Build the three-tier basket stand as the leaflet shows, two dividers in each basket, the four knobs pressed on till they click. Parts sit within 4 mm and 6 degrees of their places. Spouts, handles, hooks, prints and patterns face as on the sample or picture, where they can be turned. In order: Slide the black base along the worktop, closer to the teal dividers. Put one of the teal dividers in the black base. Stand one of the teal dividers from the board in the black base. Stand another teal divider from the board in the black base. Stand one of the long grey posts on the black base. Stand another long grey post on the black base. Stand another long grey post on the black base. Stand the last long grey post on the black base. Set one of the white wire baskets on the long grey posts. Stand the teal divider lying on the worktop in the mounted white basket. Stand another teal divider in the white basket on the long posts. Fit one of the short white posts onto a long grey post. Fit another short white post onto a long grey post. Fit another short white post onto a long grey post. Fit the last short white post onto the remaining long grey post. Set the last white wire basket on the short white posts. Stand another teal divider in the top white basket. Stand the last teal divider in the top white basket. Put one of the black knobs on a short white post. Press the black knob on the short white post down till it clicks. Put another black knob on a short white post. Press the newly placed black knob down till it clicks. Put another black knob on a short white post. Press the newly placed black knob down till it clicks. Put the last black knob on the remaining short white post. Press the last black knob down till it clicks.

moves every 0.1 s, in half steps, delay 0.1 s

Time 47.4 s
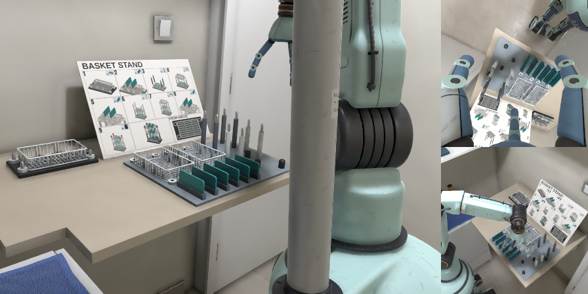C519 R544534499500600500426500432142t500418647i571541647m429541647e553449415

hold
B505498501
B517494504
B532489508
B542485511
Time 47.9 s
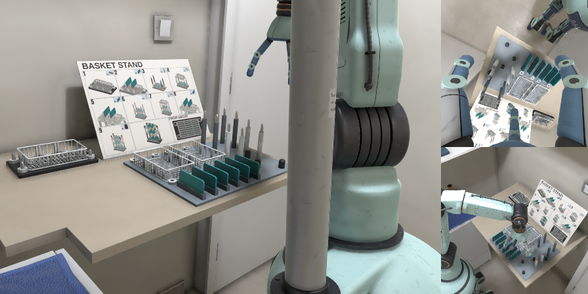C519 R542534502500600500427500432142t500418647i571541647m429541647e552449417

B544484512
B538486510
B526491507
hold
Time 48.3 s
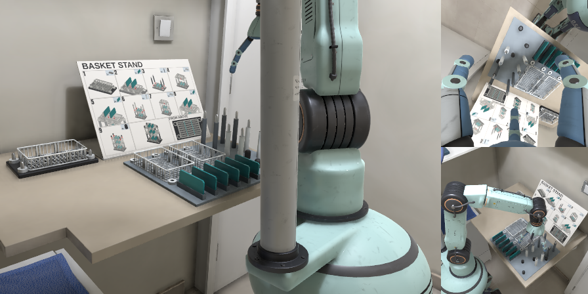C519 R531534520500600499429500429142t500418647i571541647m429541647e544449435

hold
hold
hold
hold
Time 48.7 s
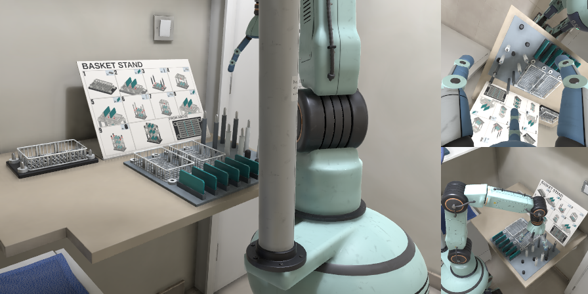C519 R531534520500600500429500429142t500418647i571541647m429541647e543449437

hold
hold
R493502491500504500500
R480506484500508500500
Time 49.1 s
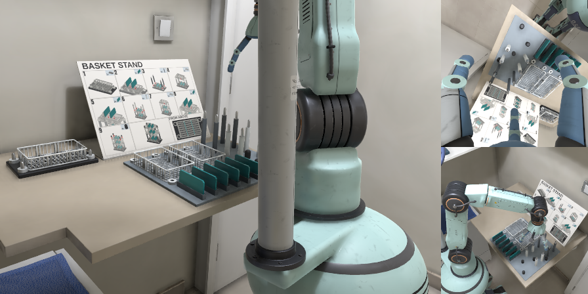C519 R530534520500600500429500429142t500418647i571541647m429541647e543449437

R459514468500514500500
R443522452500520502500
R430526438502526502500
R421530433502530502500
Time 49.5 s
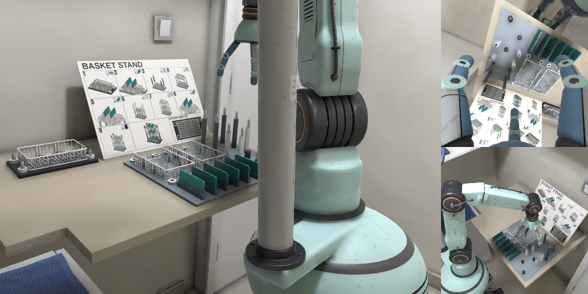C519 R518539510500600500419500441142t500418647i571541647m429541647e543448431

R419532431500530502500
R417532431500530502500
R419530433500530502500
R419530431500530504500
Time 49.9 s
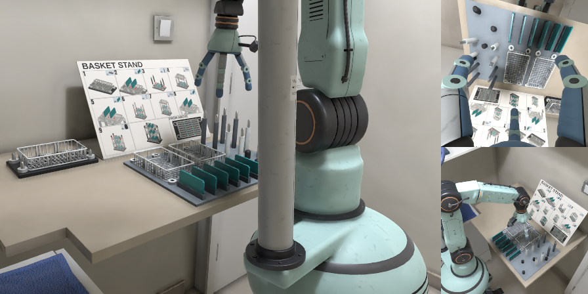C519 R502544497500600502409501458142t500418647i571541647m429541647e544448428

R417532433500530504500
R414532437500530504500
R410534440498532504500
R407534444498532504500
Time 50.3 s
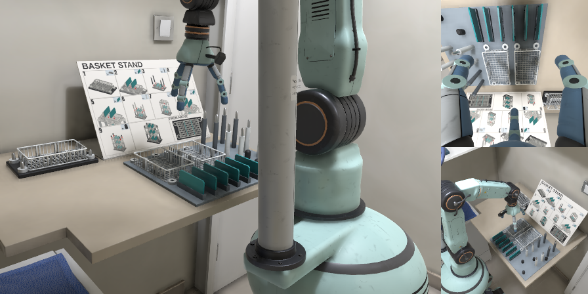C519 R484551483499600503402500480142t500418647i571541647m429541647e543448429

R405534452500532504500
R402534456500534504500
R399536463500534504500
R398536471498534504500
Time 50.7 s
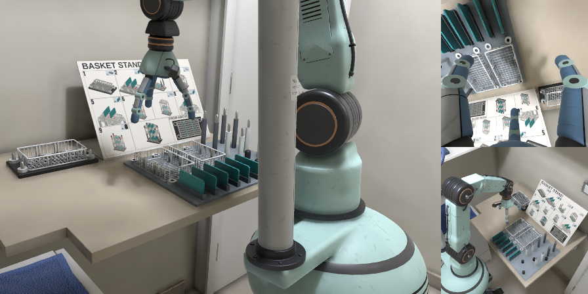C519 R464559473498600503400498505142t500418647i571541647m429541647e533450434

R395534481500534504500
R393534489500534504500
R392536499500532504500
R392536509500532504500
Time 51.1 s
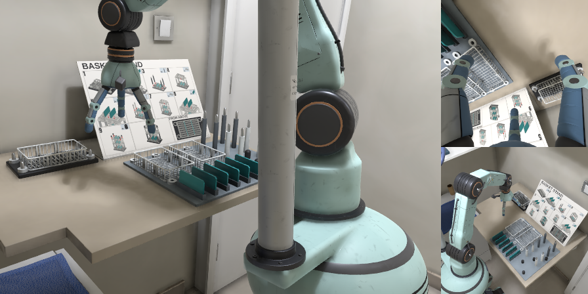C519 R438567469498600504405497532142t500418647i571541647m429541647e511460441

R395534521500532504500
R396532529500530504500
R397530539500530504500
R398530548499528506500
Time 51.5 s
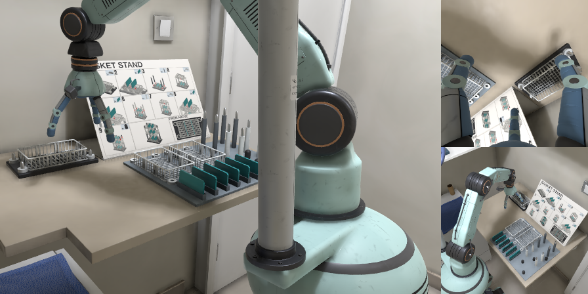C519 R419573473497600504414496551142t500418647i571541647m429541647e497470445

R404528554501526506500
R407528561502526504500
R415526563500524504500
R425526561500520504500
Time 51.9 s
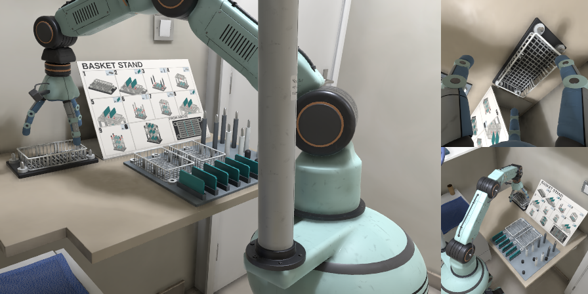C519 R397580486496600505427494568142t500418647i571541647m429541647e478495453

R449530545502512502500
R473534527502506502500
R491526513
R497516506
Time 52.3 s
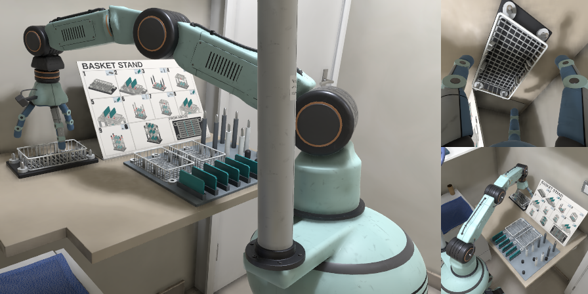C519 R389585492495600505432493573142t500418647i571541647m429541647e472510456

hold
hold
hold
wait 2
R502510500
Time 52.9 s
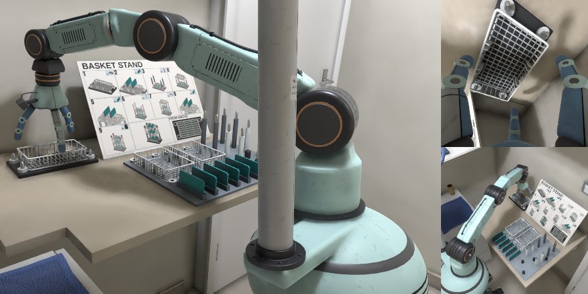C519 R389587493495600505432493573142t500418647i571541647m429541647e472511456

R506522501
R508530501500498500500
R508530501
R506522501
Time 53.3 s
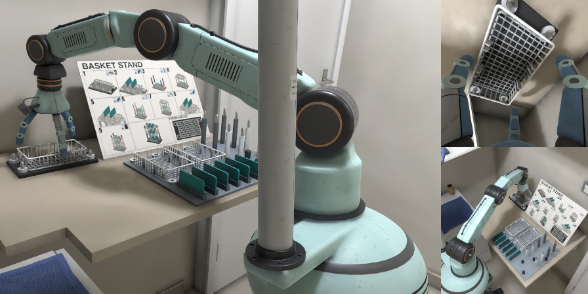C519 R390591493495600505431493572142t500418647i571541647m429541647e472511456

R502512500
hold
hold
hold
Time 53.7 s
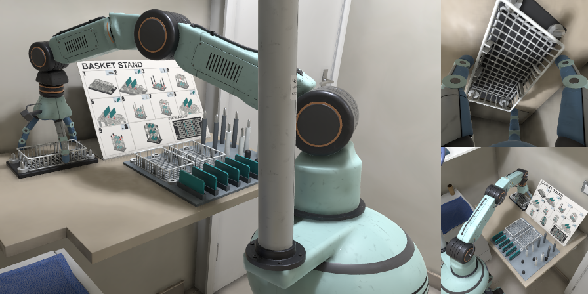C519 R391594493495600505431492572142t500421647i568540647m432540647e472511457

Rt500505500i496498500m504498500
hold
Rt500504500i496498500m504498500
Rt500503500i497498500m503498500
Rt500503500i496498500m504498500
Rt500503500i497498500m503498500
Rt500498500i497498500m503498500
R500500500i497498500m503498500
Ri497498500m503498500
Ri497498500m503498500
Ri501501500m503498500
Rm503498500
Rm503498500
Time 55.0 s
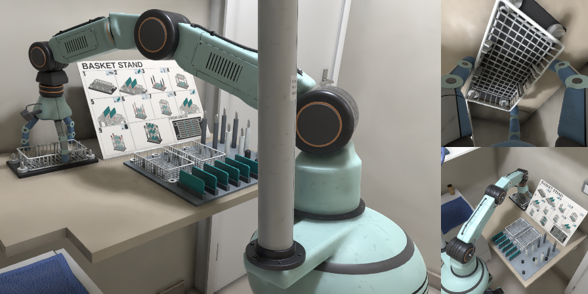C519 R391594493495600505431492572127t500422647i562536647m442534647e472511457

Rm504497500
Ri501500500
Rt500508501i495497501m505496501
Rt500518502i482490502m516490501
Rt500526502i471483501m528483499
Rt500528502i472482500m530480498
Rt500531501i478480497m524478496
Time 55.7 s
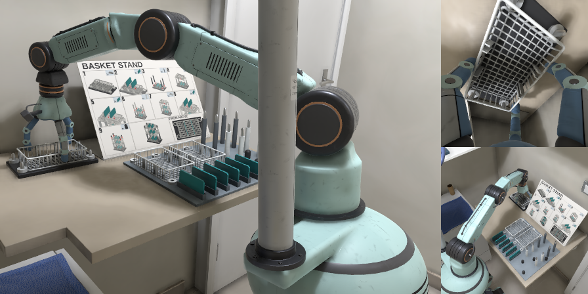C519 R391594493495600505431492572109t500426647i547533649m455533647e472511457

Ri487480497m516477496
Ri490479498m513476497
Ri491478498m512475496
Ri492478498m511475496
Ri493478498m510474497
Rt500531502i482482497m519481496
R502496498
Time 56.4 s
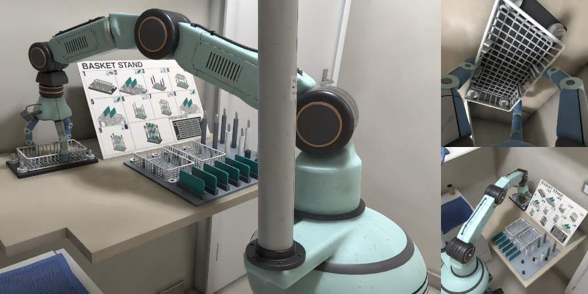C519 R391594493495600506431492572104t500425645i543532648m459532647e472510456

hold
R500496500
hold
R500496498
R503498488
R509498473
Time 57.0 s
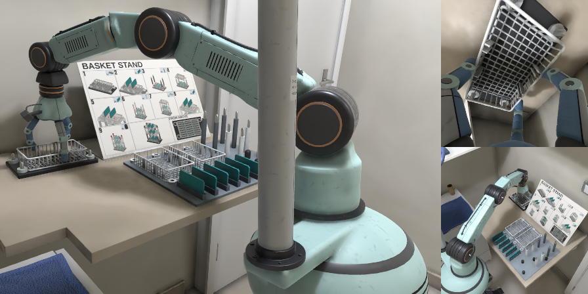C519 R391594492494600506431492572102t500427646i541533648m461533647e473510456

R519498452
R529498435
R536498427
R542498428
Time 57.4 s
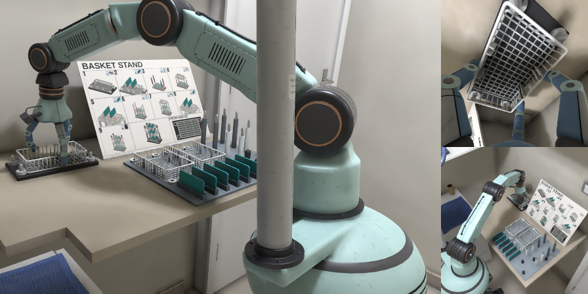C519 R394594486494600506431492572101t500431646i539538647m462537647e475501453

R547498435498498498500
R551498437
R553498439
R556498442
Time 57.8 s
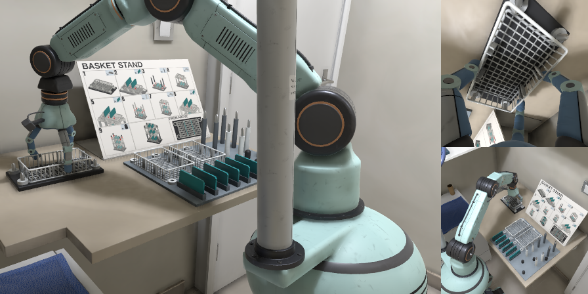C519 R403594472495600506431492572101t500432646i538539647m462537647e481487446

R560500446
R562500448
R564500450
R566500451
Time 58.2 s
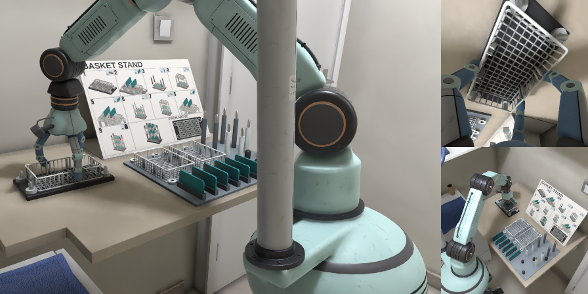C519 R413594463495600505431492572101t500432646i538539647m463537647e486480443

R569500453
R569500453
R569500455
R571500457500496498500
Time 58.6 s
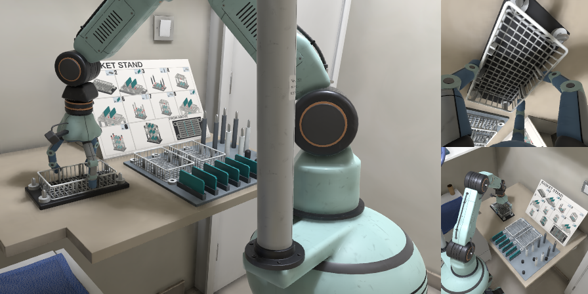C519 R426594453494600505431492572100t500432646i538539647m463538647e494471438

R573500459
R572502461
R570502465
R566502467
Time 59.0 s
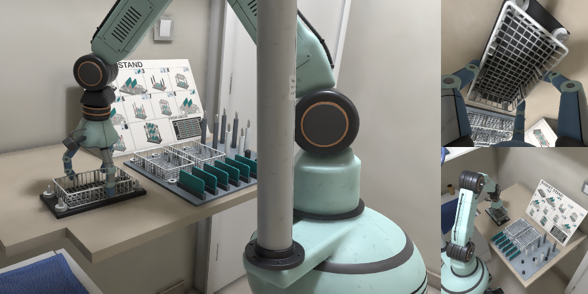C519 R438593446494600505431492572100t500432646i538539647m464538647e501465436

R553502473
R536502484
R523502490
hold
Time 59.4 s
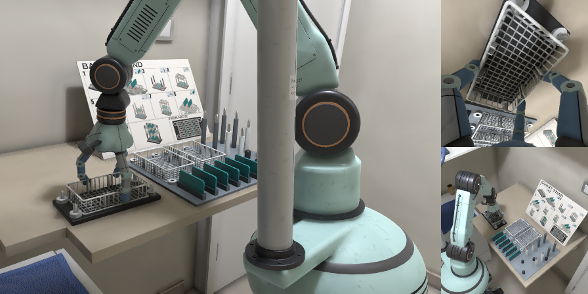C519 R445593442494600505431492572100t500432646i538539647m464538646e504462434

hold
hold
hold
hold
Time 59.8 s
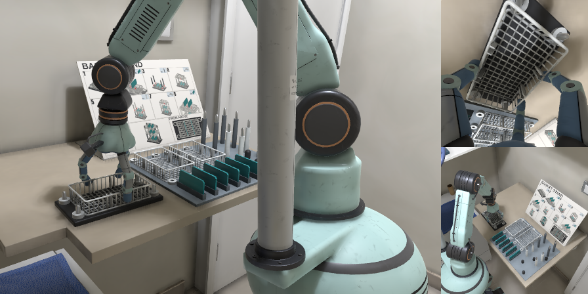C519 R446593442495600505430492572100t500432646i538539647m464537647e504462434

hold
hold
R500500500500500500500t500526501i487477498m513476497
hold
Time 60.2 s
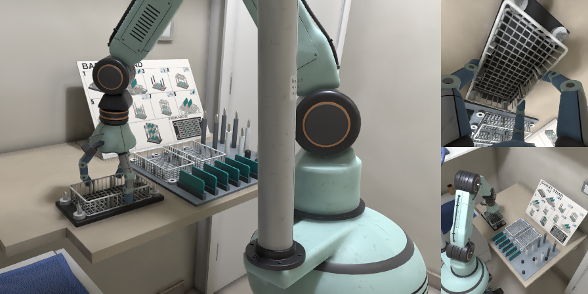C519 R447593442495600505430492571100t500431646i538538647m465537647e504462434

hold
Ri488480498m512478497
Rt500523502i489483499m511482498
Rt500510502i495493500m505493500
Rt500499500i501500500m499500500
Rt500497500i503501500m497501500
Rt500496499i504502500m496502500
Rt500492500i517505500m479508500
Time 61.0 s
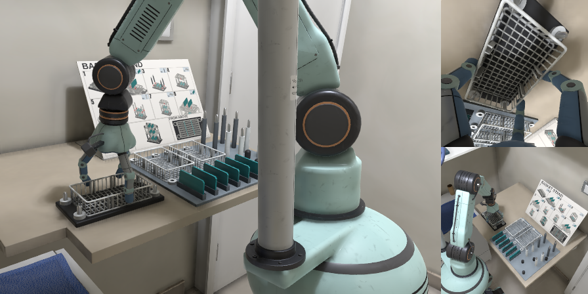C519 R447593442495600505430492571106t500426645i540539647m462537647e504462434

Rt500489500i531506498m466511498
Rt500494501i524502499m474503499
Rt500502501i513498499m487497499
Rt500505501
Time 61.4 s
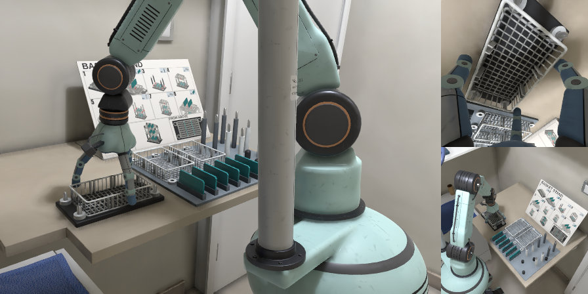C519 R447593442495600505430492571142t500418646i567542647m432543646e504462434

Rm500497500
R502492498i500499500m500498500
R504482498500498500500t500501500i500499500
R504472498
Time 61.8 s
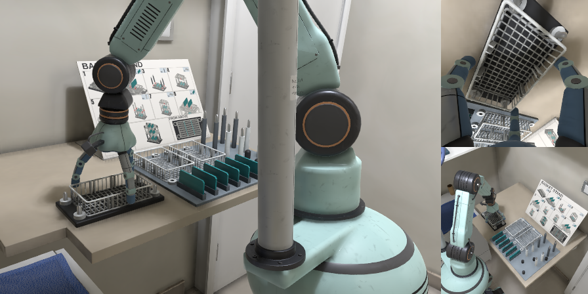C519 R447592441495600505430492571141t500421646i568540647m432540647e505462434

R504464498
R502470500i500499500
R500484500
R498494500
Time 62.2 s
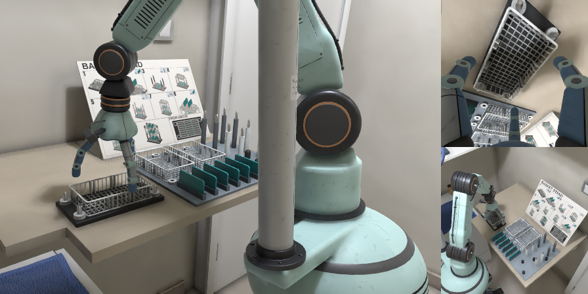C519 R448586441494600505430492571140t500422647i568539647m432539647e510459433

hold
hold
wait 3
R500502500
hold
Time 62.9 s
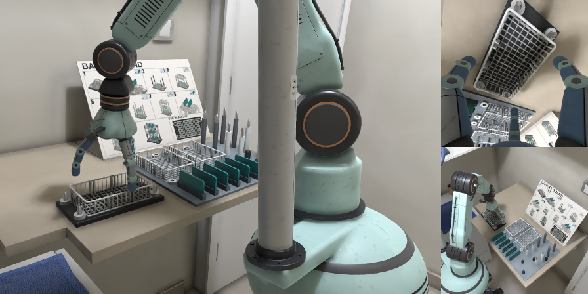C519 R447586441495600505430492571140t500422647i568539647m432539647e510459433

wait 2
R500498500t500510500i492495500m508495500
R500496500t500512500i490494500m510494500
Rt500510500i491494500m510494500
Rt500506500i491495500m509495500
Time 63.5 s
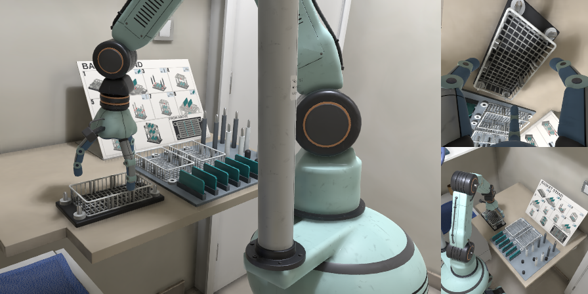C519 R447585441495600505430492571124t500430647i561535647m439535647e510459433

Rt500505500i491495500m510494500
Rt500505500i490495500m510494500
Rt500506500i491495500m510495500
Rt500507500i490494500m510494500 B493497500
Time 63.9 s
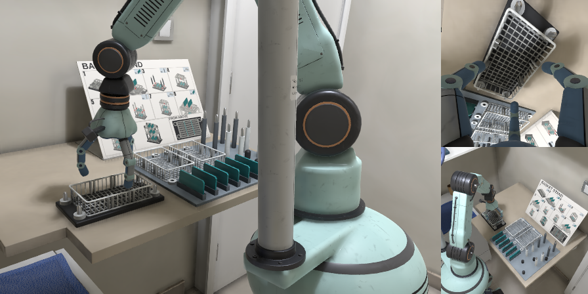C519 R447585441495600505430492571102t500438647i550529647m450529647e510459433

Rt500508500i490494500m510494500 B481491501
R506498499500500500500t500508500i490494500m510494500 B473487501
Rt500508500i490494500m510494500 B475488501
Rt500508500i489494500m511494500 B486494500
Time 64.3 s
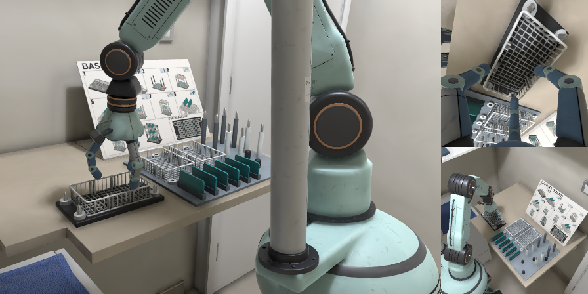C519 R456585438495600505430493571076t500448647i538522647m463521647e520459430

Rt500511500i489494500m511494500
R490504503t500512500i489493500m511494500
Rt500512500i495497500m505497500
Rt500513500i495497500m504497500
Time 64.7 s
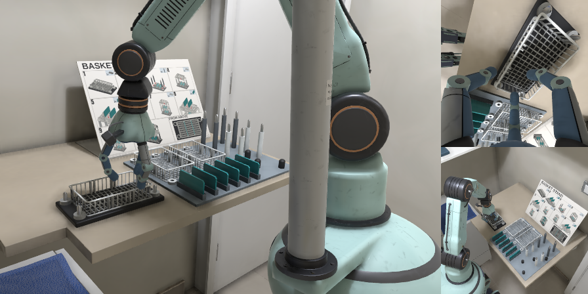C519 R457585437495600505430493571048t500461647i525514647m476514647e520459429

Ri498499499m501499499
Rt500505498i491495497m509495497
Rt500504500i499499500m501500500
Rt500507498i493496497m507496497
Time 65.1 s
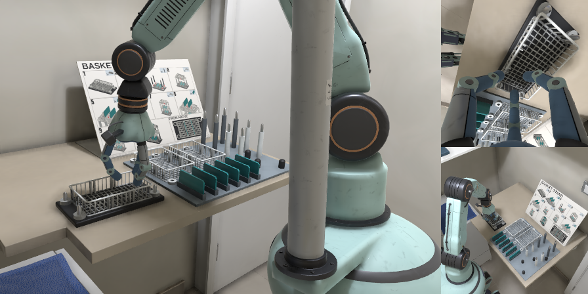C519 R458585437495600505430493571032t500472646i519511646m481511646e520459429

Rt500514495i486492493m514492493
R500498500t500500501i503502501m497502501
R502490502500498500500t500496502
R506480505500496500500
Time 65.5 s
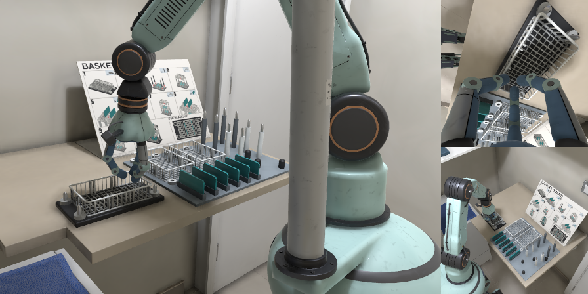C519 R458585437495600505430493571014t500482644i512507642m489507642e521459429

R521476514500486498500
R535476526500474498500
R543478533500466498500
R545484535500464496500
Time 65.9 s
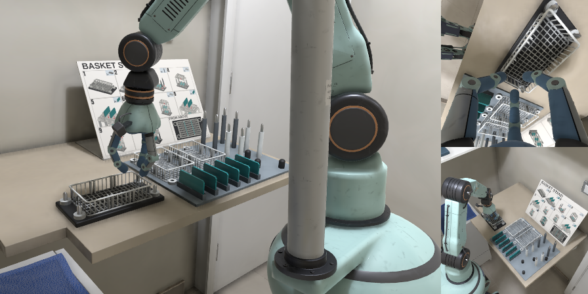C519 R462580440495600505422493563033t500475646i522512647m479513646e526456429

R546490537500464496500
R550492539500464496500
R554492542502464496500
R558494544502464496500
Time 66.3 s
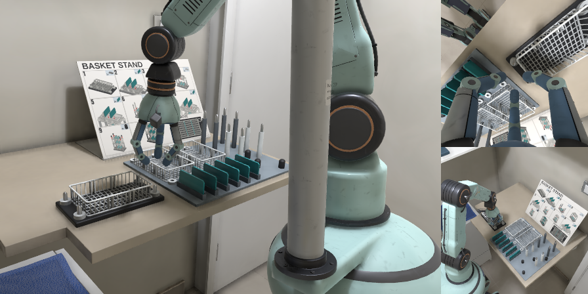C519 R472578448496600503408495539034t500475646i522513647m479513647e534453430

R559496546500464498500
R561496549500462498500
R565498551500462496500
R565500551502464496500
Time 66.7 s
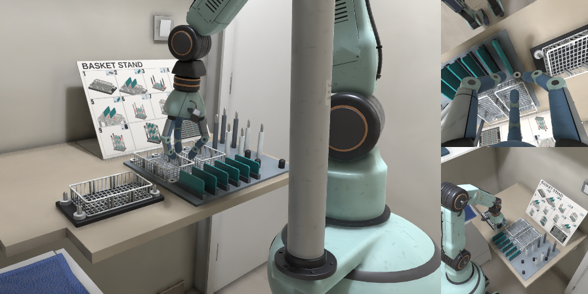C519 R485576458496600502401496513034t500475646i522513647m479513647e542451431

R565502551502464496500
R565504551500462496500
R563504549500462496500
R561506549500464496500
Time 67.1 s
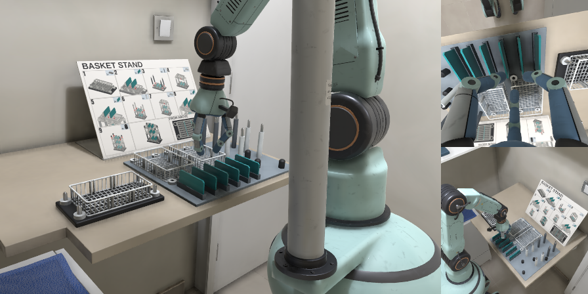C519 R501577471498600501402498482034t500475646i522513647m479513647e547450431

R557508546500464498500
R556510544500462498500
R552510542502462496500
R548512539502464496500
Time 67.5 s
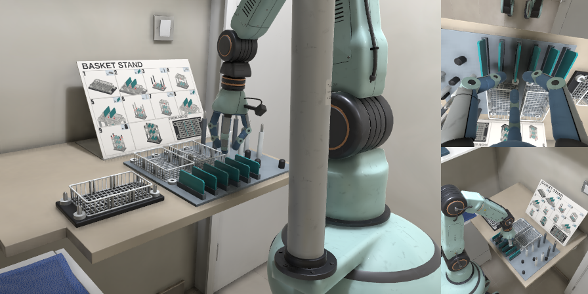C519 R513579480498600500410499456034t500475646i522513647m479513647e548450433

R546516537500464498500
R543520533500464498500
R535524528500470498500
R524528519500480498500
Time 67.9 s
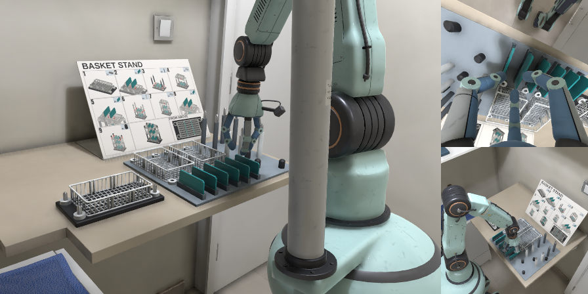C519 R522582487499600500423499436034t500475646i522513647m479513647e547451438

R513522509
R504512504
R500506500
hold
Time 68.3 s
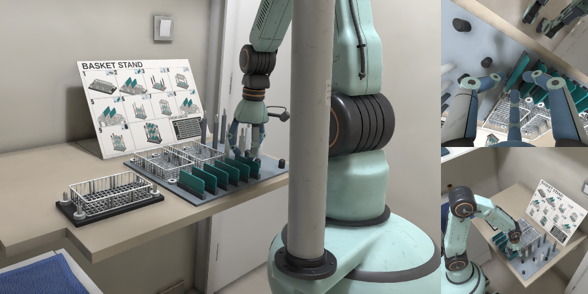C519 R526586490500600500429500430034t500475646i522513647m479513647e546453443

hold
hold
hold
R500506498t500505500i496498500m504497500
R500514498
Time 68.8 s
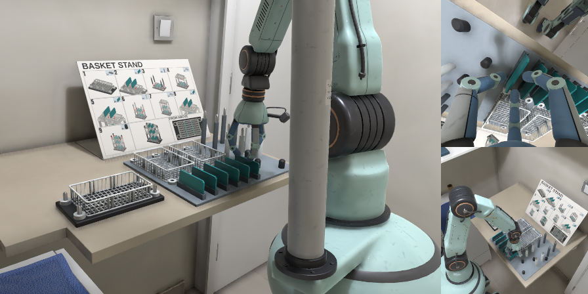C519 R526587490500600500429500430033t500475646i522513647m479513647e546453443

R500520496t500505500i496497500m504497500
R498522496t500505500i496497500m504498500
R498518496t500505500i496497500m504498500
R500510498t500505500i495498500m505498500
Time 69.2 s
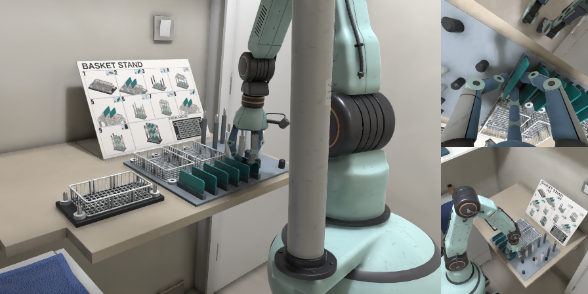C519 R525591489500600500429500430020t500483646i516509647m484509647e544454446

Rt500505500i495498500m505497500
Rt500505500i495498500m505497500
Rt500505500i495497500m505497500
Rt500505500i495497500m505497500
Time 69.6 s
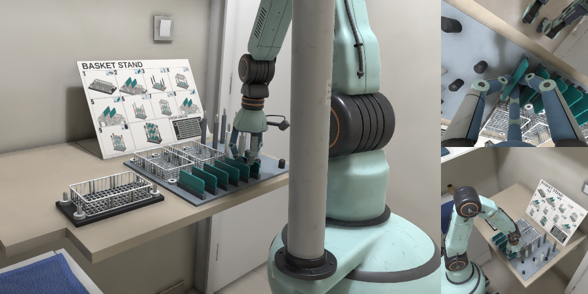C519 R526592489500600500429500430008t500489647i511507647m489507647e544455446

Rt500499500i497498500m505497500
Rt500499499i500499499m506496499
Rt500507496i492495495m508495495
R500498500t500519490i479487485m520488484
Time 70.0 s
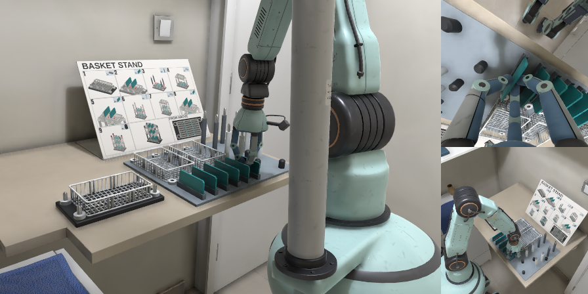C519 R526592489500600500429500430004t500488647i508505646m494505647e544455446

R500486500t500528483i469482474m529482472
R498472498t500530480i468480470m531480469
R489450491i469481470
R474434481t500528481
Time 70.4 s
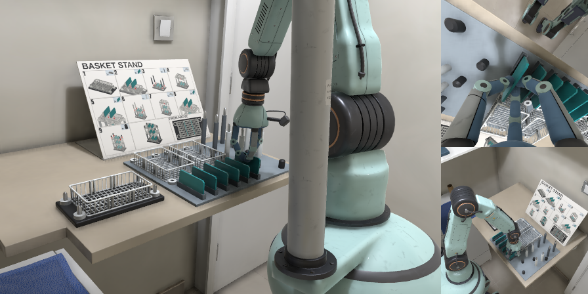C519 R525587488500600500429500430000t500491646i505505645m495505646e545453444

R449434465
R431446448
R418460441
R412470438
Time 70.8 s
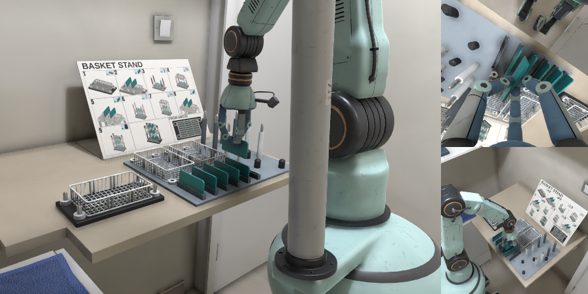C519 R513574480500600501429501430000t500491646i505505645m495505646e549449431

R410480436
R408486434
R408490434
R408494436
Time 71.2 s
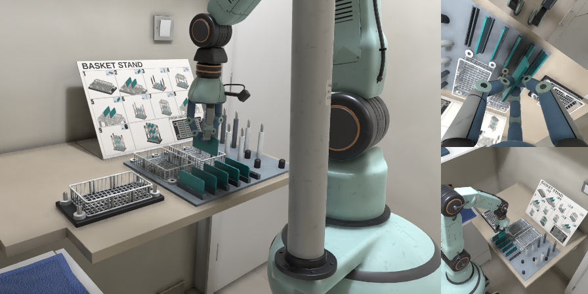C519 R494570466501600501429501430000t500491646i505505645m495505646e549449429

R408500436
R406502434498502502500
R406506434
R408508434
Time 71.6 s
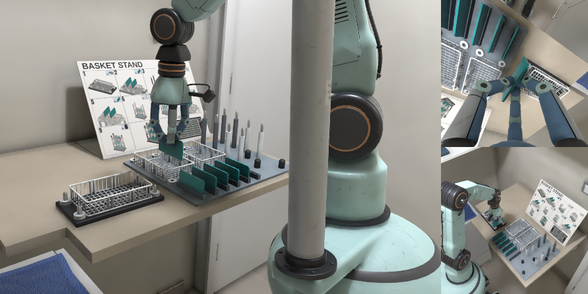C519 R474569452501600501428501430000t500491646i505505645m495505646e540451430

R406512434
R408516436
R410524436
R418530441
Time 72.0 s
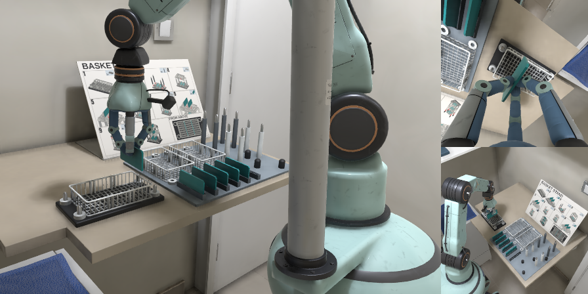C519 R455572439501600501428501430000t500491646i505505645m495505646e526456429

R438534457
R463534474
R483526488
R494514497i470481471
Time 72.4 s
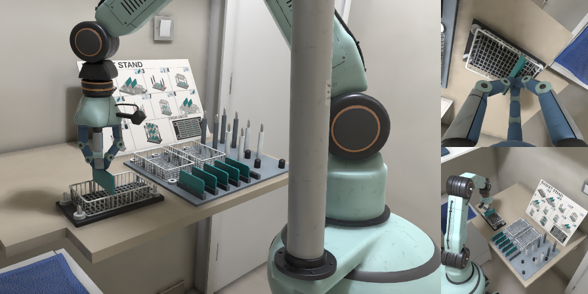C519 R443579430501600501428501430000t500494645i505503644m495503645e513462427

R498506500
R500502500t500501502i499499502m501499502
hold
Rt500503501m502499501
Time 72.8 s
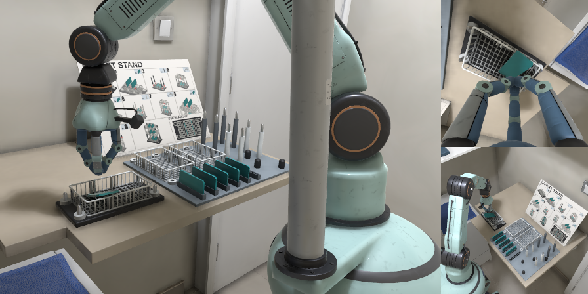C519 R443580430500600500428500430000t500492647i507504647m493504648e512463427

Rt500509495i489494493m512493492
R498502500494502497500t500506495i492495494m509495493
R494506497489504493500t500495498i502501497m498501497
R488512497483506486500t500486499i512507499m488507499
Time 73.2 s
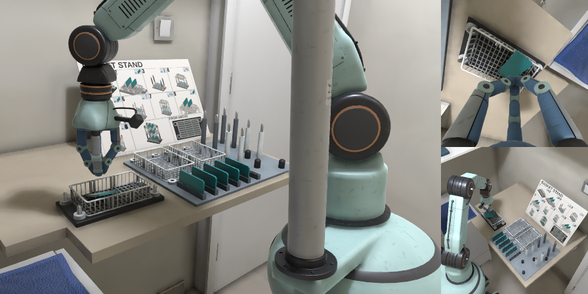C519 R443580430502600496427499431000t500492646i507504646m494504646e511464428

R486514495478510482500t500485500i513508500m486508500
R485516494474510481500
R486516495476510481500i506503501
R486516495478510482500
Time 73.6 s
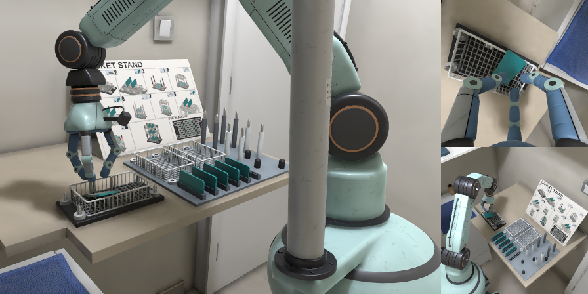C519 R440583428514597481423498436027t500477646i518511646m481511646e504470431

R486516495478508482500
R490512497481506486500
R494506499489504491500
hold
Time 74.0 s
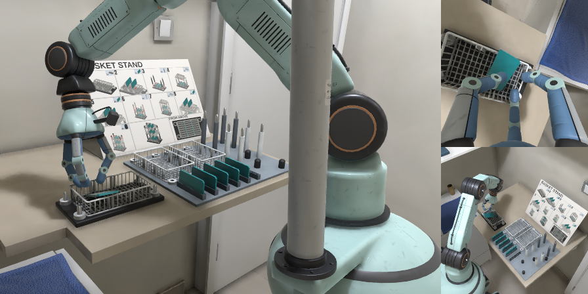C519 R438586427523591466419499441030t500477646i520511646m480512646e496479435

R500502498
hold
hold
Rt500495500i497499500m503498500
Rt500479501i492496501m508496501
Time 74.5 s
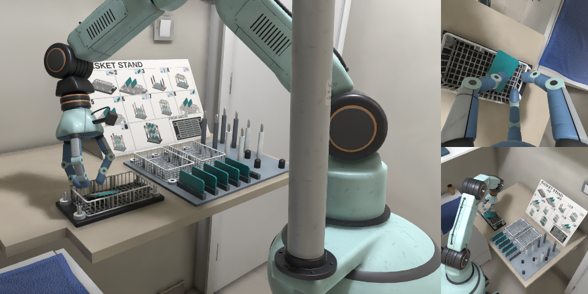C519 R438586427524591466419499441030t500477646i520511646m480512646e495480436

Rt500474503m508496501
Rt500473502i492495501m508495501
Rt500477499i493496499m508495499
hold
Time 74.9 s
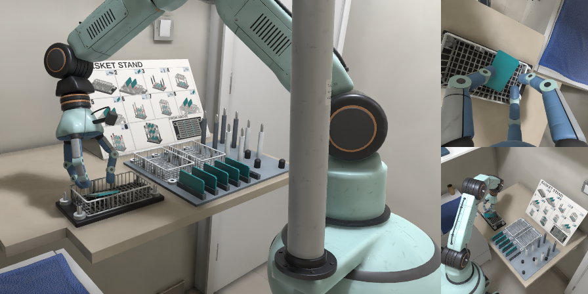C519 R438586427524591466419499441036t500451649i513507648m487508648e495480436

hold
Rt500498499
Ri499499500
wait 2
R500502500500500498500
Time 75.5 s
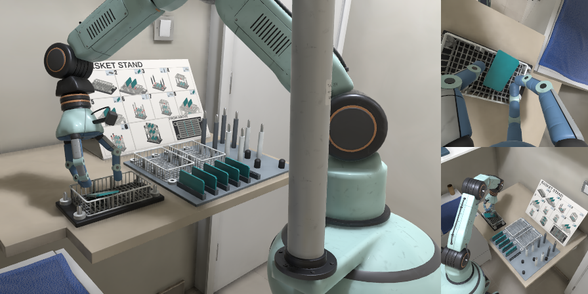C519 R438586427524591466419499441037t500437647i508504647m493504647e495480436

R500508500
R500510498500500496500
R502510498
R502512496
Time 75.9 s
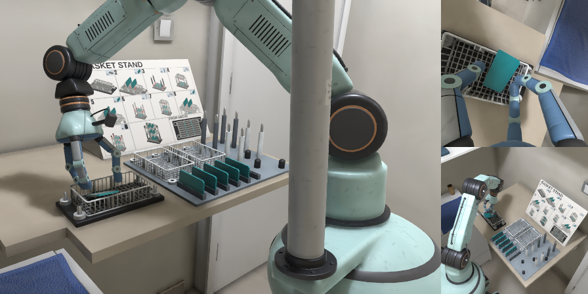C519 R438587427526590466419501441037t500437647i508504647m493504647e494482436

R502512496
R502510496
R502510496
R502510496
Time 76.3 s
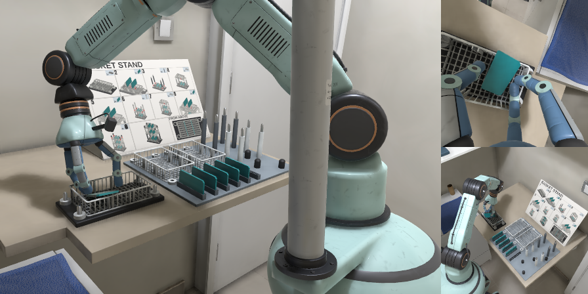C519 R439590426526590466419501441037t500437647i508504647m493504647e493482436

R502510496
R502508496
R502506498
hold
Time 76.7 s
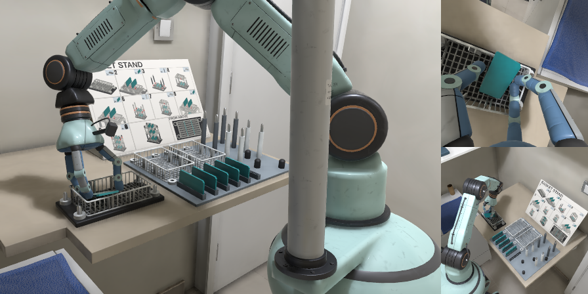C519 R439592425526590466419501441037t500437647i508504647m493504647e492483436

hold
hold
R502500500t500510500i496498500m504498500
hold
R502500502t500509500
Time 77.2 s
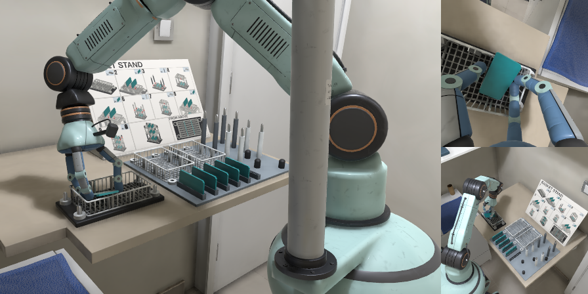C519 R440592425526590466419501441031t500444647i507503648m493503648e492483436

Rt500502500i497499498m503499498
R500500500t500505500i492496495m507496495
Rt500508500i488494493m511494493
Rt500510500i487493492m513493492
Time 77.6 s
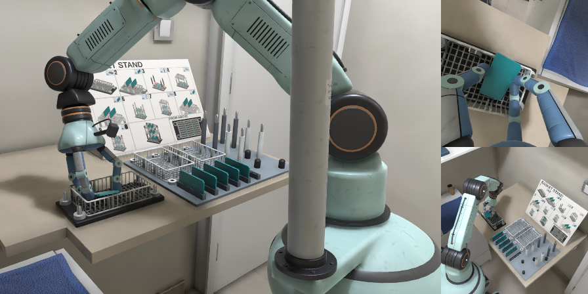C519 R440592425526590466419501441029t500445647i506503647m494503647e493483436

hold
Rt500510499i487493492m513493492
hold
hold
R500492500t500508500i489495494m511495494
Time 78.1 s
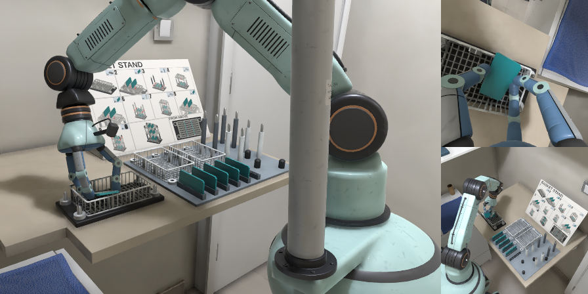C519 R440592425526590466419501441028t500446646i506502647m494502647e492483436

R500484502t500506500i491496495m509496495
R500480502t500505500i490497495m510497495
R498478504t500504500i489498495m511498495
R498476504t500505500i488497494m512497494
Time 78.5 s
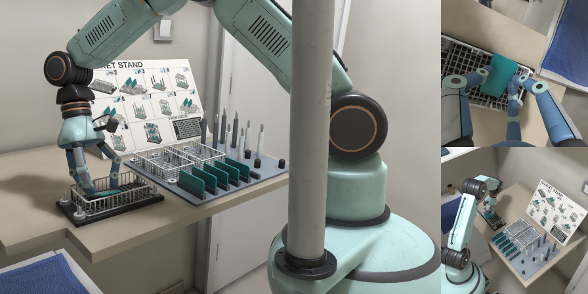C519 R440588426526590466419501441023t500453646i506499646m494499646e494481436

R498480502t500505500i498503500m502503500
Rt500504500i498503500
Rt500504500
R500500500t500504500
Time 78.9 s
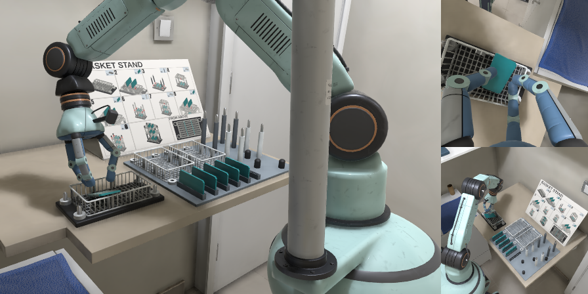C519 R439585426526590466419501441020t500458646i506501647m494501647e495480435

Rt500504500
Rt500505500
Rt500505500
Rt500505500
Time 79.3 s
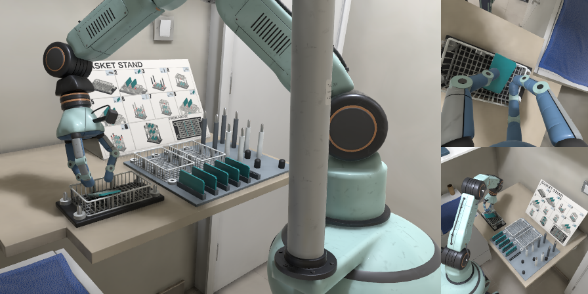C519 R439585426526590466419501441017t500463646i506502648m493502647e495480435

Rt500505500
Rt500505500
Rt500505500
Rt500505500
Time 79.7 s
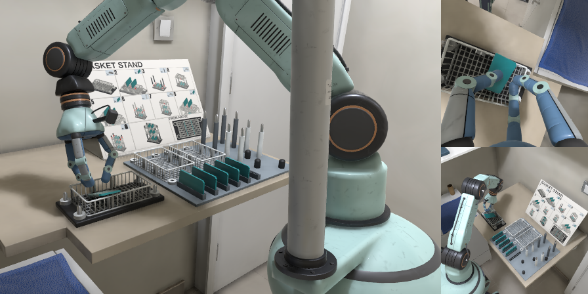C519 R439585426526590466419501441013t500470646i506502648m493502647e495480435

Rt500505500
Rt500505500
Rt500505500
Rt500505500
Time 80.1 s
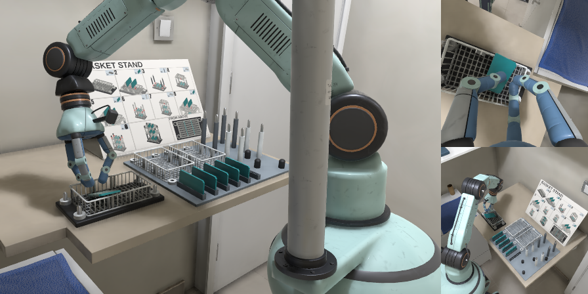C519 R439585426526590466419501441009t500476646i506502648m493502647e495480435

Rt500505500
Rt500505500
Rt500505500
Rt500505500
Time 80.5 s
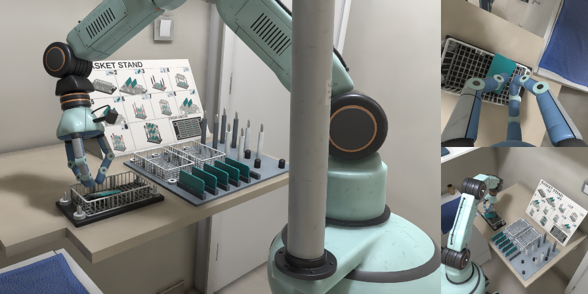C519 R439585426526590466419501441005t500482646i506502648m493502647e495480435

Rt500505500
Rt500496499i502503500m499502500
Rt500496500
Rt500493502i501502500
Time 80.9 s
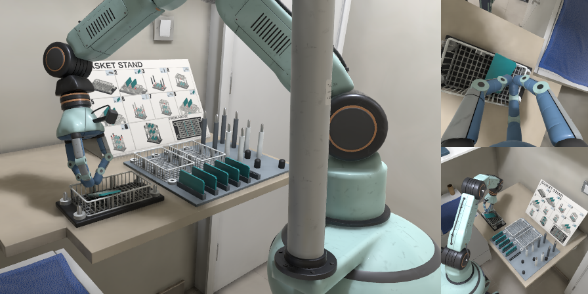C519 R439585426526590466419501441003t500486646i507503648m493503647e495480435

Rt500492502i499500499m501500499
Rt500492502m501500499
Rt500493501
Rt500493502
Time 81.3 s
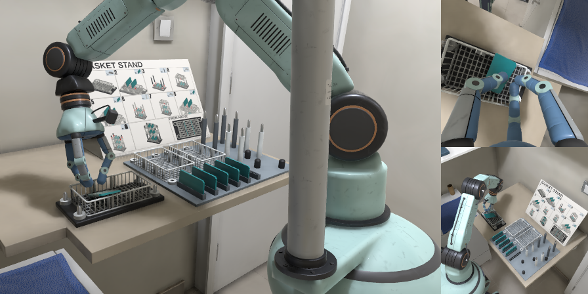C519 R439585426526590466419501441010t500477648i507504647m493504647e495480435

Rt500493501
Rt500493501
Rt500494500
Rt500494500
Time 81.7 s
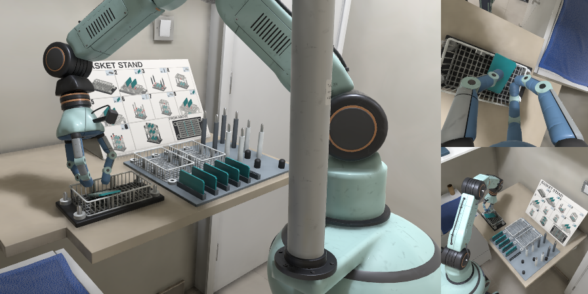C519 R439585426526590466419501441017t500467650i507504647m493504647e495480435

Rt500494500
Rt500493500
R500502500t500493500
R500508500500498500500t500493500
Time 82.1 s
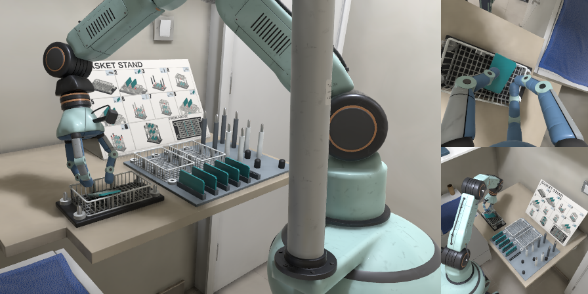C519 R439585426526590466419501441022t500459650i507504647m493504647e495480435

R500514502502496500500t500493500
R500516502t500494500
R502516502502498502500t500494499
R502512502t500495499
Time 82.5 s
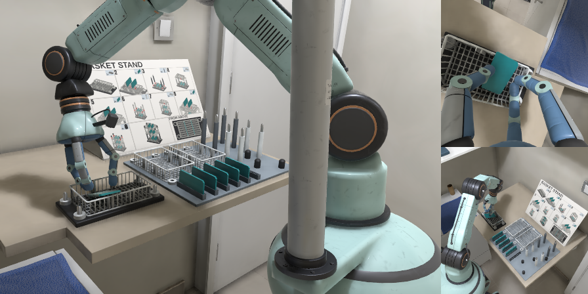C519 R439588426527591467420502440027t500452650i507504647m493504647e494481435

R500506500500498500500t500495499
R500502500t500494499
Rt500494499
Rt500494499
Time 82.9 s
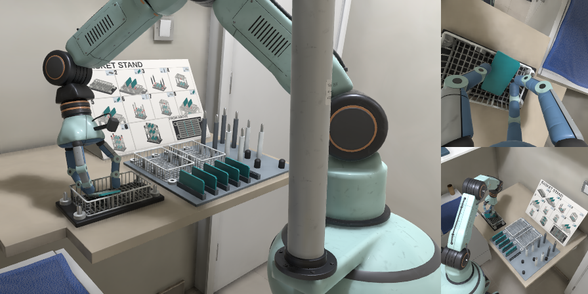C519 R440589427527591468421502439031t500446649i507504647m493504647e493482435

Rt500494499
R500502500
R500506498t500497499
R502508496
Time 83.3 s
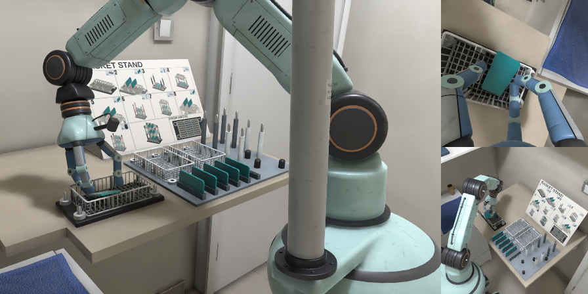C519 R440589427527591468421502439036t500438647i507504647m493504647e493482435

R502508496
R504510496
R504510496
R502510496
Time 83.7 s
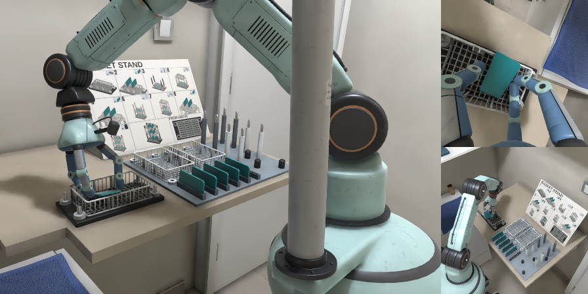C519 R440591426527591468421502439037t500437647i507504647m493504647e493482435

R502510496
R502508498
hold
R500500500
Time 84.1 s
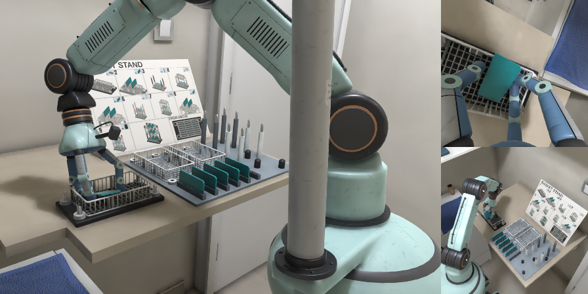C519 R441593425527591468421502439037t500437647i507504647m493504647e492483435

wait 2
Rt500510500i496498500m504498500
hold
Rt500509500
Rt500502500i496498498m504499498
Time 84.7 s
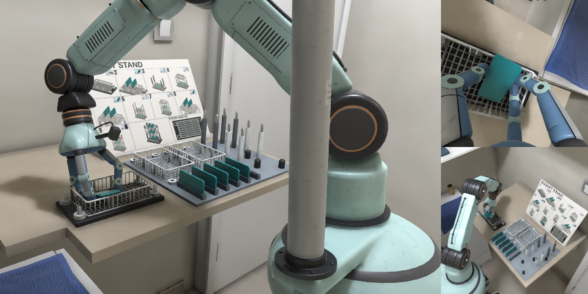C519 R441593425527591468421502439031t500444647i507504648m493503648e492483435

Rt500505500i492495495m508496495
Rt500509500i488493492m512493492
Rt500510499i487493491m513493491
Rt500511500i486493492m513493492
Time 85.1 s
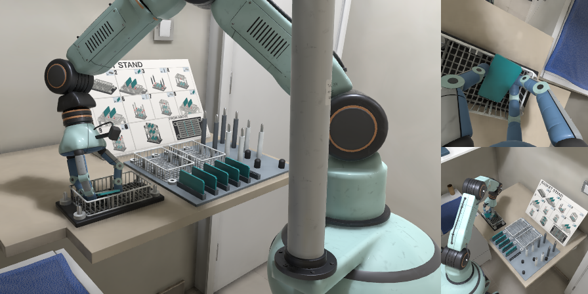C519 R441593425527591468421502439028t500445647i506502647m494502647e492483435

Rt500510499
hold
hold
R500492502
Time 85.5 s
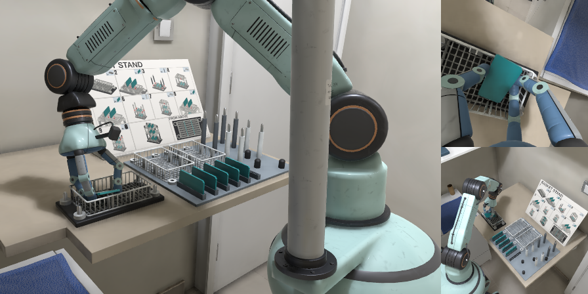C519 R441593425527591468421502439028t500446646i505502647m494502647e492483435

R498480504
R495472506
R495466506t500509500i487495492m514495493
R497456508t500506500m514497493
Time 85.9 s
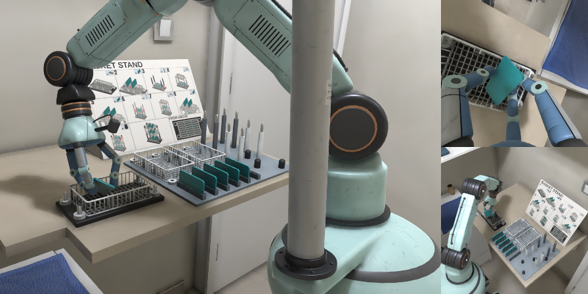C519 R440589426527591468421501439022t500455646i505498646m494498646e494481435

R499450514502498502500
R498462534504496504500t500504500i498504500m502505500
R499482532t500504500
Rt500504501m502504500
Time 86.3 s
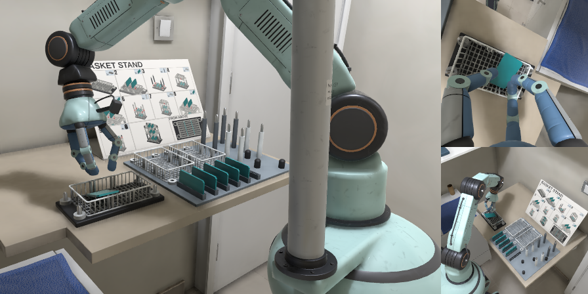C519 R440580431525592470422501438018t500460646i506499647m494499647e497478436

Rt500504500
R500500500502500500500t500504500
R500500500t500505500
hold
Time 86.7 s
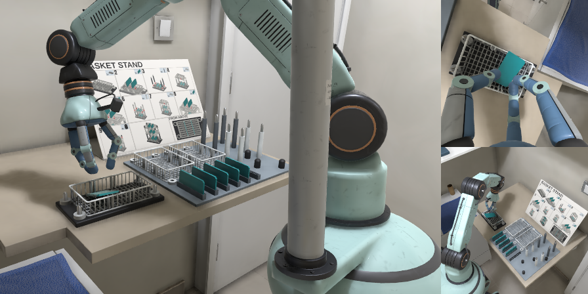C519 R439580432525592470422501438016t500466646i506502648m493502647e497478436

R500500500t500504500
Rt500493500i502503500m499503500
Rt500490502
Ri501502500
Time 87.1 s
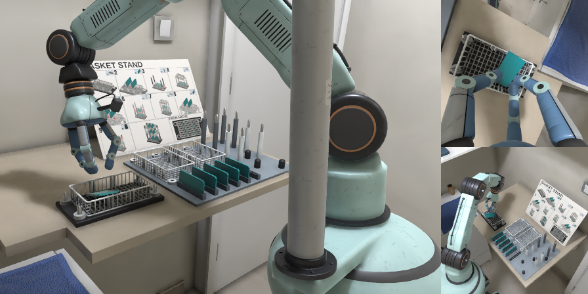C519 R439580432525592470422501438017t500465647i507503648m493503648e497477436

Rt500490501i499500499m500500499
Rt500492500
Rt500493500
Rt500493500
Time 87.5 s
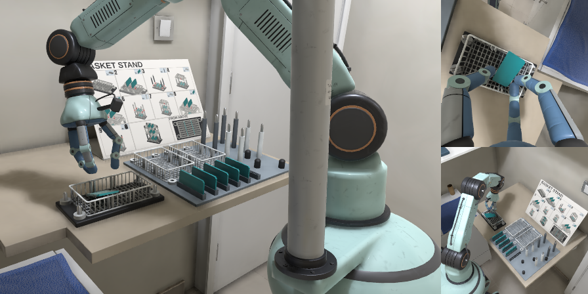C519 R439580432525592470422501438026t500454648i507504647m492504647e497477436

Rt500493500m501500500
Rt500494499
Rt500495499
Rt500496499
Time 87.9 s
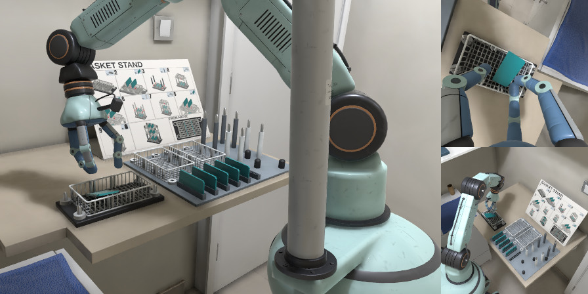C519 R439580432525592470422501438031t500446648i507504647m492504647e497477436

hold
hold
R496512498500502500500
R492524495500504498500
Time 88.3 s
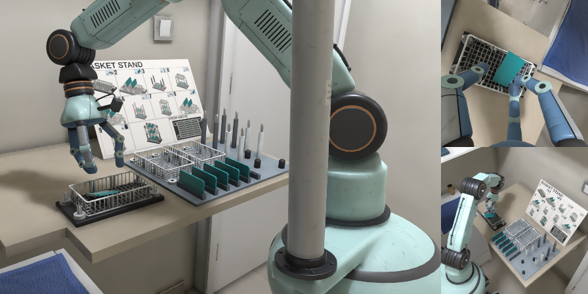C519 R439581432525592470422501438033t500443647i507504647m493504647e497478436

R489536493502506498500
R489538491502506498500
R493528493
R494514495502502500500
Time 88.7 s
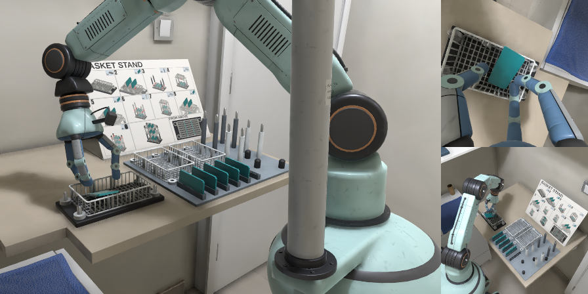C519 R437588430526592470419503441033t500443647i507504647m493504647e494481436

R498506498
R500502500500500500500
hold
hold
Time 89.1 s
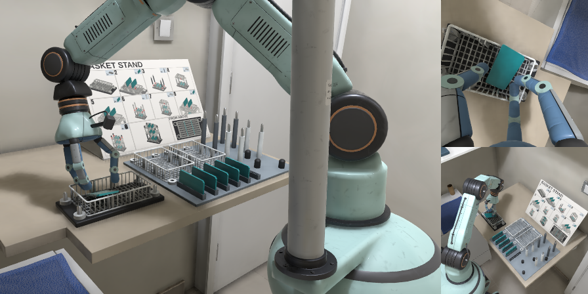C519 R437589430525592471419503441033t500443647i507504647m493504647e493482436

hold
R500502498
R500506496
R502510496
R502510496
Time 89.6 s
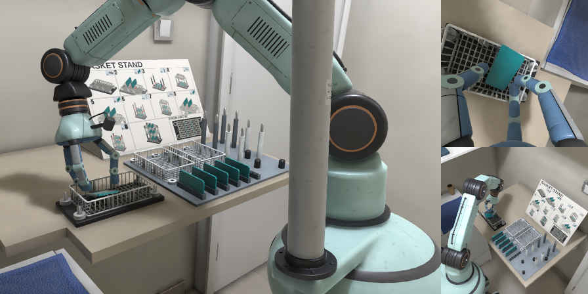C519 R437590430525592471419503441033t500443647i507504647m493504647e493483436

R502510496
R502510496
R502508496
R502504498
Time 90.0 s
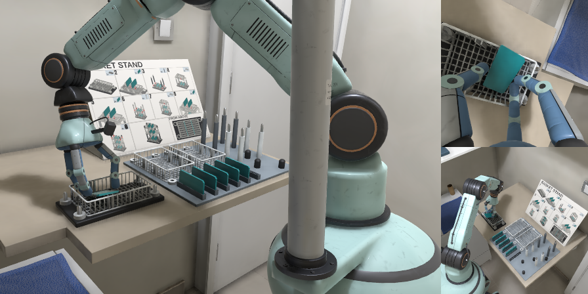C519 R438592429525592471419503441033t500443647i507504647m493504647e492483436

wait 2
Rt500502500i498499500m502499500
Rt500506500i496498500m504498500
R502500502
R504500502t500505500
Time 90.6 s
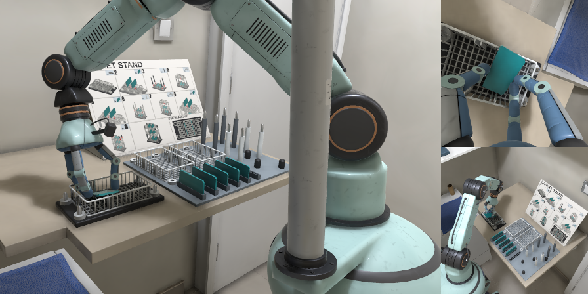C519 R438592429525592471419503441029t500446647i507503648m493503648e492483436

R504500502t500505500
hold
Rt500505499
Rt500505499
Rt500505500
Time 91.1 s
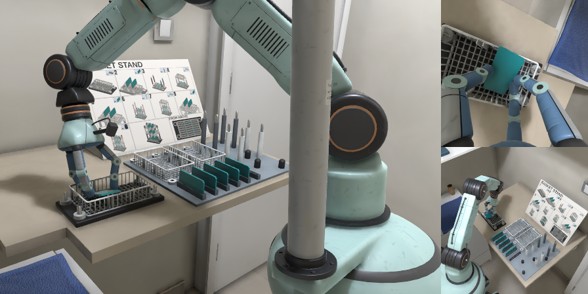C519 R438592429525592471419503441025t500452646i507503648m493503648e493483436

Rt500505500
Rt500504500
Rt500505500
hold
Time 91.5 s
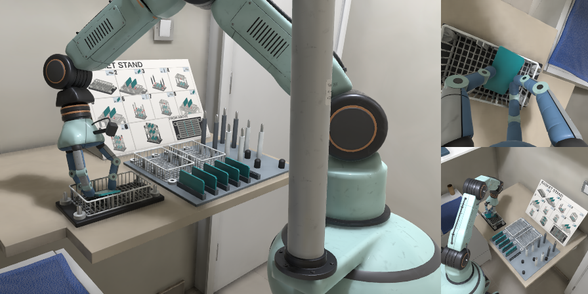C519 R438592429525592471419504441023t500456646i507503648m493503648e492483436

R500502500500500502500t500505500
Rt500505500
Rt500505500
Rt500505500
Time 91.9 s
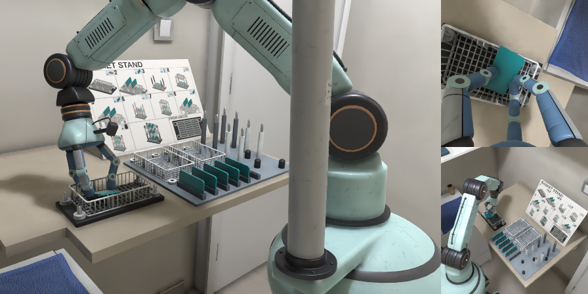C519 R438592429525592471419503441021t500458647i507503648m494503648e493483436

R500502498t500514500i509506499m491506499
R500500500t500510499i522514498m478514498
R498496500t500508500
R498494502t500503500m483510500
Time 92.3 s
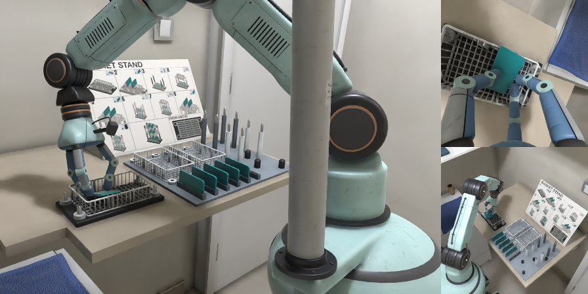C519 R439592429525592471419503441028t500470646i518510647m487508645e493482436

R493494505t500498500m482509502
R493498505t500497500m482508502
R493500505t500496500m480507502
Rm478507503
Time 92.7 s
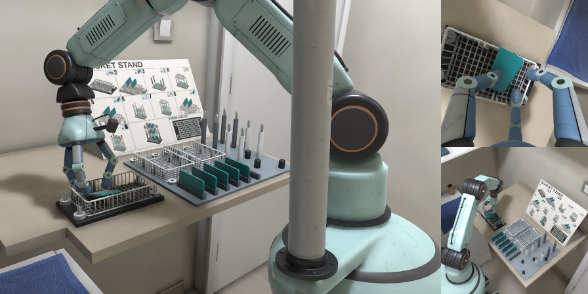C519 R438590429525592471419503441041t500469647i528517646m482513644e493482436

Rm477508503
Rm477507503
R498508502m478506503
Rt500494500i498498501m501497501
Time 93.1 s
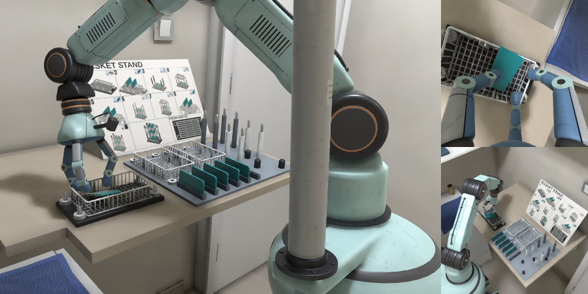C519 R438589429524593471419502441047t500467647i529517646m477516644e494481436

Rt500491501m501498500
Rt500491501i497498501
Rt500491501i496498500
Rt500493500i496498499
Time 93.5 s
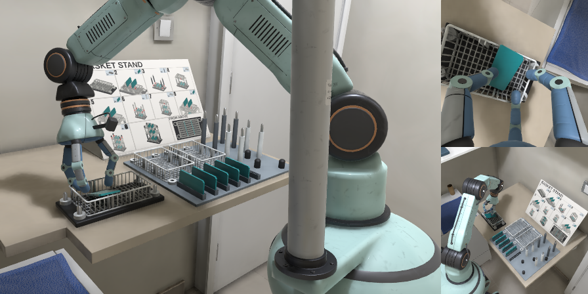C519 R437589430524593471419502441048t500458648i526515647m480515644e494481436

Rt500493499i496498499
Rt500494499m498500500
Rt500494499i498499500m498500501
hold
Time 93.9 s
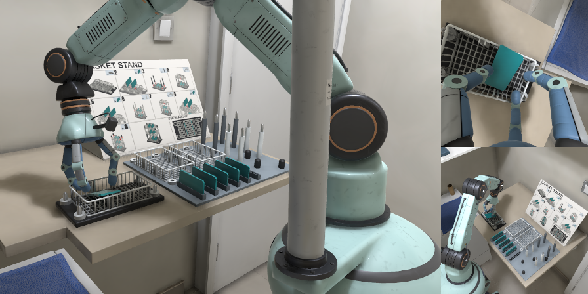C519 R438589430524593471419502441051t500449647i522513647m480515643e494482436

hold
Rt500499500
Rm499500500
hold
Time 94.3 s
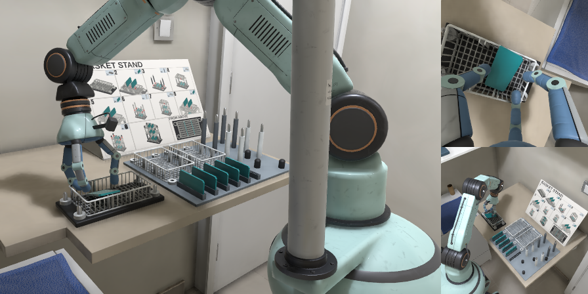C519 R438589430524593471419502441053t500446647i522512647m481515643e494482436

Rt500496500i497499501m501496501
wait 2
Ri497498500m500498500
Ri497498500m499499500
Ri496498499
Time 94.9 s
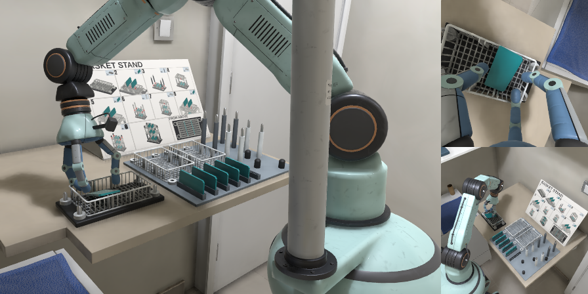C519 R438590430524593471419502441051t500442647i519511648m483513644e494482436

Ri496497499
hold
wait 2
R506502497496500504500
R513500493493498507500
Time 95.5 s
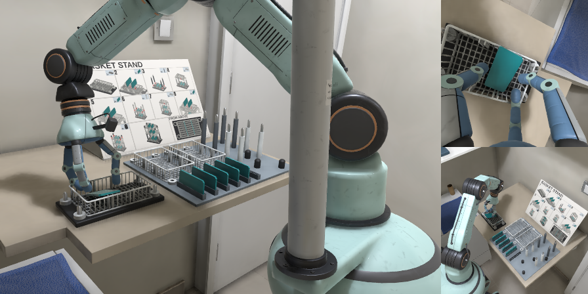C519 R438590430524593471419502441046t500442647i514508647m484512643e494481436

R513498493495498508500
R509498495497500508500
R504500496498500504500
R502500500
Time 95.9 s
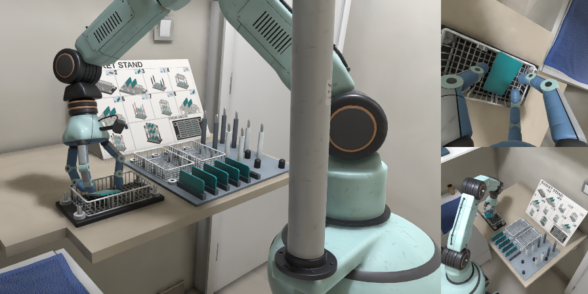C519 R440589428518593468420495440047t500442647i514508647m482512644e497478436

hold
hold
hold
R500502500
R500504500
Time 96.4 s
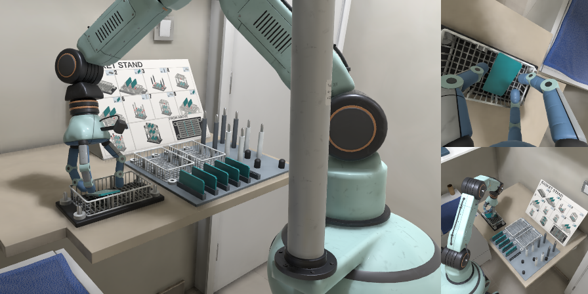C519 R440590428519593467420495440047t500442647i514508647m482512644e497478436

R500508498
R502508496
R502508496
R500510498
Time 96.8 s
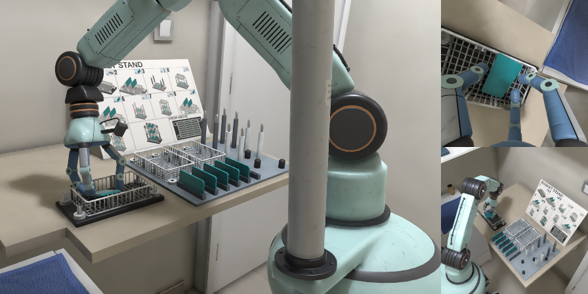C519 R440591428519593467420495440047t500442647i514508647m482512644e496479436

R500510498
R502510496
R502508496
hold
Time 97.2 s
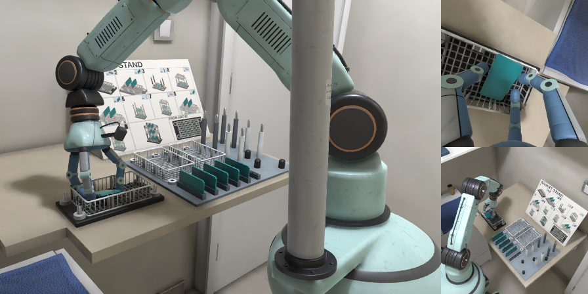C519 R441593427519593467420495440047t500442647i514508647m482512644e496479436

hold
Rm499500500
hold
Rt500507500
Rm498500501
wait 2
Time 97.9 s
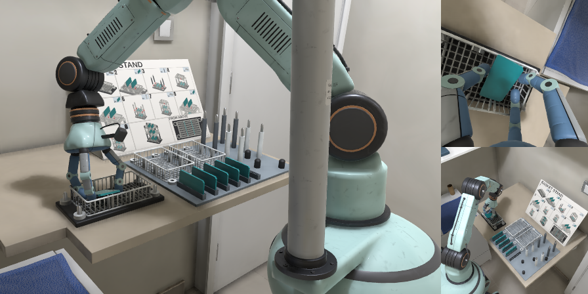C519 R441593427519593467420495440044t500448647i514508647m482512644e496479436

Rt500503500i499500500
Rt500504500i499499500
Rt500504500
Ri498497499
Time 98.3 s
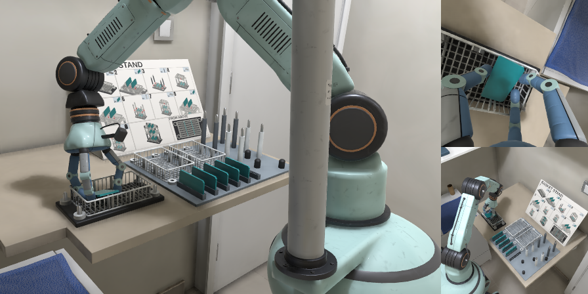C519 R441593427519593467420495440043t500450647i514509647m481512644e496479436

hold
Rt500501500i498496498
hold
hold
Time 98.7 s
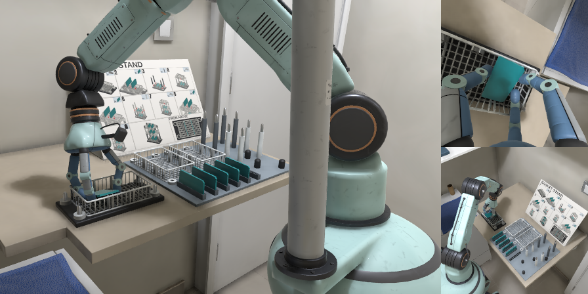C519 R441593427519593467420495440042t500450647i513508647m481512644e496479436

Rt500499500i500499500m501497501
Ri501499500m500496500
Rm500496500
Rm501498500
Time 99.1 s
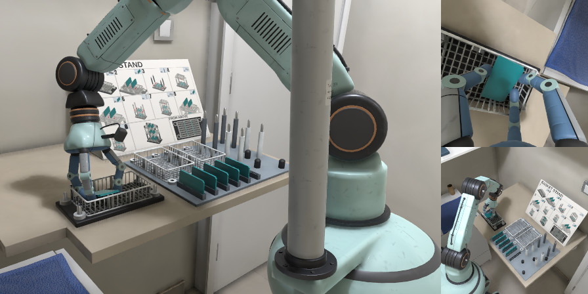C519 R441593427519593467420495440042t500449647i514508647m482509645e496479436

Rt500501499m502500500
Rt500502499i499499500m503501500
hold
hold
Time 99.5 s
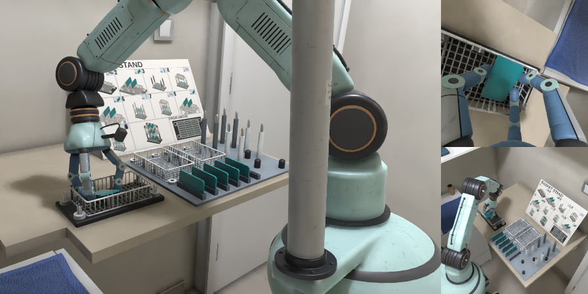C519 R441593427519593467420495440041t500449646i514508647m484510645e496480436

hold
Rt500503501i499500499m501498500
Rt500502501
Rm501498500
Rt500503501i499498499
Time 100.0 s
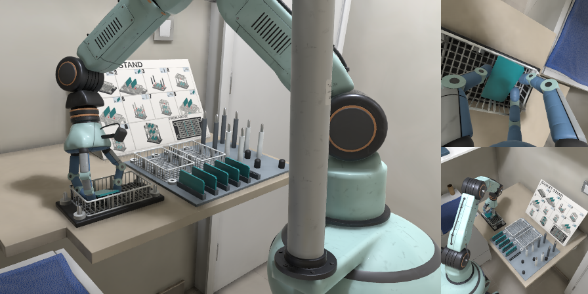C519 R441593427519593467420495440040t500450647i514509647m485509645e496480436

Rt500504500m501498500
Rt500505500i498497499
hold
hold
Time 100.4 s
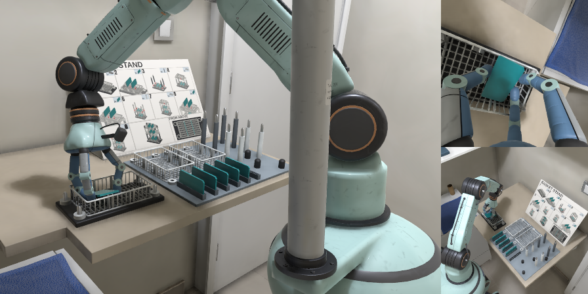C519 R441593427519593467420495440039t500451647i513508647m485509646e496480436

hold
R500498500
hold
R500496502
R500494502
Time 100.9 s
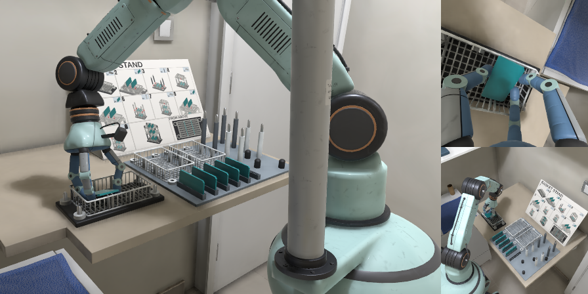C519 R441593427519593467420495440039t500451647i513508647m485509646e496479436

R500492502
R498492502
R498492502
hold
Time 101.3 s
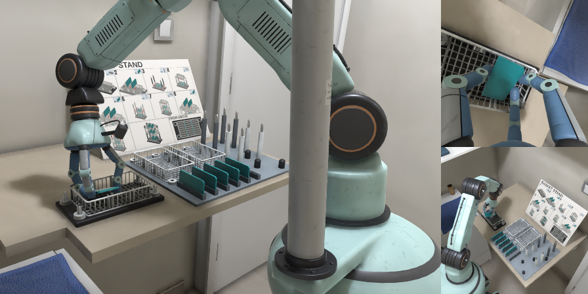C519 R440592427519593467420495440039t500451647i513508647m485509646e496479436

R500496500
R500498500
hold
hold
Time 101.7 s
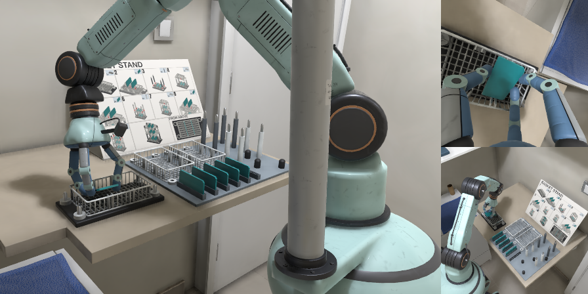C519 R440591428519593467420495440039t500451647i513508647m485509646e496479436

hold
R502496496
R507488495
R507474495
R504460496
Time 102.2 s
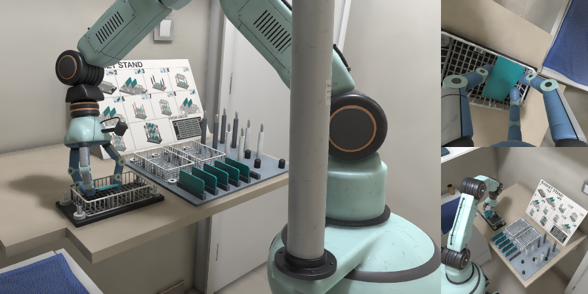C519 R441590427519593467420495440039t500451647i513508647m485509646e497478436

R502452500500498500500
R501454508
R499468530506498503500
R494484554510496505500
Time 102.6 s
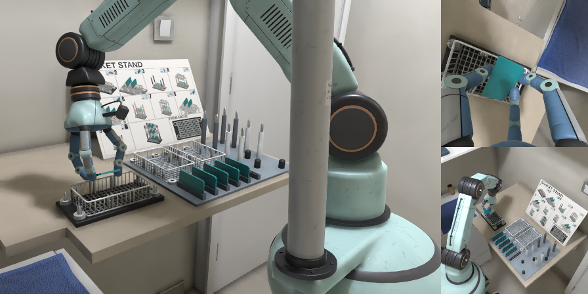C519 R441579428518593468420495440039t500451647i513508647m485509646e502473435

R493494570511494507500
R492498576513494507500
R494500576513494507500
R494500576513496509500
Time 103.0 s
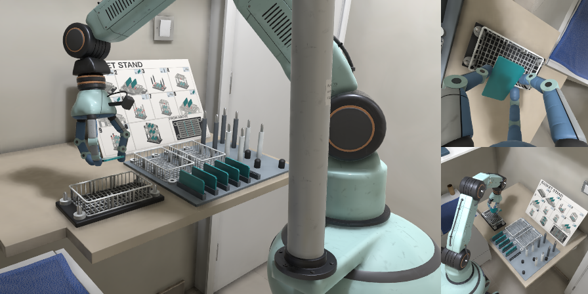C519 R440578441515596476423496437039t500451647i513508647m485509646e503473438

R494500578513496509500
R494500578515494508500
R492502576515494508500
R493506570514494505500
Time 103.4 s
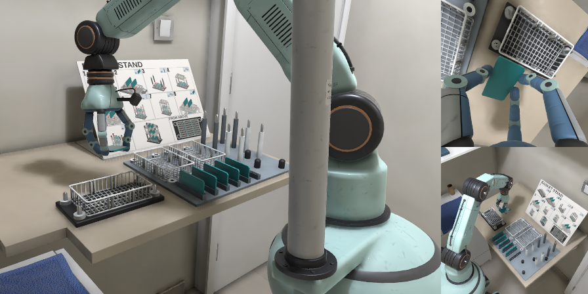C519 R439578458510598486426498433039t500451647i513508647m485509646e504473442

R494526554510496505500
R496546536508498503500
R498556516
R500558504
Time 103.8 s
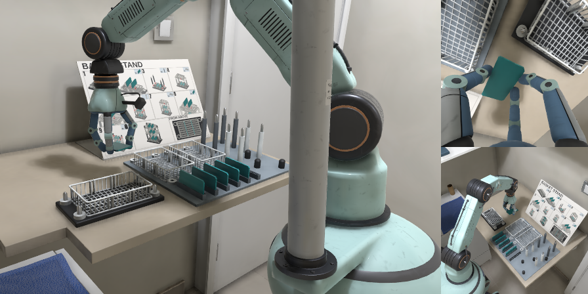C519 R437584470507600493428500431039t500451647i513508647m485509646e503476446

R500554500
R500550500
R500534500
R500518500
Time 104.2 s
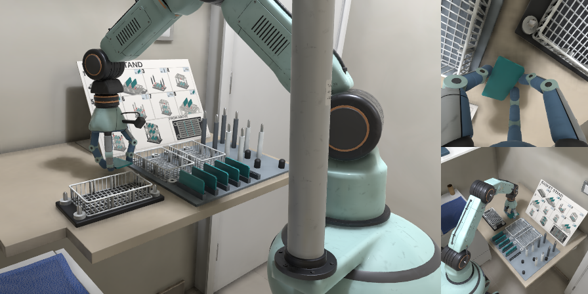C519 R437596471507600494428500431039t500451647i513508647m485509646e499482448

R500506500
hold
hold
R500500500
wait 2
R500502500
R500506500
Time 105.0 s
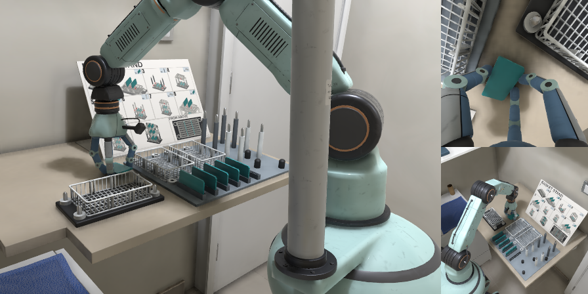C519 R437598471507600494428500431039t500451647i513508647m485509646e498483449

R500510500
R500510500
R500510500
R500510500
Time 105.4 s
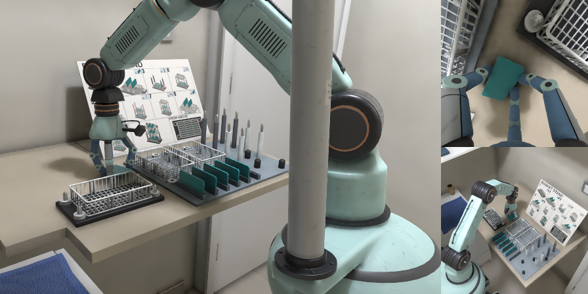C519 R437600471507600494428500431039t500451647i513508647m485509646e497484449

R500506500
R500498500t500501499i500499500m500499500
hold
R500500500i501498500
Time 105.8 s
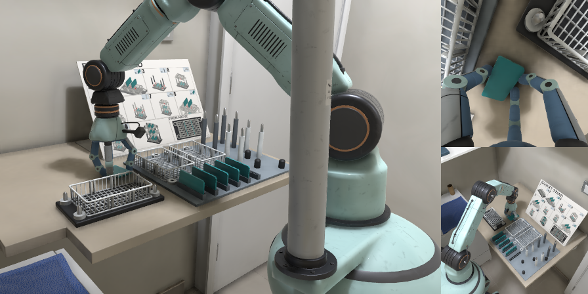C519 R437600471507600494428500431039t500450647i513508647m485509646e497484449

Rt500503499
Rt500504499i500497500
Rt500505500
Rt500495500i503500500m498501500
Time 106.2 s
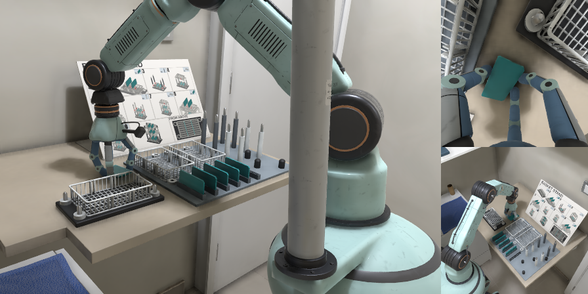C519 R437600471507600494428500431039t500450646i514508647m485509646e497484449

Rt500494500
Rt500494500
Rt500496500i502501500m498501500
Rt500498500i501502500
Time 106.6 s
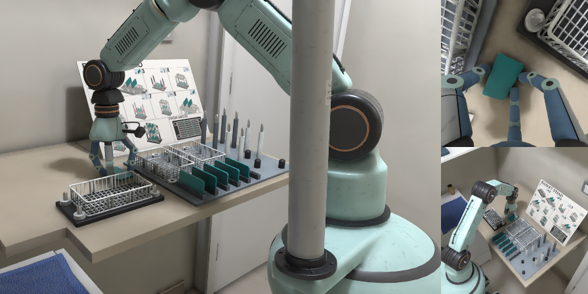C519 R437600471507600494428500431046t500444646i517508647m484510645e497484449

Rt500500501i501502500
Rt500501500i501502500m498501500
Ri502502500
Rm498501500
Ri502501500m498501500
Rm497501500
Rm498501500
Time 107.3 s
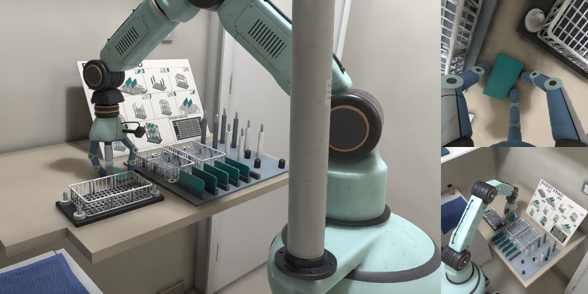C519 R437600471507600494428500431051t500444646i520511647m480512645e497484449

hold
R500498500
R500492500
R500486500m499501501
R500482500i501501500m500500501
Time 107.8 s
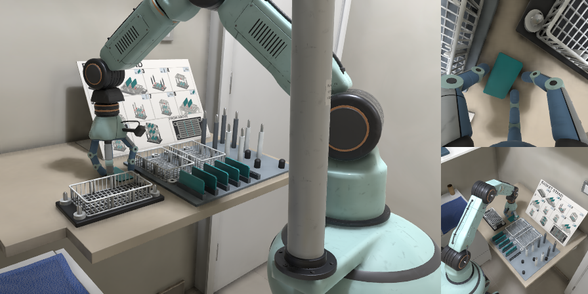C519 R437599471507600494428500431052t500444646i520511647m479512645e498483449

R500486500
R500490500m500500501
hold
hold
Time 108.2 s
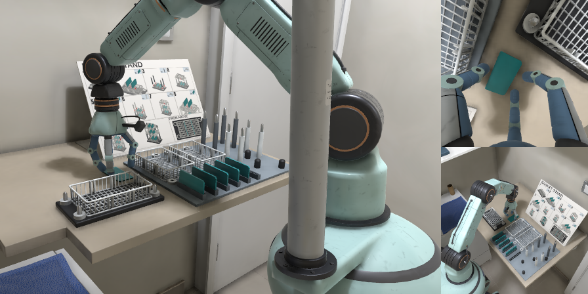C519 R437596471507600494428500431053t500444646i521512647m479513647e498482448

hold
hold
R504486500t500512501
R510472501t500514501
R532458503502500502500t500512500
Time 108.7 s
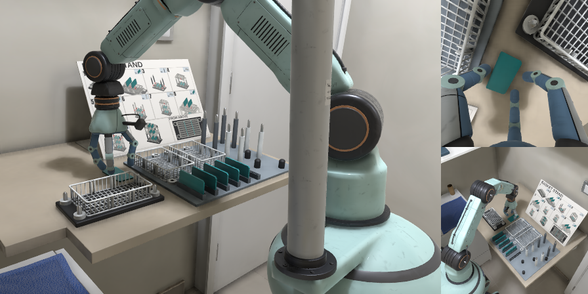C519 R438593471507600494428500431048t500453647i521512647m479513647e500480448

R560450506502498502500t500512500
R583452511502498502500t500513500
R599460512502500502500t500513500
R605470513502500502500t500503499i499500499m501499499
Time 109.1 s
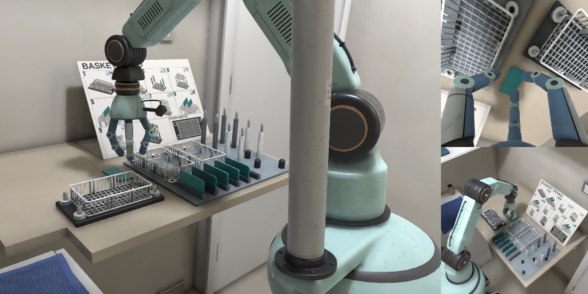C519 R455584473504600495428500430037t500469647i521512647m479513647e514467445

R607478513502498500500t500503498i495497497m505496497
R607484515502498500500t500505500i501500500m499500500
R609488515t500504499i498499499m502499499
R609492514502500500500t500505499i496498498m505498498
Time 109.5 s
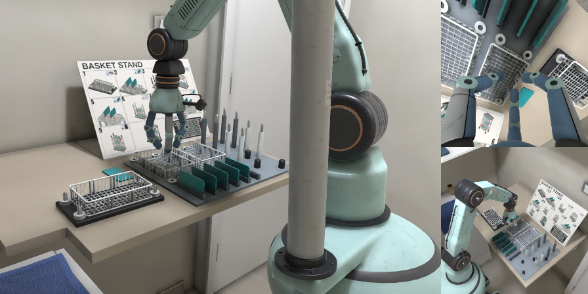C519 R475580476502600497429499430032t500473646i519511646m480511646e526459443

R609496514504500500500t500504499i495497498m506497498
R609500515504498500500
R609504515502498500500
R605512515502500500500t500498502i507504503m493504503
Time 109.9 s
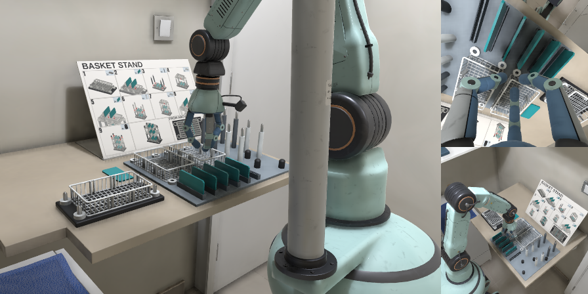C519 R499579479501600499429499429021t500477645i515509644m486509644e540453438

R597520514502500500500
R573526510502498500500t500498501
R544530507
R518524504
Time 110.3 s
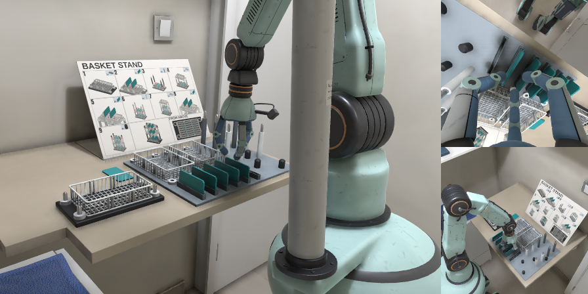C519 R517584481499600500430499429033t500475647i521512647m479512647e546451436

R506514503
hold
hold
R498500500
hold
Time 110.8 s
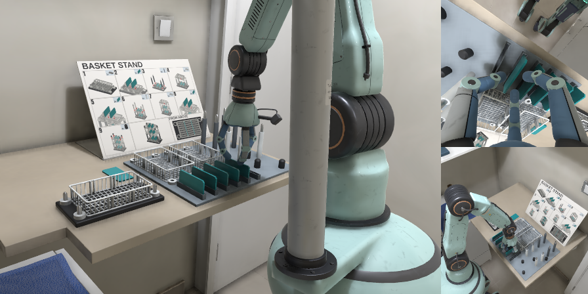C519 R519586481500600500430500429034t500475647i522512647m479513647e545452439

hold
hold
R500508500t500505500i495497500m504497500
R500516500500502500500
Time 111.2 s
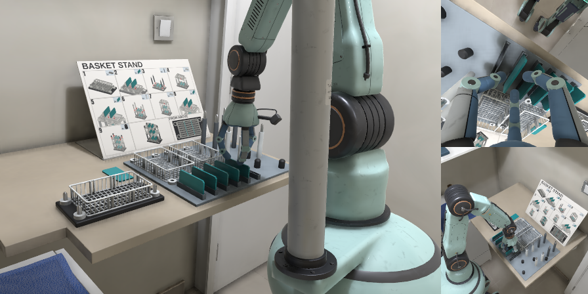C519 R518586482500600500430500429033t500475647i522512647m479513647e545452439

R498522500t500505500i495497500m505497500
R498524500t500505500i495497500m505497500
R500518500t500505500i495497500m505497500
R500510500t500505500i495497500m505497500
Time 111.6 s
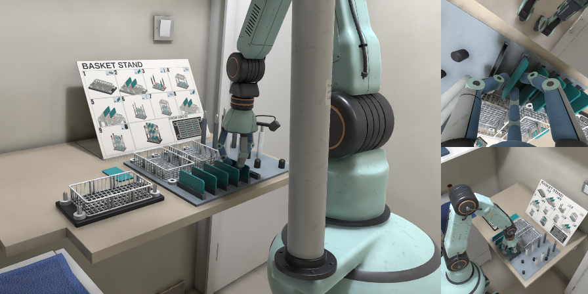C519 R518591482500600500429500429018t500483647i515508647m485508647e542454443

R500504500t500505500i495497500m505497500
Rt500505500i495497500m505497500
Rt500505500i494497499m505497499
Rt500501500i494497499m505497499
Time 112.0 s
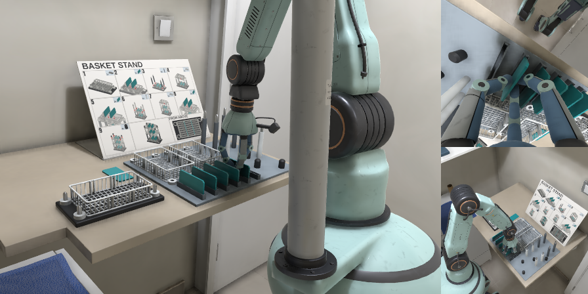C519 R518592482500600500429500429008t500488647i510506647m490506647e542454443

Ri499499499m506497499
Rt500500499
Rt500507497i493495496m506496496
R500498500t500518490i479487485m519488485
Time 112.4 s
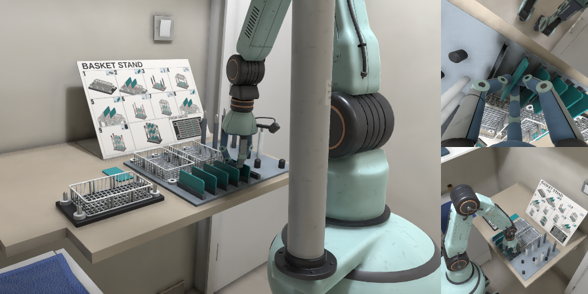C519 R518592482500600500429500429004t500487647i508505647m494505647e542454443

R500490500t500527483i468482473m529482473
R500480500t500529480i467481469m532481469
R500472500t500528481i468481469m531481470
R500468500
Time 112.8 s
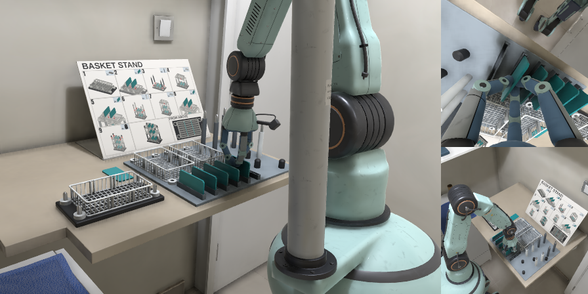C519 R518588481500600500429500429000t500490646i505504646m495504646e544453440

R500474500
R500486500
hold
hold
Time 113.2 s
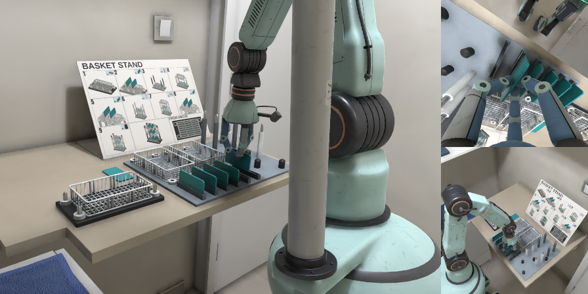C519 R518584482500600500429500429000t500490646i505504646m495504646e546451437

R500500500
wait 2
R496490498
R489478491
R466468476
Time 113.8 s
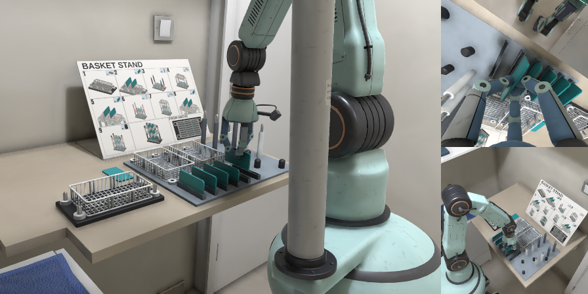C519 R518583481500600500429500429000t500490646i505504646m495504646e546451437

R444464462500502500500
R427466452
R419472447
R414476443
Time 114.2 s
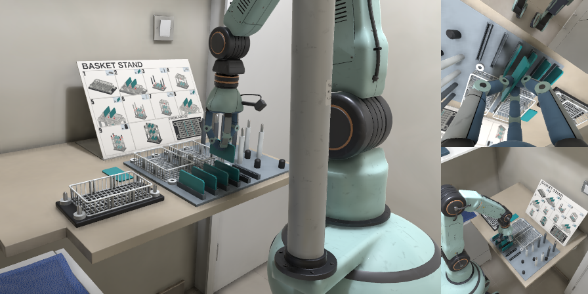C519 R505576473500600501429501430000t500490646i505504646m495504646e548450431

R412480440
R412484440
R412488442
R412490442498502502500
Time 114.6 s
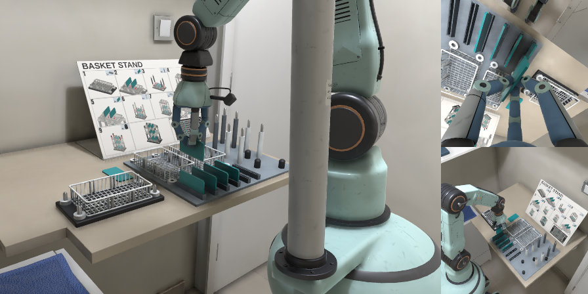C519 R486572460501600501429501430000t500490646i505504646m495504646e545450430

R412492440
R410496440
R408500440
R410506442
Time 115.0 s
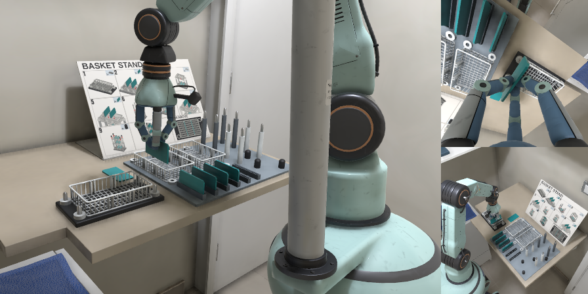C519 R464570446500600501428501430000t500490646i505504646m495504646e532454430

R412512442
R417522445
R427530452
R449536468
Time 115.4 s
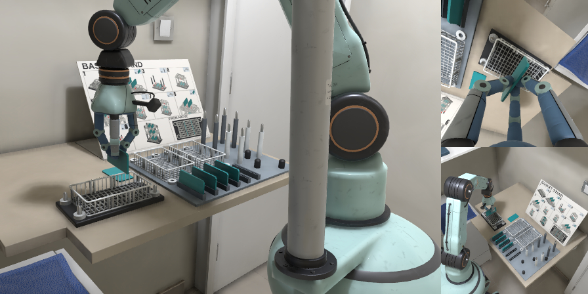C519 R448573435500600501428501430000t500490646i505504646m495504646e521458429

R474536483500502502500
R489526493
R496514500
hold
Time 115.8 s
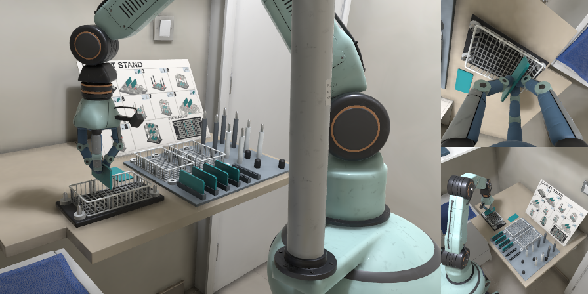C519 R443580432500600501428500431000t500490646i505504646m495504646e512463428

hold
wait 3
R500502500
R498506500498498500500
R498510500
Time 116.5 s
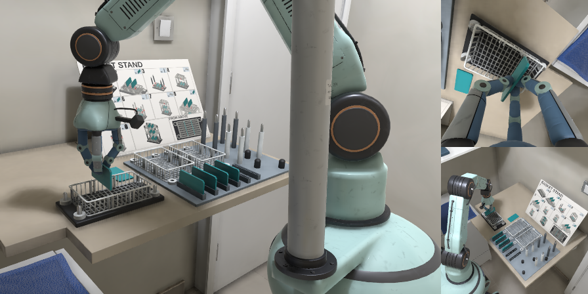C519 R443581432500600500428500431000t500490646i505504646m495504646e511464428

R498510502
R500510500
R500510500
R500510500
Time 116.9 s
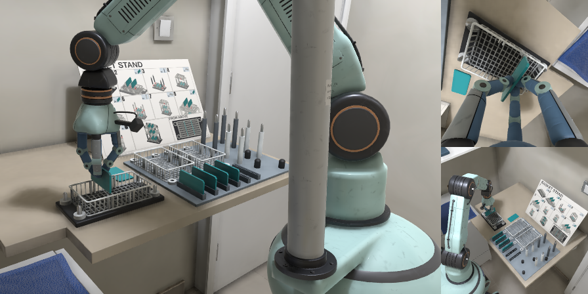C519 R442583432500600499428499430000t500490646i505504646m495504646e510465429

R500510500
R500510500
R500510500
R500512500
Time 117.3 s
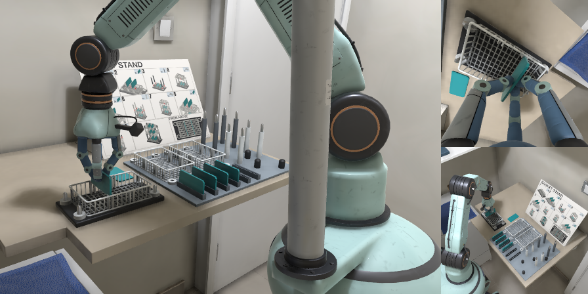C519 R442585432500600500428499430000t500490646i505504646m495504646e509466429

R500512500
R500510500
R500510500
R500510500
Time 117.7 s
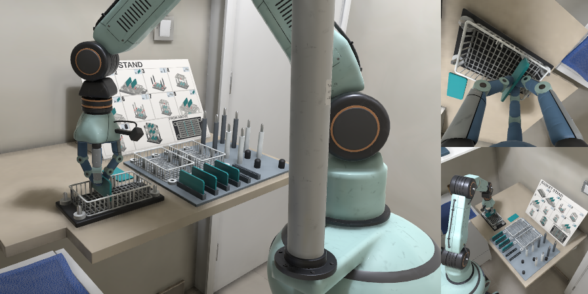C519 R442587432500600500428499430000t500490646i505504646m495504646e508466429

R500510500
R500510500
R500512500
R500510500
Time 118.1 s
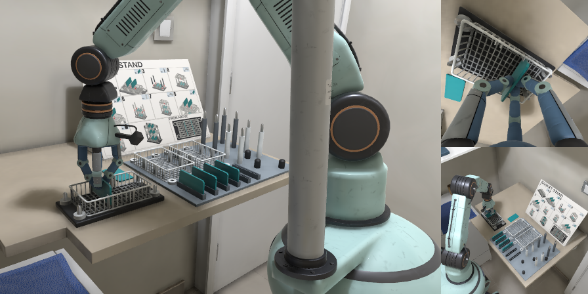C519 R442589432500600500428499430000t500490646i505504646m495504646e507467429

hold
hold
Rt500521487i475484479m525485479
R500498500t500508496i490494494m509494494
Rt500499500i501500500m499500500
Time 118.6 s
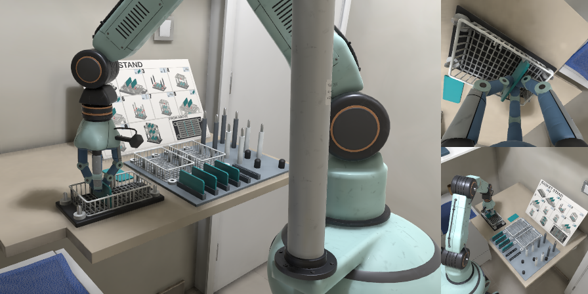C519 R442591432500600500428499430000t500490646i505504646m495504646e506468429

R500496500t500497500i502501500m497501500
R500486500t500496500i504502500m496502500
R502474500500500498500t500485499i514507500m487507500
R510460505t500485500i515508500m486507500
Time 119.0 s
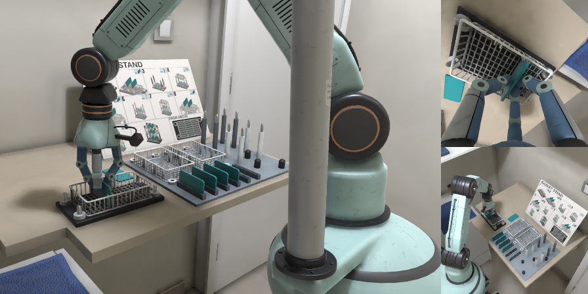C519 R442588432500600500428500430008t500486646i508506646m491506646e508467429

R519448510t500492500i512506500
R542450524i505502500
R566458541500498500500
R581470551
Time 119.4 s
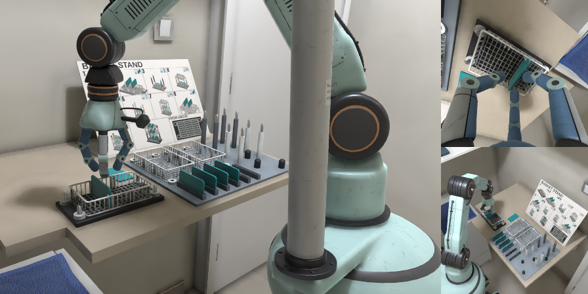C519 R447579435500600500428500430034t500474646i521513646m479512646e515462429

R587480553
R589490556
R589496556
R591500556
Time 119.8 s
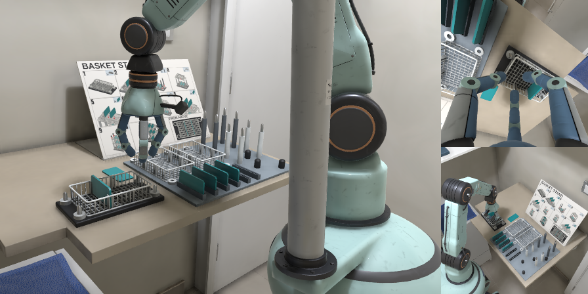C519 R468574448500600499429499430034t500475646i521512646m478513646e533454431

R589502556502500500500
R589506556
R589512556502498498500
R587516555
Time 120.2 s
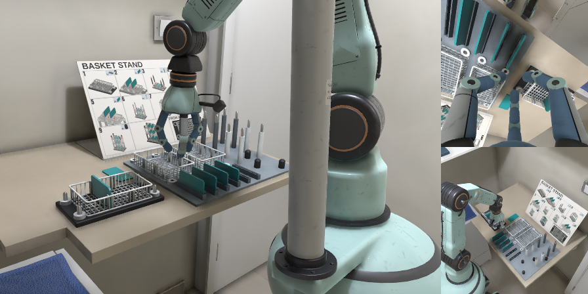C519 R485575458499600499429499430034t500475646i521512646m478513646e542451431

R585520555
R583526553
R573532548
R553534534
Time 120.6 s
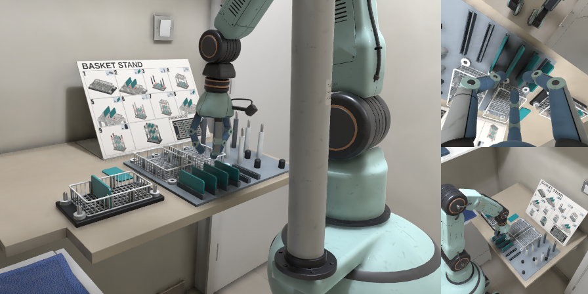C519 R505580471499600500429499429034t500475646i521512646m478513646e546450433

R530532519
R513524509
R504514502
hold
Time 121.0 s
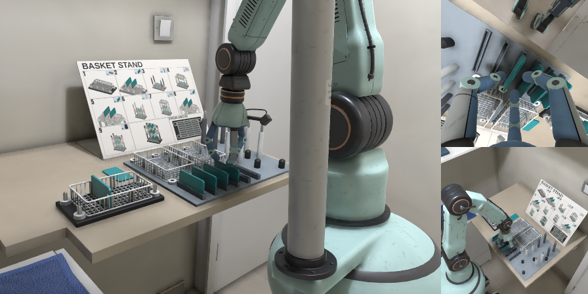C519 R511586474500600500430500429034t500475646i521512646m478513646e544452436

hold
hold
hold
hold
R500508502t500504500i497498500m503498500
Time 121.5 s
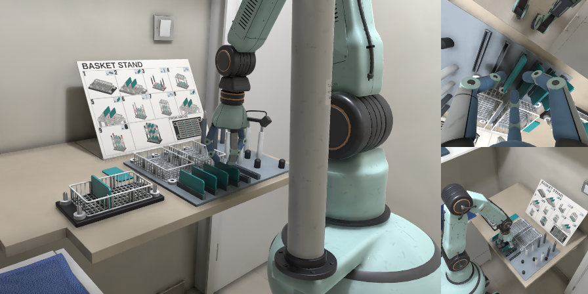C519 R511586474500600500429500429034t500475646i521512646m478513646e544452436

R500516502
R500522500t500504500i497498500m503498500
R498522500t500504500i497498500m504498500
R500518500t500504500i497498500
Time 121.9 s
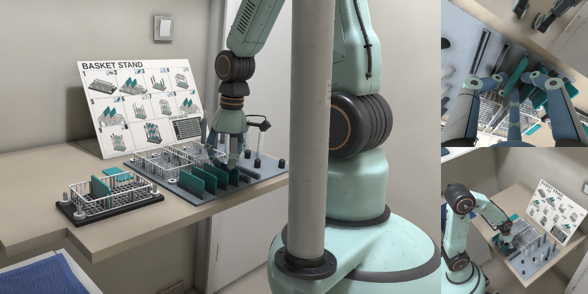C519 R511590474500600500430500429026t500479646i518511646m481511646e542453439

Rt500504500i497498500m504498500
R500502500t500504500i496498500m504498500
Rt500504500m504498500
Rt500504500i496498500m504498500
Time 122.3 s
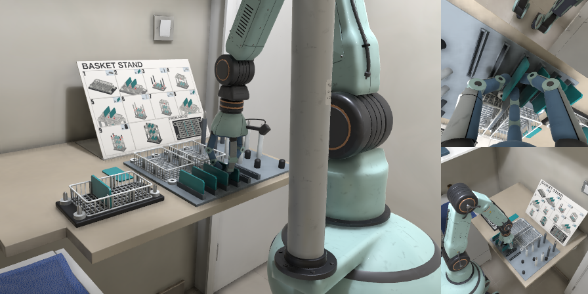C519 R511592474500600500430500429016t500485646i514508646m486508646e540454441

Rt500504500i496498500m504498500
Rt500504500i496498500m504498500
Rt500504500i496498500m504497500
Rt500499500i496497500m504497500
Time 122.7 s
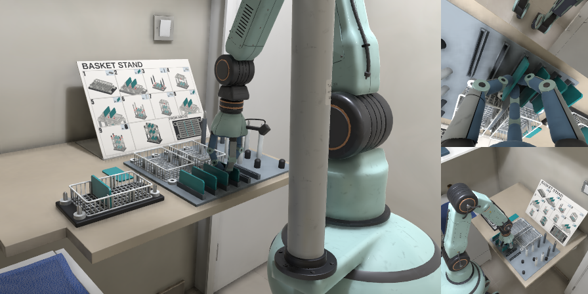C519 R511591475500600500430500429008t500489647i510507647m490507647e540454441

Rt500499500i501500500m504497500
R500490500m505496500
R498476500t500501499i499499499m504497499
R492456495t500512494i485491491m514492490
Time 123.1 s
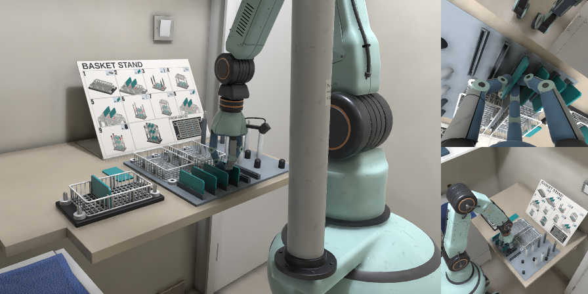C519 R511590475500600500429500429006t500487647i510506647m493505648e541453440

R479444486t500523486i473484480m525485478
R457444473500502500500t500529480i467481470m531481469
R434452461i469482471
R420462455t500527482
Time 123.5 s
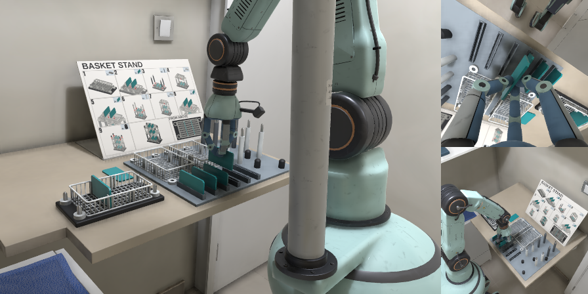C519 R504579471500600501429500430000t500490645i506504645m496504645e546450432

R413472451t500526482i470482472
R411482448
R409488448
R409492450498502502500
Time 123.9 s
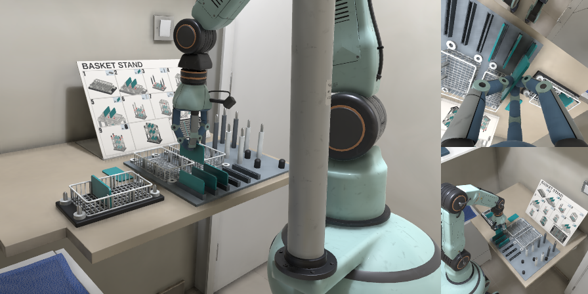C519 R483573459500600501429501430000t500490645i506504645m496504645e541451431

R411498448
R409504448
R411510450
R414518453
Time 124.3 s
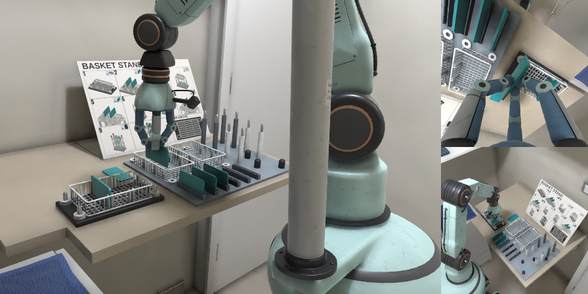C519 R466573449500600501428501430000t500490645i506504645m496504645e533454431

R424524458
R449530470
R472530483
R488522495
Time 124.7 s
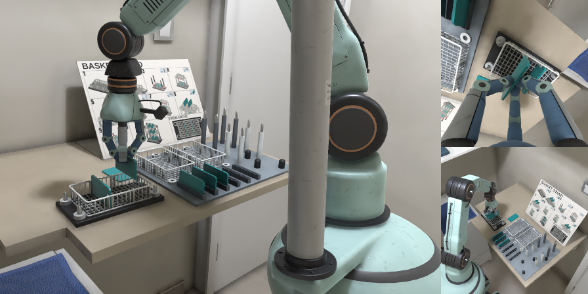C519 R452578441500600500428500430000t500490645i506504645m496504645e520459431

R496512500
hold
hold
hold
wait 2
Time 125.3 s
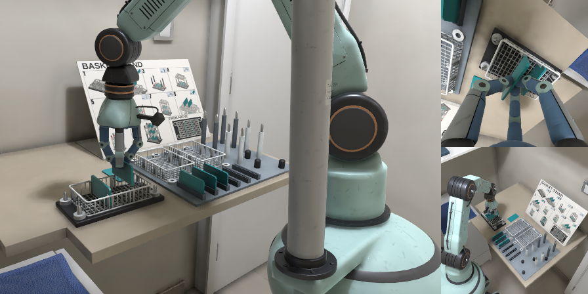C519 R451581441500600500428500430000t500490645i506504645m496504645e517461431

R500502500
R500506500502500502500
R500510502504500502500
R500510502502500502500
R500510500
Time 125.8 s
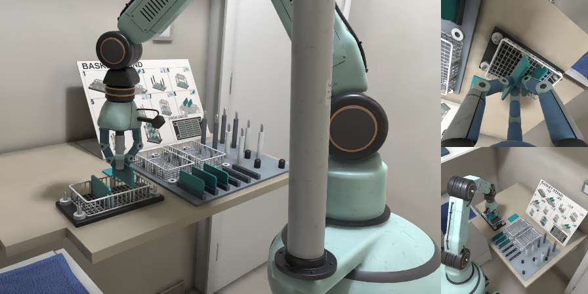C519 R451582441498600502428500430000t500490645i506504645m496504645e517461431

R500512500
R500512500
R500510500
R500510500
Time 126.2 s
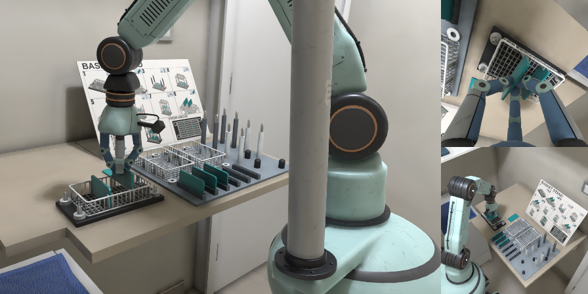C519 R451585441498600501428500430000t500490645i505504645m496504645e516462431

R500512500
R500512500
R500510500
R500510500
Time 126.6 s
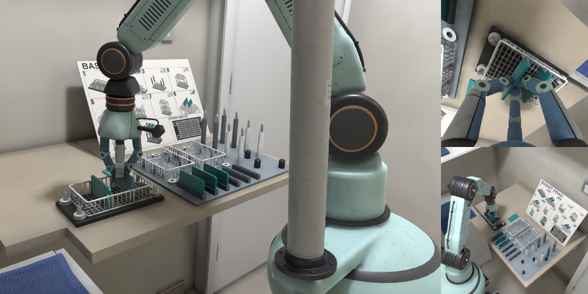C519 R451587441498600501428500430000t500490645i506504645m496504645e514463432

R500512500
R500512500
R500510500
R500508500
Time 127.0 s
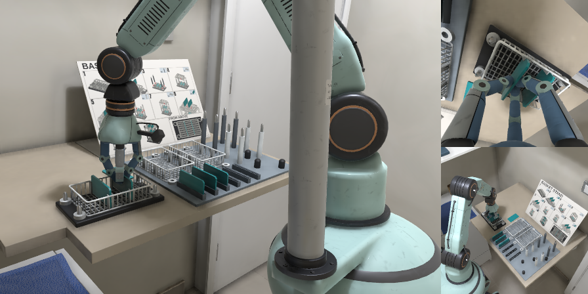C519 R451590441498600501428500430000t500490645i506504645m496504645e513464432

hold
hold
hold
Rt500495498i504501501m497501499
Rt500490497i508504502m491504501
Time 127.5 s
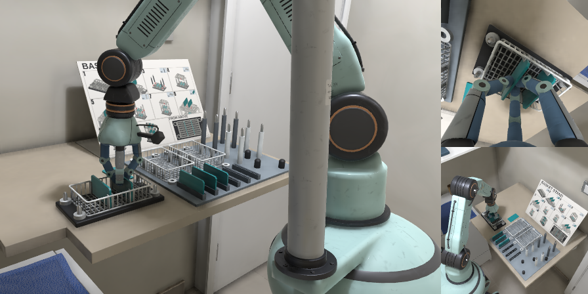C519 R451590441498600501428500430000t500490645i506504645m496504645e512464432

hold
Rt500490497i507503502m492503502
Rt500481502i503501501m496502501
Rt500479504i501500500m499501500
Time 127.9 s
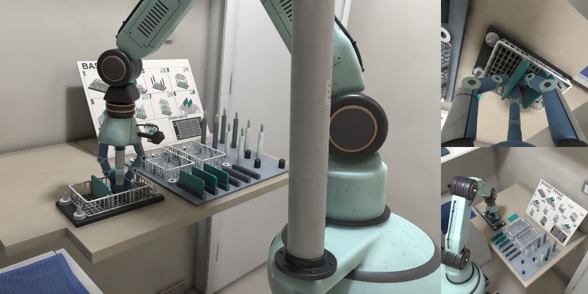C519 R451590441498600501428500430019t500478642i513508647m487507647e512464432

hold
Rt500493502
hold
hold
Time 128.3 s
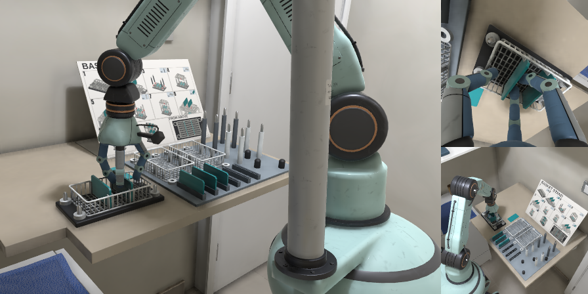C519 R451590441498600501428500430032t500459646i514508646m487508646e512464432

R500488500
R502472502
R507454511
R514444524
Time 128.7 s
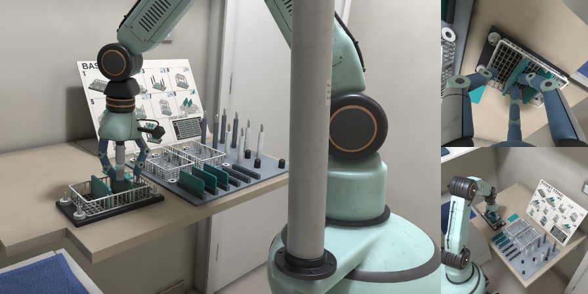C519 R452586441498600501428500430032t500459646i514508646m487508646e514463432

R527440547
R541446569
R550452584
R551460588500498498500
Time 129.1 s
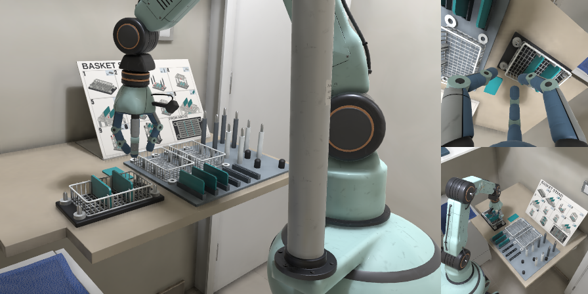C519 R460573455498600501428499430032t500459646i514508646m487508646e527456434

R553468590
R552472594500500498500
R554476594
R554478594
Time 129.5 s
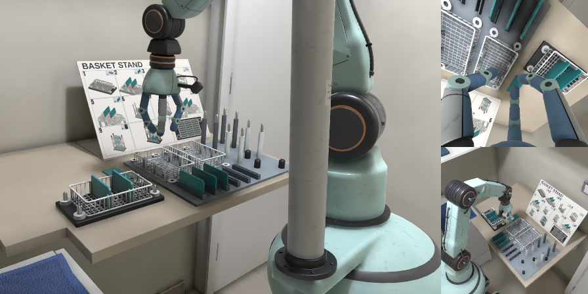C519 R471566475498600500429499430032t500459646i514508646m487508646e534454437

R553480592
R552482594
R554486596
R552490594
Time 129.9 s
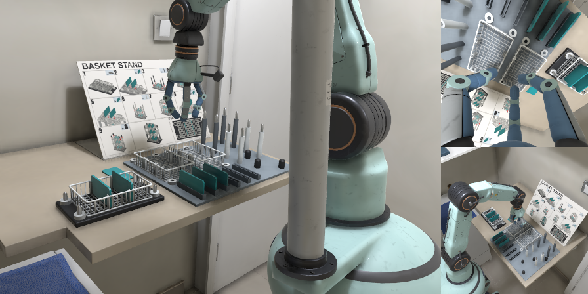C519 R481563493498600500429499430032t500459646i514508646m487508646e537455440

R554492596500498498500
R554496594
R553502592
R549508586
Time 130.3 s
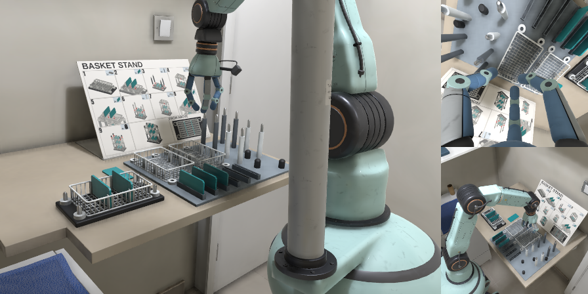C519 R493561513499600499429499429032t500459646i514508646m487508646e537457448

R535518564
R522524541
R508520519
R502512504
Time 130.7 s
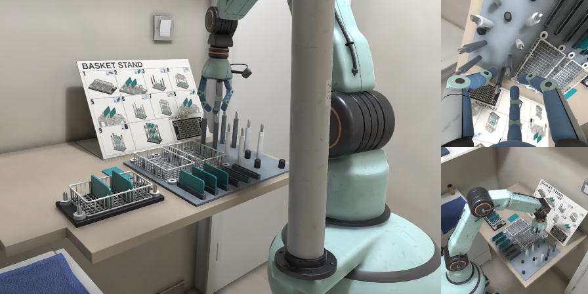C519 R500565526499600500429499429032t500459646i514508646m487508646e537461457

hold
hold
hold
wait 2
R500510500t500504500i496498500m504498500
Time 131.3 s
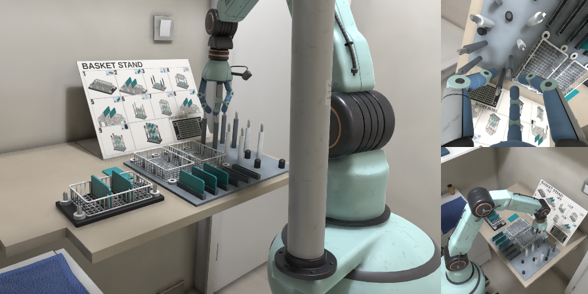C519 R500566526499600500429499429032t500459646i514508646m487508646e537462458

R500522502
R500534502t500504500i496498500m504497500
R500540502t500504500i495498500m504497500
R500542502t500504500i496498500m504497500
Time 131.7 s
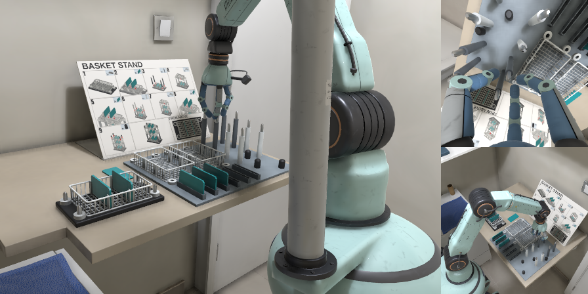C519 R500571526499600500429499429024t500463646i510506647m490506646e536463459

R502536500t500504500i496497500m504498500
R500522500t500504500i496497500m505497500
R500510500t500504501m504498500
R500504500t500504500
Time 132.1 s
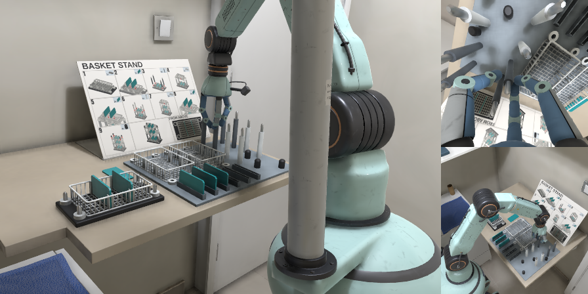C519 R501578526499600500429499429016t500468646i507503647m493504647e534465462

Rt500505500
Rt500506500
Rt500505500
Rt500501500i496499498m504499498
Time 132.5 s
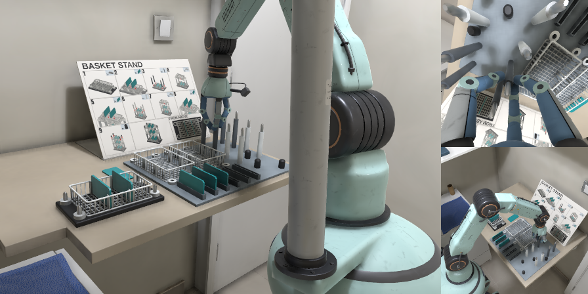C519 R501579526499600500429499429011t500473647i507503648m494503648e534465462

R500498500t500506497i488494493m512494493
R500488500t500513495i480490487m519490487
R500474500t500517492i475487481m524487481
R498458496
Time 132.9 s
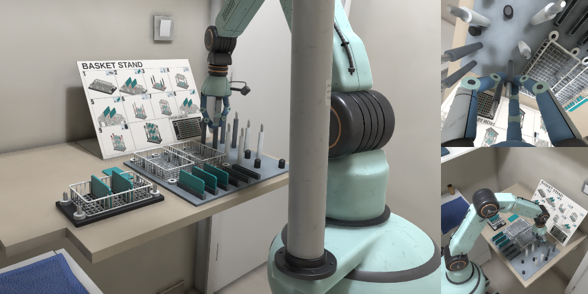C519 R501576526499600500429499429007t500476646i506502647m495502647e535464461

R491448489t500516493m524487482
R475448467
R458454443
R445462428
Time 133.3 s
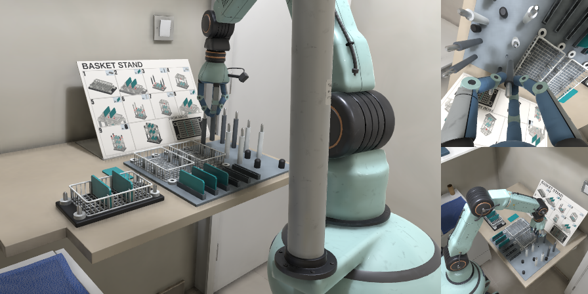C519 R495565519499600500429500429007t500476646i505502647m495501647e536460454

R440470421
R436476417
R435482415
R435486415
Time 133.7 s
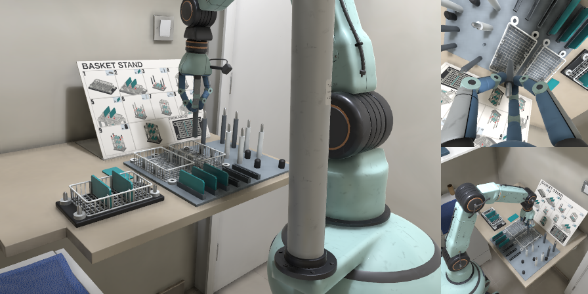C519 R484560504499600501429500429007t500476646i505502647m495501647e536457447

R436488417
R436490417
R434492417
R435494415
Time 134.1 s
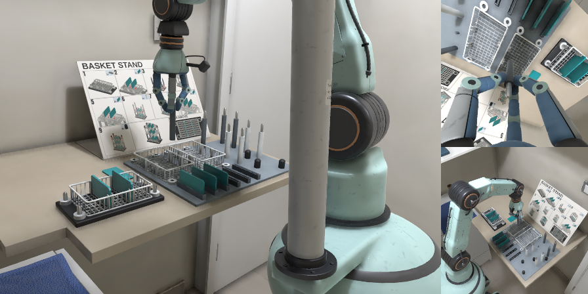C519 R470558486500600501429500429007t500476646i505502647m495501647e534455440

R435496415
R435498415
R435500415
R434502417
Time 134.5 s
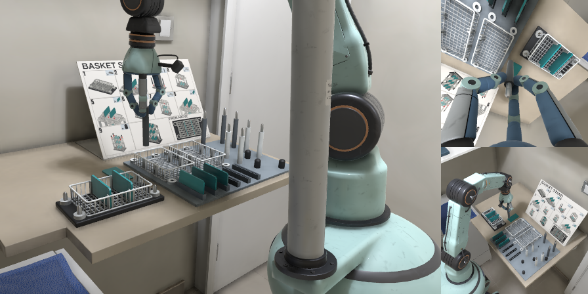C519 R453557465500600501429500429007t500476646i505502647m495501647e527457435

R436504417
R434506417
R435508415
R435514415
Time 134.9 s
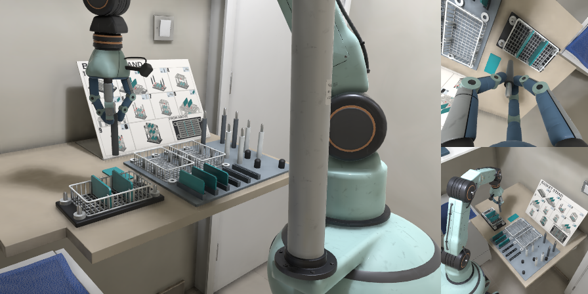C519 R441558449500600501429500429007t500476646i505502647m495501647e521459432

R436518417
R440526423
R445532430
R461536452498500502500
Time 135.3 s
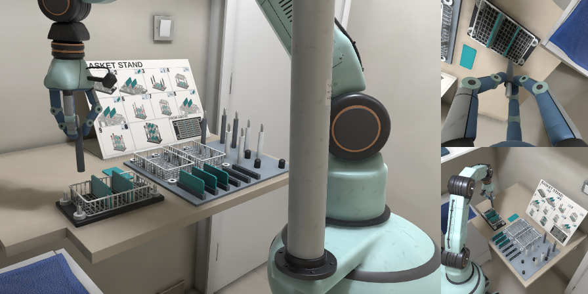C519 R427562431500600501429500429007t500476646i505502647m495501647e510465427

R479536474
R491524489
R498512498
R500504502
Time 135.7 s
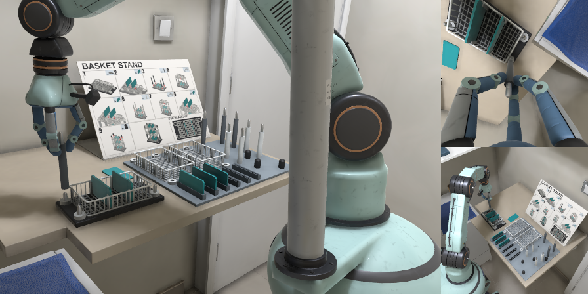C519 R423569426499600500429499429007t500476646i505502647m495501647e503470425

hold
hold
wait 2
R502502500t500521490i470484475m530484475
R502506504496500504500t500523489i469484473m531484473
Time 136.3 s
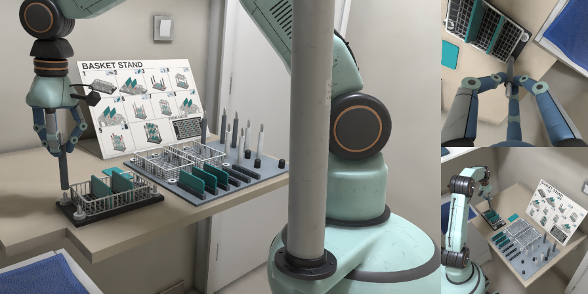C519 R423569426499600500429499429007t500476646i505502647m495501647e503470425

R500508504
R500510502m531484473
R500512500
R500512500
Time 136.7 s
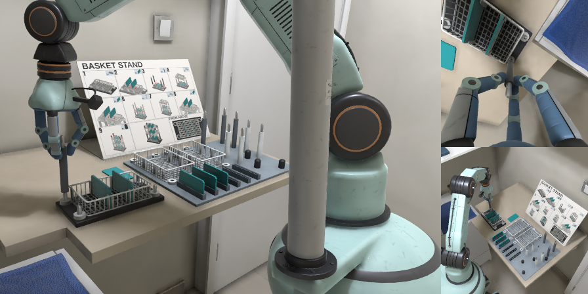C519 R423571427497600498429497429006t500477646i505501647m495501647e503470426

R500510500
R500510500
R500514500
R500516500
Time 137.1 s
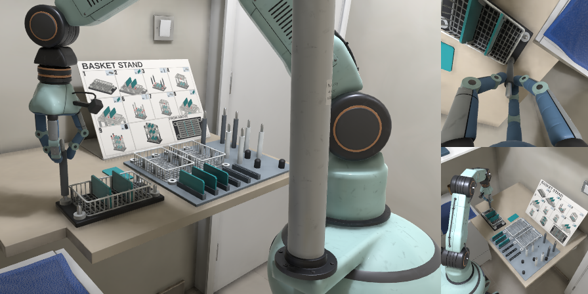C519 R423573427497600498429497429006t500477646i505501647m495501647e503470426

R500518500
R500518500
R500518500
R500518500
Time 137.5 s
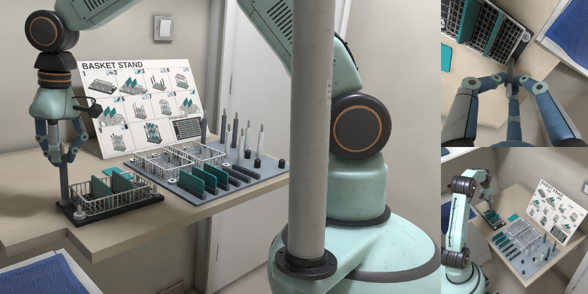C519 R423575427497600498429497429006t500477646i505502647m495501647e502471426

R502518500
R502520500
R498500500500500500500t500522489i469483473
R500500500
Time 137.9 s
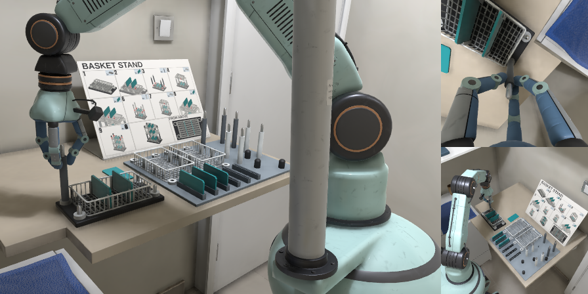C519 R423576427497600498429497429006t500477645i505502647m495502647e501471426

hold
hold
hold
hold
Rt500515493i474487479m526486479
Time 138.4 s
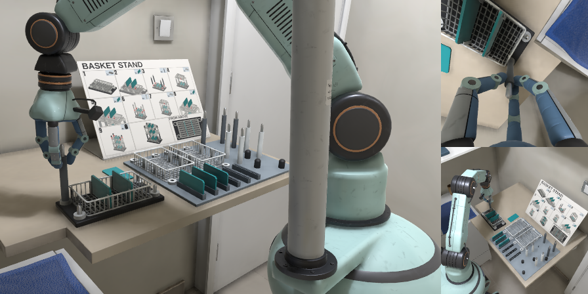C519 R423576427497600498429497429006t500477645i505502647m495501647e502471426

Rt500487499i506505500m494505500
Rt500488499
R502502500t500489498
Rt500486500i505504500m494504500
Rt500492502
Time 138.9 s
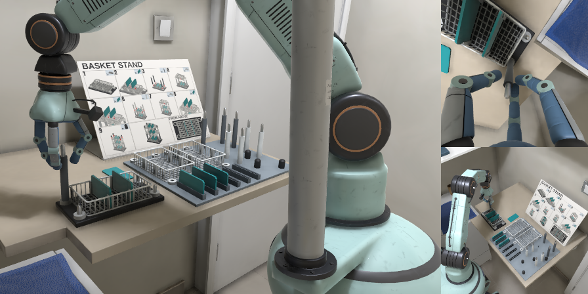C519 R423576427497600498429497429023t500464644i510506647m490506647e502471426

Rt500496502
Rt500501502
hold
hold
hold
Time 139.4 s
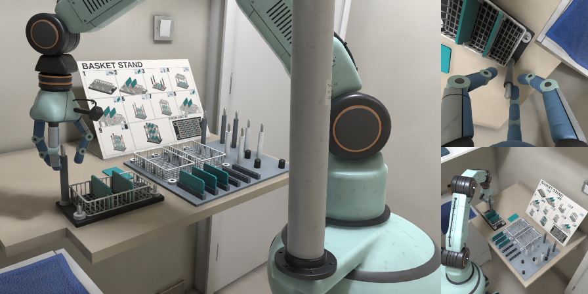C519 R423576427497600498429497429031t500459647i513507646m487507646e502471426

R500488500
R500474500
R502454502
R507440507
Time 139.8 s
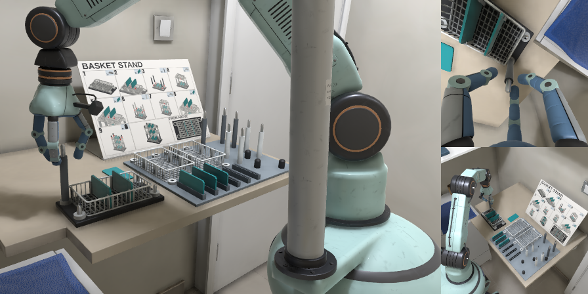C519 R423571427497600498429497429031t500459647i513507646m487507646e504469426

R521438526
R539446548
R553456568500500498500
R562468577
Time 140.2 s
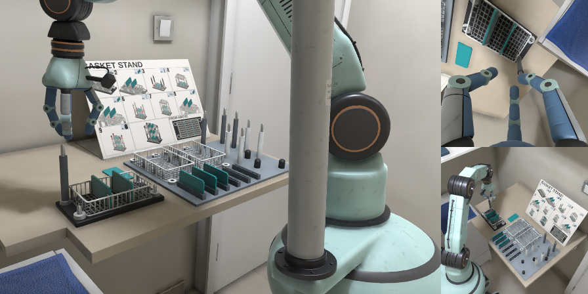C519 R431559436497600498429497429031t500459647i513508646m487507646e513463429

R564478579
R566482581500500498500
R566486581
R566490583
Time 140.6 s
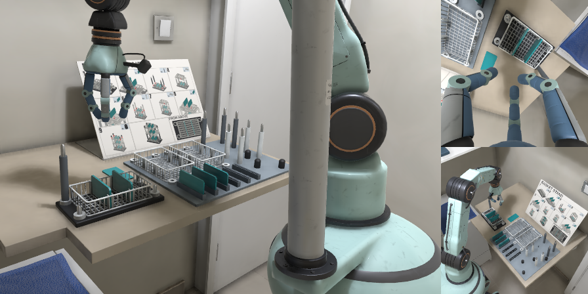C519 R445555454497600498429497429031t500459647i513508646m487507646e524458433

R564494581502500498500
R566496581
R566498581
R566498583
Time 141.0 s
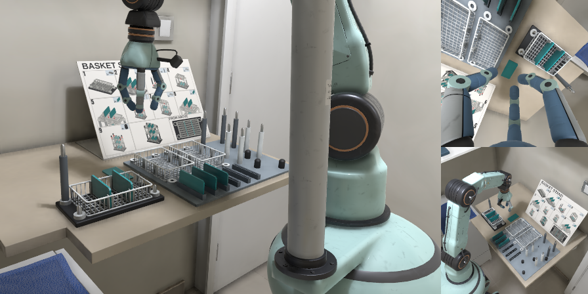C519 R458553469498600498429497429031t500459647i513508646m487507646e530455435

R566500583
R566502581
R568504584502500496500
R568504584
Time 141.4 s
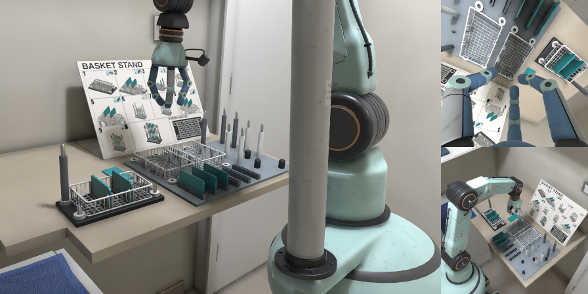C519 R472554487498600498429497429031t500459647i513508646m487507646e535454439

R566506581
R566508581
R564508581
R564510583
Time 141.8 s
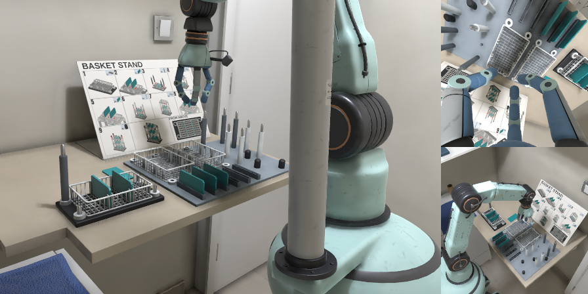C519 R487555505499600498429498429031t500459647i513508646m487507646e538455444

R566512583
R564512581502500498500
R566516581
R566518581502500498500
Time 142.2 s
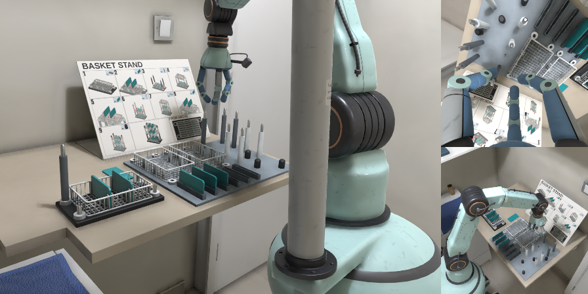C519 R501557523499600499429498429031t500459647i513508646m487507646e539458452

R562522577
R555526570502500498500
R539528552
R525528531
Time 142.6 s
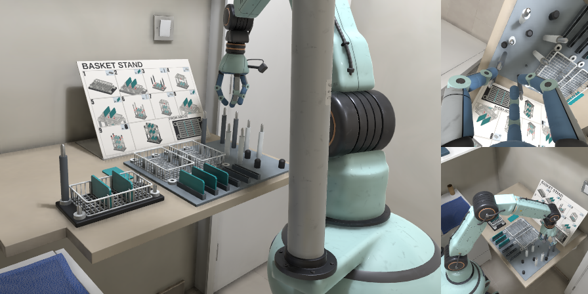C519 R515564540500600499429499429031t500459647i513508646m487507646e541465465

R513520513
R504510504
hold
hold
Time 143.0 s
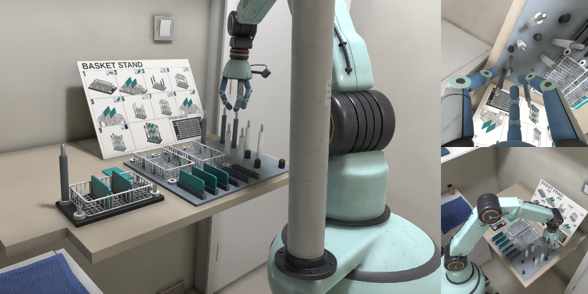C519 R516566542500600499429500429031t500459647i513508646m487507646e541466467

hold
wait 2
R500510500t500505500i496498500m504498500
R500520500
R500534500t500505500i496498500m504498500
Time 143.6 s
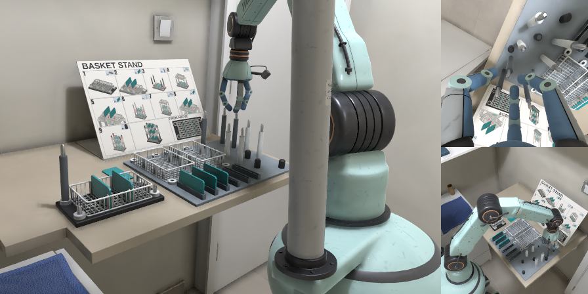C519 R516568542500600499429500429026t500462647i511506647m489506647e540467468

R500542500t500505500i496497500m504498500
R500540500t500505500i496497500m504498500
R500534502t500505500i496497500m504498500
R502522502t500505500i496498500m504497500
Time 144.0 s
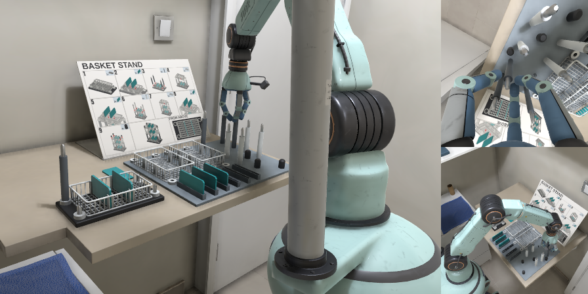C519 R516577542500600499429500429016t500468647i507503647m493504647e539469471

R502512500t500505500m504498500
Rt500506500
Rt500506500
Rt500506500
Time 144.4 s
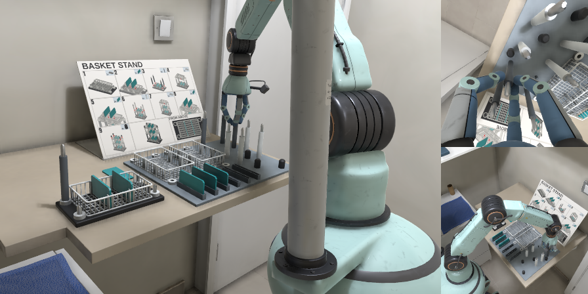C519 R517578542500600499429500429011t500474647i507503648m493503648e539470471

Rt500504498i492496495m508496495
Rt500510495i484491489m516491489
Rt500516492i477487483m523487483
R500488500t500517492i476488482m524487482
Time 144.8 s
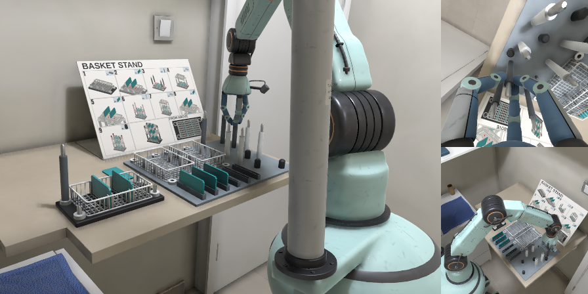C519 R517578542500600499429500429008t500476646i506502647m495503647e539470471

R498474500t500516493
R496458496
R491446487
R476446465
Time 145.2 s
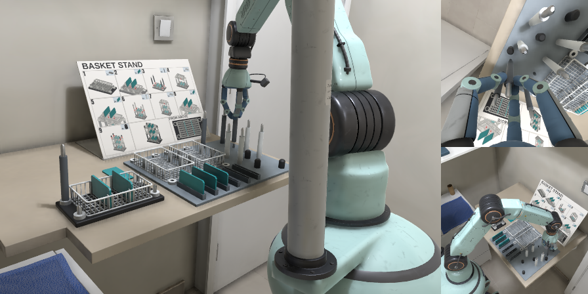C519 R516570541500600500429500429007t500477646i506501647m495502647e540467467

R460452443
R448464424
R440474417
R439482415
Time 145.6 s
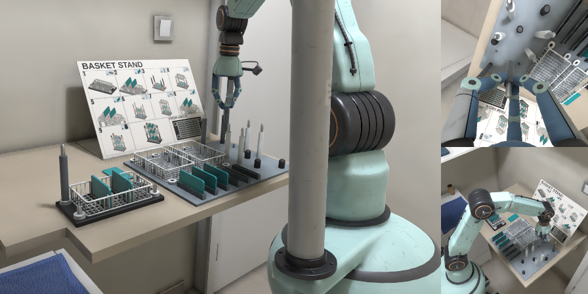C519 R507562528500600500429500429007t500477646i506501647m495502647e539461459

R439486413498500502500
R439490413
R439494413
R437496413
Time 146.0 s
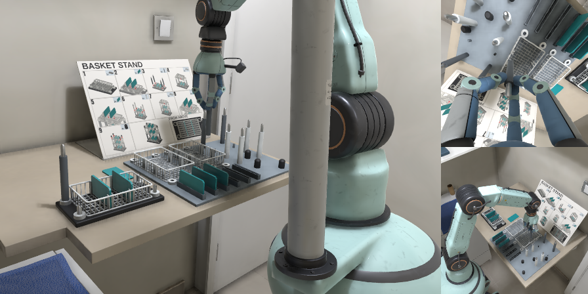C519 R493560510500600500429500429007t500477646i506501647m495502647e539457448

R439498413
R439500413
R439504413
R437506413498500502500
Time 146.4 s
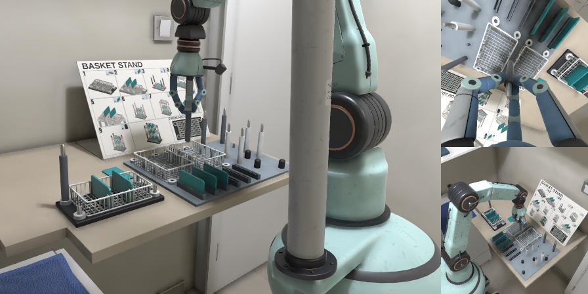C519 R480559491500600500429500429007t500477646i506501647m495502647e537454440

R439508415
R439510415498500502500
R439514415
R440520417
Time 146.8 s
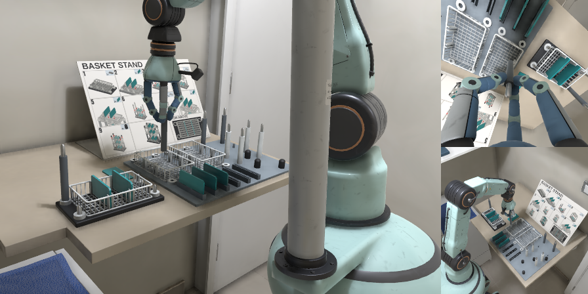C519 R466561472499600500429499429007t500477646i506501647m495502647e534454436

R445526426498500502500
R461528448
R477528467
R492520485
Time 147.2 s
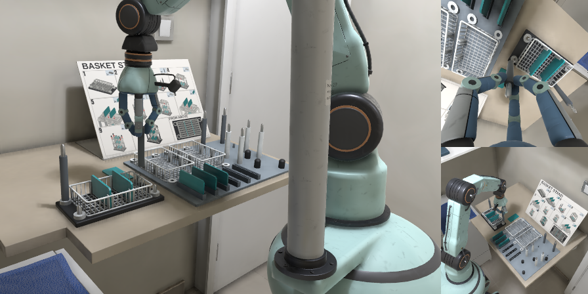C519 R456567458499600499429499429007t500477646i506501647m495502647e527457435

R498512496
hold
R500502502
hold
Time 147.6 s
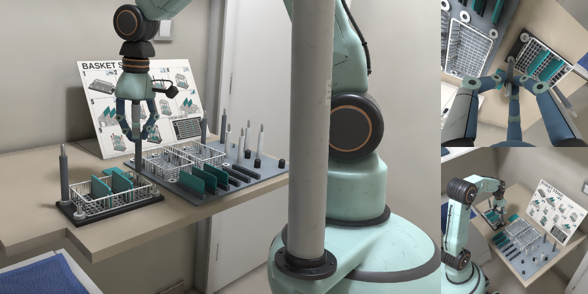C519 R456569457499600499429498429007t500477646i506501647m495502647e525457435

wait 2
R500500500t500521489i470485475m529484475
R500504500498500502500t500522489i469484474m530483474
R502510500i469484473m531483473
R502512500t500522489
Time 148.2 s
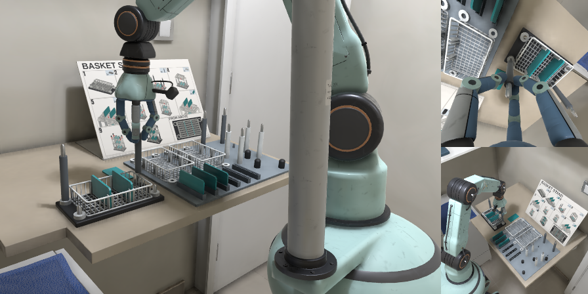C519 R456570457498600498429497429006t500477646i505501647m495502647e525458435

R500510500
R498510500
R500512500
R500512500
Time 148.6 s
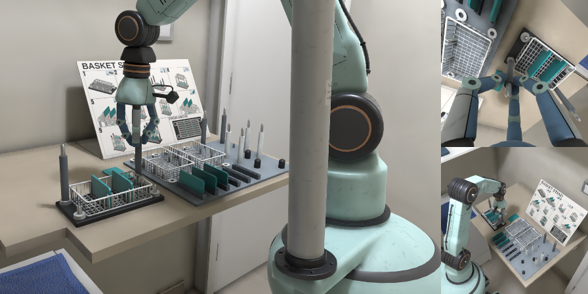C519 R456572457498600498429497429006t500477646i505501647m495502647e524458435

R500514500
R500516500
R500518500
R500518500
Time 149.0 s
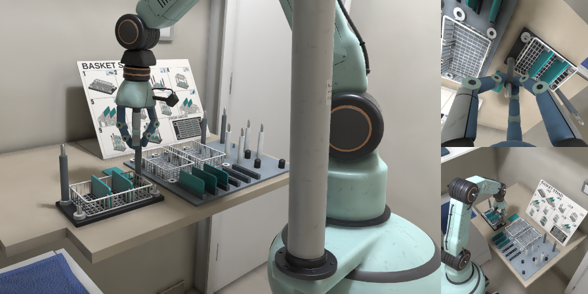C519 R456574457498600498429497429006t500477646i505501647m495502647e523459436

R500518500
R500518500
R500518498
R500500500
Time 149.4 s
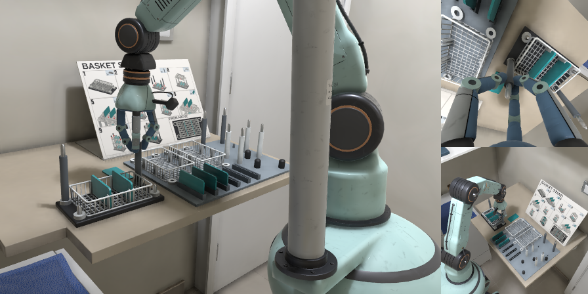C519 R456576457498600498429497429006t500477645i505501647m495502647e522459436

Rt500522489
hold
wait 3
Rt500507496i482490486m519490485
Rt500487499i506504500m494504500
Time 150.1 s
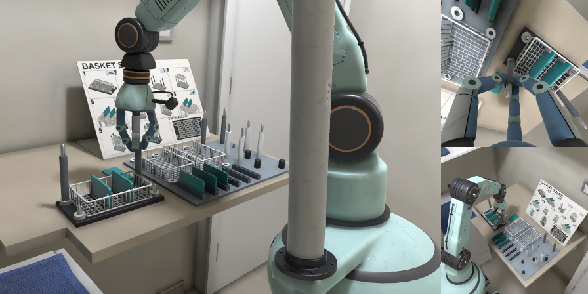C519 R456576457498600498429497429006t500477645i505501647m495502647e522459436

Rt500489498i506504500
Rt500488499i507505501m494505500
Rt500487501i504504501m494504501
R500500498t500492502
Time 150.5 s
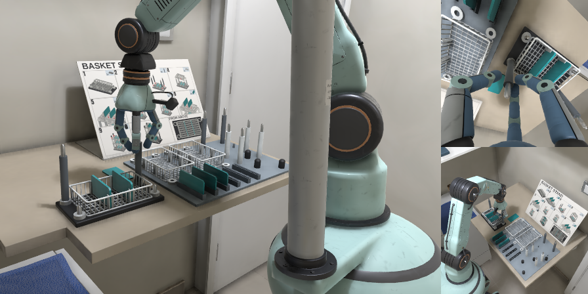C519 R456576457498600498429497429024t500464644i512505647m490506646e522459436

Rt500497502i501502500
hold
hold
R502488500
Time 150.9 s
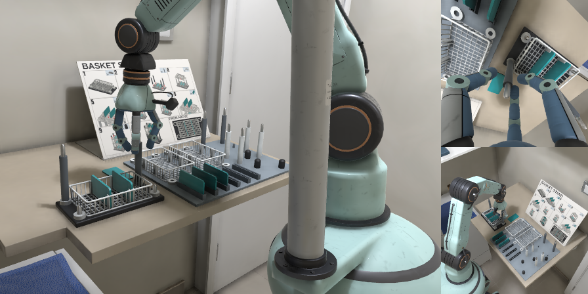C519 R456576457498600498429497429031t500459646i513507647m487508647e522459436

R502474500
R502458502
R503446506
R511442527
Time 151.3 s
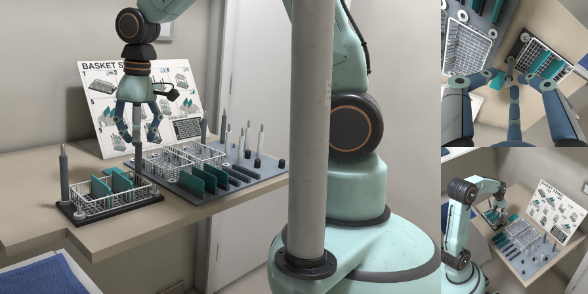C519 R456567458498600498429497429031t500459646i513507647m487508647e527457435

R523450551
R533462572
R539472587502500498500
R541480593
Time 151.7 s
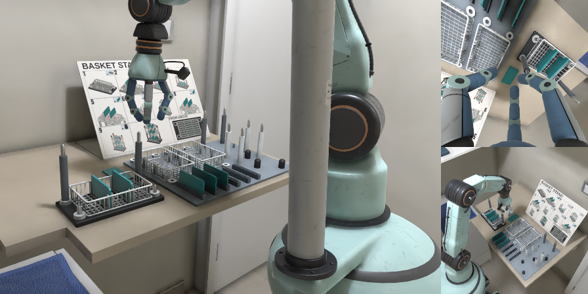C519 R461559469498600498429497429031t500459646i513507647m487508647e531455436

R541484593
R541492593
R541496593
R543500593502500498500
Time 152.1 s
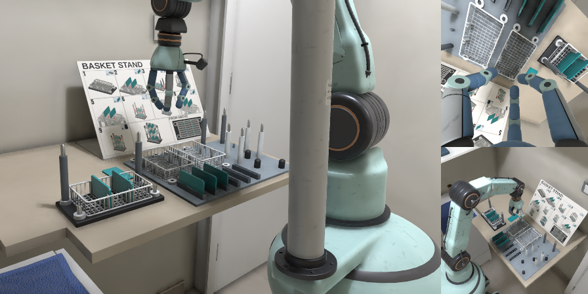C519 R471556492498600498429497429031t500459646i513507647m487508647e533456442

R543502593
R542504595
R540508595502500498500
R541512591
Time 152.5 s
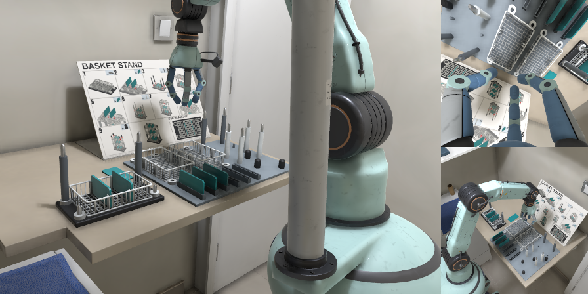C519 R481557513499600498429498429031t500459646i513507647m487508647e532460451

R541516591
R537522586504500498500
R534526576
R523530553
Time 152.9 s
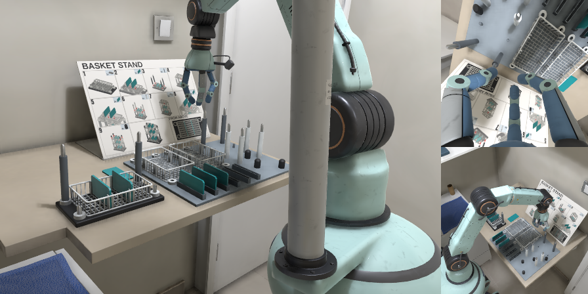C519 R488561529500600499429499429031t500459646i513507647m487508647e532465460

R513530530
R505522513
R502510504
R500504500
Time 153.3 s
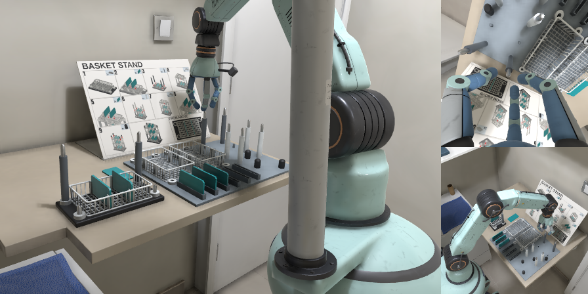C519 R491566535500600500429500429031t500459646i513507647m487508647e531469466

hold
hold
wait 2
R500508500t500504501i495497500m505497500
R500520500
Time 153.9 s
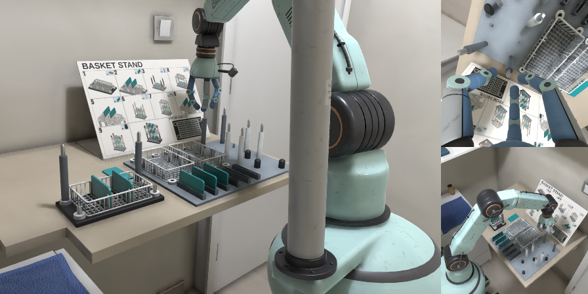C519 R491566535500600500429500429031t500459646i513507647m487508647e531469466

R500534500t500505500i495497499m506497499
R500542502t500506499i494497499m506497499
R500542502t500506500m505497500
R500536502t500505500i496498500
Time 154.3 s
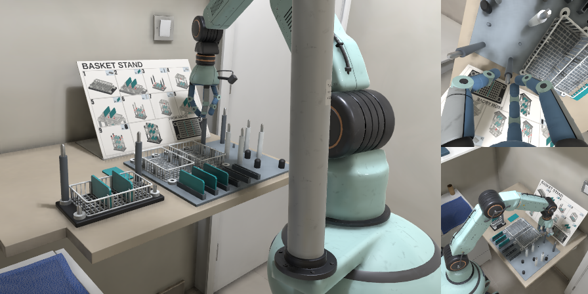C519 R491574535500600500429500429017t500466646i507504647m493504647e529471468

R500522500t500505500
R500510500t500505500m503499499
R500504500t500505500
Rt500505500
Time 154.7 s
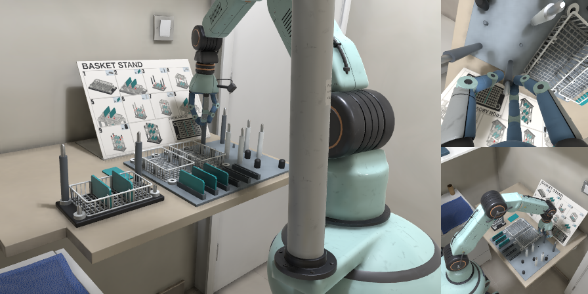C519 R491578535500600500429500429012t500471647i507503648m493503648e529472469

Rt500505500
Rt500503499i493497497m507497496
Rt500509496i485493491m515492490
R500498500t500515493i478488484m522487484
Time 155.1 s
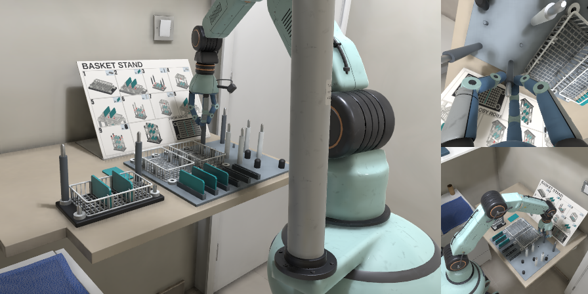C519 R491578535500600500429500429010t500475647i506503648m494503648e529472469

R500488500t500517493i476488482m524487482
R500472500t500516493i476488482m524487482
R499446494
R495424485
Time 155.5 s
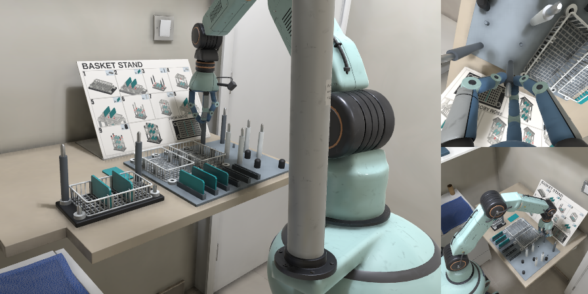C519 R491574535500600500429500429007t500477646i505501647m495502647e530470467

R485416466
R476418445m524487482
R469426428
R464438418
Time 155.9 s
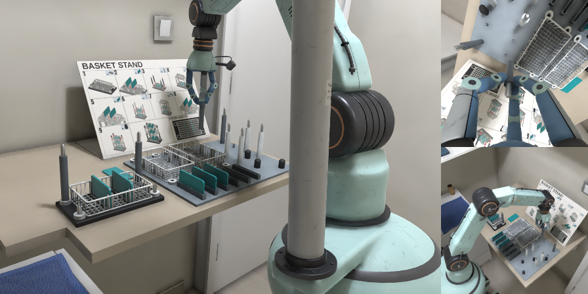C519 R488559529500600501429500429007t500477646i505501647m495502647e532464460

R461448413
R461458411498500502500
R459464409
R457468407
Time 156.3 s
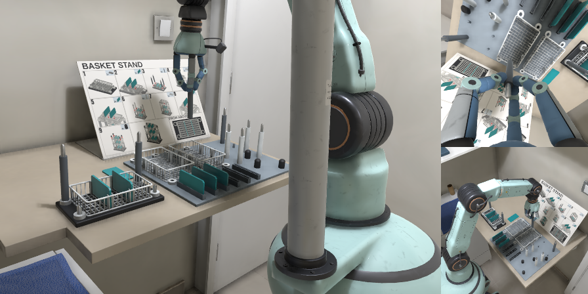C519 R480547510499600501429500429007t500476646i505501647m495502647e535457447

R458472405
R458476403
R458480403
R458484405496500500500
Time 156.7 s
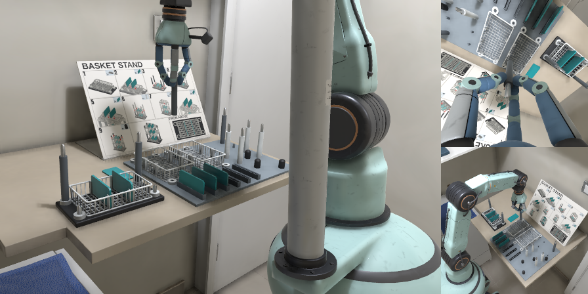C519 R469540487499600501429500429007t500476646i505501647m495502647e538453436

R456488403
R454492403498500502500
R454496401
R456500401
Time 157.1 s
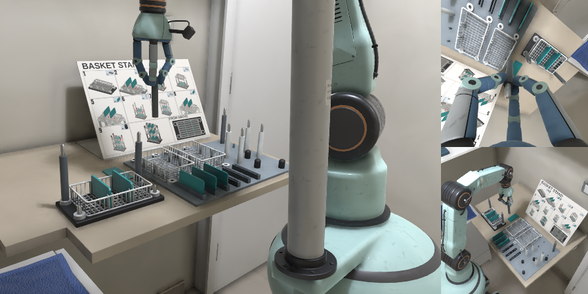C519 R459538466499600500429499430007t500476646i505501647m495502647e537452431

R456506405
R456512405
R456518403
R458522405498500502500
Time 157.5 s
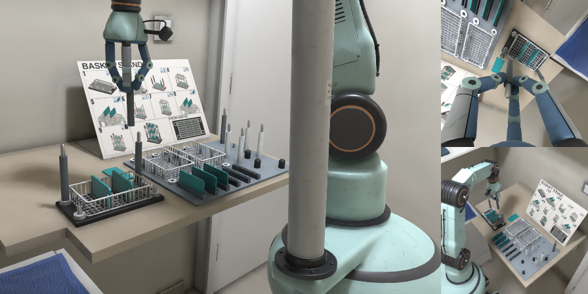C519 R451539448499600500429499429007t500476646i505501647m495502647e534453429

R457530409
R459540411
R461554415
R466566424
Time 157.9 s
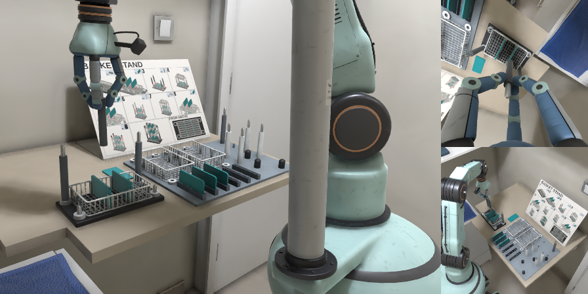C519 R441547425499600500429499429007t500476646i505501647m495502647e523456424

R474576443
R480582460498500502500
R488572477
R495552491
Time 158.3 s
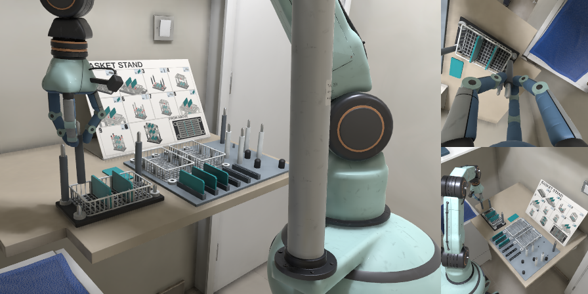C519 R436563413498600499429498429007t500476646i505501647m495502647e514461421

R500530498
R500514502
hold
R500500500
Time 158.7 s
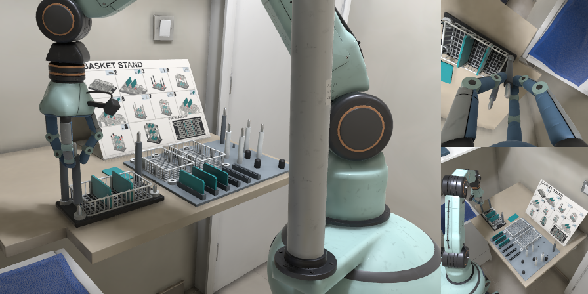C519 R435569413498600499429498429007t500476646i505501647m495502647e512463421

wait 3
R502502500t500521490i471485476m530484475
R504506500498500502500t500523489i470485474m531483473
R506508501t500523488i470485473
R504510500t500517492i476488481m526486480
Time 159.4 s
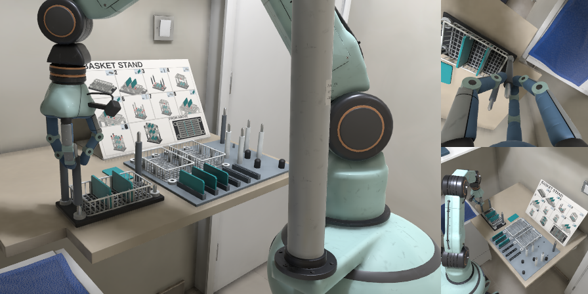C519 R436570413497600498429497429006t500477646i505501647m495502647e512462421

R500510500500500502500t500516493i477489483m524487482
R498512500
R500512500
R502512500
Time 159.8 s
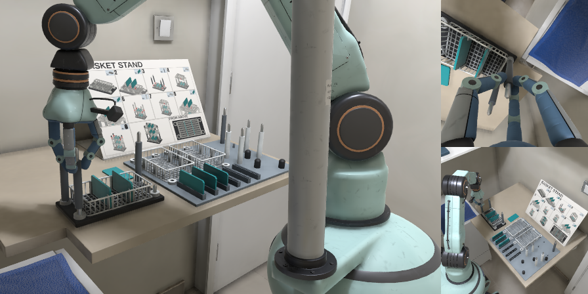C519 R436572413496600498429496430006t500477646i505501647m495502647e512463421

R500514500t500518492i474487480m527485479
R500516500t500521490i472486477m529484476
R500518498t500523488i470484473m531483472
R500520498
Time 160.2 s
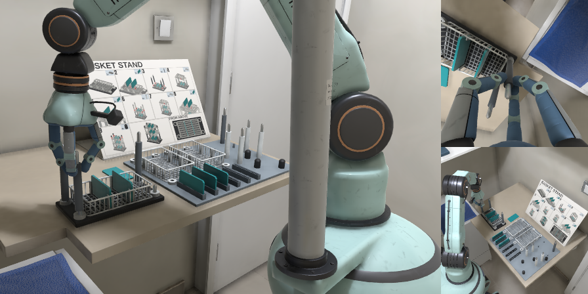C519 R436574413496600498429496430006t500477646i505501647m495502647e511463421

R500518500
R500518500t500522489
R500518500
R500500500
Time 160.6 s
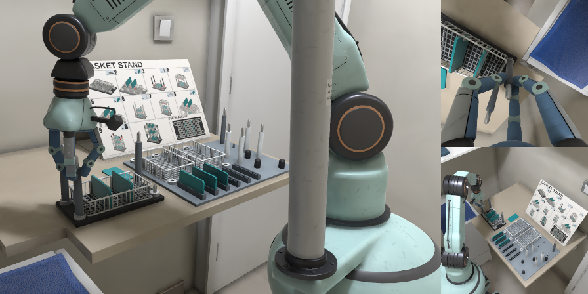C519 R436576413496600498429496430006t500477645i505501647m495502647e510464421

Rm531483473
hold
hold
hold
hold
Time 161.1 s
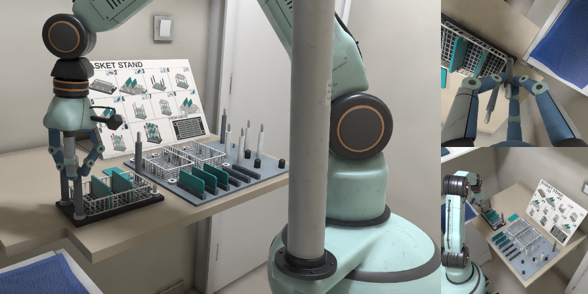C519 R436575413496600498429496430006t500477645i505501647m495502647e510464421

Rt500511495i479490483m523488482
Rt500487499i506505500m494504500
Rt500489498
Rt500489498i505506500
Rt500486501i506505501m494504501
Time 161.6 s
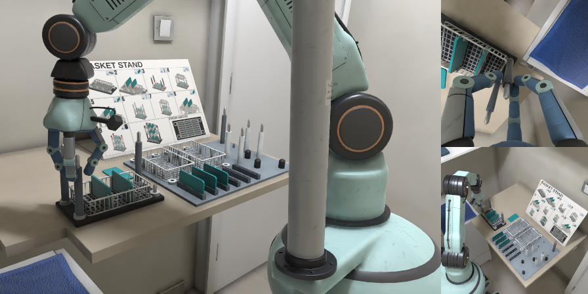C519 R436576413496600498429496429019t500467644i509504646m491505646e510464421

Rt500491502m496502500
Rt500496503
hold
hold
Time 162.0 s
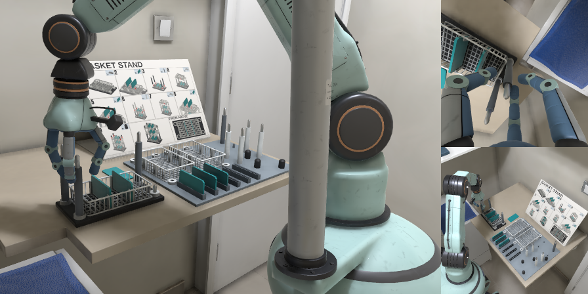C519 R436576413496600498429496429032t500458647i514508647m487507647e510464421

R502488500
R502472500
R502452502
R507440511
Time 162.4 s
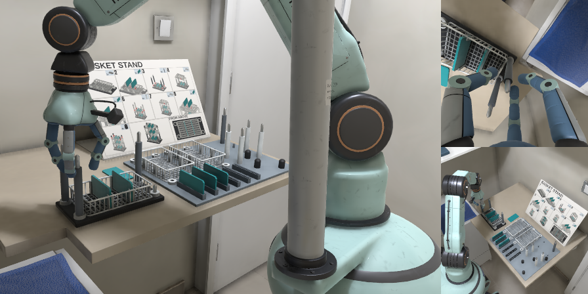C519 R436572413496600498429496429032t500459647i514508647m487507647e512463421

R518438536
R532446564
R542458583500500498500
R547468591
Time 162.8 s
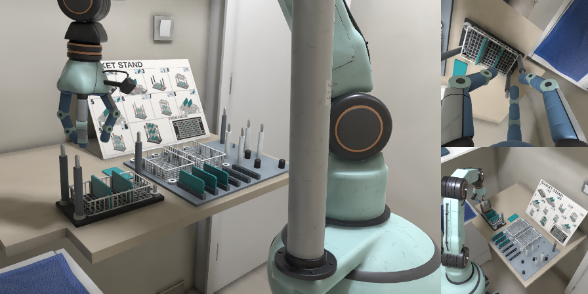C519 R441559422496600498429495430032t500459647i514508647m487507647e520458424

R548478596
R550484598502500498500
R550488598
R548492596
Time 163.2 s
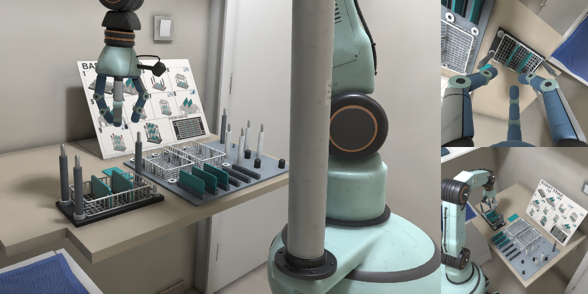C519 R452554443497600498429496429032t500459647i514508647m487507647e530454429

R548494598
R550496598502500496500
R550498598
R550500598
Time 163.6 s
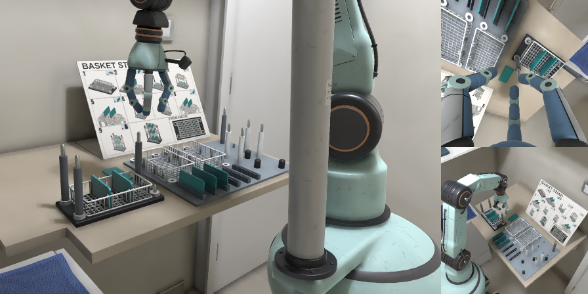C519 R464553467498600498429497429032t500459647i514508647m486507647e536453433

R548500598
R548502600
R548504600
R550506600
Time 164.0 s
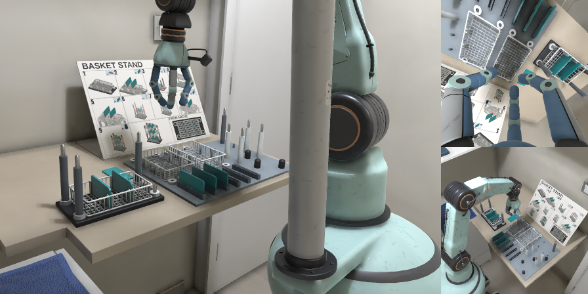C519 R473553486498600498429497429032t500459647i514508647m486507647e537454437

R550506598502500498500
R548506598
R548508598
R550510598502502498500
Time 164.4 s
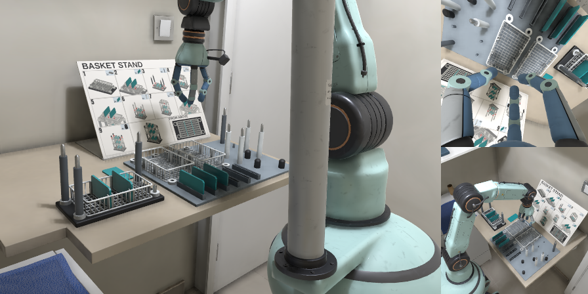C519 R486555510498600498429497429032t500459647i514508647m486507647e536457448

R550512598
R548514598504500498500
R546516597
R548518596502500498500
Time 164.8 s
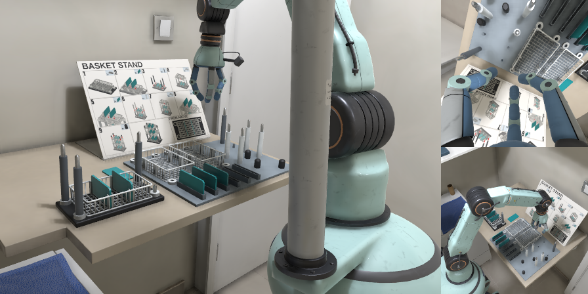C519 R495557528499600499429499430032t500459647i514508647m486507647e536461456

R546522593
R543526587502500498500
R532528564
R520528540
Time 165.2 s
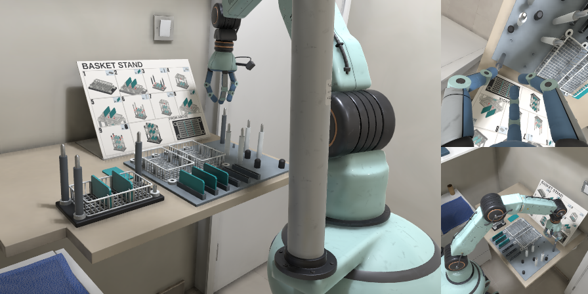C519 R505562547500600499429499430032t500459647i514508647m486507647e536470470

R510520519
R501512506
hold
hold
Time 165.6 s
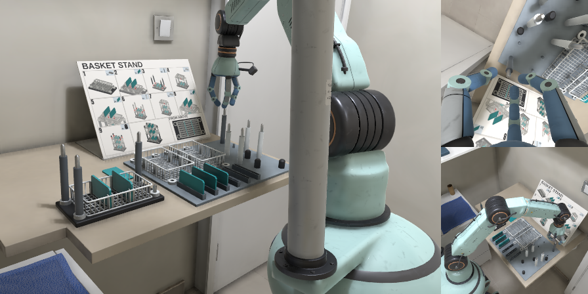C519 R507566551500600500429500430032t500459647i514508647m486507647e536474475

R500500498
hold
hold
hold
R500510500t500506500i495497500m505498500
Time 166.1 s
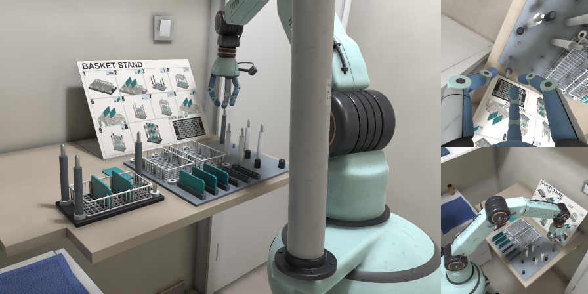C519 R507566551500600500429500430032t500459647i514508647m486507647e536473474

R500520502
R500534502t500506500i495497500m505498500
R502542502t500506500i495497500m505497500
R502542502t500506500i495497500m505497500
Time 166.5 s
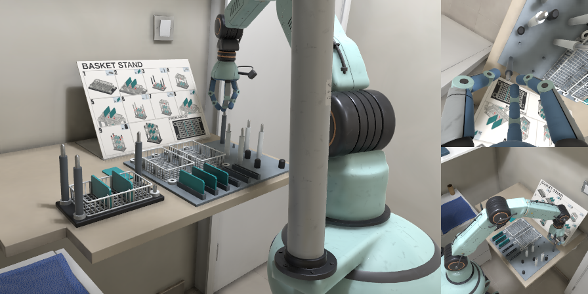C519 R507572551500600500429500430021t500465647i509505647m491505647e535476476

R500534502t500506500i495497500m505497500
R500522500t500506499i496498499
R500512500t500506500
Rt500506500
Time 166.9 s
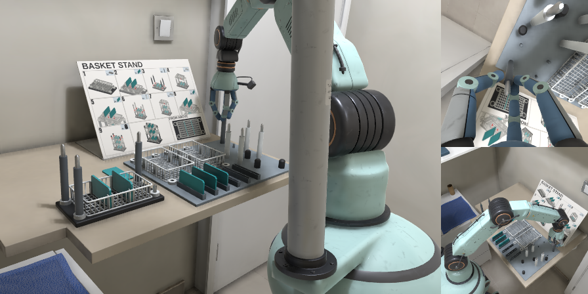C519 R507578551500600500429500430012t500473647i507503648m493503648e535477478

Rt500502500
Rt500505497i489494493m512494493
Rt500512494i481490487m519489487
Rt500517492i475487481m525486481
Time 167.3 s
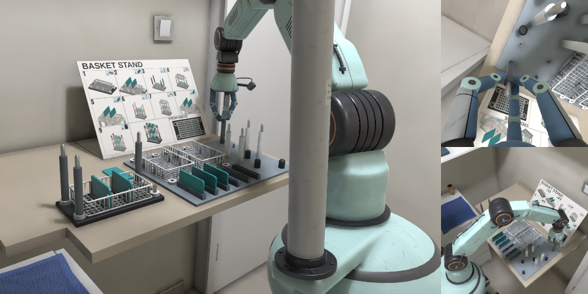C519 R507578551500600500429500430009t500475646i506502648m494502648e535477478

R500498500
R500488500i476488482
R500474500
R498458496
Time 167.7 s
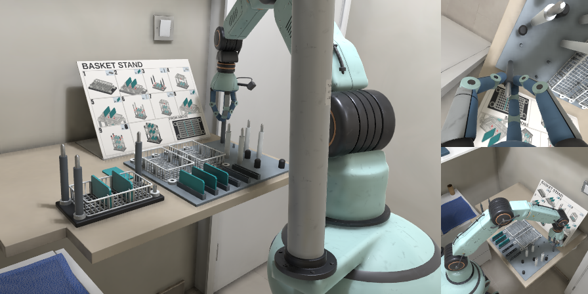C519 R507578551500600500429500430007t500476646i506501647m495502647e535477478

R495450487
R488450463
R479456435
R471464414
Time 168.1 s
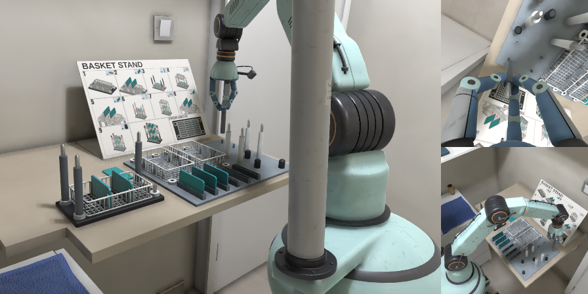C519 R505567546500600500429500430007t500476646i506501647m495502647e536469469

R466472406
R464480402498500502500
R464486402
R466490402
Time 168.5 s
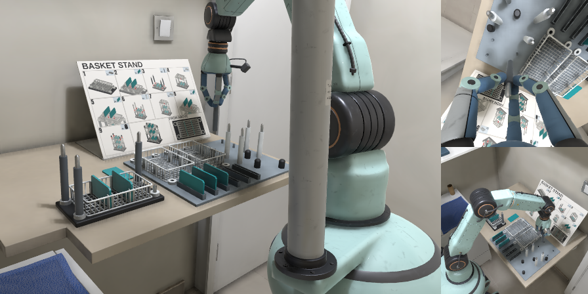C519 R498561526499600500429500430007t500476646i506501647m495502647e537460455

R464492400
R464494400
R464496402
R464498400
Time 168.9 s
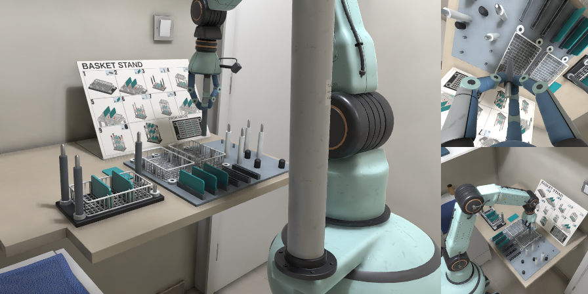C519 R490559504499600500429500430007t500476646i506501647m495502647e539455443

R464500400496500502500
R464502402
R466504402
R464506400
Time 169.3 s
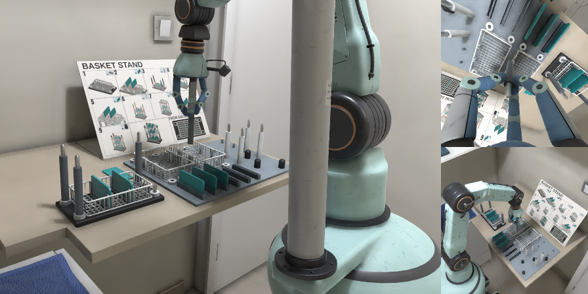C519 R483559485499600499429499430007t500476646i506501647m495502647e541452436

R464508402
R464512402498500502500
R464514404
R466520406
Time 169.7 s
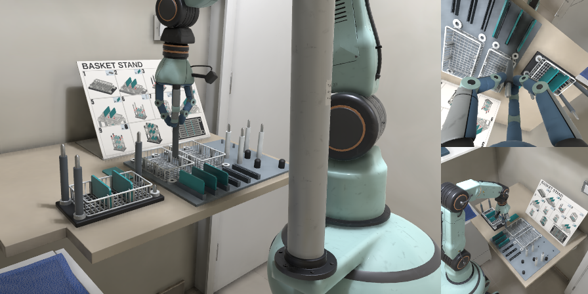C519 R475561464499600499429499430007t500476646i506501647m495502647e542451431

R471524414
R476528439
R486528462
R494520485
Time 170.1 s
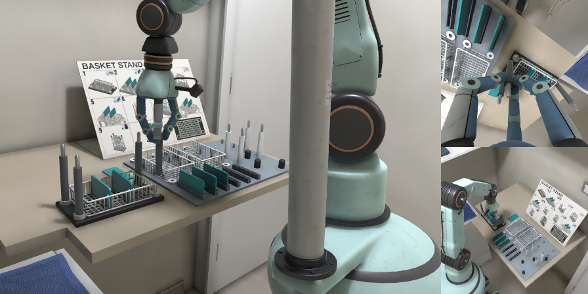C519 R469566446498600499429498430007t500476646i506501647m495502647e538451429

R498512496498500502500
hold
hold
hold
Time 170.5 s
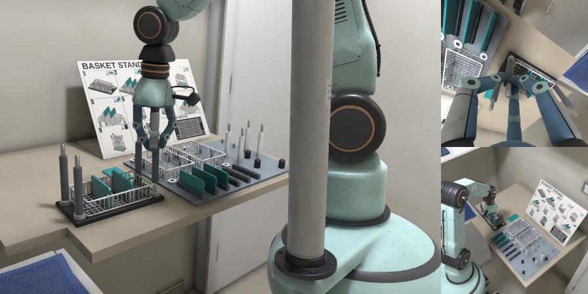C519 R468569444498600498429497430007t500476646i506501647m495502647e536452429

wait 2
R500502500t500521490i470485475m529484475
R500506496t500522489i469484473m531484473
R500508496
R500510498t500522489m531484472
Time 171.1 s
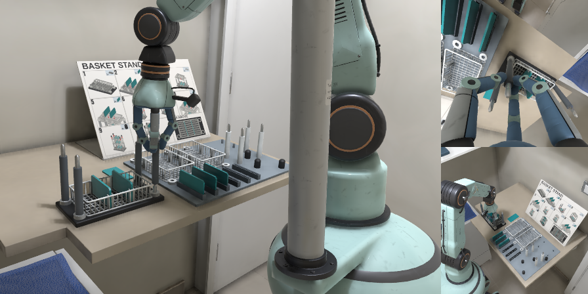C519 R468570443498600498429497430006t500476645i505501647m495501647e536452429

R500512500
R500512500
R500510500
R500512500
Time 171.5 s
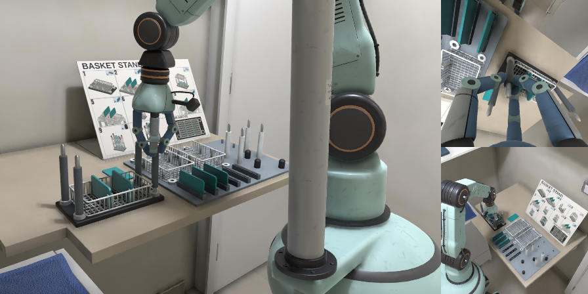C519 R468572443498600498429497430006t500477645i505501647m495502647e535453430

R500514500
R500516500
R500516500
R500516500
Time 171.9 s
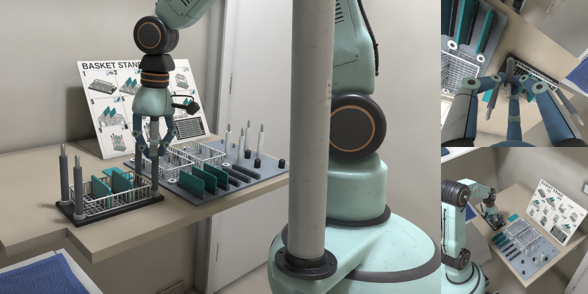C519 R468574443497600498429497430006t500477645i505501647m495502647e533453430

R500516500
R500516500
R500518500
R500500500
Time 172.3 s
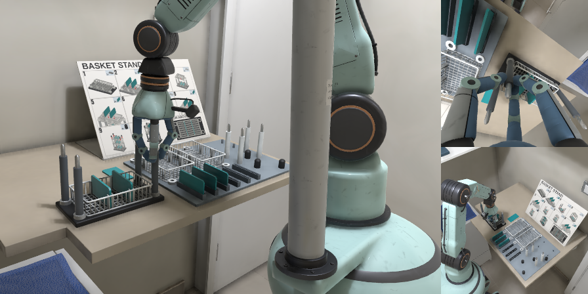C519 R468576443497600498429497430006t500477645i505501647m496502647e532454430

Rm530483473
hold
hold
hold
hold
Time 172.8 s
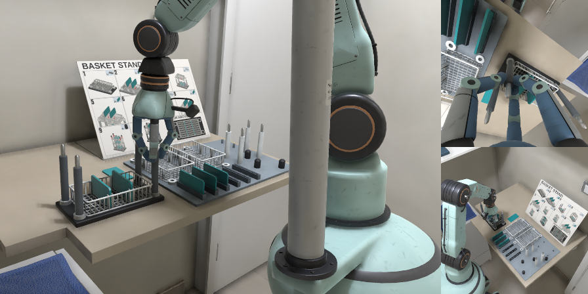C519 R468575443498600498429497430007t500476645i506501647m495502647e533454430

R500500500t500520490i471486476m528485476
Rt500509496i486493491m514492491
Rt500499500i501500500m499500500
R500496500t500498500i502501500m498501500
R502486500t500496500i503502500m497502500
R502474500t500487500i516510499m484510499
R502454500t500473501i528518499m468519498
R500440504t500466501i535522500m463522499
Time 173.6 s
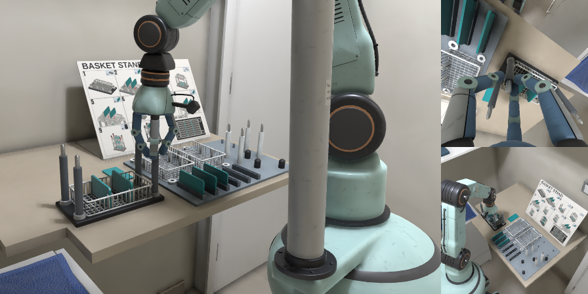C519 R468571443498600498429497430027t500466646i515506647m486507647e537452429

R497440526498500502500t500463501i536523500m463522500
R495450552t500472500i535521499m466520499
R494468580498500502500t500484500i526516499m475515499
R492488598t500491499
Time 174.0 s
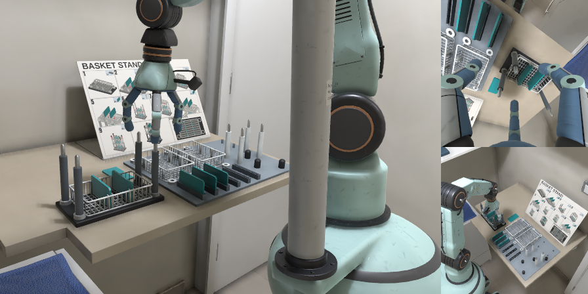C519 R468559451496600497429495430124t500424647i558533648m441534647e540451430

R489512603500498502500t500496499
R490534599500498502500t500501500
R491556590500500502500
R492574574500500502500t500502500
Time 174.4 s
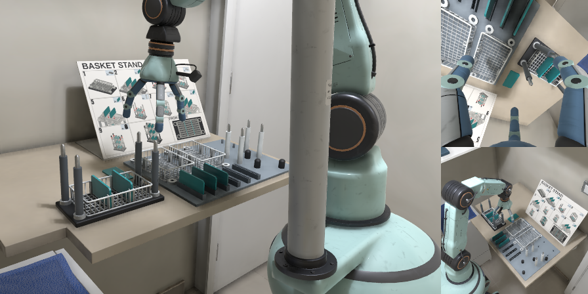C519 R466563473495600495430493429142t500420647i568540647m432539646e532456439

R494586554
R496590534500500500500
R498574518
R499554506
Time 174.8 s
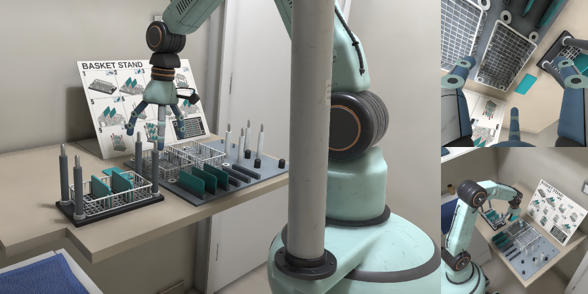C519 R465579482495600494430492429141t500421647i568540647m432539646e524462447

R500532500
R500516500
hold
hold
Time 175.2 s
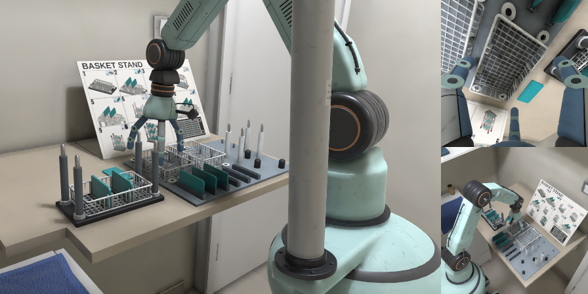C519 R465587483495600494430492429141t500421647i568540647m432539646e520465450

hold
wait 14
R500510500
R500520500
R500528502
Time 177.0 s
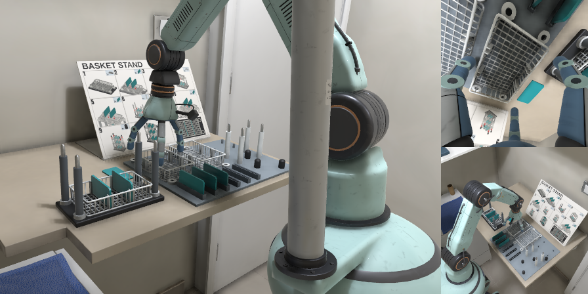C519 R465588483495600495430492429141t500421647i568540647m432539646e520465450

R502528502
R502522502
R500512500
R500504500
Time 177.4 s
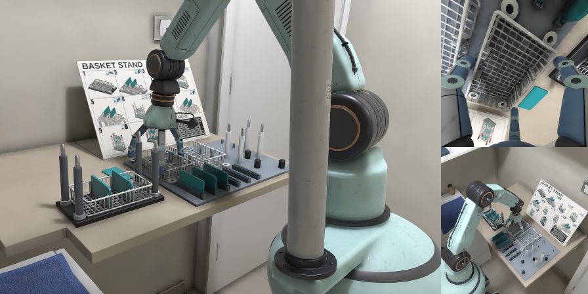C519 R465594484495600494430492429141t500421647i568540647m432539646e517468452

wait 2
Rt500505500i496497500m505497500
hold
Rt500504500
Rt500499500i497498500m504497500
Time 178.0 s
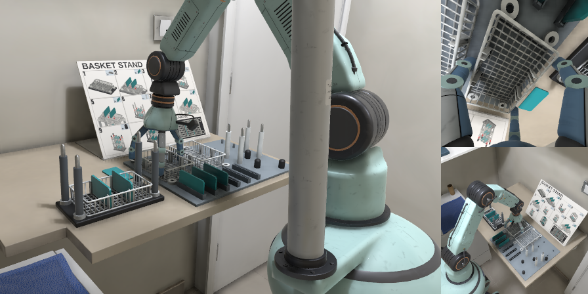C519 R465594484495600495430492429132t500425647i564537647m437537647e517468452

Rt500498500i496498500m505497500
hold
Ri497498500m505497500
Ri497498500m499500500
Ri497498500m499500500
Ri496498500
Ri496498500
Ri496497500
Ri496497500
Ri496497500
Ri496497500
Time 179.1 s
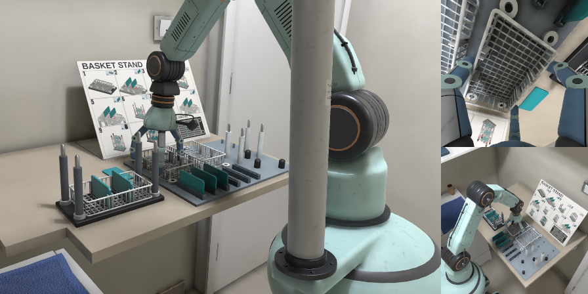C519 R465594484495600495430492429123t500422646i553532646m440534646e517468452

Ri496496500
Ri496496500
Rt500506501i499498501m502499501
Rt500516502i488492501m514492502
Rt500525503i476485499m526485501
Rt500530502i468479496m532480498
Ri474478496m524481498
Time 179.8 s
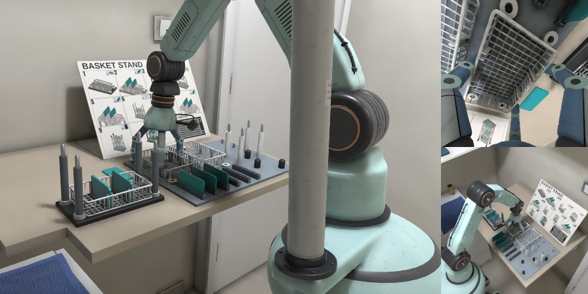C519 R465594484495600495430492429109t500426647i545533647m452533648e517468452

Ri479480496m520482497
Rm515483498
Ri483479496
hold
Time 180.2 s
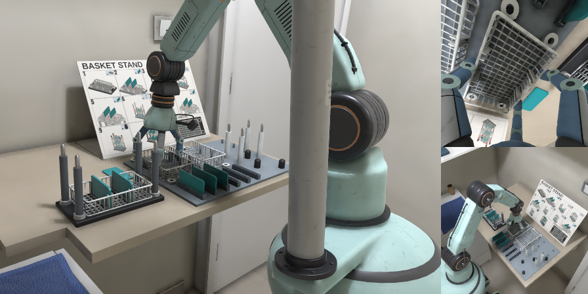C519 R465594484495600495430492429101t500426646i538534647m460533648e517468452

hold
R500486500i484477496m515481497
R500468500
R500440498
R500416496500502500500
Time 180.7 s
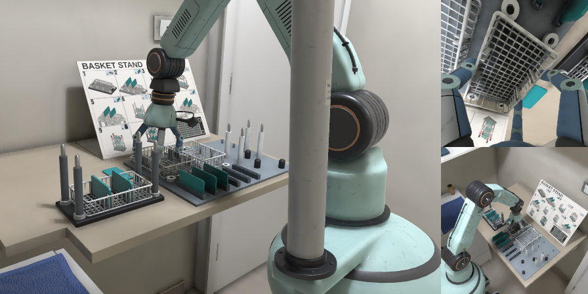C519 R465591484495600495430492429101t500426646i538534647m460533648e519467451

R497400490500512500500i485476496m514480498
R494400481500522498500
R490410477500530498500
R487426472500534498500
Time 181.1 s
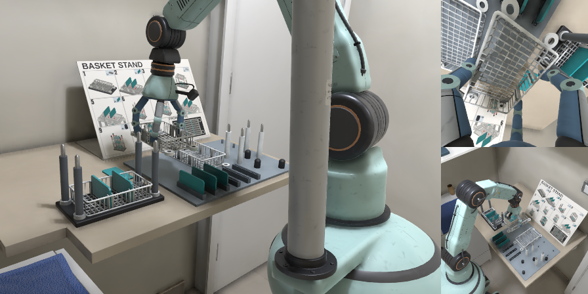C519 R464569481494600496422493438101t500426646i538533647m460533648e529458442

R485440470498536498500
R485450466498538498500
R484458464500538500500i485475496
R482464464500538500500
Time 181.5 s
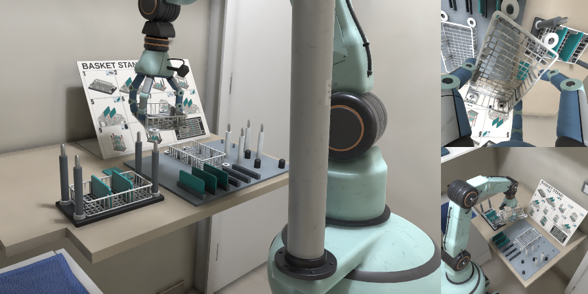C519 R461557475495600497409494459101t500426646i538533647m460533648e532455438

R482470462500536500500
R480474460500536500500
R480480458500538500500i485475496m513480498
R480486458498538500500
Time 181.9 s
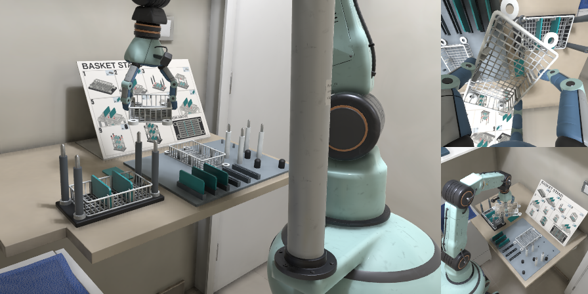C519 R457551467494600499401494485101t500426646i538533647m460532648e534454434

R480490458498538500500
R480492458500538500500
R480496458500538500500m512479497
R482500460500536500500
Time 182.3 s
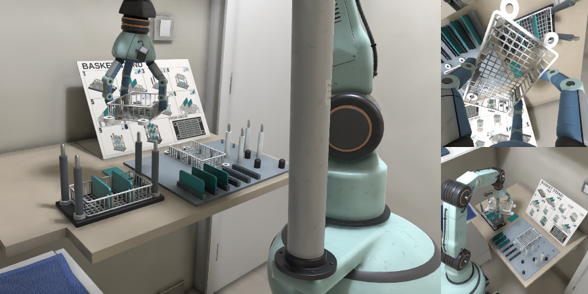C519 R452548457494600502402494518101t500426646i539533647m460532648e533453431

R482504462500538500500i486474496
R482506464500538502500
R483508466498538502500
R485510468498536502500
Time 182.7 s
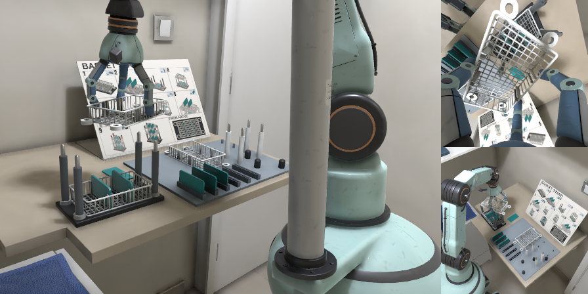C519 R449549449494600503409493541101t500425646i539532647m460532648e532454430

R485516470500536502500
R487520472500536502500t500530503m511480498
R489526475500530502500
R492530481500522502500
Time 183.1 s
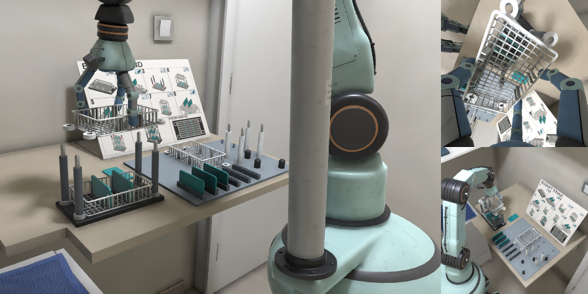C519 R445553442494600505426492567101t500425646i539532647m460532648e528455428

R495524491500512500500
R498514498
Ri486475496m510479498
hold
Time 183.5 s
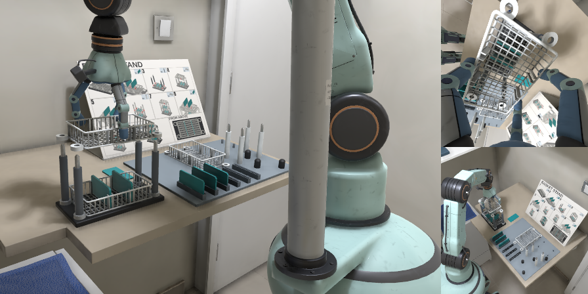C519 R444557440494600506431492572101t500425646i539532647m460532648e526456428

R500500500
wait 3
R500500500
R498504500502500500500t500531503i487474496m509479498
R498508500
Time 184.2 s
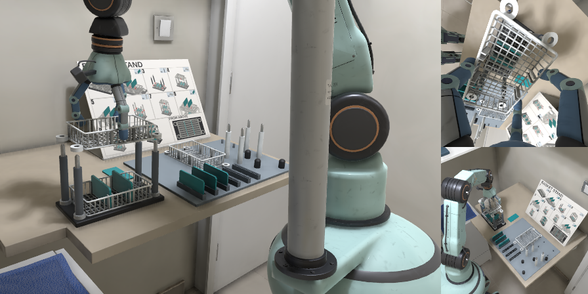C519 R444558440494600506431492572101t500425646i539532647m460532648e526456428

R500510500
R500510500
R500510500
R500510500
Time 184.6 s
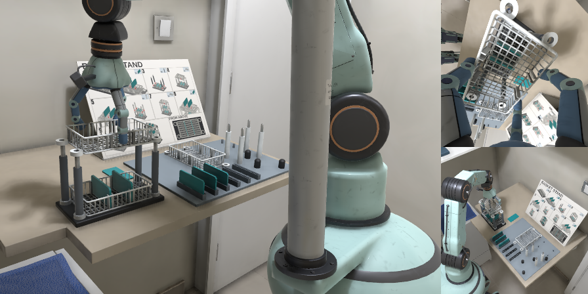C519 R444560440494600506431491572101t500425646i539532647m460532648e524457428

R500510500
R500510500
R500510500
R500510500
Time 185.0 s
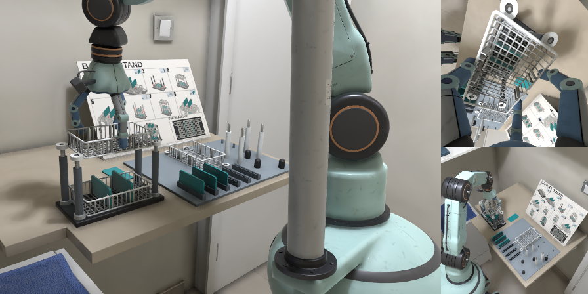C519 R444562440494600506431492572101t500425646i539532647m460532648e524457428

R500510500
R500510500i488474496m508479498
R500510500
R500508500
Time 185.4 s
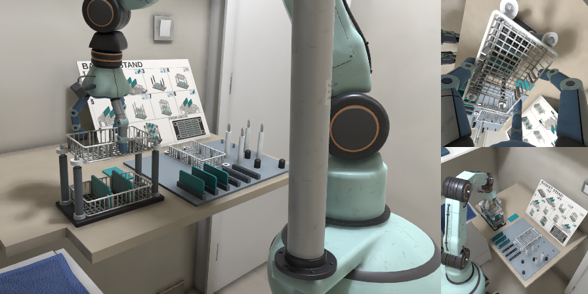C519 R444565440494600506431491572101t500425646i539532647m460532648e522458428

R500508500
R500508500
hold
hold
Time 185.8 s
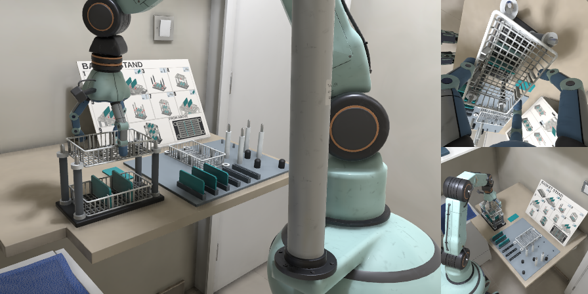C519 R444566440494600506431491572101t500425646i539532647m460532648e522458429

Rt501523504i488482497m508488499
Rt500508502i496494500m502495500
Rt500499500i501500500m499500500
Rt500497499i503501500m497501500
Rt500496499i505502500m495502500
Rt500491499i524509499m478508499
Rt500492500i532510498m472509498
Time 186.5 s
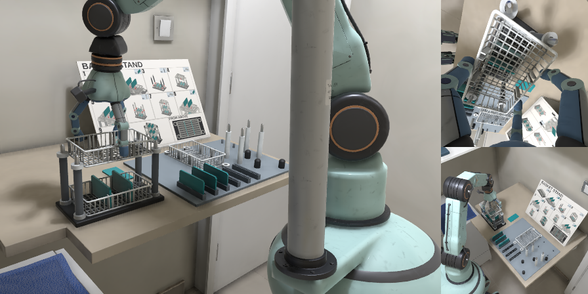C519 R444566440494600506431492572111t500420644i542535647m456534648e522458429

Rt500497501i522505498m480505498
Rt500505502i509499499m492500498
Rt500507502i500497500
Rt500506501
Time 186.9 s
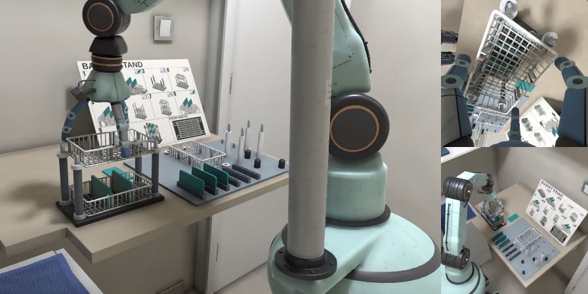C519 R444566440494600506431492572142t500418646i569540646m433540646e522458429

R500492500m499500500
R500482500
R500474500
R502472500
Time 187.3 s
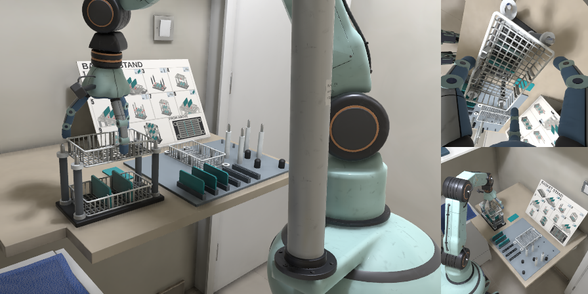C519 R444564440494600506431491572141t500422646i568540646m432540646e522457428

R500478500
R500488500
hold
hold
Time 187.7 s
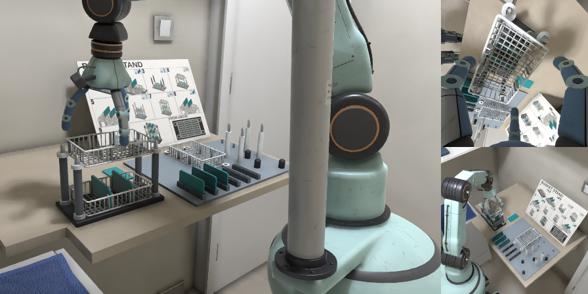C519 R444560440494600506431492572141t500422646i568540646m432540646e524456428

R500500500
hold
R500498500t500506500i494496500m505496500
R500486500t500512500i489493500m511493500
R500474500t500511500i489493500m510494500
R500462504500508500500t500508500i490494500m510494500
R499458510502516498500t500505500i489494500m510494500
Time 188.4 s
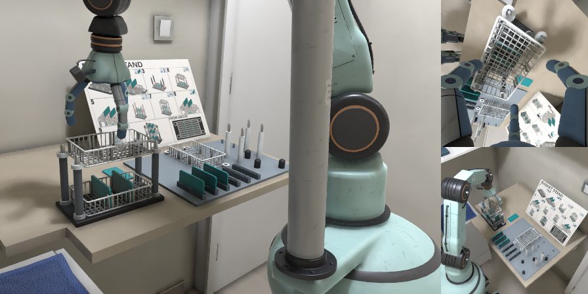C519 R444556441494600506432491573117t500433646i557533646m442533647e526456428

R496466518502526498500t500504500i489494500m511494500
R496480520500534496500t500506500i489494500m510494500
R495488524502538496500t500507500i489494500m510494500
R493492525502538496500t500509500i489494500m511494500
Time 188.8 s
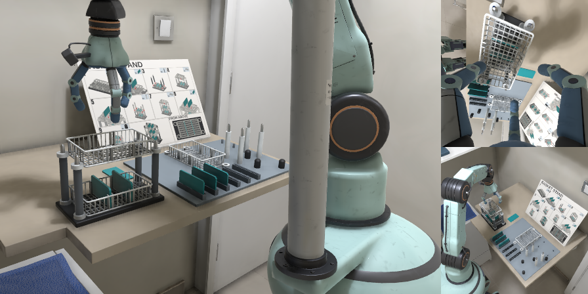C519 R443550444498600508448492585093t500440647i544526646m454526647e526456428

R493496525502536498500t500509500i490494500m511494500
R493500527504536498500t500509500i490494500m511494500
R493504529504538498500t500509500i490494500m510494500
R493508529504538498500t500512500i490494500m511494500
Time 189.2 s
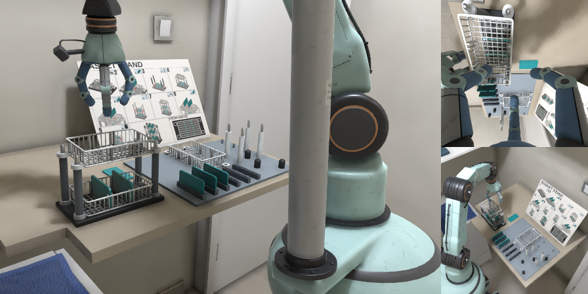C519 R442549451503599511478490597063t500452647i530518646m468518647e522458430

R493510531506536499500t500512500i490494500m511494500
R492514533506536499500t500512500i490494500m511494500
R492520533506538499500t500512500i496497500m505497500
R492524533506538499500t500512500i496497500m505497500
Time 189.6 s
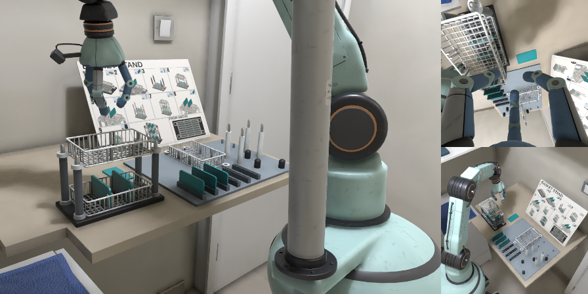C519 R440552457506599513501487599039t500466647i520512647m479512647e518460432

R493528531506536499500t500512500i498499500
R493532531506536499500t500504498i492496497m508495497
R493538529508536501500t500504500i499500500m501500500
R493544527508536501500t500506498i493496497m507496497
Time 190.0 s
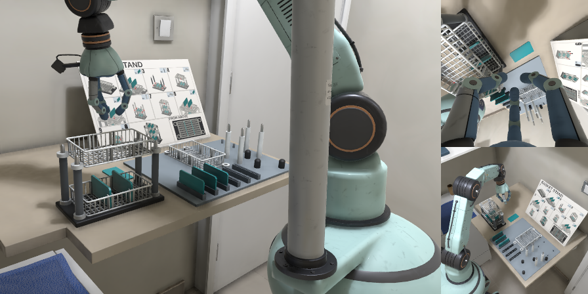C519 R439559465512598516532481593022t500477646i515509645m485509646e511466435

R493548527508536501500t500513495i486492492m514492492
R493554525508536501500t500500501i503501501m497501501
R494566521510536501500
R494578521510534501500
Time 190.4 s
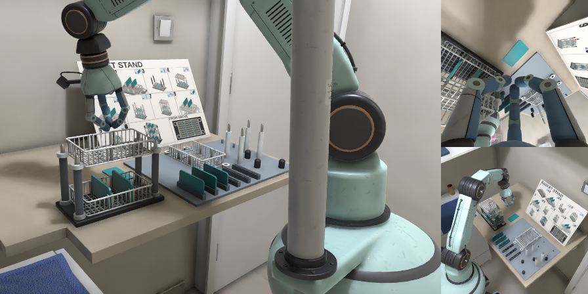C519 R438571470516597518556476580016t500482646i513508645m487507645e504472438

R494590517508528501500t500498501
R495594514506520501500
R497580508504510500500m499501500
R500556502
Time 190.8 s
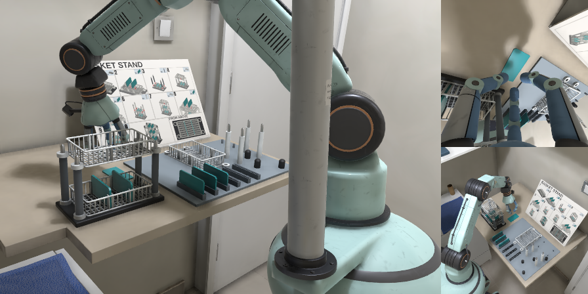C519 R437588473519596519567473569024t500480647i518510646m483510647e497480441

R500532500
R500516500
hold
hold
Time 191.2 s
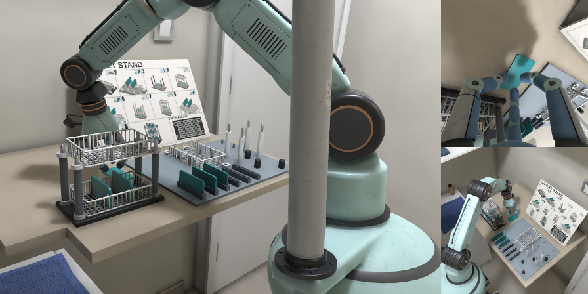C519 R437595474519596519567473569025t500480647i518510646m482510646e494484442

hold
hold
R500500500500502500500
hold
R500500500500500500500
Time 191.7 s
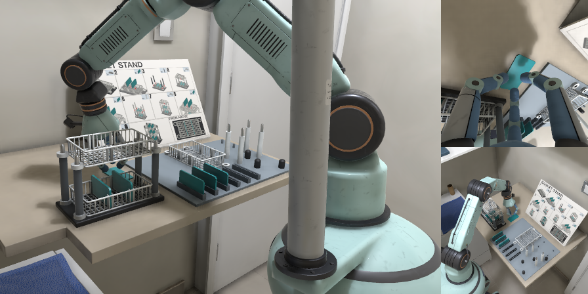C519 R437595474519596519568473568025t500480647i518510646m482510646e494484442

hold
Ri494497501m506497501
hold
Rm506497501
Ri493496500m507496500
Ri494497499m506496499
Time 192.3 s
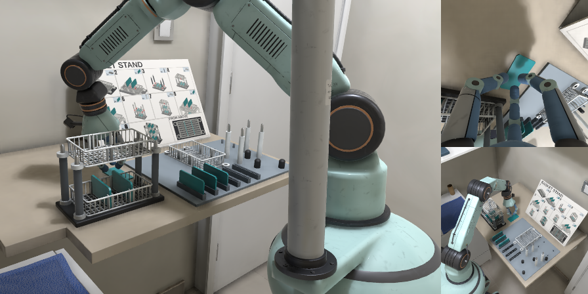C519 R437595474519596519568473568017t500479647i513507647m487508648e494484442

hold
hold
hold
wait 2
R500508500
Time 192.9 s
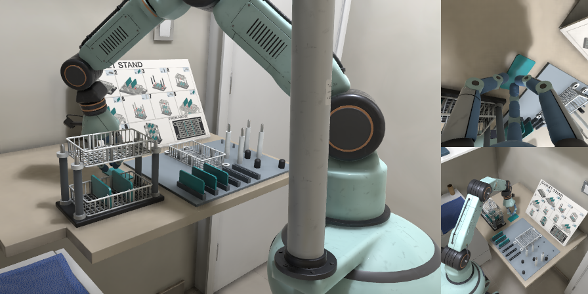C519 R437595474519596519568473568009t500480647i508505647m492504647e494484442

R498516498
R498516498
R500512500
hold
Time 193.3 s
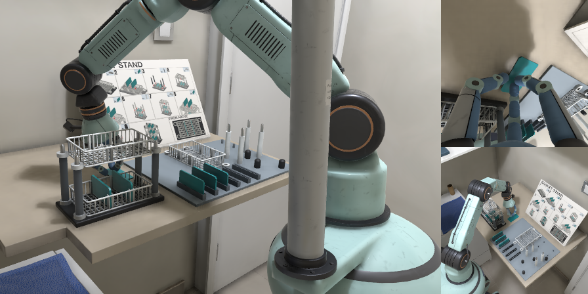C519 R437597473519596519568473568009t500480647i508505647m492504647e493485442

hold
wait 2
R500504500
R500506500
R500506500
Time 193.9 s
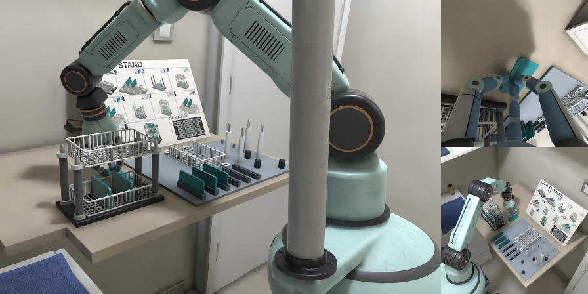C519 R437598473519596519568473568009t500480647i508505647m492504647e493486442

R500506500
R500508500
R500500500t500499500
hold
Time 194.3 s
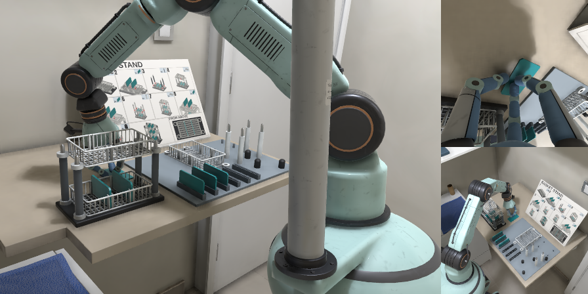C519 R437599473519596519568473568008t500481646i508505647m492504647e492486443

Rt500498501
hold
Rt500499500
hold
Rt500500499
R502500502
R505500507
R509500511t500500501
R513500511
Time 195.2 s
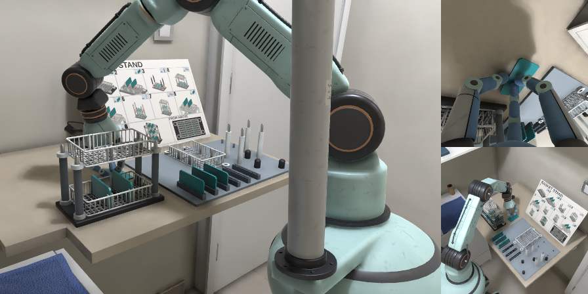C519 R437599474519596519568473568009t500479646i508505647m492504647e493486443

R513500511
R513502511
R513502513
R513502513t500500499
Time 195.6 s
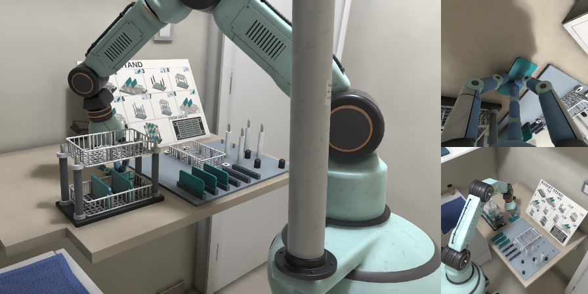C519 R440599477519596519568473568009t500480647i508505647m492504647e494484444

R513502513
R513502513
R511500511t500499500
R507500509t500499501
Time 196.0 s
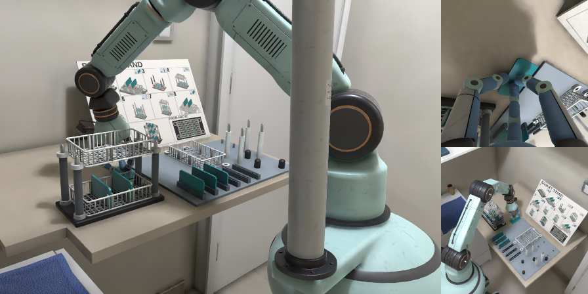C519 R443599479519596519568473568009t500480646i508505647m492504647e495484445

R506502505t500501501
Rt500503501
R504504502t500506500
Rt500508499
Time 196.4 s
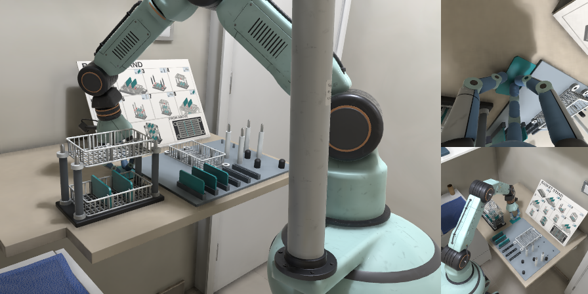C519 R443599480518596519568473569011t500477647i508505647m492504647e496483446

Rt500509498
Rt500508497
Rt500507496
Rt500504496
R506500505t500502496
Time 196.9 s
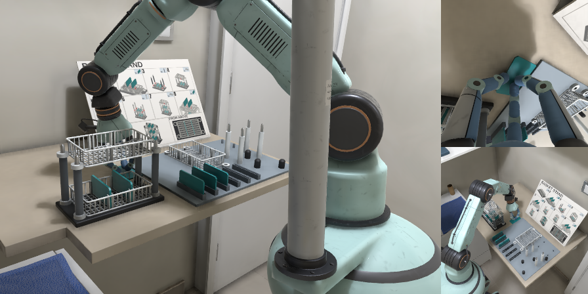C519 R443599480518596519568474569008t500481647i508505647m492504647e496483446

R506496505t500500497
R504494502
R502494500t500502500
R502490500t500503502
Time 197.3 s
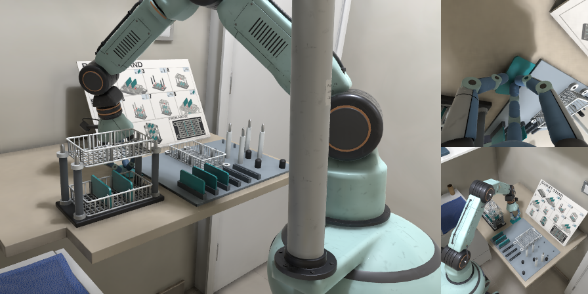C519 R444598481519596519568473568010t500479644i508505647m492504647e497483446

R502488502t500504504
R502486502t500504503
R502486502
R504486502t500503499
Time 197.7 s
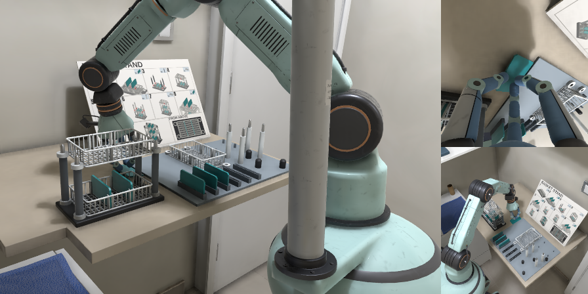C519 R444596481519596519568473568009t500480649i508505647m492504647e497481446

R506486505t500501497
R506488505t500495498
R504490504t500497498
Rt500498500
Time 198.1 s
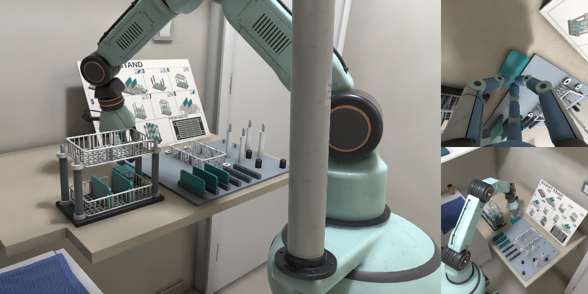C519 R445593482519596519568473568008t500481647i508505647m492504647e499480446

hold
hold
R500498500
hold
R500500500
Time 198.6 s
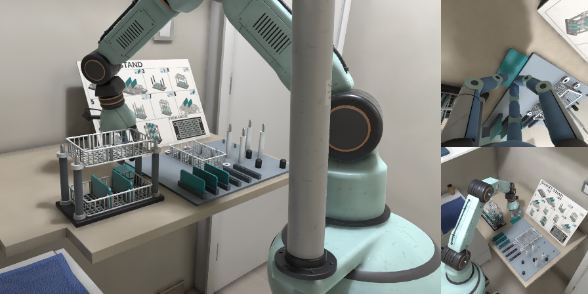C519 R445592482519596519568473568010t500479647i508505647m492504647e499479446

hold
hold
R504496502
R505490507
R507488507
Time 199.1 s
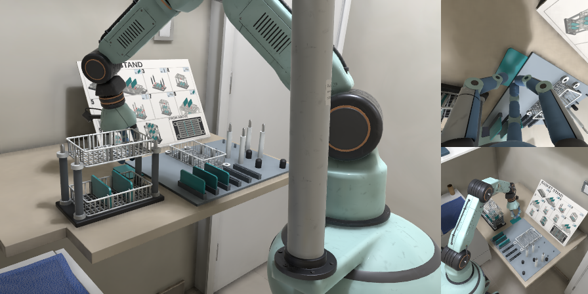C519 R446591482519596519568473568010t500479647i508505647m492504647e500479446

R507490507
R507490507
R505490507
R507492507
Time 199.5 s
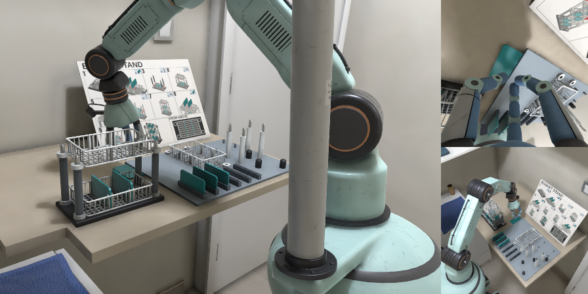C519 R447589484519596519568473568010t500479647i508505647m492504647e501478446

R507494509
R509494509
R509494509
hold
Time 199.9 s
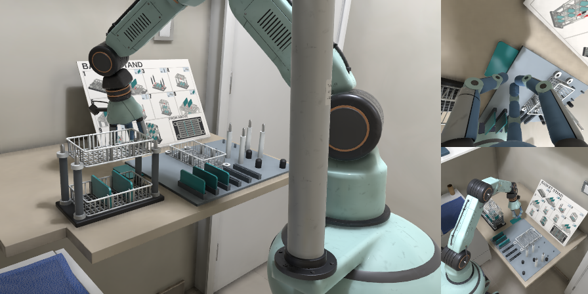C519 R449587486519596519568473568010t500479647i508505647m492504647e503476446

hold
hold
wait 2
R504500504
R507500507
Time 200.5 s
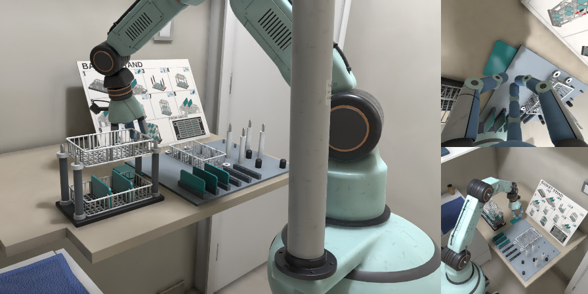C519 R449587486519596519568473568010t500479647i508505647m492504647e503476446

R509500509
R509498509
R507498509
R507498507
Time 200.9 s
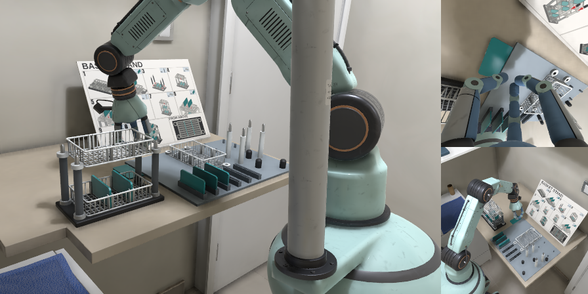C519 R451587488519596519568473568010t500479647i508505647m492504647e504475447

R506500505
hold
hold
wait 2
R493508493
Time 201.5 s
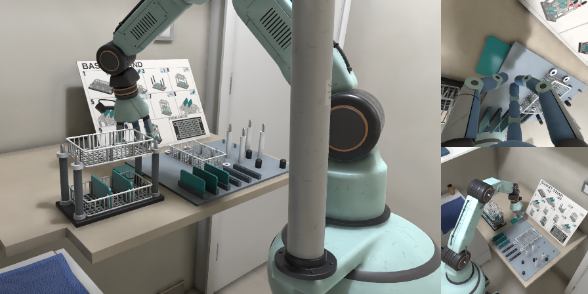C519 R452587489519596519568473568010t500479647i508505647m492504647e505475448

R484516484
R474524475
R469530469
R469534467
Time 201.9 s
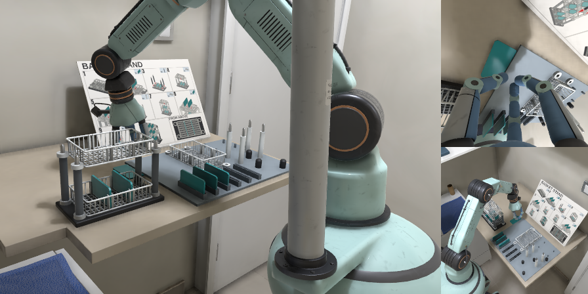C519 R448591485519596519568473568010t500479647i508505647m492504647e500479446

R473534469
R482528482500500500500
R493522493
R500514500
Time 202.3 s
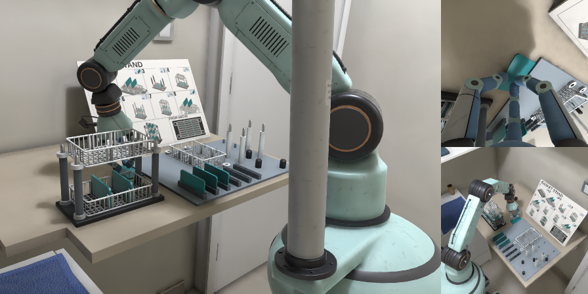C519 R443597480520596519568472568010t500479647i508505647m492504647e496483445

R506506505
R507502507
R505500507
Rt500502500
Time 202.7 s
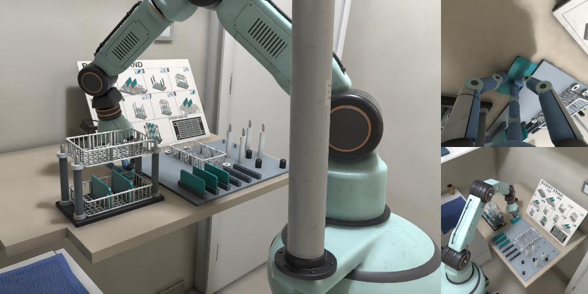C519 R444599480519596519568473568010t500478647i508505647m492504647e496483446

Rt500504499
Rt500506498
Rt500507497
hold
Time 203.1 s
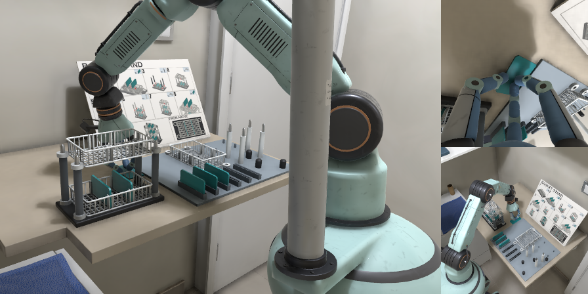C519 R444599481519596519568473568009t500480646i508505647m492504647e496483446

R504498502
R504492502t500504498
R504488502t500503498
R504490502
R504494502t500503499
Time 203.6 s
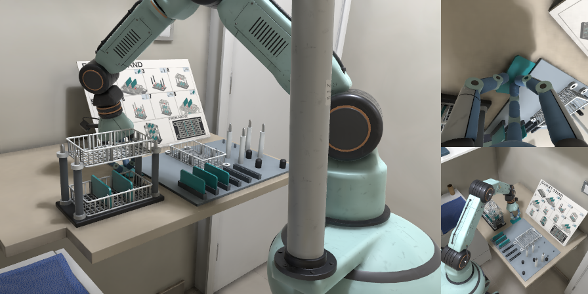C519 R444597481519596519568473568009t500480646i508505647m492504647e497482446

hold
Rt500503500
Rt500504500
hold
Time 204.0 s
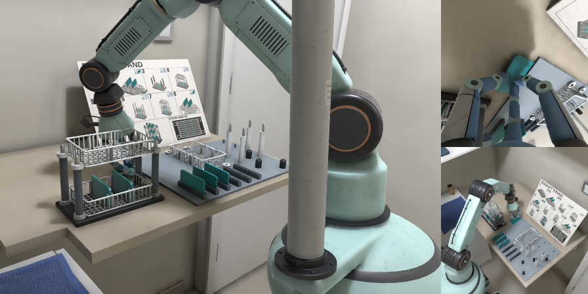C519 R444597481519596519568473568010t500479646i508505647m492504647e497482446

Rt500505499
Rt500506498
Rt500506497
Rt500506496
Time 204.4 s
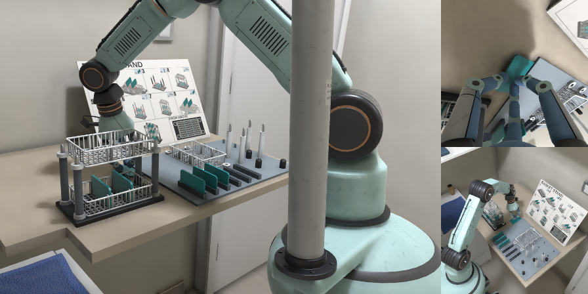C519 R444596481519596519568473568009t500479647i508505647m492504647e497482446

R504494502t500505496
R504488504t500504496
R506488505
R506488505t500503499
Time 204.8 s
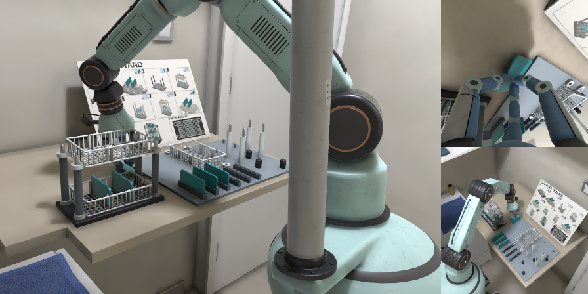C519 R445595481519596519568473568008t500481644i508505647m492504647e498481446

R506488505t500501502
R506490505t500500504
R504494504t500499504
Rt500499503
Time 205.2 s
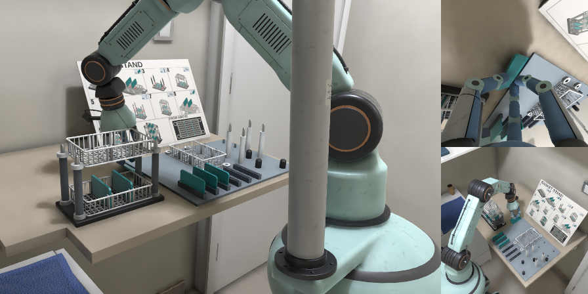C519 R446592482519596519568473568009t500479647i508505647m492504647e499480446

Rt500499500
Rt500501498
Rt500498497
Rt500497497
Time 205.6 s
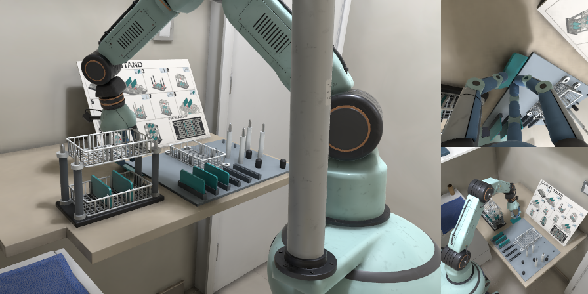C519 R446592482519596519568473568010t500478648i508505647m492504647e499479446

Rt500500498
Rt500502500
hold
hold
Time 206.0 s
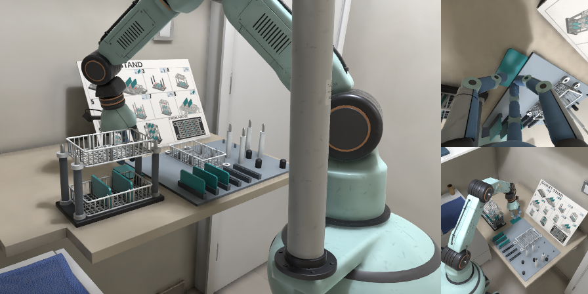C519 R446592482519596519568473568010t500478646i508505647m492504647e499480446

hold
R502500502t500501500
hold
hold
R500502500
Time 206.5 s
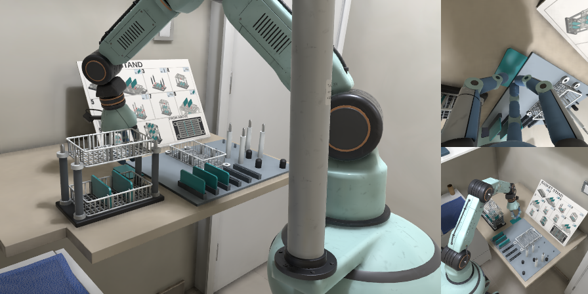C519 R446592482519596519568473568009t500479646i508505647m492504647e499479446

hold
hold
Rt500502500i502501500m498501500
R497506494t500500501i510506500m490506500
R491514489
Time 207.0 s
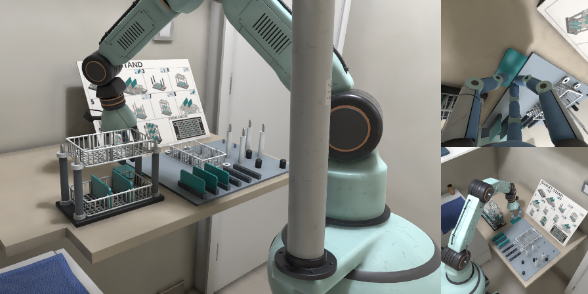C519 R446593482519596519568473568010t500480646i508505647m492505647e499480446

R485522486t500499500m492505500
R485526488
R493522493
R500514500
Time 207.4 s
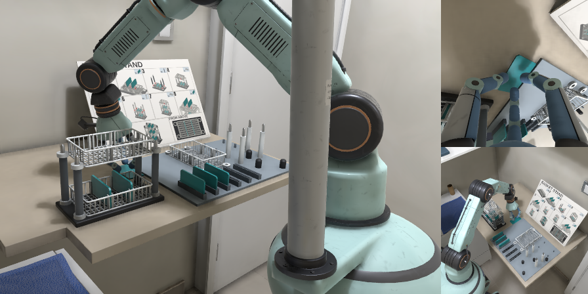C519 R443598480520596519568472568024t500479647i517510647m482510647e496483445

R506508505
R506504505
R506500505
R506500505
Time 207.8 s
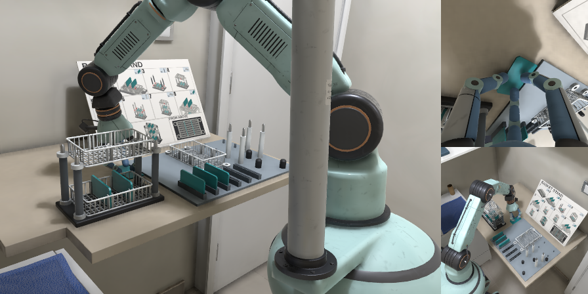C519 R444599480519596519568473568025t500478647i518510647m482510647e496483446

Rt500501500
Rt500502500
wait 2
R502498502
R502492502
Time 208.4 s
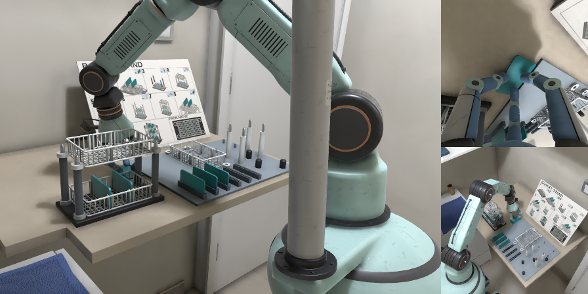C519 R444599481519596519568473568025t500479647i518510647m482510647e496483446

R502488502
R502488502t500502499
R502488502
R502488502t500503499
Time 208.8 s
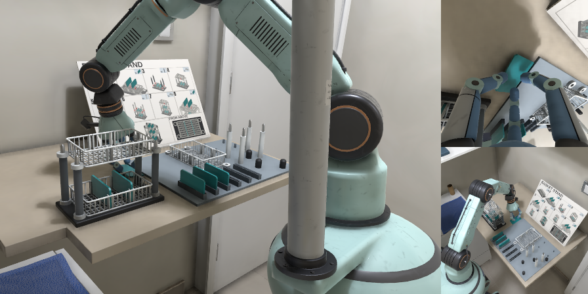C519 R445596481519596519568473568026t500478647i518510647m482510647e498481446

Rt500503498
Rt500503498
hold
Rt500503499
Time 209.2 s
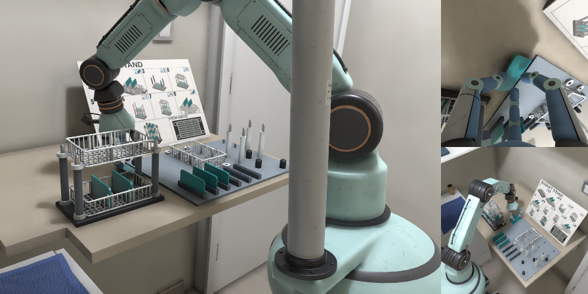C519 R445595481519596519568473568025t500479646i518510647m482510647e498481446

R502500502
R504496502
R504492502
R504492504
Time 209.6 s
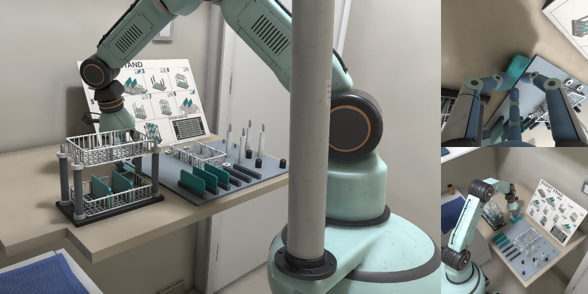C519 R445594481519596519568473568025t500479646i518510647m482510647e498481446

R506492505
R506492505t500503500
R506492505
R504496504t500502500
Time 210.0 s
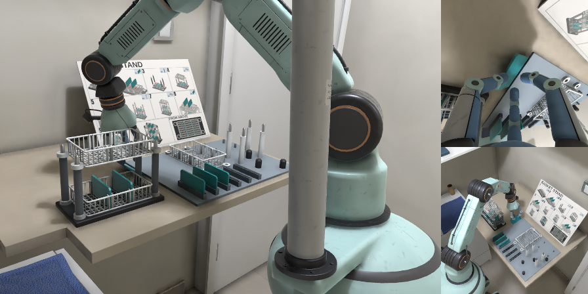C519 R446592482519596519568473568024t500480646i518510647m482510647e499479446

hold
hold
R504498504t500501499
R505494507
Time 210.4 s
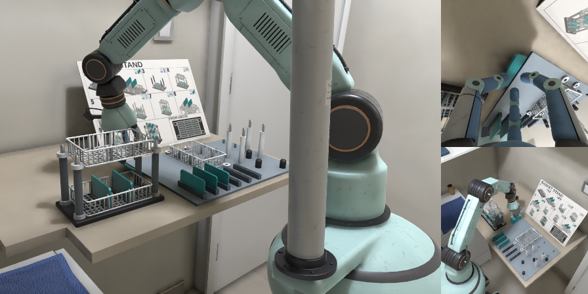C519 R446592482519596519568473568024t500480647i518510647m482510647e500479446

R507492507
R507492507
R505494507
R505494507
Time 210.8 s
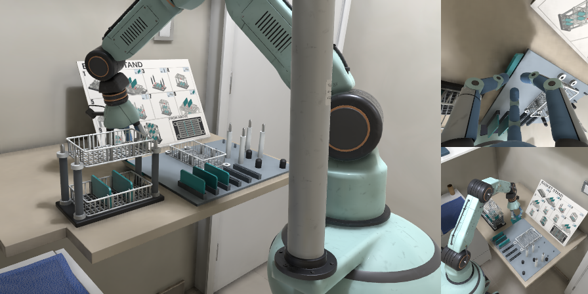C519 R447590484519596519568473568024t500481646i518510647m482510647e501478446

hold
Rt500500501
Rt500499501
hold
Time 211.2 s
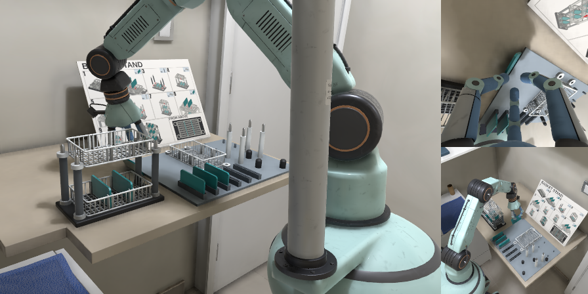C519 R448589484519596519568473568024t500481647i518510647m482510647e502477446

Rt500499500
R504500502t500499500
R505498507
R507496509
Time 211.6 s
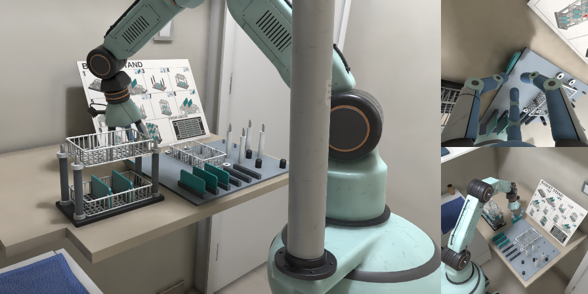C519 R448589485519596519568473568025t500479647i518510647m482510647e502477446

R509496509
R509498507
R507498507
R505500507
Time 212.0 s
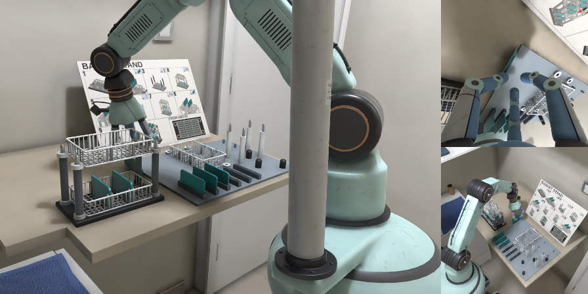C519 R450588486519596519568473568025t500480646i518510647m482510647e503476447

hold
hold
hold
R502500502
R506500505t500499501
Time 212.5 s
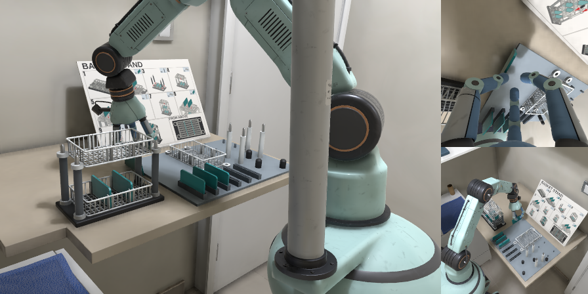C519 R450588487519596519568473568024t500480646i518510647m482510647e504476447

R507500507
R507500507
R505500507t500498501
R505500507
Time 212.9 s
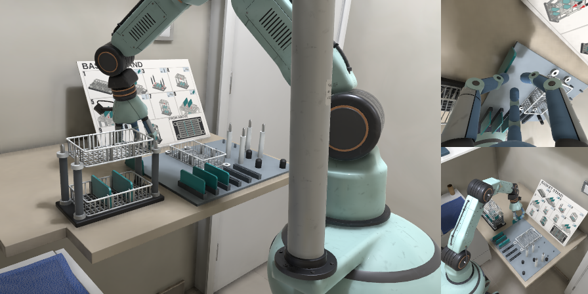C519 R452588488519596519568473568024t500480647i518510647m482510647e504475447

R504502504
R502502502t500498500
hold
hold
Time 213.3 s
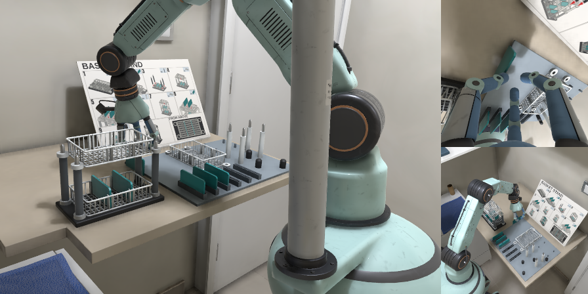C519 R453588489519596519568473568025t500480647i518510647m482510647e505475448

hold
R500500500
R500498500
R500496500
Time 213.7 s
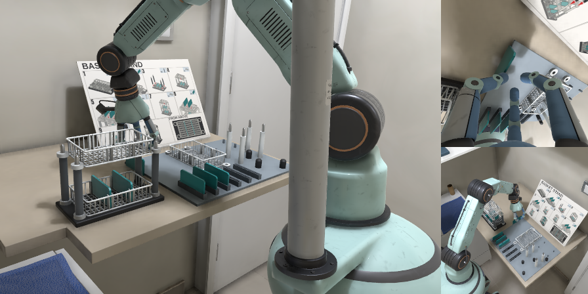C519 R453588489519596519568473568025t500479646i518510647m482510647e505475448

R500494500
R500494500t500501500
R500494500
R500496500
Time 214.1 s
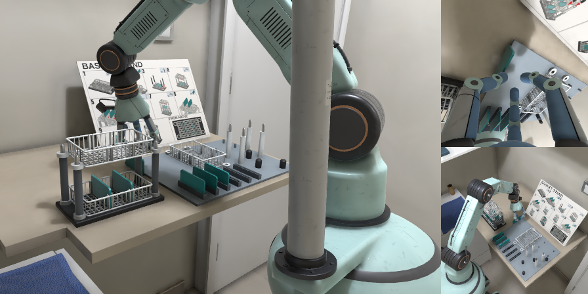C519 R453586489519596519568473568025t500479647i518510647m482510647e505475447

hold
hold
R500490500t500496500i504502500m496502500
R498480498498500504500
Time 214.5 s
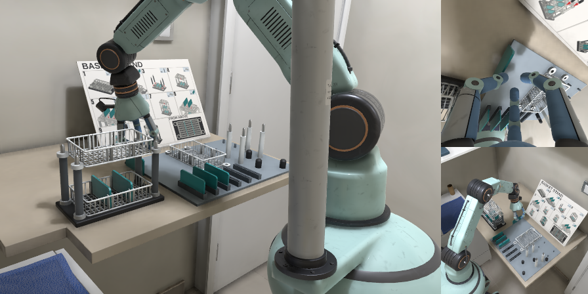C519 R453586489519596519568473568025t500479647i518510647m482510647e505475447

R494476495489500511500
R493480491482500518500
R489498489478500522500
R489516489478500522500
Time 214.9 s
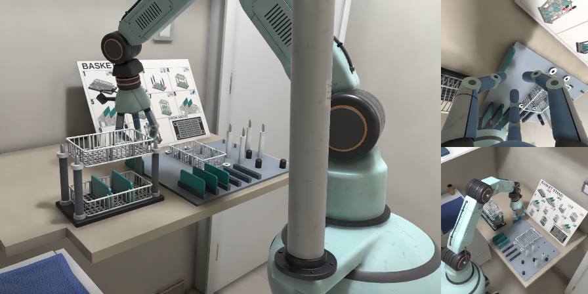C519 R451582487510599510570485570033t500475647i521512647m478512647e510471448

R490528495484500516500
R496530498491500509500
R498522498
R500512500
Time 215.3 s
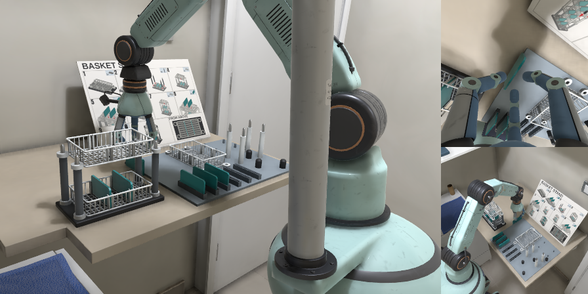C519 R449587486501600501571499571033t500475647i521512647m478512647e510472450

R500504500
hold
hold
hold
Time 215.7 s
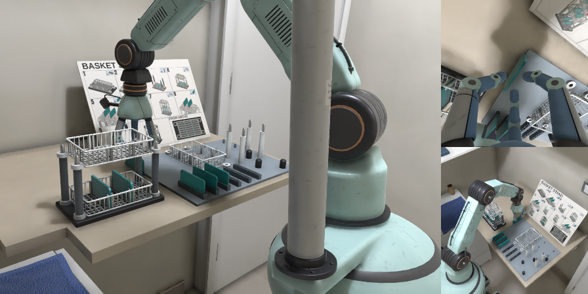C519 R449588486500600500571500571033t500475647i521512647m478512647e510473451

hold
R500508500t500505500i495497500m505497500
R500516500
R500524500t500505500i495497500m505497500
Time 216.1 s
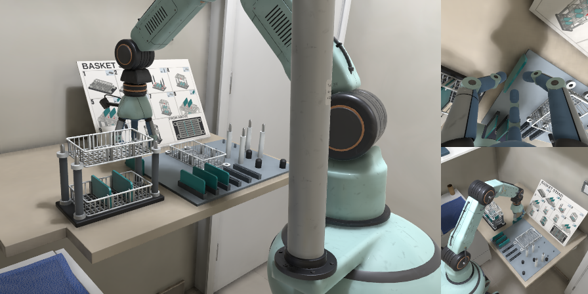C519 R449589486500600500571500571032t500476647i521512647m479512647e510473451

R500524500t500505500i495497500m505497500
R500518500t500505500i495497500m505497500
R500510500t500505500i495497500m505497500
R500504500t500505500i495497500m506497500
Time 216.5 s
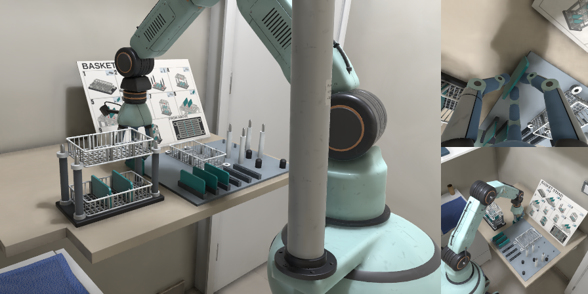C519 R449593486500600500571500571016t500484647i514508647m486508647e508475452

Rt500505500i495497500m506497500
Rt500505500i495497500m506497500
Rt500501499i494497499m506496499
Rt500502499m503498499
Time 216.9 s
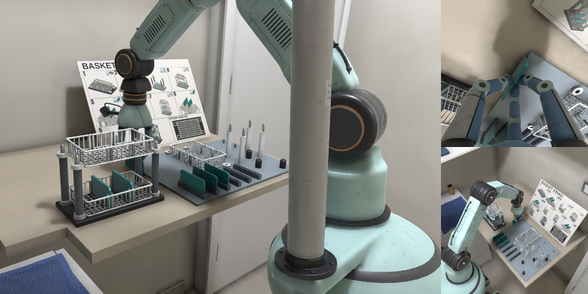C519 R449594486500600500571500571005t500488647i509506648m492506648e508475452

Rt500513493i486491490m515491490
Rt500524486i475485479m526484478
R500498500t500530479i468480468m533480467
R500488500i470481470m532480468
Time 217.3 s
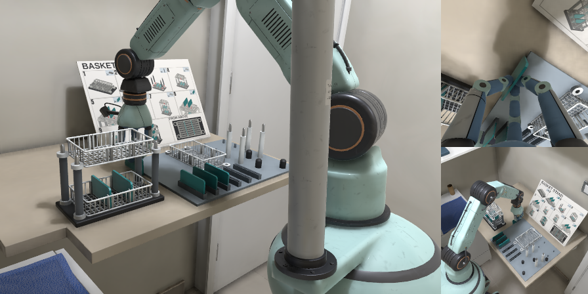C519 R449594486500600500571500571000t500490646i505504646m494504647e508475452

R500472500t500528481i469481469
R500446498
R500422496
R499404490
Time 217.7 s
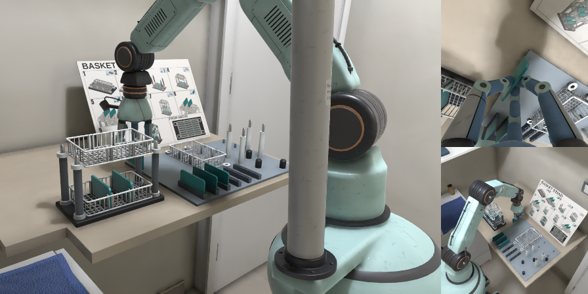C519 R449585485500600500571500571000t500491646i505504646m495504646e512470449

R498396482
R497398468498502500500
R497406455
R494416439
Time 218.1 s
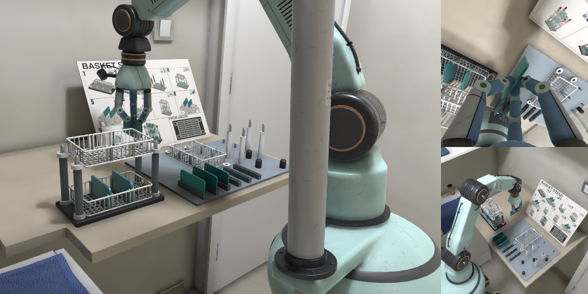C519 R449566481500600500571500570000t500491646i505504646m495504646e518464444

R492430423
R489444410
R490462404
R491478398
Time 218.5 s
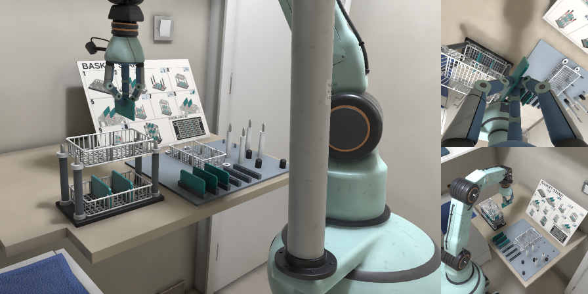C519 R447549463500600500571500570000t500491646i505504646m495504646e525457434

R489492394498502500500
R489508398
R490520408
R493528431
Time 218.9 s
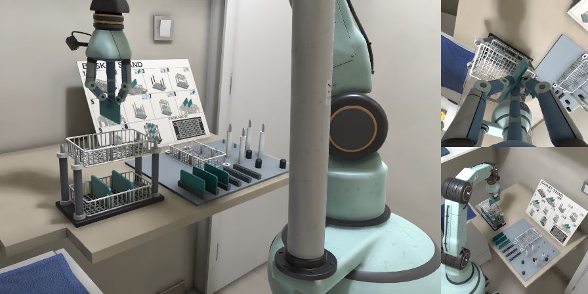C519 R445548443500600500572500570000t500491646i505504646m495504646e526456429

R496528457
R498522482
R498512496498500500500
hold
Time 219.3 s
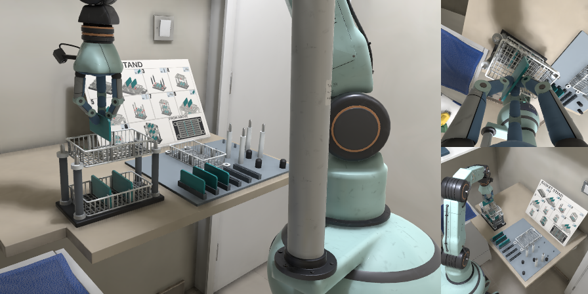C519 R444554433500600500572500570000t500491646i505504646m495504646e524457427

hold
hold
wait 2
R500502502
R500506502498502500500
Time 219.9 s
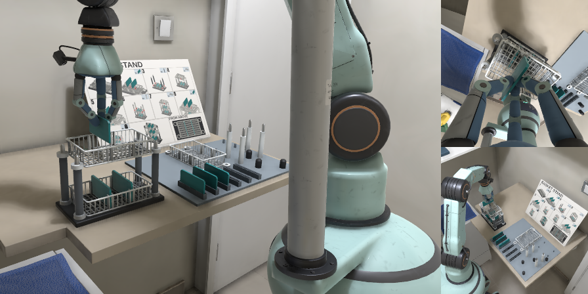C519 R444554433500600499572500570000t500491646i505504646m495504646e524457427

R500510502
R500512502
R500512500
R500510500
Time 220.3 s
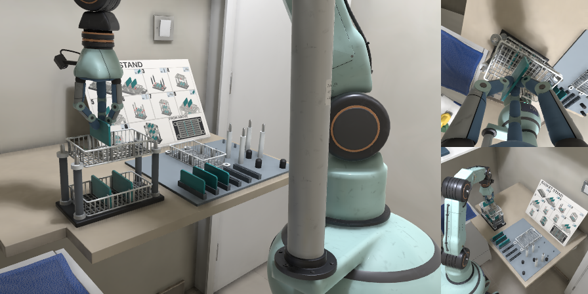C519 R444556433500600498572501569000t500491646i505504646m495504646e523457427

R500510500
R500510500
R500512500
R500512500
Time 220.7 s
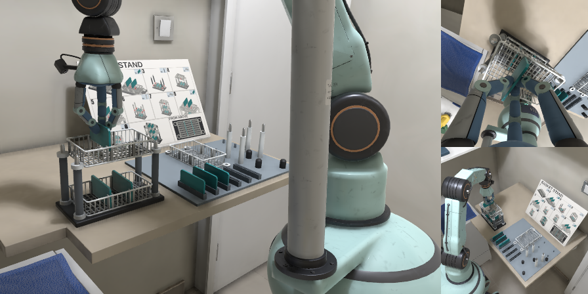C519 R444558433500600498572501569000t500491646i505504646m495504646e522458428

R500510500
R500510500
R500512500
R500512500
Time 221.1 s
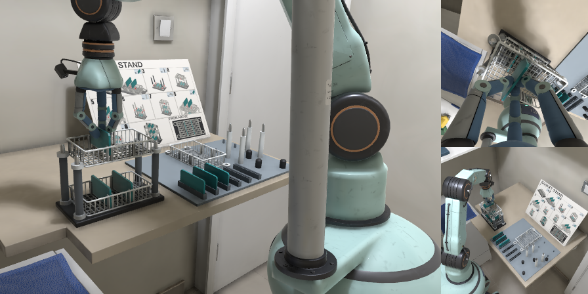C519 R444561433500600498572501569000t500491646i505504646m495504646e521458428

R500510500
R500510500
R500508500
hold
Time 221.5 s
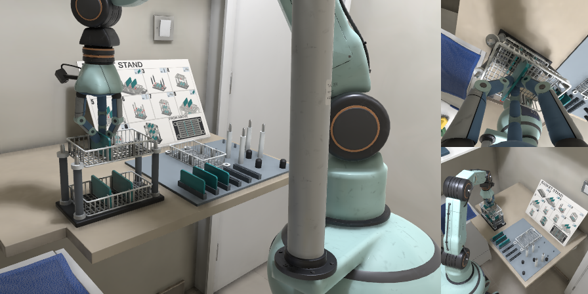C519 R444563433500600498572501569000t500491646i505504645m495504646e520459428

Ri469481470
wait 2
Rt500515492i483489487m518489487
R500500500t500499500i499500500m501500500
Rt500498500i502501500m498501500
R500498500t500496500i503502500m497502500
R500486500t500490500i510505500m490505500
R500472500500498500500t500484500i514507500m486507500
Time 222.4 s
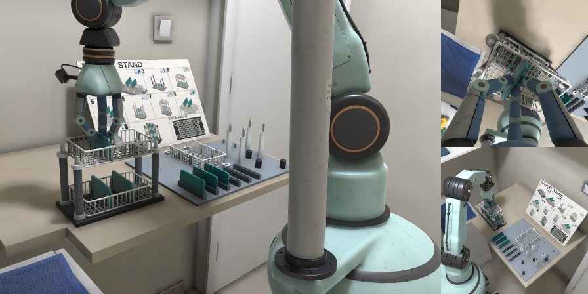C519 R444563433500600498572501569005t500487646i507506646m493506647e520459428

R504456502500492500500t500489500
R512448505500484500500t500496500
R517458510500474500500
R521472512500466500500
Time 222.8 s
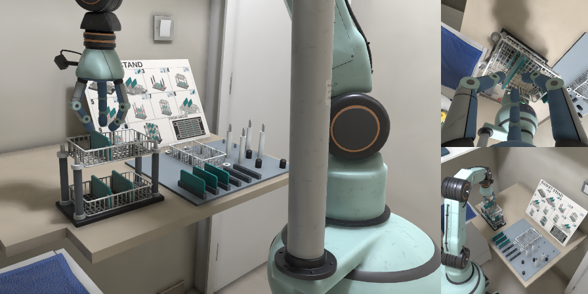C519 R445554434500600498568501573032t500474646i520512646m480512647e524456427

R521486512500462500500
R519492510500462500500
R519496510500462500500
R521498512500462500500
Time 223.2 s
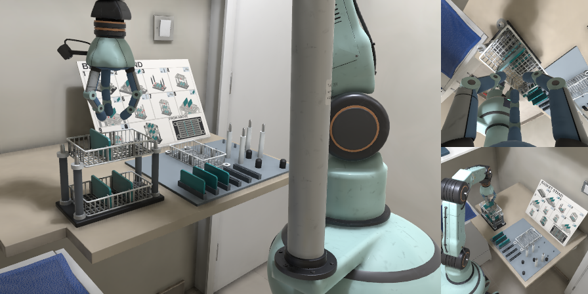C519 R449550436500600498543501590034t500475647i521513646m479513647e530454428

R521500512500462500500
R523502512502464500500
R523504514502462502500
R525504515500462500500
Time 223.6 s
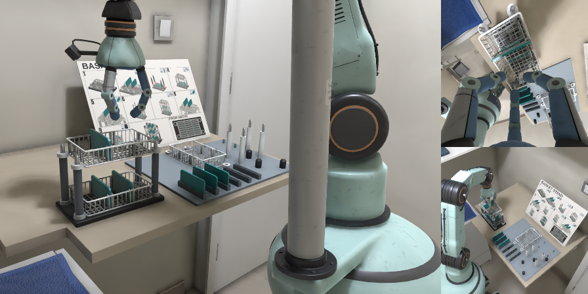C519 R454550439500600499516501599034t500475647i521513646m479513647e534453428

R525504515500462500500
R527508515500462500500
R527508515500462500500
R529508515500462500500
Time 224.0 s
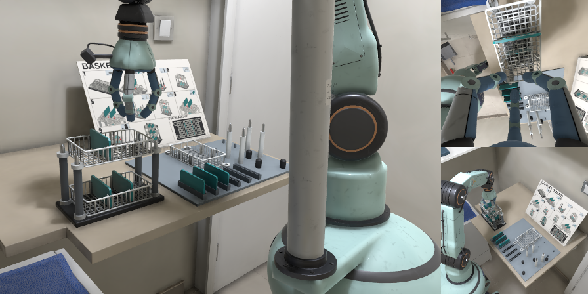C519 R459551442500600499490501600034t500475647i521513646m479513647e537452428

R528510517500462500500
R528512517500462500500
R529514515502464500500
R530514517502462500500
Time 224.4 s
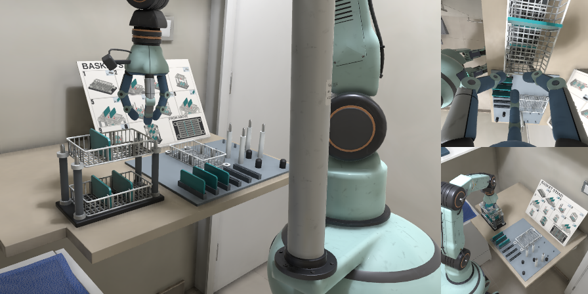C519 R465553445500600499463501593034t500475647i521513646m479513647e541451428

R530514517500462500500
R530514517500464500500
R530516517500462500500
R530518517500462500500
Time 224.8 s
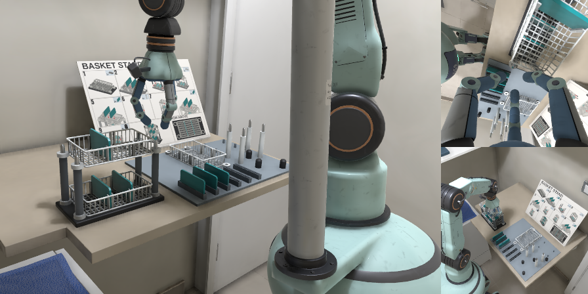C519 R473557450500600499435501576034t500475647i521513646m479513647e545450427

R528518517502462500500
R528516517502462500500
R530518517500462500500
R530520517500464500500
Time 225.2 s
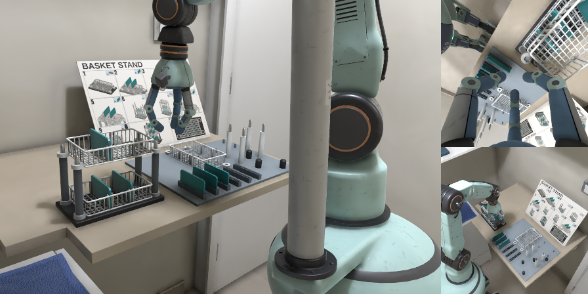C519 R478560453500600499418500558034t500475647i521513646m479513647e547449427

R528518517502464500500
R528518517502462500500
R531520515500460498500
R529520515500462498500
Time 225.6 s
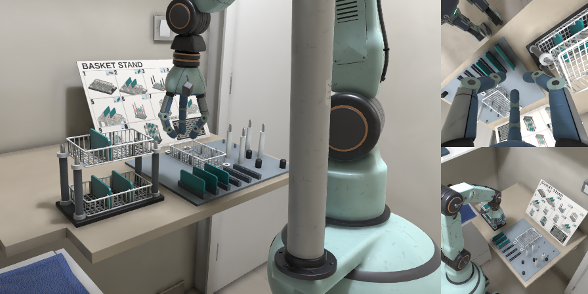C519 R485564457499600500406500533034t500475647i521513646m479513647e548449427

R527520515500462500500
R527520515502462500500
R527520515502462500500
R525520515500464500500
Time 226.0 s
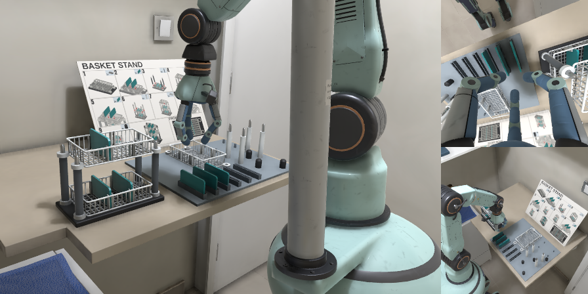C519 R491569460500600499400500504034t500475647i521513646m479513647e549449427

R525520515500464500500
R523520514502462500500
R521520512502462500500
R521520510500462500500
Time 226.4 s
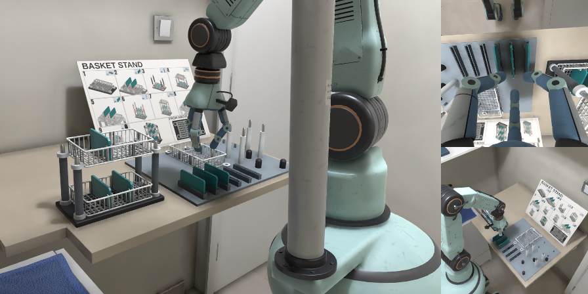C519 R496573463500600500403500476034t500475647i521513646m479513647e548449428

R519520512500462500500
R521522512500462498500
R521524512502462498500
R521526512502464500500
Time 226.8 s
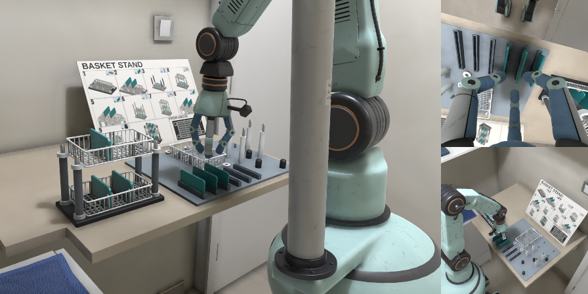C519 R501578466500600499416500447034t500475647i521513646m479513647e546450431

R517530510500468500500
R515534508500474500500
R508524505
R502514502
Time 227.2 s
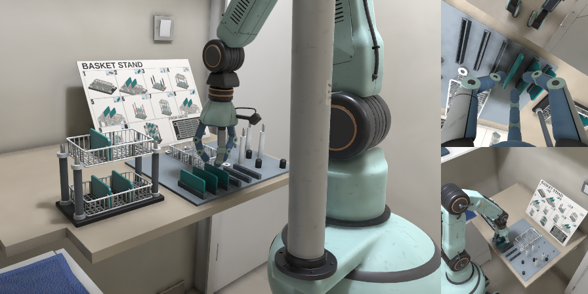C519 R505584468500600500428500430034t500475647i521513646m479513647e544451434

hold
hold
hold
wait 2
R500508500t500505500i497497500m504497500
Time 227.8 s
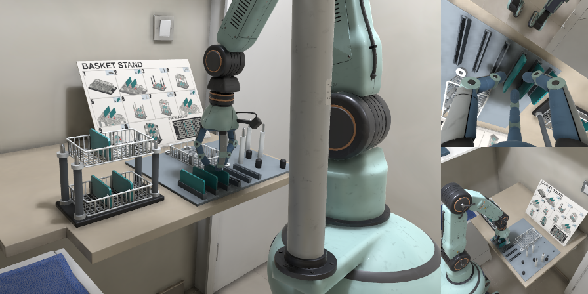C519 R505586468500600500429500430034t500475647i521513646m479513647e543452435

R500516500
R500524500t500505500i497498500m504497500
R500524502t500505500i496498500m505497500
R500518502t500505500m505497500
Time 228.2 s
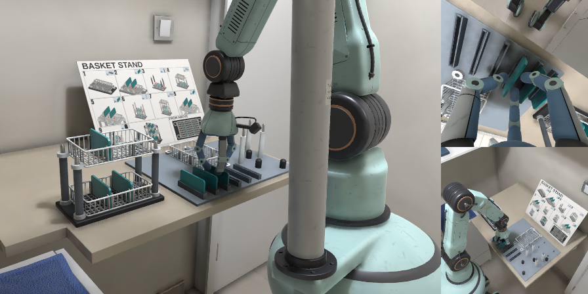C519 R505590468500600500429500430023t500481647i518510646m483510647e539453438

R500510500t500505500i496498500m505497500
Rt500505500i496498500m505497500
Rt500505500i496498500m505497500
Rt500505500i496498500m505497500
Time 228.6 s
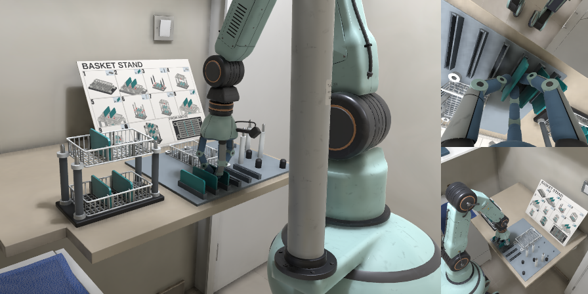C519 R505592468500600500429500430012t500487647i514508646m488507647e538454439

Rt500505500i496498500m505497499
Rt500500499i496497500m501499499
Rt500499499i496497500
Ri495497500
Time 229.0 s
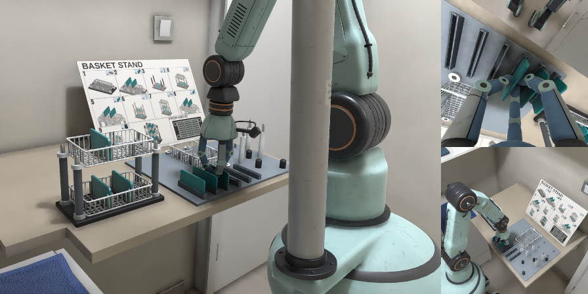C519 R505592468500600500429500430007t500488647i510506647m491506647e538454439

R500498500i497498500
R500488500t500512495i488492492m514492492
R500474500t500522487i477485480m526485480
R496448498t500529480i469481469m532481470
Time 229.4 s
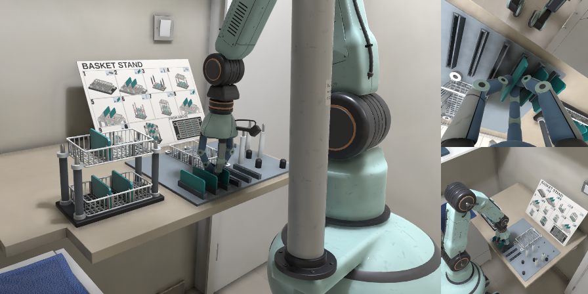C519 R505589468500600500429500430000t500489646i506504646m494504645e540453437

R490428495i471482471
R473416485t500527482i470482471
R456414475t500526482
R441422470
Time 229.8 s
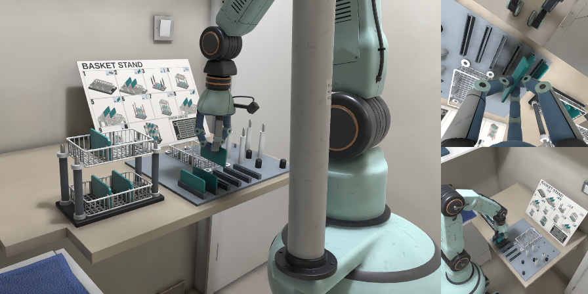C519 R501574466500600500429500430000t500491645i505504645m495504645e548449429

R429430464
R424440460500502500500
R422448458
R416454457
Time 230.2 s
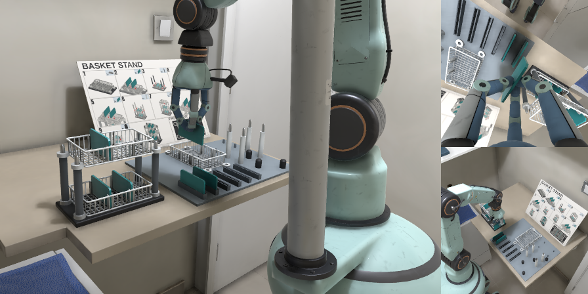C519 R486560458500600501428501430000t500490645i505504645m495504645e552448426

R414460457
R412468455
R412474455
R414484457
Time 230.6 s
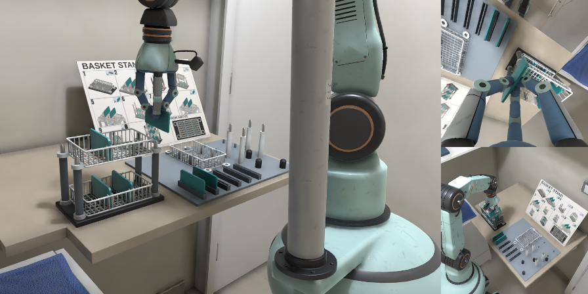C519 R464551447501600501428501431000t500490645i505504645m495504645e541451428

R422496460
R445512472
R470522483
R489520493
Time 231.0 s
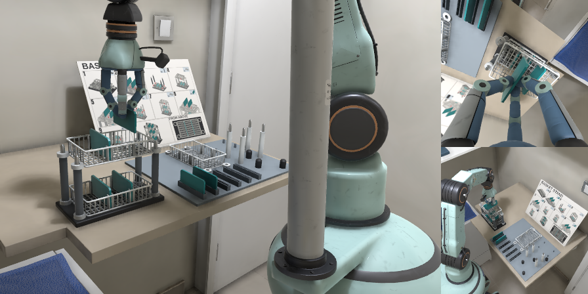C519 R452552441501600501428501431000t500490645i505504645m495504645e532453428

R496510500
R500504502
hold
hold
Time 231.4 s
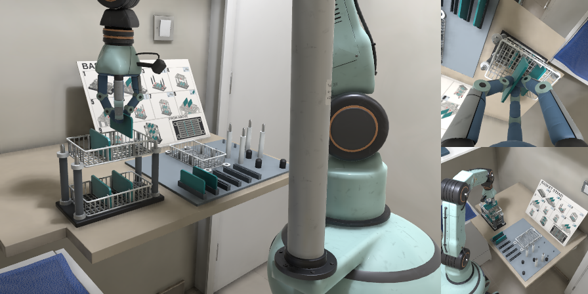C519 R451554441500600501428501430000t500490645i505504645m495504645e530454428

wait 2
R500504500498502500500
R502506500496504498500
R502508500496504496500
R500510500
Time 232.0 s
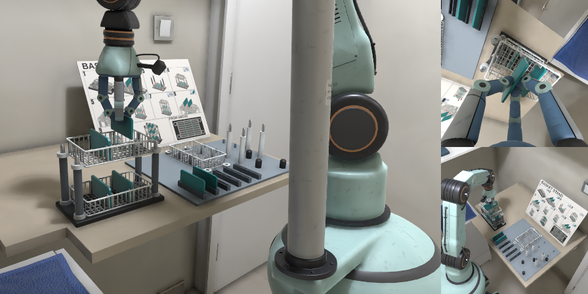C519 R452555441501600499427500432000t500490645i505504645m495504645e530454429

R500510500
R500510500
R500510500
R500510500
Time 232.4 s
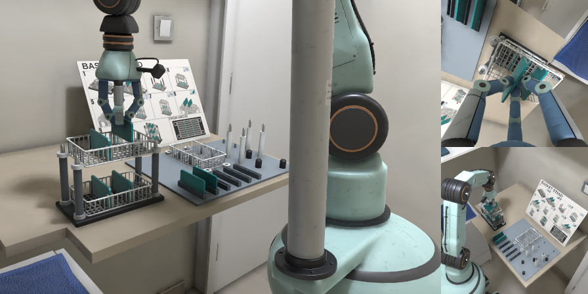C519 R452557441502600499427500432000t500490645i505504645m495504645e528455429

R500510500
R500510500
R500510500
R500510500
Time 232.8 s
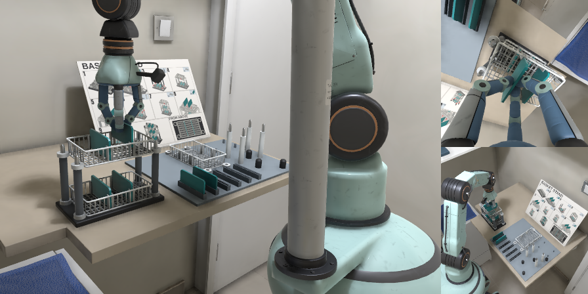C519 R452559441502600499427500432000t500490645i505504645m495504645e527456429

R500510500
R500510500
R500510500
R500510500
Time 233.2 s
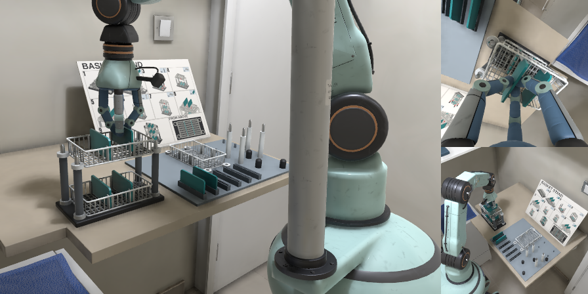C519 R452562441502600499427500432000t500490645i505504645m495504645e526456429

R500510500
R500510500
R500508500
hold
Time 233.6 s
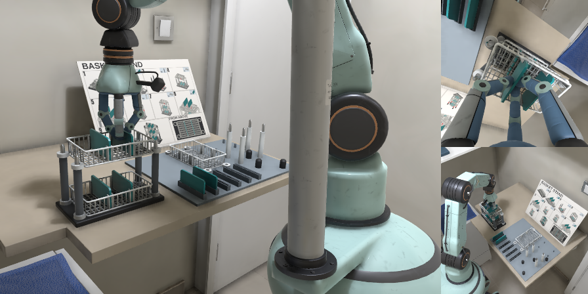C519 R452564441502600499427500432000t500490645i505504645m495504645e525456430

hold
Rt500495498i504501500m496501500
Rt500490497i508504501m492503502
Rt500490497
Rt500490497i507503502m493503503
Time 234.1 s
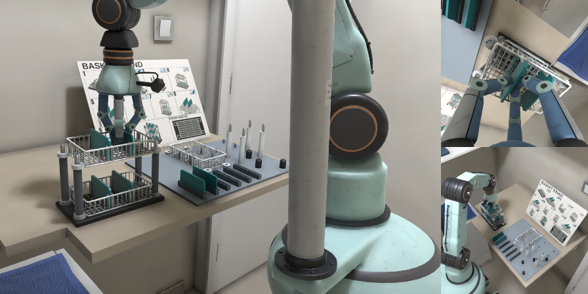C519 R452564440502600499427500432005t500486644i508505645m493505645e525456430

Rt500481502i503501501m496502501
Rt500479504m499501500
Rt500484504
hold
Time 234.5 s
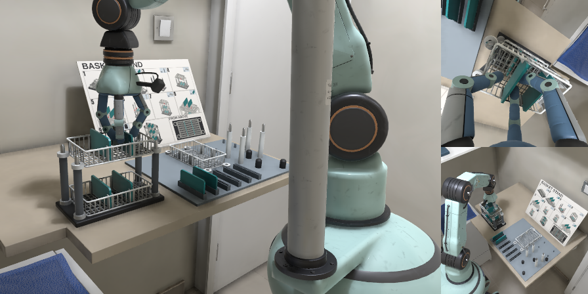C519 R452564441502600499427500432029t500463645i513508647m487508647e525456430

Rt500498501
hold
hold
R500486500
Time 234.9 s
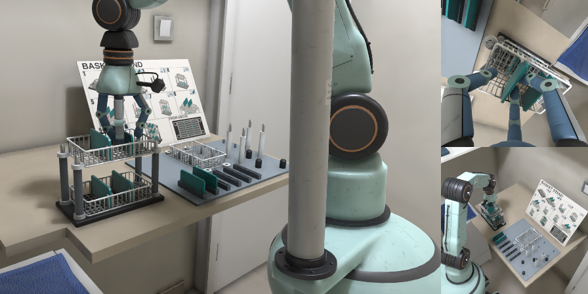C519 R452564441502600499427500432032t500459646i513508647m487508646e525456430

R502472502
R507460507
R516452516
R538458536
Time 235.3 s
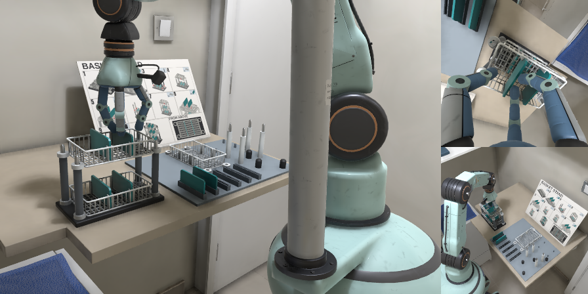C519 R452559441502600499427500432032t500459646i513508647m487508646e528455429

R560468557
R573482570500498500500
R577492574
R579500575502500500500
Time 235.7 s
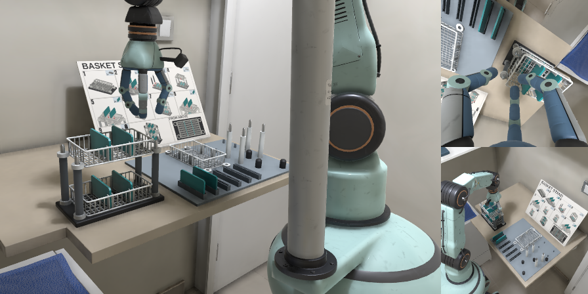C519 R466551454501600498427500432032t500459646i513508647m487508646e541451429

R579506575502500500500
R579510575502498500500
R577512574
R577514574
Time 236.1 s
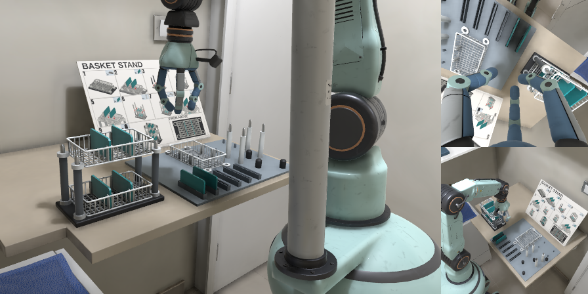C519 R481552468500600498427499431032t500459646i513508647m487508646e547449429

R576518576
R576522576502498498500
R577524574
R577528574
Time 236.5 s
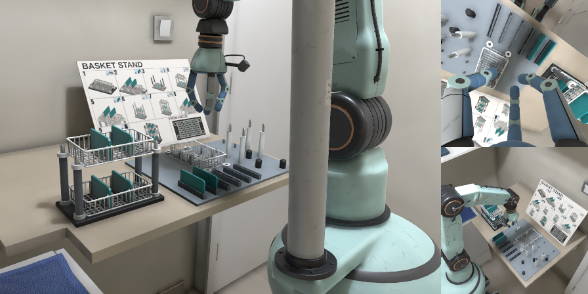C519 R500556486500600499428499430032t500459646i513508647m487508646e549449431

R575532572502498500500
R571536570
R566540565
R545540549
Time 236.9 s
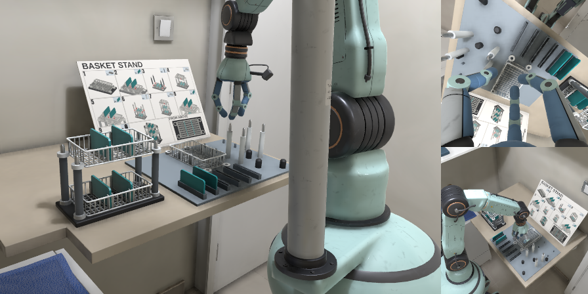C519 R514562499499600499429499430032t500459646i513508647m487508646e548451436

R527536529
R513526511
R504514502502500498500
hold
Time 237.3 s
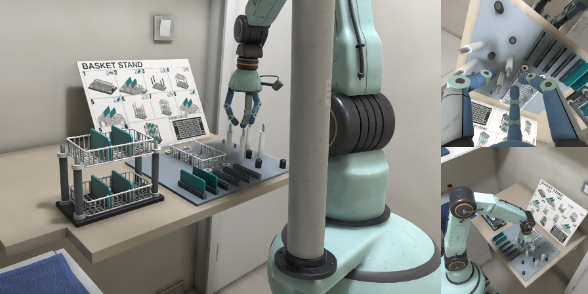C519 R521569507500600499429499430032t500459646i513508647m487508646e547453443

hold
R500500502
hold
hold
hold
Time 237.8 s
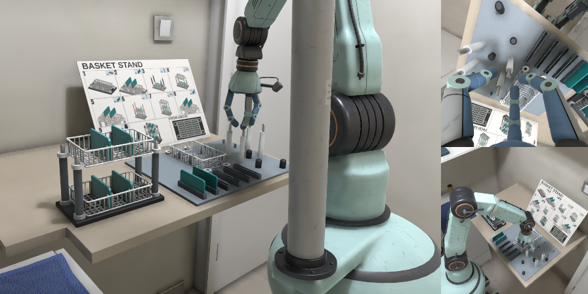C519 R521570507500600500429500430032t500459646i513508647m487508646e546453443

R500510500t500505500i496497500m504497500
R500520500
R500534502t500505500i495497500m504497500
R500542502t500505500i495498500m504497500
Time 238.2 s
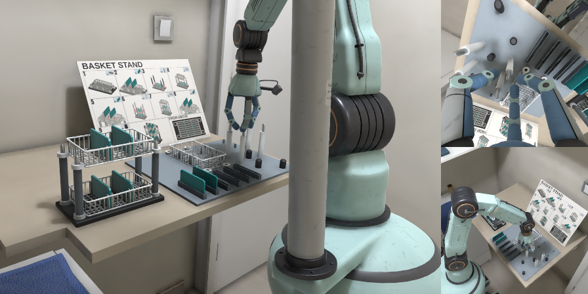C519 R521574507500600500429500430023t500464646i510505647m490506647e545454446

R500542502t500505500i495498500m504498500
R502536502t500505500i495497500m505498500
R502522502t500505500m504498500
R500510500t500505500
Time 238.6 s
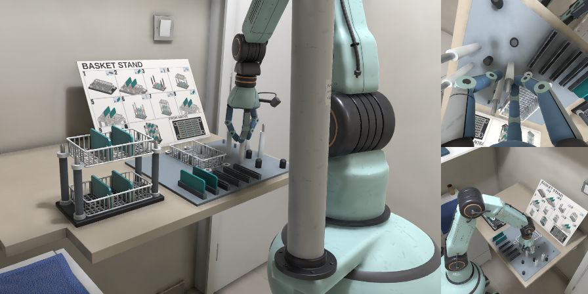C519 R521582507500600500429500430014t500470646i506503648m493503648e543456450

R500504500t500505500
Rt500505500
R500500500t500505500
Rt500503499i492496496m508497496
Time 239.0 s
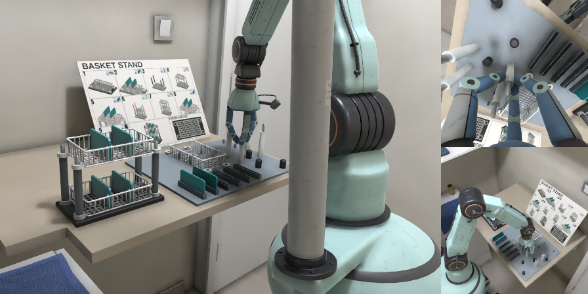C519 R521582507500600500429500430010t500474647i507503648m493503648e543456451

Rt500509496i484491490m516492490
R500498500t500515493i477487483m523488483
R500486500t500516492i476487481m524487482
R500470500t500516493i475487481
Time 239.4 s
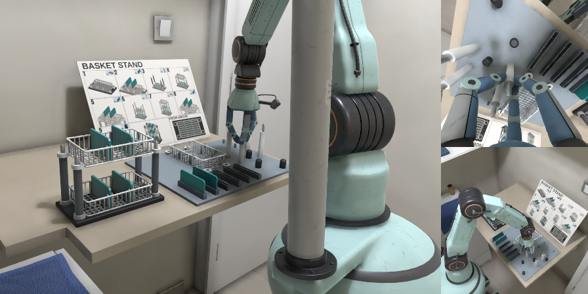C519 R521582507500600500429500430007t500476646i505502648m495502647e543456451

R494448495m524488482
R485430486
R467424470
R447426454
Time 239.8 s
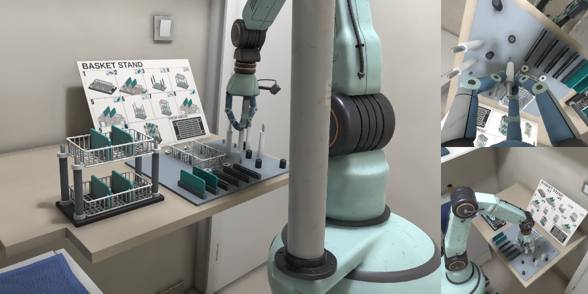C519 R519569505500600500429500430007t500476646i505502647m495501647e546453444

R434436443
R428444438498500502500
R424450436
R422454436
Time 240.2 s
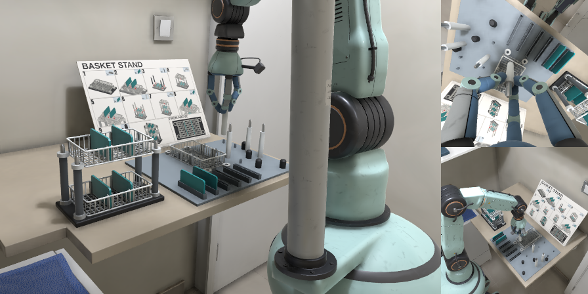C519 R504556493500600500429500430007t500476646i505502647m495501647e549450432

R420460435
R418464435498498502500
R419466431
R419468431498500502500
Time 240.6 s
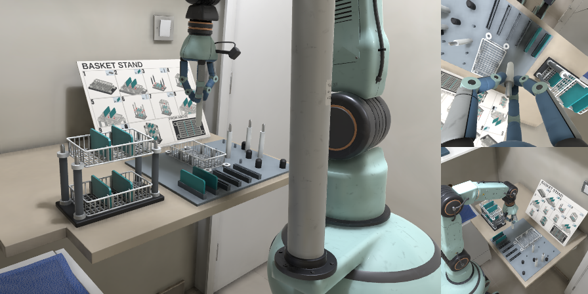C519 R487547479500600500429500429007t500476646i505502647m495501647e549449428

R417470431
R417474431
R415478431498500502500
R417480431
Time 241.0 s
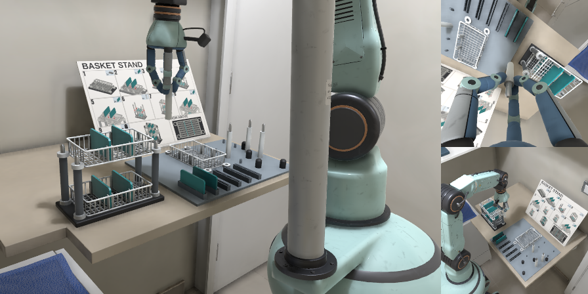C519 R467540462499600500429500430007t500476646i505502647m495501647e544450429

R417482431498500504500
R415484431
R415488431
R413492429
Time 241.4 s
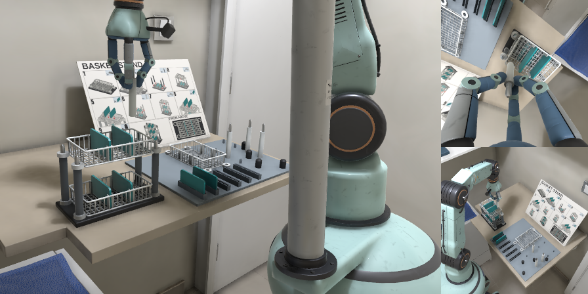C519 R448536447498600500429499430007t500476646i505502647m495501647e533453429

R413498429
R415506431498500502500
R421518433
R428530440
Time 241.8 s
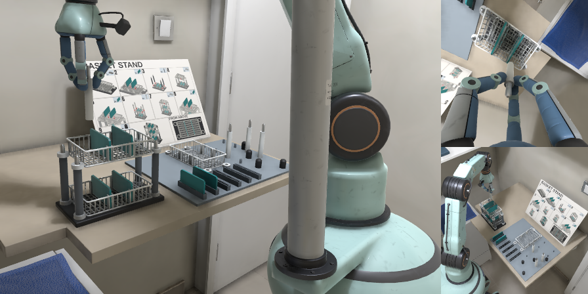C519 R432537434498600499429498430007t500476646i505502647m495501647e521458427

R452540461
R474542479
R491530493
R498514500498500502500
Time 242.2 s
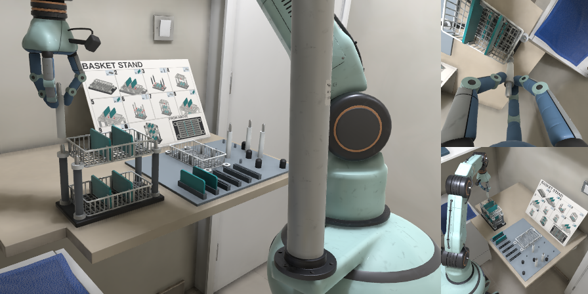C519 R423545426498600499429498430007t500476646i505502647m495501647e510464425

R502504502
hold
R500500500
hold
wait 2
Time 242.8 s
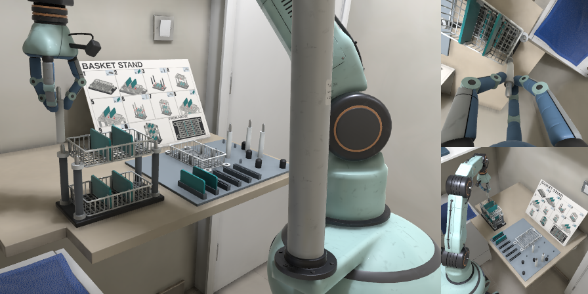C519 R423546426497600498429497430007t500476646i505502647m495501647e510464425

R500502502t500521489i470484474m530485475
R500504504t500523489i469483473m531484474
R499508506502500498500i468483472m531484473
R500510504
R500510500
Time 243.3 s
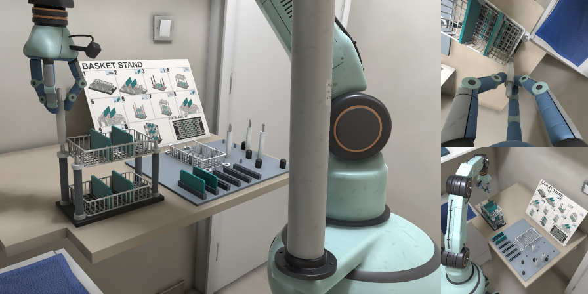C519 R423547427498600499429498430006t500477646i505502647m495501647e510465425

R500510500
R500510500
R500512500
R500512500
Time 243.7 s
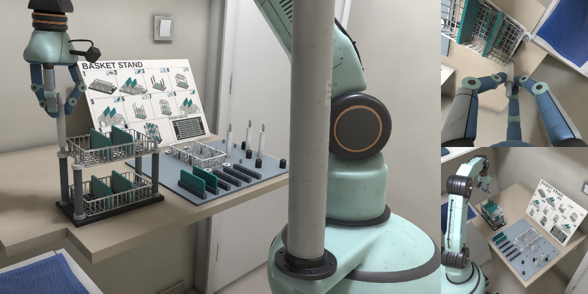C519 R423549427498600499429498430006t500477646i505502647m495501647e509465425

R500512500
R500514500
R500516500
R500516500
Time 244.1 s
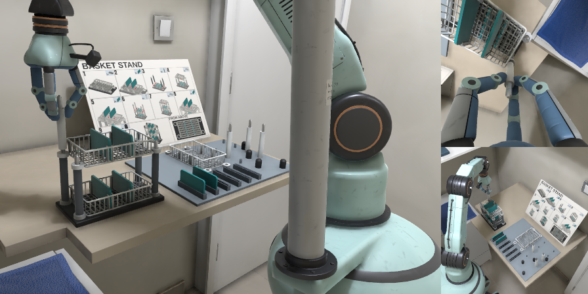C519 R423551427498600499429498430006t500477646i505502647m495501647e509465425

R500516500
R500518500
R500518500
R500516500
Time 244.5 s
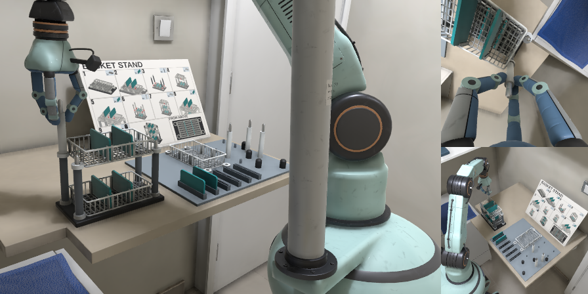C519 R423553427498600499429498430006t500477645i505502647m495501647e508466425

R500520500
R498500500
Rt500522489
hold
R502502500
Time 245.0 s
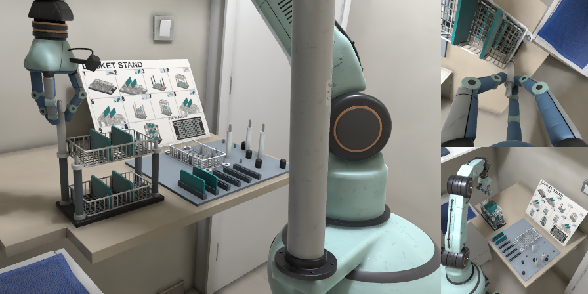C519 R423553427498600499429498430006t500477645i505502647m495501647e508466425

hold
hold
Rt500497499i490495492m509496493
Rt500488499i506505500m494505500
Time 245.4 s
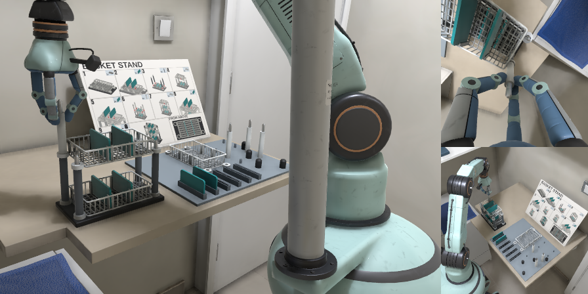C519 R423553427498600499429498430006t500477645i505502647m495501647e508466425

Rt500489498
Rt500488499i506505500m494506500
Rt500489501i505504500m495504500
Rt500493502i503502500
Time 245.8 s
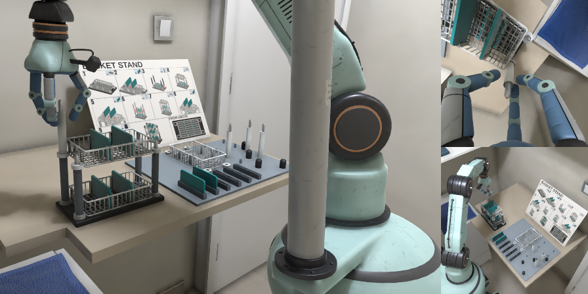C519 R423553427498600499429498430027t500461644i511506646m489506646e508466425

Rt500498502
hold
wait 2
R500488500
R500472500
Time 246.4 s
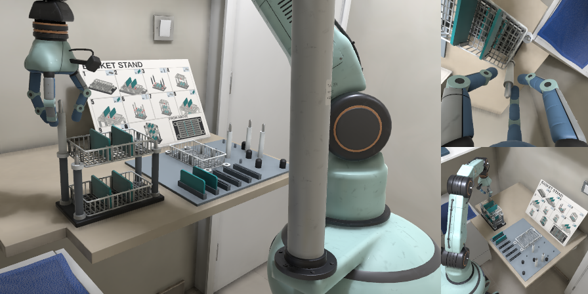C519 R423553427498600499429498430031t500459646i513507647m487508646e508466425

R504454502
R509442507
R530444523
R550456543
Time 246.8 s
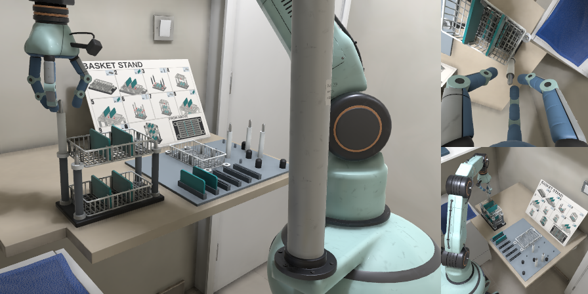C519 R424544427498600499429498430031t500459646i513507647m487508646e511464425

R568474557
R579486567
R583496569
R581502569
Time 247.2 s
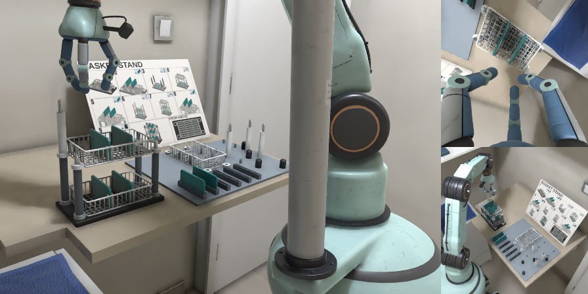C519 R437537439498600499429497430031t500459646i513507647m487508646e524457428

R581508569
R581512571
R581514571
R581514569502500498500
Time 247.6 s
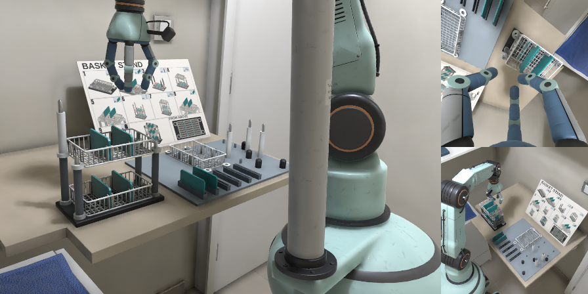C519 R457539456498600498429497430031t500459646i513507647m487508646e540451430

R581516567
R581518569
R581520569
R579522571
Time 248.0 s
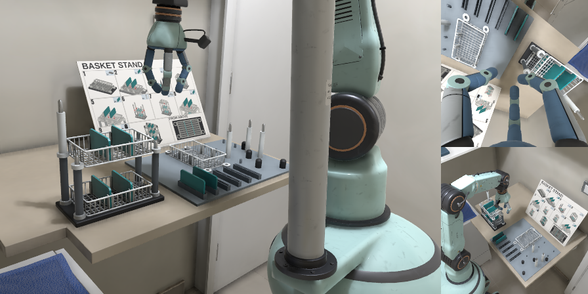C519 R475543471498600499429498430031t500459646i513507647m487508646e547449429

R579524569
R579526569502500496500
R581526569
R579526569
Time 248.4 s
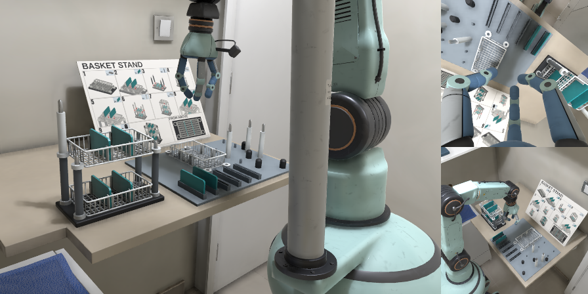C519 R491547484498600499429498430031t500459646i513507647m487508646e549449429

R577528568
R577530570
R577530568
R579532569
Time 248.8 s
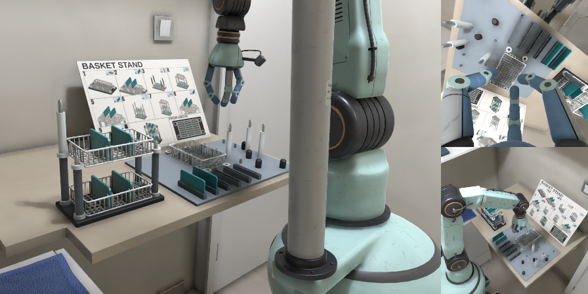C519 R508553498499600499429498430031t500459646i513507647m487508646e549450433

R579536569
R575538568
R572540566
R566542559502500498500
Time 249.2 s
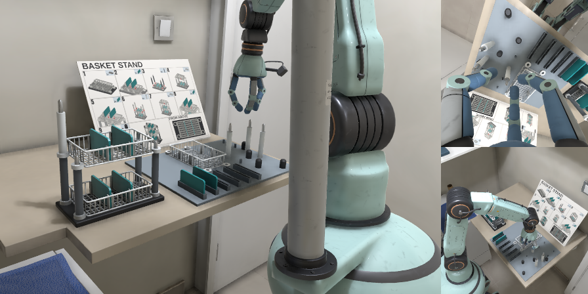C519 R525561513499600499429498430031t500459646i513507647m487508646e548452442

R548540543
R529536527
R513524513
R504512504
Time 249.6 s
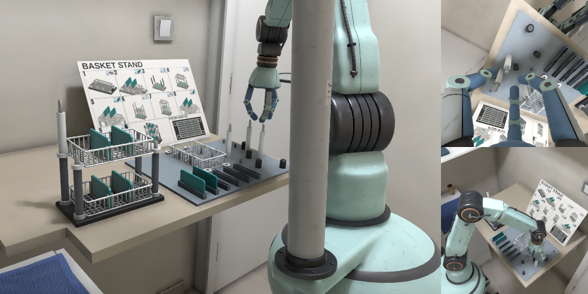C519 R536570522499600499429499430031t500459646i513507647m487508646e549456453

R500504500
hold
hold
hold
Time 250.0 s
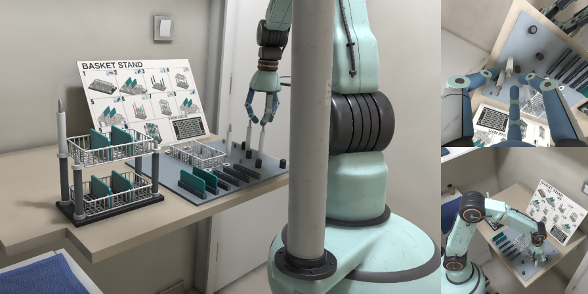C519 R537571523499600500429499430031t500459646i513507647m487508646e549456453

hold
R500508500t500504500i496497500m504498500
R500520500
R502534502t500504500i495497500
R502540502t500504500i495497499m504498500
R502538500t500504500i495498499m504498500
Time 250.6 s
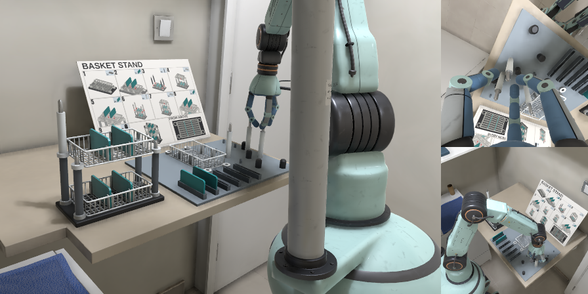C519 R537576523500600499429499429022t500463646i509505647m490506646e548458457

R500534500t500504500i495498500m504498500
R500522500t500504500m504497500
R500510500t500504501i497499500m504497500
Rt500504500m504498499
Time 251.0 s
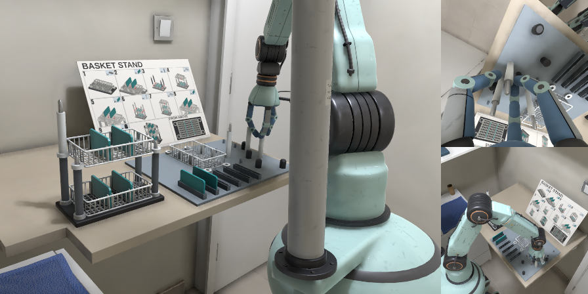C519 R537582523500600499429499429015t500467646i506503647m492504647e548460459

Rt500505500
R500500500t500506500
Rt500505500
Rt500501500i496499498m504499498
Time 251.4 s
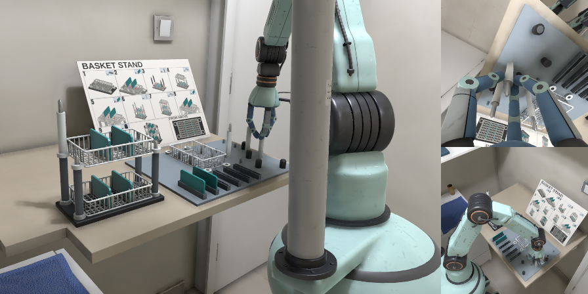C519 R537582523499600500429499430011t500473647i506502648m493503648e547460460

R500498500t500505498i489495494m511495494
R500488500t500511495i483491488m517491488
R500472500t500515493i478488484m522488484
R496456496i478489484
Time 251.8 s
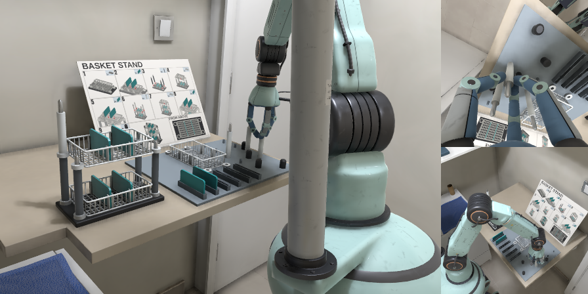C519 R537580523499600500429499430008t500475646i505501647m494502647e548459458

R487442489t500514494i478489484m522489484
R467436472t500514494
R446438456
R433444445t500515494i477488483m523488484
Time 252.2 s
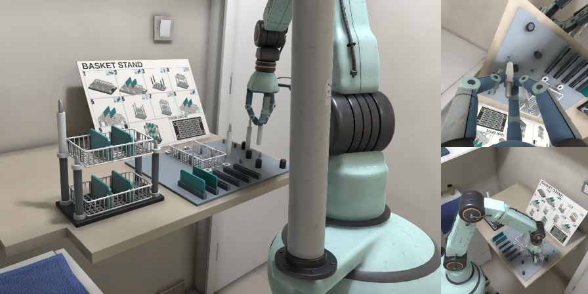C519 R532568519500600500429500430007t500476646i505501647m494502647e548454447

R426450438i476488482m523488483
R422456436498500502500t500516493
R420460435
R420464435
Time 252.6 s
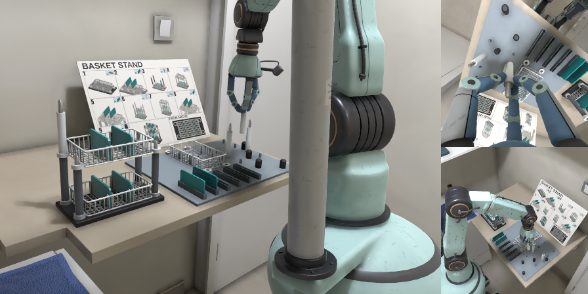C519 R518558507500600500429500430007t500476646i505501647m495501647e548451438

R420466435
R419468433498500502500
R417472433
R418474435
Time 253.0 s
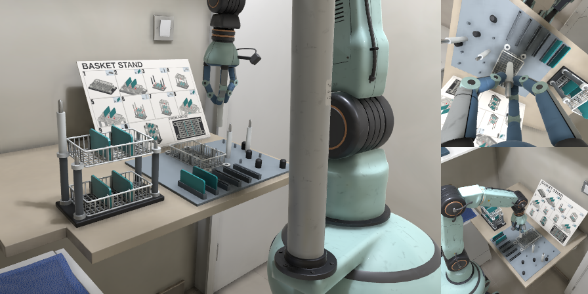C519 R498550491499600500429500430007t500476646i505501647m495501647e549449430

R418476435498500504500
R415476433
R417480431
R415482431
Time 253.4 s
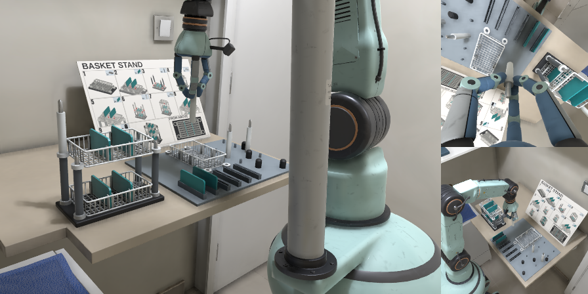C519 R483545479498600500429499430007t500476646i505501647m495501647e548449429

R415486433
R418494435496500502500
R424500440
R443512454
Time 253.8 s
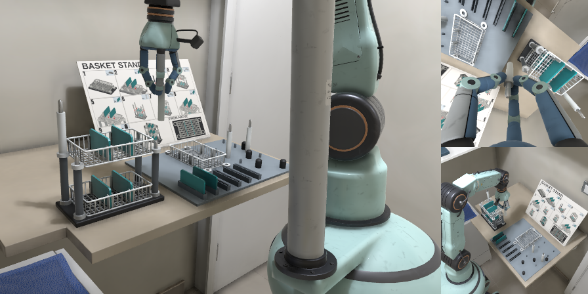C519 R465542464498600499429498430007t500476646i505501647m495501647e541451430

R463520470
R483518486t500513495i479490486m520490486
R496510498t500510496i482492489m517492489
R500504500
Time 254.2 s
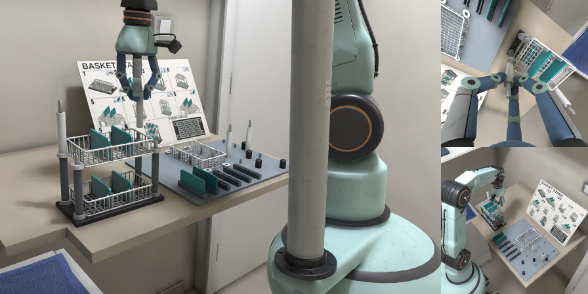C519 R456545457498600498429497430007t500476646i505501647m495501647e535453431

R500502500500500502500
Ri482491488
hold
hold
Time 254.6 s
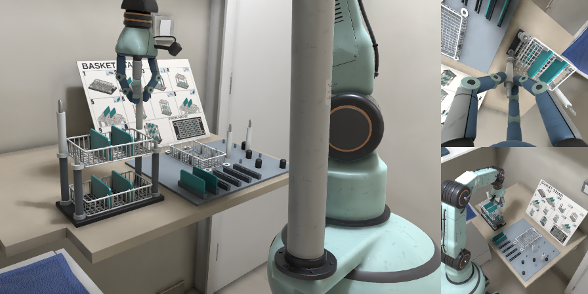C519 R456546457497600498429497430007t500476646i505501647m494502647e535453431

R500502502t500515494i477489483m522489484
R498504502t500516493i476488482m523488483
R496508500498500500500
R498510500
R500512500
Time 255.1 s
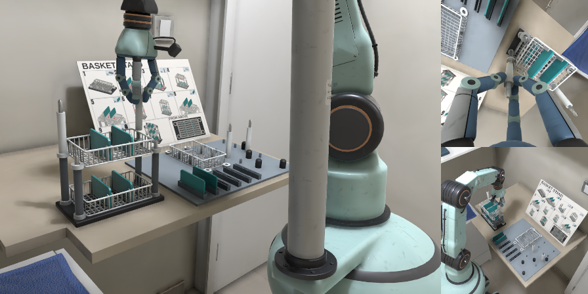C519 R455547457497600497429496430007t500476646i505501647m495501647e534453432

R500510500
R500510500
R500510500
R500512500
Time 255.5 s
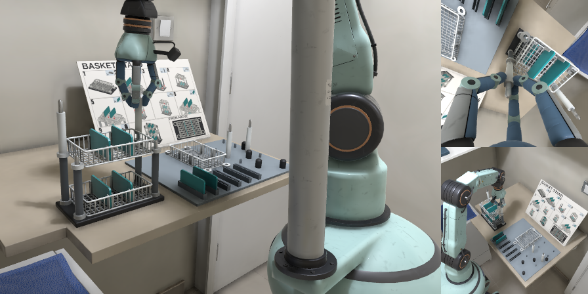C519 R455549457497600497429496430007t500476646i505501647m495501647e534453432

R500514500t500518492i474487479m526487479
R500516500t500520491i471485476m528485477
R500518500t500522489i469484473m531484473
R500518500
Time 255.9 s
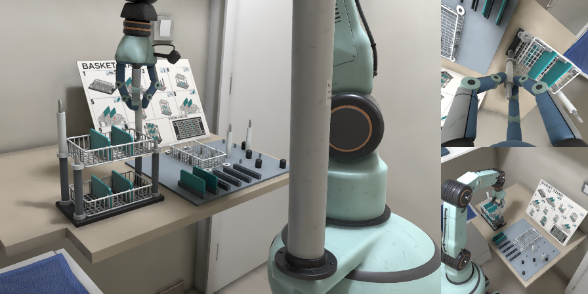C519 R455551457497600497429496430006t500476645i505501647m495501647e533454432

R500518500
R500518500
R500518500
R500518500
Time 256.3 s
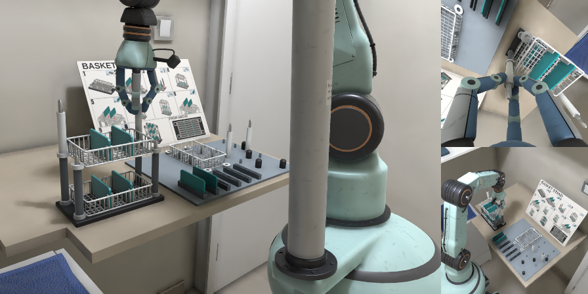C519 R455553457497600497429496430006t500477645i505501647m495502647e532454432

R500500500
hold
hold
hold
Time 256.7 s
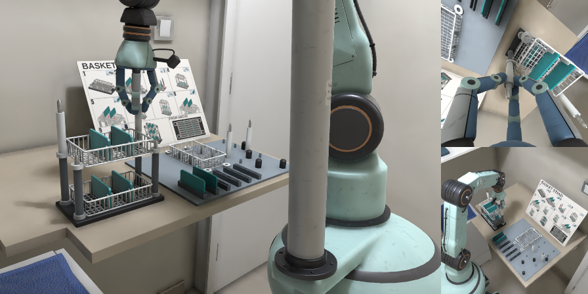C519 R455553457497600497429496430006t500477645i505501647m495502647e533454432

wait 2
Rt500500499i487494491m512494491
Rt500487500i506505500m494505500
Rt500488499
Rt500488499m494505500
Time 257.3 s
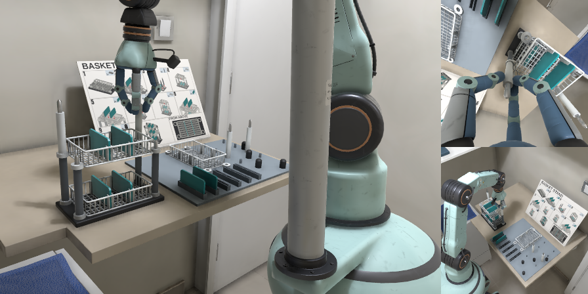C519 R455553457497600497429496430014t500470645i507502646m493503646e532454432

Rt500489500i506504500m495503500
Rt500494502m497502500
Rt500498502
hold
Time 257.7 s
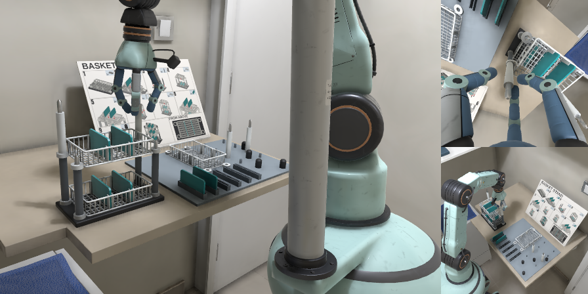C519 R455553457497600497429496430032t500458646i513507646m487507646e532454432

hold
hold
R500488500
R502474500
R502458500
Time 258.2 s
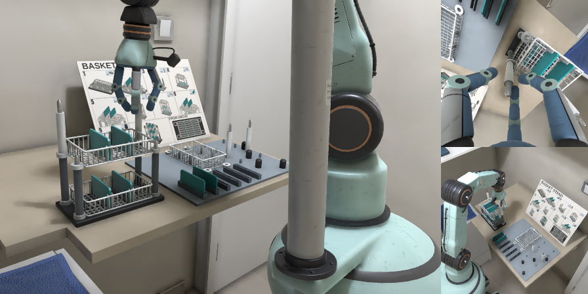C519 R455550457497600497429496430032t500459646i514508646m487507646e534453432

R506448505
R522450522
R540464542
R556482560502498498500
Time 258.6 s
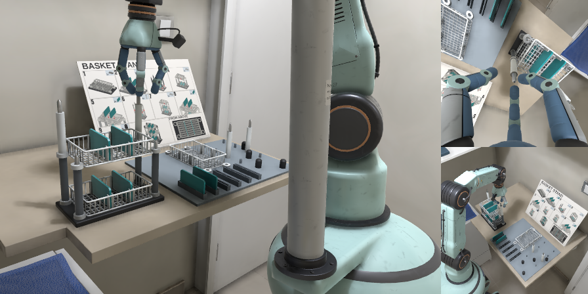C519 R459541460497600497429496430032t500459646i514508646m487508646e537452431

R565496569
R570508576
R568516576
R568522576502500498500
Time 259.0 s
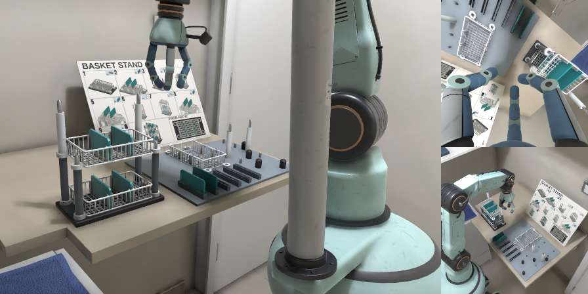C519 R475541478497600497429496429032t500459646i514508646m487508646e544450431

R569526574
R569530574502500496500
R567532573
R565536571
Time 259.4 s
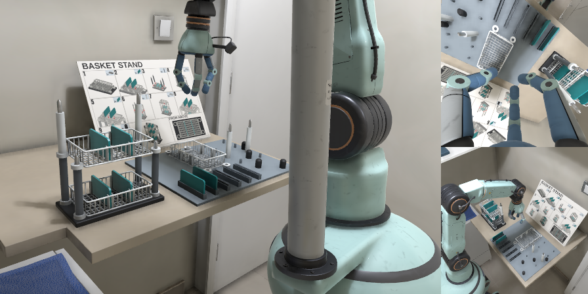C519 R490547494499600498429498429032t500459646i514508646m487508646e545451435

R563542571502500498500
R563546571
R561550567504500498500
R556558560
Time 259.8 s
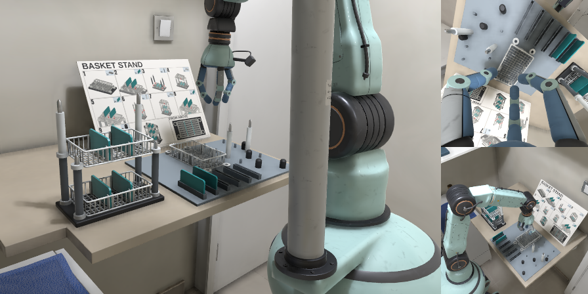C519 R502555507499600498430498429032t500459646i514508646m487508646e544453440

R547560551
R530556535502500498500
R514544518
R504526504
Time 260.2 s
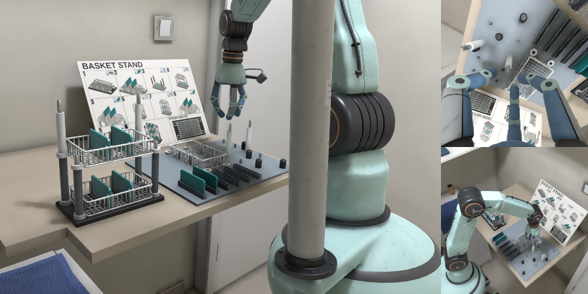C519 R511569517500600500430499429032t500459646i514508646m487508646e542457451

R500512500
hold
hold
R500500500
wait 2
R500510500t500504500i496498500m504498500
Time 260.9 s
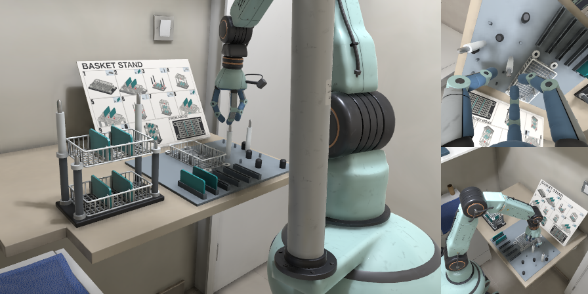C519 R511570517500600500430500429032t500459646i514508646m487508646e541457451

R500520500
R502532500t500504500i496498500m504498500
R502542502t500504500i496498500m504498500
R502542502t500504500i496498500m504498500
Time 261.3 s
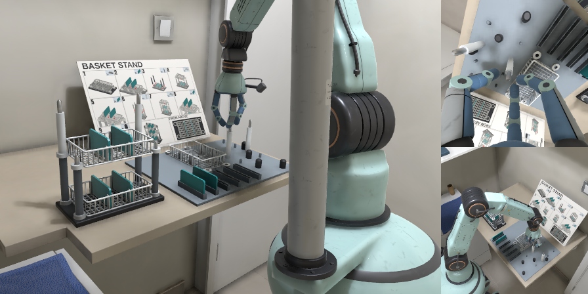C519 R511574517500600500430500429024t500463646i510506646m490506646e541458453

R500534502t500504500i496498500m504497500
R500522500t500504500i496498500m504497500
R500512500t500504500i496498500
Rt500504500
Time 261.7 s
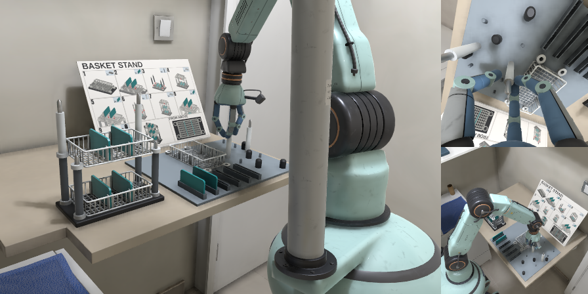C519 R511582517500600500430500429015t500468646i507504647m493503647e539461457

Rt500504500
Rt500504500
Rt500505500
Rt500505500
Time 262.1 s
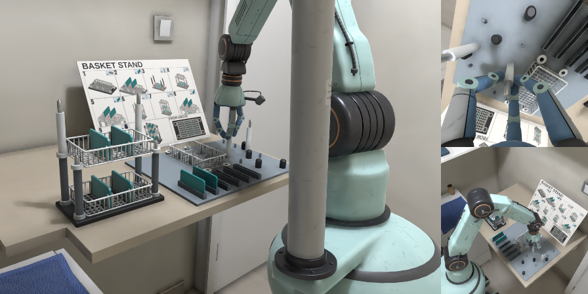C519 R511582517500600500430500429012t500472646i506503648m493502648e539461457

R500498500t500501500i496499498m504499498
R500488500t500506498i488494493m512494493
R500474498t500512495i481489487m520490487
R499454494t500517492i476487482m524487482
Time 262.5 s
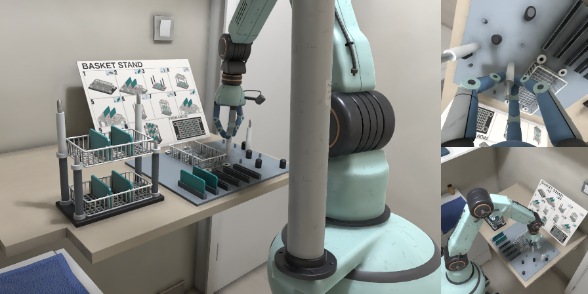C519 R511581517500600500430500429009t500475647i506503648m494502648e539461457

R493436487
R479428470i476487482m524488482
R463428450
R453434435
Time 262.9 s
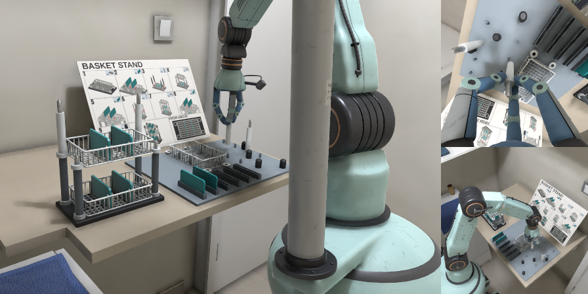C519 R508567512500600501430500429007t500476646i505502647m495501647e542455446

R449442428498500500500
R448450424
R446458424
R444462422498500502500
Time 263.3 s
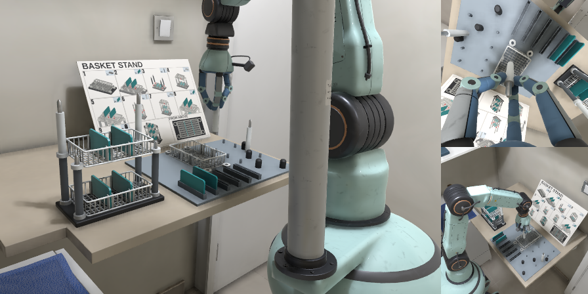C519 R498556499500600501430500429007t500476646i505502647m495501647e545452437

R442464419
R444466420
R442468418
R442470419498500502500
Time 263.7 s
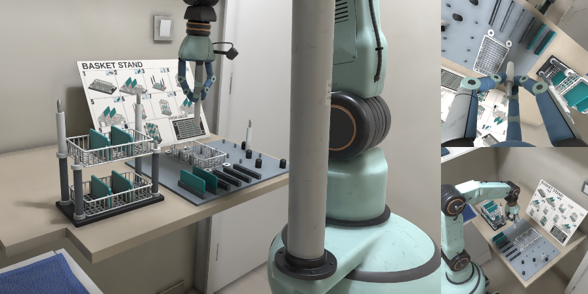C519 R485547479500600501429500429007t500476646i505502647m495501647e548449429

R440474419496500502500
R438476417
R440478417
R439478415
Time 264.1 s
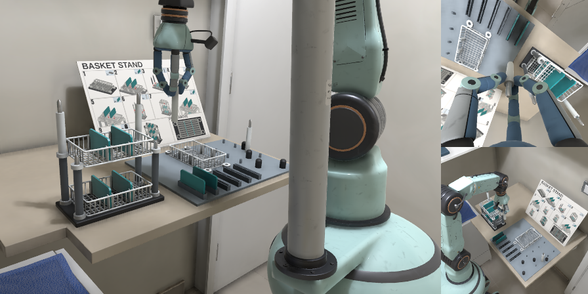C519 R473541464499600500429499429007t500476646i505502647m495501647e548449427

R441482415498500502500
R439486415
R438488417
R437492415
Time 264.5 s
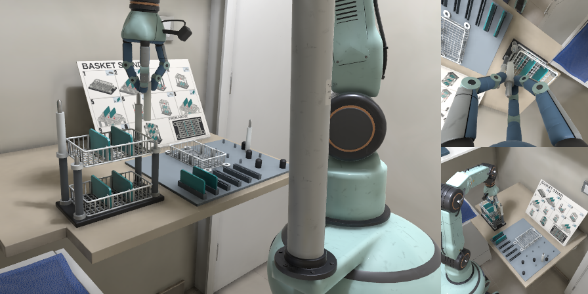C519 R459537443499600500429499429007t500476646i505502647m495501647e541450427

R439494415498500502500
R440500417
R440508417498500502500
R444522422
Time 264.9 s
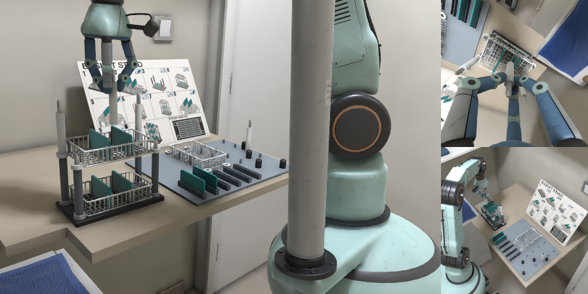C519 R447536427498600499429498429007t500476646i505502647m495501647e533453425

R451534432498500502500
R468540458
R484538480
R495526493
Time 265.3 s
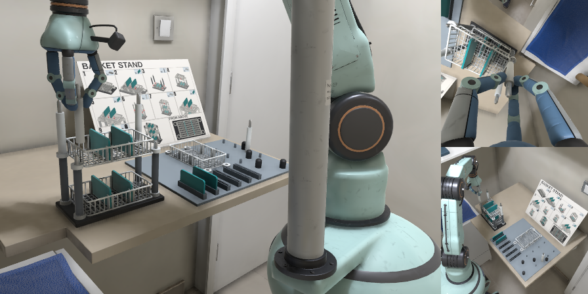C519 R436544413498600499429498429007t500476646i505502647m495501647e521457421

R498512498
R500504500
hold
hold
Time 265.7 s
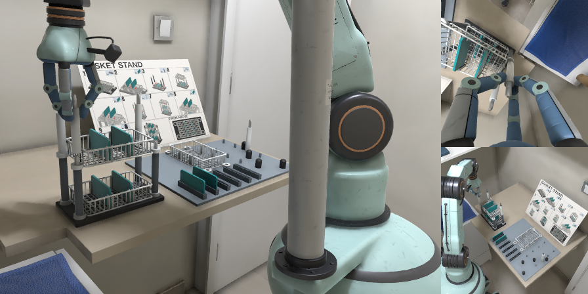C519 R436546412497600498429497429007t500476646i505502647m495501647e521457421

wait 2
R500502502t500521490i470484475m530485475
R500506504t500523489i469483473m531484473
R497510506
R498510504
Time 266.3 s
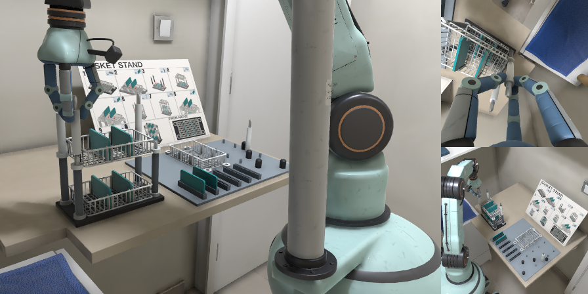C519 R436547413497600498429497429006t500477646i505502647m495501647e521457421

R500510500
R500510500
R500510500500500502500
R500512500
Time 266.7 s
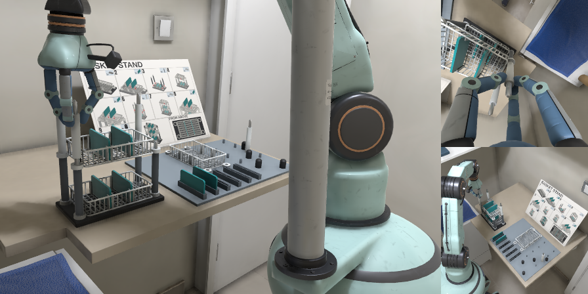C519 R436549413497600498429497429006t500477646i505502647m495501647e520458421

R500514500
R500516500
R500518500
R500520500
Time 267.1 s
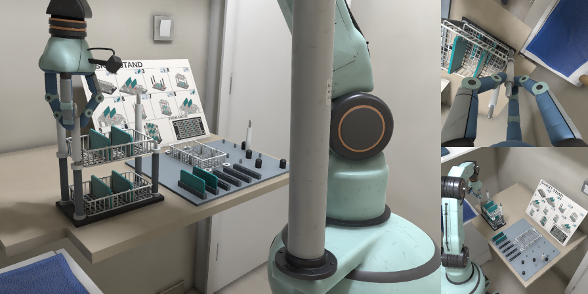C519 R436551413496600498429496429006t500477646i505502647m495501647e520458421

R500520500
R500518500
R500518500
R500522500
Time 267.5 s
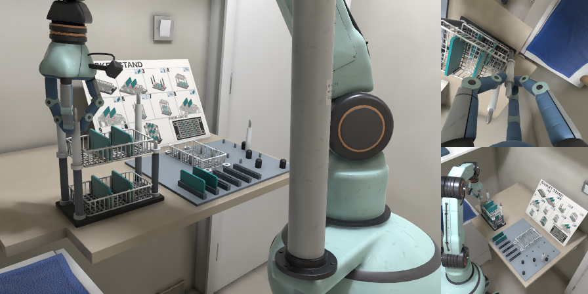C519 R436553413496600498429496429006t500477645i505502647m495501647e519458421

R500500500i469483473
Rm531484473
hold
hold
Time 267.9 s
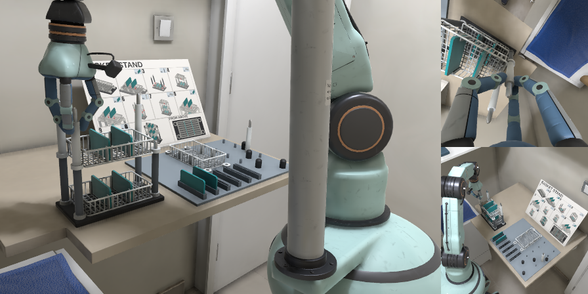C519 R436552413497600498429496429006t500477645i505502647m495501647e519458421

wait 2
Rt500497499i491495493m510496493
Rt500488499i506504500m494505500
Rt500489498
Rt500488499i506505500m495506500
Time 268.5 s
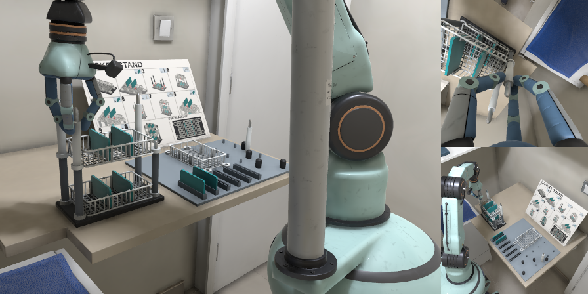C519 R436552413497600498429496429011t500472645i506502646m494501646e519458421

Rt500489501i505504500m495504500
Rt500493502
Rt500498502
hold
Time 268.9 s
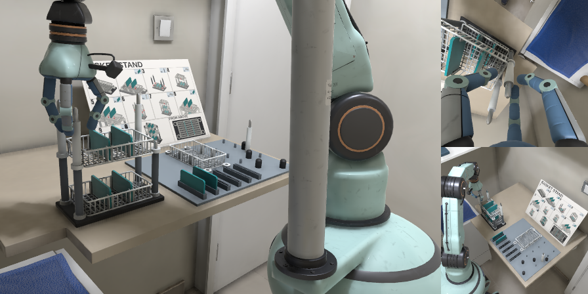C519 R436553413497600498429496429031t500458646i513507646m487507646e519458422

hold
hold
R500488500
R500472500
R502452502
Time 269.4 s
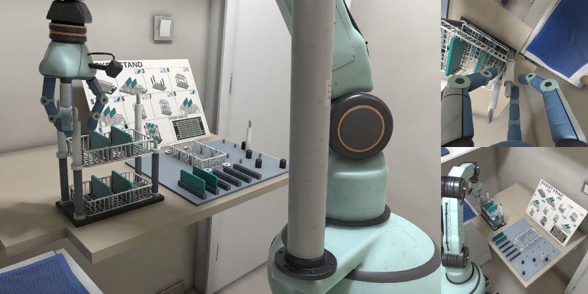C519 R436551413497600498429496429031t500459646i513508646m487507646e520458422

R509442509
R525446531
R541458555500500498500
R555474572
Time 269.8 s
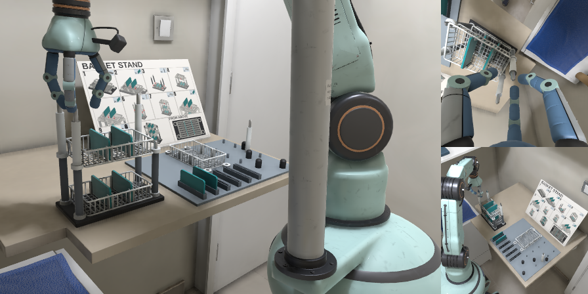C519 R438541416496600498429496429031t500459646i513508646m487508646e525456422

R562486581
R565496585502500498500
R565502585
R565508587
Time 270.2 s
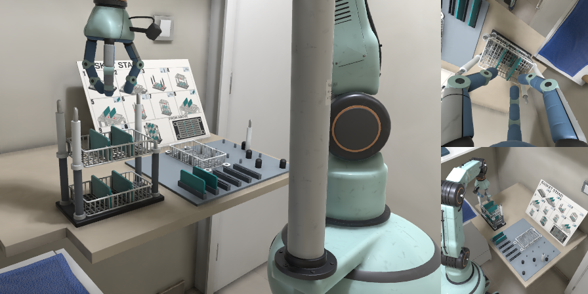C519 R451537433497600498429497429031t500459646i513508646m487508646e537451426

R565510587
R565514585
R565516585502500498500
R563516585
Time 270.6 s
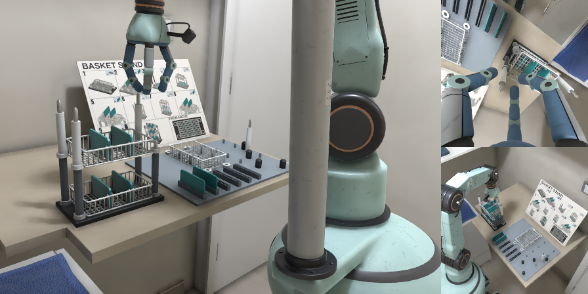C519 R465539452497600498429497429031t500459646i513508646m487508646e546449427

R563518585
R563520585502500498500
R563522585
R563524585
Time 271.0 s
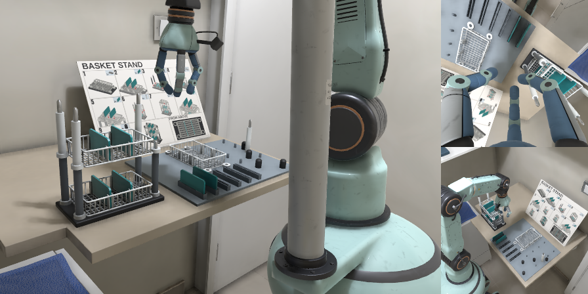C519 R479543470498600498429497429031t500459646i513508646m487508646e550449427

R565526587502500496500
R563526585
R561526585
R561528585
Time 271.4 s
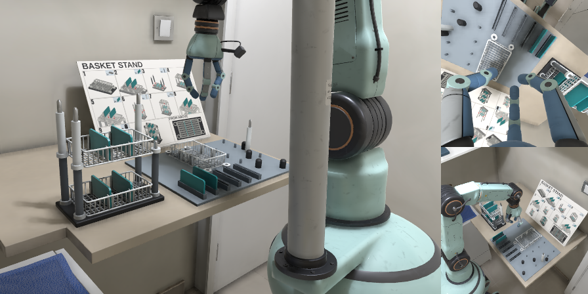C519 R494548488499600498429498429031t500459646i513508646m487508646e549450431

R563530585
R563530585
R561532587504500498500
R561536585
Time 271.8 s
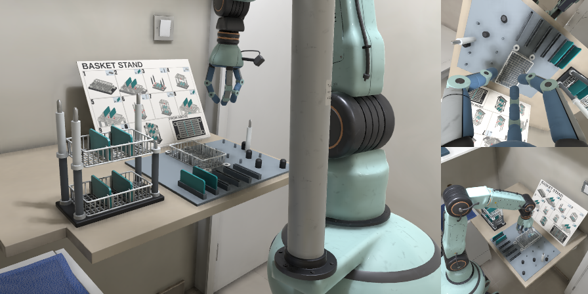C519 R508554506499600498429498429031t500459646i513508646m487508646e546452439

R562538583
R558540579
R553542572502502496500
R539540554
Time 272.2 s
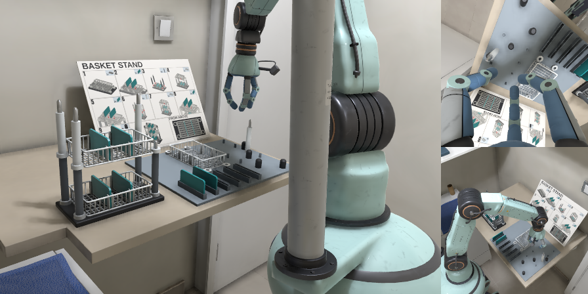C519 R523563526499600499429499429031t500459646i513508646m487508646e545458455

R524536535502500498500
R510524515
R502512504
hold
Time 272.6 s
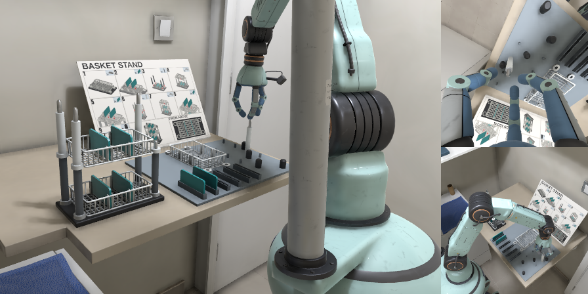C519 R527570532500600500429500430031t500459646i513508646m487508646e545461460

R500502500
hold
hold
hold
R500510500t500504500i496498500m504498500
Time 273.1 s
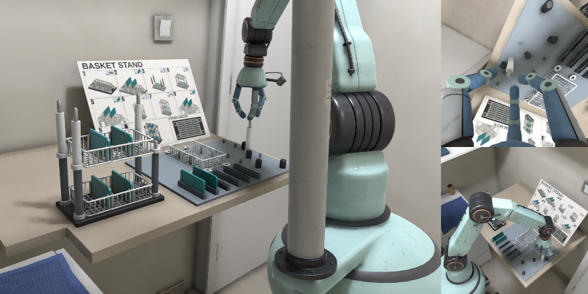C519 R527570532500600500429501430031t500459646i513508646m487508646e545461460

R500520500
R500534502t500504500i496497500
R500544502t500504500i496497500m504498500
R500542502t500504500i496497500m504498500
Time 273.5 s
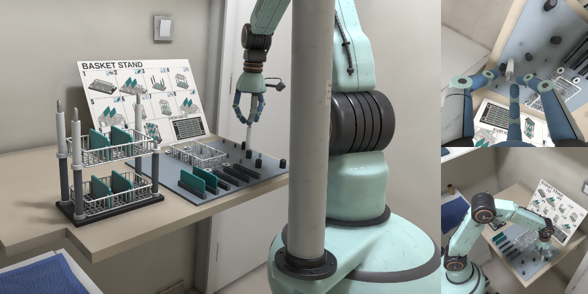C519 R527575532501600500429500430023t500463646i509505647m490506646e544462462

R502534500t500504500i495498500m504498500
R502522500t500504500i496498500m504497500
R500512500t500504501m504498500
Rt500504500
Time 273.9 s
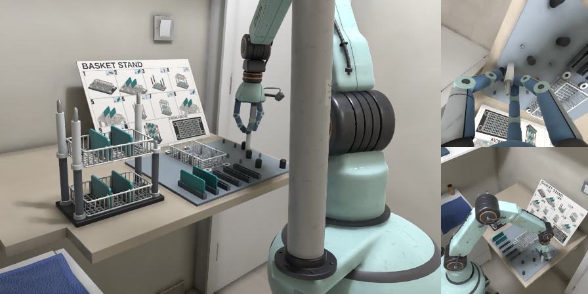C519 R528582533500600500429500430015t500468646i506503648m493503647e544464466

R500502500t500505500
Rt500506500
R500500500t500505500
hold
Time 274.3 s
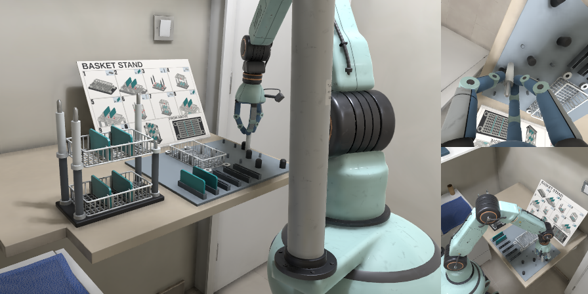C519 R527582533500600500429500430010t500475647i507503648m494503648e543465466

R500498500t500506498i489495494m511494494
R500486500t500512494i481490487m519489487
R500472500t500517492i475487481m524486481
R497454494
R490440485m524487482
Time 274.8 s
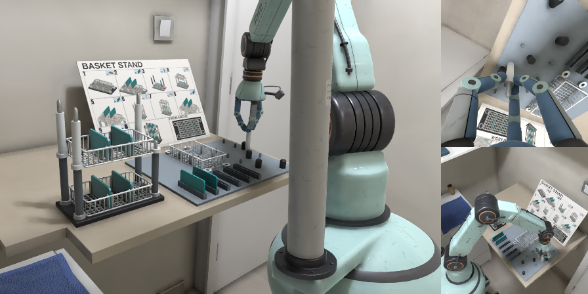C519 R527579533500600500429501430007t500476646i506502647m495502647e544464465

R476436461
R460438439
R450444424498500502500
R446450418
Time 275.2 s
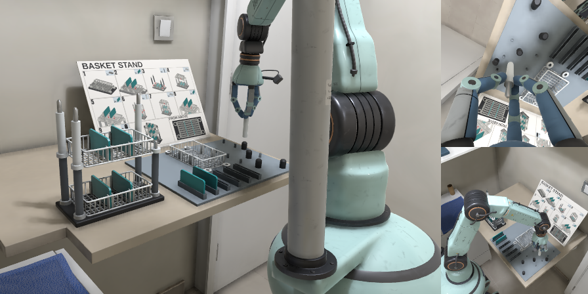C519 R522566525500600501429501430007t500476646i506501647m495502647e545457454

R445458414
R443462412
R441464411498500502500
R441466411
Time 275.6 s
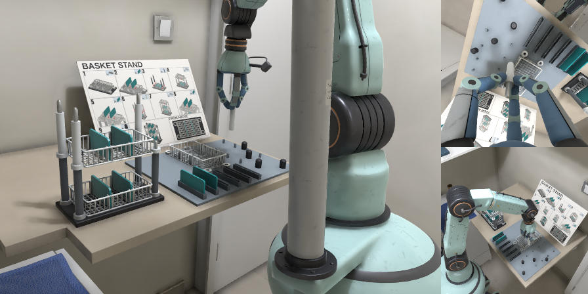C519 R509555504500600500429500430007t500476646i506501647m495502647e547451436

R441470411
R441472411
R441474411496500502500
R439476409
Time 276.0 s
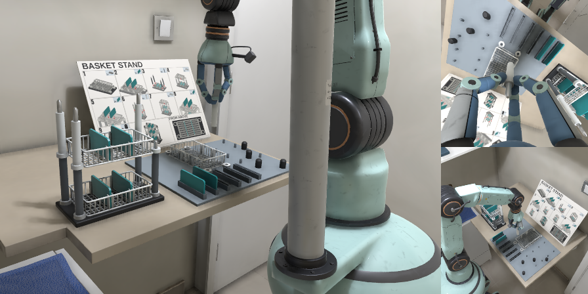C519 R498549488500600500429500430007t500476646i506501647m495502647e550449429

R439478407
R439480407498500502500
R439484409
R437486409
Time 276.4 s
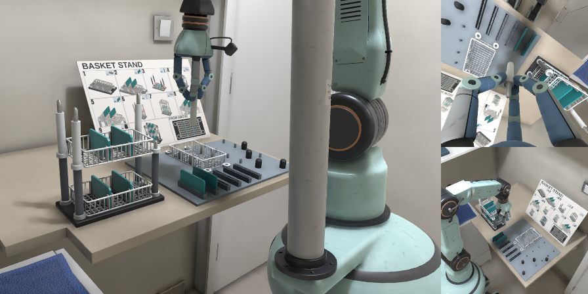C519 R485544468499600500429499430007t500476646i506501647m495502647e553448425

R439492411
R444500418496500504500
R458512437
R470520459
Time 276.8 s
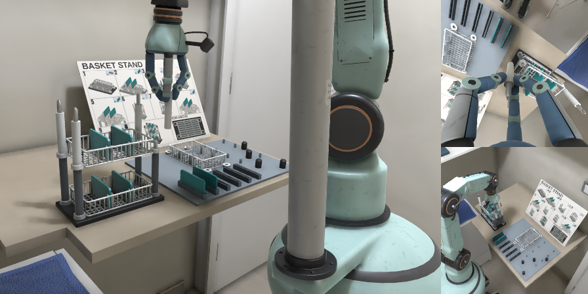C519 R472543449498600499429498430007t500476646i506501647m495502647e551448425

R484518482
R494512495
R500506500
hold
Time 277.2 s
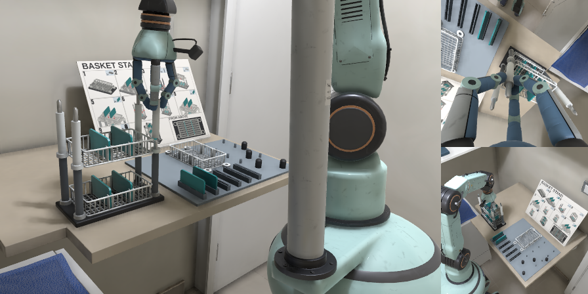C519 R468546444498600498429497430007t500476646i506501647m495502647e548449426

hold
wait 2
R500502500t500521490i470485475m529484475
R500506498502500500500t500523489i468484473m530483473
R500508498m531483473
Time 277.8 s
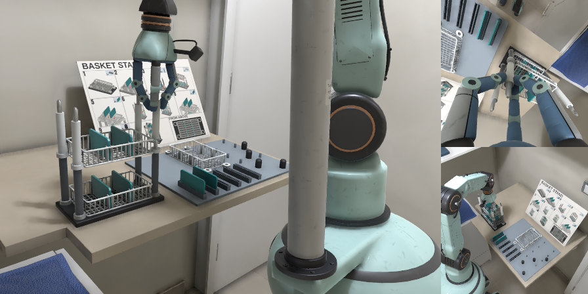C519 R468546444497600498429497430007t500477646i506501647m495502647e548449426

R500510500
R500512500
R500512500
R500510500
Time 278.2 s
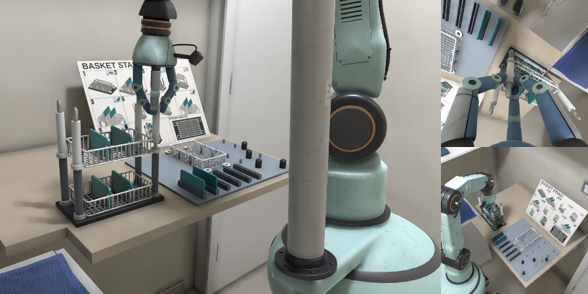C519 R468549444497600499429497430006t500477646i506501647m495502647e547449426

R500514500
R500516500500500498500
R500516500
R500518500
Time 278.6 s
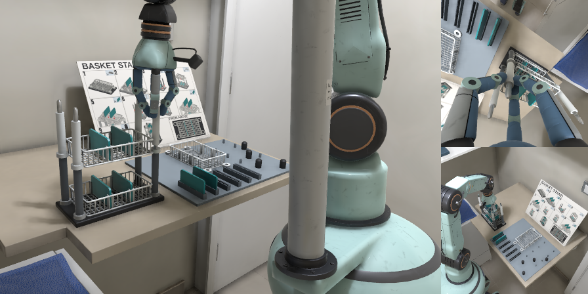C519 R468550444498600499429498430006t500477646i506501647m495502647e546449426

R502518500
R502518500
R500518500
R500500500
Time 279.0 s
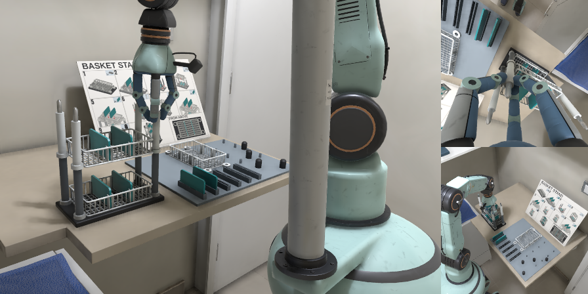C519 R468552444498600499429498430006t500477646i506501647m495502647e545449426

Rt500522489
hold
hold
hold
hold
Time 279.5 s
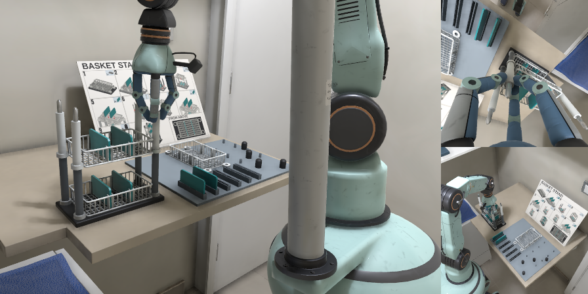C519 R468552444498600499429498430007t500477646i506501647m495502647e545450426

Ri470484474m530483474
Rt500511496i484492490m516491490
R500500500t500499500i500500501m500500501
Rt500498500i502501500m498501500
R500498500t500496499i503502499m497502499
R500488500t500488500i514509498m486508498
R500472500t500475501i526516499m473516499
R502450500t500468501i534521500m465521500
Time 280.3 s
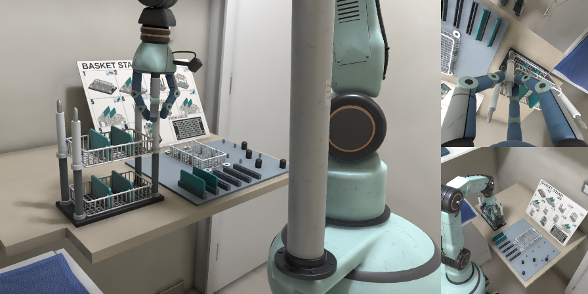C519 R468551444498600499429498430018t500471646i510504647m491505647e546449426

R504434502t500464500i536522500m463522500
R506438515t500470500i535521499m464521499
R509456533t500481500i528516499m472516499
R516482558498500502500
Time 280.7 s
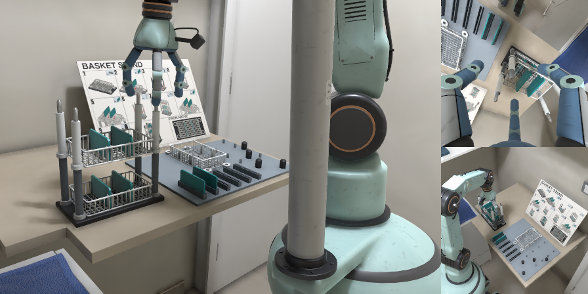C519 R469539445498600499429498430110t500429647i551529648m449530648e551448425

R522508579t500495499
R525530587t500500499
R525544589500500500500t500501500
R525554585
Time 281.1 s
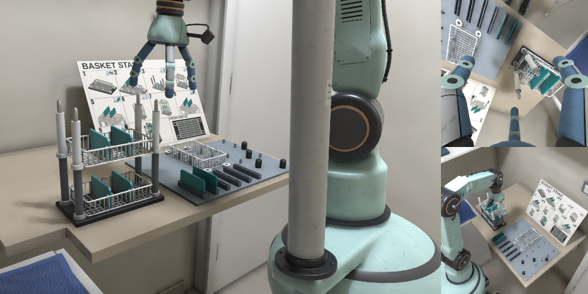C519 R473540460497600497429496430142t500420647i568539647m432539647e550449426

R525560583500500502500
R523564583
R522566581
R520568577
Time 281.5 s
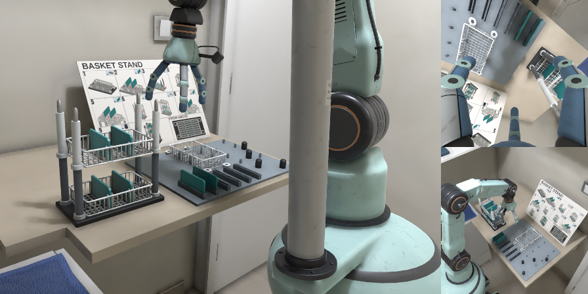C519 R479554481496600496429494430141t500421647i568539647m432539647e542452435

R521572573500500500500
R521576571
R519578566500500502500
R516578558
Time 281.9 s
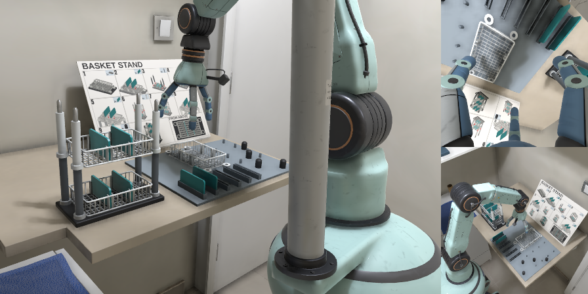C519 R484570496496600495429493430141t500421647i568539647m432539647e534458448

R513578548
R509564531
R505548515
R502526504
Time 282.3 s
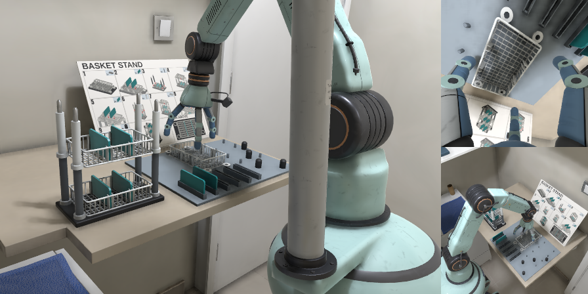C519 R486584505495600494429492430141t500421647i568539647m432539647e530463456

R500512500
R500504500
hold
hold
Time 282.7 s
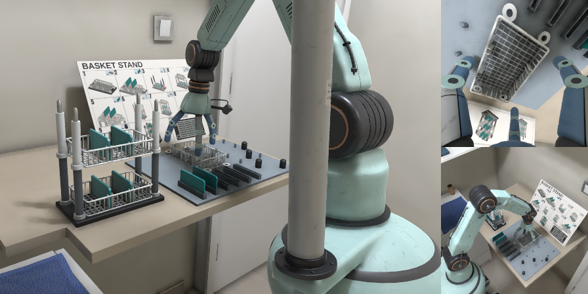C519 R487587505495600495429493430141t500421647i568539647m432539647e529465458

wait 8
R500510500
R500520500
R500528500
R500530502
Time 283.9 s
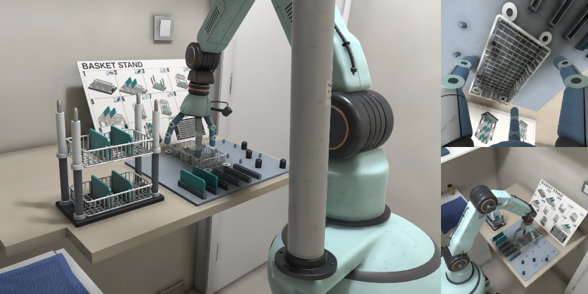C519 R487589505495600495429493430141t500421647i568539647m432539647e528466459

R500522502
R500512500
hold
hold
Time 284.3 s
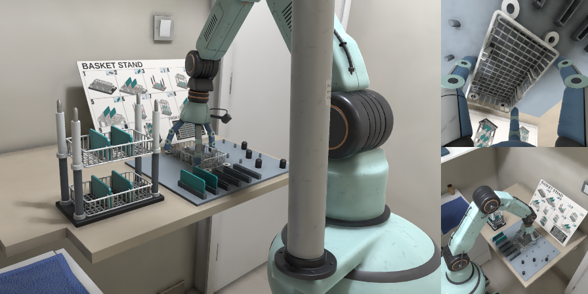C519 R487594505495600495429493430141t500421647i568539647m432539647e526468461

hold
Rt500505500i496498500m504498500
hold
Ri496498500m504498500
Rt500499500i496498500m503498500
Rt500497500m503498500
Ri501500500m503498500
Rm503498500
Rm503498500
Rm504498500
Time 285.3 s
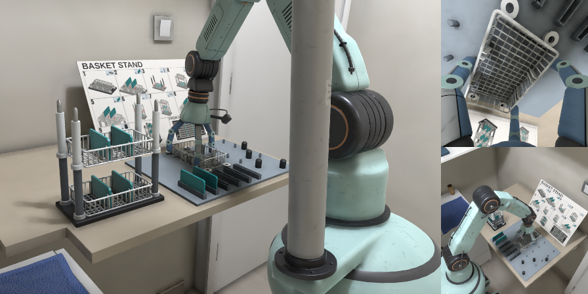C519 R487594505495600495429493430131t500422647i564537647m440535647e526468461

Rm504498500
Rt500507501i494497501m505497501
Rt500517503i481489503m516490502
Rt500526503i470483502m528483500
Rt500527502i472482500m529481498
Rt500531500i479481498m523479496
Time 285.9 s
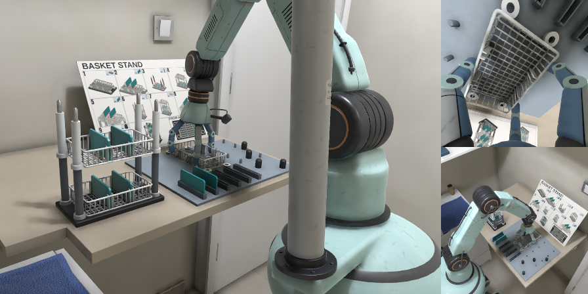C519 R487594505495600495429493430113t500426647i552534649m451533648e526468461

Ri488481498m515478496
Rt500529501i483483498m518480497
hold
hold
R500488500t500529502i485482498m516478497
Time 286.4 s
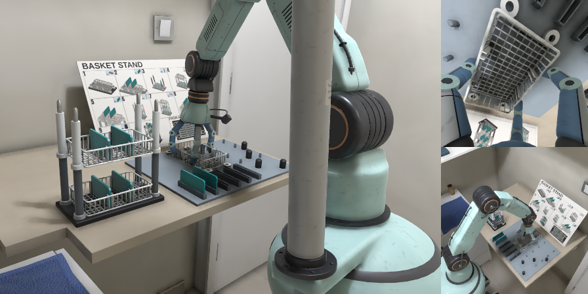C519 R487594505495600495429493430103t500427646i543533649m460534648e526468461

R500472500
R500446498
R498422496500498500500i486481498m515478497
R495408489500492500500
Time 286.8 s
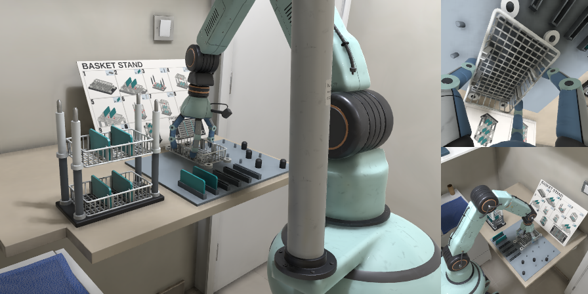C519 R487588505495600495429493430103t500427646i542533649m460534648e529465458

R492400479500486500500
R487402468500478500500i487480498m514477497
R482406462500470498500
R477414455500466498500
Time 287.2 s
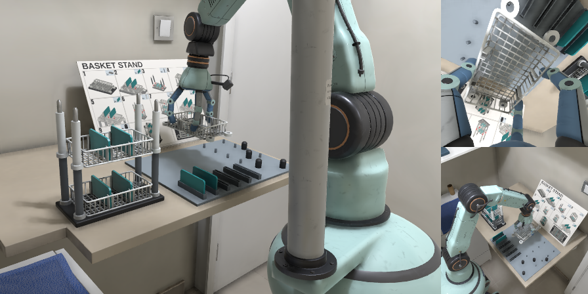C519 R485567501495600495437493423103t500427646i542533649m460534648e535457448

R475424451500466500500
R473428447500464500500i487479498m514476497
R474434443500464498500
R470436439500464500500
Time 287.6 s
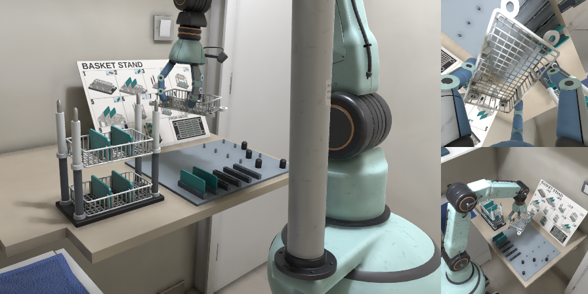C519 R480550491497600495459494409103t500427646i542533649m460534648e540453438

R468442436500464500500t500530502i488479498m513475497
R469448434500464500500
R467450432498464500500
R467456432498464500500
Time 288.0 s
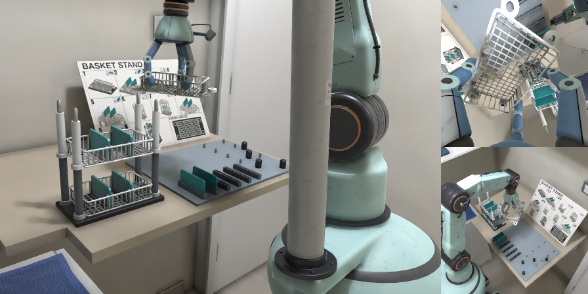C519 R472536475499600495488495401103t500427646i542533649m460533648e543451431

R465462432498464500500
R465466432498466500500
R467470432498466500500i489479498m512475496
R469478434498464500500
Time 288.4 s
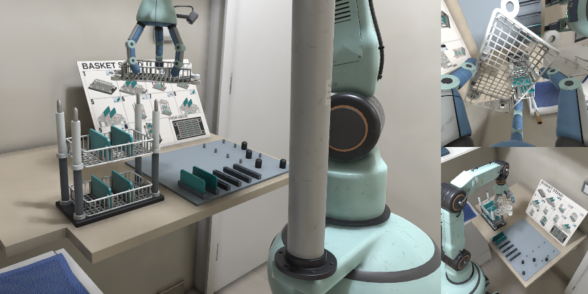C519 R465529462501600495512495401103t500427646i542533649m460533648e543450429

R469482434498464500500
R470488441498464500500
R472494445498464500500i490479498
R473500449498464500500
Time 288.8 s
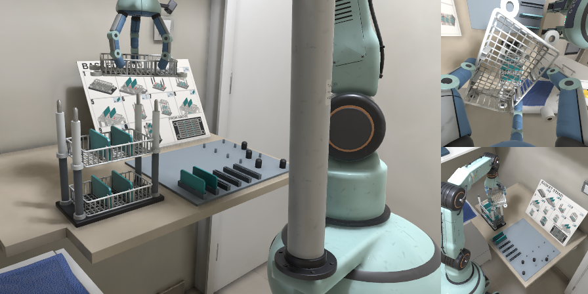C519 R459525448503600495538494408103t500426646i542533649m460533648e540451428

R477508451498466500500
R477520453498466500500i491479498m511475497
R478530457498468502500
R485538472498478502500
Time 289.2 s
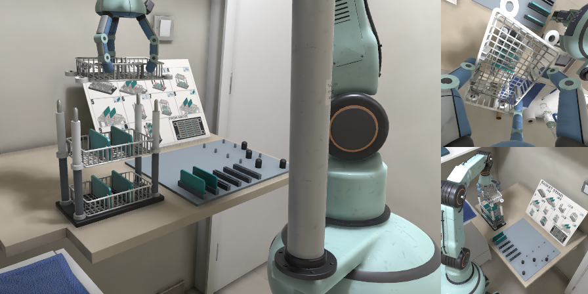C519 R453527436505600495563493423103t500426645i542532649m460533648e535452427

R494538485498490500500
R498528496
R498512500
R500504500t500531502i492479498m510475497
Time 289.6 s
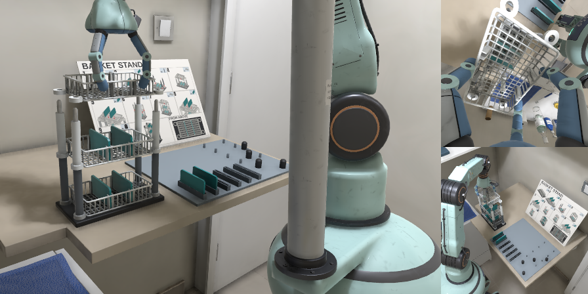C519 R451534433506600494569492428103t500426645i542532649m460533648e533453427

hold
hold
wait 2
R500502500
R498504500500502500500t500532502i493479498m509474497
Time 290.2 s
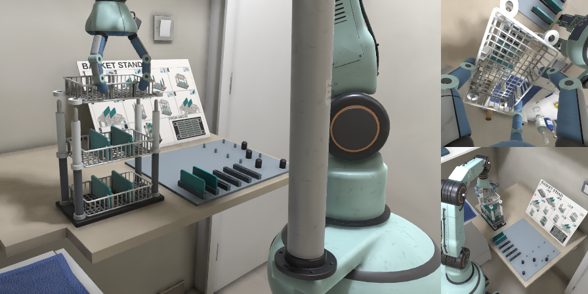C519 R451535433506600494569492428103t500426645i542532649m460532648e532453427

R496508500
R498510500
R500510500
R500508500
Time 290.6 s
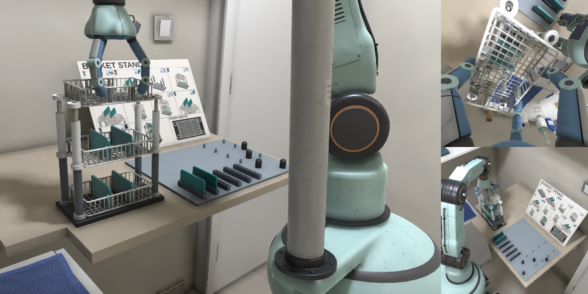C519 R451537433506600494568492427103t500425645i542532649m459532648e532453427

R500508500i494479499m509475497
R500508500
R500510502
R500510502
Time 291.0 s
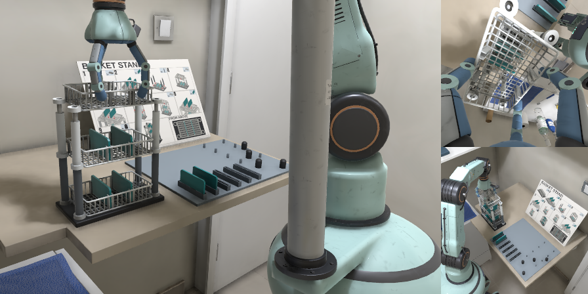C519 R451539433506600494568492427103t500425645i542532649m460532648e531454427

R500510500i495479498m508474497
R500508500
R500508500
R500510500
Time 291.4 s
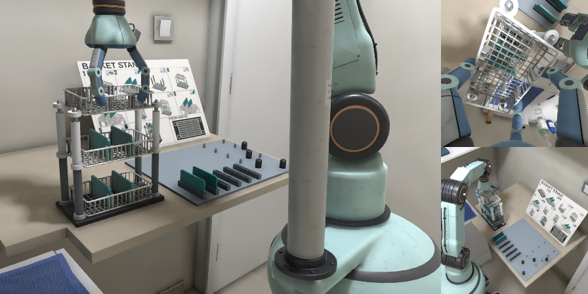C519 R451541433506600494568492427103t500425645i542532649m459532648e531454427

R500510500
R500508500
R500506500
R500504500t500534503i496479499m507474497
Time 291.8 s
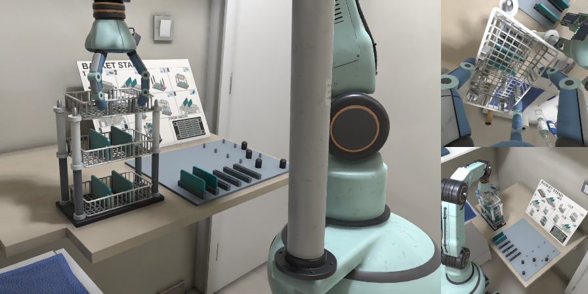C519 R451543433505600494568492427103t500425645i542532649m459532648e530454427

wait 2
Rt500524504i494486499m508483498
Rt500508502i499495500m503495500
Rt500499500i501500500m499500500
Rt500497499i503501500m497501500
Rt500496499i505502500m495502500
Rt500491499i520507499m476509499
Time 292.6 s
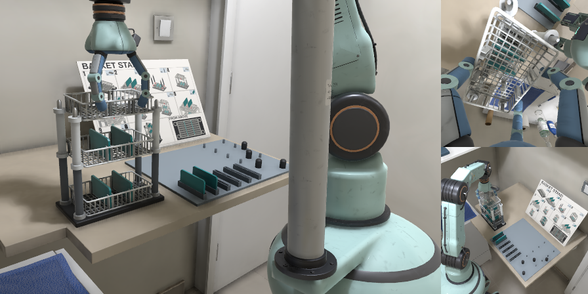C519 R451543433506600494568492427107t500422645i543533649m459534648e530454427

Rt500492501i525508498m470509498
Rt500499502i518505498m479505498
Rt500506502i508501498m493499499
Rt500507501
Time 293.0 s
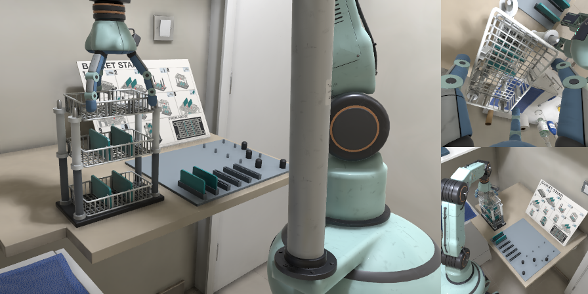C519 R451543433505600494568492427142t500414645i566540648m432542647e530454427

R500500500498500500500
R500492500t500502500
R500482500
R500474500
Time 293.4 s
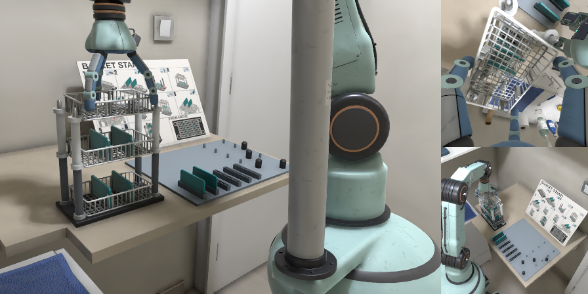C519 R451542433506600493568491427141t500421646i567540647m432540647e530454427

R500472500
R500478500
R500488500
hold
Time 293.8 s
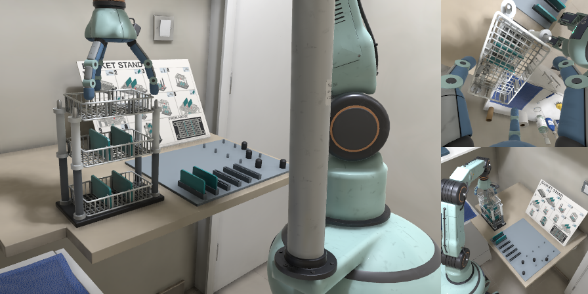C519 R451537433506600493568491427141t500422646i567540647m432540647e532453427

hold
hold
R502488500t500512500i490494500m510494500
R504474502502504500500
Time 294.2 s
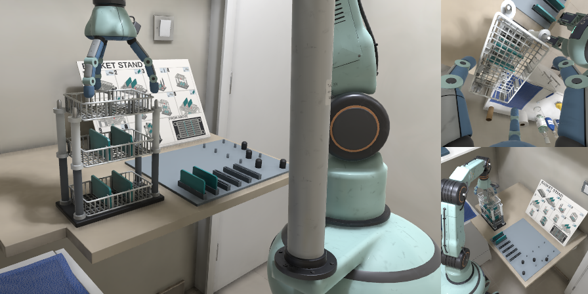C519 R451536433506600493568491427140t500422646i567539647m432539647e532453427

R515462508502516500500t500510500i491494500m509494500
R525460513502526498500t500506500i491494499m509495499
R530468517502534498500t500505500i490494500m509494500
R532478519502536498500t500505500i490494500m510494500
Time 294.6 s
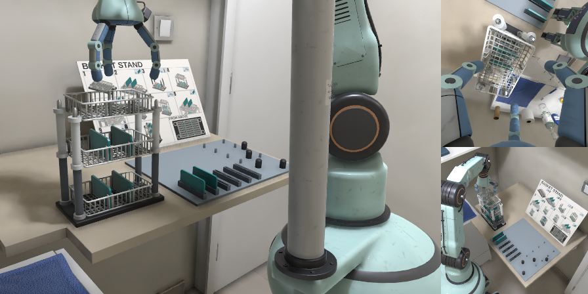C519 R454529435505600494557492418110t500436647i554531646m446531647e536452427

R534484520504536498500t500506500i489494500m510494500
R536490520504536498500t500507500i490494500m510494500
R540494522502536500500t500508500i490494500m510494500
R542496524502536500500t500509500i490494500m510494500
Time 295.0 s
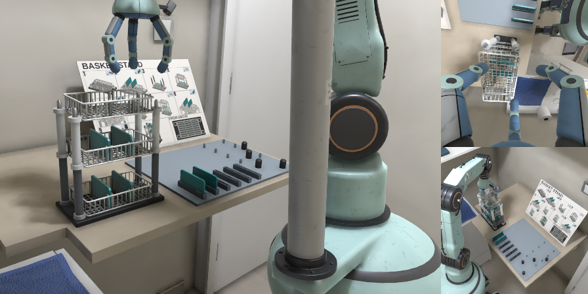C519 R462526440504600495533494406086t500444647i541524647m458524647e543450426

R544502525504536498500t500509500i490494500m511494500
R544506525504536498500t500509500i490494500m511494500
R545510527502536498500t500512500i489494500m511494500
R545514527502536500500t500512500i490495500m510494500
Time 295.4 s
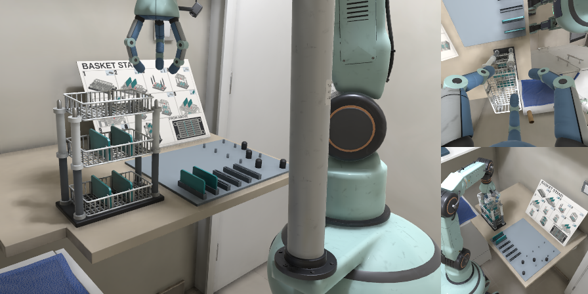C519 R473526446503600496503496400056t500457647i528516647m471516647e554448424

R545520527504536500500t500512500i495497500m505497500
R545526527504536498500t500512500i497498500m504498500
R545530527502536498500t500502500i496498499m504498499
R543536527502538500500t500507497i487493495m513493495
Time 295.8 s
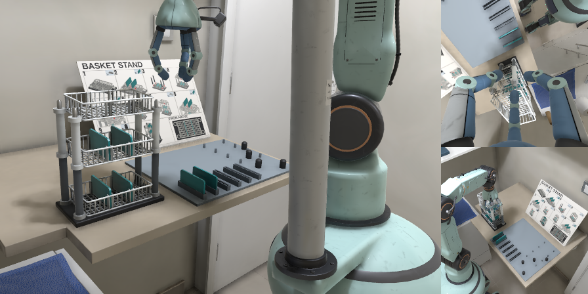C519 R482531451502600498479498402038t500470647i523513647m477513647e559447422

R542540524502536500500t500503499i497498499m503498499
R540546522502536500500t500511497i491494496m510494496
R534550520504536500500t500501502i506503503m494503503
R532560519504536500500t500501500i501500500m499500500
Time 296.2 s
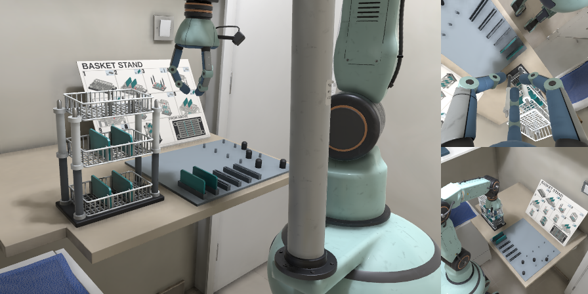C519 R490540456501600498453499412021t500477644i514508644m486508644e563447420

R528574519502534500500t500497502i507504503m492504503
R526588517502532500500t500499501
R521598512502524500500
R513602507502514500500
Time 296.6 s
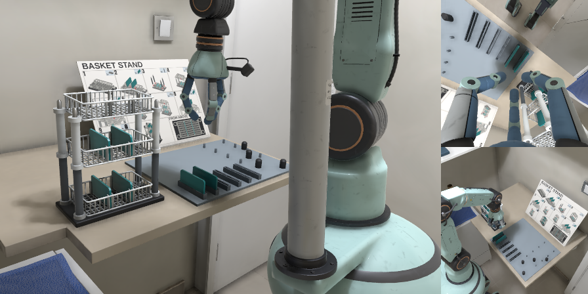C519 R497557460500600500433500426032t500475647i520511646m479511647e560447420

R506604505i501501500
R500598502500502500500
R498582500
R500560500
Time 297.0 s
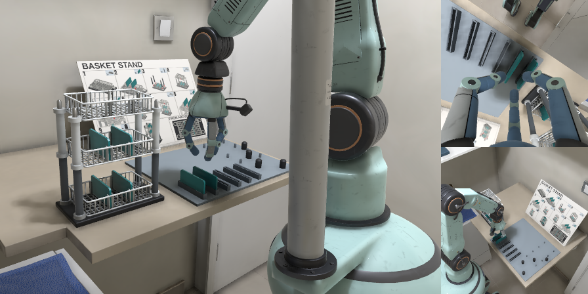C519 R498579461500600499429500429033t500475647i521512647m478512647e547449429

R502536500
R500516500
R500506500
hold
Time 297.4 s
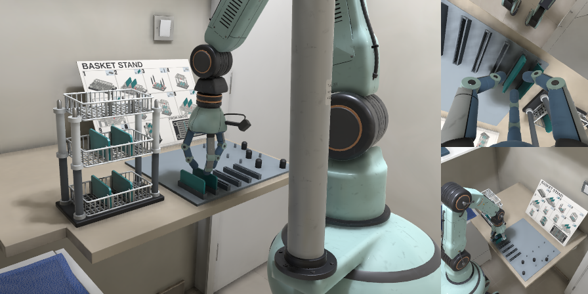C519 R498586461500600500429500429034t500475647i522512647m478512647e540452434

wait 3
R500508502t500505500i496497500m505498500
R500516502
R498522502500502500500t500505500i496497500m505497500
R498524502t500505500i495498500m505497500
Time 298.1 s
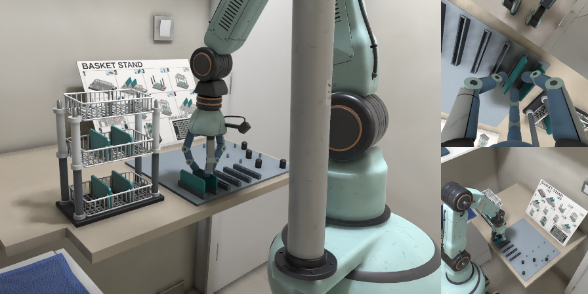C519 R498588461500600500429500429027t500478647i519511647m481511647e539452435

R500518502t500505500i495498500m505497500
R500510502t500505500i495498500m505497500
Rt500505500i495497500m506497500
Rt500505500i495497500m506497500
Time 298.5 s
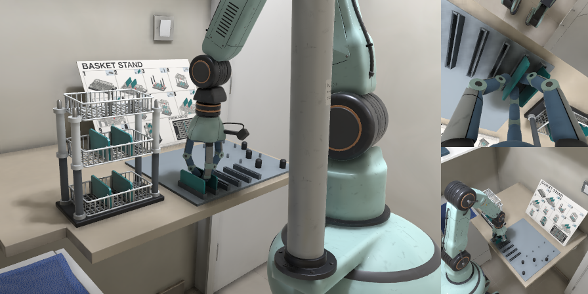C519 R498592461500600500429500430015t500484647i514508647m487508647e536454437

Rt500505500i495497500m506497500
Rt500506500i495497500m506496499
Rt500500499i495497500m501499499
Ri494496499
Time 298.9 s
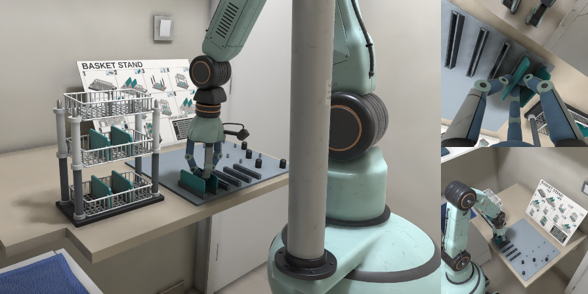C519 R498592461500600500429500430005t500489648i509506648m492506648e536454437

Rt500513493i486491490m516490490
R500498500t500525486i475485479m528483478
R500486500t500532479i468481468m535479467
R500470498t500530480i469481469
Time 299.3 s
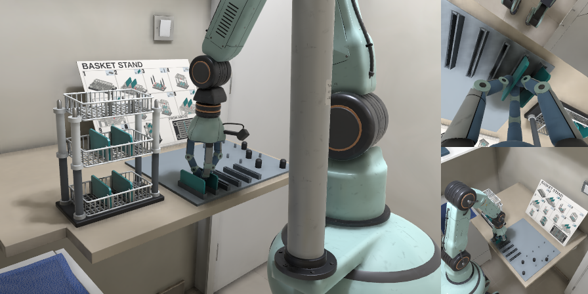C519 R498592461500600500429500430000t500490646i506504647m495504646e536454437

R502444498t500528481
R500420500i469480469
R498402498
R494394495
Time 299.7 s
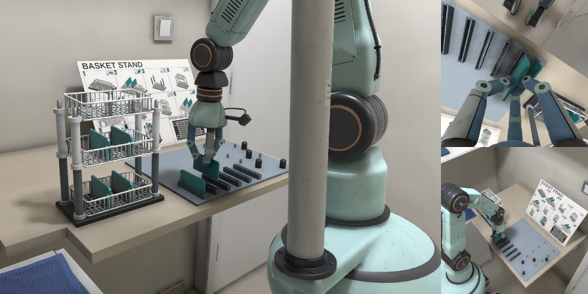C519 R498580461500600500429500430000t500491646i505505646m495505646e545450431

R485394490
R475394485
R464400480
R454404477
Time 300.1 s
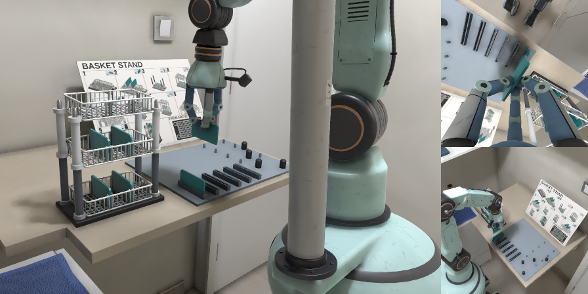C519 R495557459500600500429500430000t500491646i505504646m495505646e558447422

R443410472
R435418465
R428428462
R420436457
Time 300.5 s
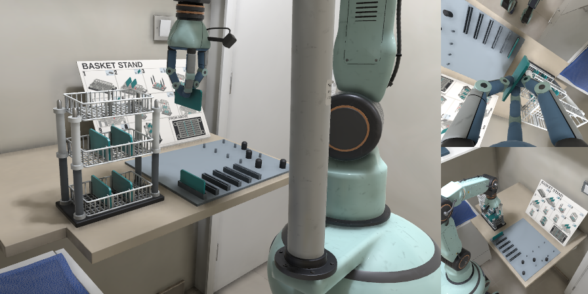C519 R481536452500600501429501430000t500491646i505504646m495505646e558447423

R414448455
R410456454
R407468452
R407480452500502502500
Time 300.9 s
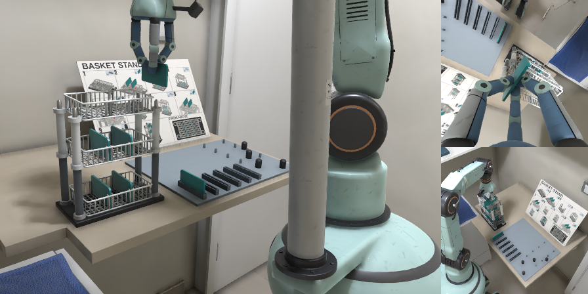C519 R465525444501600501429501430000t500491646i505504646m495505646e549449425

R408500454
R420518457
R447532470
R471538485
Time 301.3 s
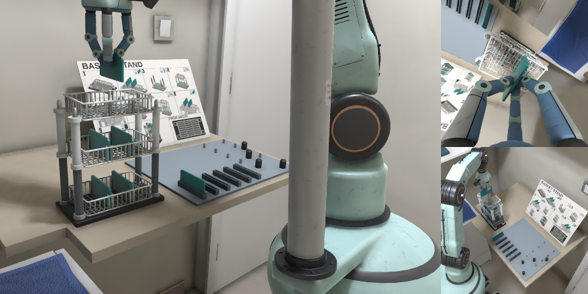C519 R444525433500600501428501431000t500491646i505504646m495505646e530454426

R490528497
R498516500
hold
hold
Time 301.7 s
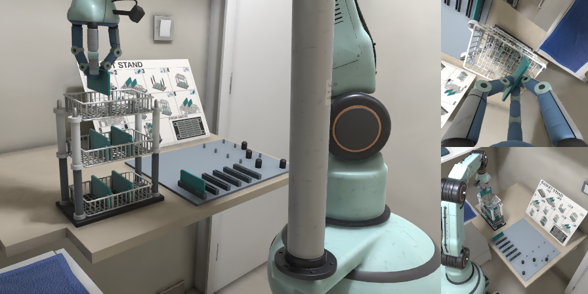C519 R442530432500600501428500431000t500491646i505504646m495505646e529454426

hold
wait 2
R500502502500502498500
R498506504500504496500
R498510504
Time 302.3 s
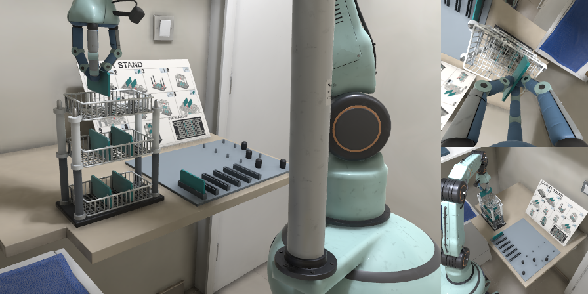C519 R442531432501600501427501431000t500491646i505504646m495505646e528454426

R498510504
R500510502
R500512500
R500512500
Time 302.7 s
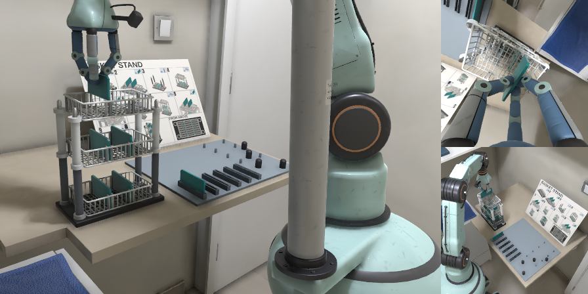C519 R442533433501600501427502432000t500491646i505504646m495505646e527455426

R500512500
R500512500
R500510500
R500510500
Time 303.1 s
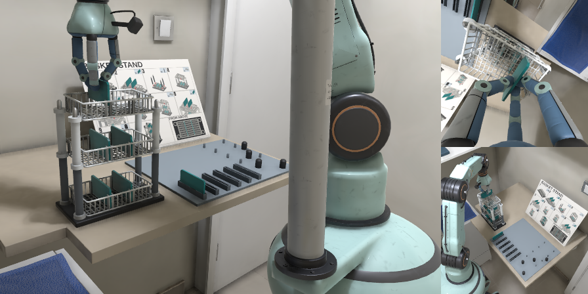C519 R442536433501600501427502432000t500491646i505505646m495505646e527455426

R500512500
R500512500
R500510500
R500510500
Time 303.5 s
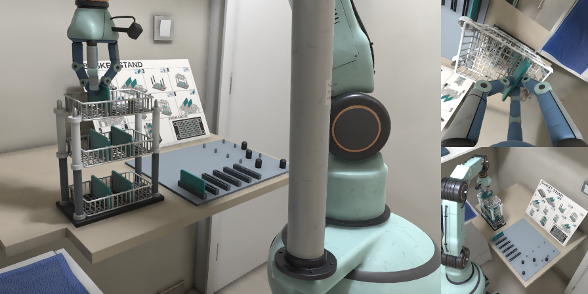C519 R442538433501600501427502432000t500491646i505505646m495505646e526455426

R500512500
R500510500
hold
hold
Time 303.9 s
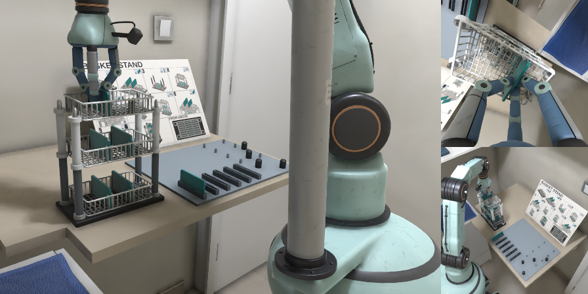C519 R442540433501600501427502432000t500491646i505505646m495505646e526456426

R500498500t500522486i475484478m526483477
Rt500508496i491494494m510494494
R500498500t500499500i501500500m499500500
R500496500t500497500i502501500m497501500
R500488500t500496499i504502499m496502499
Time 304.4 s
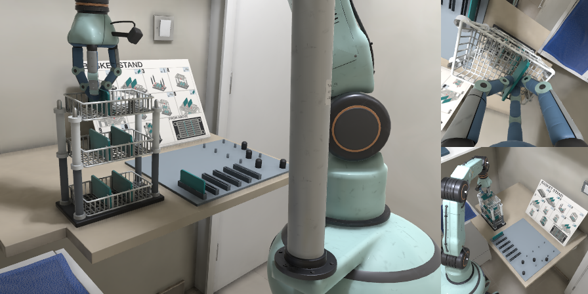C519 R442540433501600501427502432002t500490647i506505647m494506647e526456426

R502476500t500484499i514507499m486507499
R508458503t500484499i516507499m486506500
R517444506t500491501i511505501
R541450516i505502501
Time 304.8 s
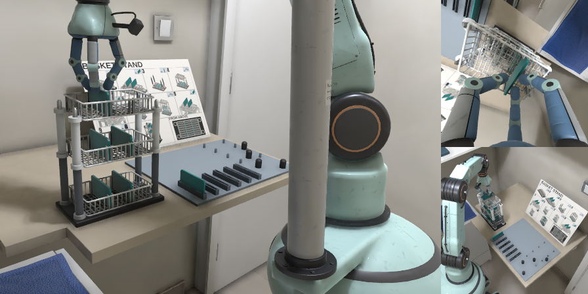C519 R442535433501600501427501432026t500476646i517510646m484511646e528455426

R566462527
R583484535500498500500t500501500
R590504540
R590524540500498500500
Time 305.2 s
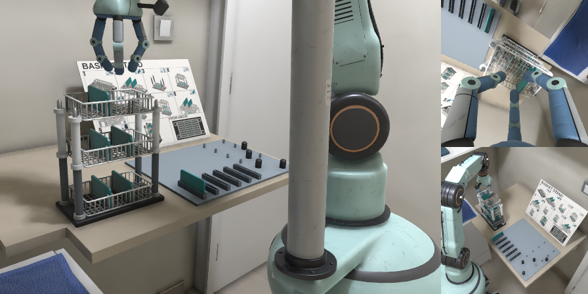C519 R457527439501600501427501431034t500474647i522513647m479513646e545450426

R587538537500498500500
R579550534
R573562532
R564572527500498500500
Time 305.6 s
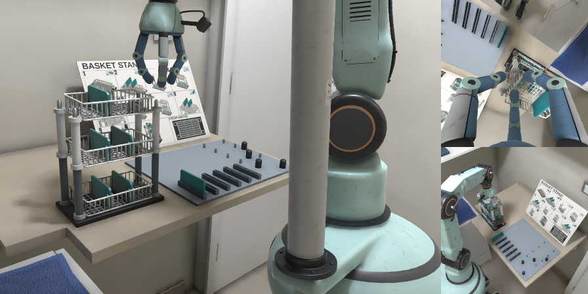C519 R474534446500600500428500430034t500475647i522513647m479513646e555448424

R556582524
R546588521
R537594516
R525596513
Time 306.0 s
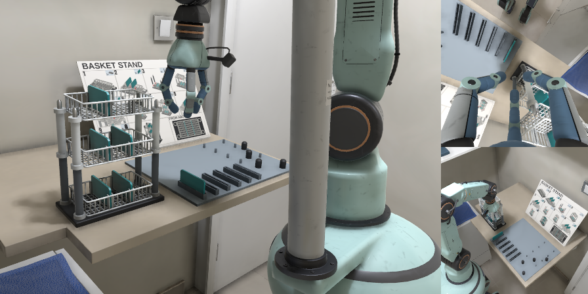C519 R488554452500600500429500430034t500475647i522513647m479513646e556448423

R515598510
R508598505
R502594500
R500576500
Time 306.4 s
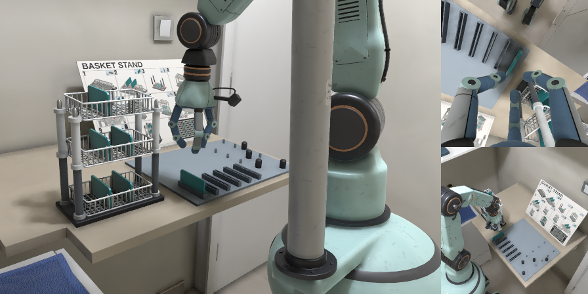C519 R491576454500600500429500430034t500475647i522513647m479513646e544450429

R500552500
R502530500
R500516500
hold
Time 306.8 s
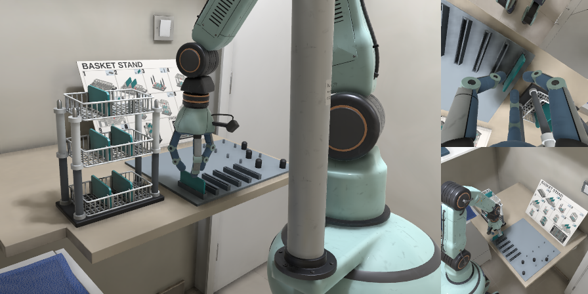C519 R491585454500600500429500430034t500475647i522513647m479513646e538452432

hold
hold
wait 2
R500508500t500505500i496497500m504498500
R500516502
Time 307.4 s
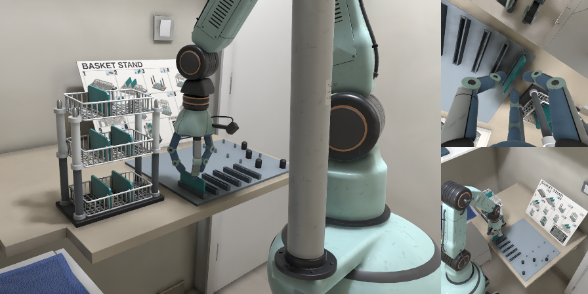C519 R491586454500600500429500430034t500475647i522513647m479512646e537452433

R500522502t500505500i495497500m504498500
R500524502t500505500i495498500m504497500
R500518502t500505500i495498500m504497500
R500510502t500505500i495497500m504497500
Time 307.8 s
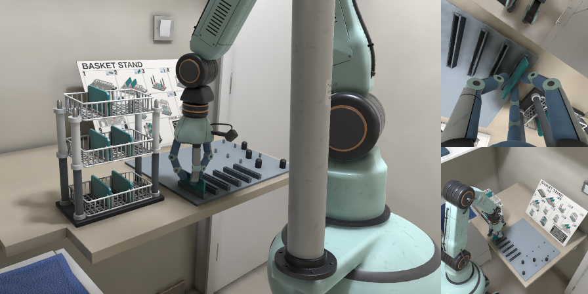C519 R491591454500600500429500430019t500483647i515509647m484509647e533454435

Rt500505500i495497500m504498500
Rt500505500i495497500m504498500
Rt500505500i495497500m504498500
Rt500505500i495497500m504498500
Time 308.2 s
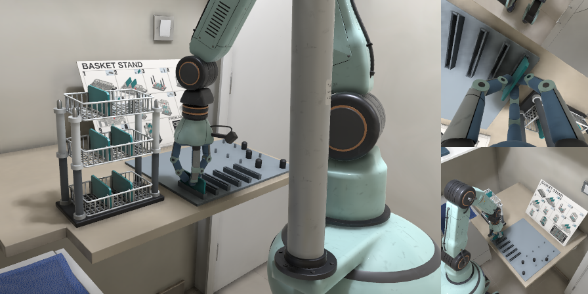C519 R491592454500600500429500430009t500488647i511506647m488507647e533455435

Rt500500499i499499500m505497500
Rt500500499i500499499m505497500
Rm505496499
R500498500t500502499i497498498m502498498
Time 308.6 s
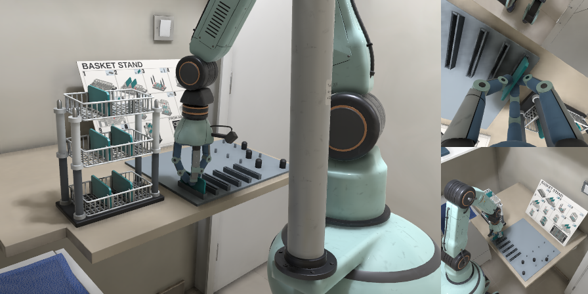C519 R491592454500600500429500430006t500487647i509506647m492505648e533455435

R500488500t500513494i483490490m514491490
R500474500t500523486i472484478m526484478
R502450498t500529480i467480469m532481469
R502428498
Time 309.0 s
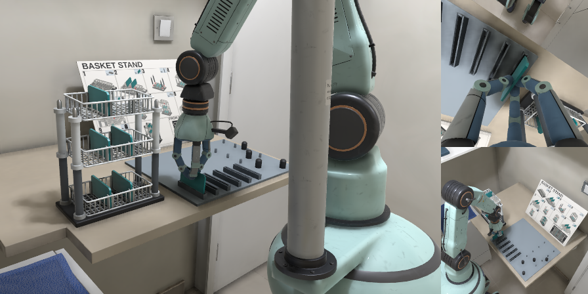C519 R491588454500600500429500430000t500490646i505504645m494504646e535453434

R500408498i469481470
R496400498
R490398497
R485398494
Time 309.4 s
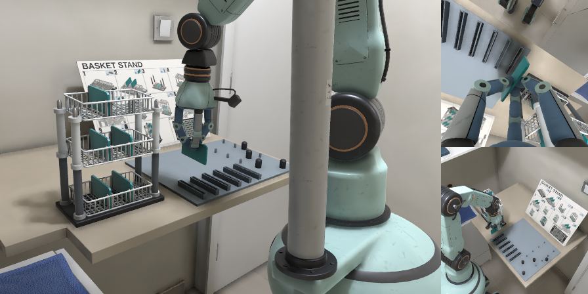C519 R490568454500600500429500430000t500490646i505504645m495504645e549449427

R477400492
R469404489
R457408485
R450414483
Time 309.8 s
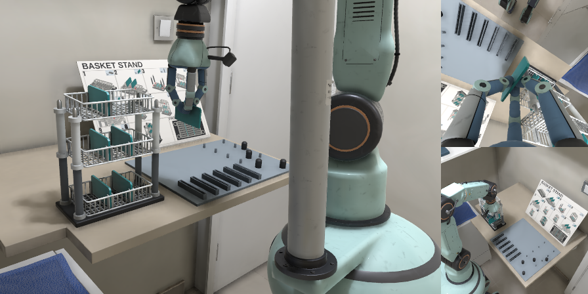C519 R485546452500600500429500430000t500490646i505504645m495504645e559447422

R438422479
R428430476500502500500
R418444473
R412458473
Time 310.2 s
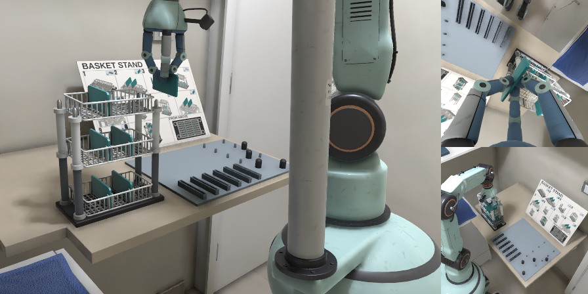C519 R468528446500600501428501430000t500490646i505504645m495504645e552448425

R414480473
R422500476
R446518482
R471528491
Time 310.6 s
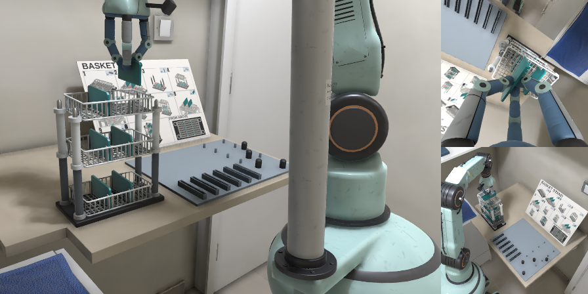C519 R453527441501600501428501430000t500490646i505504645m495504645e538451427

R490522497500502502500
R498512500
hold
hold
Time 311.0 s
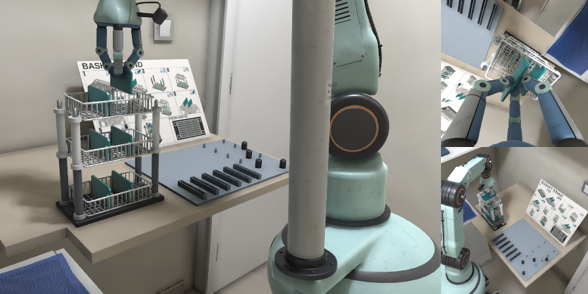C519 R451531441500600501428500431000t500490646i505504645m495504645e536452427

hold
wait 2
R500502500500498498500
R500506500498498498500
R500510500498498498500
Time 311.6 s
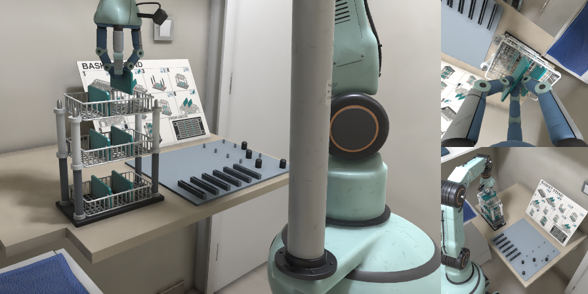C519 R451531441501600500428501430000t500490646i505504645m495504645e536452427

R500510500
R500512500
R500512500
R500512502
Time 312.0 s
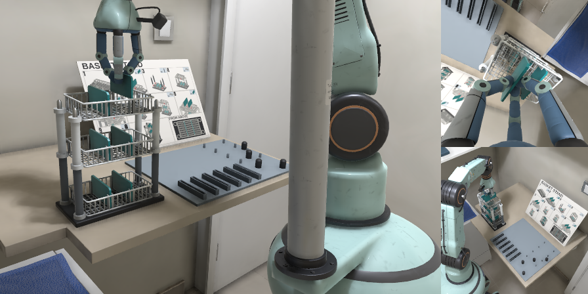C519 R451533441501600500429501430000t500490646i505504645m495504645e535452427

R500510500
R500510500
R500512500
R500512500
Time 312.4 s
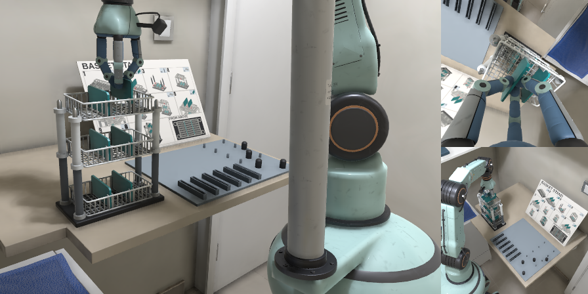C519 R451536441501600500429501430000t500490646i505504645m495504645e535452427

R500510500
R500510500
R500512500
R500512500
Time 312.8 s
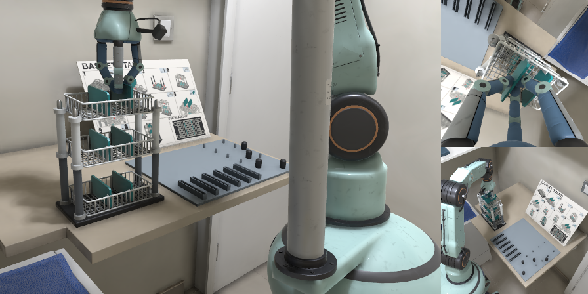C519 R451538441501600500429501430000t500490646i505504645m495504645e534453427

R500510500
R500508500
hold
hold
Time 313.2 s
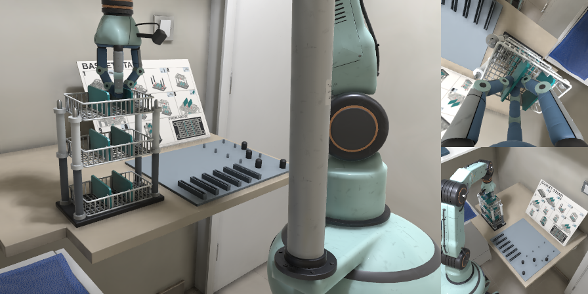C519 R451540441501600500429501430000t500490646i505504645m495504645e534453428

Rt500521487i476485479m525485479
R500498500t500507496i491494494m509494494
Rt500499500i501500500m499500500
R500496500t500497500i502501500m497501500
R500486500t500496500i504502500m496502500
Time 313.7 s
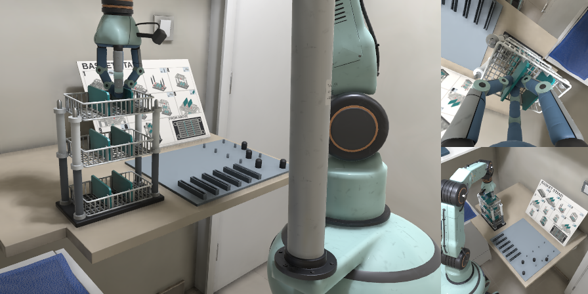C519 R451540441501600500429501430001t500489646i506505646m494505646e534453428

R502474502t500489500i511505500m490506500
R510464505500498500500t500489500i512506501m490505501
R519464510500496500500t500494500i509504501
R542478524500490500500
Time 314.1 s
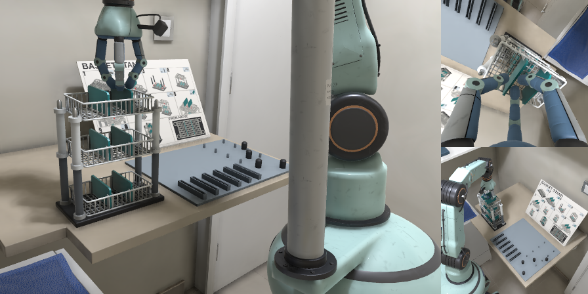C519 R452535442501600500429501430020t500479646i514509646m486509646e536452427

R566494541500486500500m498501500
R583512551500482500500i501500500
R589524552500480500500
R589530554500482498500
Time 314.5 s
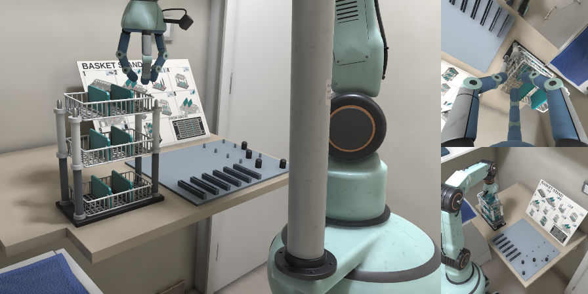C519 R465533449501600500436500423027t500477646i518511647m482511647e546449426

R587534553502484498500
R587538553502484500500
R587540551502486500500
R587542551500486498500
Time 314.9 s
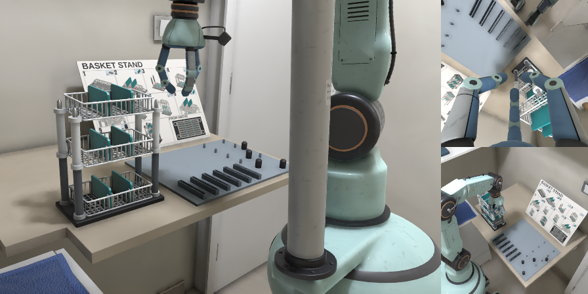C519 R484541461500600500447500415028t500477646i519511647m481511647e557448423

R585544553500486498500
R585546553502488498500
R583546551502488498500
R583548551502486498500
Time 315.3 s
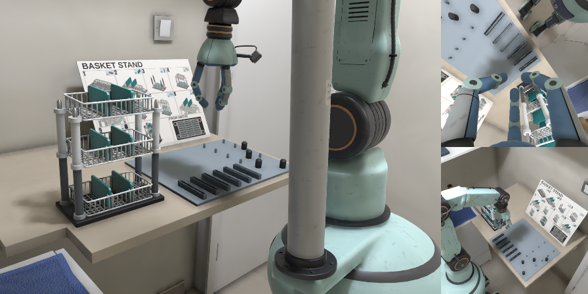C519 R505551473500600499457500410028t500477646i519511647m481511647e559447419

R585550553502486498500
R583552553502486498500
R581554551502486500500
R581556551502486500500
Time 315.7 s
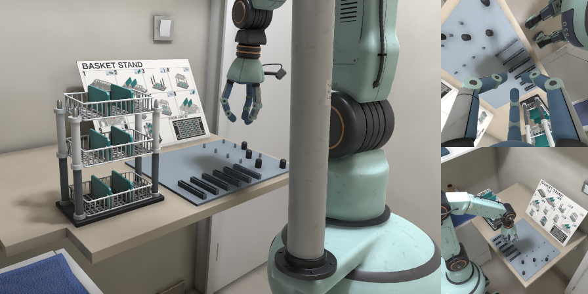C519 R521560483500600500465500406028t500477646i519511647m481511647e556447421

R579556551502486498500
R579562551500484498500
R575564550500484498500
R571566548502484498500
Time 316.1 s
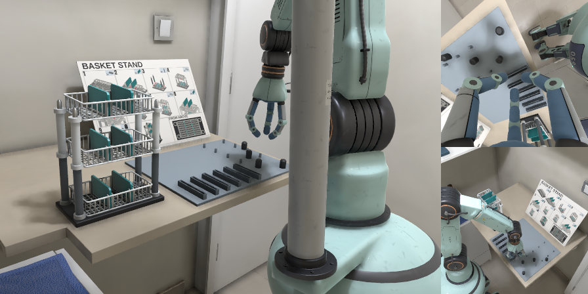C519 R539573493499600499476499403028t500477646i519511647m481511647e552449432

R562568541502486498500
R541562528502490496500
R520548516
R507530507
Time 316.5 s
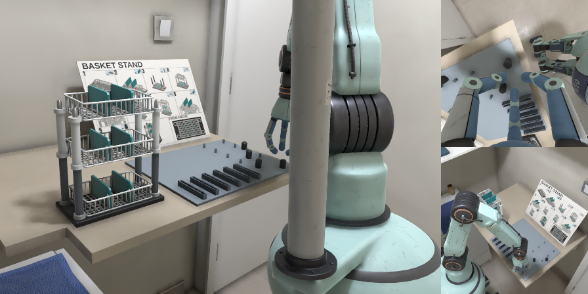C519 R552587501500600499486499401028t500477646i519511647m481511647e552454449

R502516502500500498500
R500506500500500498500
hold
hold
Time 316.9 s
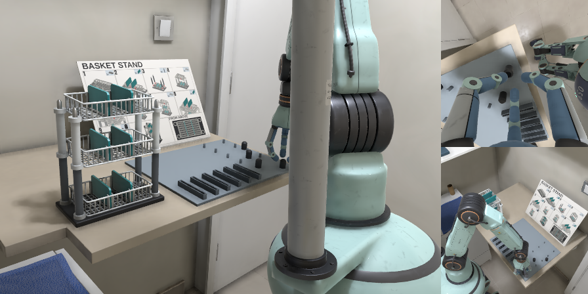C519 R553591502501600500486500401028t500477646i519511647m481511647e552456453

hold
Rt500487500i491495500m509495500
Rt500485500i492496501m508495501
Ri492496501m508495501
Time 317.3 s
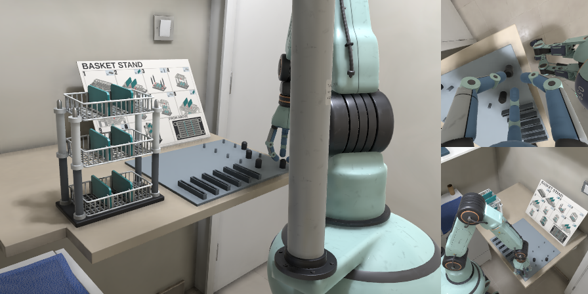C519 R553591502502600500486500401027t500471646i516509647m485509647e552456453

Ri493496499m507496499
Ri495497499m505497499
hold
hold
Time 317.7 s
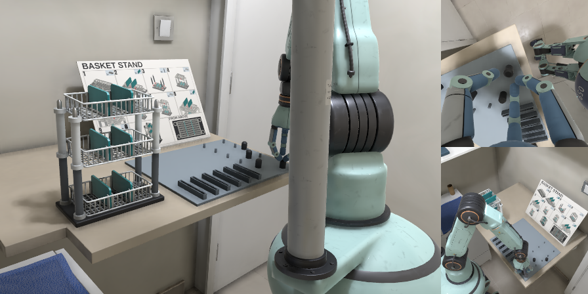C519 R553591502502600500486500401020t500463646i508504647m493504647e552456453

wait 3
R502512502t500504501i496498500m504498500
R506522503500500498500
R504522502t500505500
R500516500t500506500
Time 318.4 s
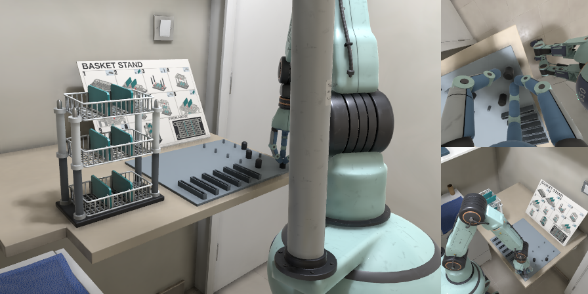C519 R553594502502600500486500401016t500466647i507503648m493503648e552457456

R500508500t500506500
Rt500506500
Rt500501499m504499498
R500502500t500505498i490495495m510495495
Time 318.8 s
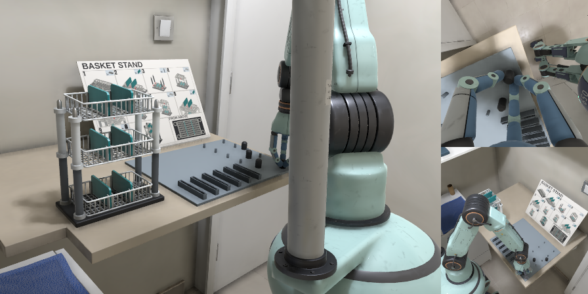C519 R553595502502600500486500401012t500472647i507503648m493503648e551458457

Rt500510496i484491490m516492490
R500498500t500514495i480489486m520490486
R500486500
R498472498
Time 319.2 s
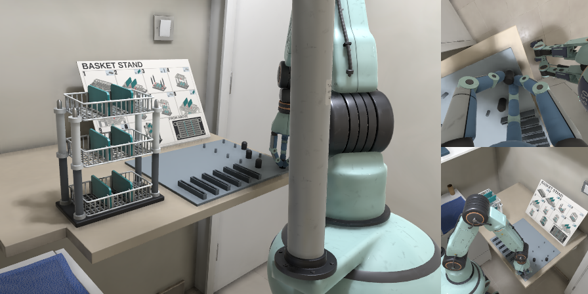C519 R553595502502600500486500401010t500473646i506502648m495501647e551458457

R485450488500494502500m519491487
R468432477500488502500
R452424463500480502500
R443426454500474502500
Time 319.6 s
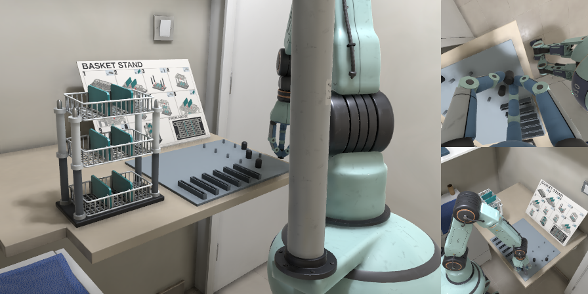C519 R549583499502600501493501400009t500473646i506502647m495501647e552452441

R437430449500472504500
R431434447498474502500
R427438446498476502500
R423438446498476502500
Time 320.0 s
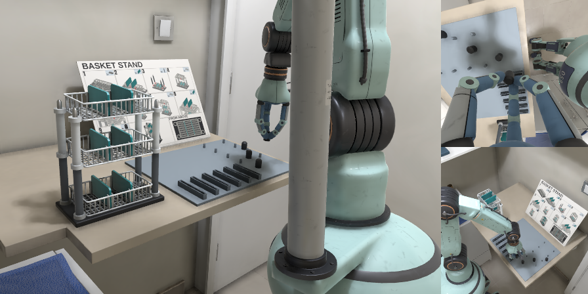C519 R534568488501600501512501401009t500473646i506502647m495501647e555448423

R423440444498476502500
R423442444498478502500
R423444444498478500500
R421448443498478500500
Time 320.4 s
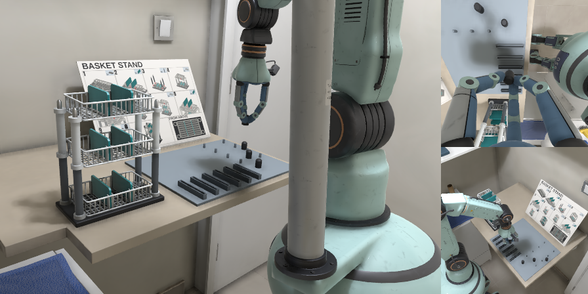C519 R520557478500600501527501404009t500473646i506502647m495501647e560447415

R419448443498478502500
R418448441498478502500
R420450441498476502500
R418452441498476502500
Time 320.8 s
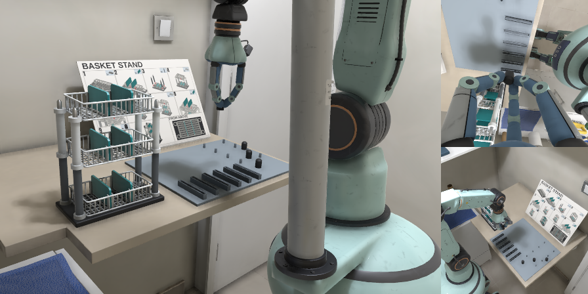C519 R503545466501600501543501410009t500473646i506502647m495501647e565447415

R418454441498474502500
R416458441498472502500
R418466443498470502500
R423474446498470500500
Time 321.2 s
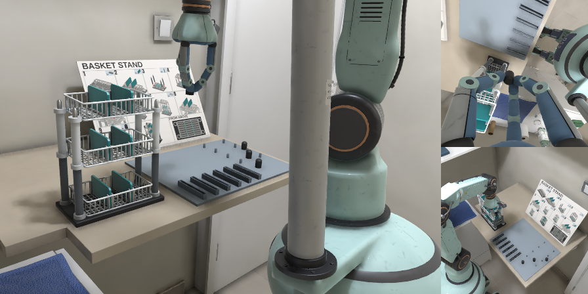C519 R484534451500600501562501421009t500473646i506502647m495501647e561447422

R442492460498478500500
R463508474498486502500
R483512488
R496510498
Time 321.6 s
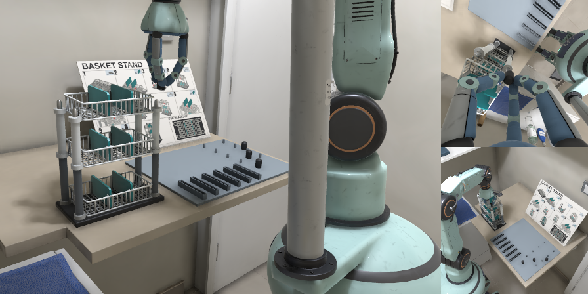C519 R473533444500600500573500431009t500473646i506502647m495501647e555448424

hold
R500502500
hold
hold
hold
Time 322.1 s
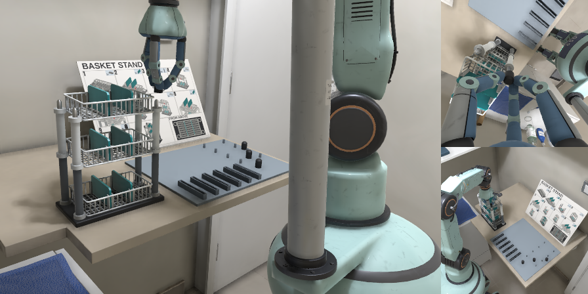C519 R473534443500600500572500431009t500473646i506502647m495501647e555448424

R498502500
R496504502
R496506502
R498508502
R498510500
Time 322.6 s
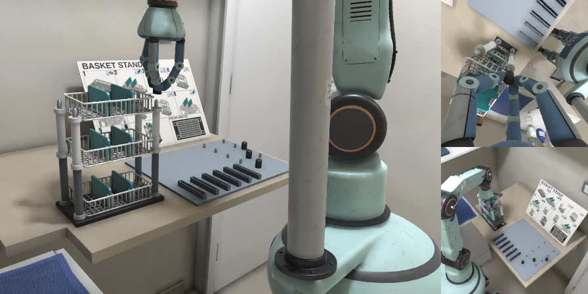C519 R472535444500600500572500431009t500473646i506502647m495501647e554448424

R500510500
R500510500
R500510500
R500512500
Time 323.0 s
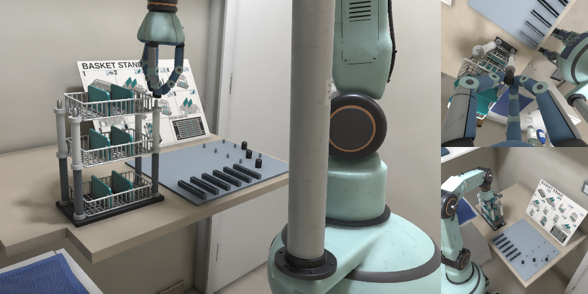C519 R472537444500600500572500431009t500473646i506502647m495501647e553448424

R500512500
R500510500
R500510500
R500510500
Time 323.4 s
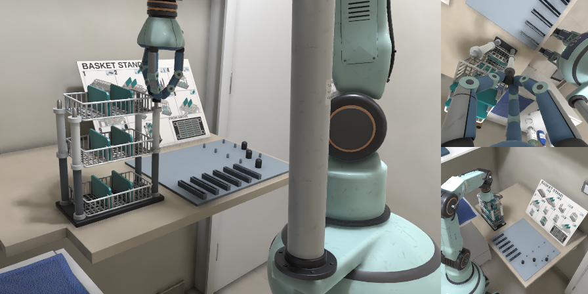C519 R472540444500600500573500431009t500473646i506502647m495501647e553448424

R500510500
R500508500
R500506500
hold
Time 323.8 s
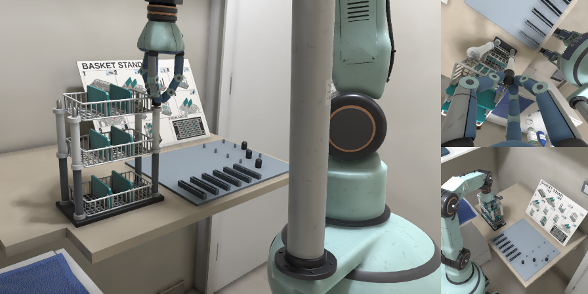C519 R472541444500600500573500431009t500473646i506502647m495501647e552448425

hold
hold
Rt500493500i502502500m497503500
Rt500493499
Rm498503500
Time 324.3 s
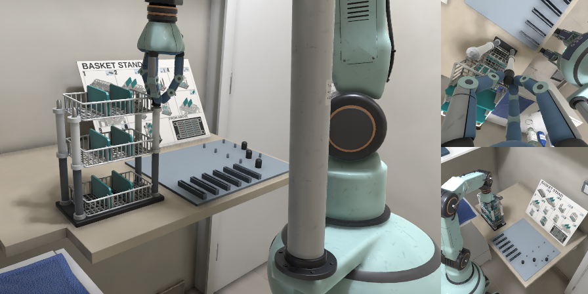C519 R472542444500600500573500431013t500470646i507503647m494502647e552448425

Rt500495500i500501499m500501500
Rt500499501
hold
hold
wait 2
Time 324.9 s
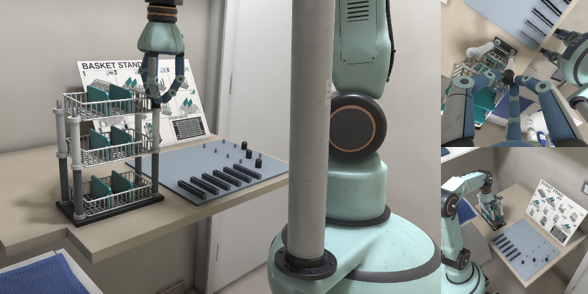C519 R472542444500600500573500431018t500466646i508504647m492504647e552448425

R500490500t500505500i496498500m504498499
R500482500
R500480500t500505500
R500484500t500505500m503499499
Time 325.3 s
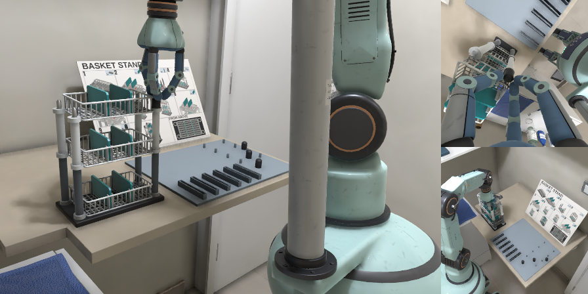C519 R472539444500600500572500431013t500470646i507503648m493503647e553448424

R496488504t500505500
R491494507t500505500
R489498509t500505500
R489502509t500505500
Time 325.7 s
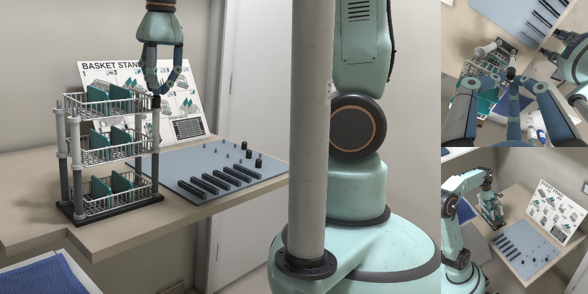C519 R471537445500600500573500431009t500476646i506503648m493503648e553448424

R493504505t500505500
R498504502t500505500
R502506500t500505500
R502510500t500505500
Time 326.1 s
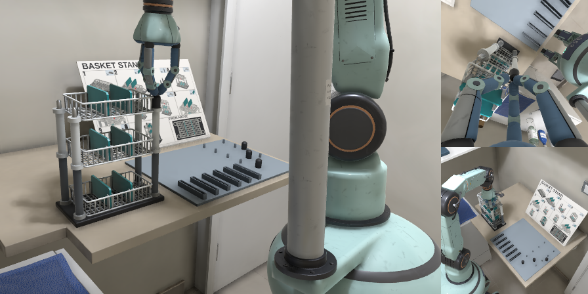C519 R470538446500600500573500431004t500483646i506502647m493502648e551448425

R500516500t500505500
R498520500t500505500
R498522502t500505500m504501499
R498524502t500505500
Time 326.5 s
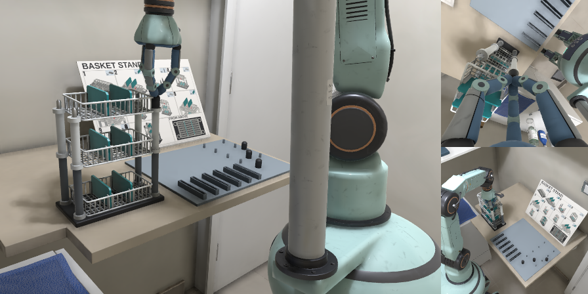C519 R470538445499600500573501431001t500488647i504500646m492502648e551448425

Rt500506500m503501499
Rt500507499
Rt500508496i493498497m510496495
hold
R498520500i494497497m510496495
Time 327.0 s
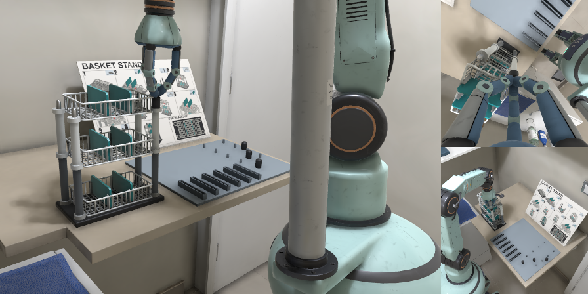C519 R470539446499600500573501431000t500491647i504501646m492503647e551448425

R498510500t500503497i497500498m507498496
R498498502t500498498i504503500m500502498
R504484504t500495499i508506501m495505499
R511474509500504500500t500495500i508505501m495504500
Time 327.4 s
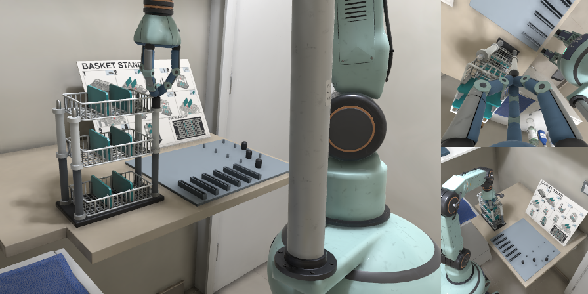C519 R470537446500600500572500431003t500488646i507504645m492504646e551448425

R530486523500512500500
R544508537500518500500
R559526550500522500500
R568538557500524498500
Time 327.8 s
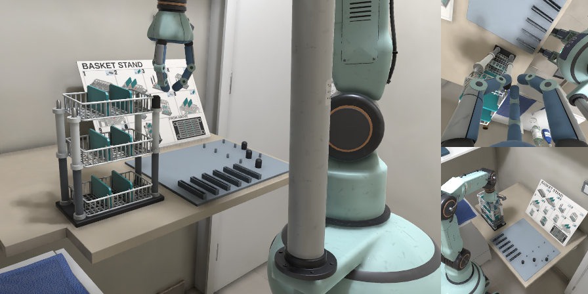C519 R477537452499600500565500424013t500485646i513507646m488507646e555448424

R572546560502524498500
R572550558502524500500
R570552558502522500500
R570554558500520498500
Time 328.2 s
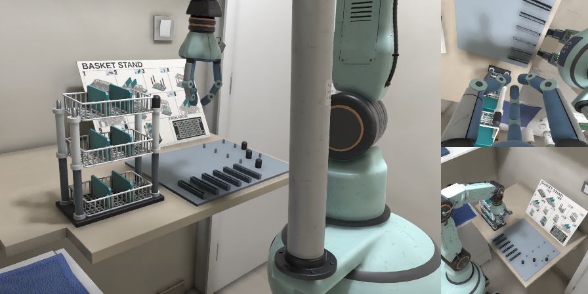C519 R493547464499600500551500414013t500485646i513507646m488507646e559447421

R568554557500518498500
R566556557502518498500
R568558557502518498500
R568560557502518498500
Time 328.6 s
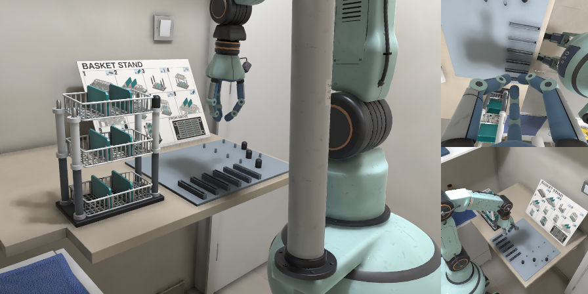C519 R510561478500600499537499407013t500485646i513507646m488507646e555448423

R564560557502520500500
R565562555502520500500
R565564553502520498500
R563566553502522498500
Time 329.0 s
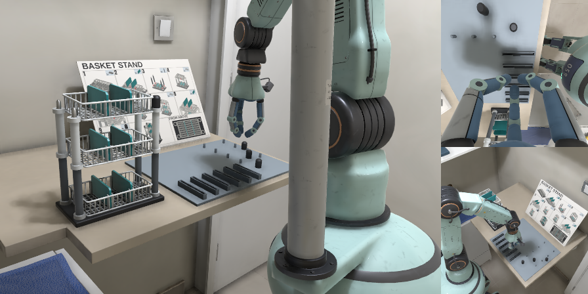C519 R522572488499600499524500403013t500485646i513507646m488507646e551449430

R557568550502522498500
R550566543500520498500
R533554532500514498500
R518542518502508498500
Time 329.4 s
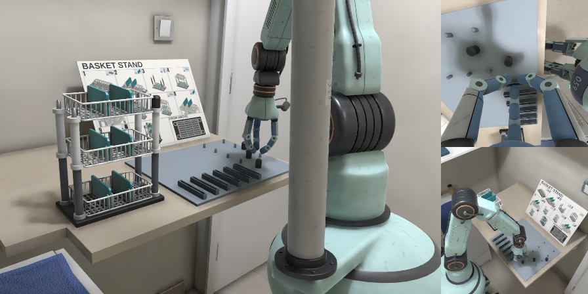C519 R534586498500600499509499400013t500485646i513507646m488507646e548453445

R507526507
R502514502
hold
hold
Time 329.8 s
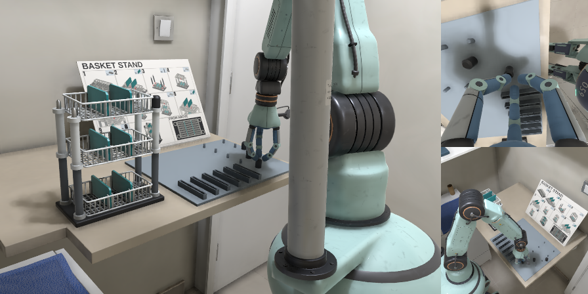C519 R536591500500600500507500400013t500485646i513507646m488507646e546456451

hold
Rt500481500i494497500m505497500
hold
Rt500481500
Rt500491500
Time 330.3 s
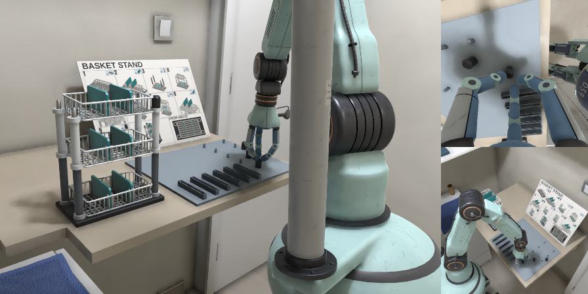C519 R536591500500600500507500400018t500471647i510506647m491505647e546456451

Rt500496500
hold
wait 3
R500510498t500505500i496498500m504498500
R502522498
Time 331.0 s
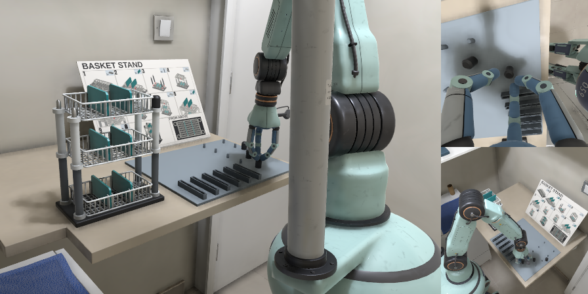C519 R536591500500600500507500400020t500463647i508504646m492504647e546456451

R502522500t500505500i496498500m504498500
R500516500t500505500
R500508500t500505500
R500504500t500505500
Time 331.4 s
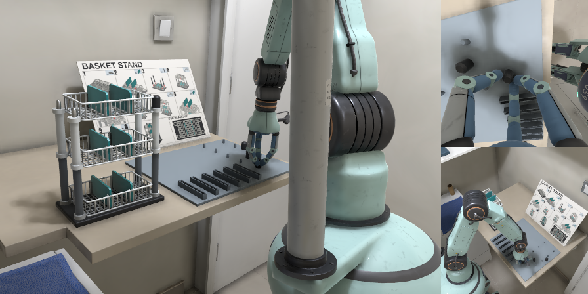C519 R536595499500600500507500400014t500469647i507503648m493503648e545458455

Rt500502500
Rt500504499i491495495m509496495
Rt500509496i485492490m515492490
R500498500t500513495i480489487m520490487
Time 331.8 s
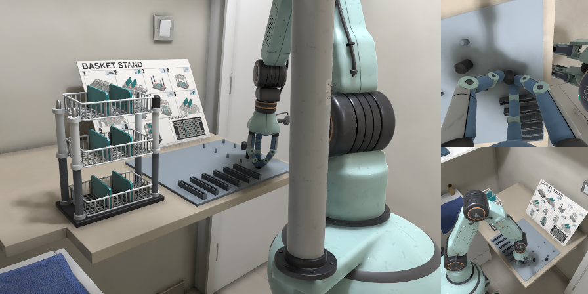C519 R536595499500600500507500400011t500472647i506503648m494502648e545458455

R500488500i481490487
R500474500m516492489
R496448498
R491426491500498500500
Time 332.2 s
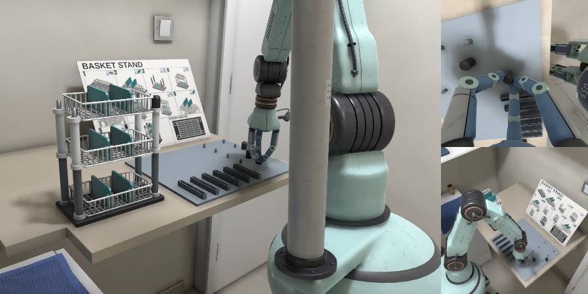C519 R536591499500600500507500400007t500472646i503502647m497501646e546457453

R480414480500494502500
R469408471500492500500
R460412462498490500500
R452418455498490500500
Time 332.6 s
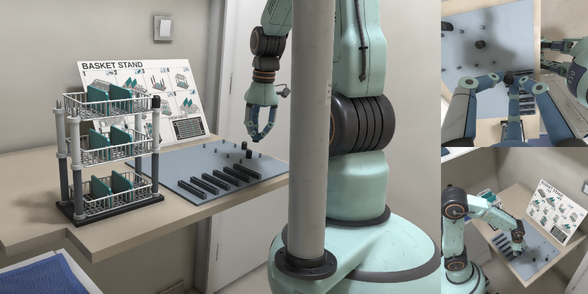C519 R530572495500600501511501401007t500472646i503502647m497501646e550450436

R447426450498488500500
R443430448498486500500
R440436443498486502500
R436440441498488502500
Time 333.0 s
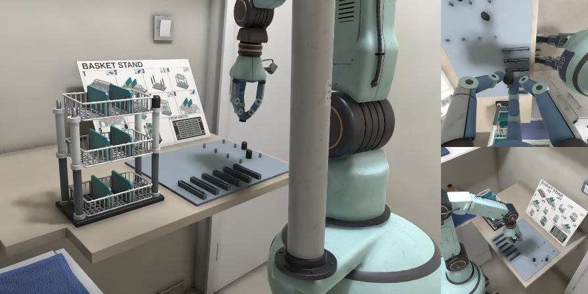C519 R519556484501600501520501402007t500472646i503502647m497501646e556447421

R432444439498488502500
R432448439498488500500
R430452438498488500500
R428454436498488502500
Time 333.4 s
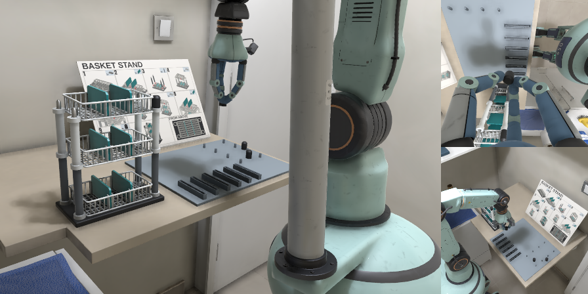C519 R503543469501600501530501405007t500472646i503502647m497501646e564447416

R427458434498488502500
R427462432498488502500
R425464432498488500500
R425466434498488500500
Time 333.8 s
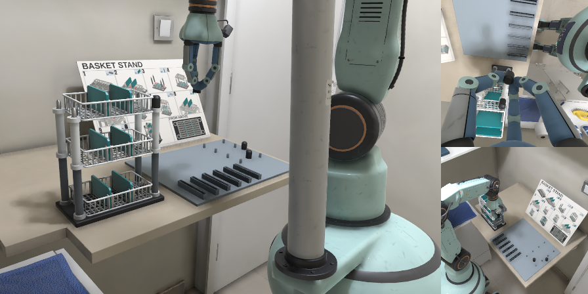C519 R489535457500600501537501407007t500472646i503502647m497500646e565447418

R423470432498488502500
R423474430498488502500
R423478430498488502500
R421480431498486500500
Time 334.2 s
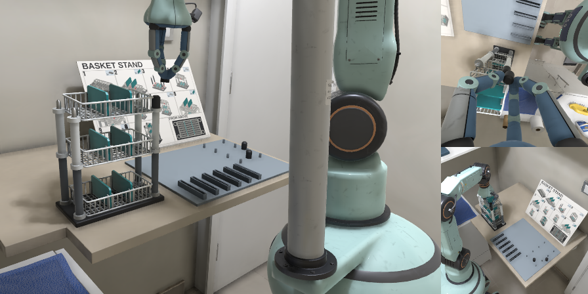C519 R471528440500600501546501411007t500472646i503502647m497500646e555448424

R421484429498486500500
R419488427498486502500
R421494429498484502500
R423502432498482500500
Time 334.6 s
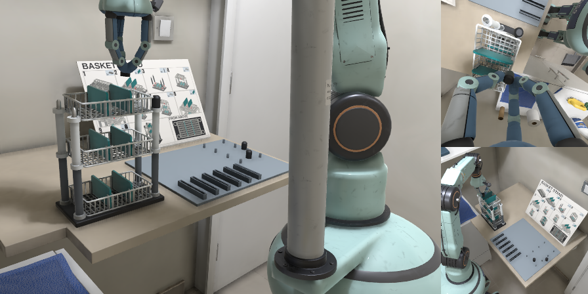C519 R454525425500600501556501417007t500472646i503502647m497500646e540450424

R428518436498482500500m516492489
R438532443498486502500
R458538461498492502500
R480536482500496502500
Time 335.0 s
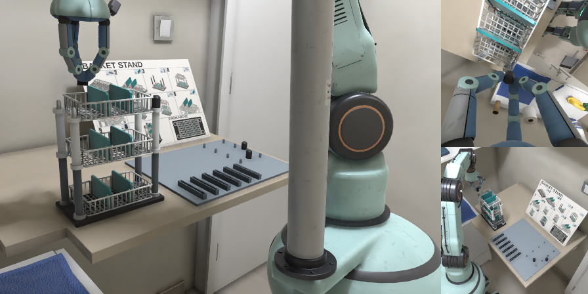C519 R441530413501600500564500423007t500472646i503502646m497500646e527455421

R492526495500498502500t500510496i486492490m514494491
R500514500t500508497i489493492m512495493
hold
hold
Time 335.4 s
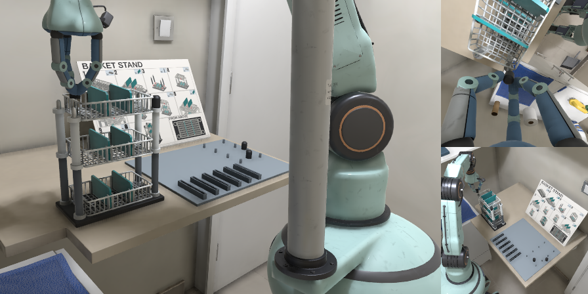C519 R440534412500600500565500424007t500472646i503502646m496500646e525455421

hold
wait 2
R498502502
R494504503
R494506501
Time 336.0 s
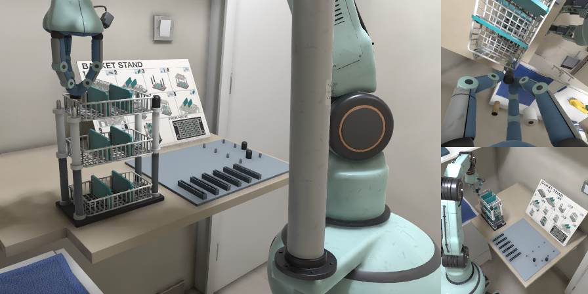C519 R440534413500600500565500424008t500472646i503502646m496500646e526455421

R496510500
R500510500
R500510502
R500510500
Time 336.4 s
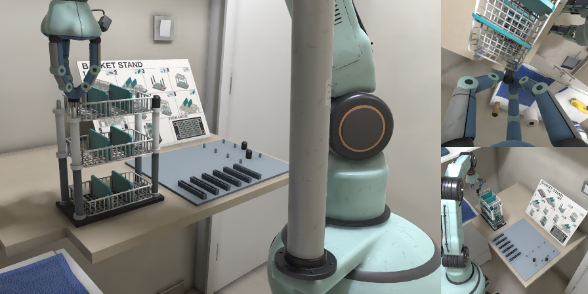C519 R439536413500600500565500424008t500472646i503502646m496500647e524456421

R500510500
R500510500
R500510500
R500510500
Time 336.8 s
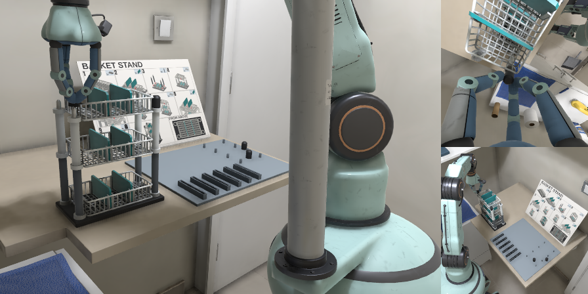C519 R439538413500600500565500424008t500472646i503502646m496500647e524456421

R500512500i489493493
R500512500
R500510502
R500506502
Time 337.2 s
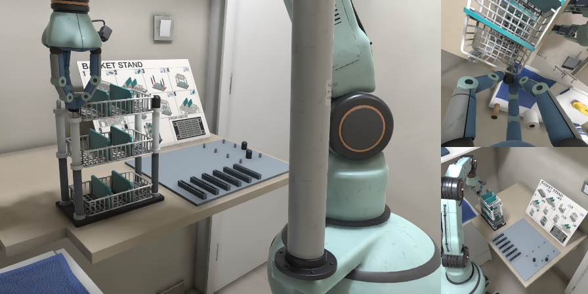C519 R439541413500600500565500424007t500472646i502503646m496500647e523456421

R500504500t500509497i489492492m513495491
Rt500508497i490493493m513495492
hold
hold
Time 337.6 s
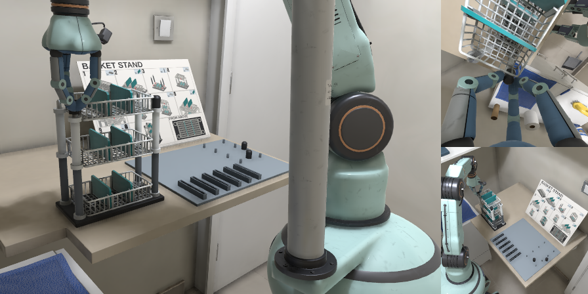C519 R439541413500600500565500424008t500472646i502503646m496500646e523456421

Rt500493500i504501500m498504500
hold
Rt500493499i504501500m498504500
Rt500496500i502501500m499503500
Rt500500501i501500500m499501500
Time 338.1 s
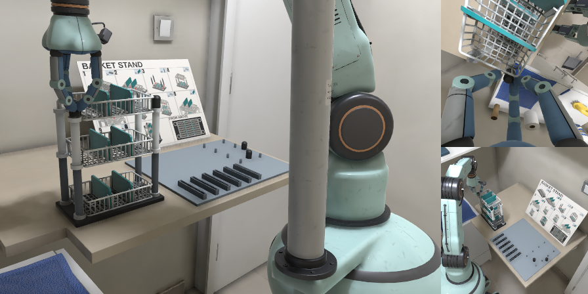C519 R439541413500600500565500424017t500465646i506504646m493503647e523456421

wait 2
Rt500501500m501500500
Ri499498500
hold
Ri499498500
Ri499498500
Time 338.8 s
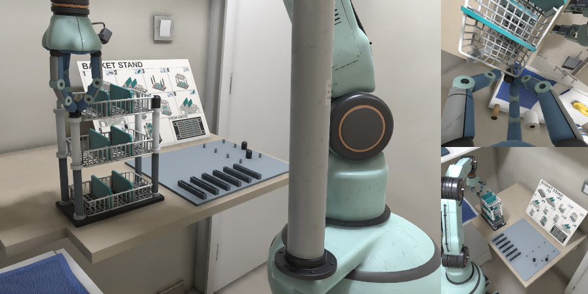C519 R439541413500600500565500424018t500466647i507504647m492504647e523456421

Rt500505500i497498500m504498500
R500492500
R500482500t500505500
R500480500t500505500
R500484502t500505500
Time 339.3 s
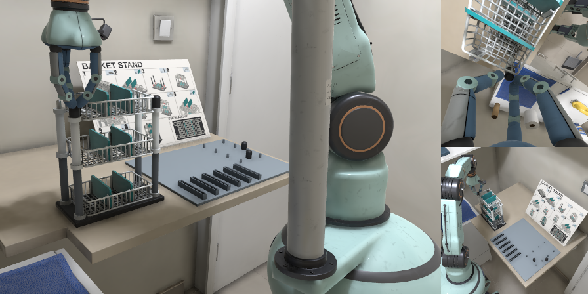C519 R439539413500600500565500424013t500471647i507503648m493503648e524456421

R496490504t500505500
R493494507t500505500
R491500509t500505500
R491502509t500505500
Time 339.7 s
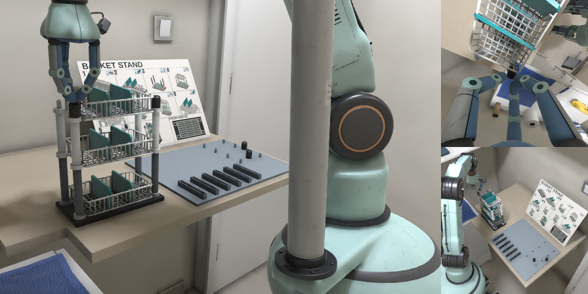C519 R438537414500600500565500424008t500478647i507503648m493503648e523456421

R495504506t500505500
R498504502t500505500
R500508500t500505500
R500510500t500505500
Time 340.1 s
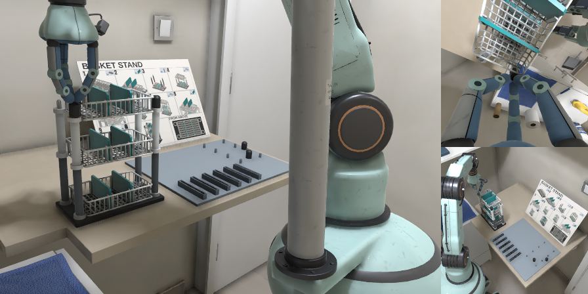C519 R437538415500600500565500424004t500484647i507502648m493503648e522457422

R500514500t500505500
R500518500t500505500
R500520500t500505500i499501500
R498522500t500506499
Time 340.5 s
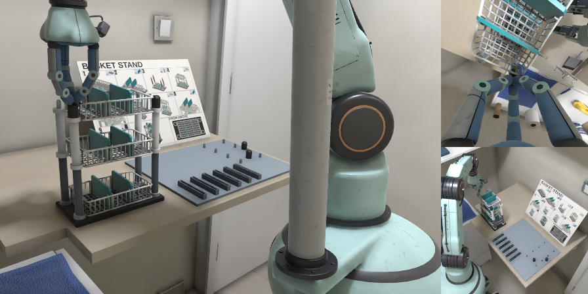C519 R437539415499600500565500424000t500489647i505501646m492502648e522457422

R498522500t500507499
Rt500507496i493497496m512496494
hold
hold
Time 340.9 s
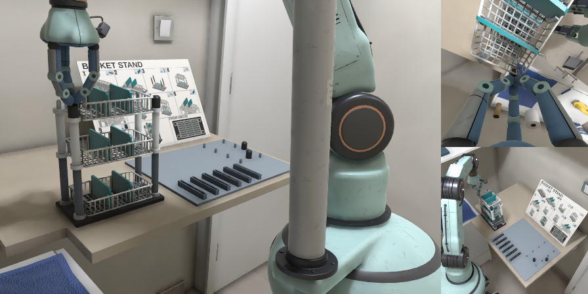C519 R437539415499600500565500424000t500491647i505502646m493502648e522457422

R498506502
R500490502t500504497i496499498m508497495
R503466506500502500500t500499499i502502500m501501498
R512442515500506500500t500495500i507505501m495505499
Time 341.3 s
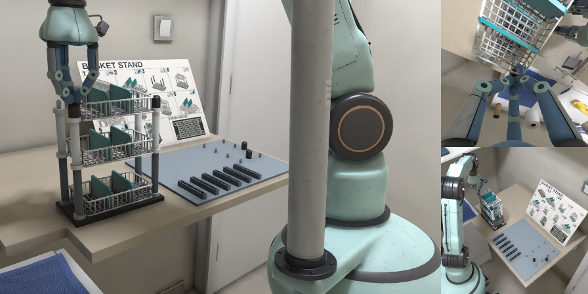C519 R437537415500600500565500424000t500490646i505502646m493502647e522457422

R530444539500516500500t500495500i507505501m494505499
R544464563500524500500i506504501m495504500
R554482578500532500500
R559498585500536498500
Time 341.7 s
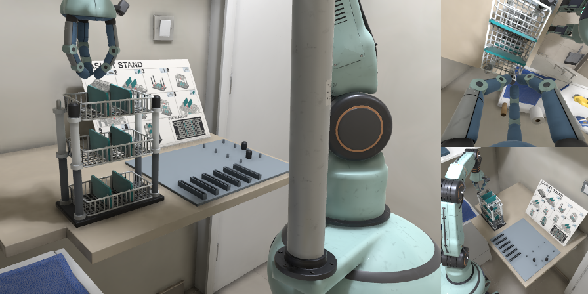C519 R444527425499600500554500416012t500485646i512507647m488507646e530454424

R561510587500534498500
R561518587502532500500
R561524587502530500500
R559528585500526498500
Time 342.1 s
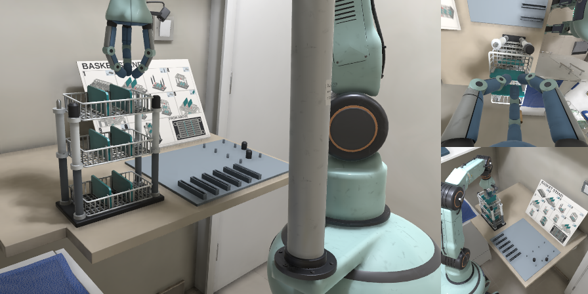C519 R458530444499600500531500405013t500485646i513507647m487507647e541450426

R557530584500526498500
R557534584502526498500
R557536584502524498500
R557536584502524500500
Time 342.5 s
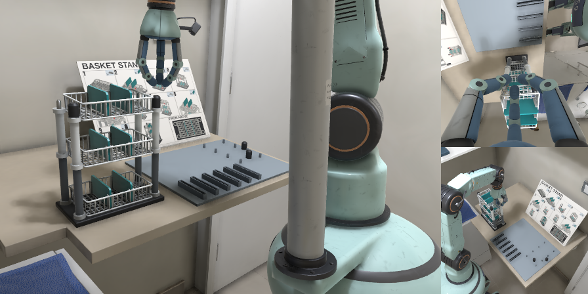C519 R472538465500600499510499400013t500485646i513507647m487507647e547449428

R557538584502524500500
R558540582502524498500
R558544582502522498500
R556544582502522500500
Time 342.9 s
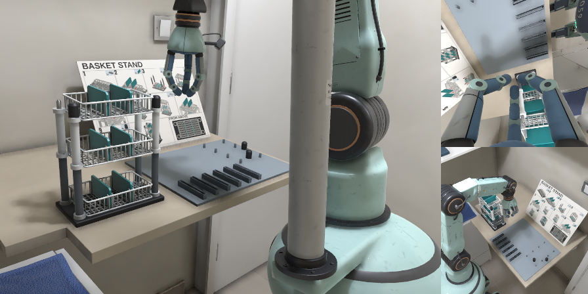C519 R483545480500600499494499400013t500485646i513507647m487507647e547450430

R556546582502522500500
R554546582502524498500
R554548582500524498500
R554548580500524498500
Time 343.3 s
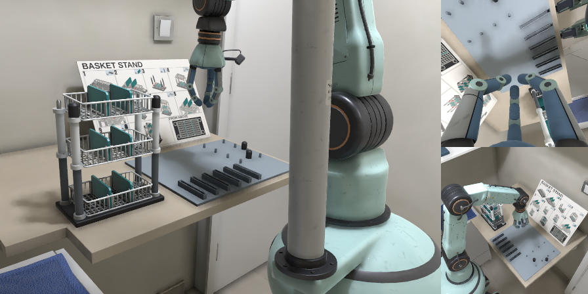C519 R496555498500600500477499403013t500485646i513507647m487507647e544451436

R554550580502524500500
R554552578502526500500
R552554578502526498500
R552556580502528498500
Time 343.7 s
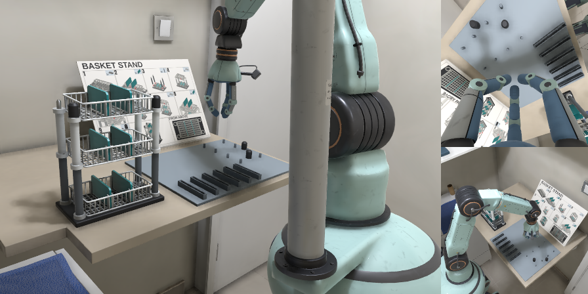C519 R508566515499600499459499409013t500485646i513507647m487507647e542456448

R550558578502530500500
R551560574502530500500
R547562569502528498500
R540562561502524498500
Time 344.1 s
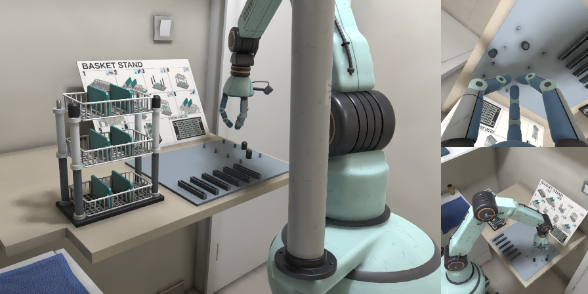C519 R520581533500600500438499422013t500485646i513507647m487507647e541465466

R528556541502516500500
R516546522500510500500
R505528509
R502514502
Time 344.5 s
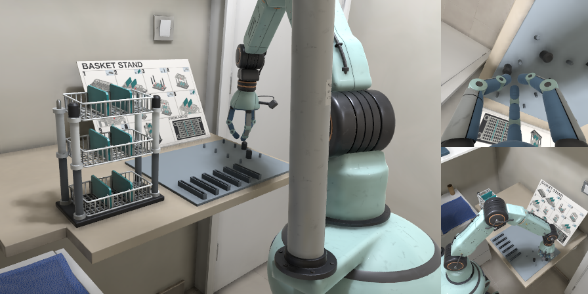C519 R524590539500600499431499427013t500485646i513507647m487507647e541471473

R500504500502500500500
hold
hold
Rt500488500i494497500m506497500
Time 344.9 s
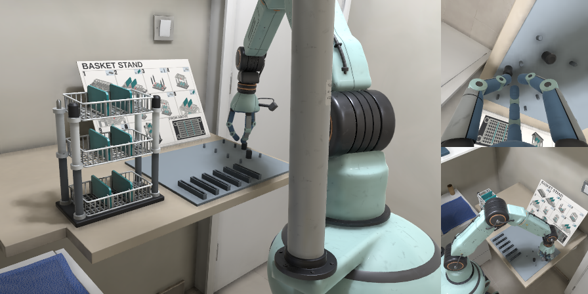C519 R524591539500600500431500427013t500485646i513507647m487507647e541472474

Rt500481500
Rt500480501m505497500
Rt500487500
Rt500494500
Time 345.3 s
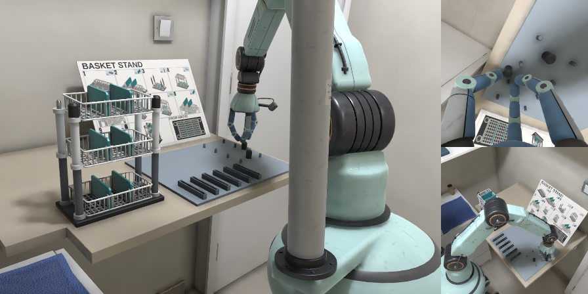C519 R524591539500600500431500427019t500466647i508505647m492505647e541472474

hold
hold
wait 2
R502512500t500505500i496497500m504498500
R504522502
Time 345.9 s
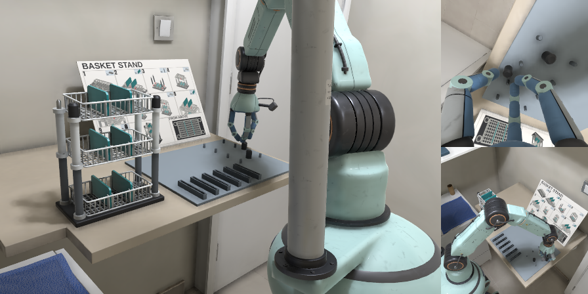C519 R524591539500600500431500427020t500462647i508504647m493504647e541472474

R504522502t500505500
R502516500t500505500
R500510500t500505500
Rt500505500
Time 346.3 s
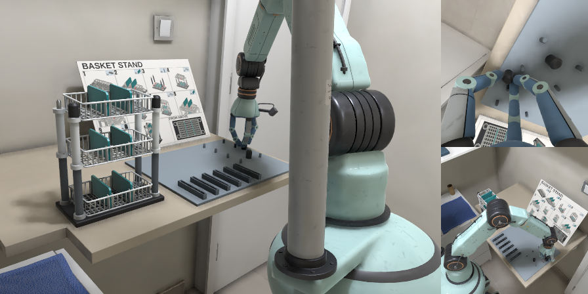C519 R525596539500600500431500427014t500469647i507502648m494503648e541474476

Rt500501500i496499498m504499498
Rt500505498i490495494m510495494
Rt500510496i484492490m516492490
R500498500t500513495i480490487m520490487
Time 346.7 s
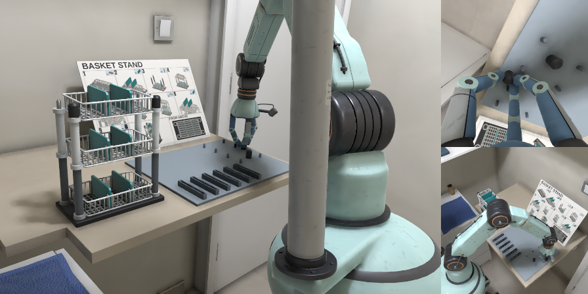C519 R525596539500600500431500427011t500472646i506502648m494502648e540474477

R500488500i480490487
R498474498500502500500m519490487
R489452487500508500500
R479436474500518500500
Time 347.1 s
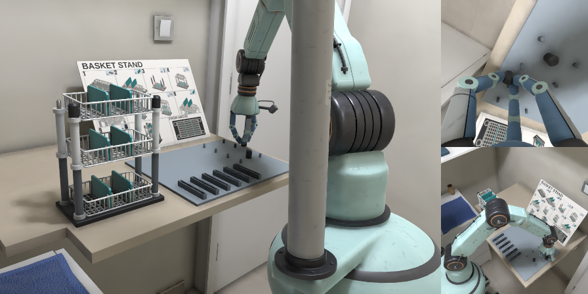C519 R524590538500600500429500429010t500472646i506501647m495501647e541471473

R468434460500528500500
R459438453498534500500
R455444449498536500500
R453446447498536500500
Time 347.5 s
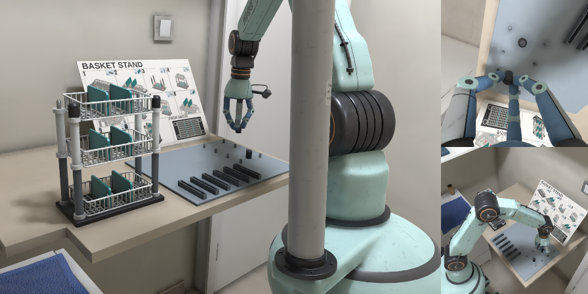C519 R516576529500600500415500448010t500472646i505501647m495501647e540463462

R450446442498538500500
R446446440500538502500
R444446436500536502500
R443444434498536500500
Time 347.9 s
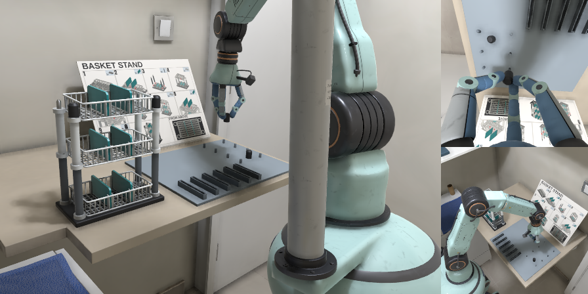C519 R506566518500600501405500470010t500472646i505501647m495501647e540458453

R439444431498538500500
R437446429498538502500
R437450429498536502500
R437450429498536500500
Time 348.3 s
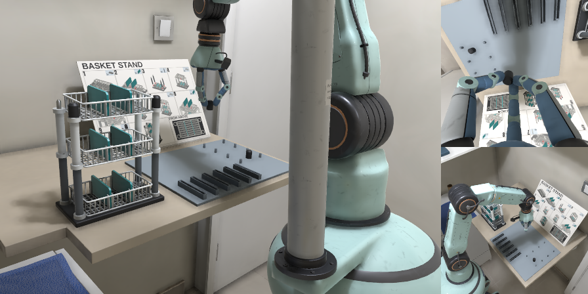C519 R491553501500600501400500501010t500472646i505501647m495501647e542453440

R437450429498538500500
R437452429498538502500
R439456431498536502500
R441458433498538502500
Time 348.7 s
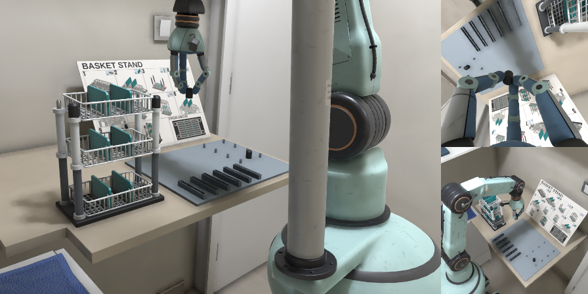C519 R477542486500600501404500528010t500472646i505501647m495501647e542451434

R442462436498538502500
R446466440498536500500
R450472444498538500500
R453476447500538502500
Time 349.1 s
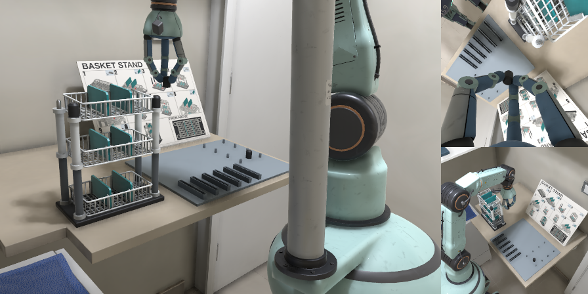C519 R465535473500600500416500554010t500472646i505501647m495501647e540452432

R457482451500536502500
R459486453498536500500
R466498462498528500500
R476510475498518502500
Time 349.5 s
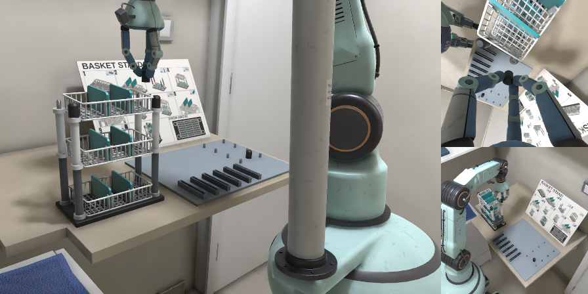C519 R456532463500600500432500573010t500472646i505501647m495501647e536452431

R489512489500510502500
R496510496
hold
hold
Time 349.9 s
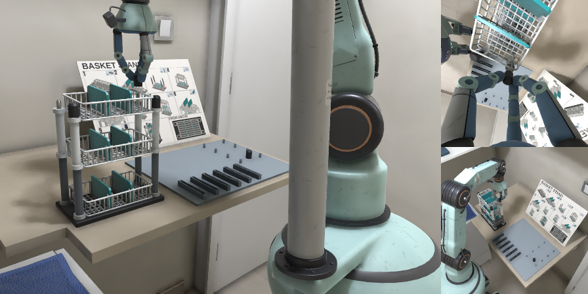C519 R455534461500600501435499576010t500472646i505501647m495501647e535453431

hold
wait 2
R500502502
R500504504
R500508504
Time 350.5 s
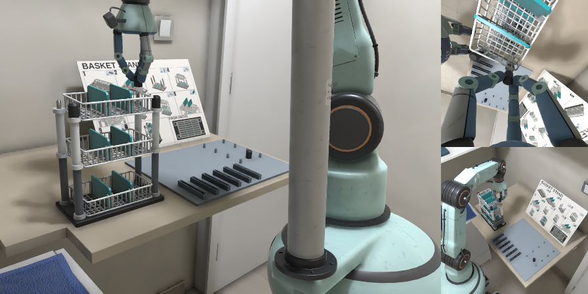C519 R455534461500600500435499576010t500472646i505501647m495501647e535453431

R500510502
R500510500
R500510500
R500510500
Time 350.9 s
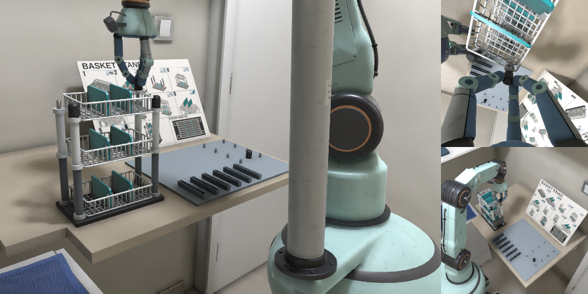C519 R455537462500600500435499576010t500472646i505501647m495501647e535453432

R500510500
R500510500
R500510500
R500512500
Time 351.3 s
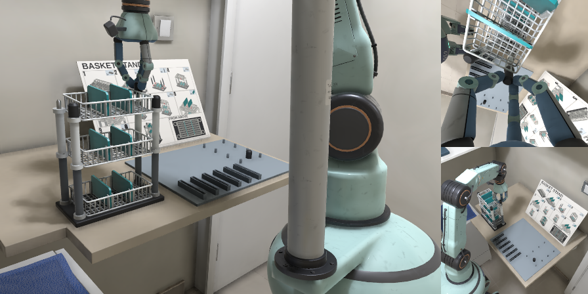C519 R455539462500600500435499576010t500472646i505501647m495501647e534453432

R500512500
R500510500
R500510500
R500508500
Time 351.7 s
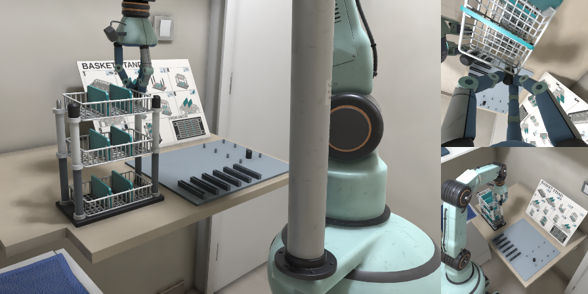C519 R455541462500600500435499576010t500472646i505501647m495501647e534453432

hold
hold
hold
Rt500493500i503504500m498503500
Rt500493499
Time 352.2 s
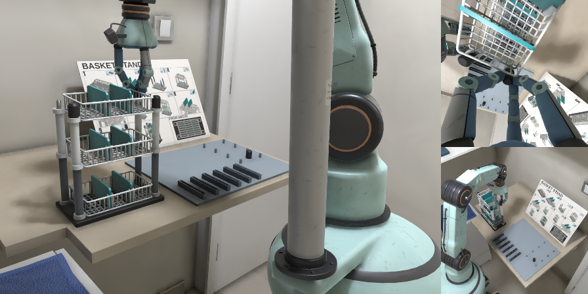C519 R455542462500600500435499576011t500471646i506501647m494502647e534453432

Ri502503500
Rt500496500i499501499m500501499
Rt500499501i499500499
Rt500501501
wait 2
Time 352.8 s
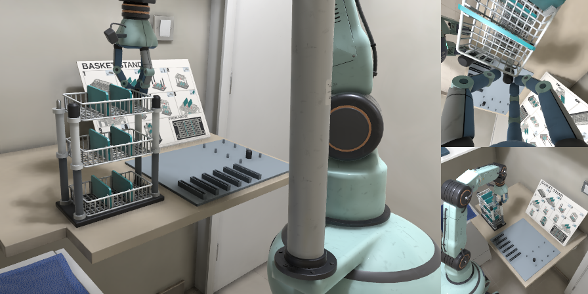C519 R455542462500600500435499576018t500466646i508504647m493504647e534453432

hold
R500492500t500504500i496498500m504498500
R500482500
R500480500t500504501
R500484498t500504500
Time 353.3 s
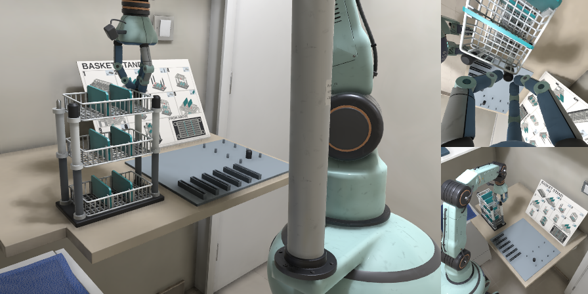C519 R455539462500600500435499576014t500470646i507503648m494503648e534453432

R505488494t500505500
R509494493t500506500
R511498491t500505500
R509502491t500505500
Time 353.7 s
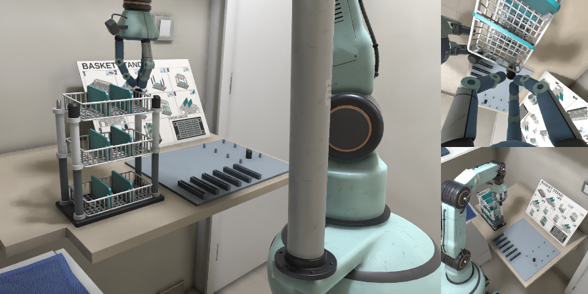C519 R456537460500600500435499576009t500476647i507503648m494503648e536452431

R505504494t500505500
R502504498t500505500
R500508500t500505500
R500510500t500505500
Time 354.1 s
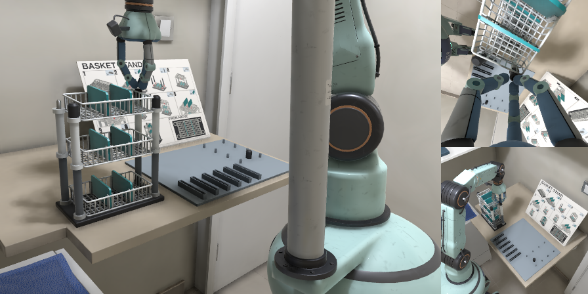C519 R457538459500600500435499576005t500482647i507503648m494503648e537452430

R500514500t500505500
R500520500t500505500
R500522500t500505500
R502522500t500505500
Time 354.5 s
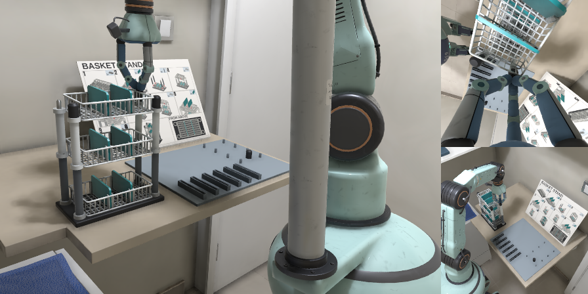C519 R457539459499600501435499576001t500487647i505500646m492501648e537452431

Rt500506500m504501499
Rt500507499
R500522500t500508496i493498496m511496494
hold
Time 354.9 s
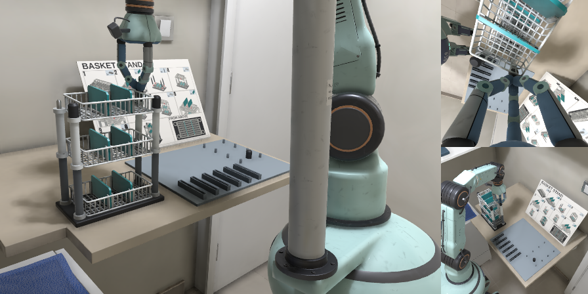C519 R457539459499600501435499576000t500490648i505502646m492503648e537452430

R500520500t500506496
R500506500t500503498i497499499m506498496
R500494500t500498499i504503501m499502498
R506482505t500494500i508505501m495505499
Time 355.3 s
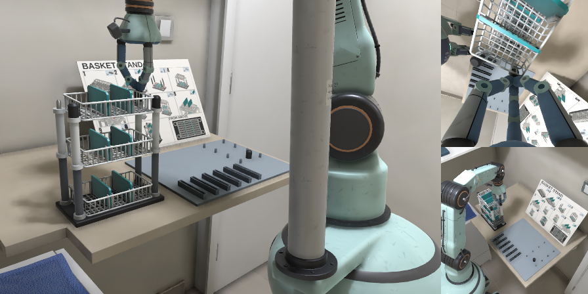C519 R457539459500600500435499576000t500490647i506503646m493503647e537452431

R515474514i507505501m494504500
R533490532
R551512548
R566528561m499501500
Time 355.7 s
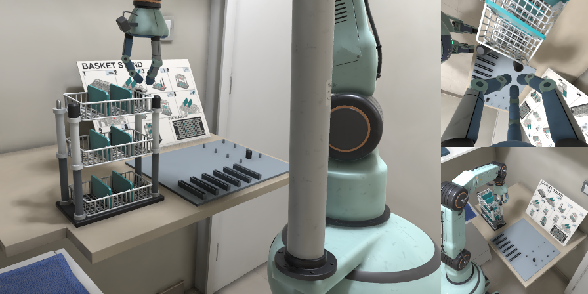C519 R462536464499600500435499576013t500485647i512507647m487507647e540451430

R571538568500498500500
R573544570
R571546568
R573550568
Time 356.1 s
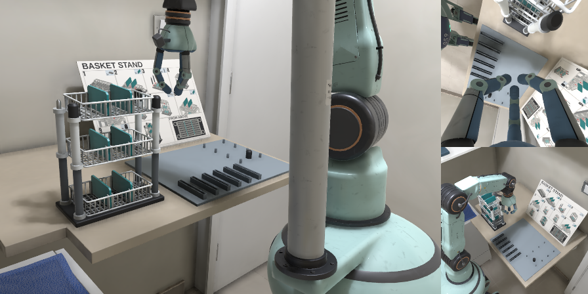C519 R480546480499600499434500575014t500485647i513507647m487508647e545450431

R572552566
R570554566
R569554568502498498500
R570556566
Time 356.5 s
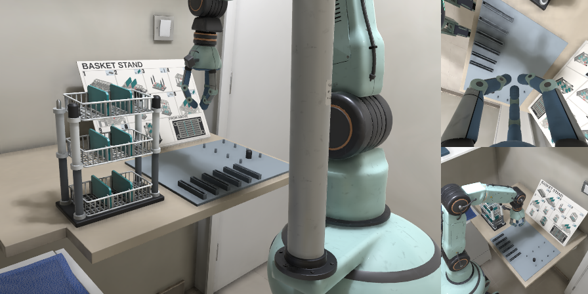C519 R495557495499600499434500575014t500485647i513507647m487508647e544451436

R568556565
R568558565
R568560565
R568564563
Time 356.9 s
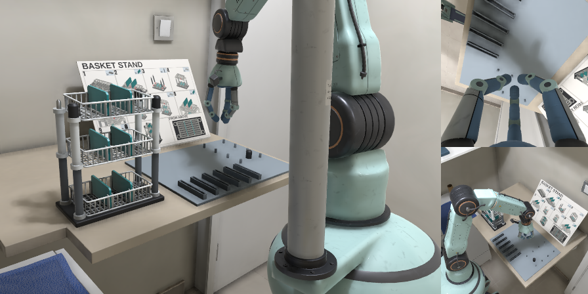C519 R508568507499600499434500575014t500485647i513507647m487508647e543454443

R566564563
R560566559
R555566554502498498500
R540556538
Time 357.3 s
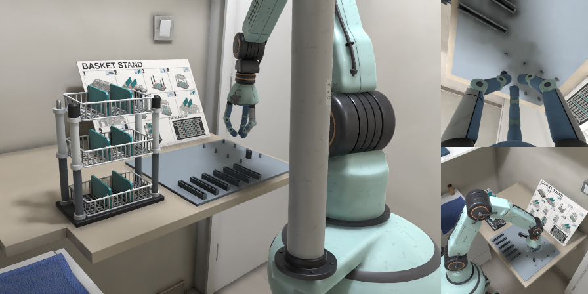C519 R522582520499600499434500575014t500485647i513507647m487508647e542459457

R524544523
R509528509
R502514502
R500506500
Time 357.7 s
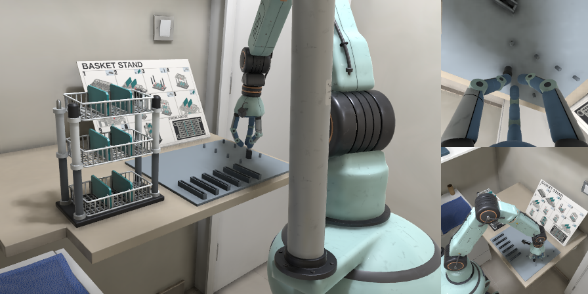C519 R527591524500600500433500574014t500485647i513507647m487508647e542464465

hold
hold
Rt500489500i494497500m506496500
Rt500482500
Rt500481500i495497500
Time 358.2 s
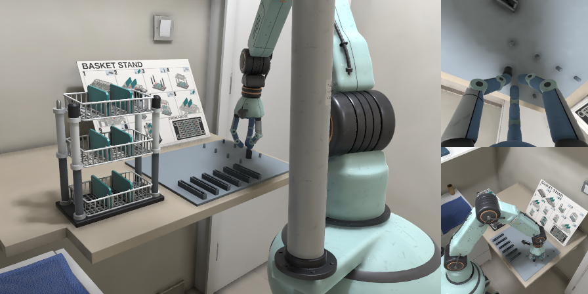C519 R527591524500600500433500574014t500483647i512507647m488507647e542465466

Rt500487500
hold
Rm501500500
hold
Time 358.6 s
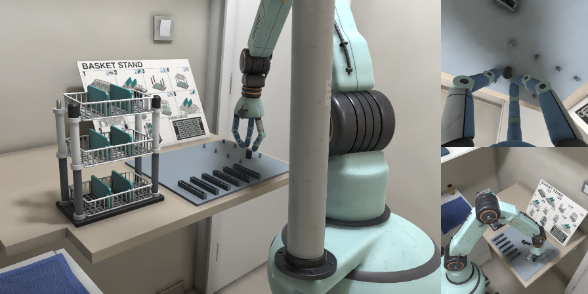C519 R527591524500600500433500574020t500463647i507504647m492504647e542465466

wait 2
R502512500t500506500i496498500m504498500
R504522500
R502524500t500506499i496498499
R500518500t500506500
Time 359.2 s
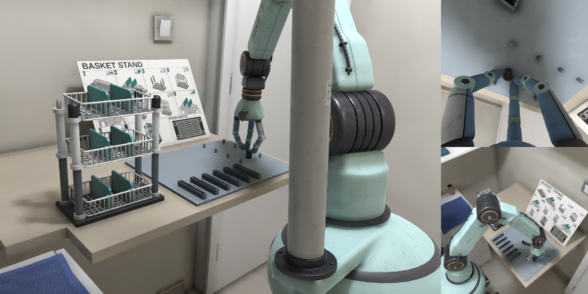C519 R527593524500600500433500574016t500467647i507504648m493503648e542466467

R500510500t500505500
Rt500505500
R502500500t500503498i491496495m509496495
Rt500508497i485492491m515492491
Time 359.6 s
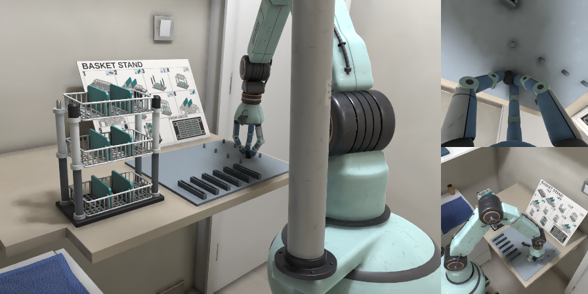C519 R527596524500600500433500574012t500472647i506503648m493503648e542467468

Rt500512495i480489486m520489486
R500498500i481490487
R500488500t500513495i481490487
R498472498m520491487
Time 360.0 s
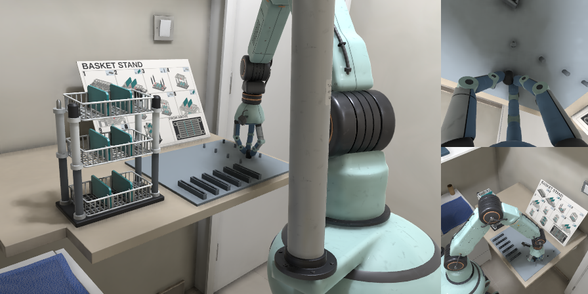C519 R528596524500600500433500574010t500472646i505502647m494501647e542467468

R491446491
R482426482
R465420466t500512496
R450420455
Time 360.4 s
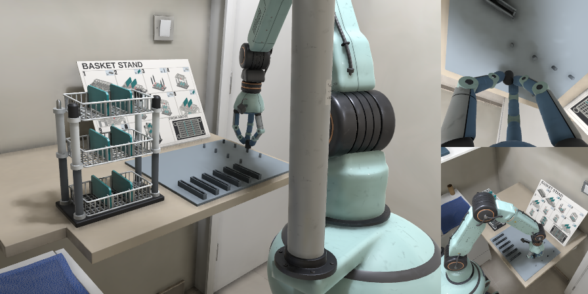C519 R525583521500600501433500574009t500473646i505501647m494501647e543460457

R441426446498498500500
R436430441
R432434441
R432438439500498502500
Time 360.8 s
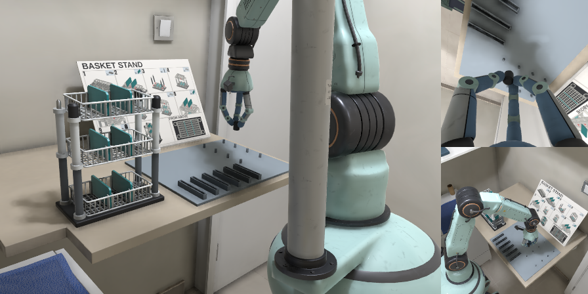C519 R514569511500600500432500574009t500472646i505501647m494501647e544455447

R432442439
R430444436498498500500
R428444436498498500500
R428448436
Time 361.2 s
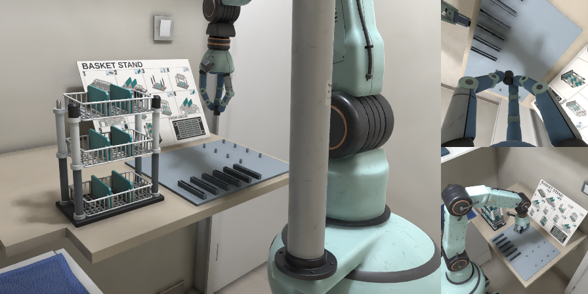C519 R499555498500600501432500573009t500472646i505501647m495501647e545451436

R427450434498498502500
R427450434
R425452434
R425454434498498500500
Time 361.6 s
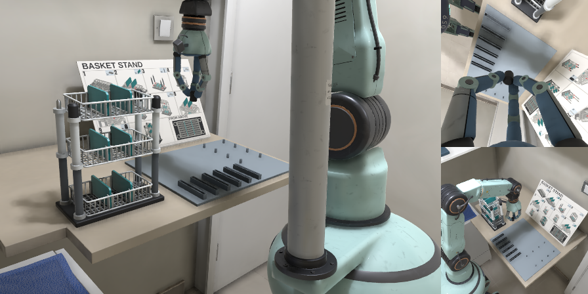C519 R483544484500600501431499572009t500472646i505501647m495501647e546450431

R425458434
R425460434498498502500
R425460432
R423462430
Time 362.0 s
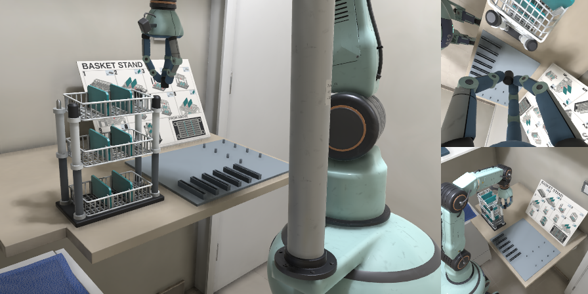C519 R464533468500600501430500571009t500472646i505501647m495501647e540451430

R421466431
R421470431498498500500
R421474429
R421478429500498502500
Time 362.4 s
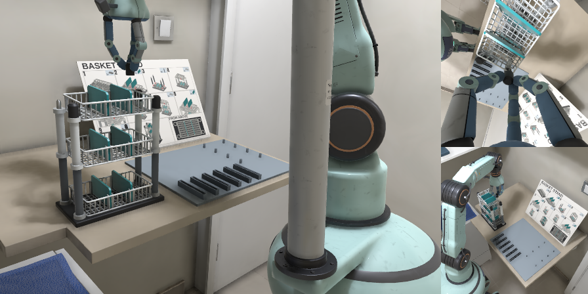C519 R447526452501600500429500571009t500472646i505501647m495501647e529455430

R417486427500496502500
R421498429
R427518434
R437534445498498502500
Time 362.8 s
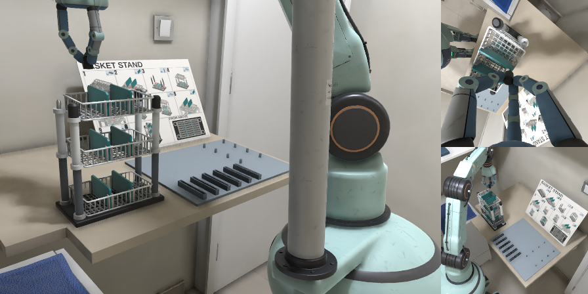C519 R432524439500600501428500569009t500472646i505501647m495501647e519459428

R461544466
R482544484
R494530495
R500514500
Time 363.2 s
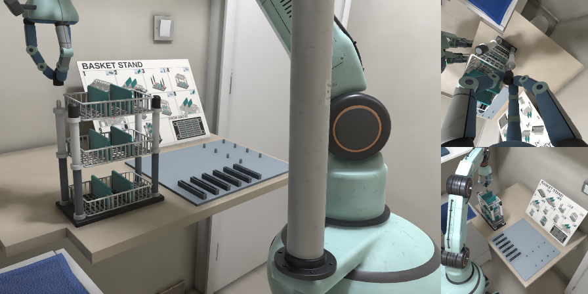C519 R422532430500600500427500569009t500472646i505501647m495501647e510465426

R500504500500500500500
hold
R500500500
hold
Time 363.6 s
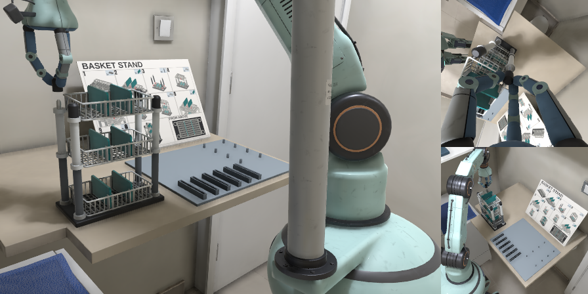C519 R422534430500600500427500569009t500472646i505501647m495501647e509465426

hold
R500502502
R498506502
R498508502
R500510502
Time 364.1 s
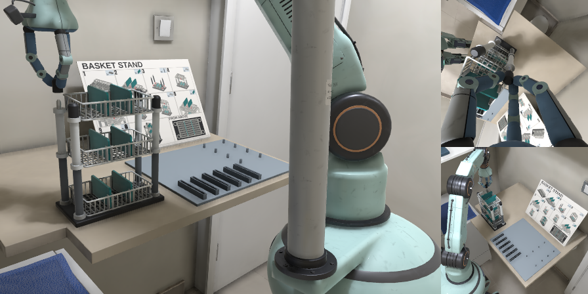C519 R422535431500600500427500569009t500472646i505501647m495501647e509465426

R500510502
R500510500
R500510500
R500512500
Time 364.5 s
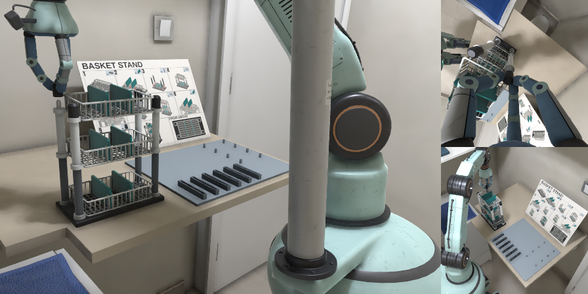C519 R422537431500600500427500569009t500472646i505501647m495501647e509465426

R500512500
R500510500
R500510500
R500510500
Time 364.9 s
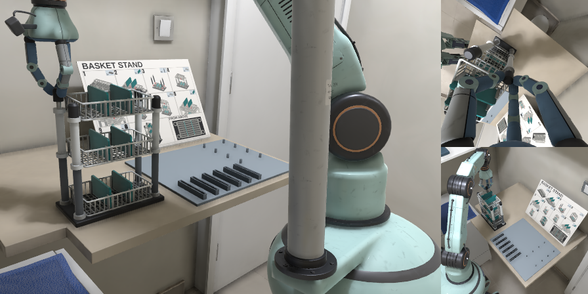C519 R422540431500600500427500569009t500472646i505501647m495501647e509465426

R500512500
R500512500
R500508500
hold
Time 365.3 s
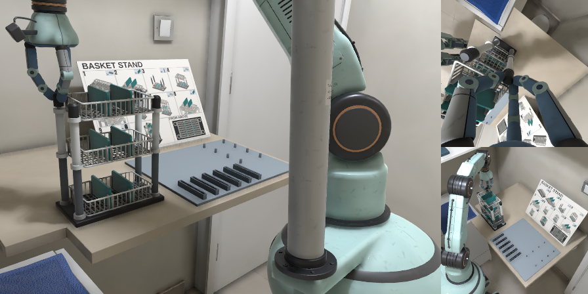C519 R422542431500600500427500569009t500472646i505501647m495501647e509466426

hold
hold
Rt500493500i502503500m497504500
Rt500493499
Rm498503500
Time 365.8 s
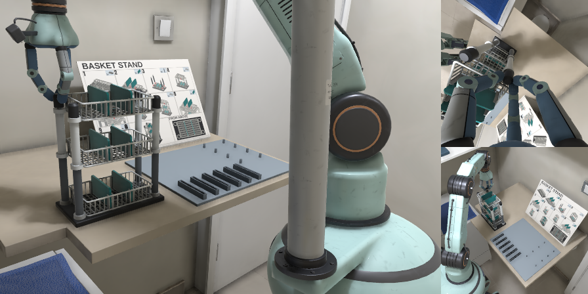C519 R422542431500600500427500569015t500468646i507503647m493503647e509465426

Rt500496500i500501499m500501499
Rt500499501
Rt500500501
Rt500501501m501500500
hold
Rt500501500
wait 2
R500492500t500505500i496498500m504498500
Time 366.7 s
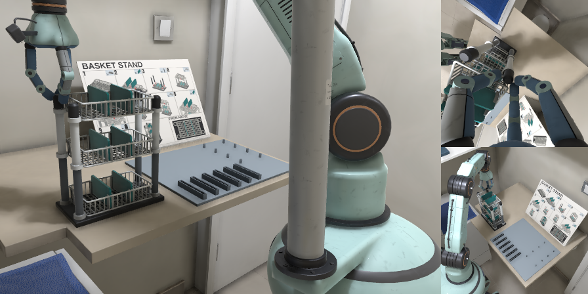C519 R422542431500600500427500569018t500466646i507504647m493504647e509465426

R500482500
R500480500t500505500
R500482498t500505500
R504488496t500505500
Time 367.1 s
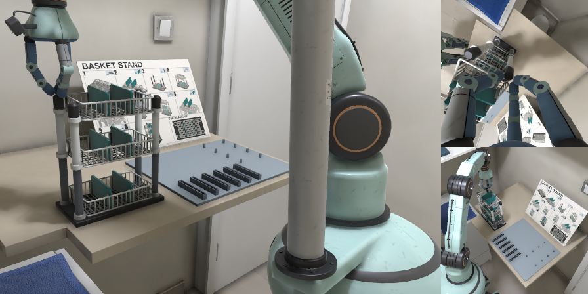C519 R422538431500600500427500569012t500472646i507503648m493503648e509465426

R509494493t500505500
R511498491t500505500
R511500491t500505500
R507504495t500505500
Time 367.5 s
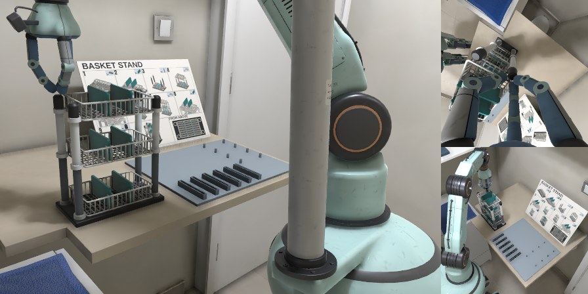C519 R424537429500600500427500569007t500479646i507503648m493503648e511464425

R502506498t500505500
R500508500t500505500
R500510500t500505500
R500516500t500505500
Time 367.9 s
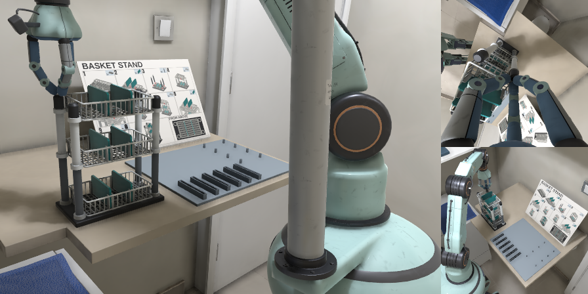C519 R425538429500600500427500569003t500484646i506502647m493502648e511463425

R498520500t500505500
R500522500t500505500
R500524500t500505500
Rt500506499
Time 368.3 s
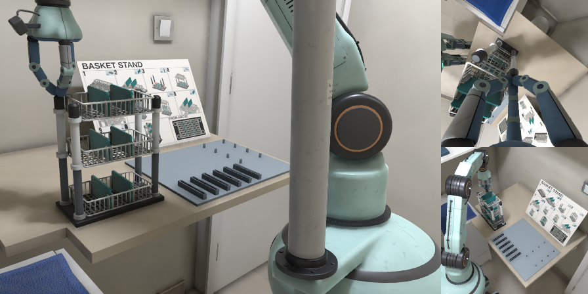C519 R424539429499600500427499569000t500489647i506501646m493501648e511463425

Rt500507499
Rt500507496i492497496m510497495
R500524502
Ri492497496
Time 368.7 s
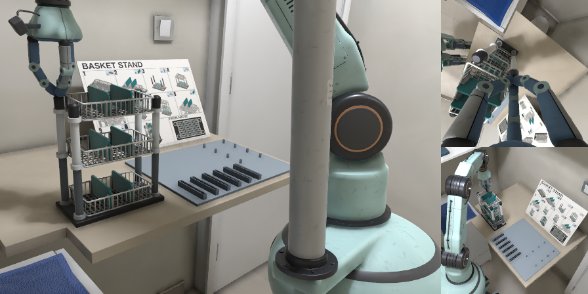C519 R424539429499600500427499569000t500491647i506502646m493502648e511463425

R500526500
R500526500
R500528498
R500530498
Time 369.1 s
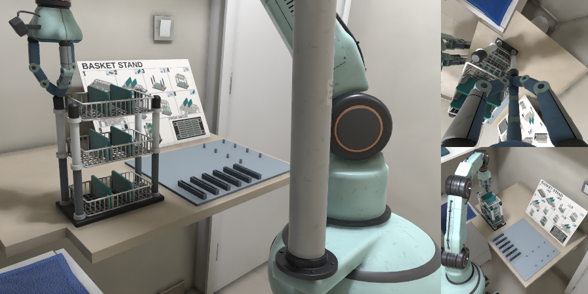C519 R424539429499600500427499569000t500490647i505501645m494502647e511463425

hold
hold
R500532500
R500534500
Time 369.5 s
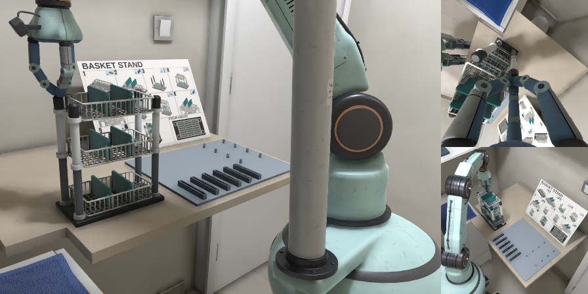C519 R425539429499600500427499569000t500491647i505501645m494502647e511463425

R498536500
R498536498
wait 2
R500524498i493498498
R500510498t500495500i504505501m497503500
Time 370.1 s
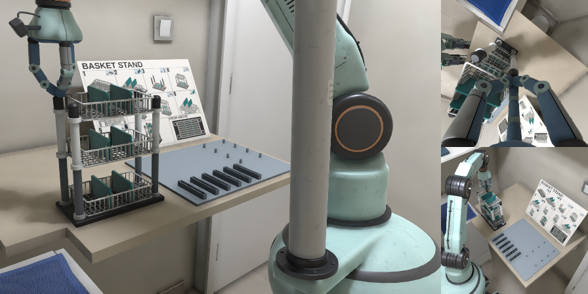C519 R425539429499600500427499569000t500490647i505501645m495502646e511464425

R500482498t500473502i525516504m476515503
R504452496t500460501i537523502m464522501
R513428489t500466499i535521500m465521499
R522426480t500481498m478513498
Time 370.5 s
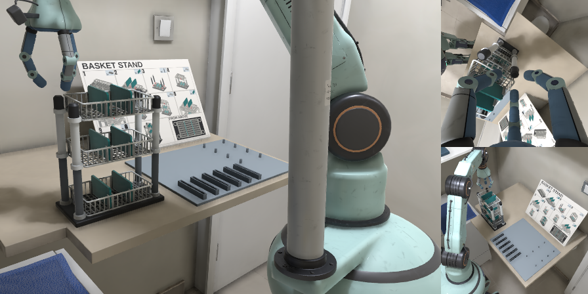C519 R425532428500600500427500569057t500460649i530517649m470517649e512463425

R523438476
R518454480
R511472489
R507488495
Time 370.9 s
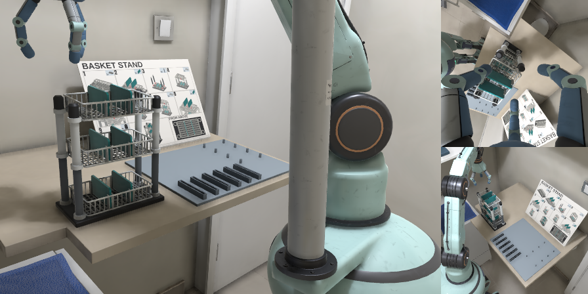C519 R429520424500600500427500569088t500448647i545526647m455526647e517460423

R502496498
hold
hold
hold
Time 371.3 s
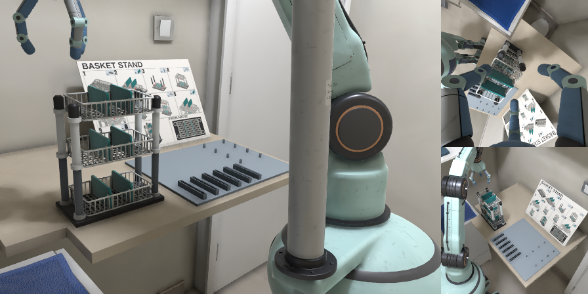C519 R430519424500600500427500569088t500448647i546526647m455526647e517459423

hold
hold
hold
hold
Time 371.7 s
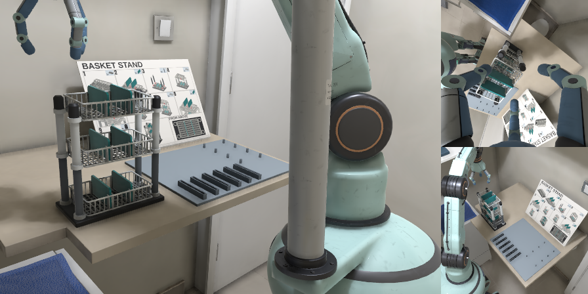C519 R430519424500600500427500569088t500448647i546526647m455526647e517460423

hold
hold
hold
hold
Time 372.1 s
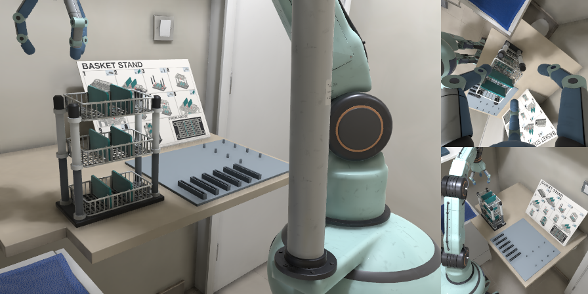C519 R430519424500600500427500569088t500448647i546526647m455526647e517460423

done
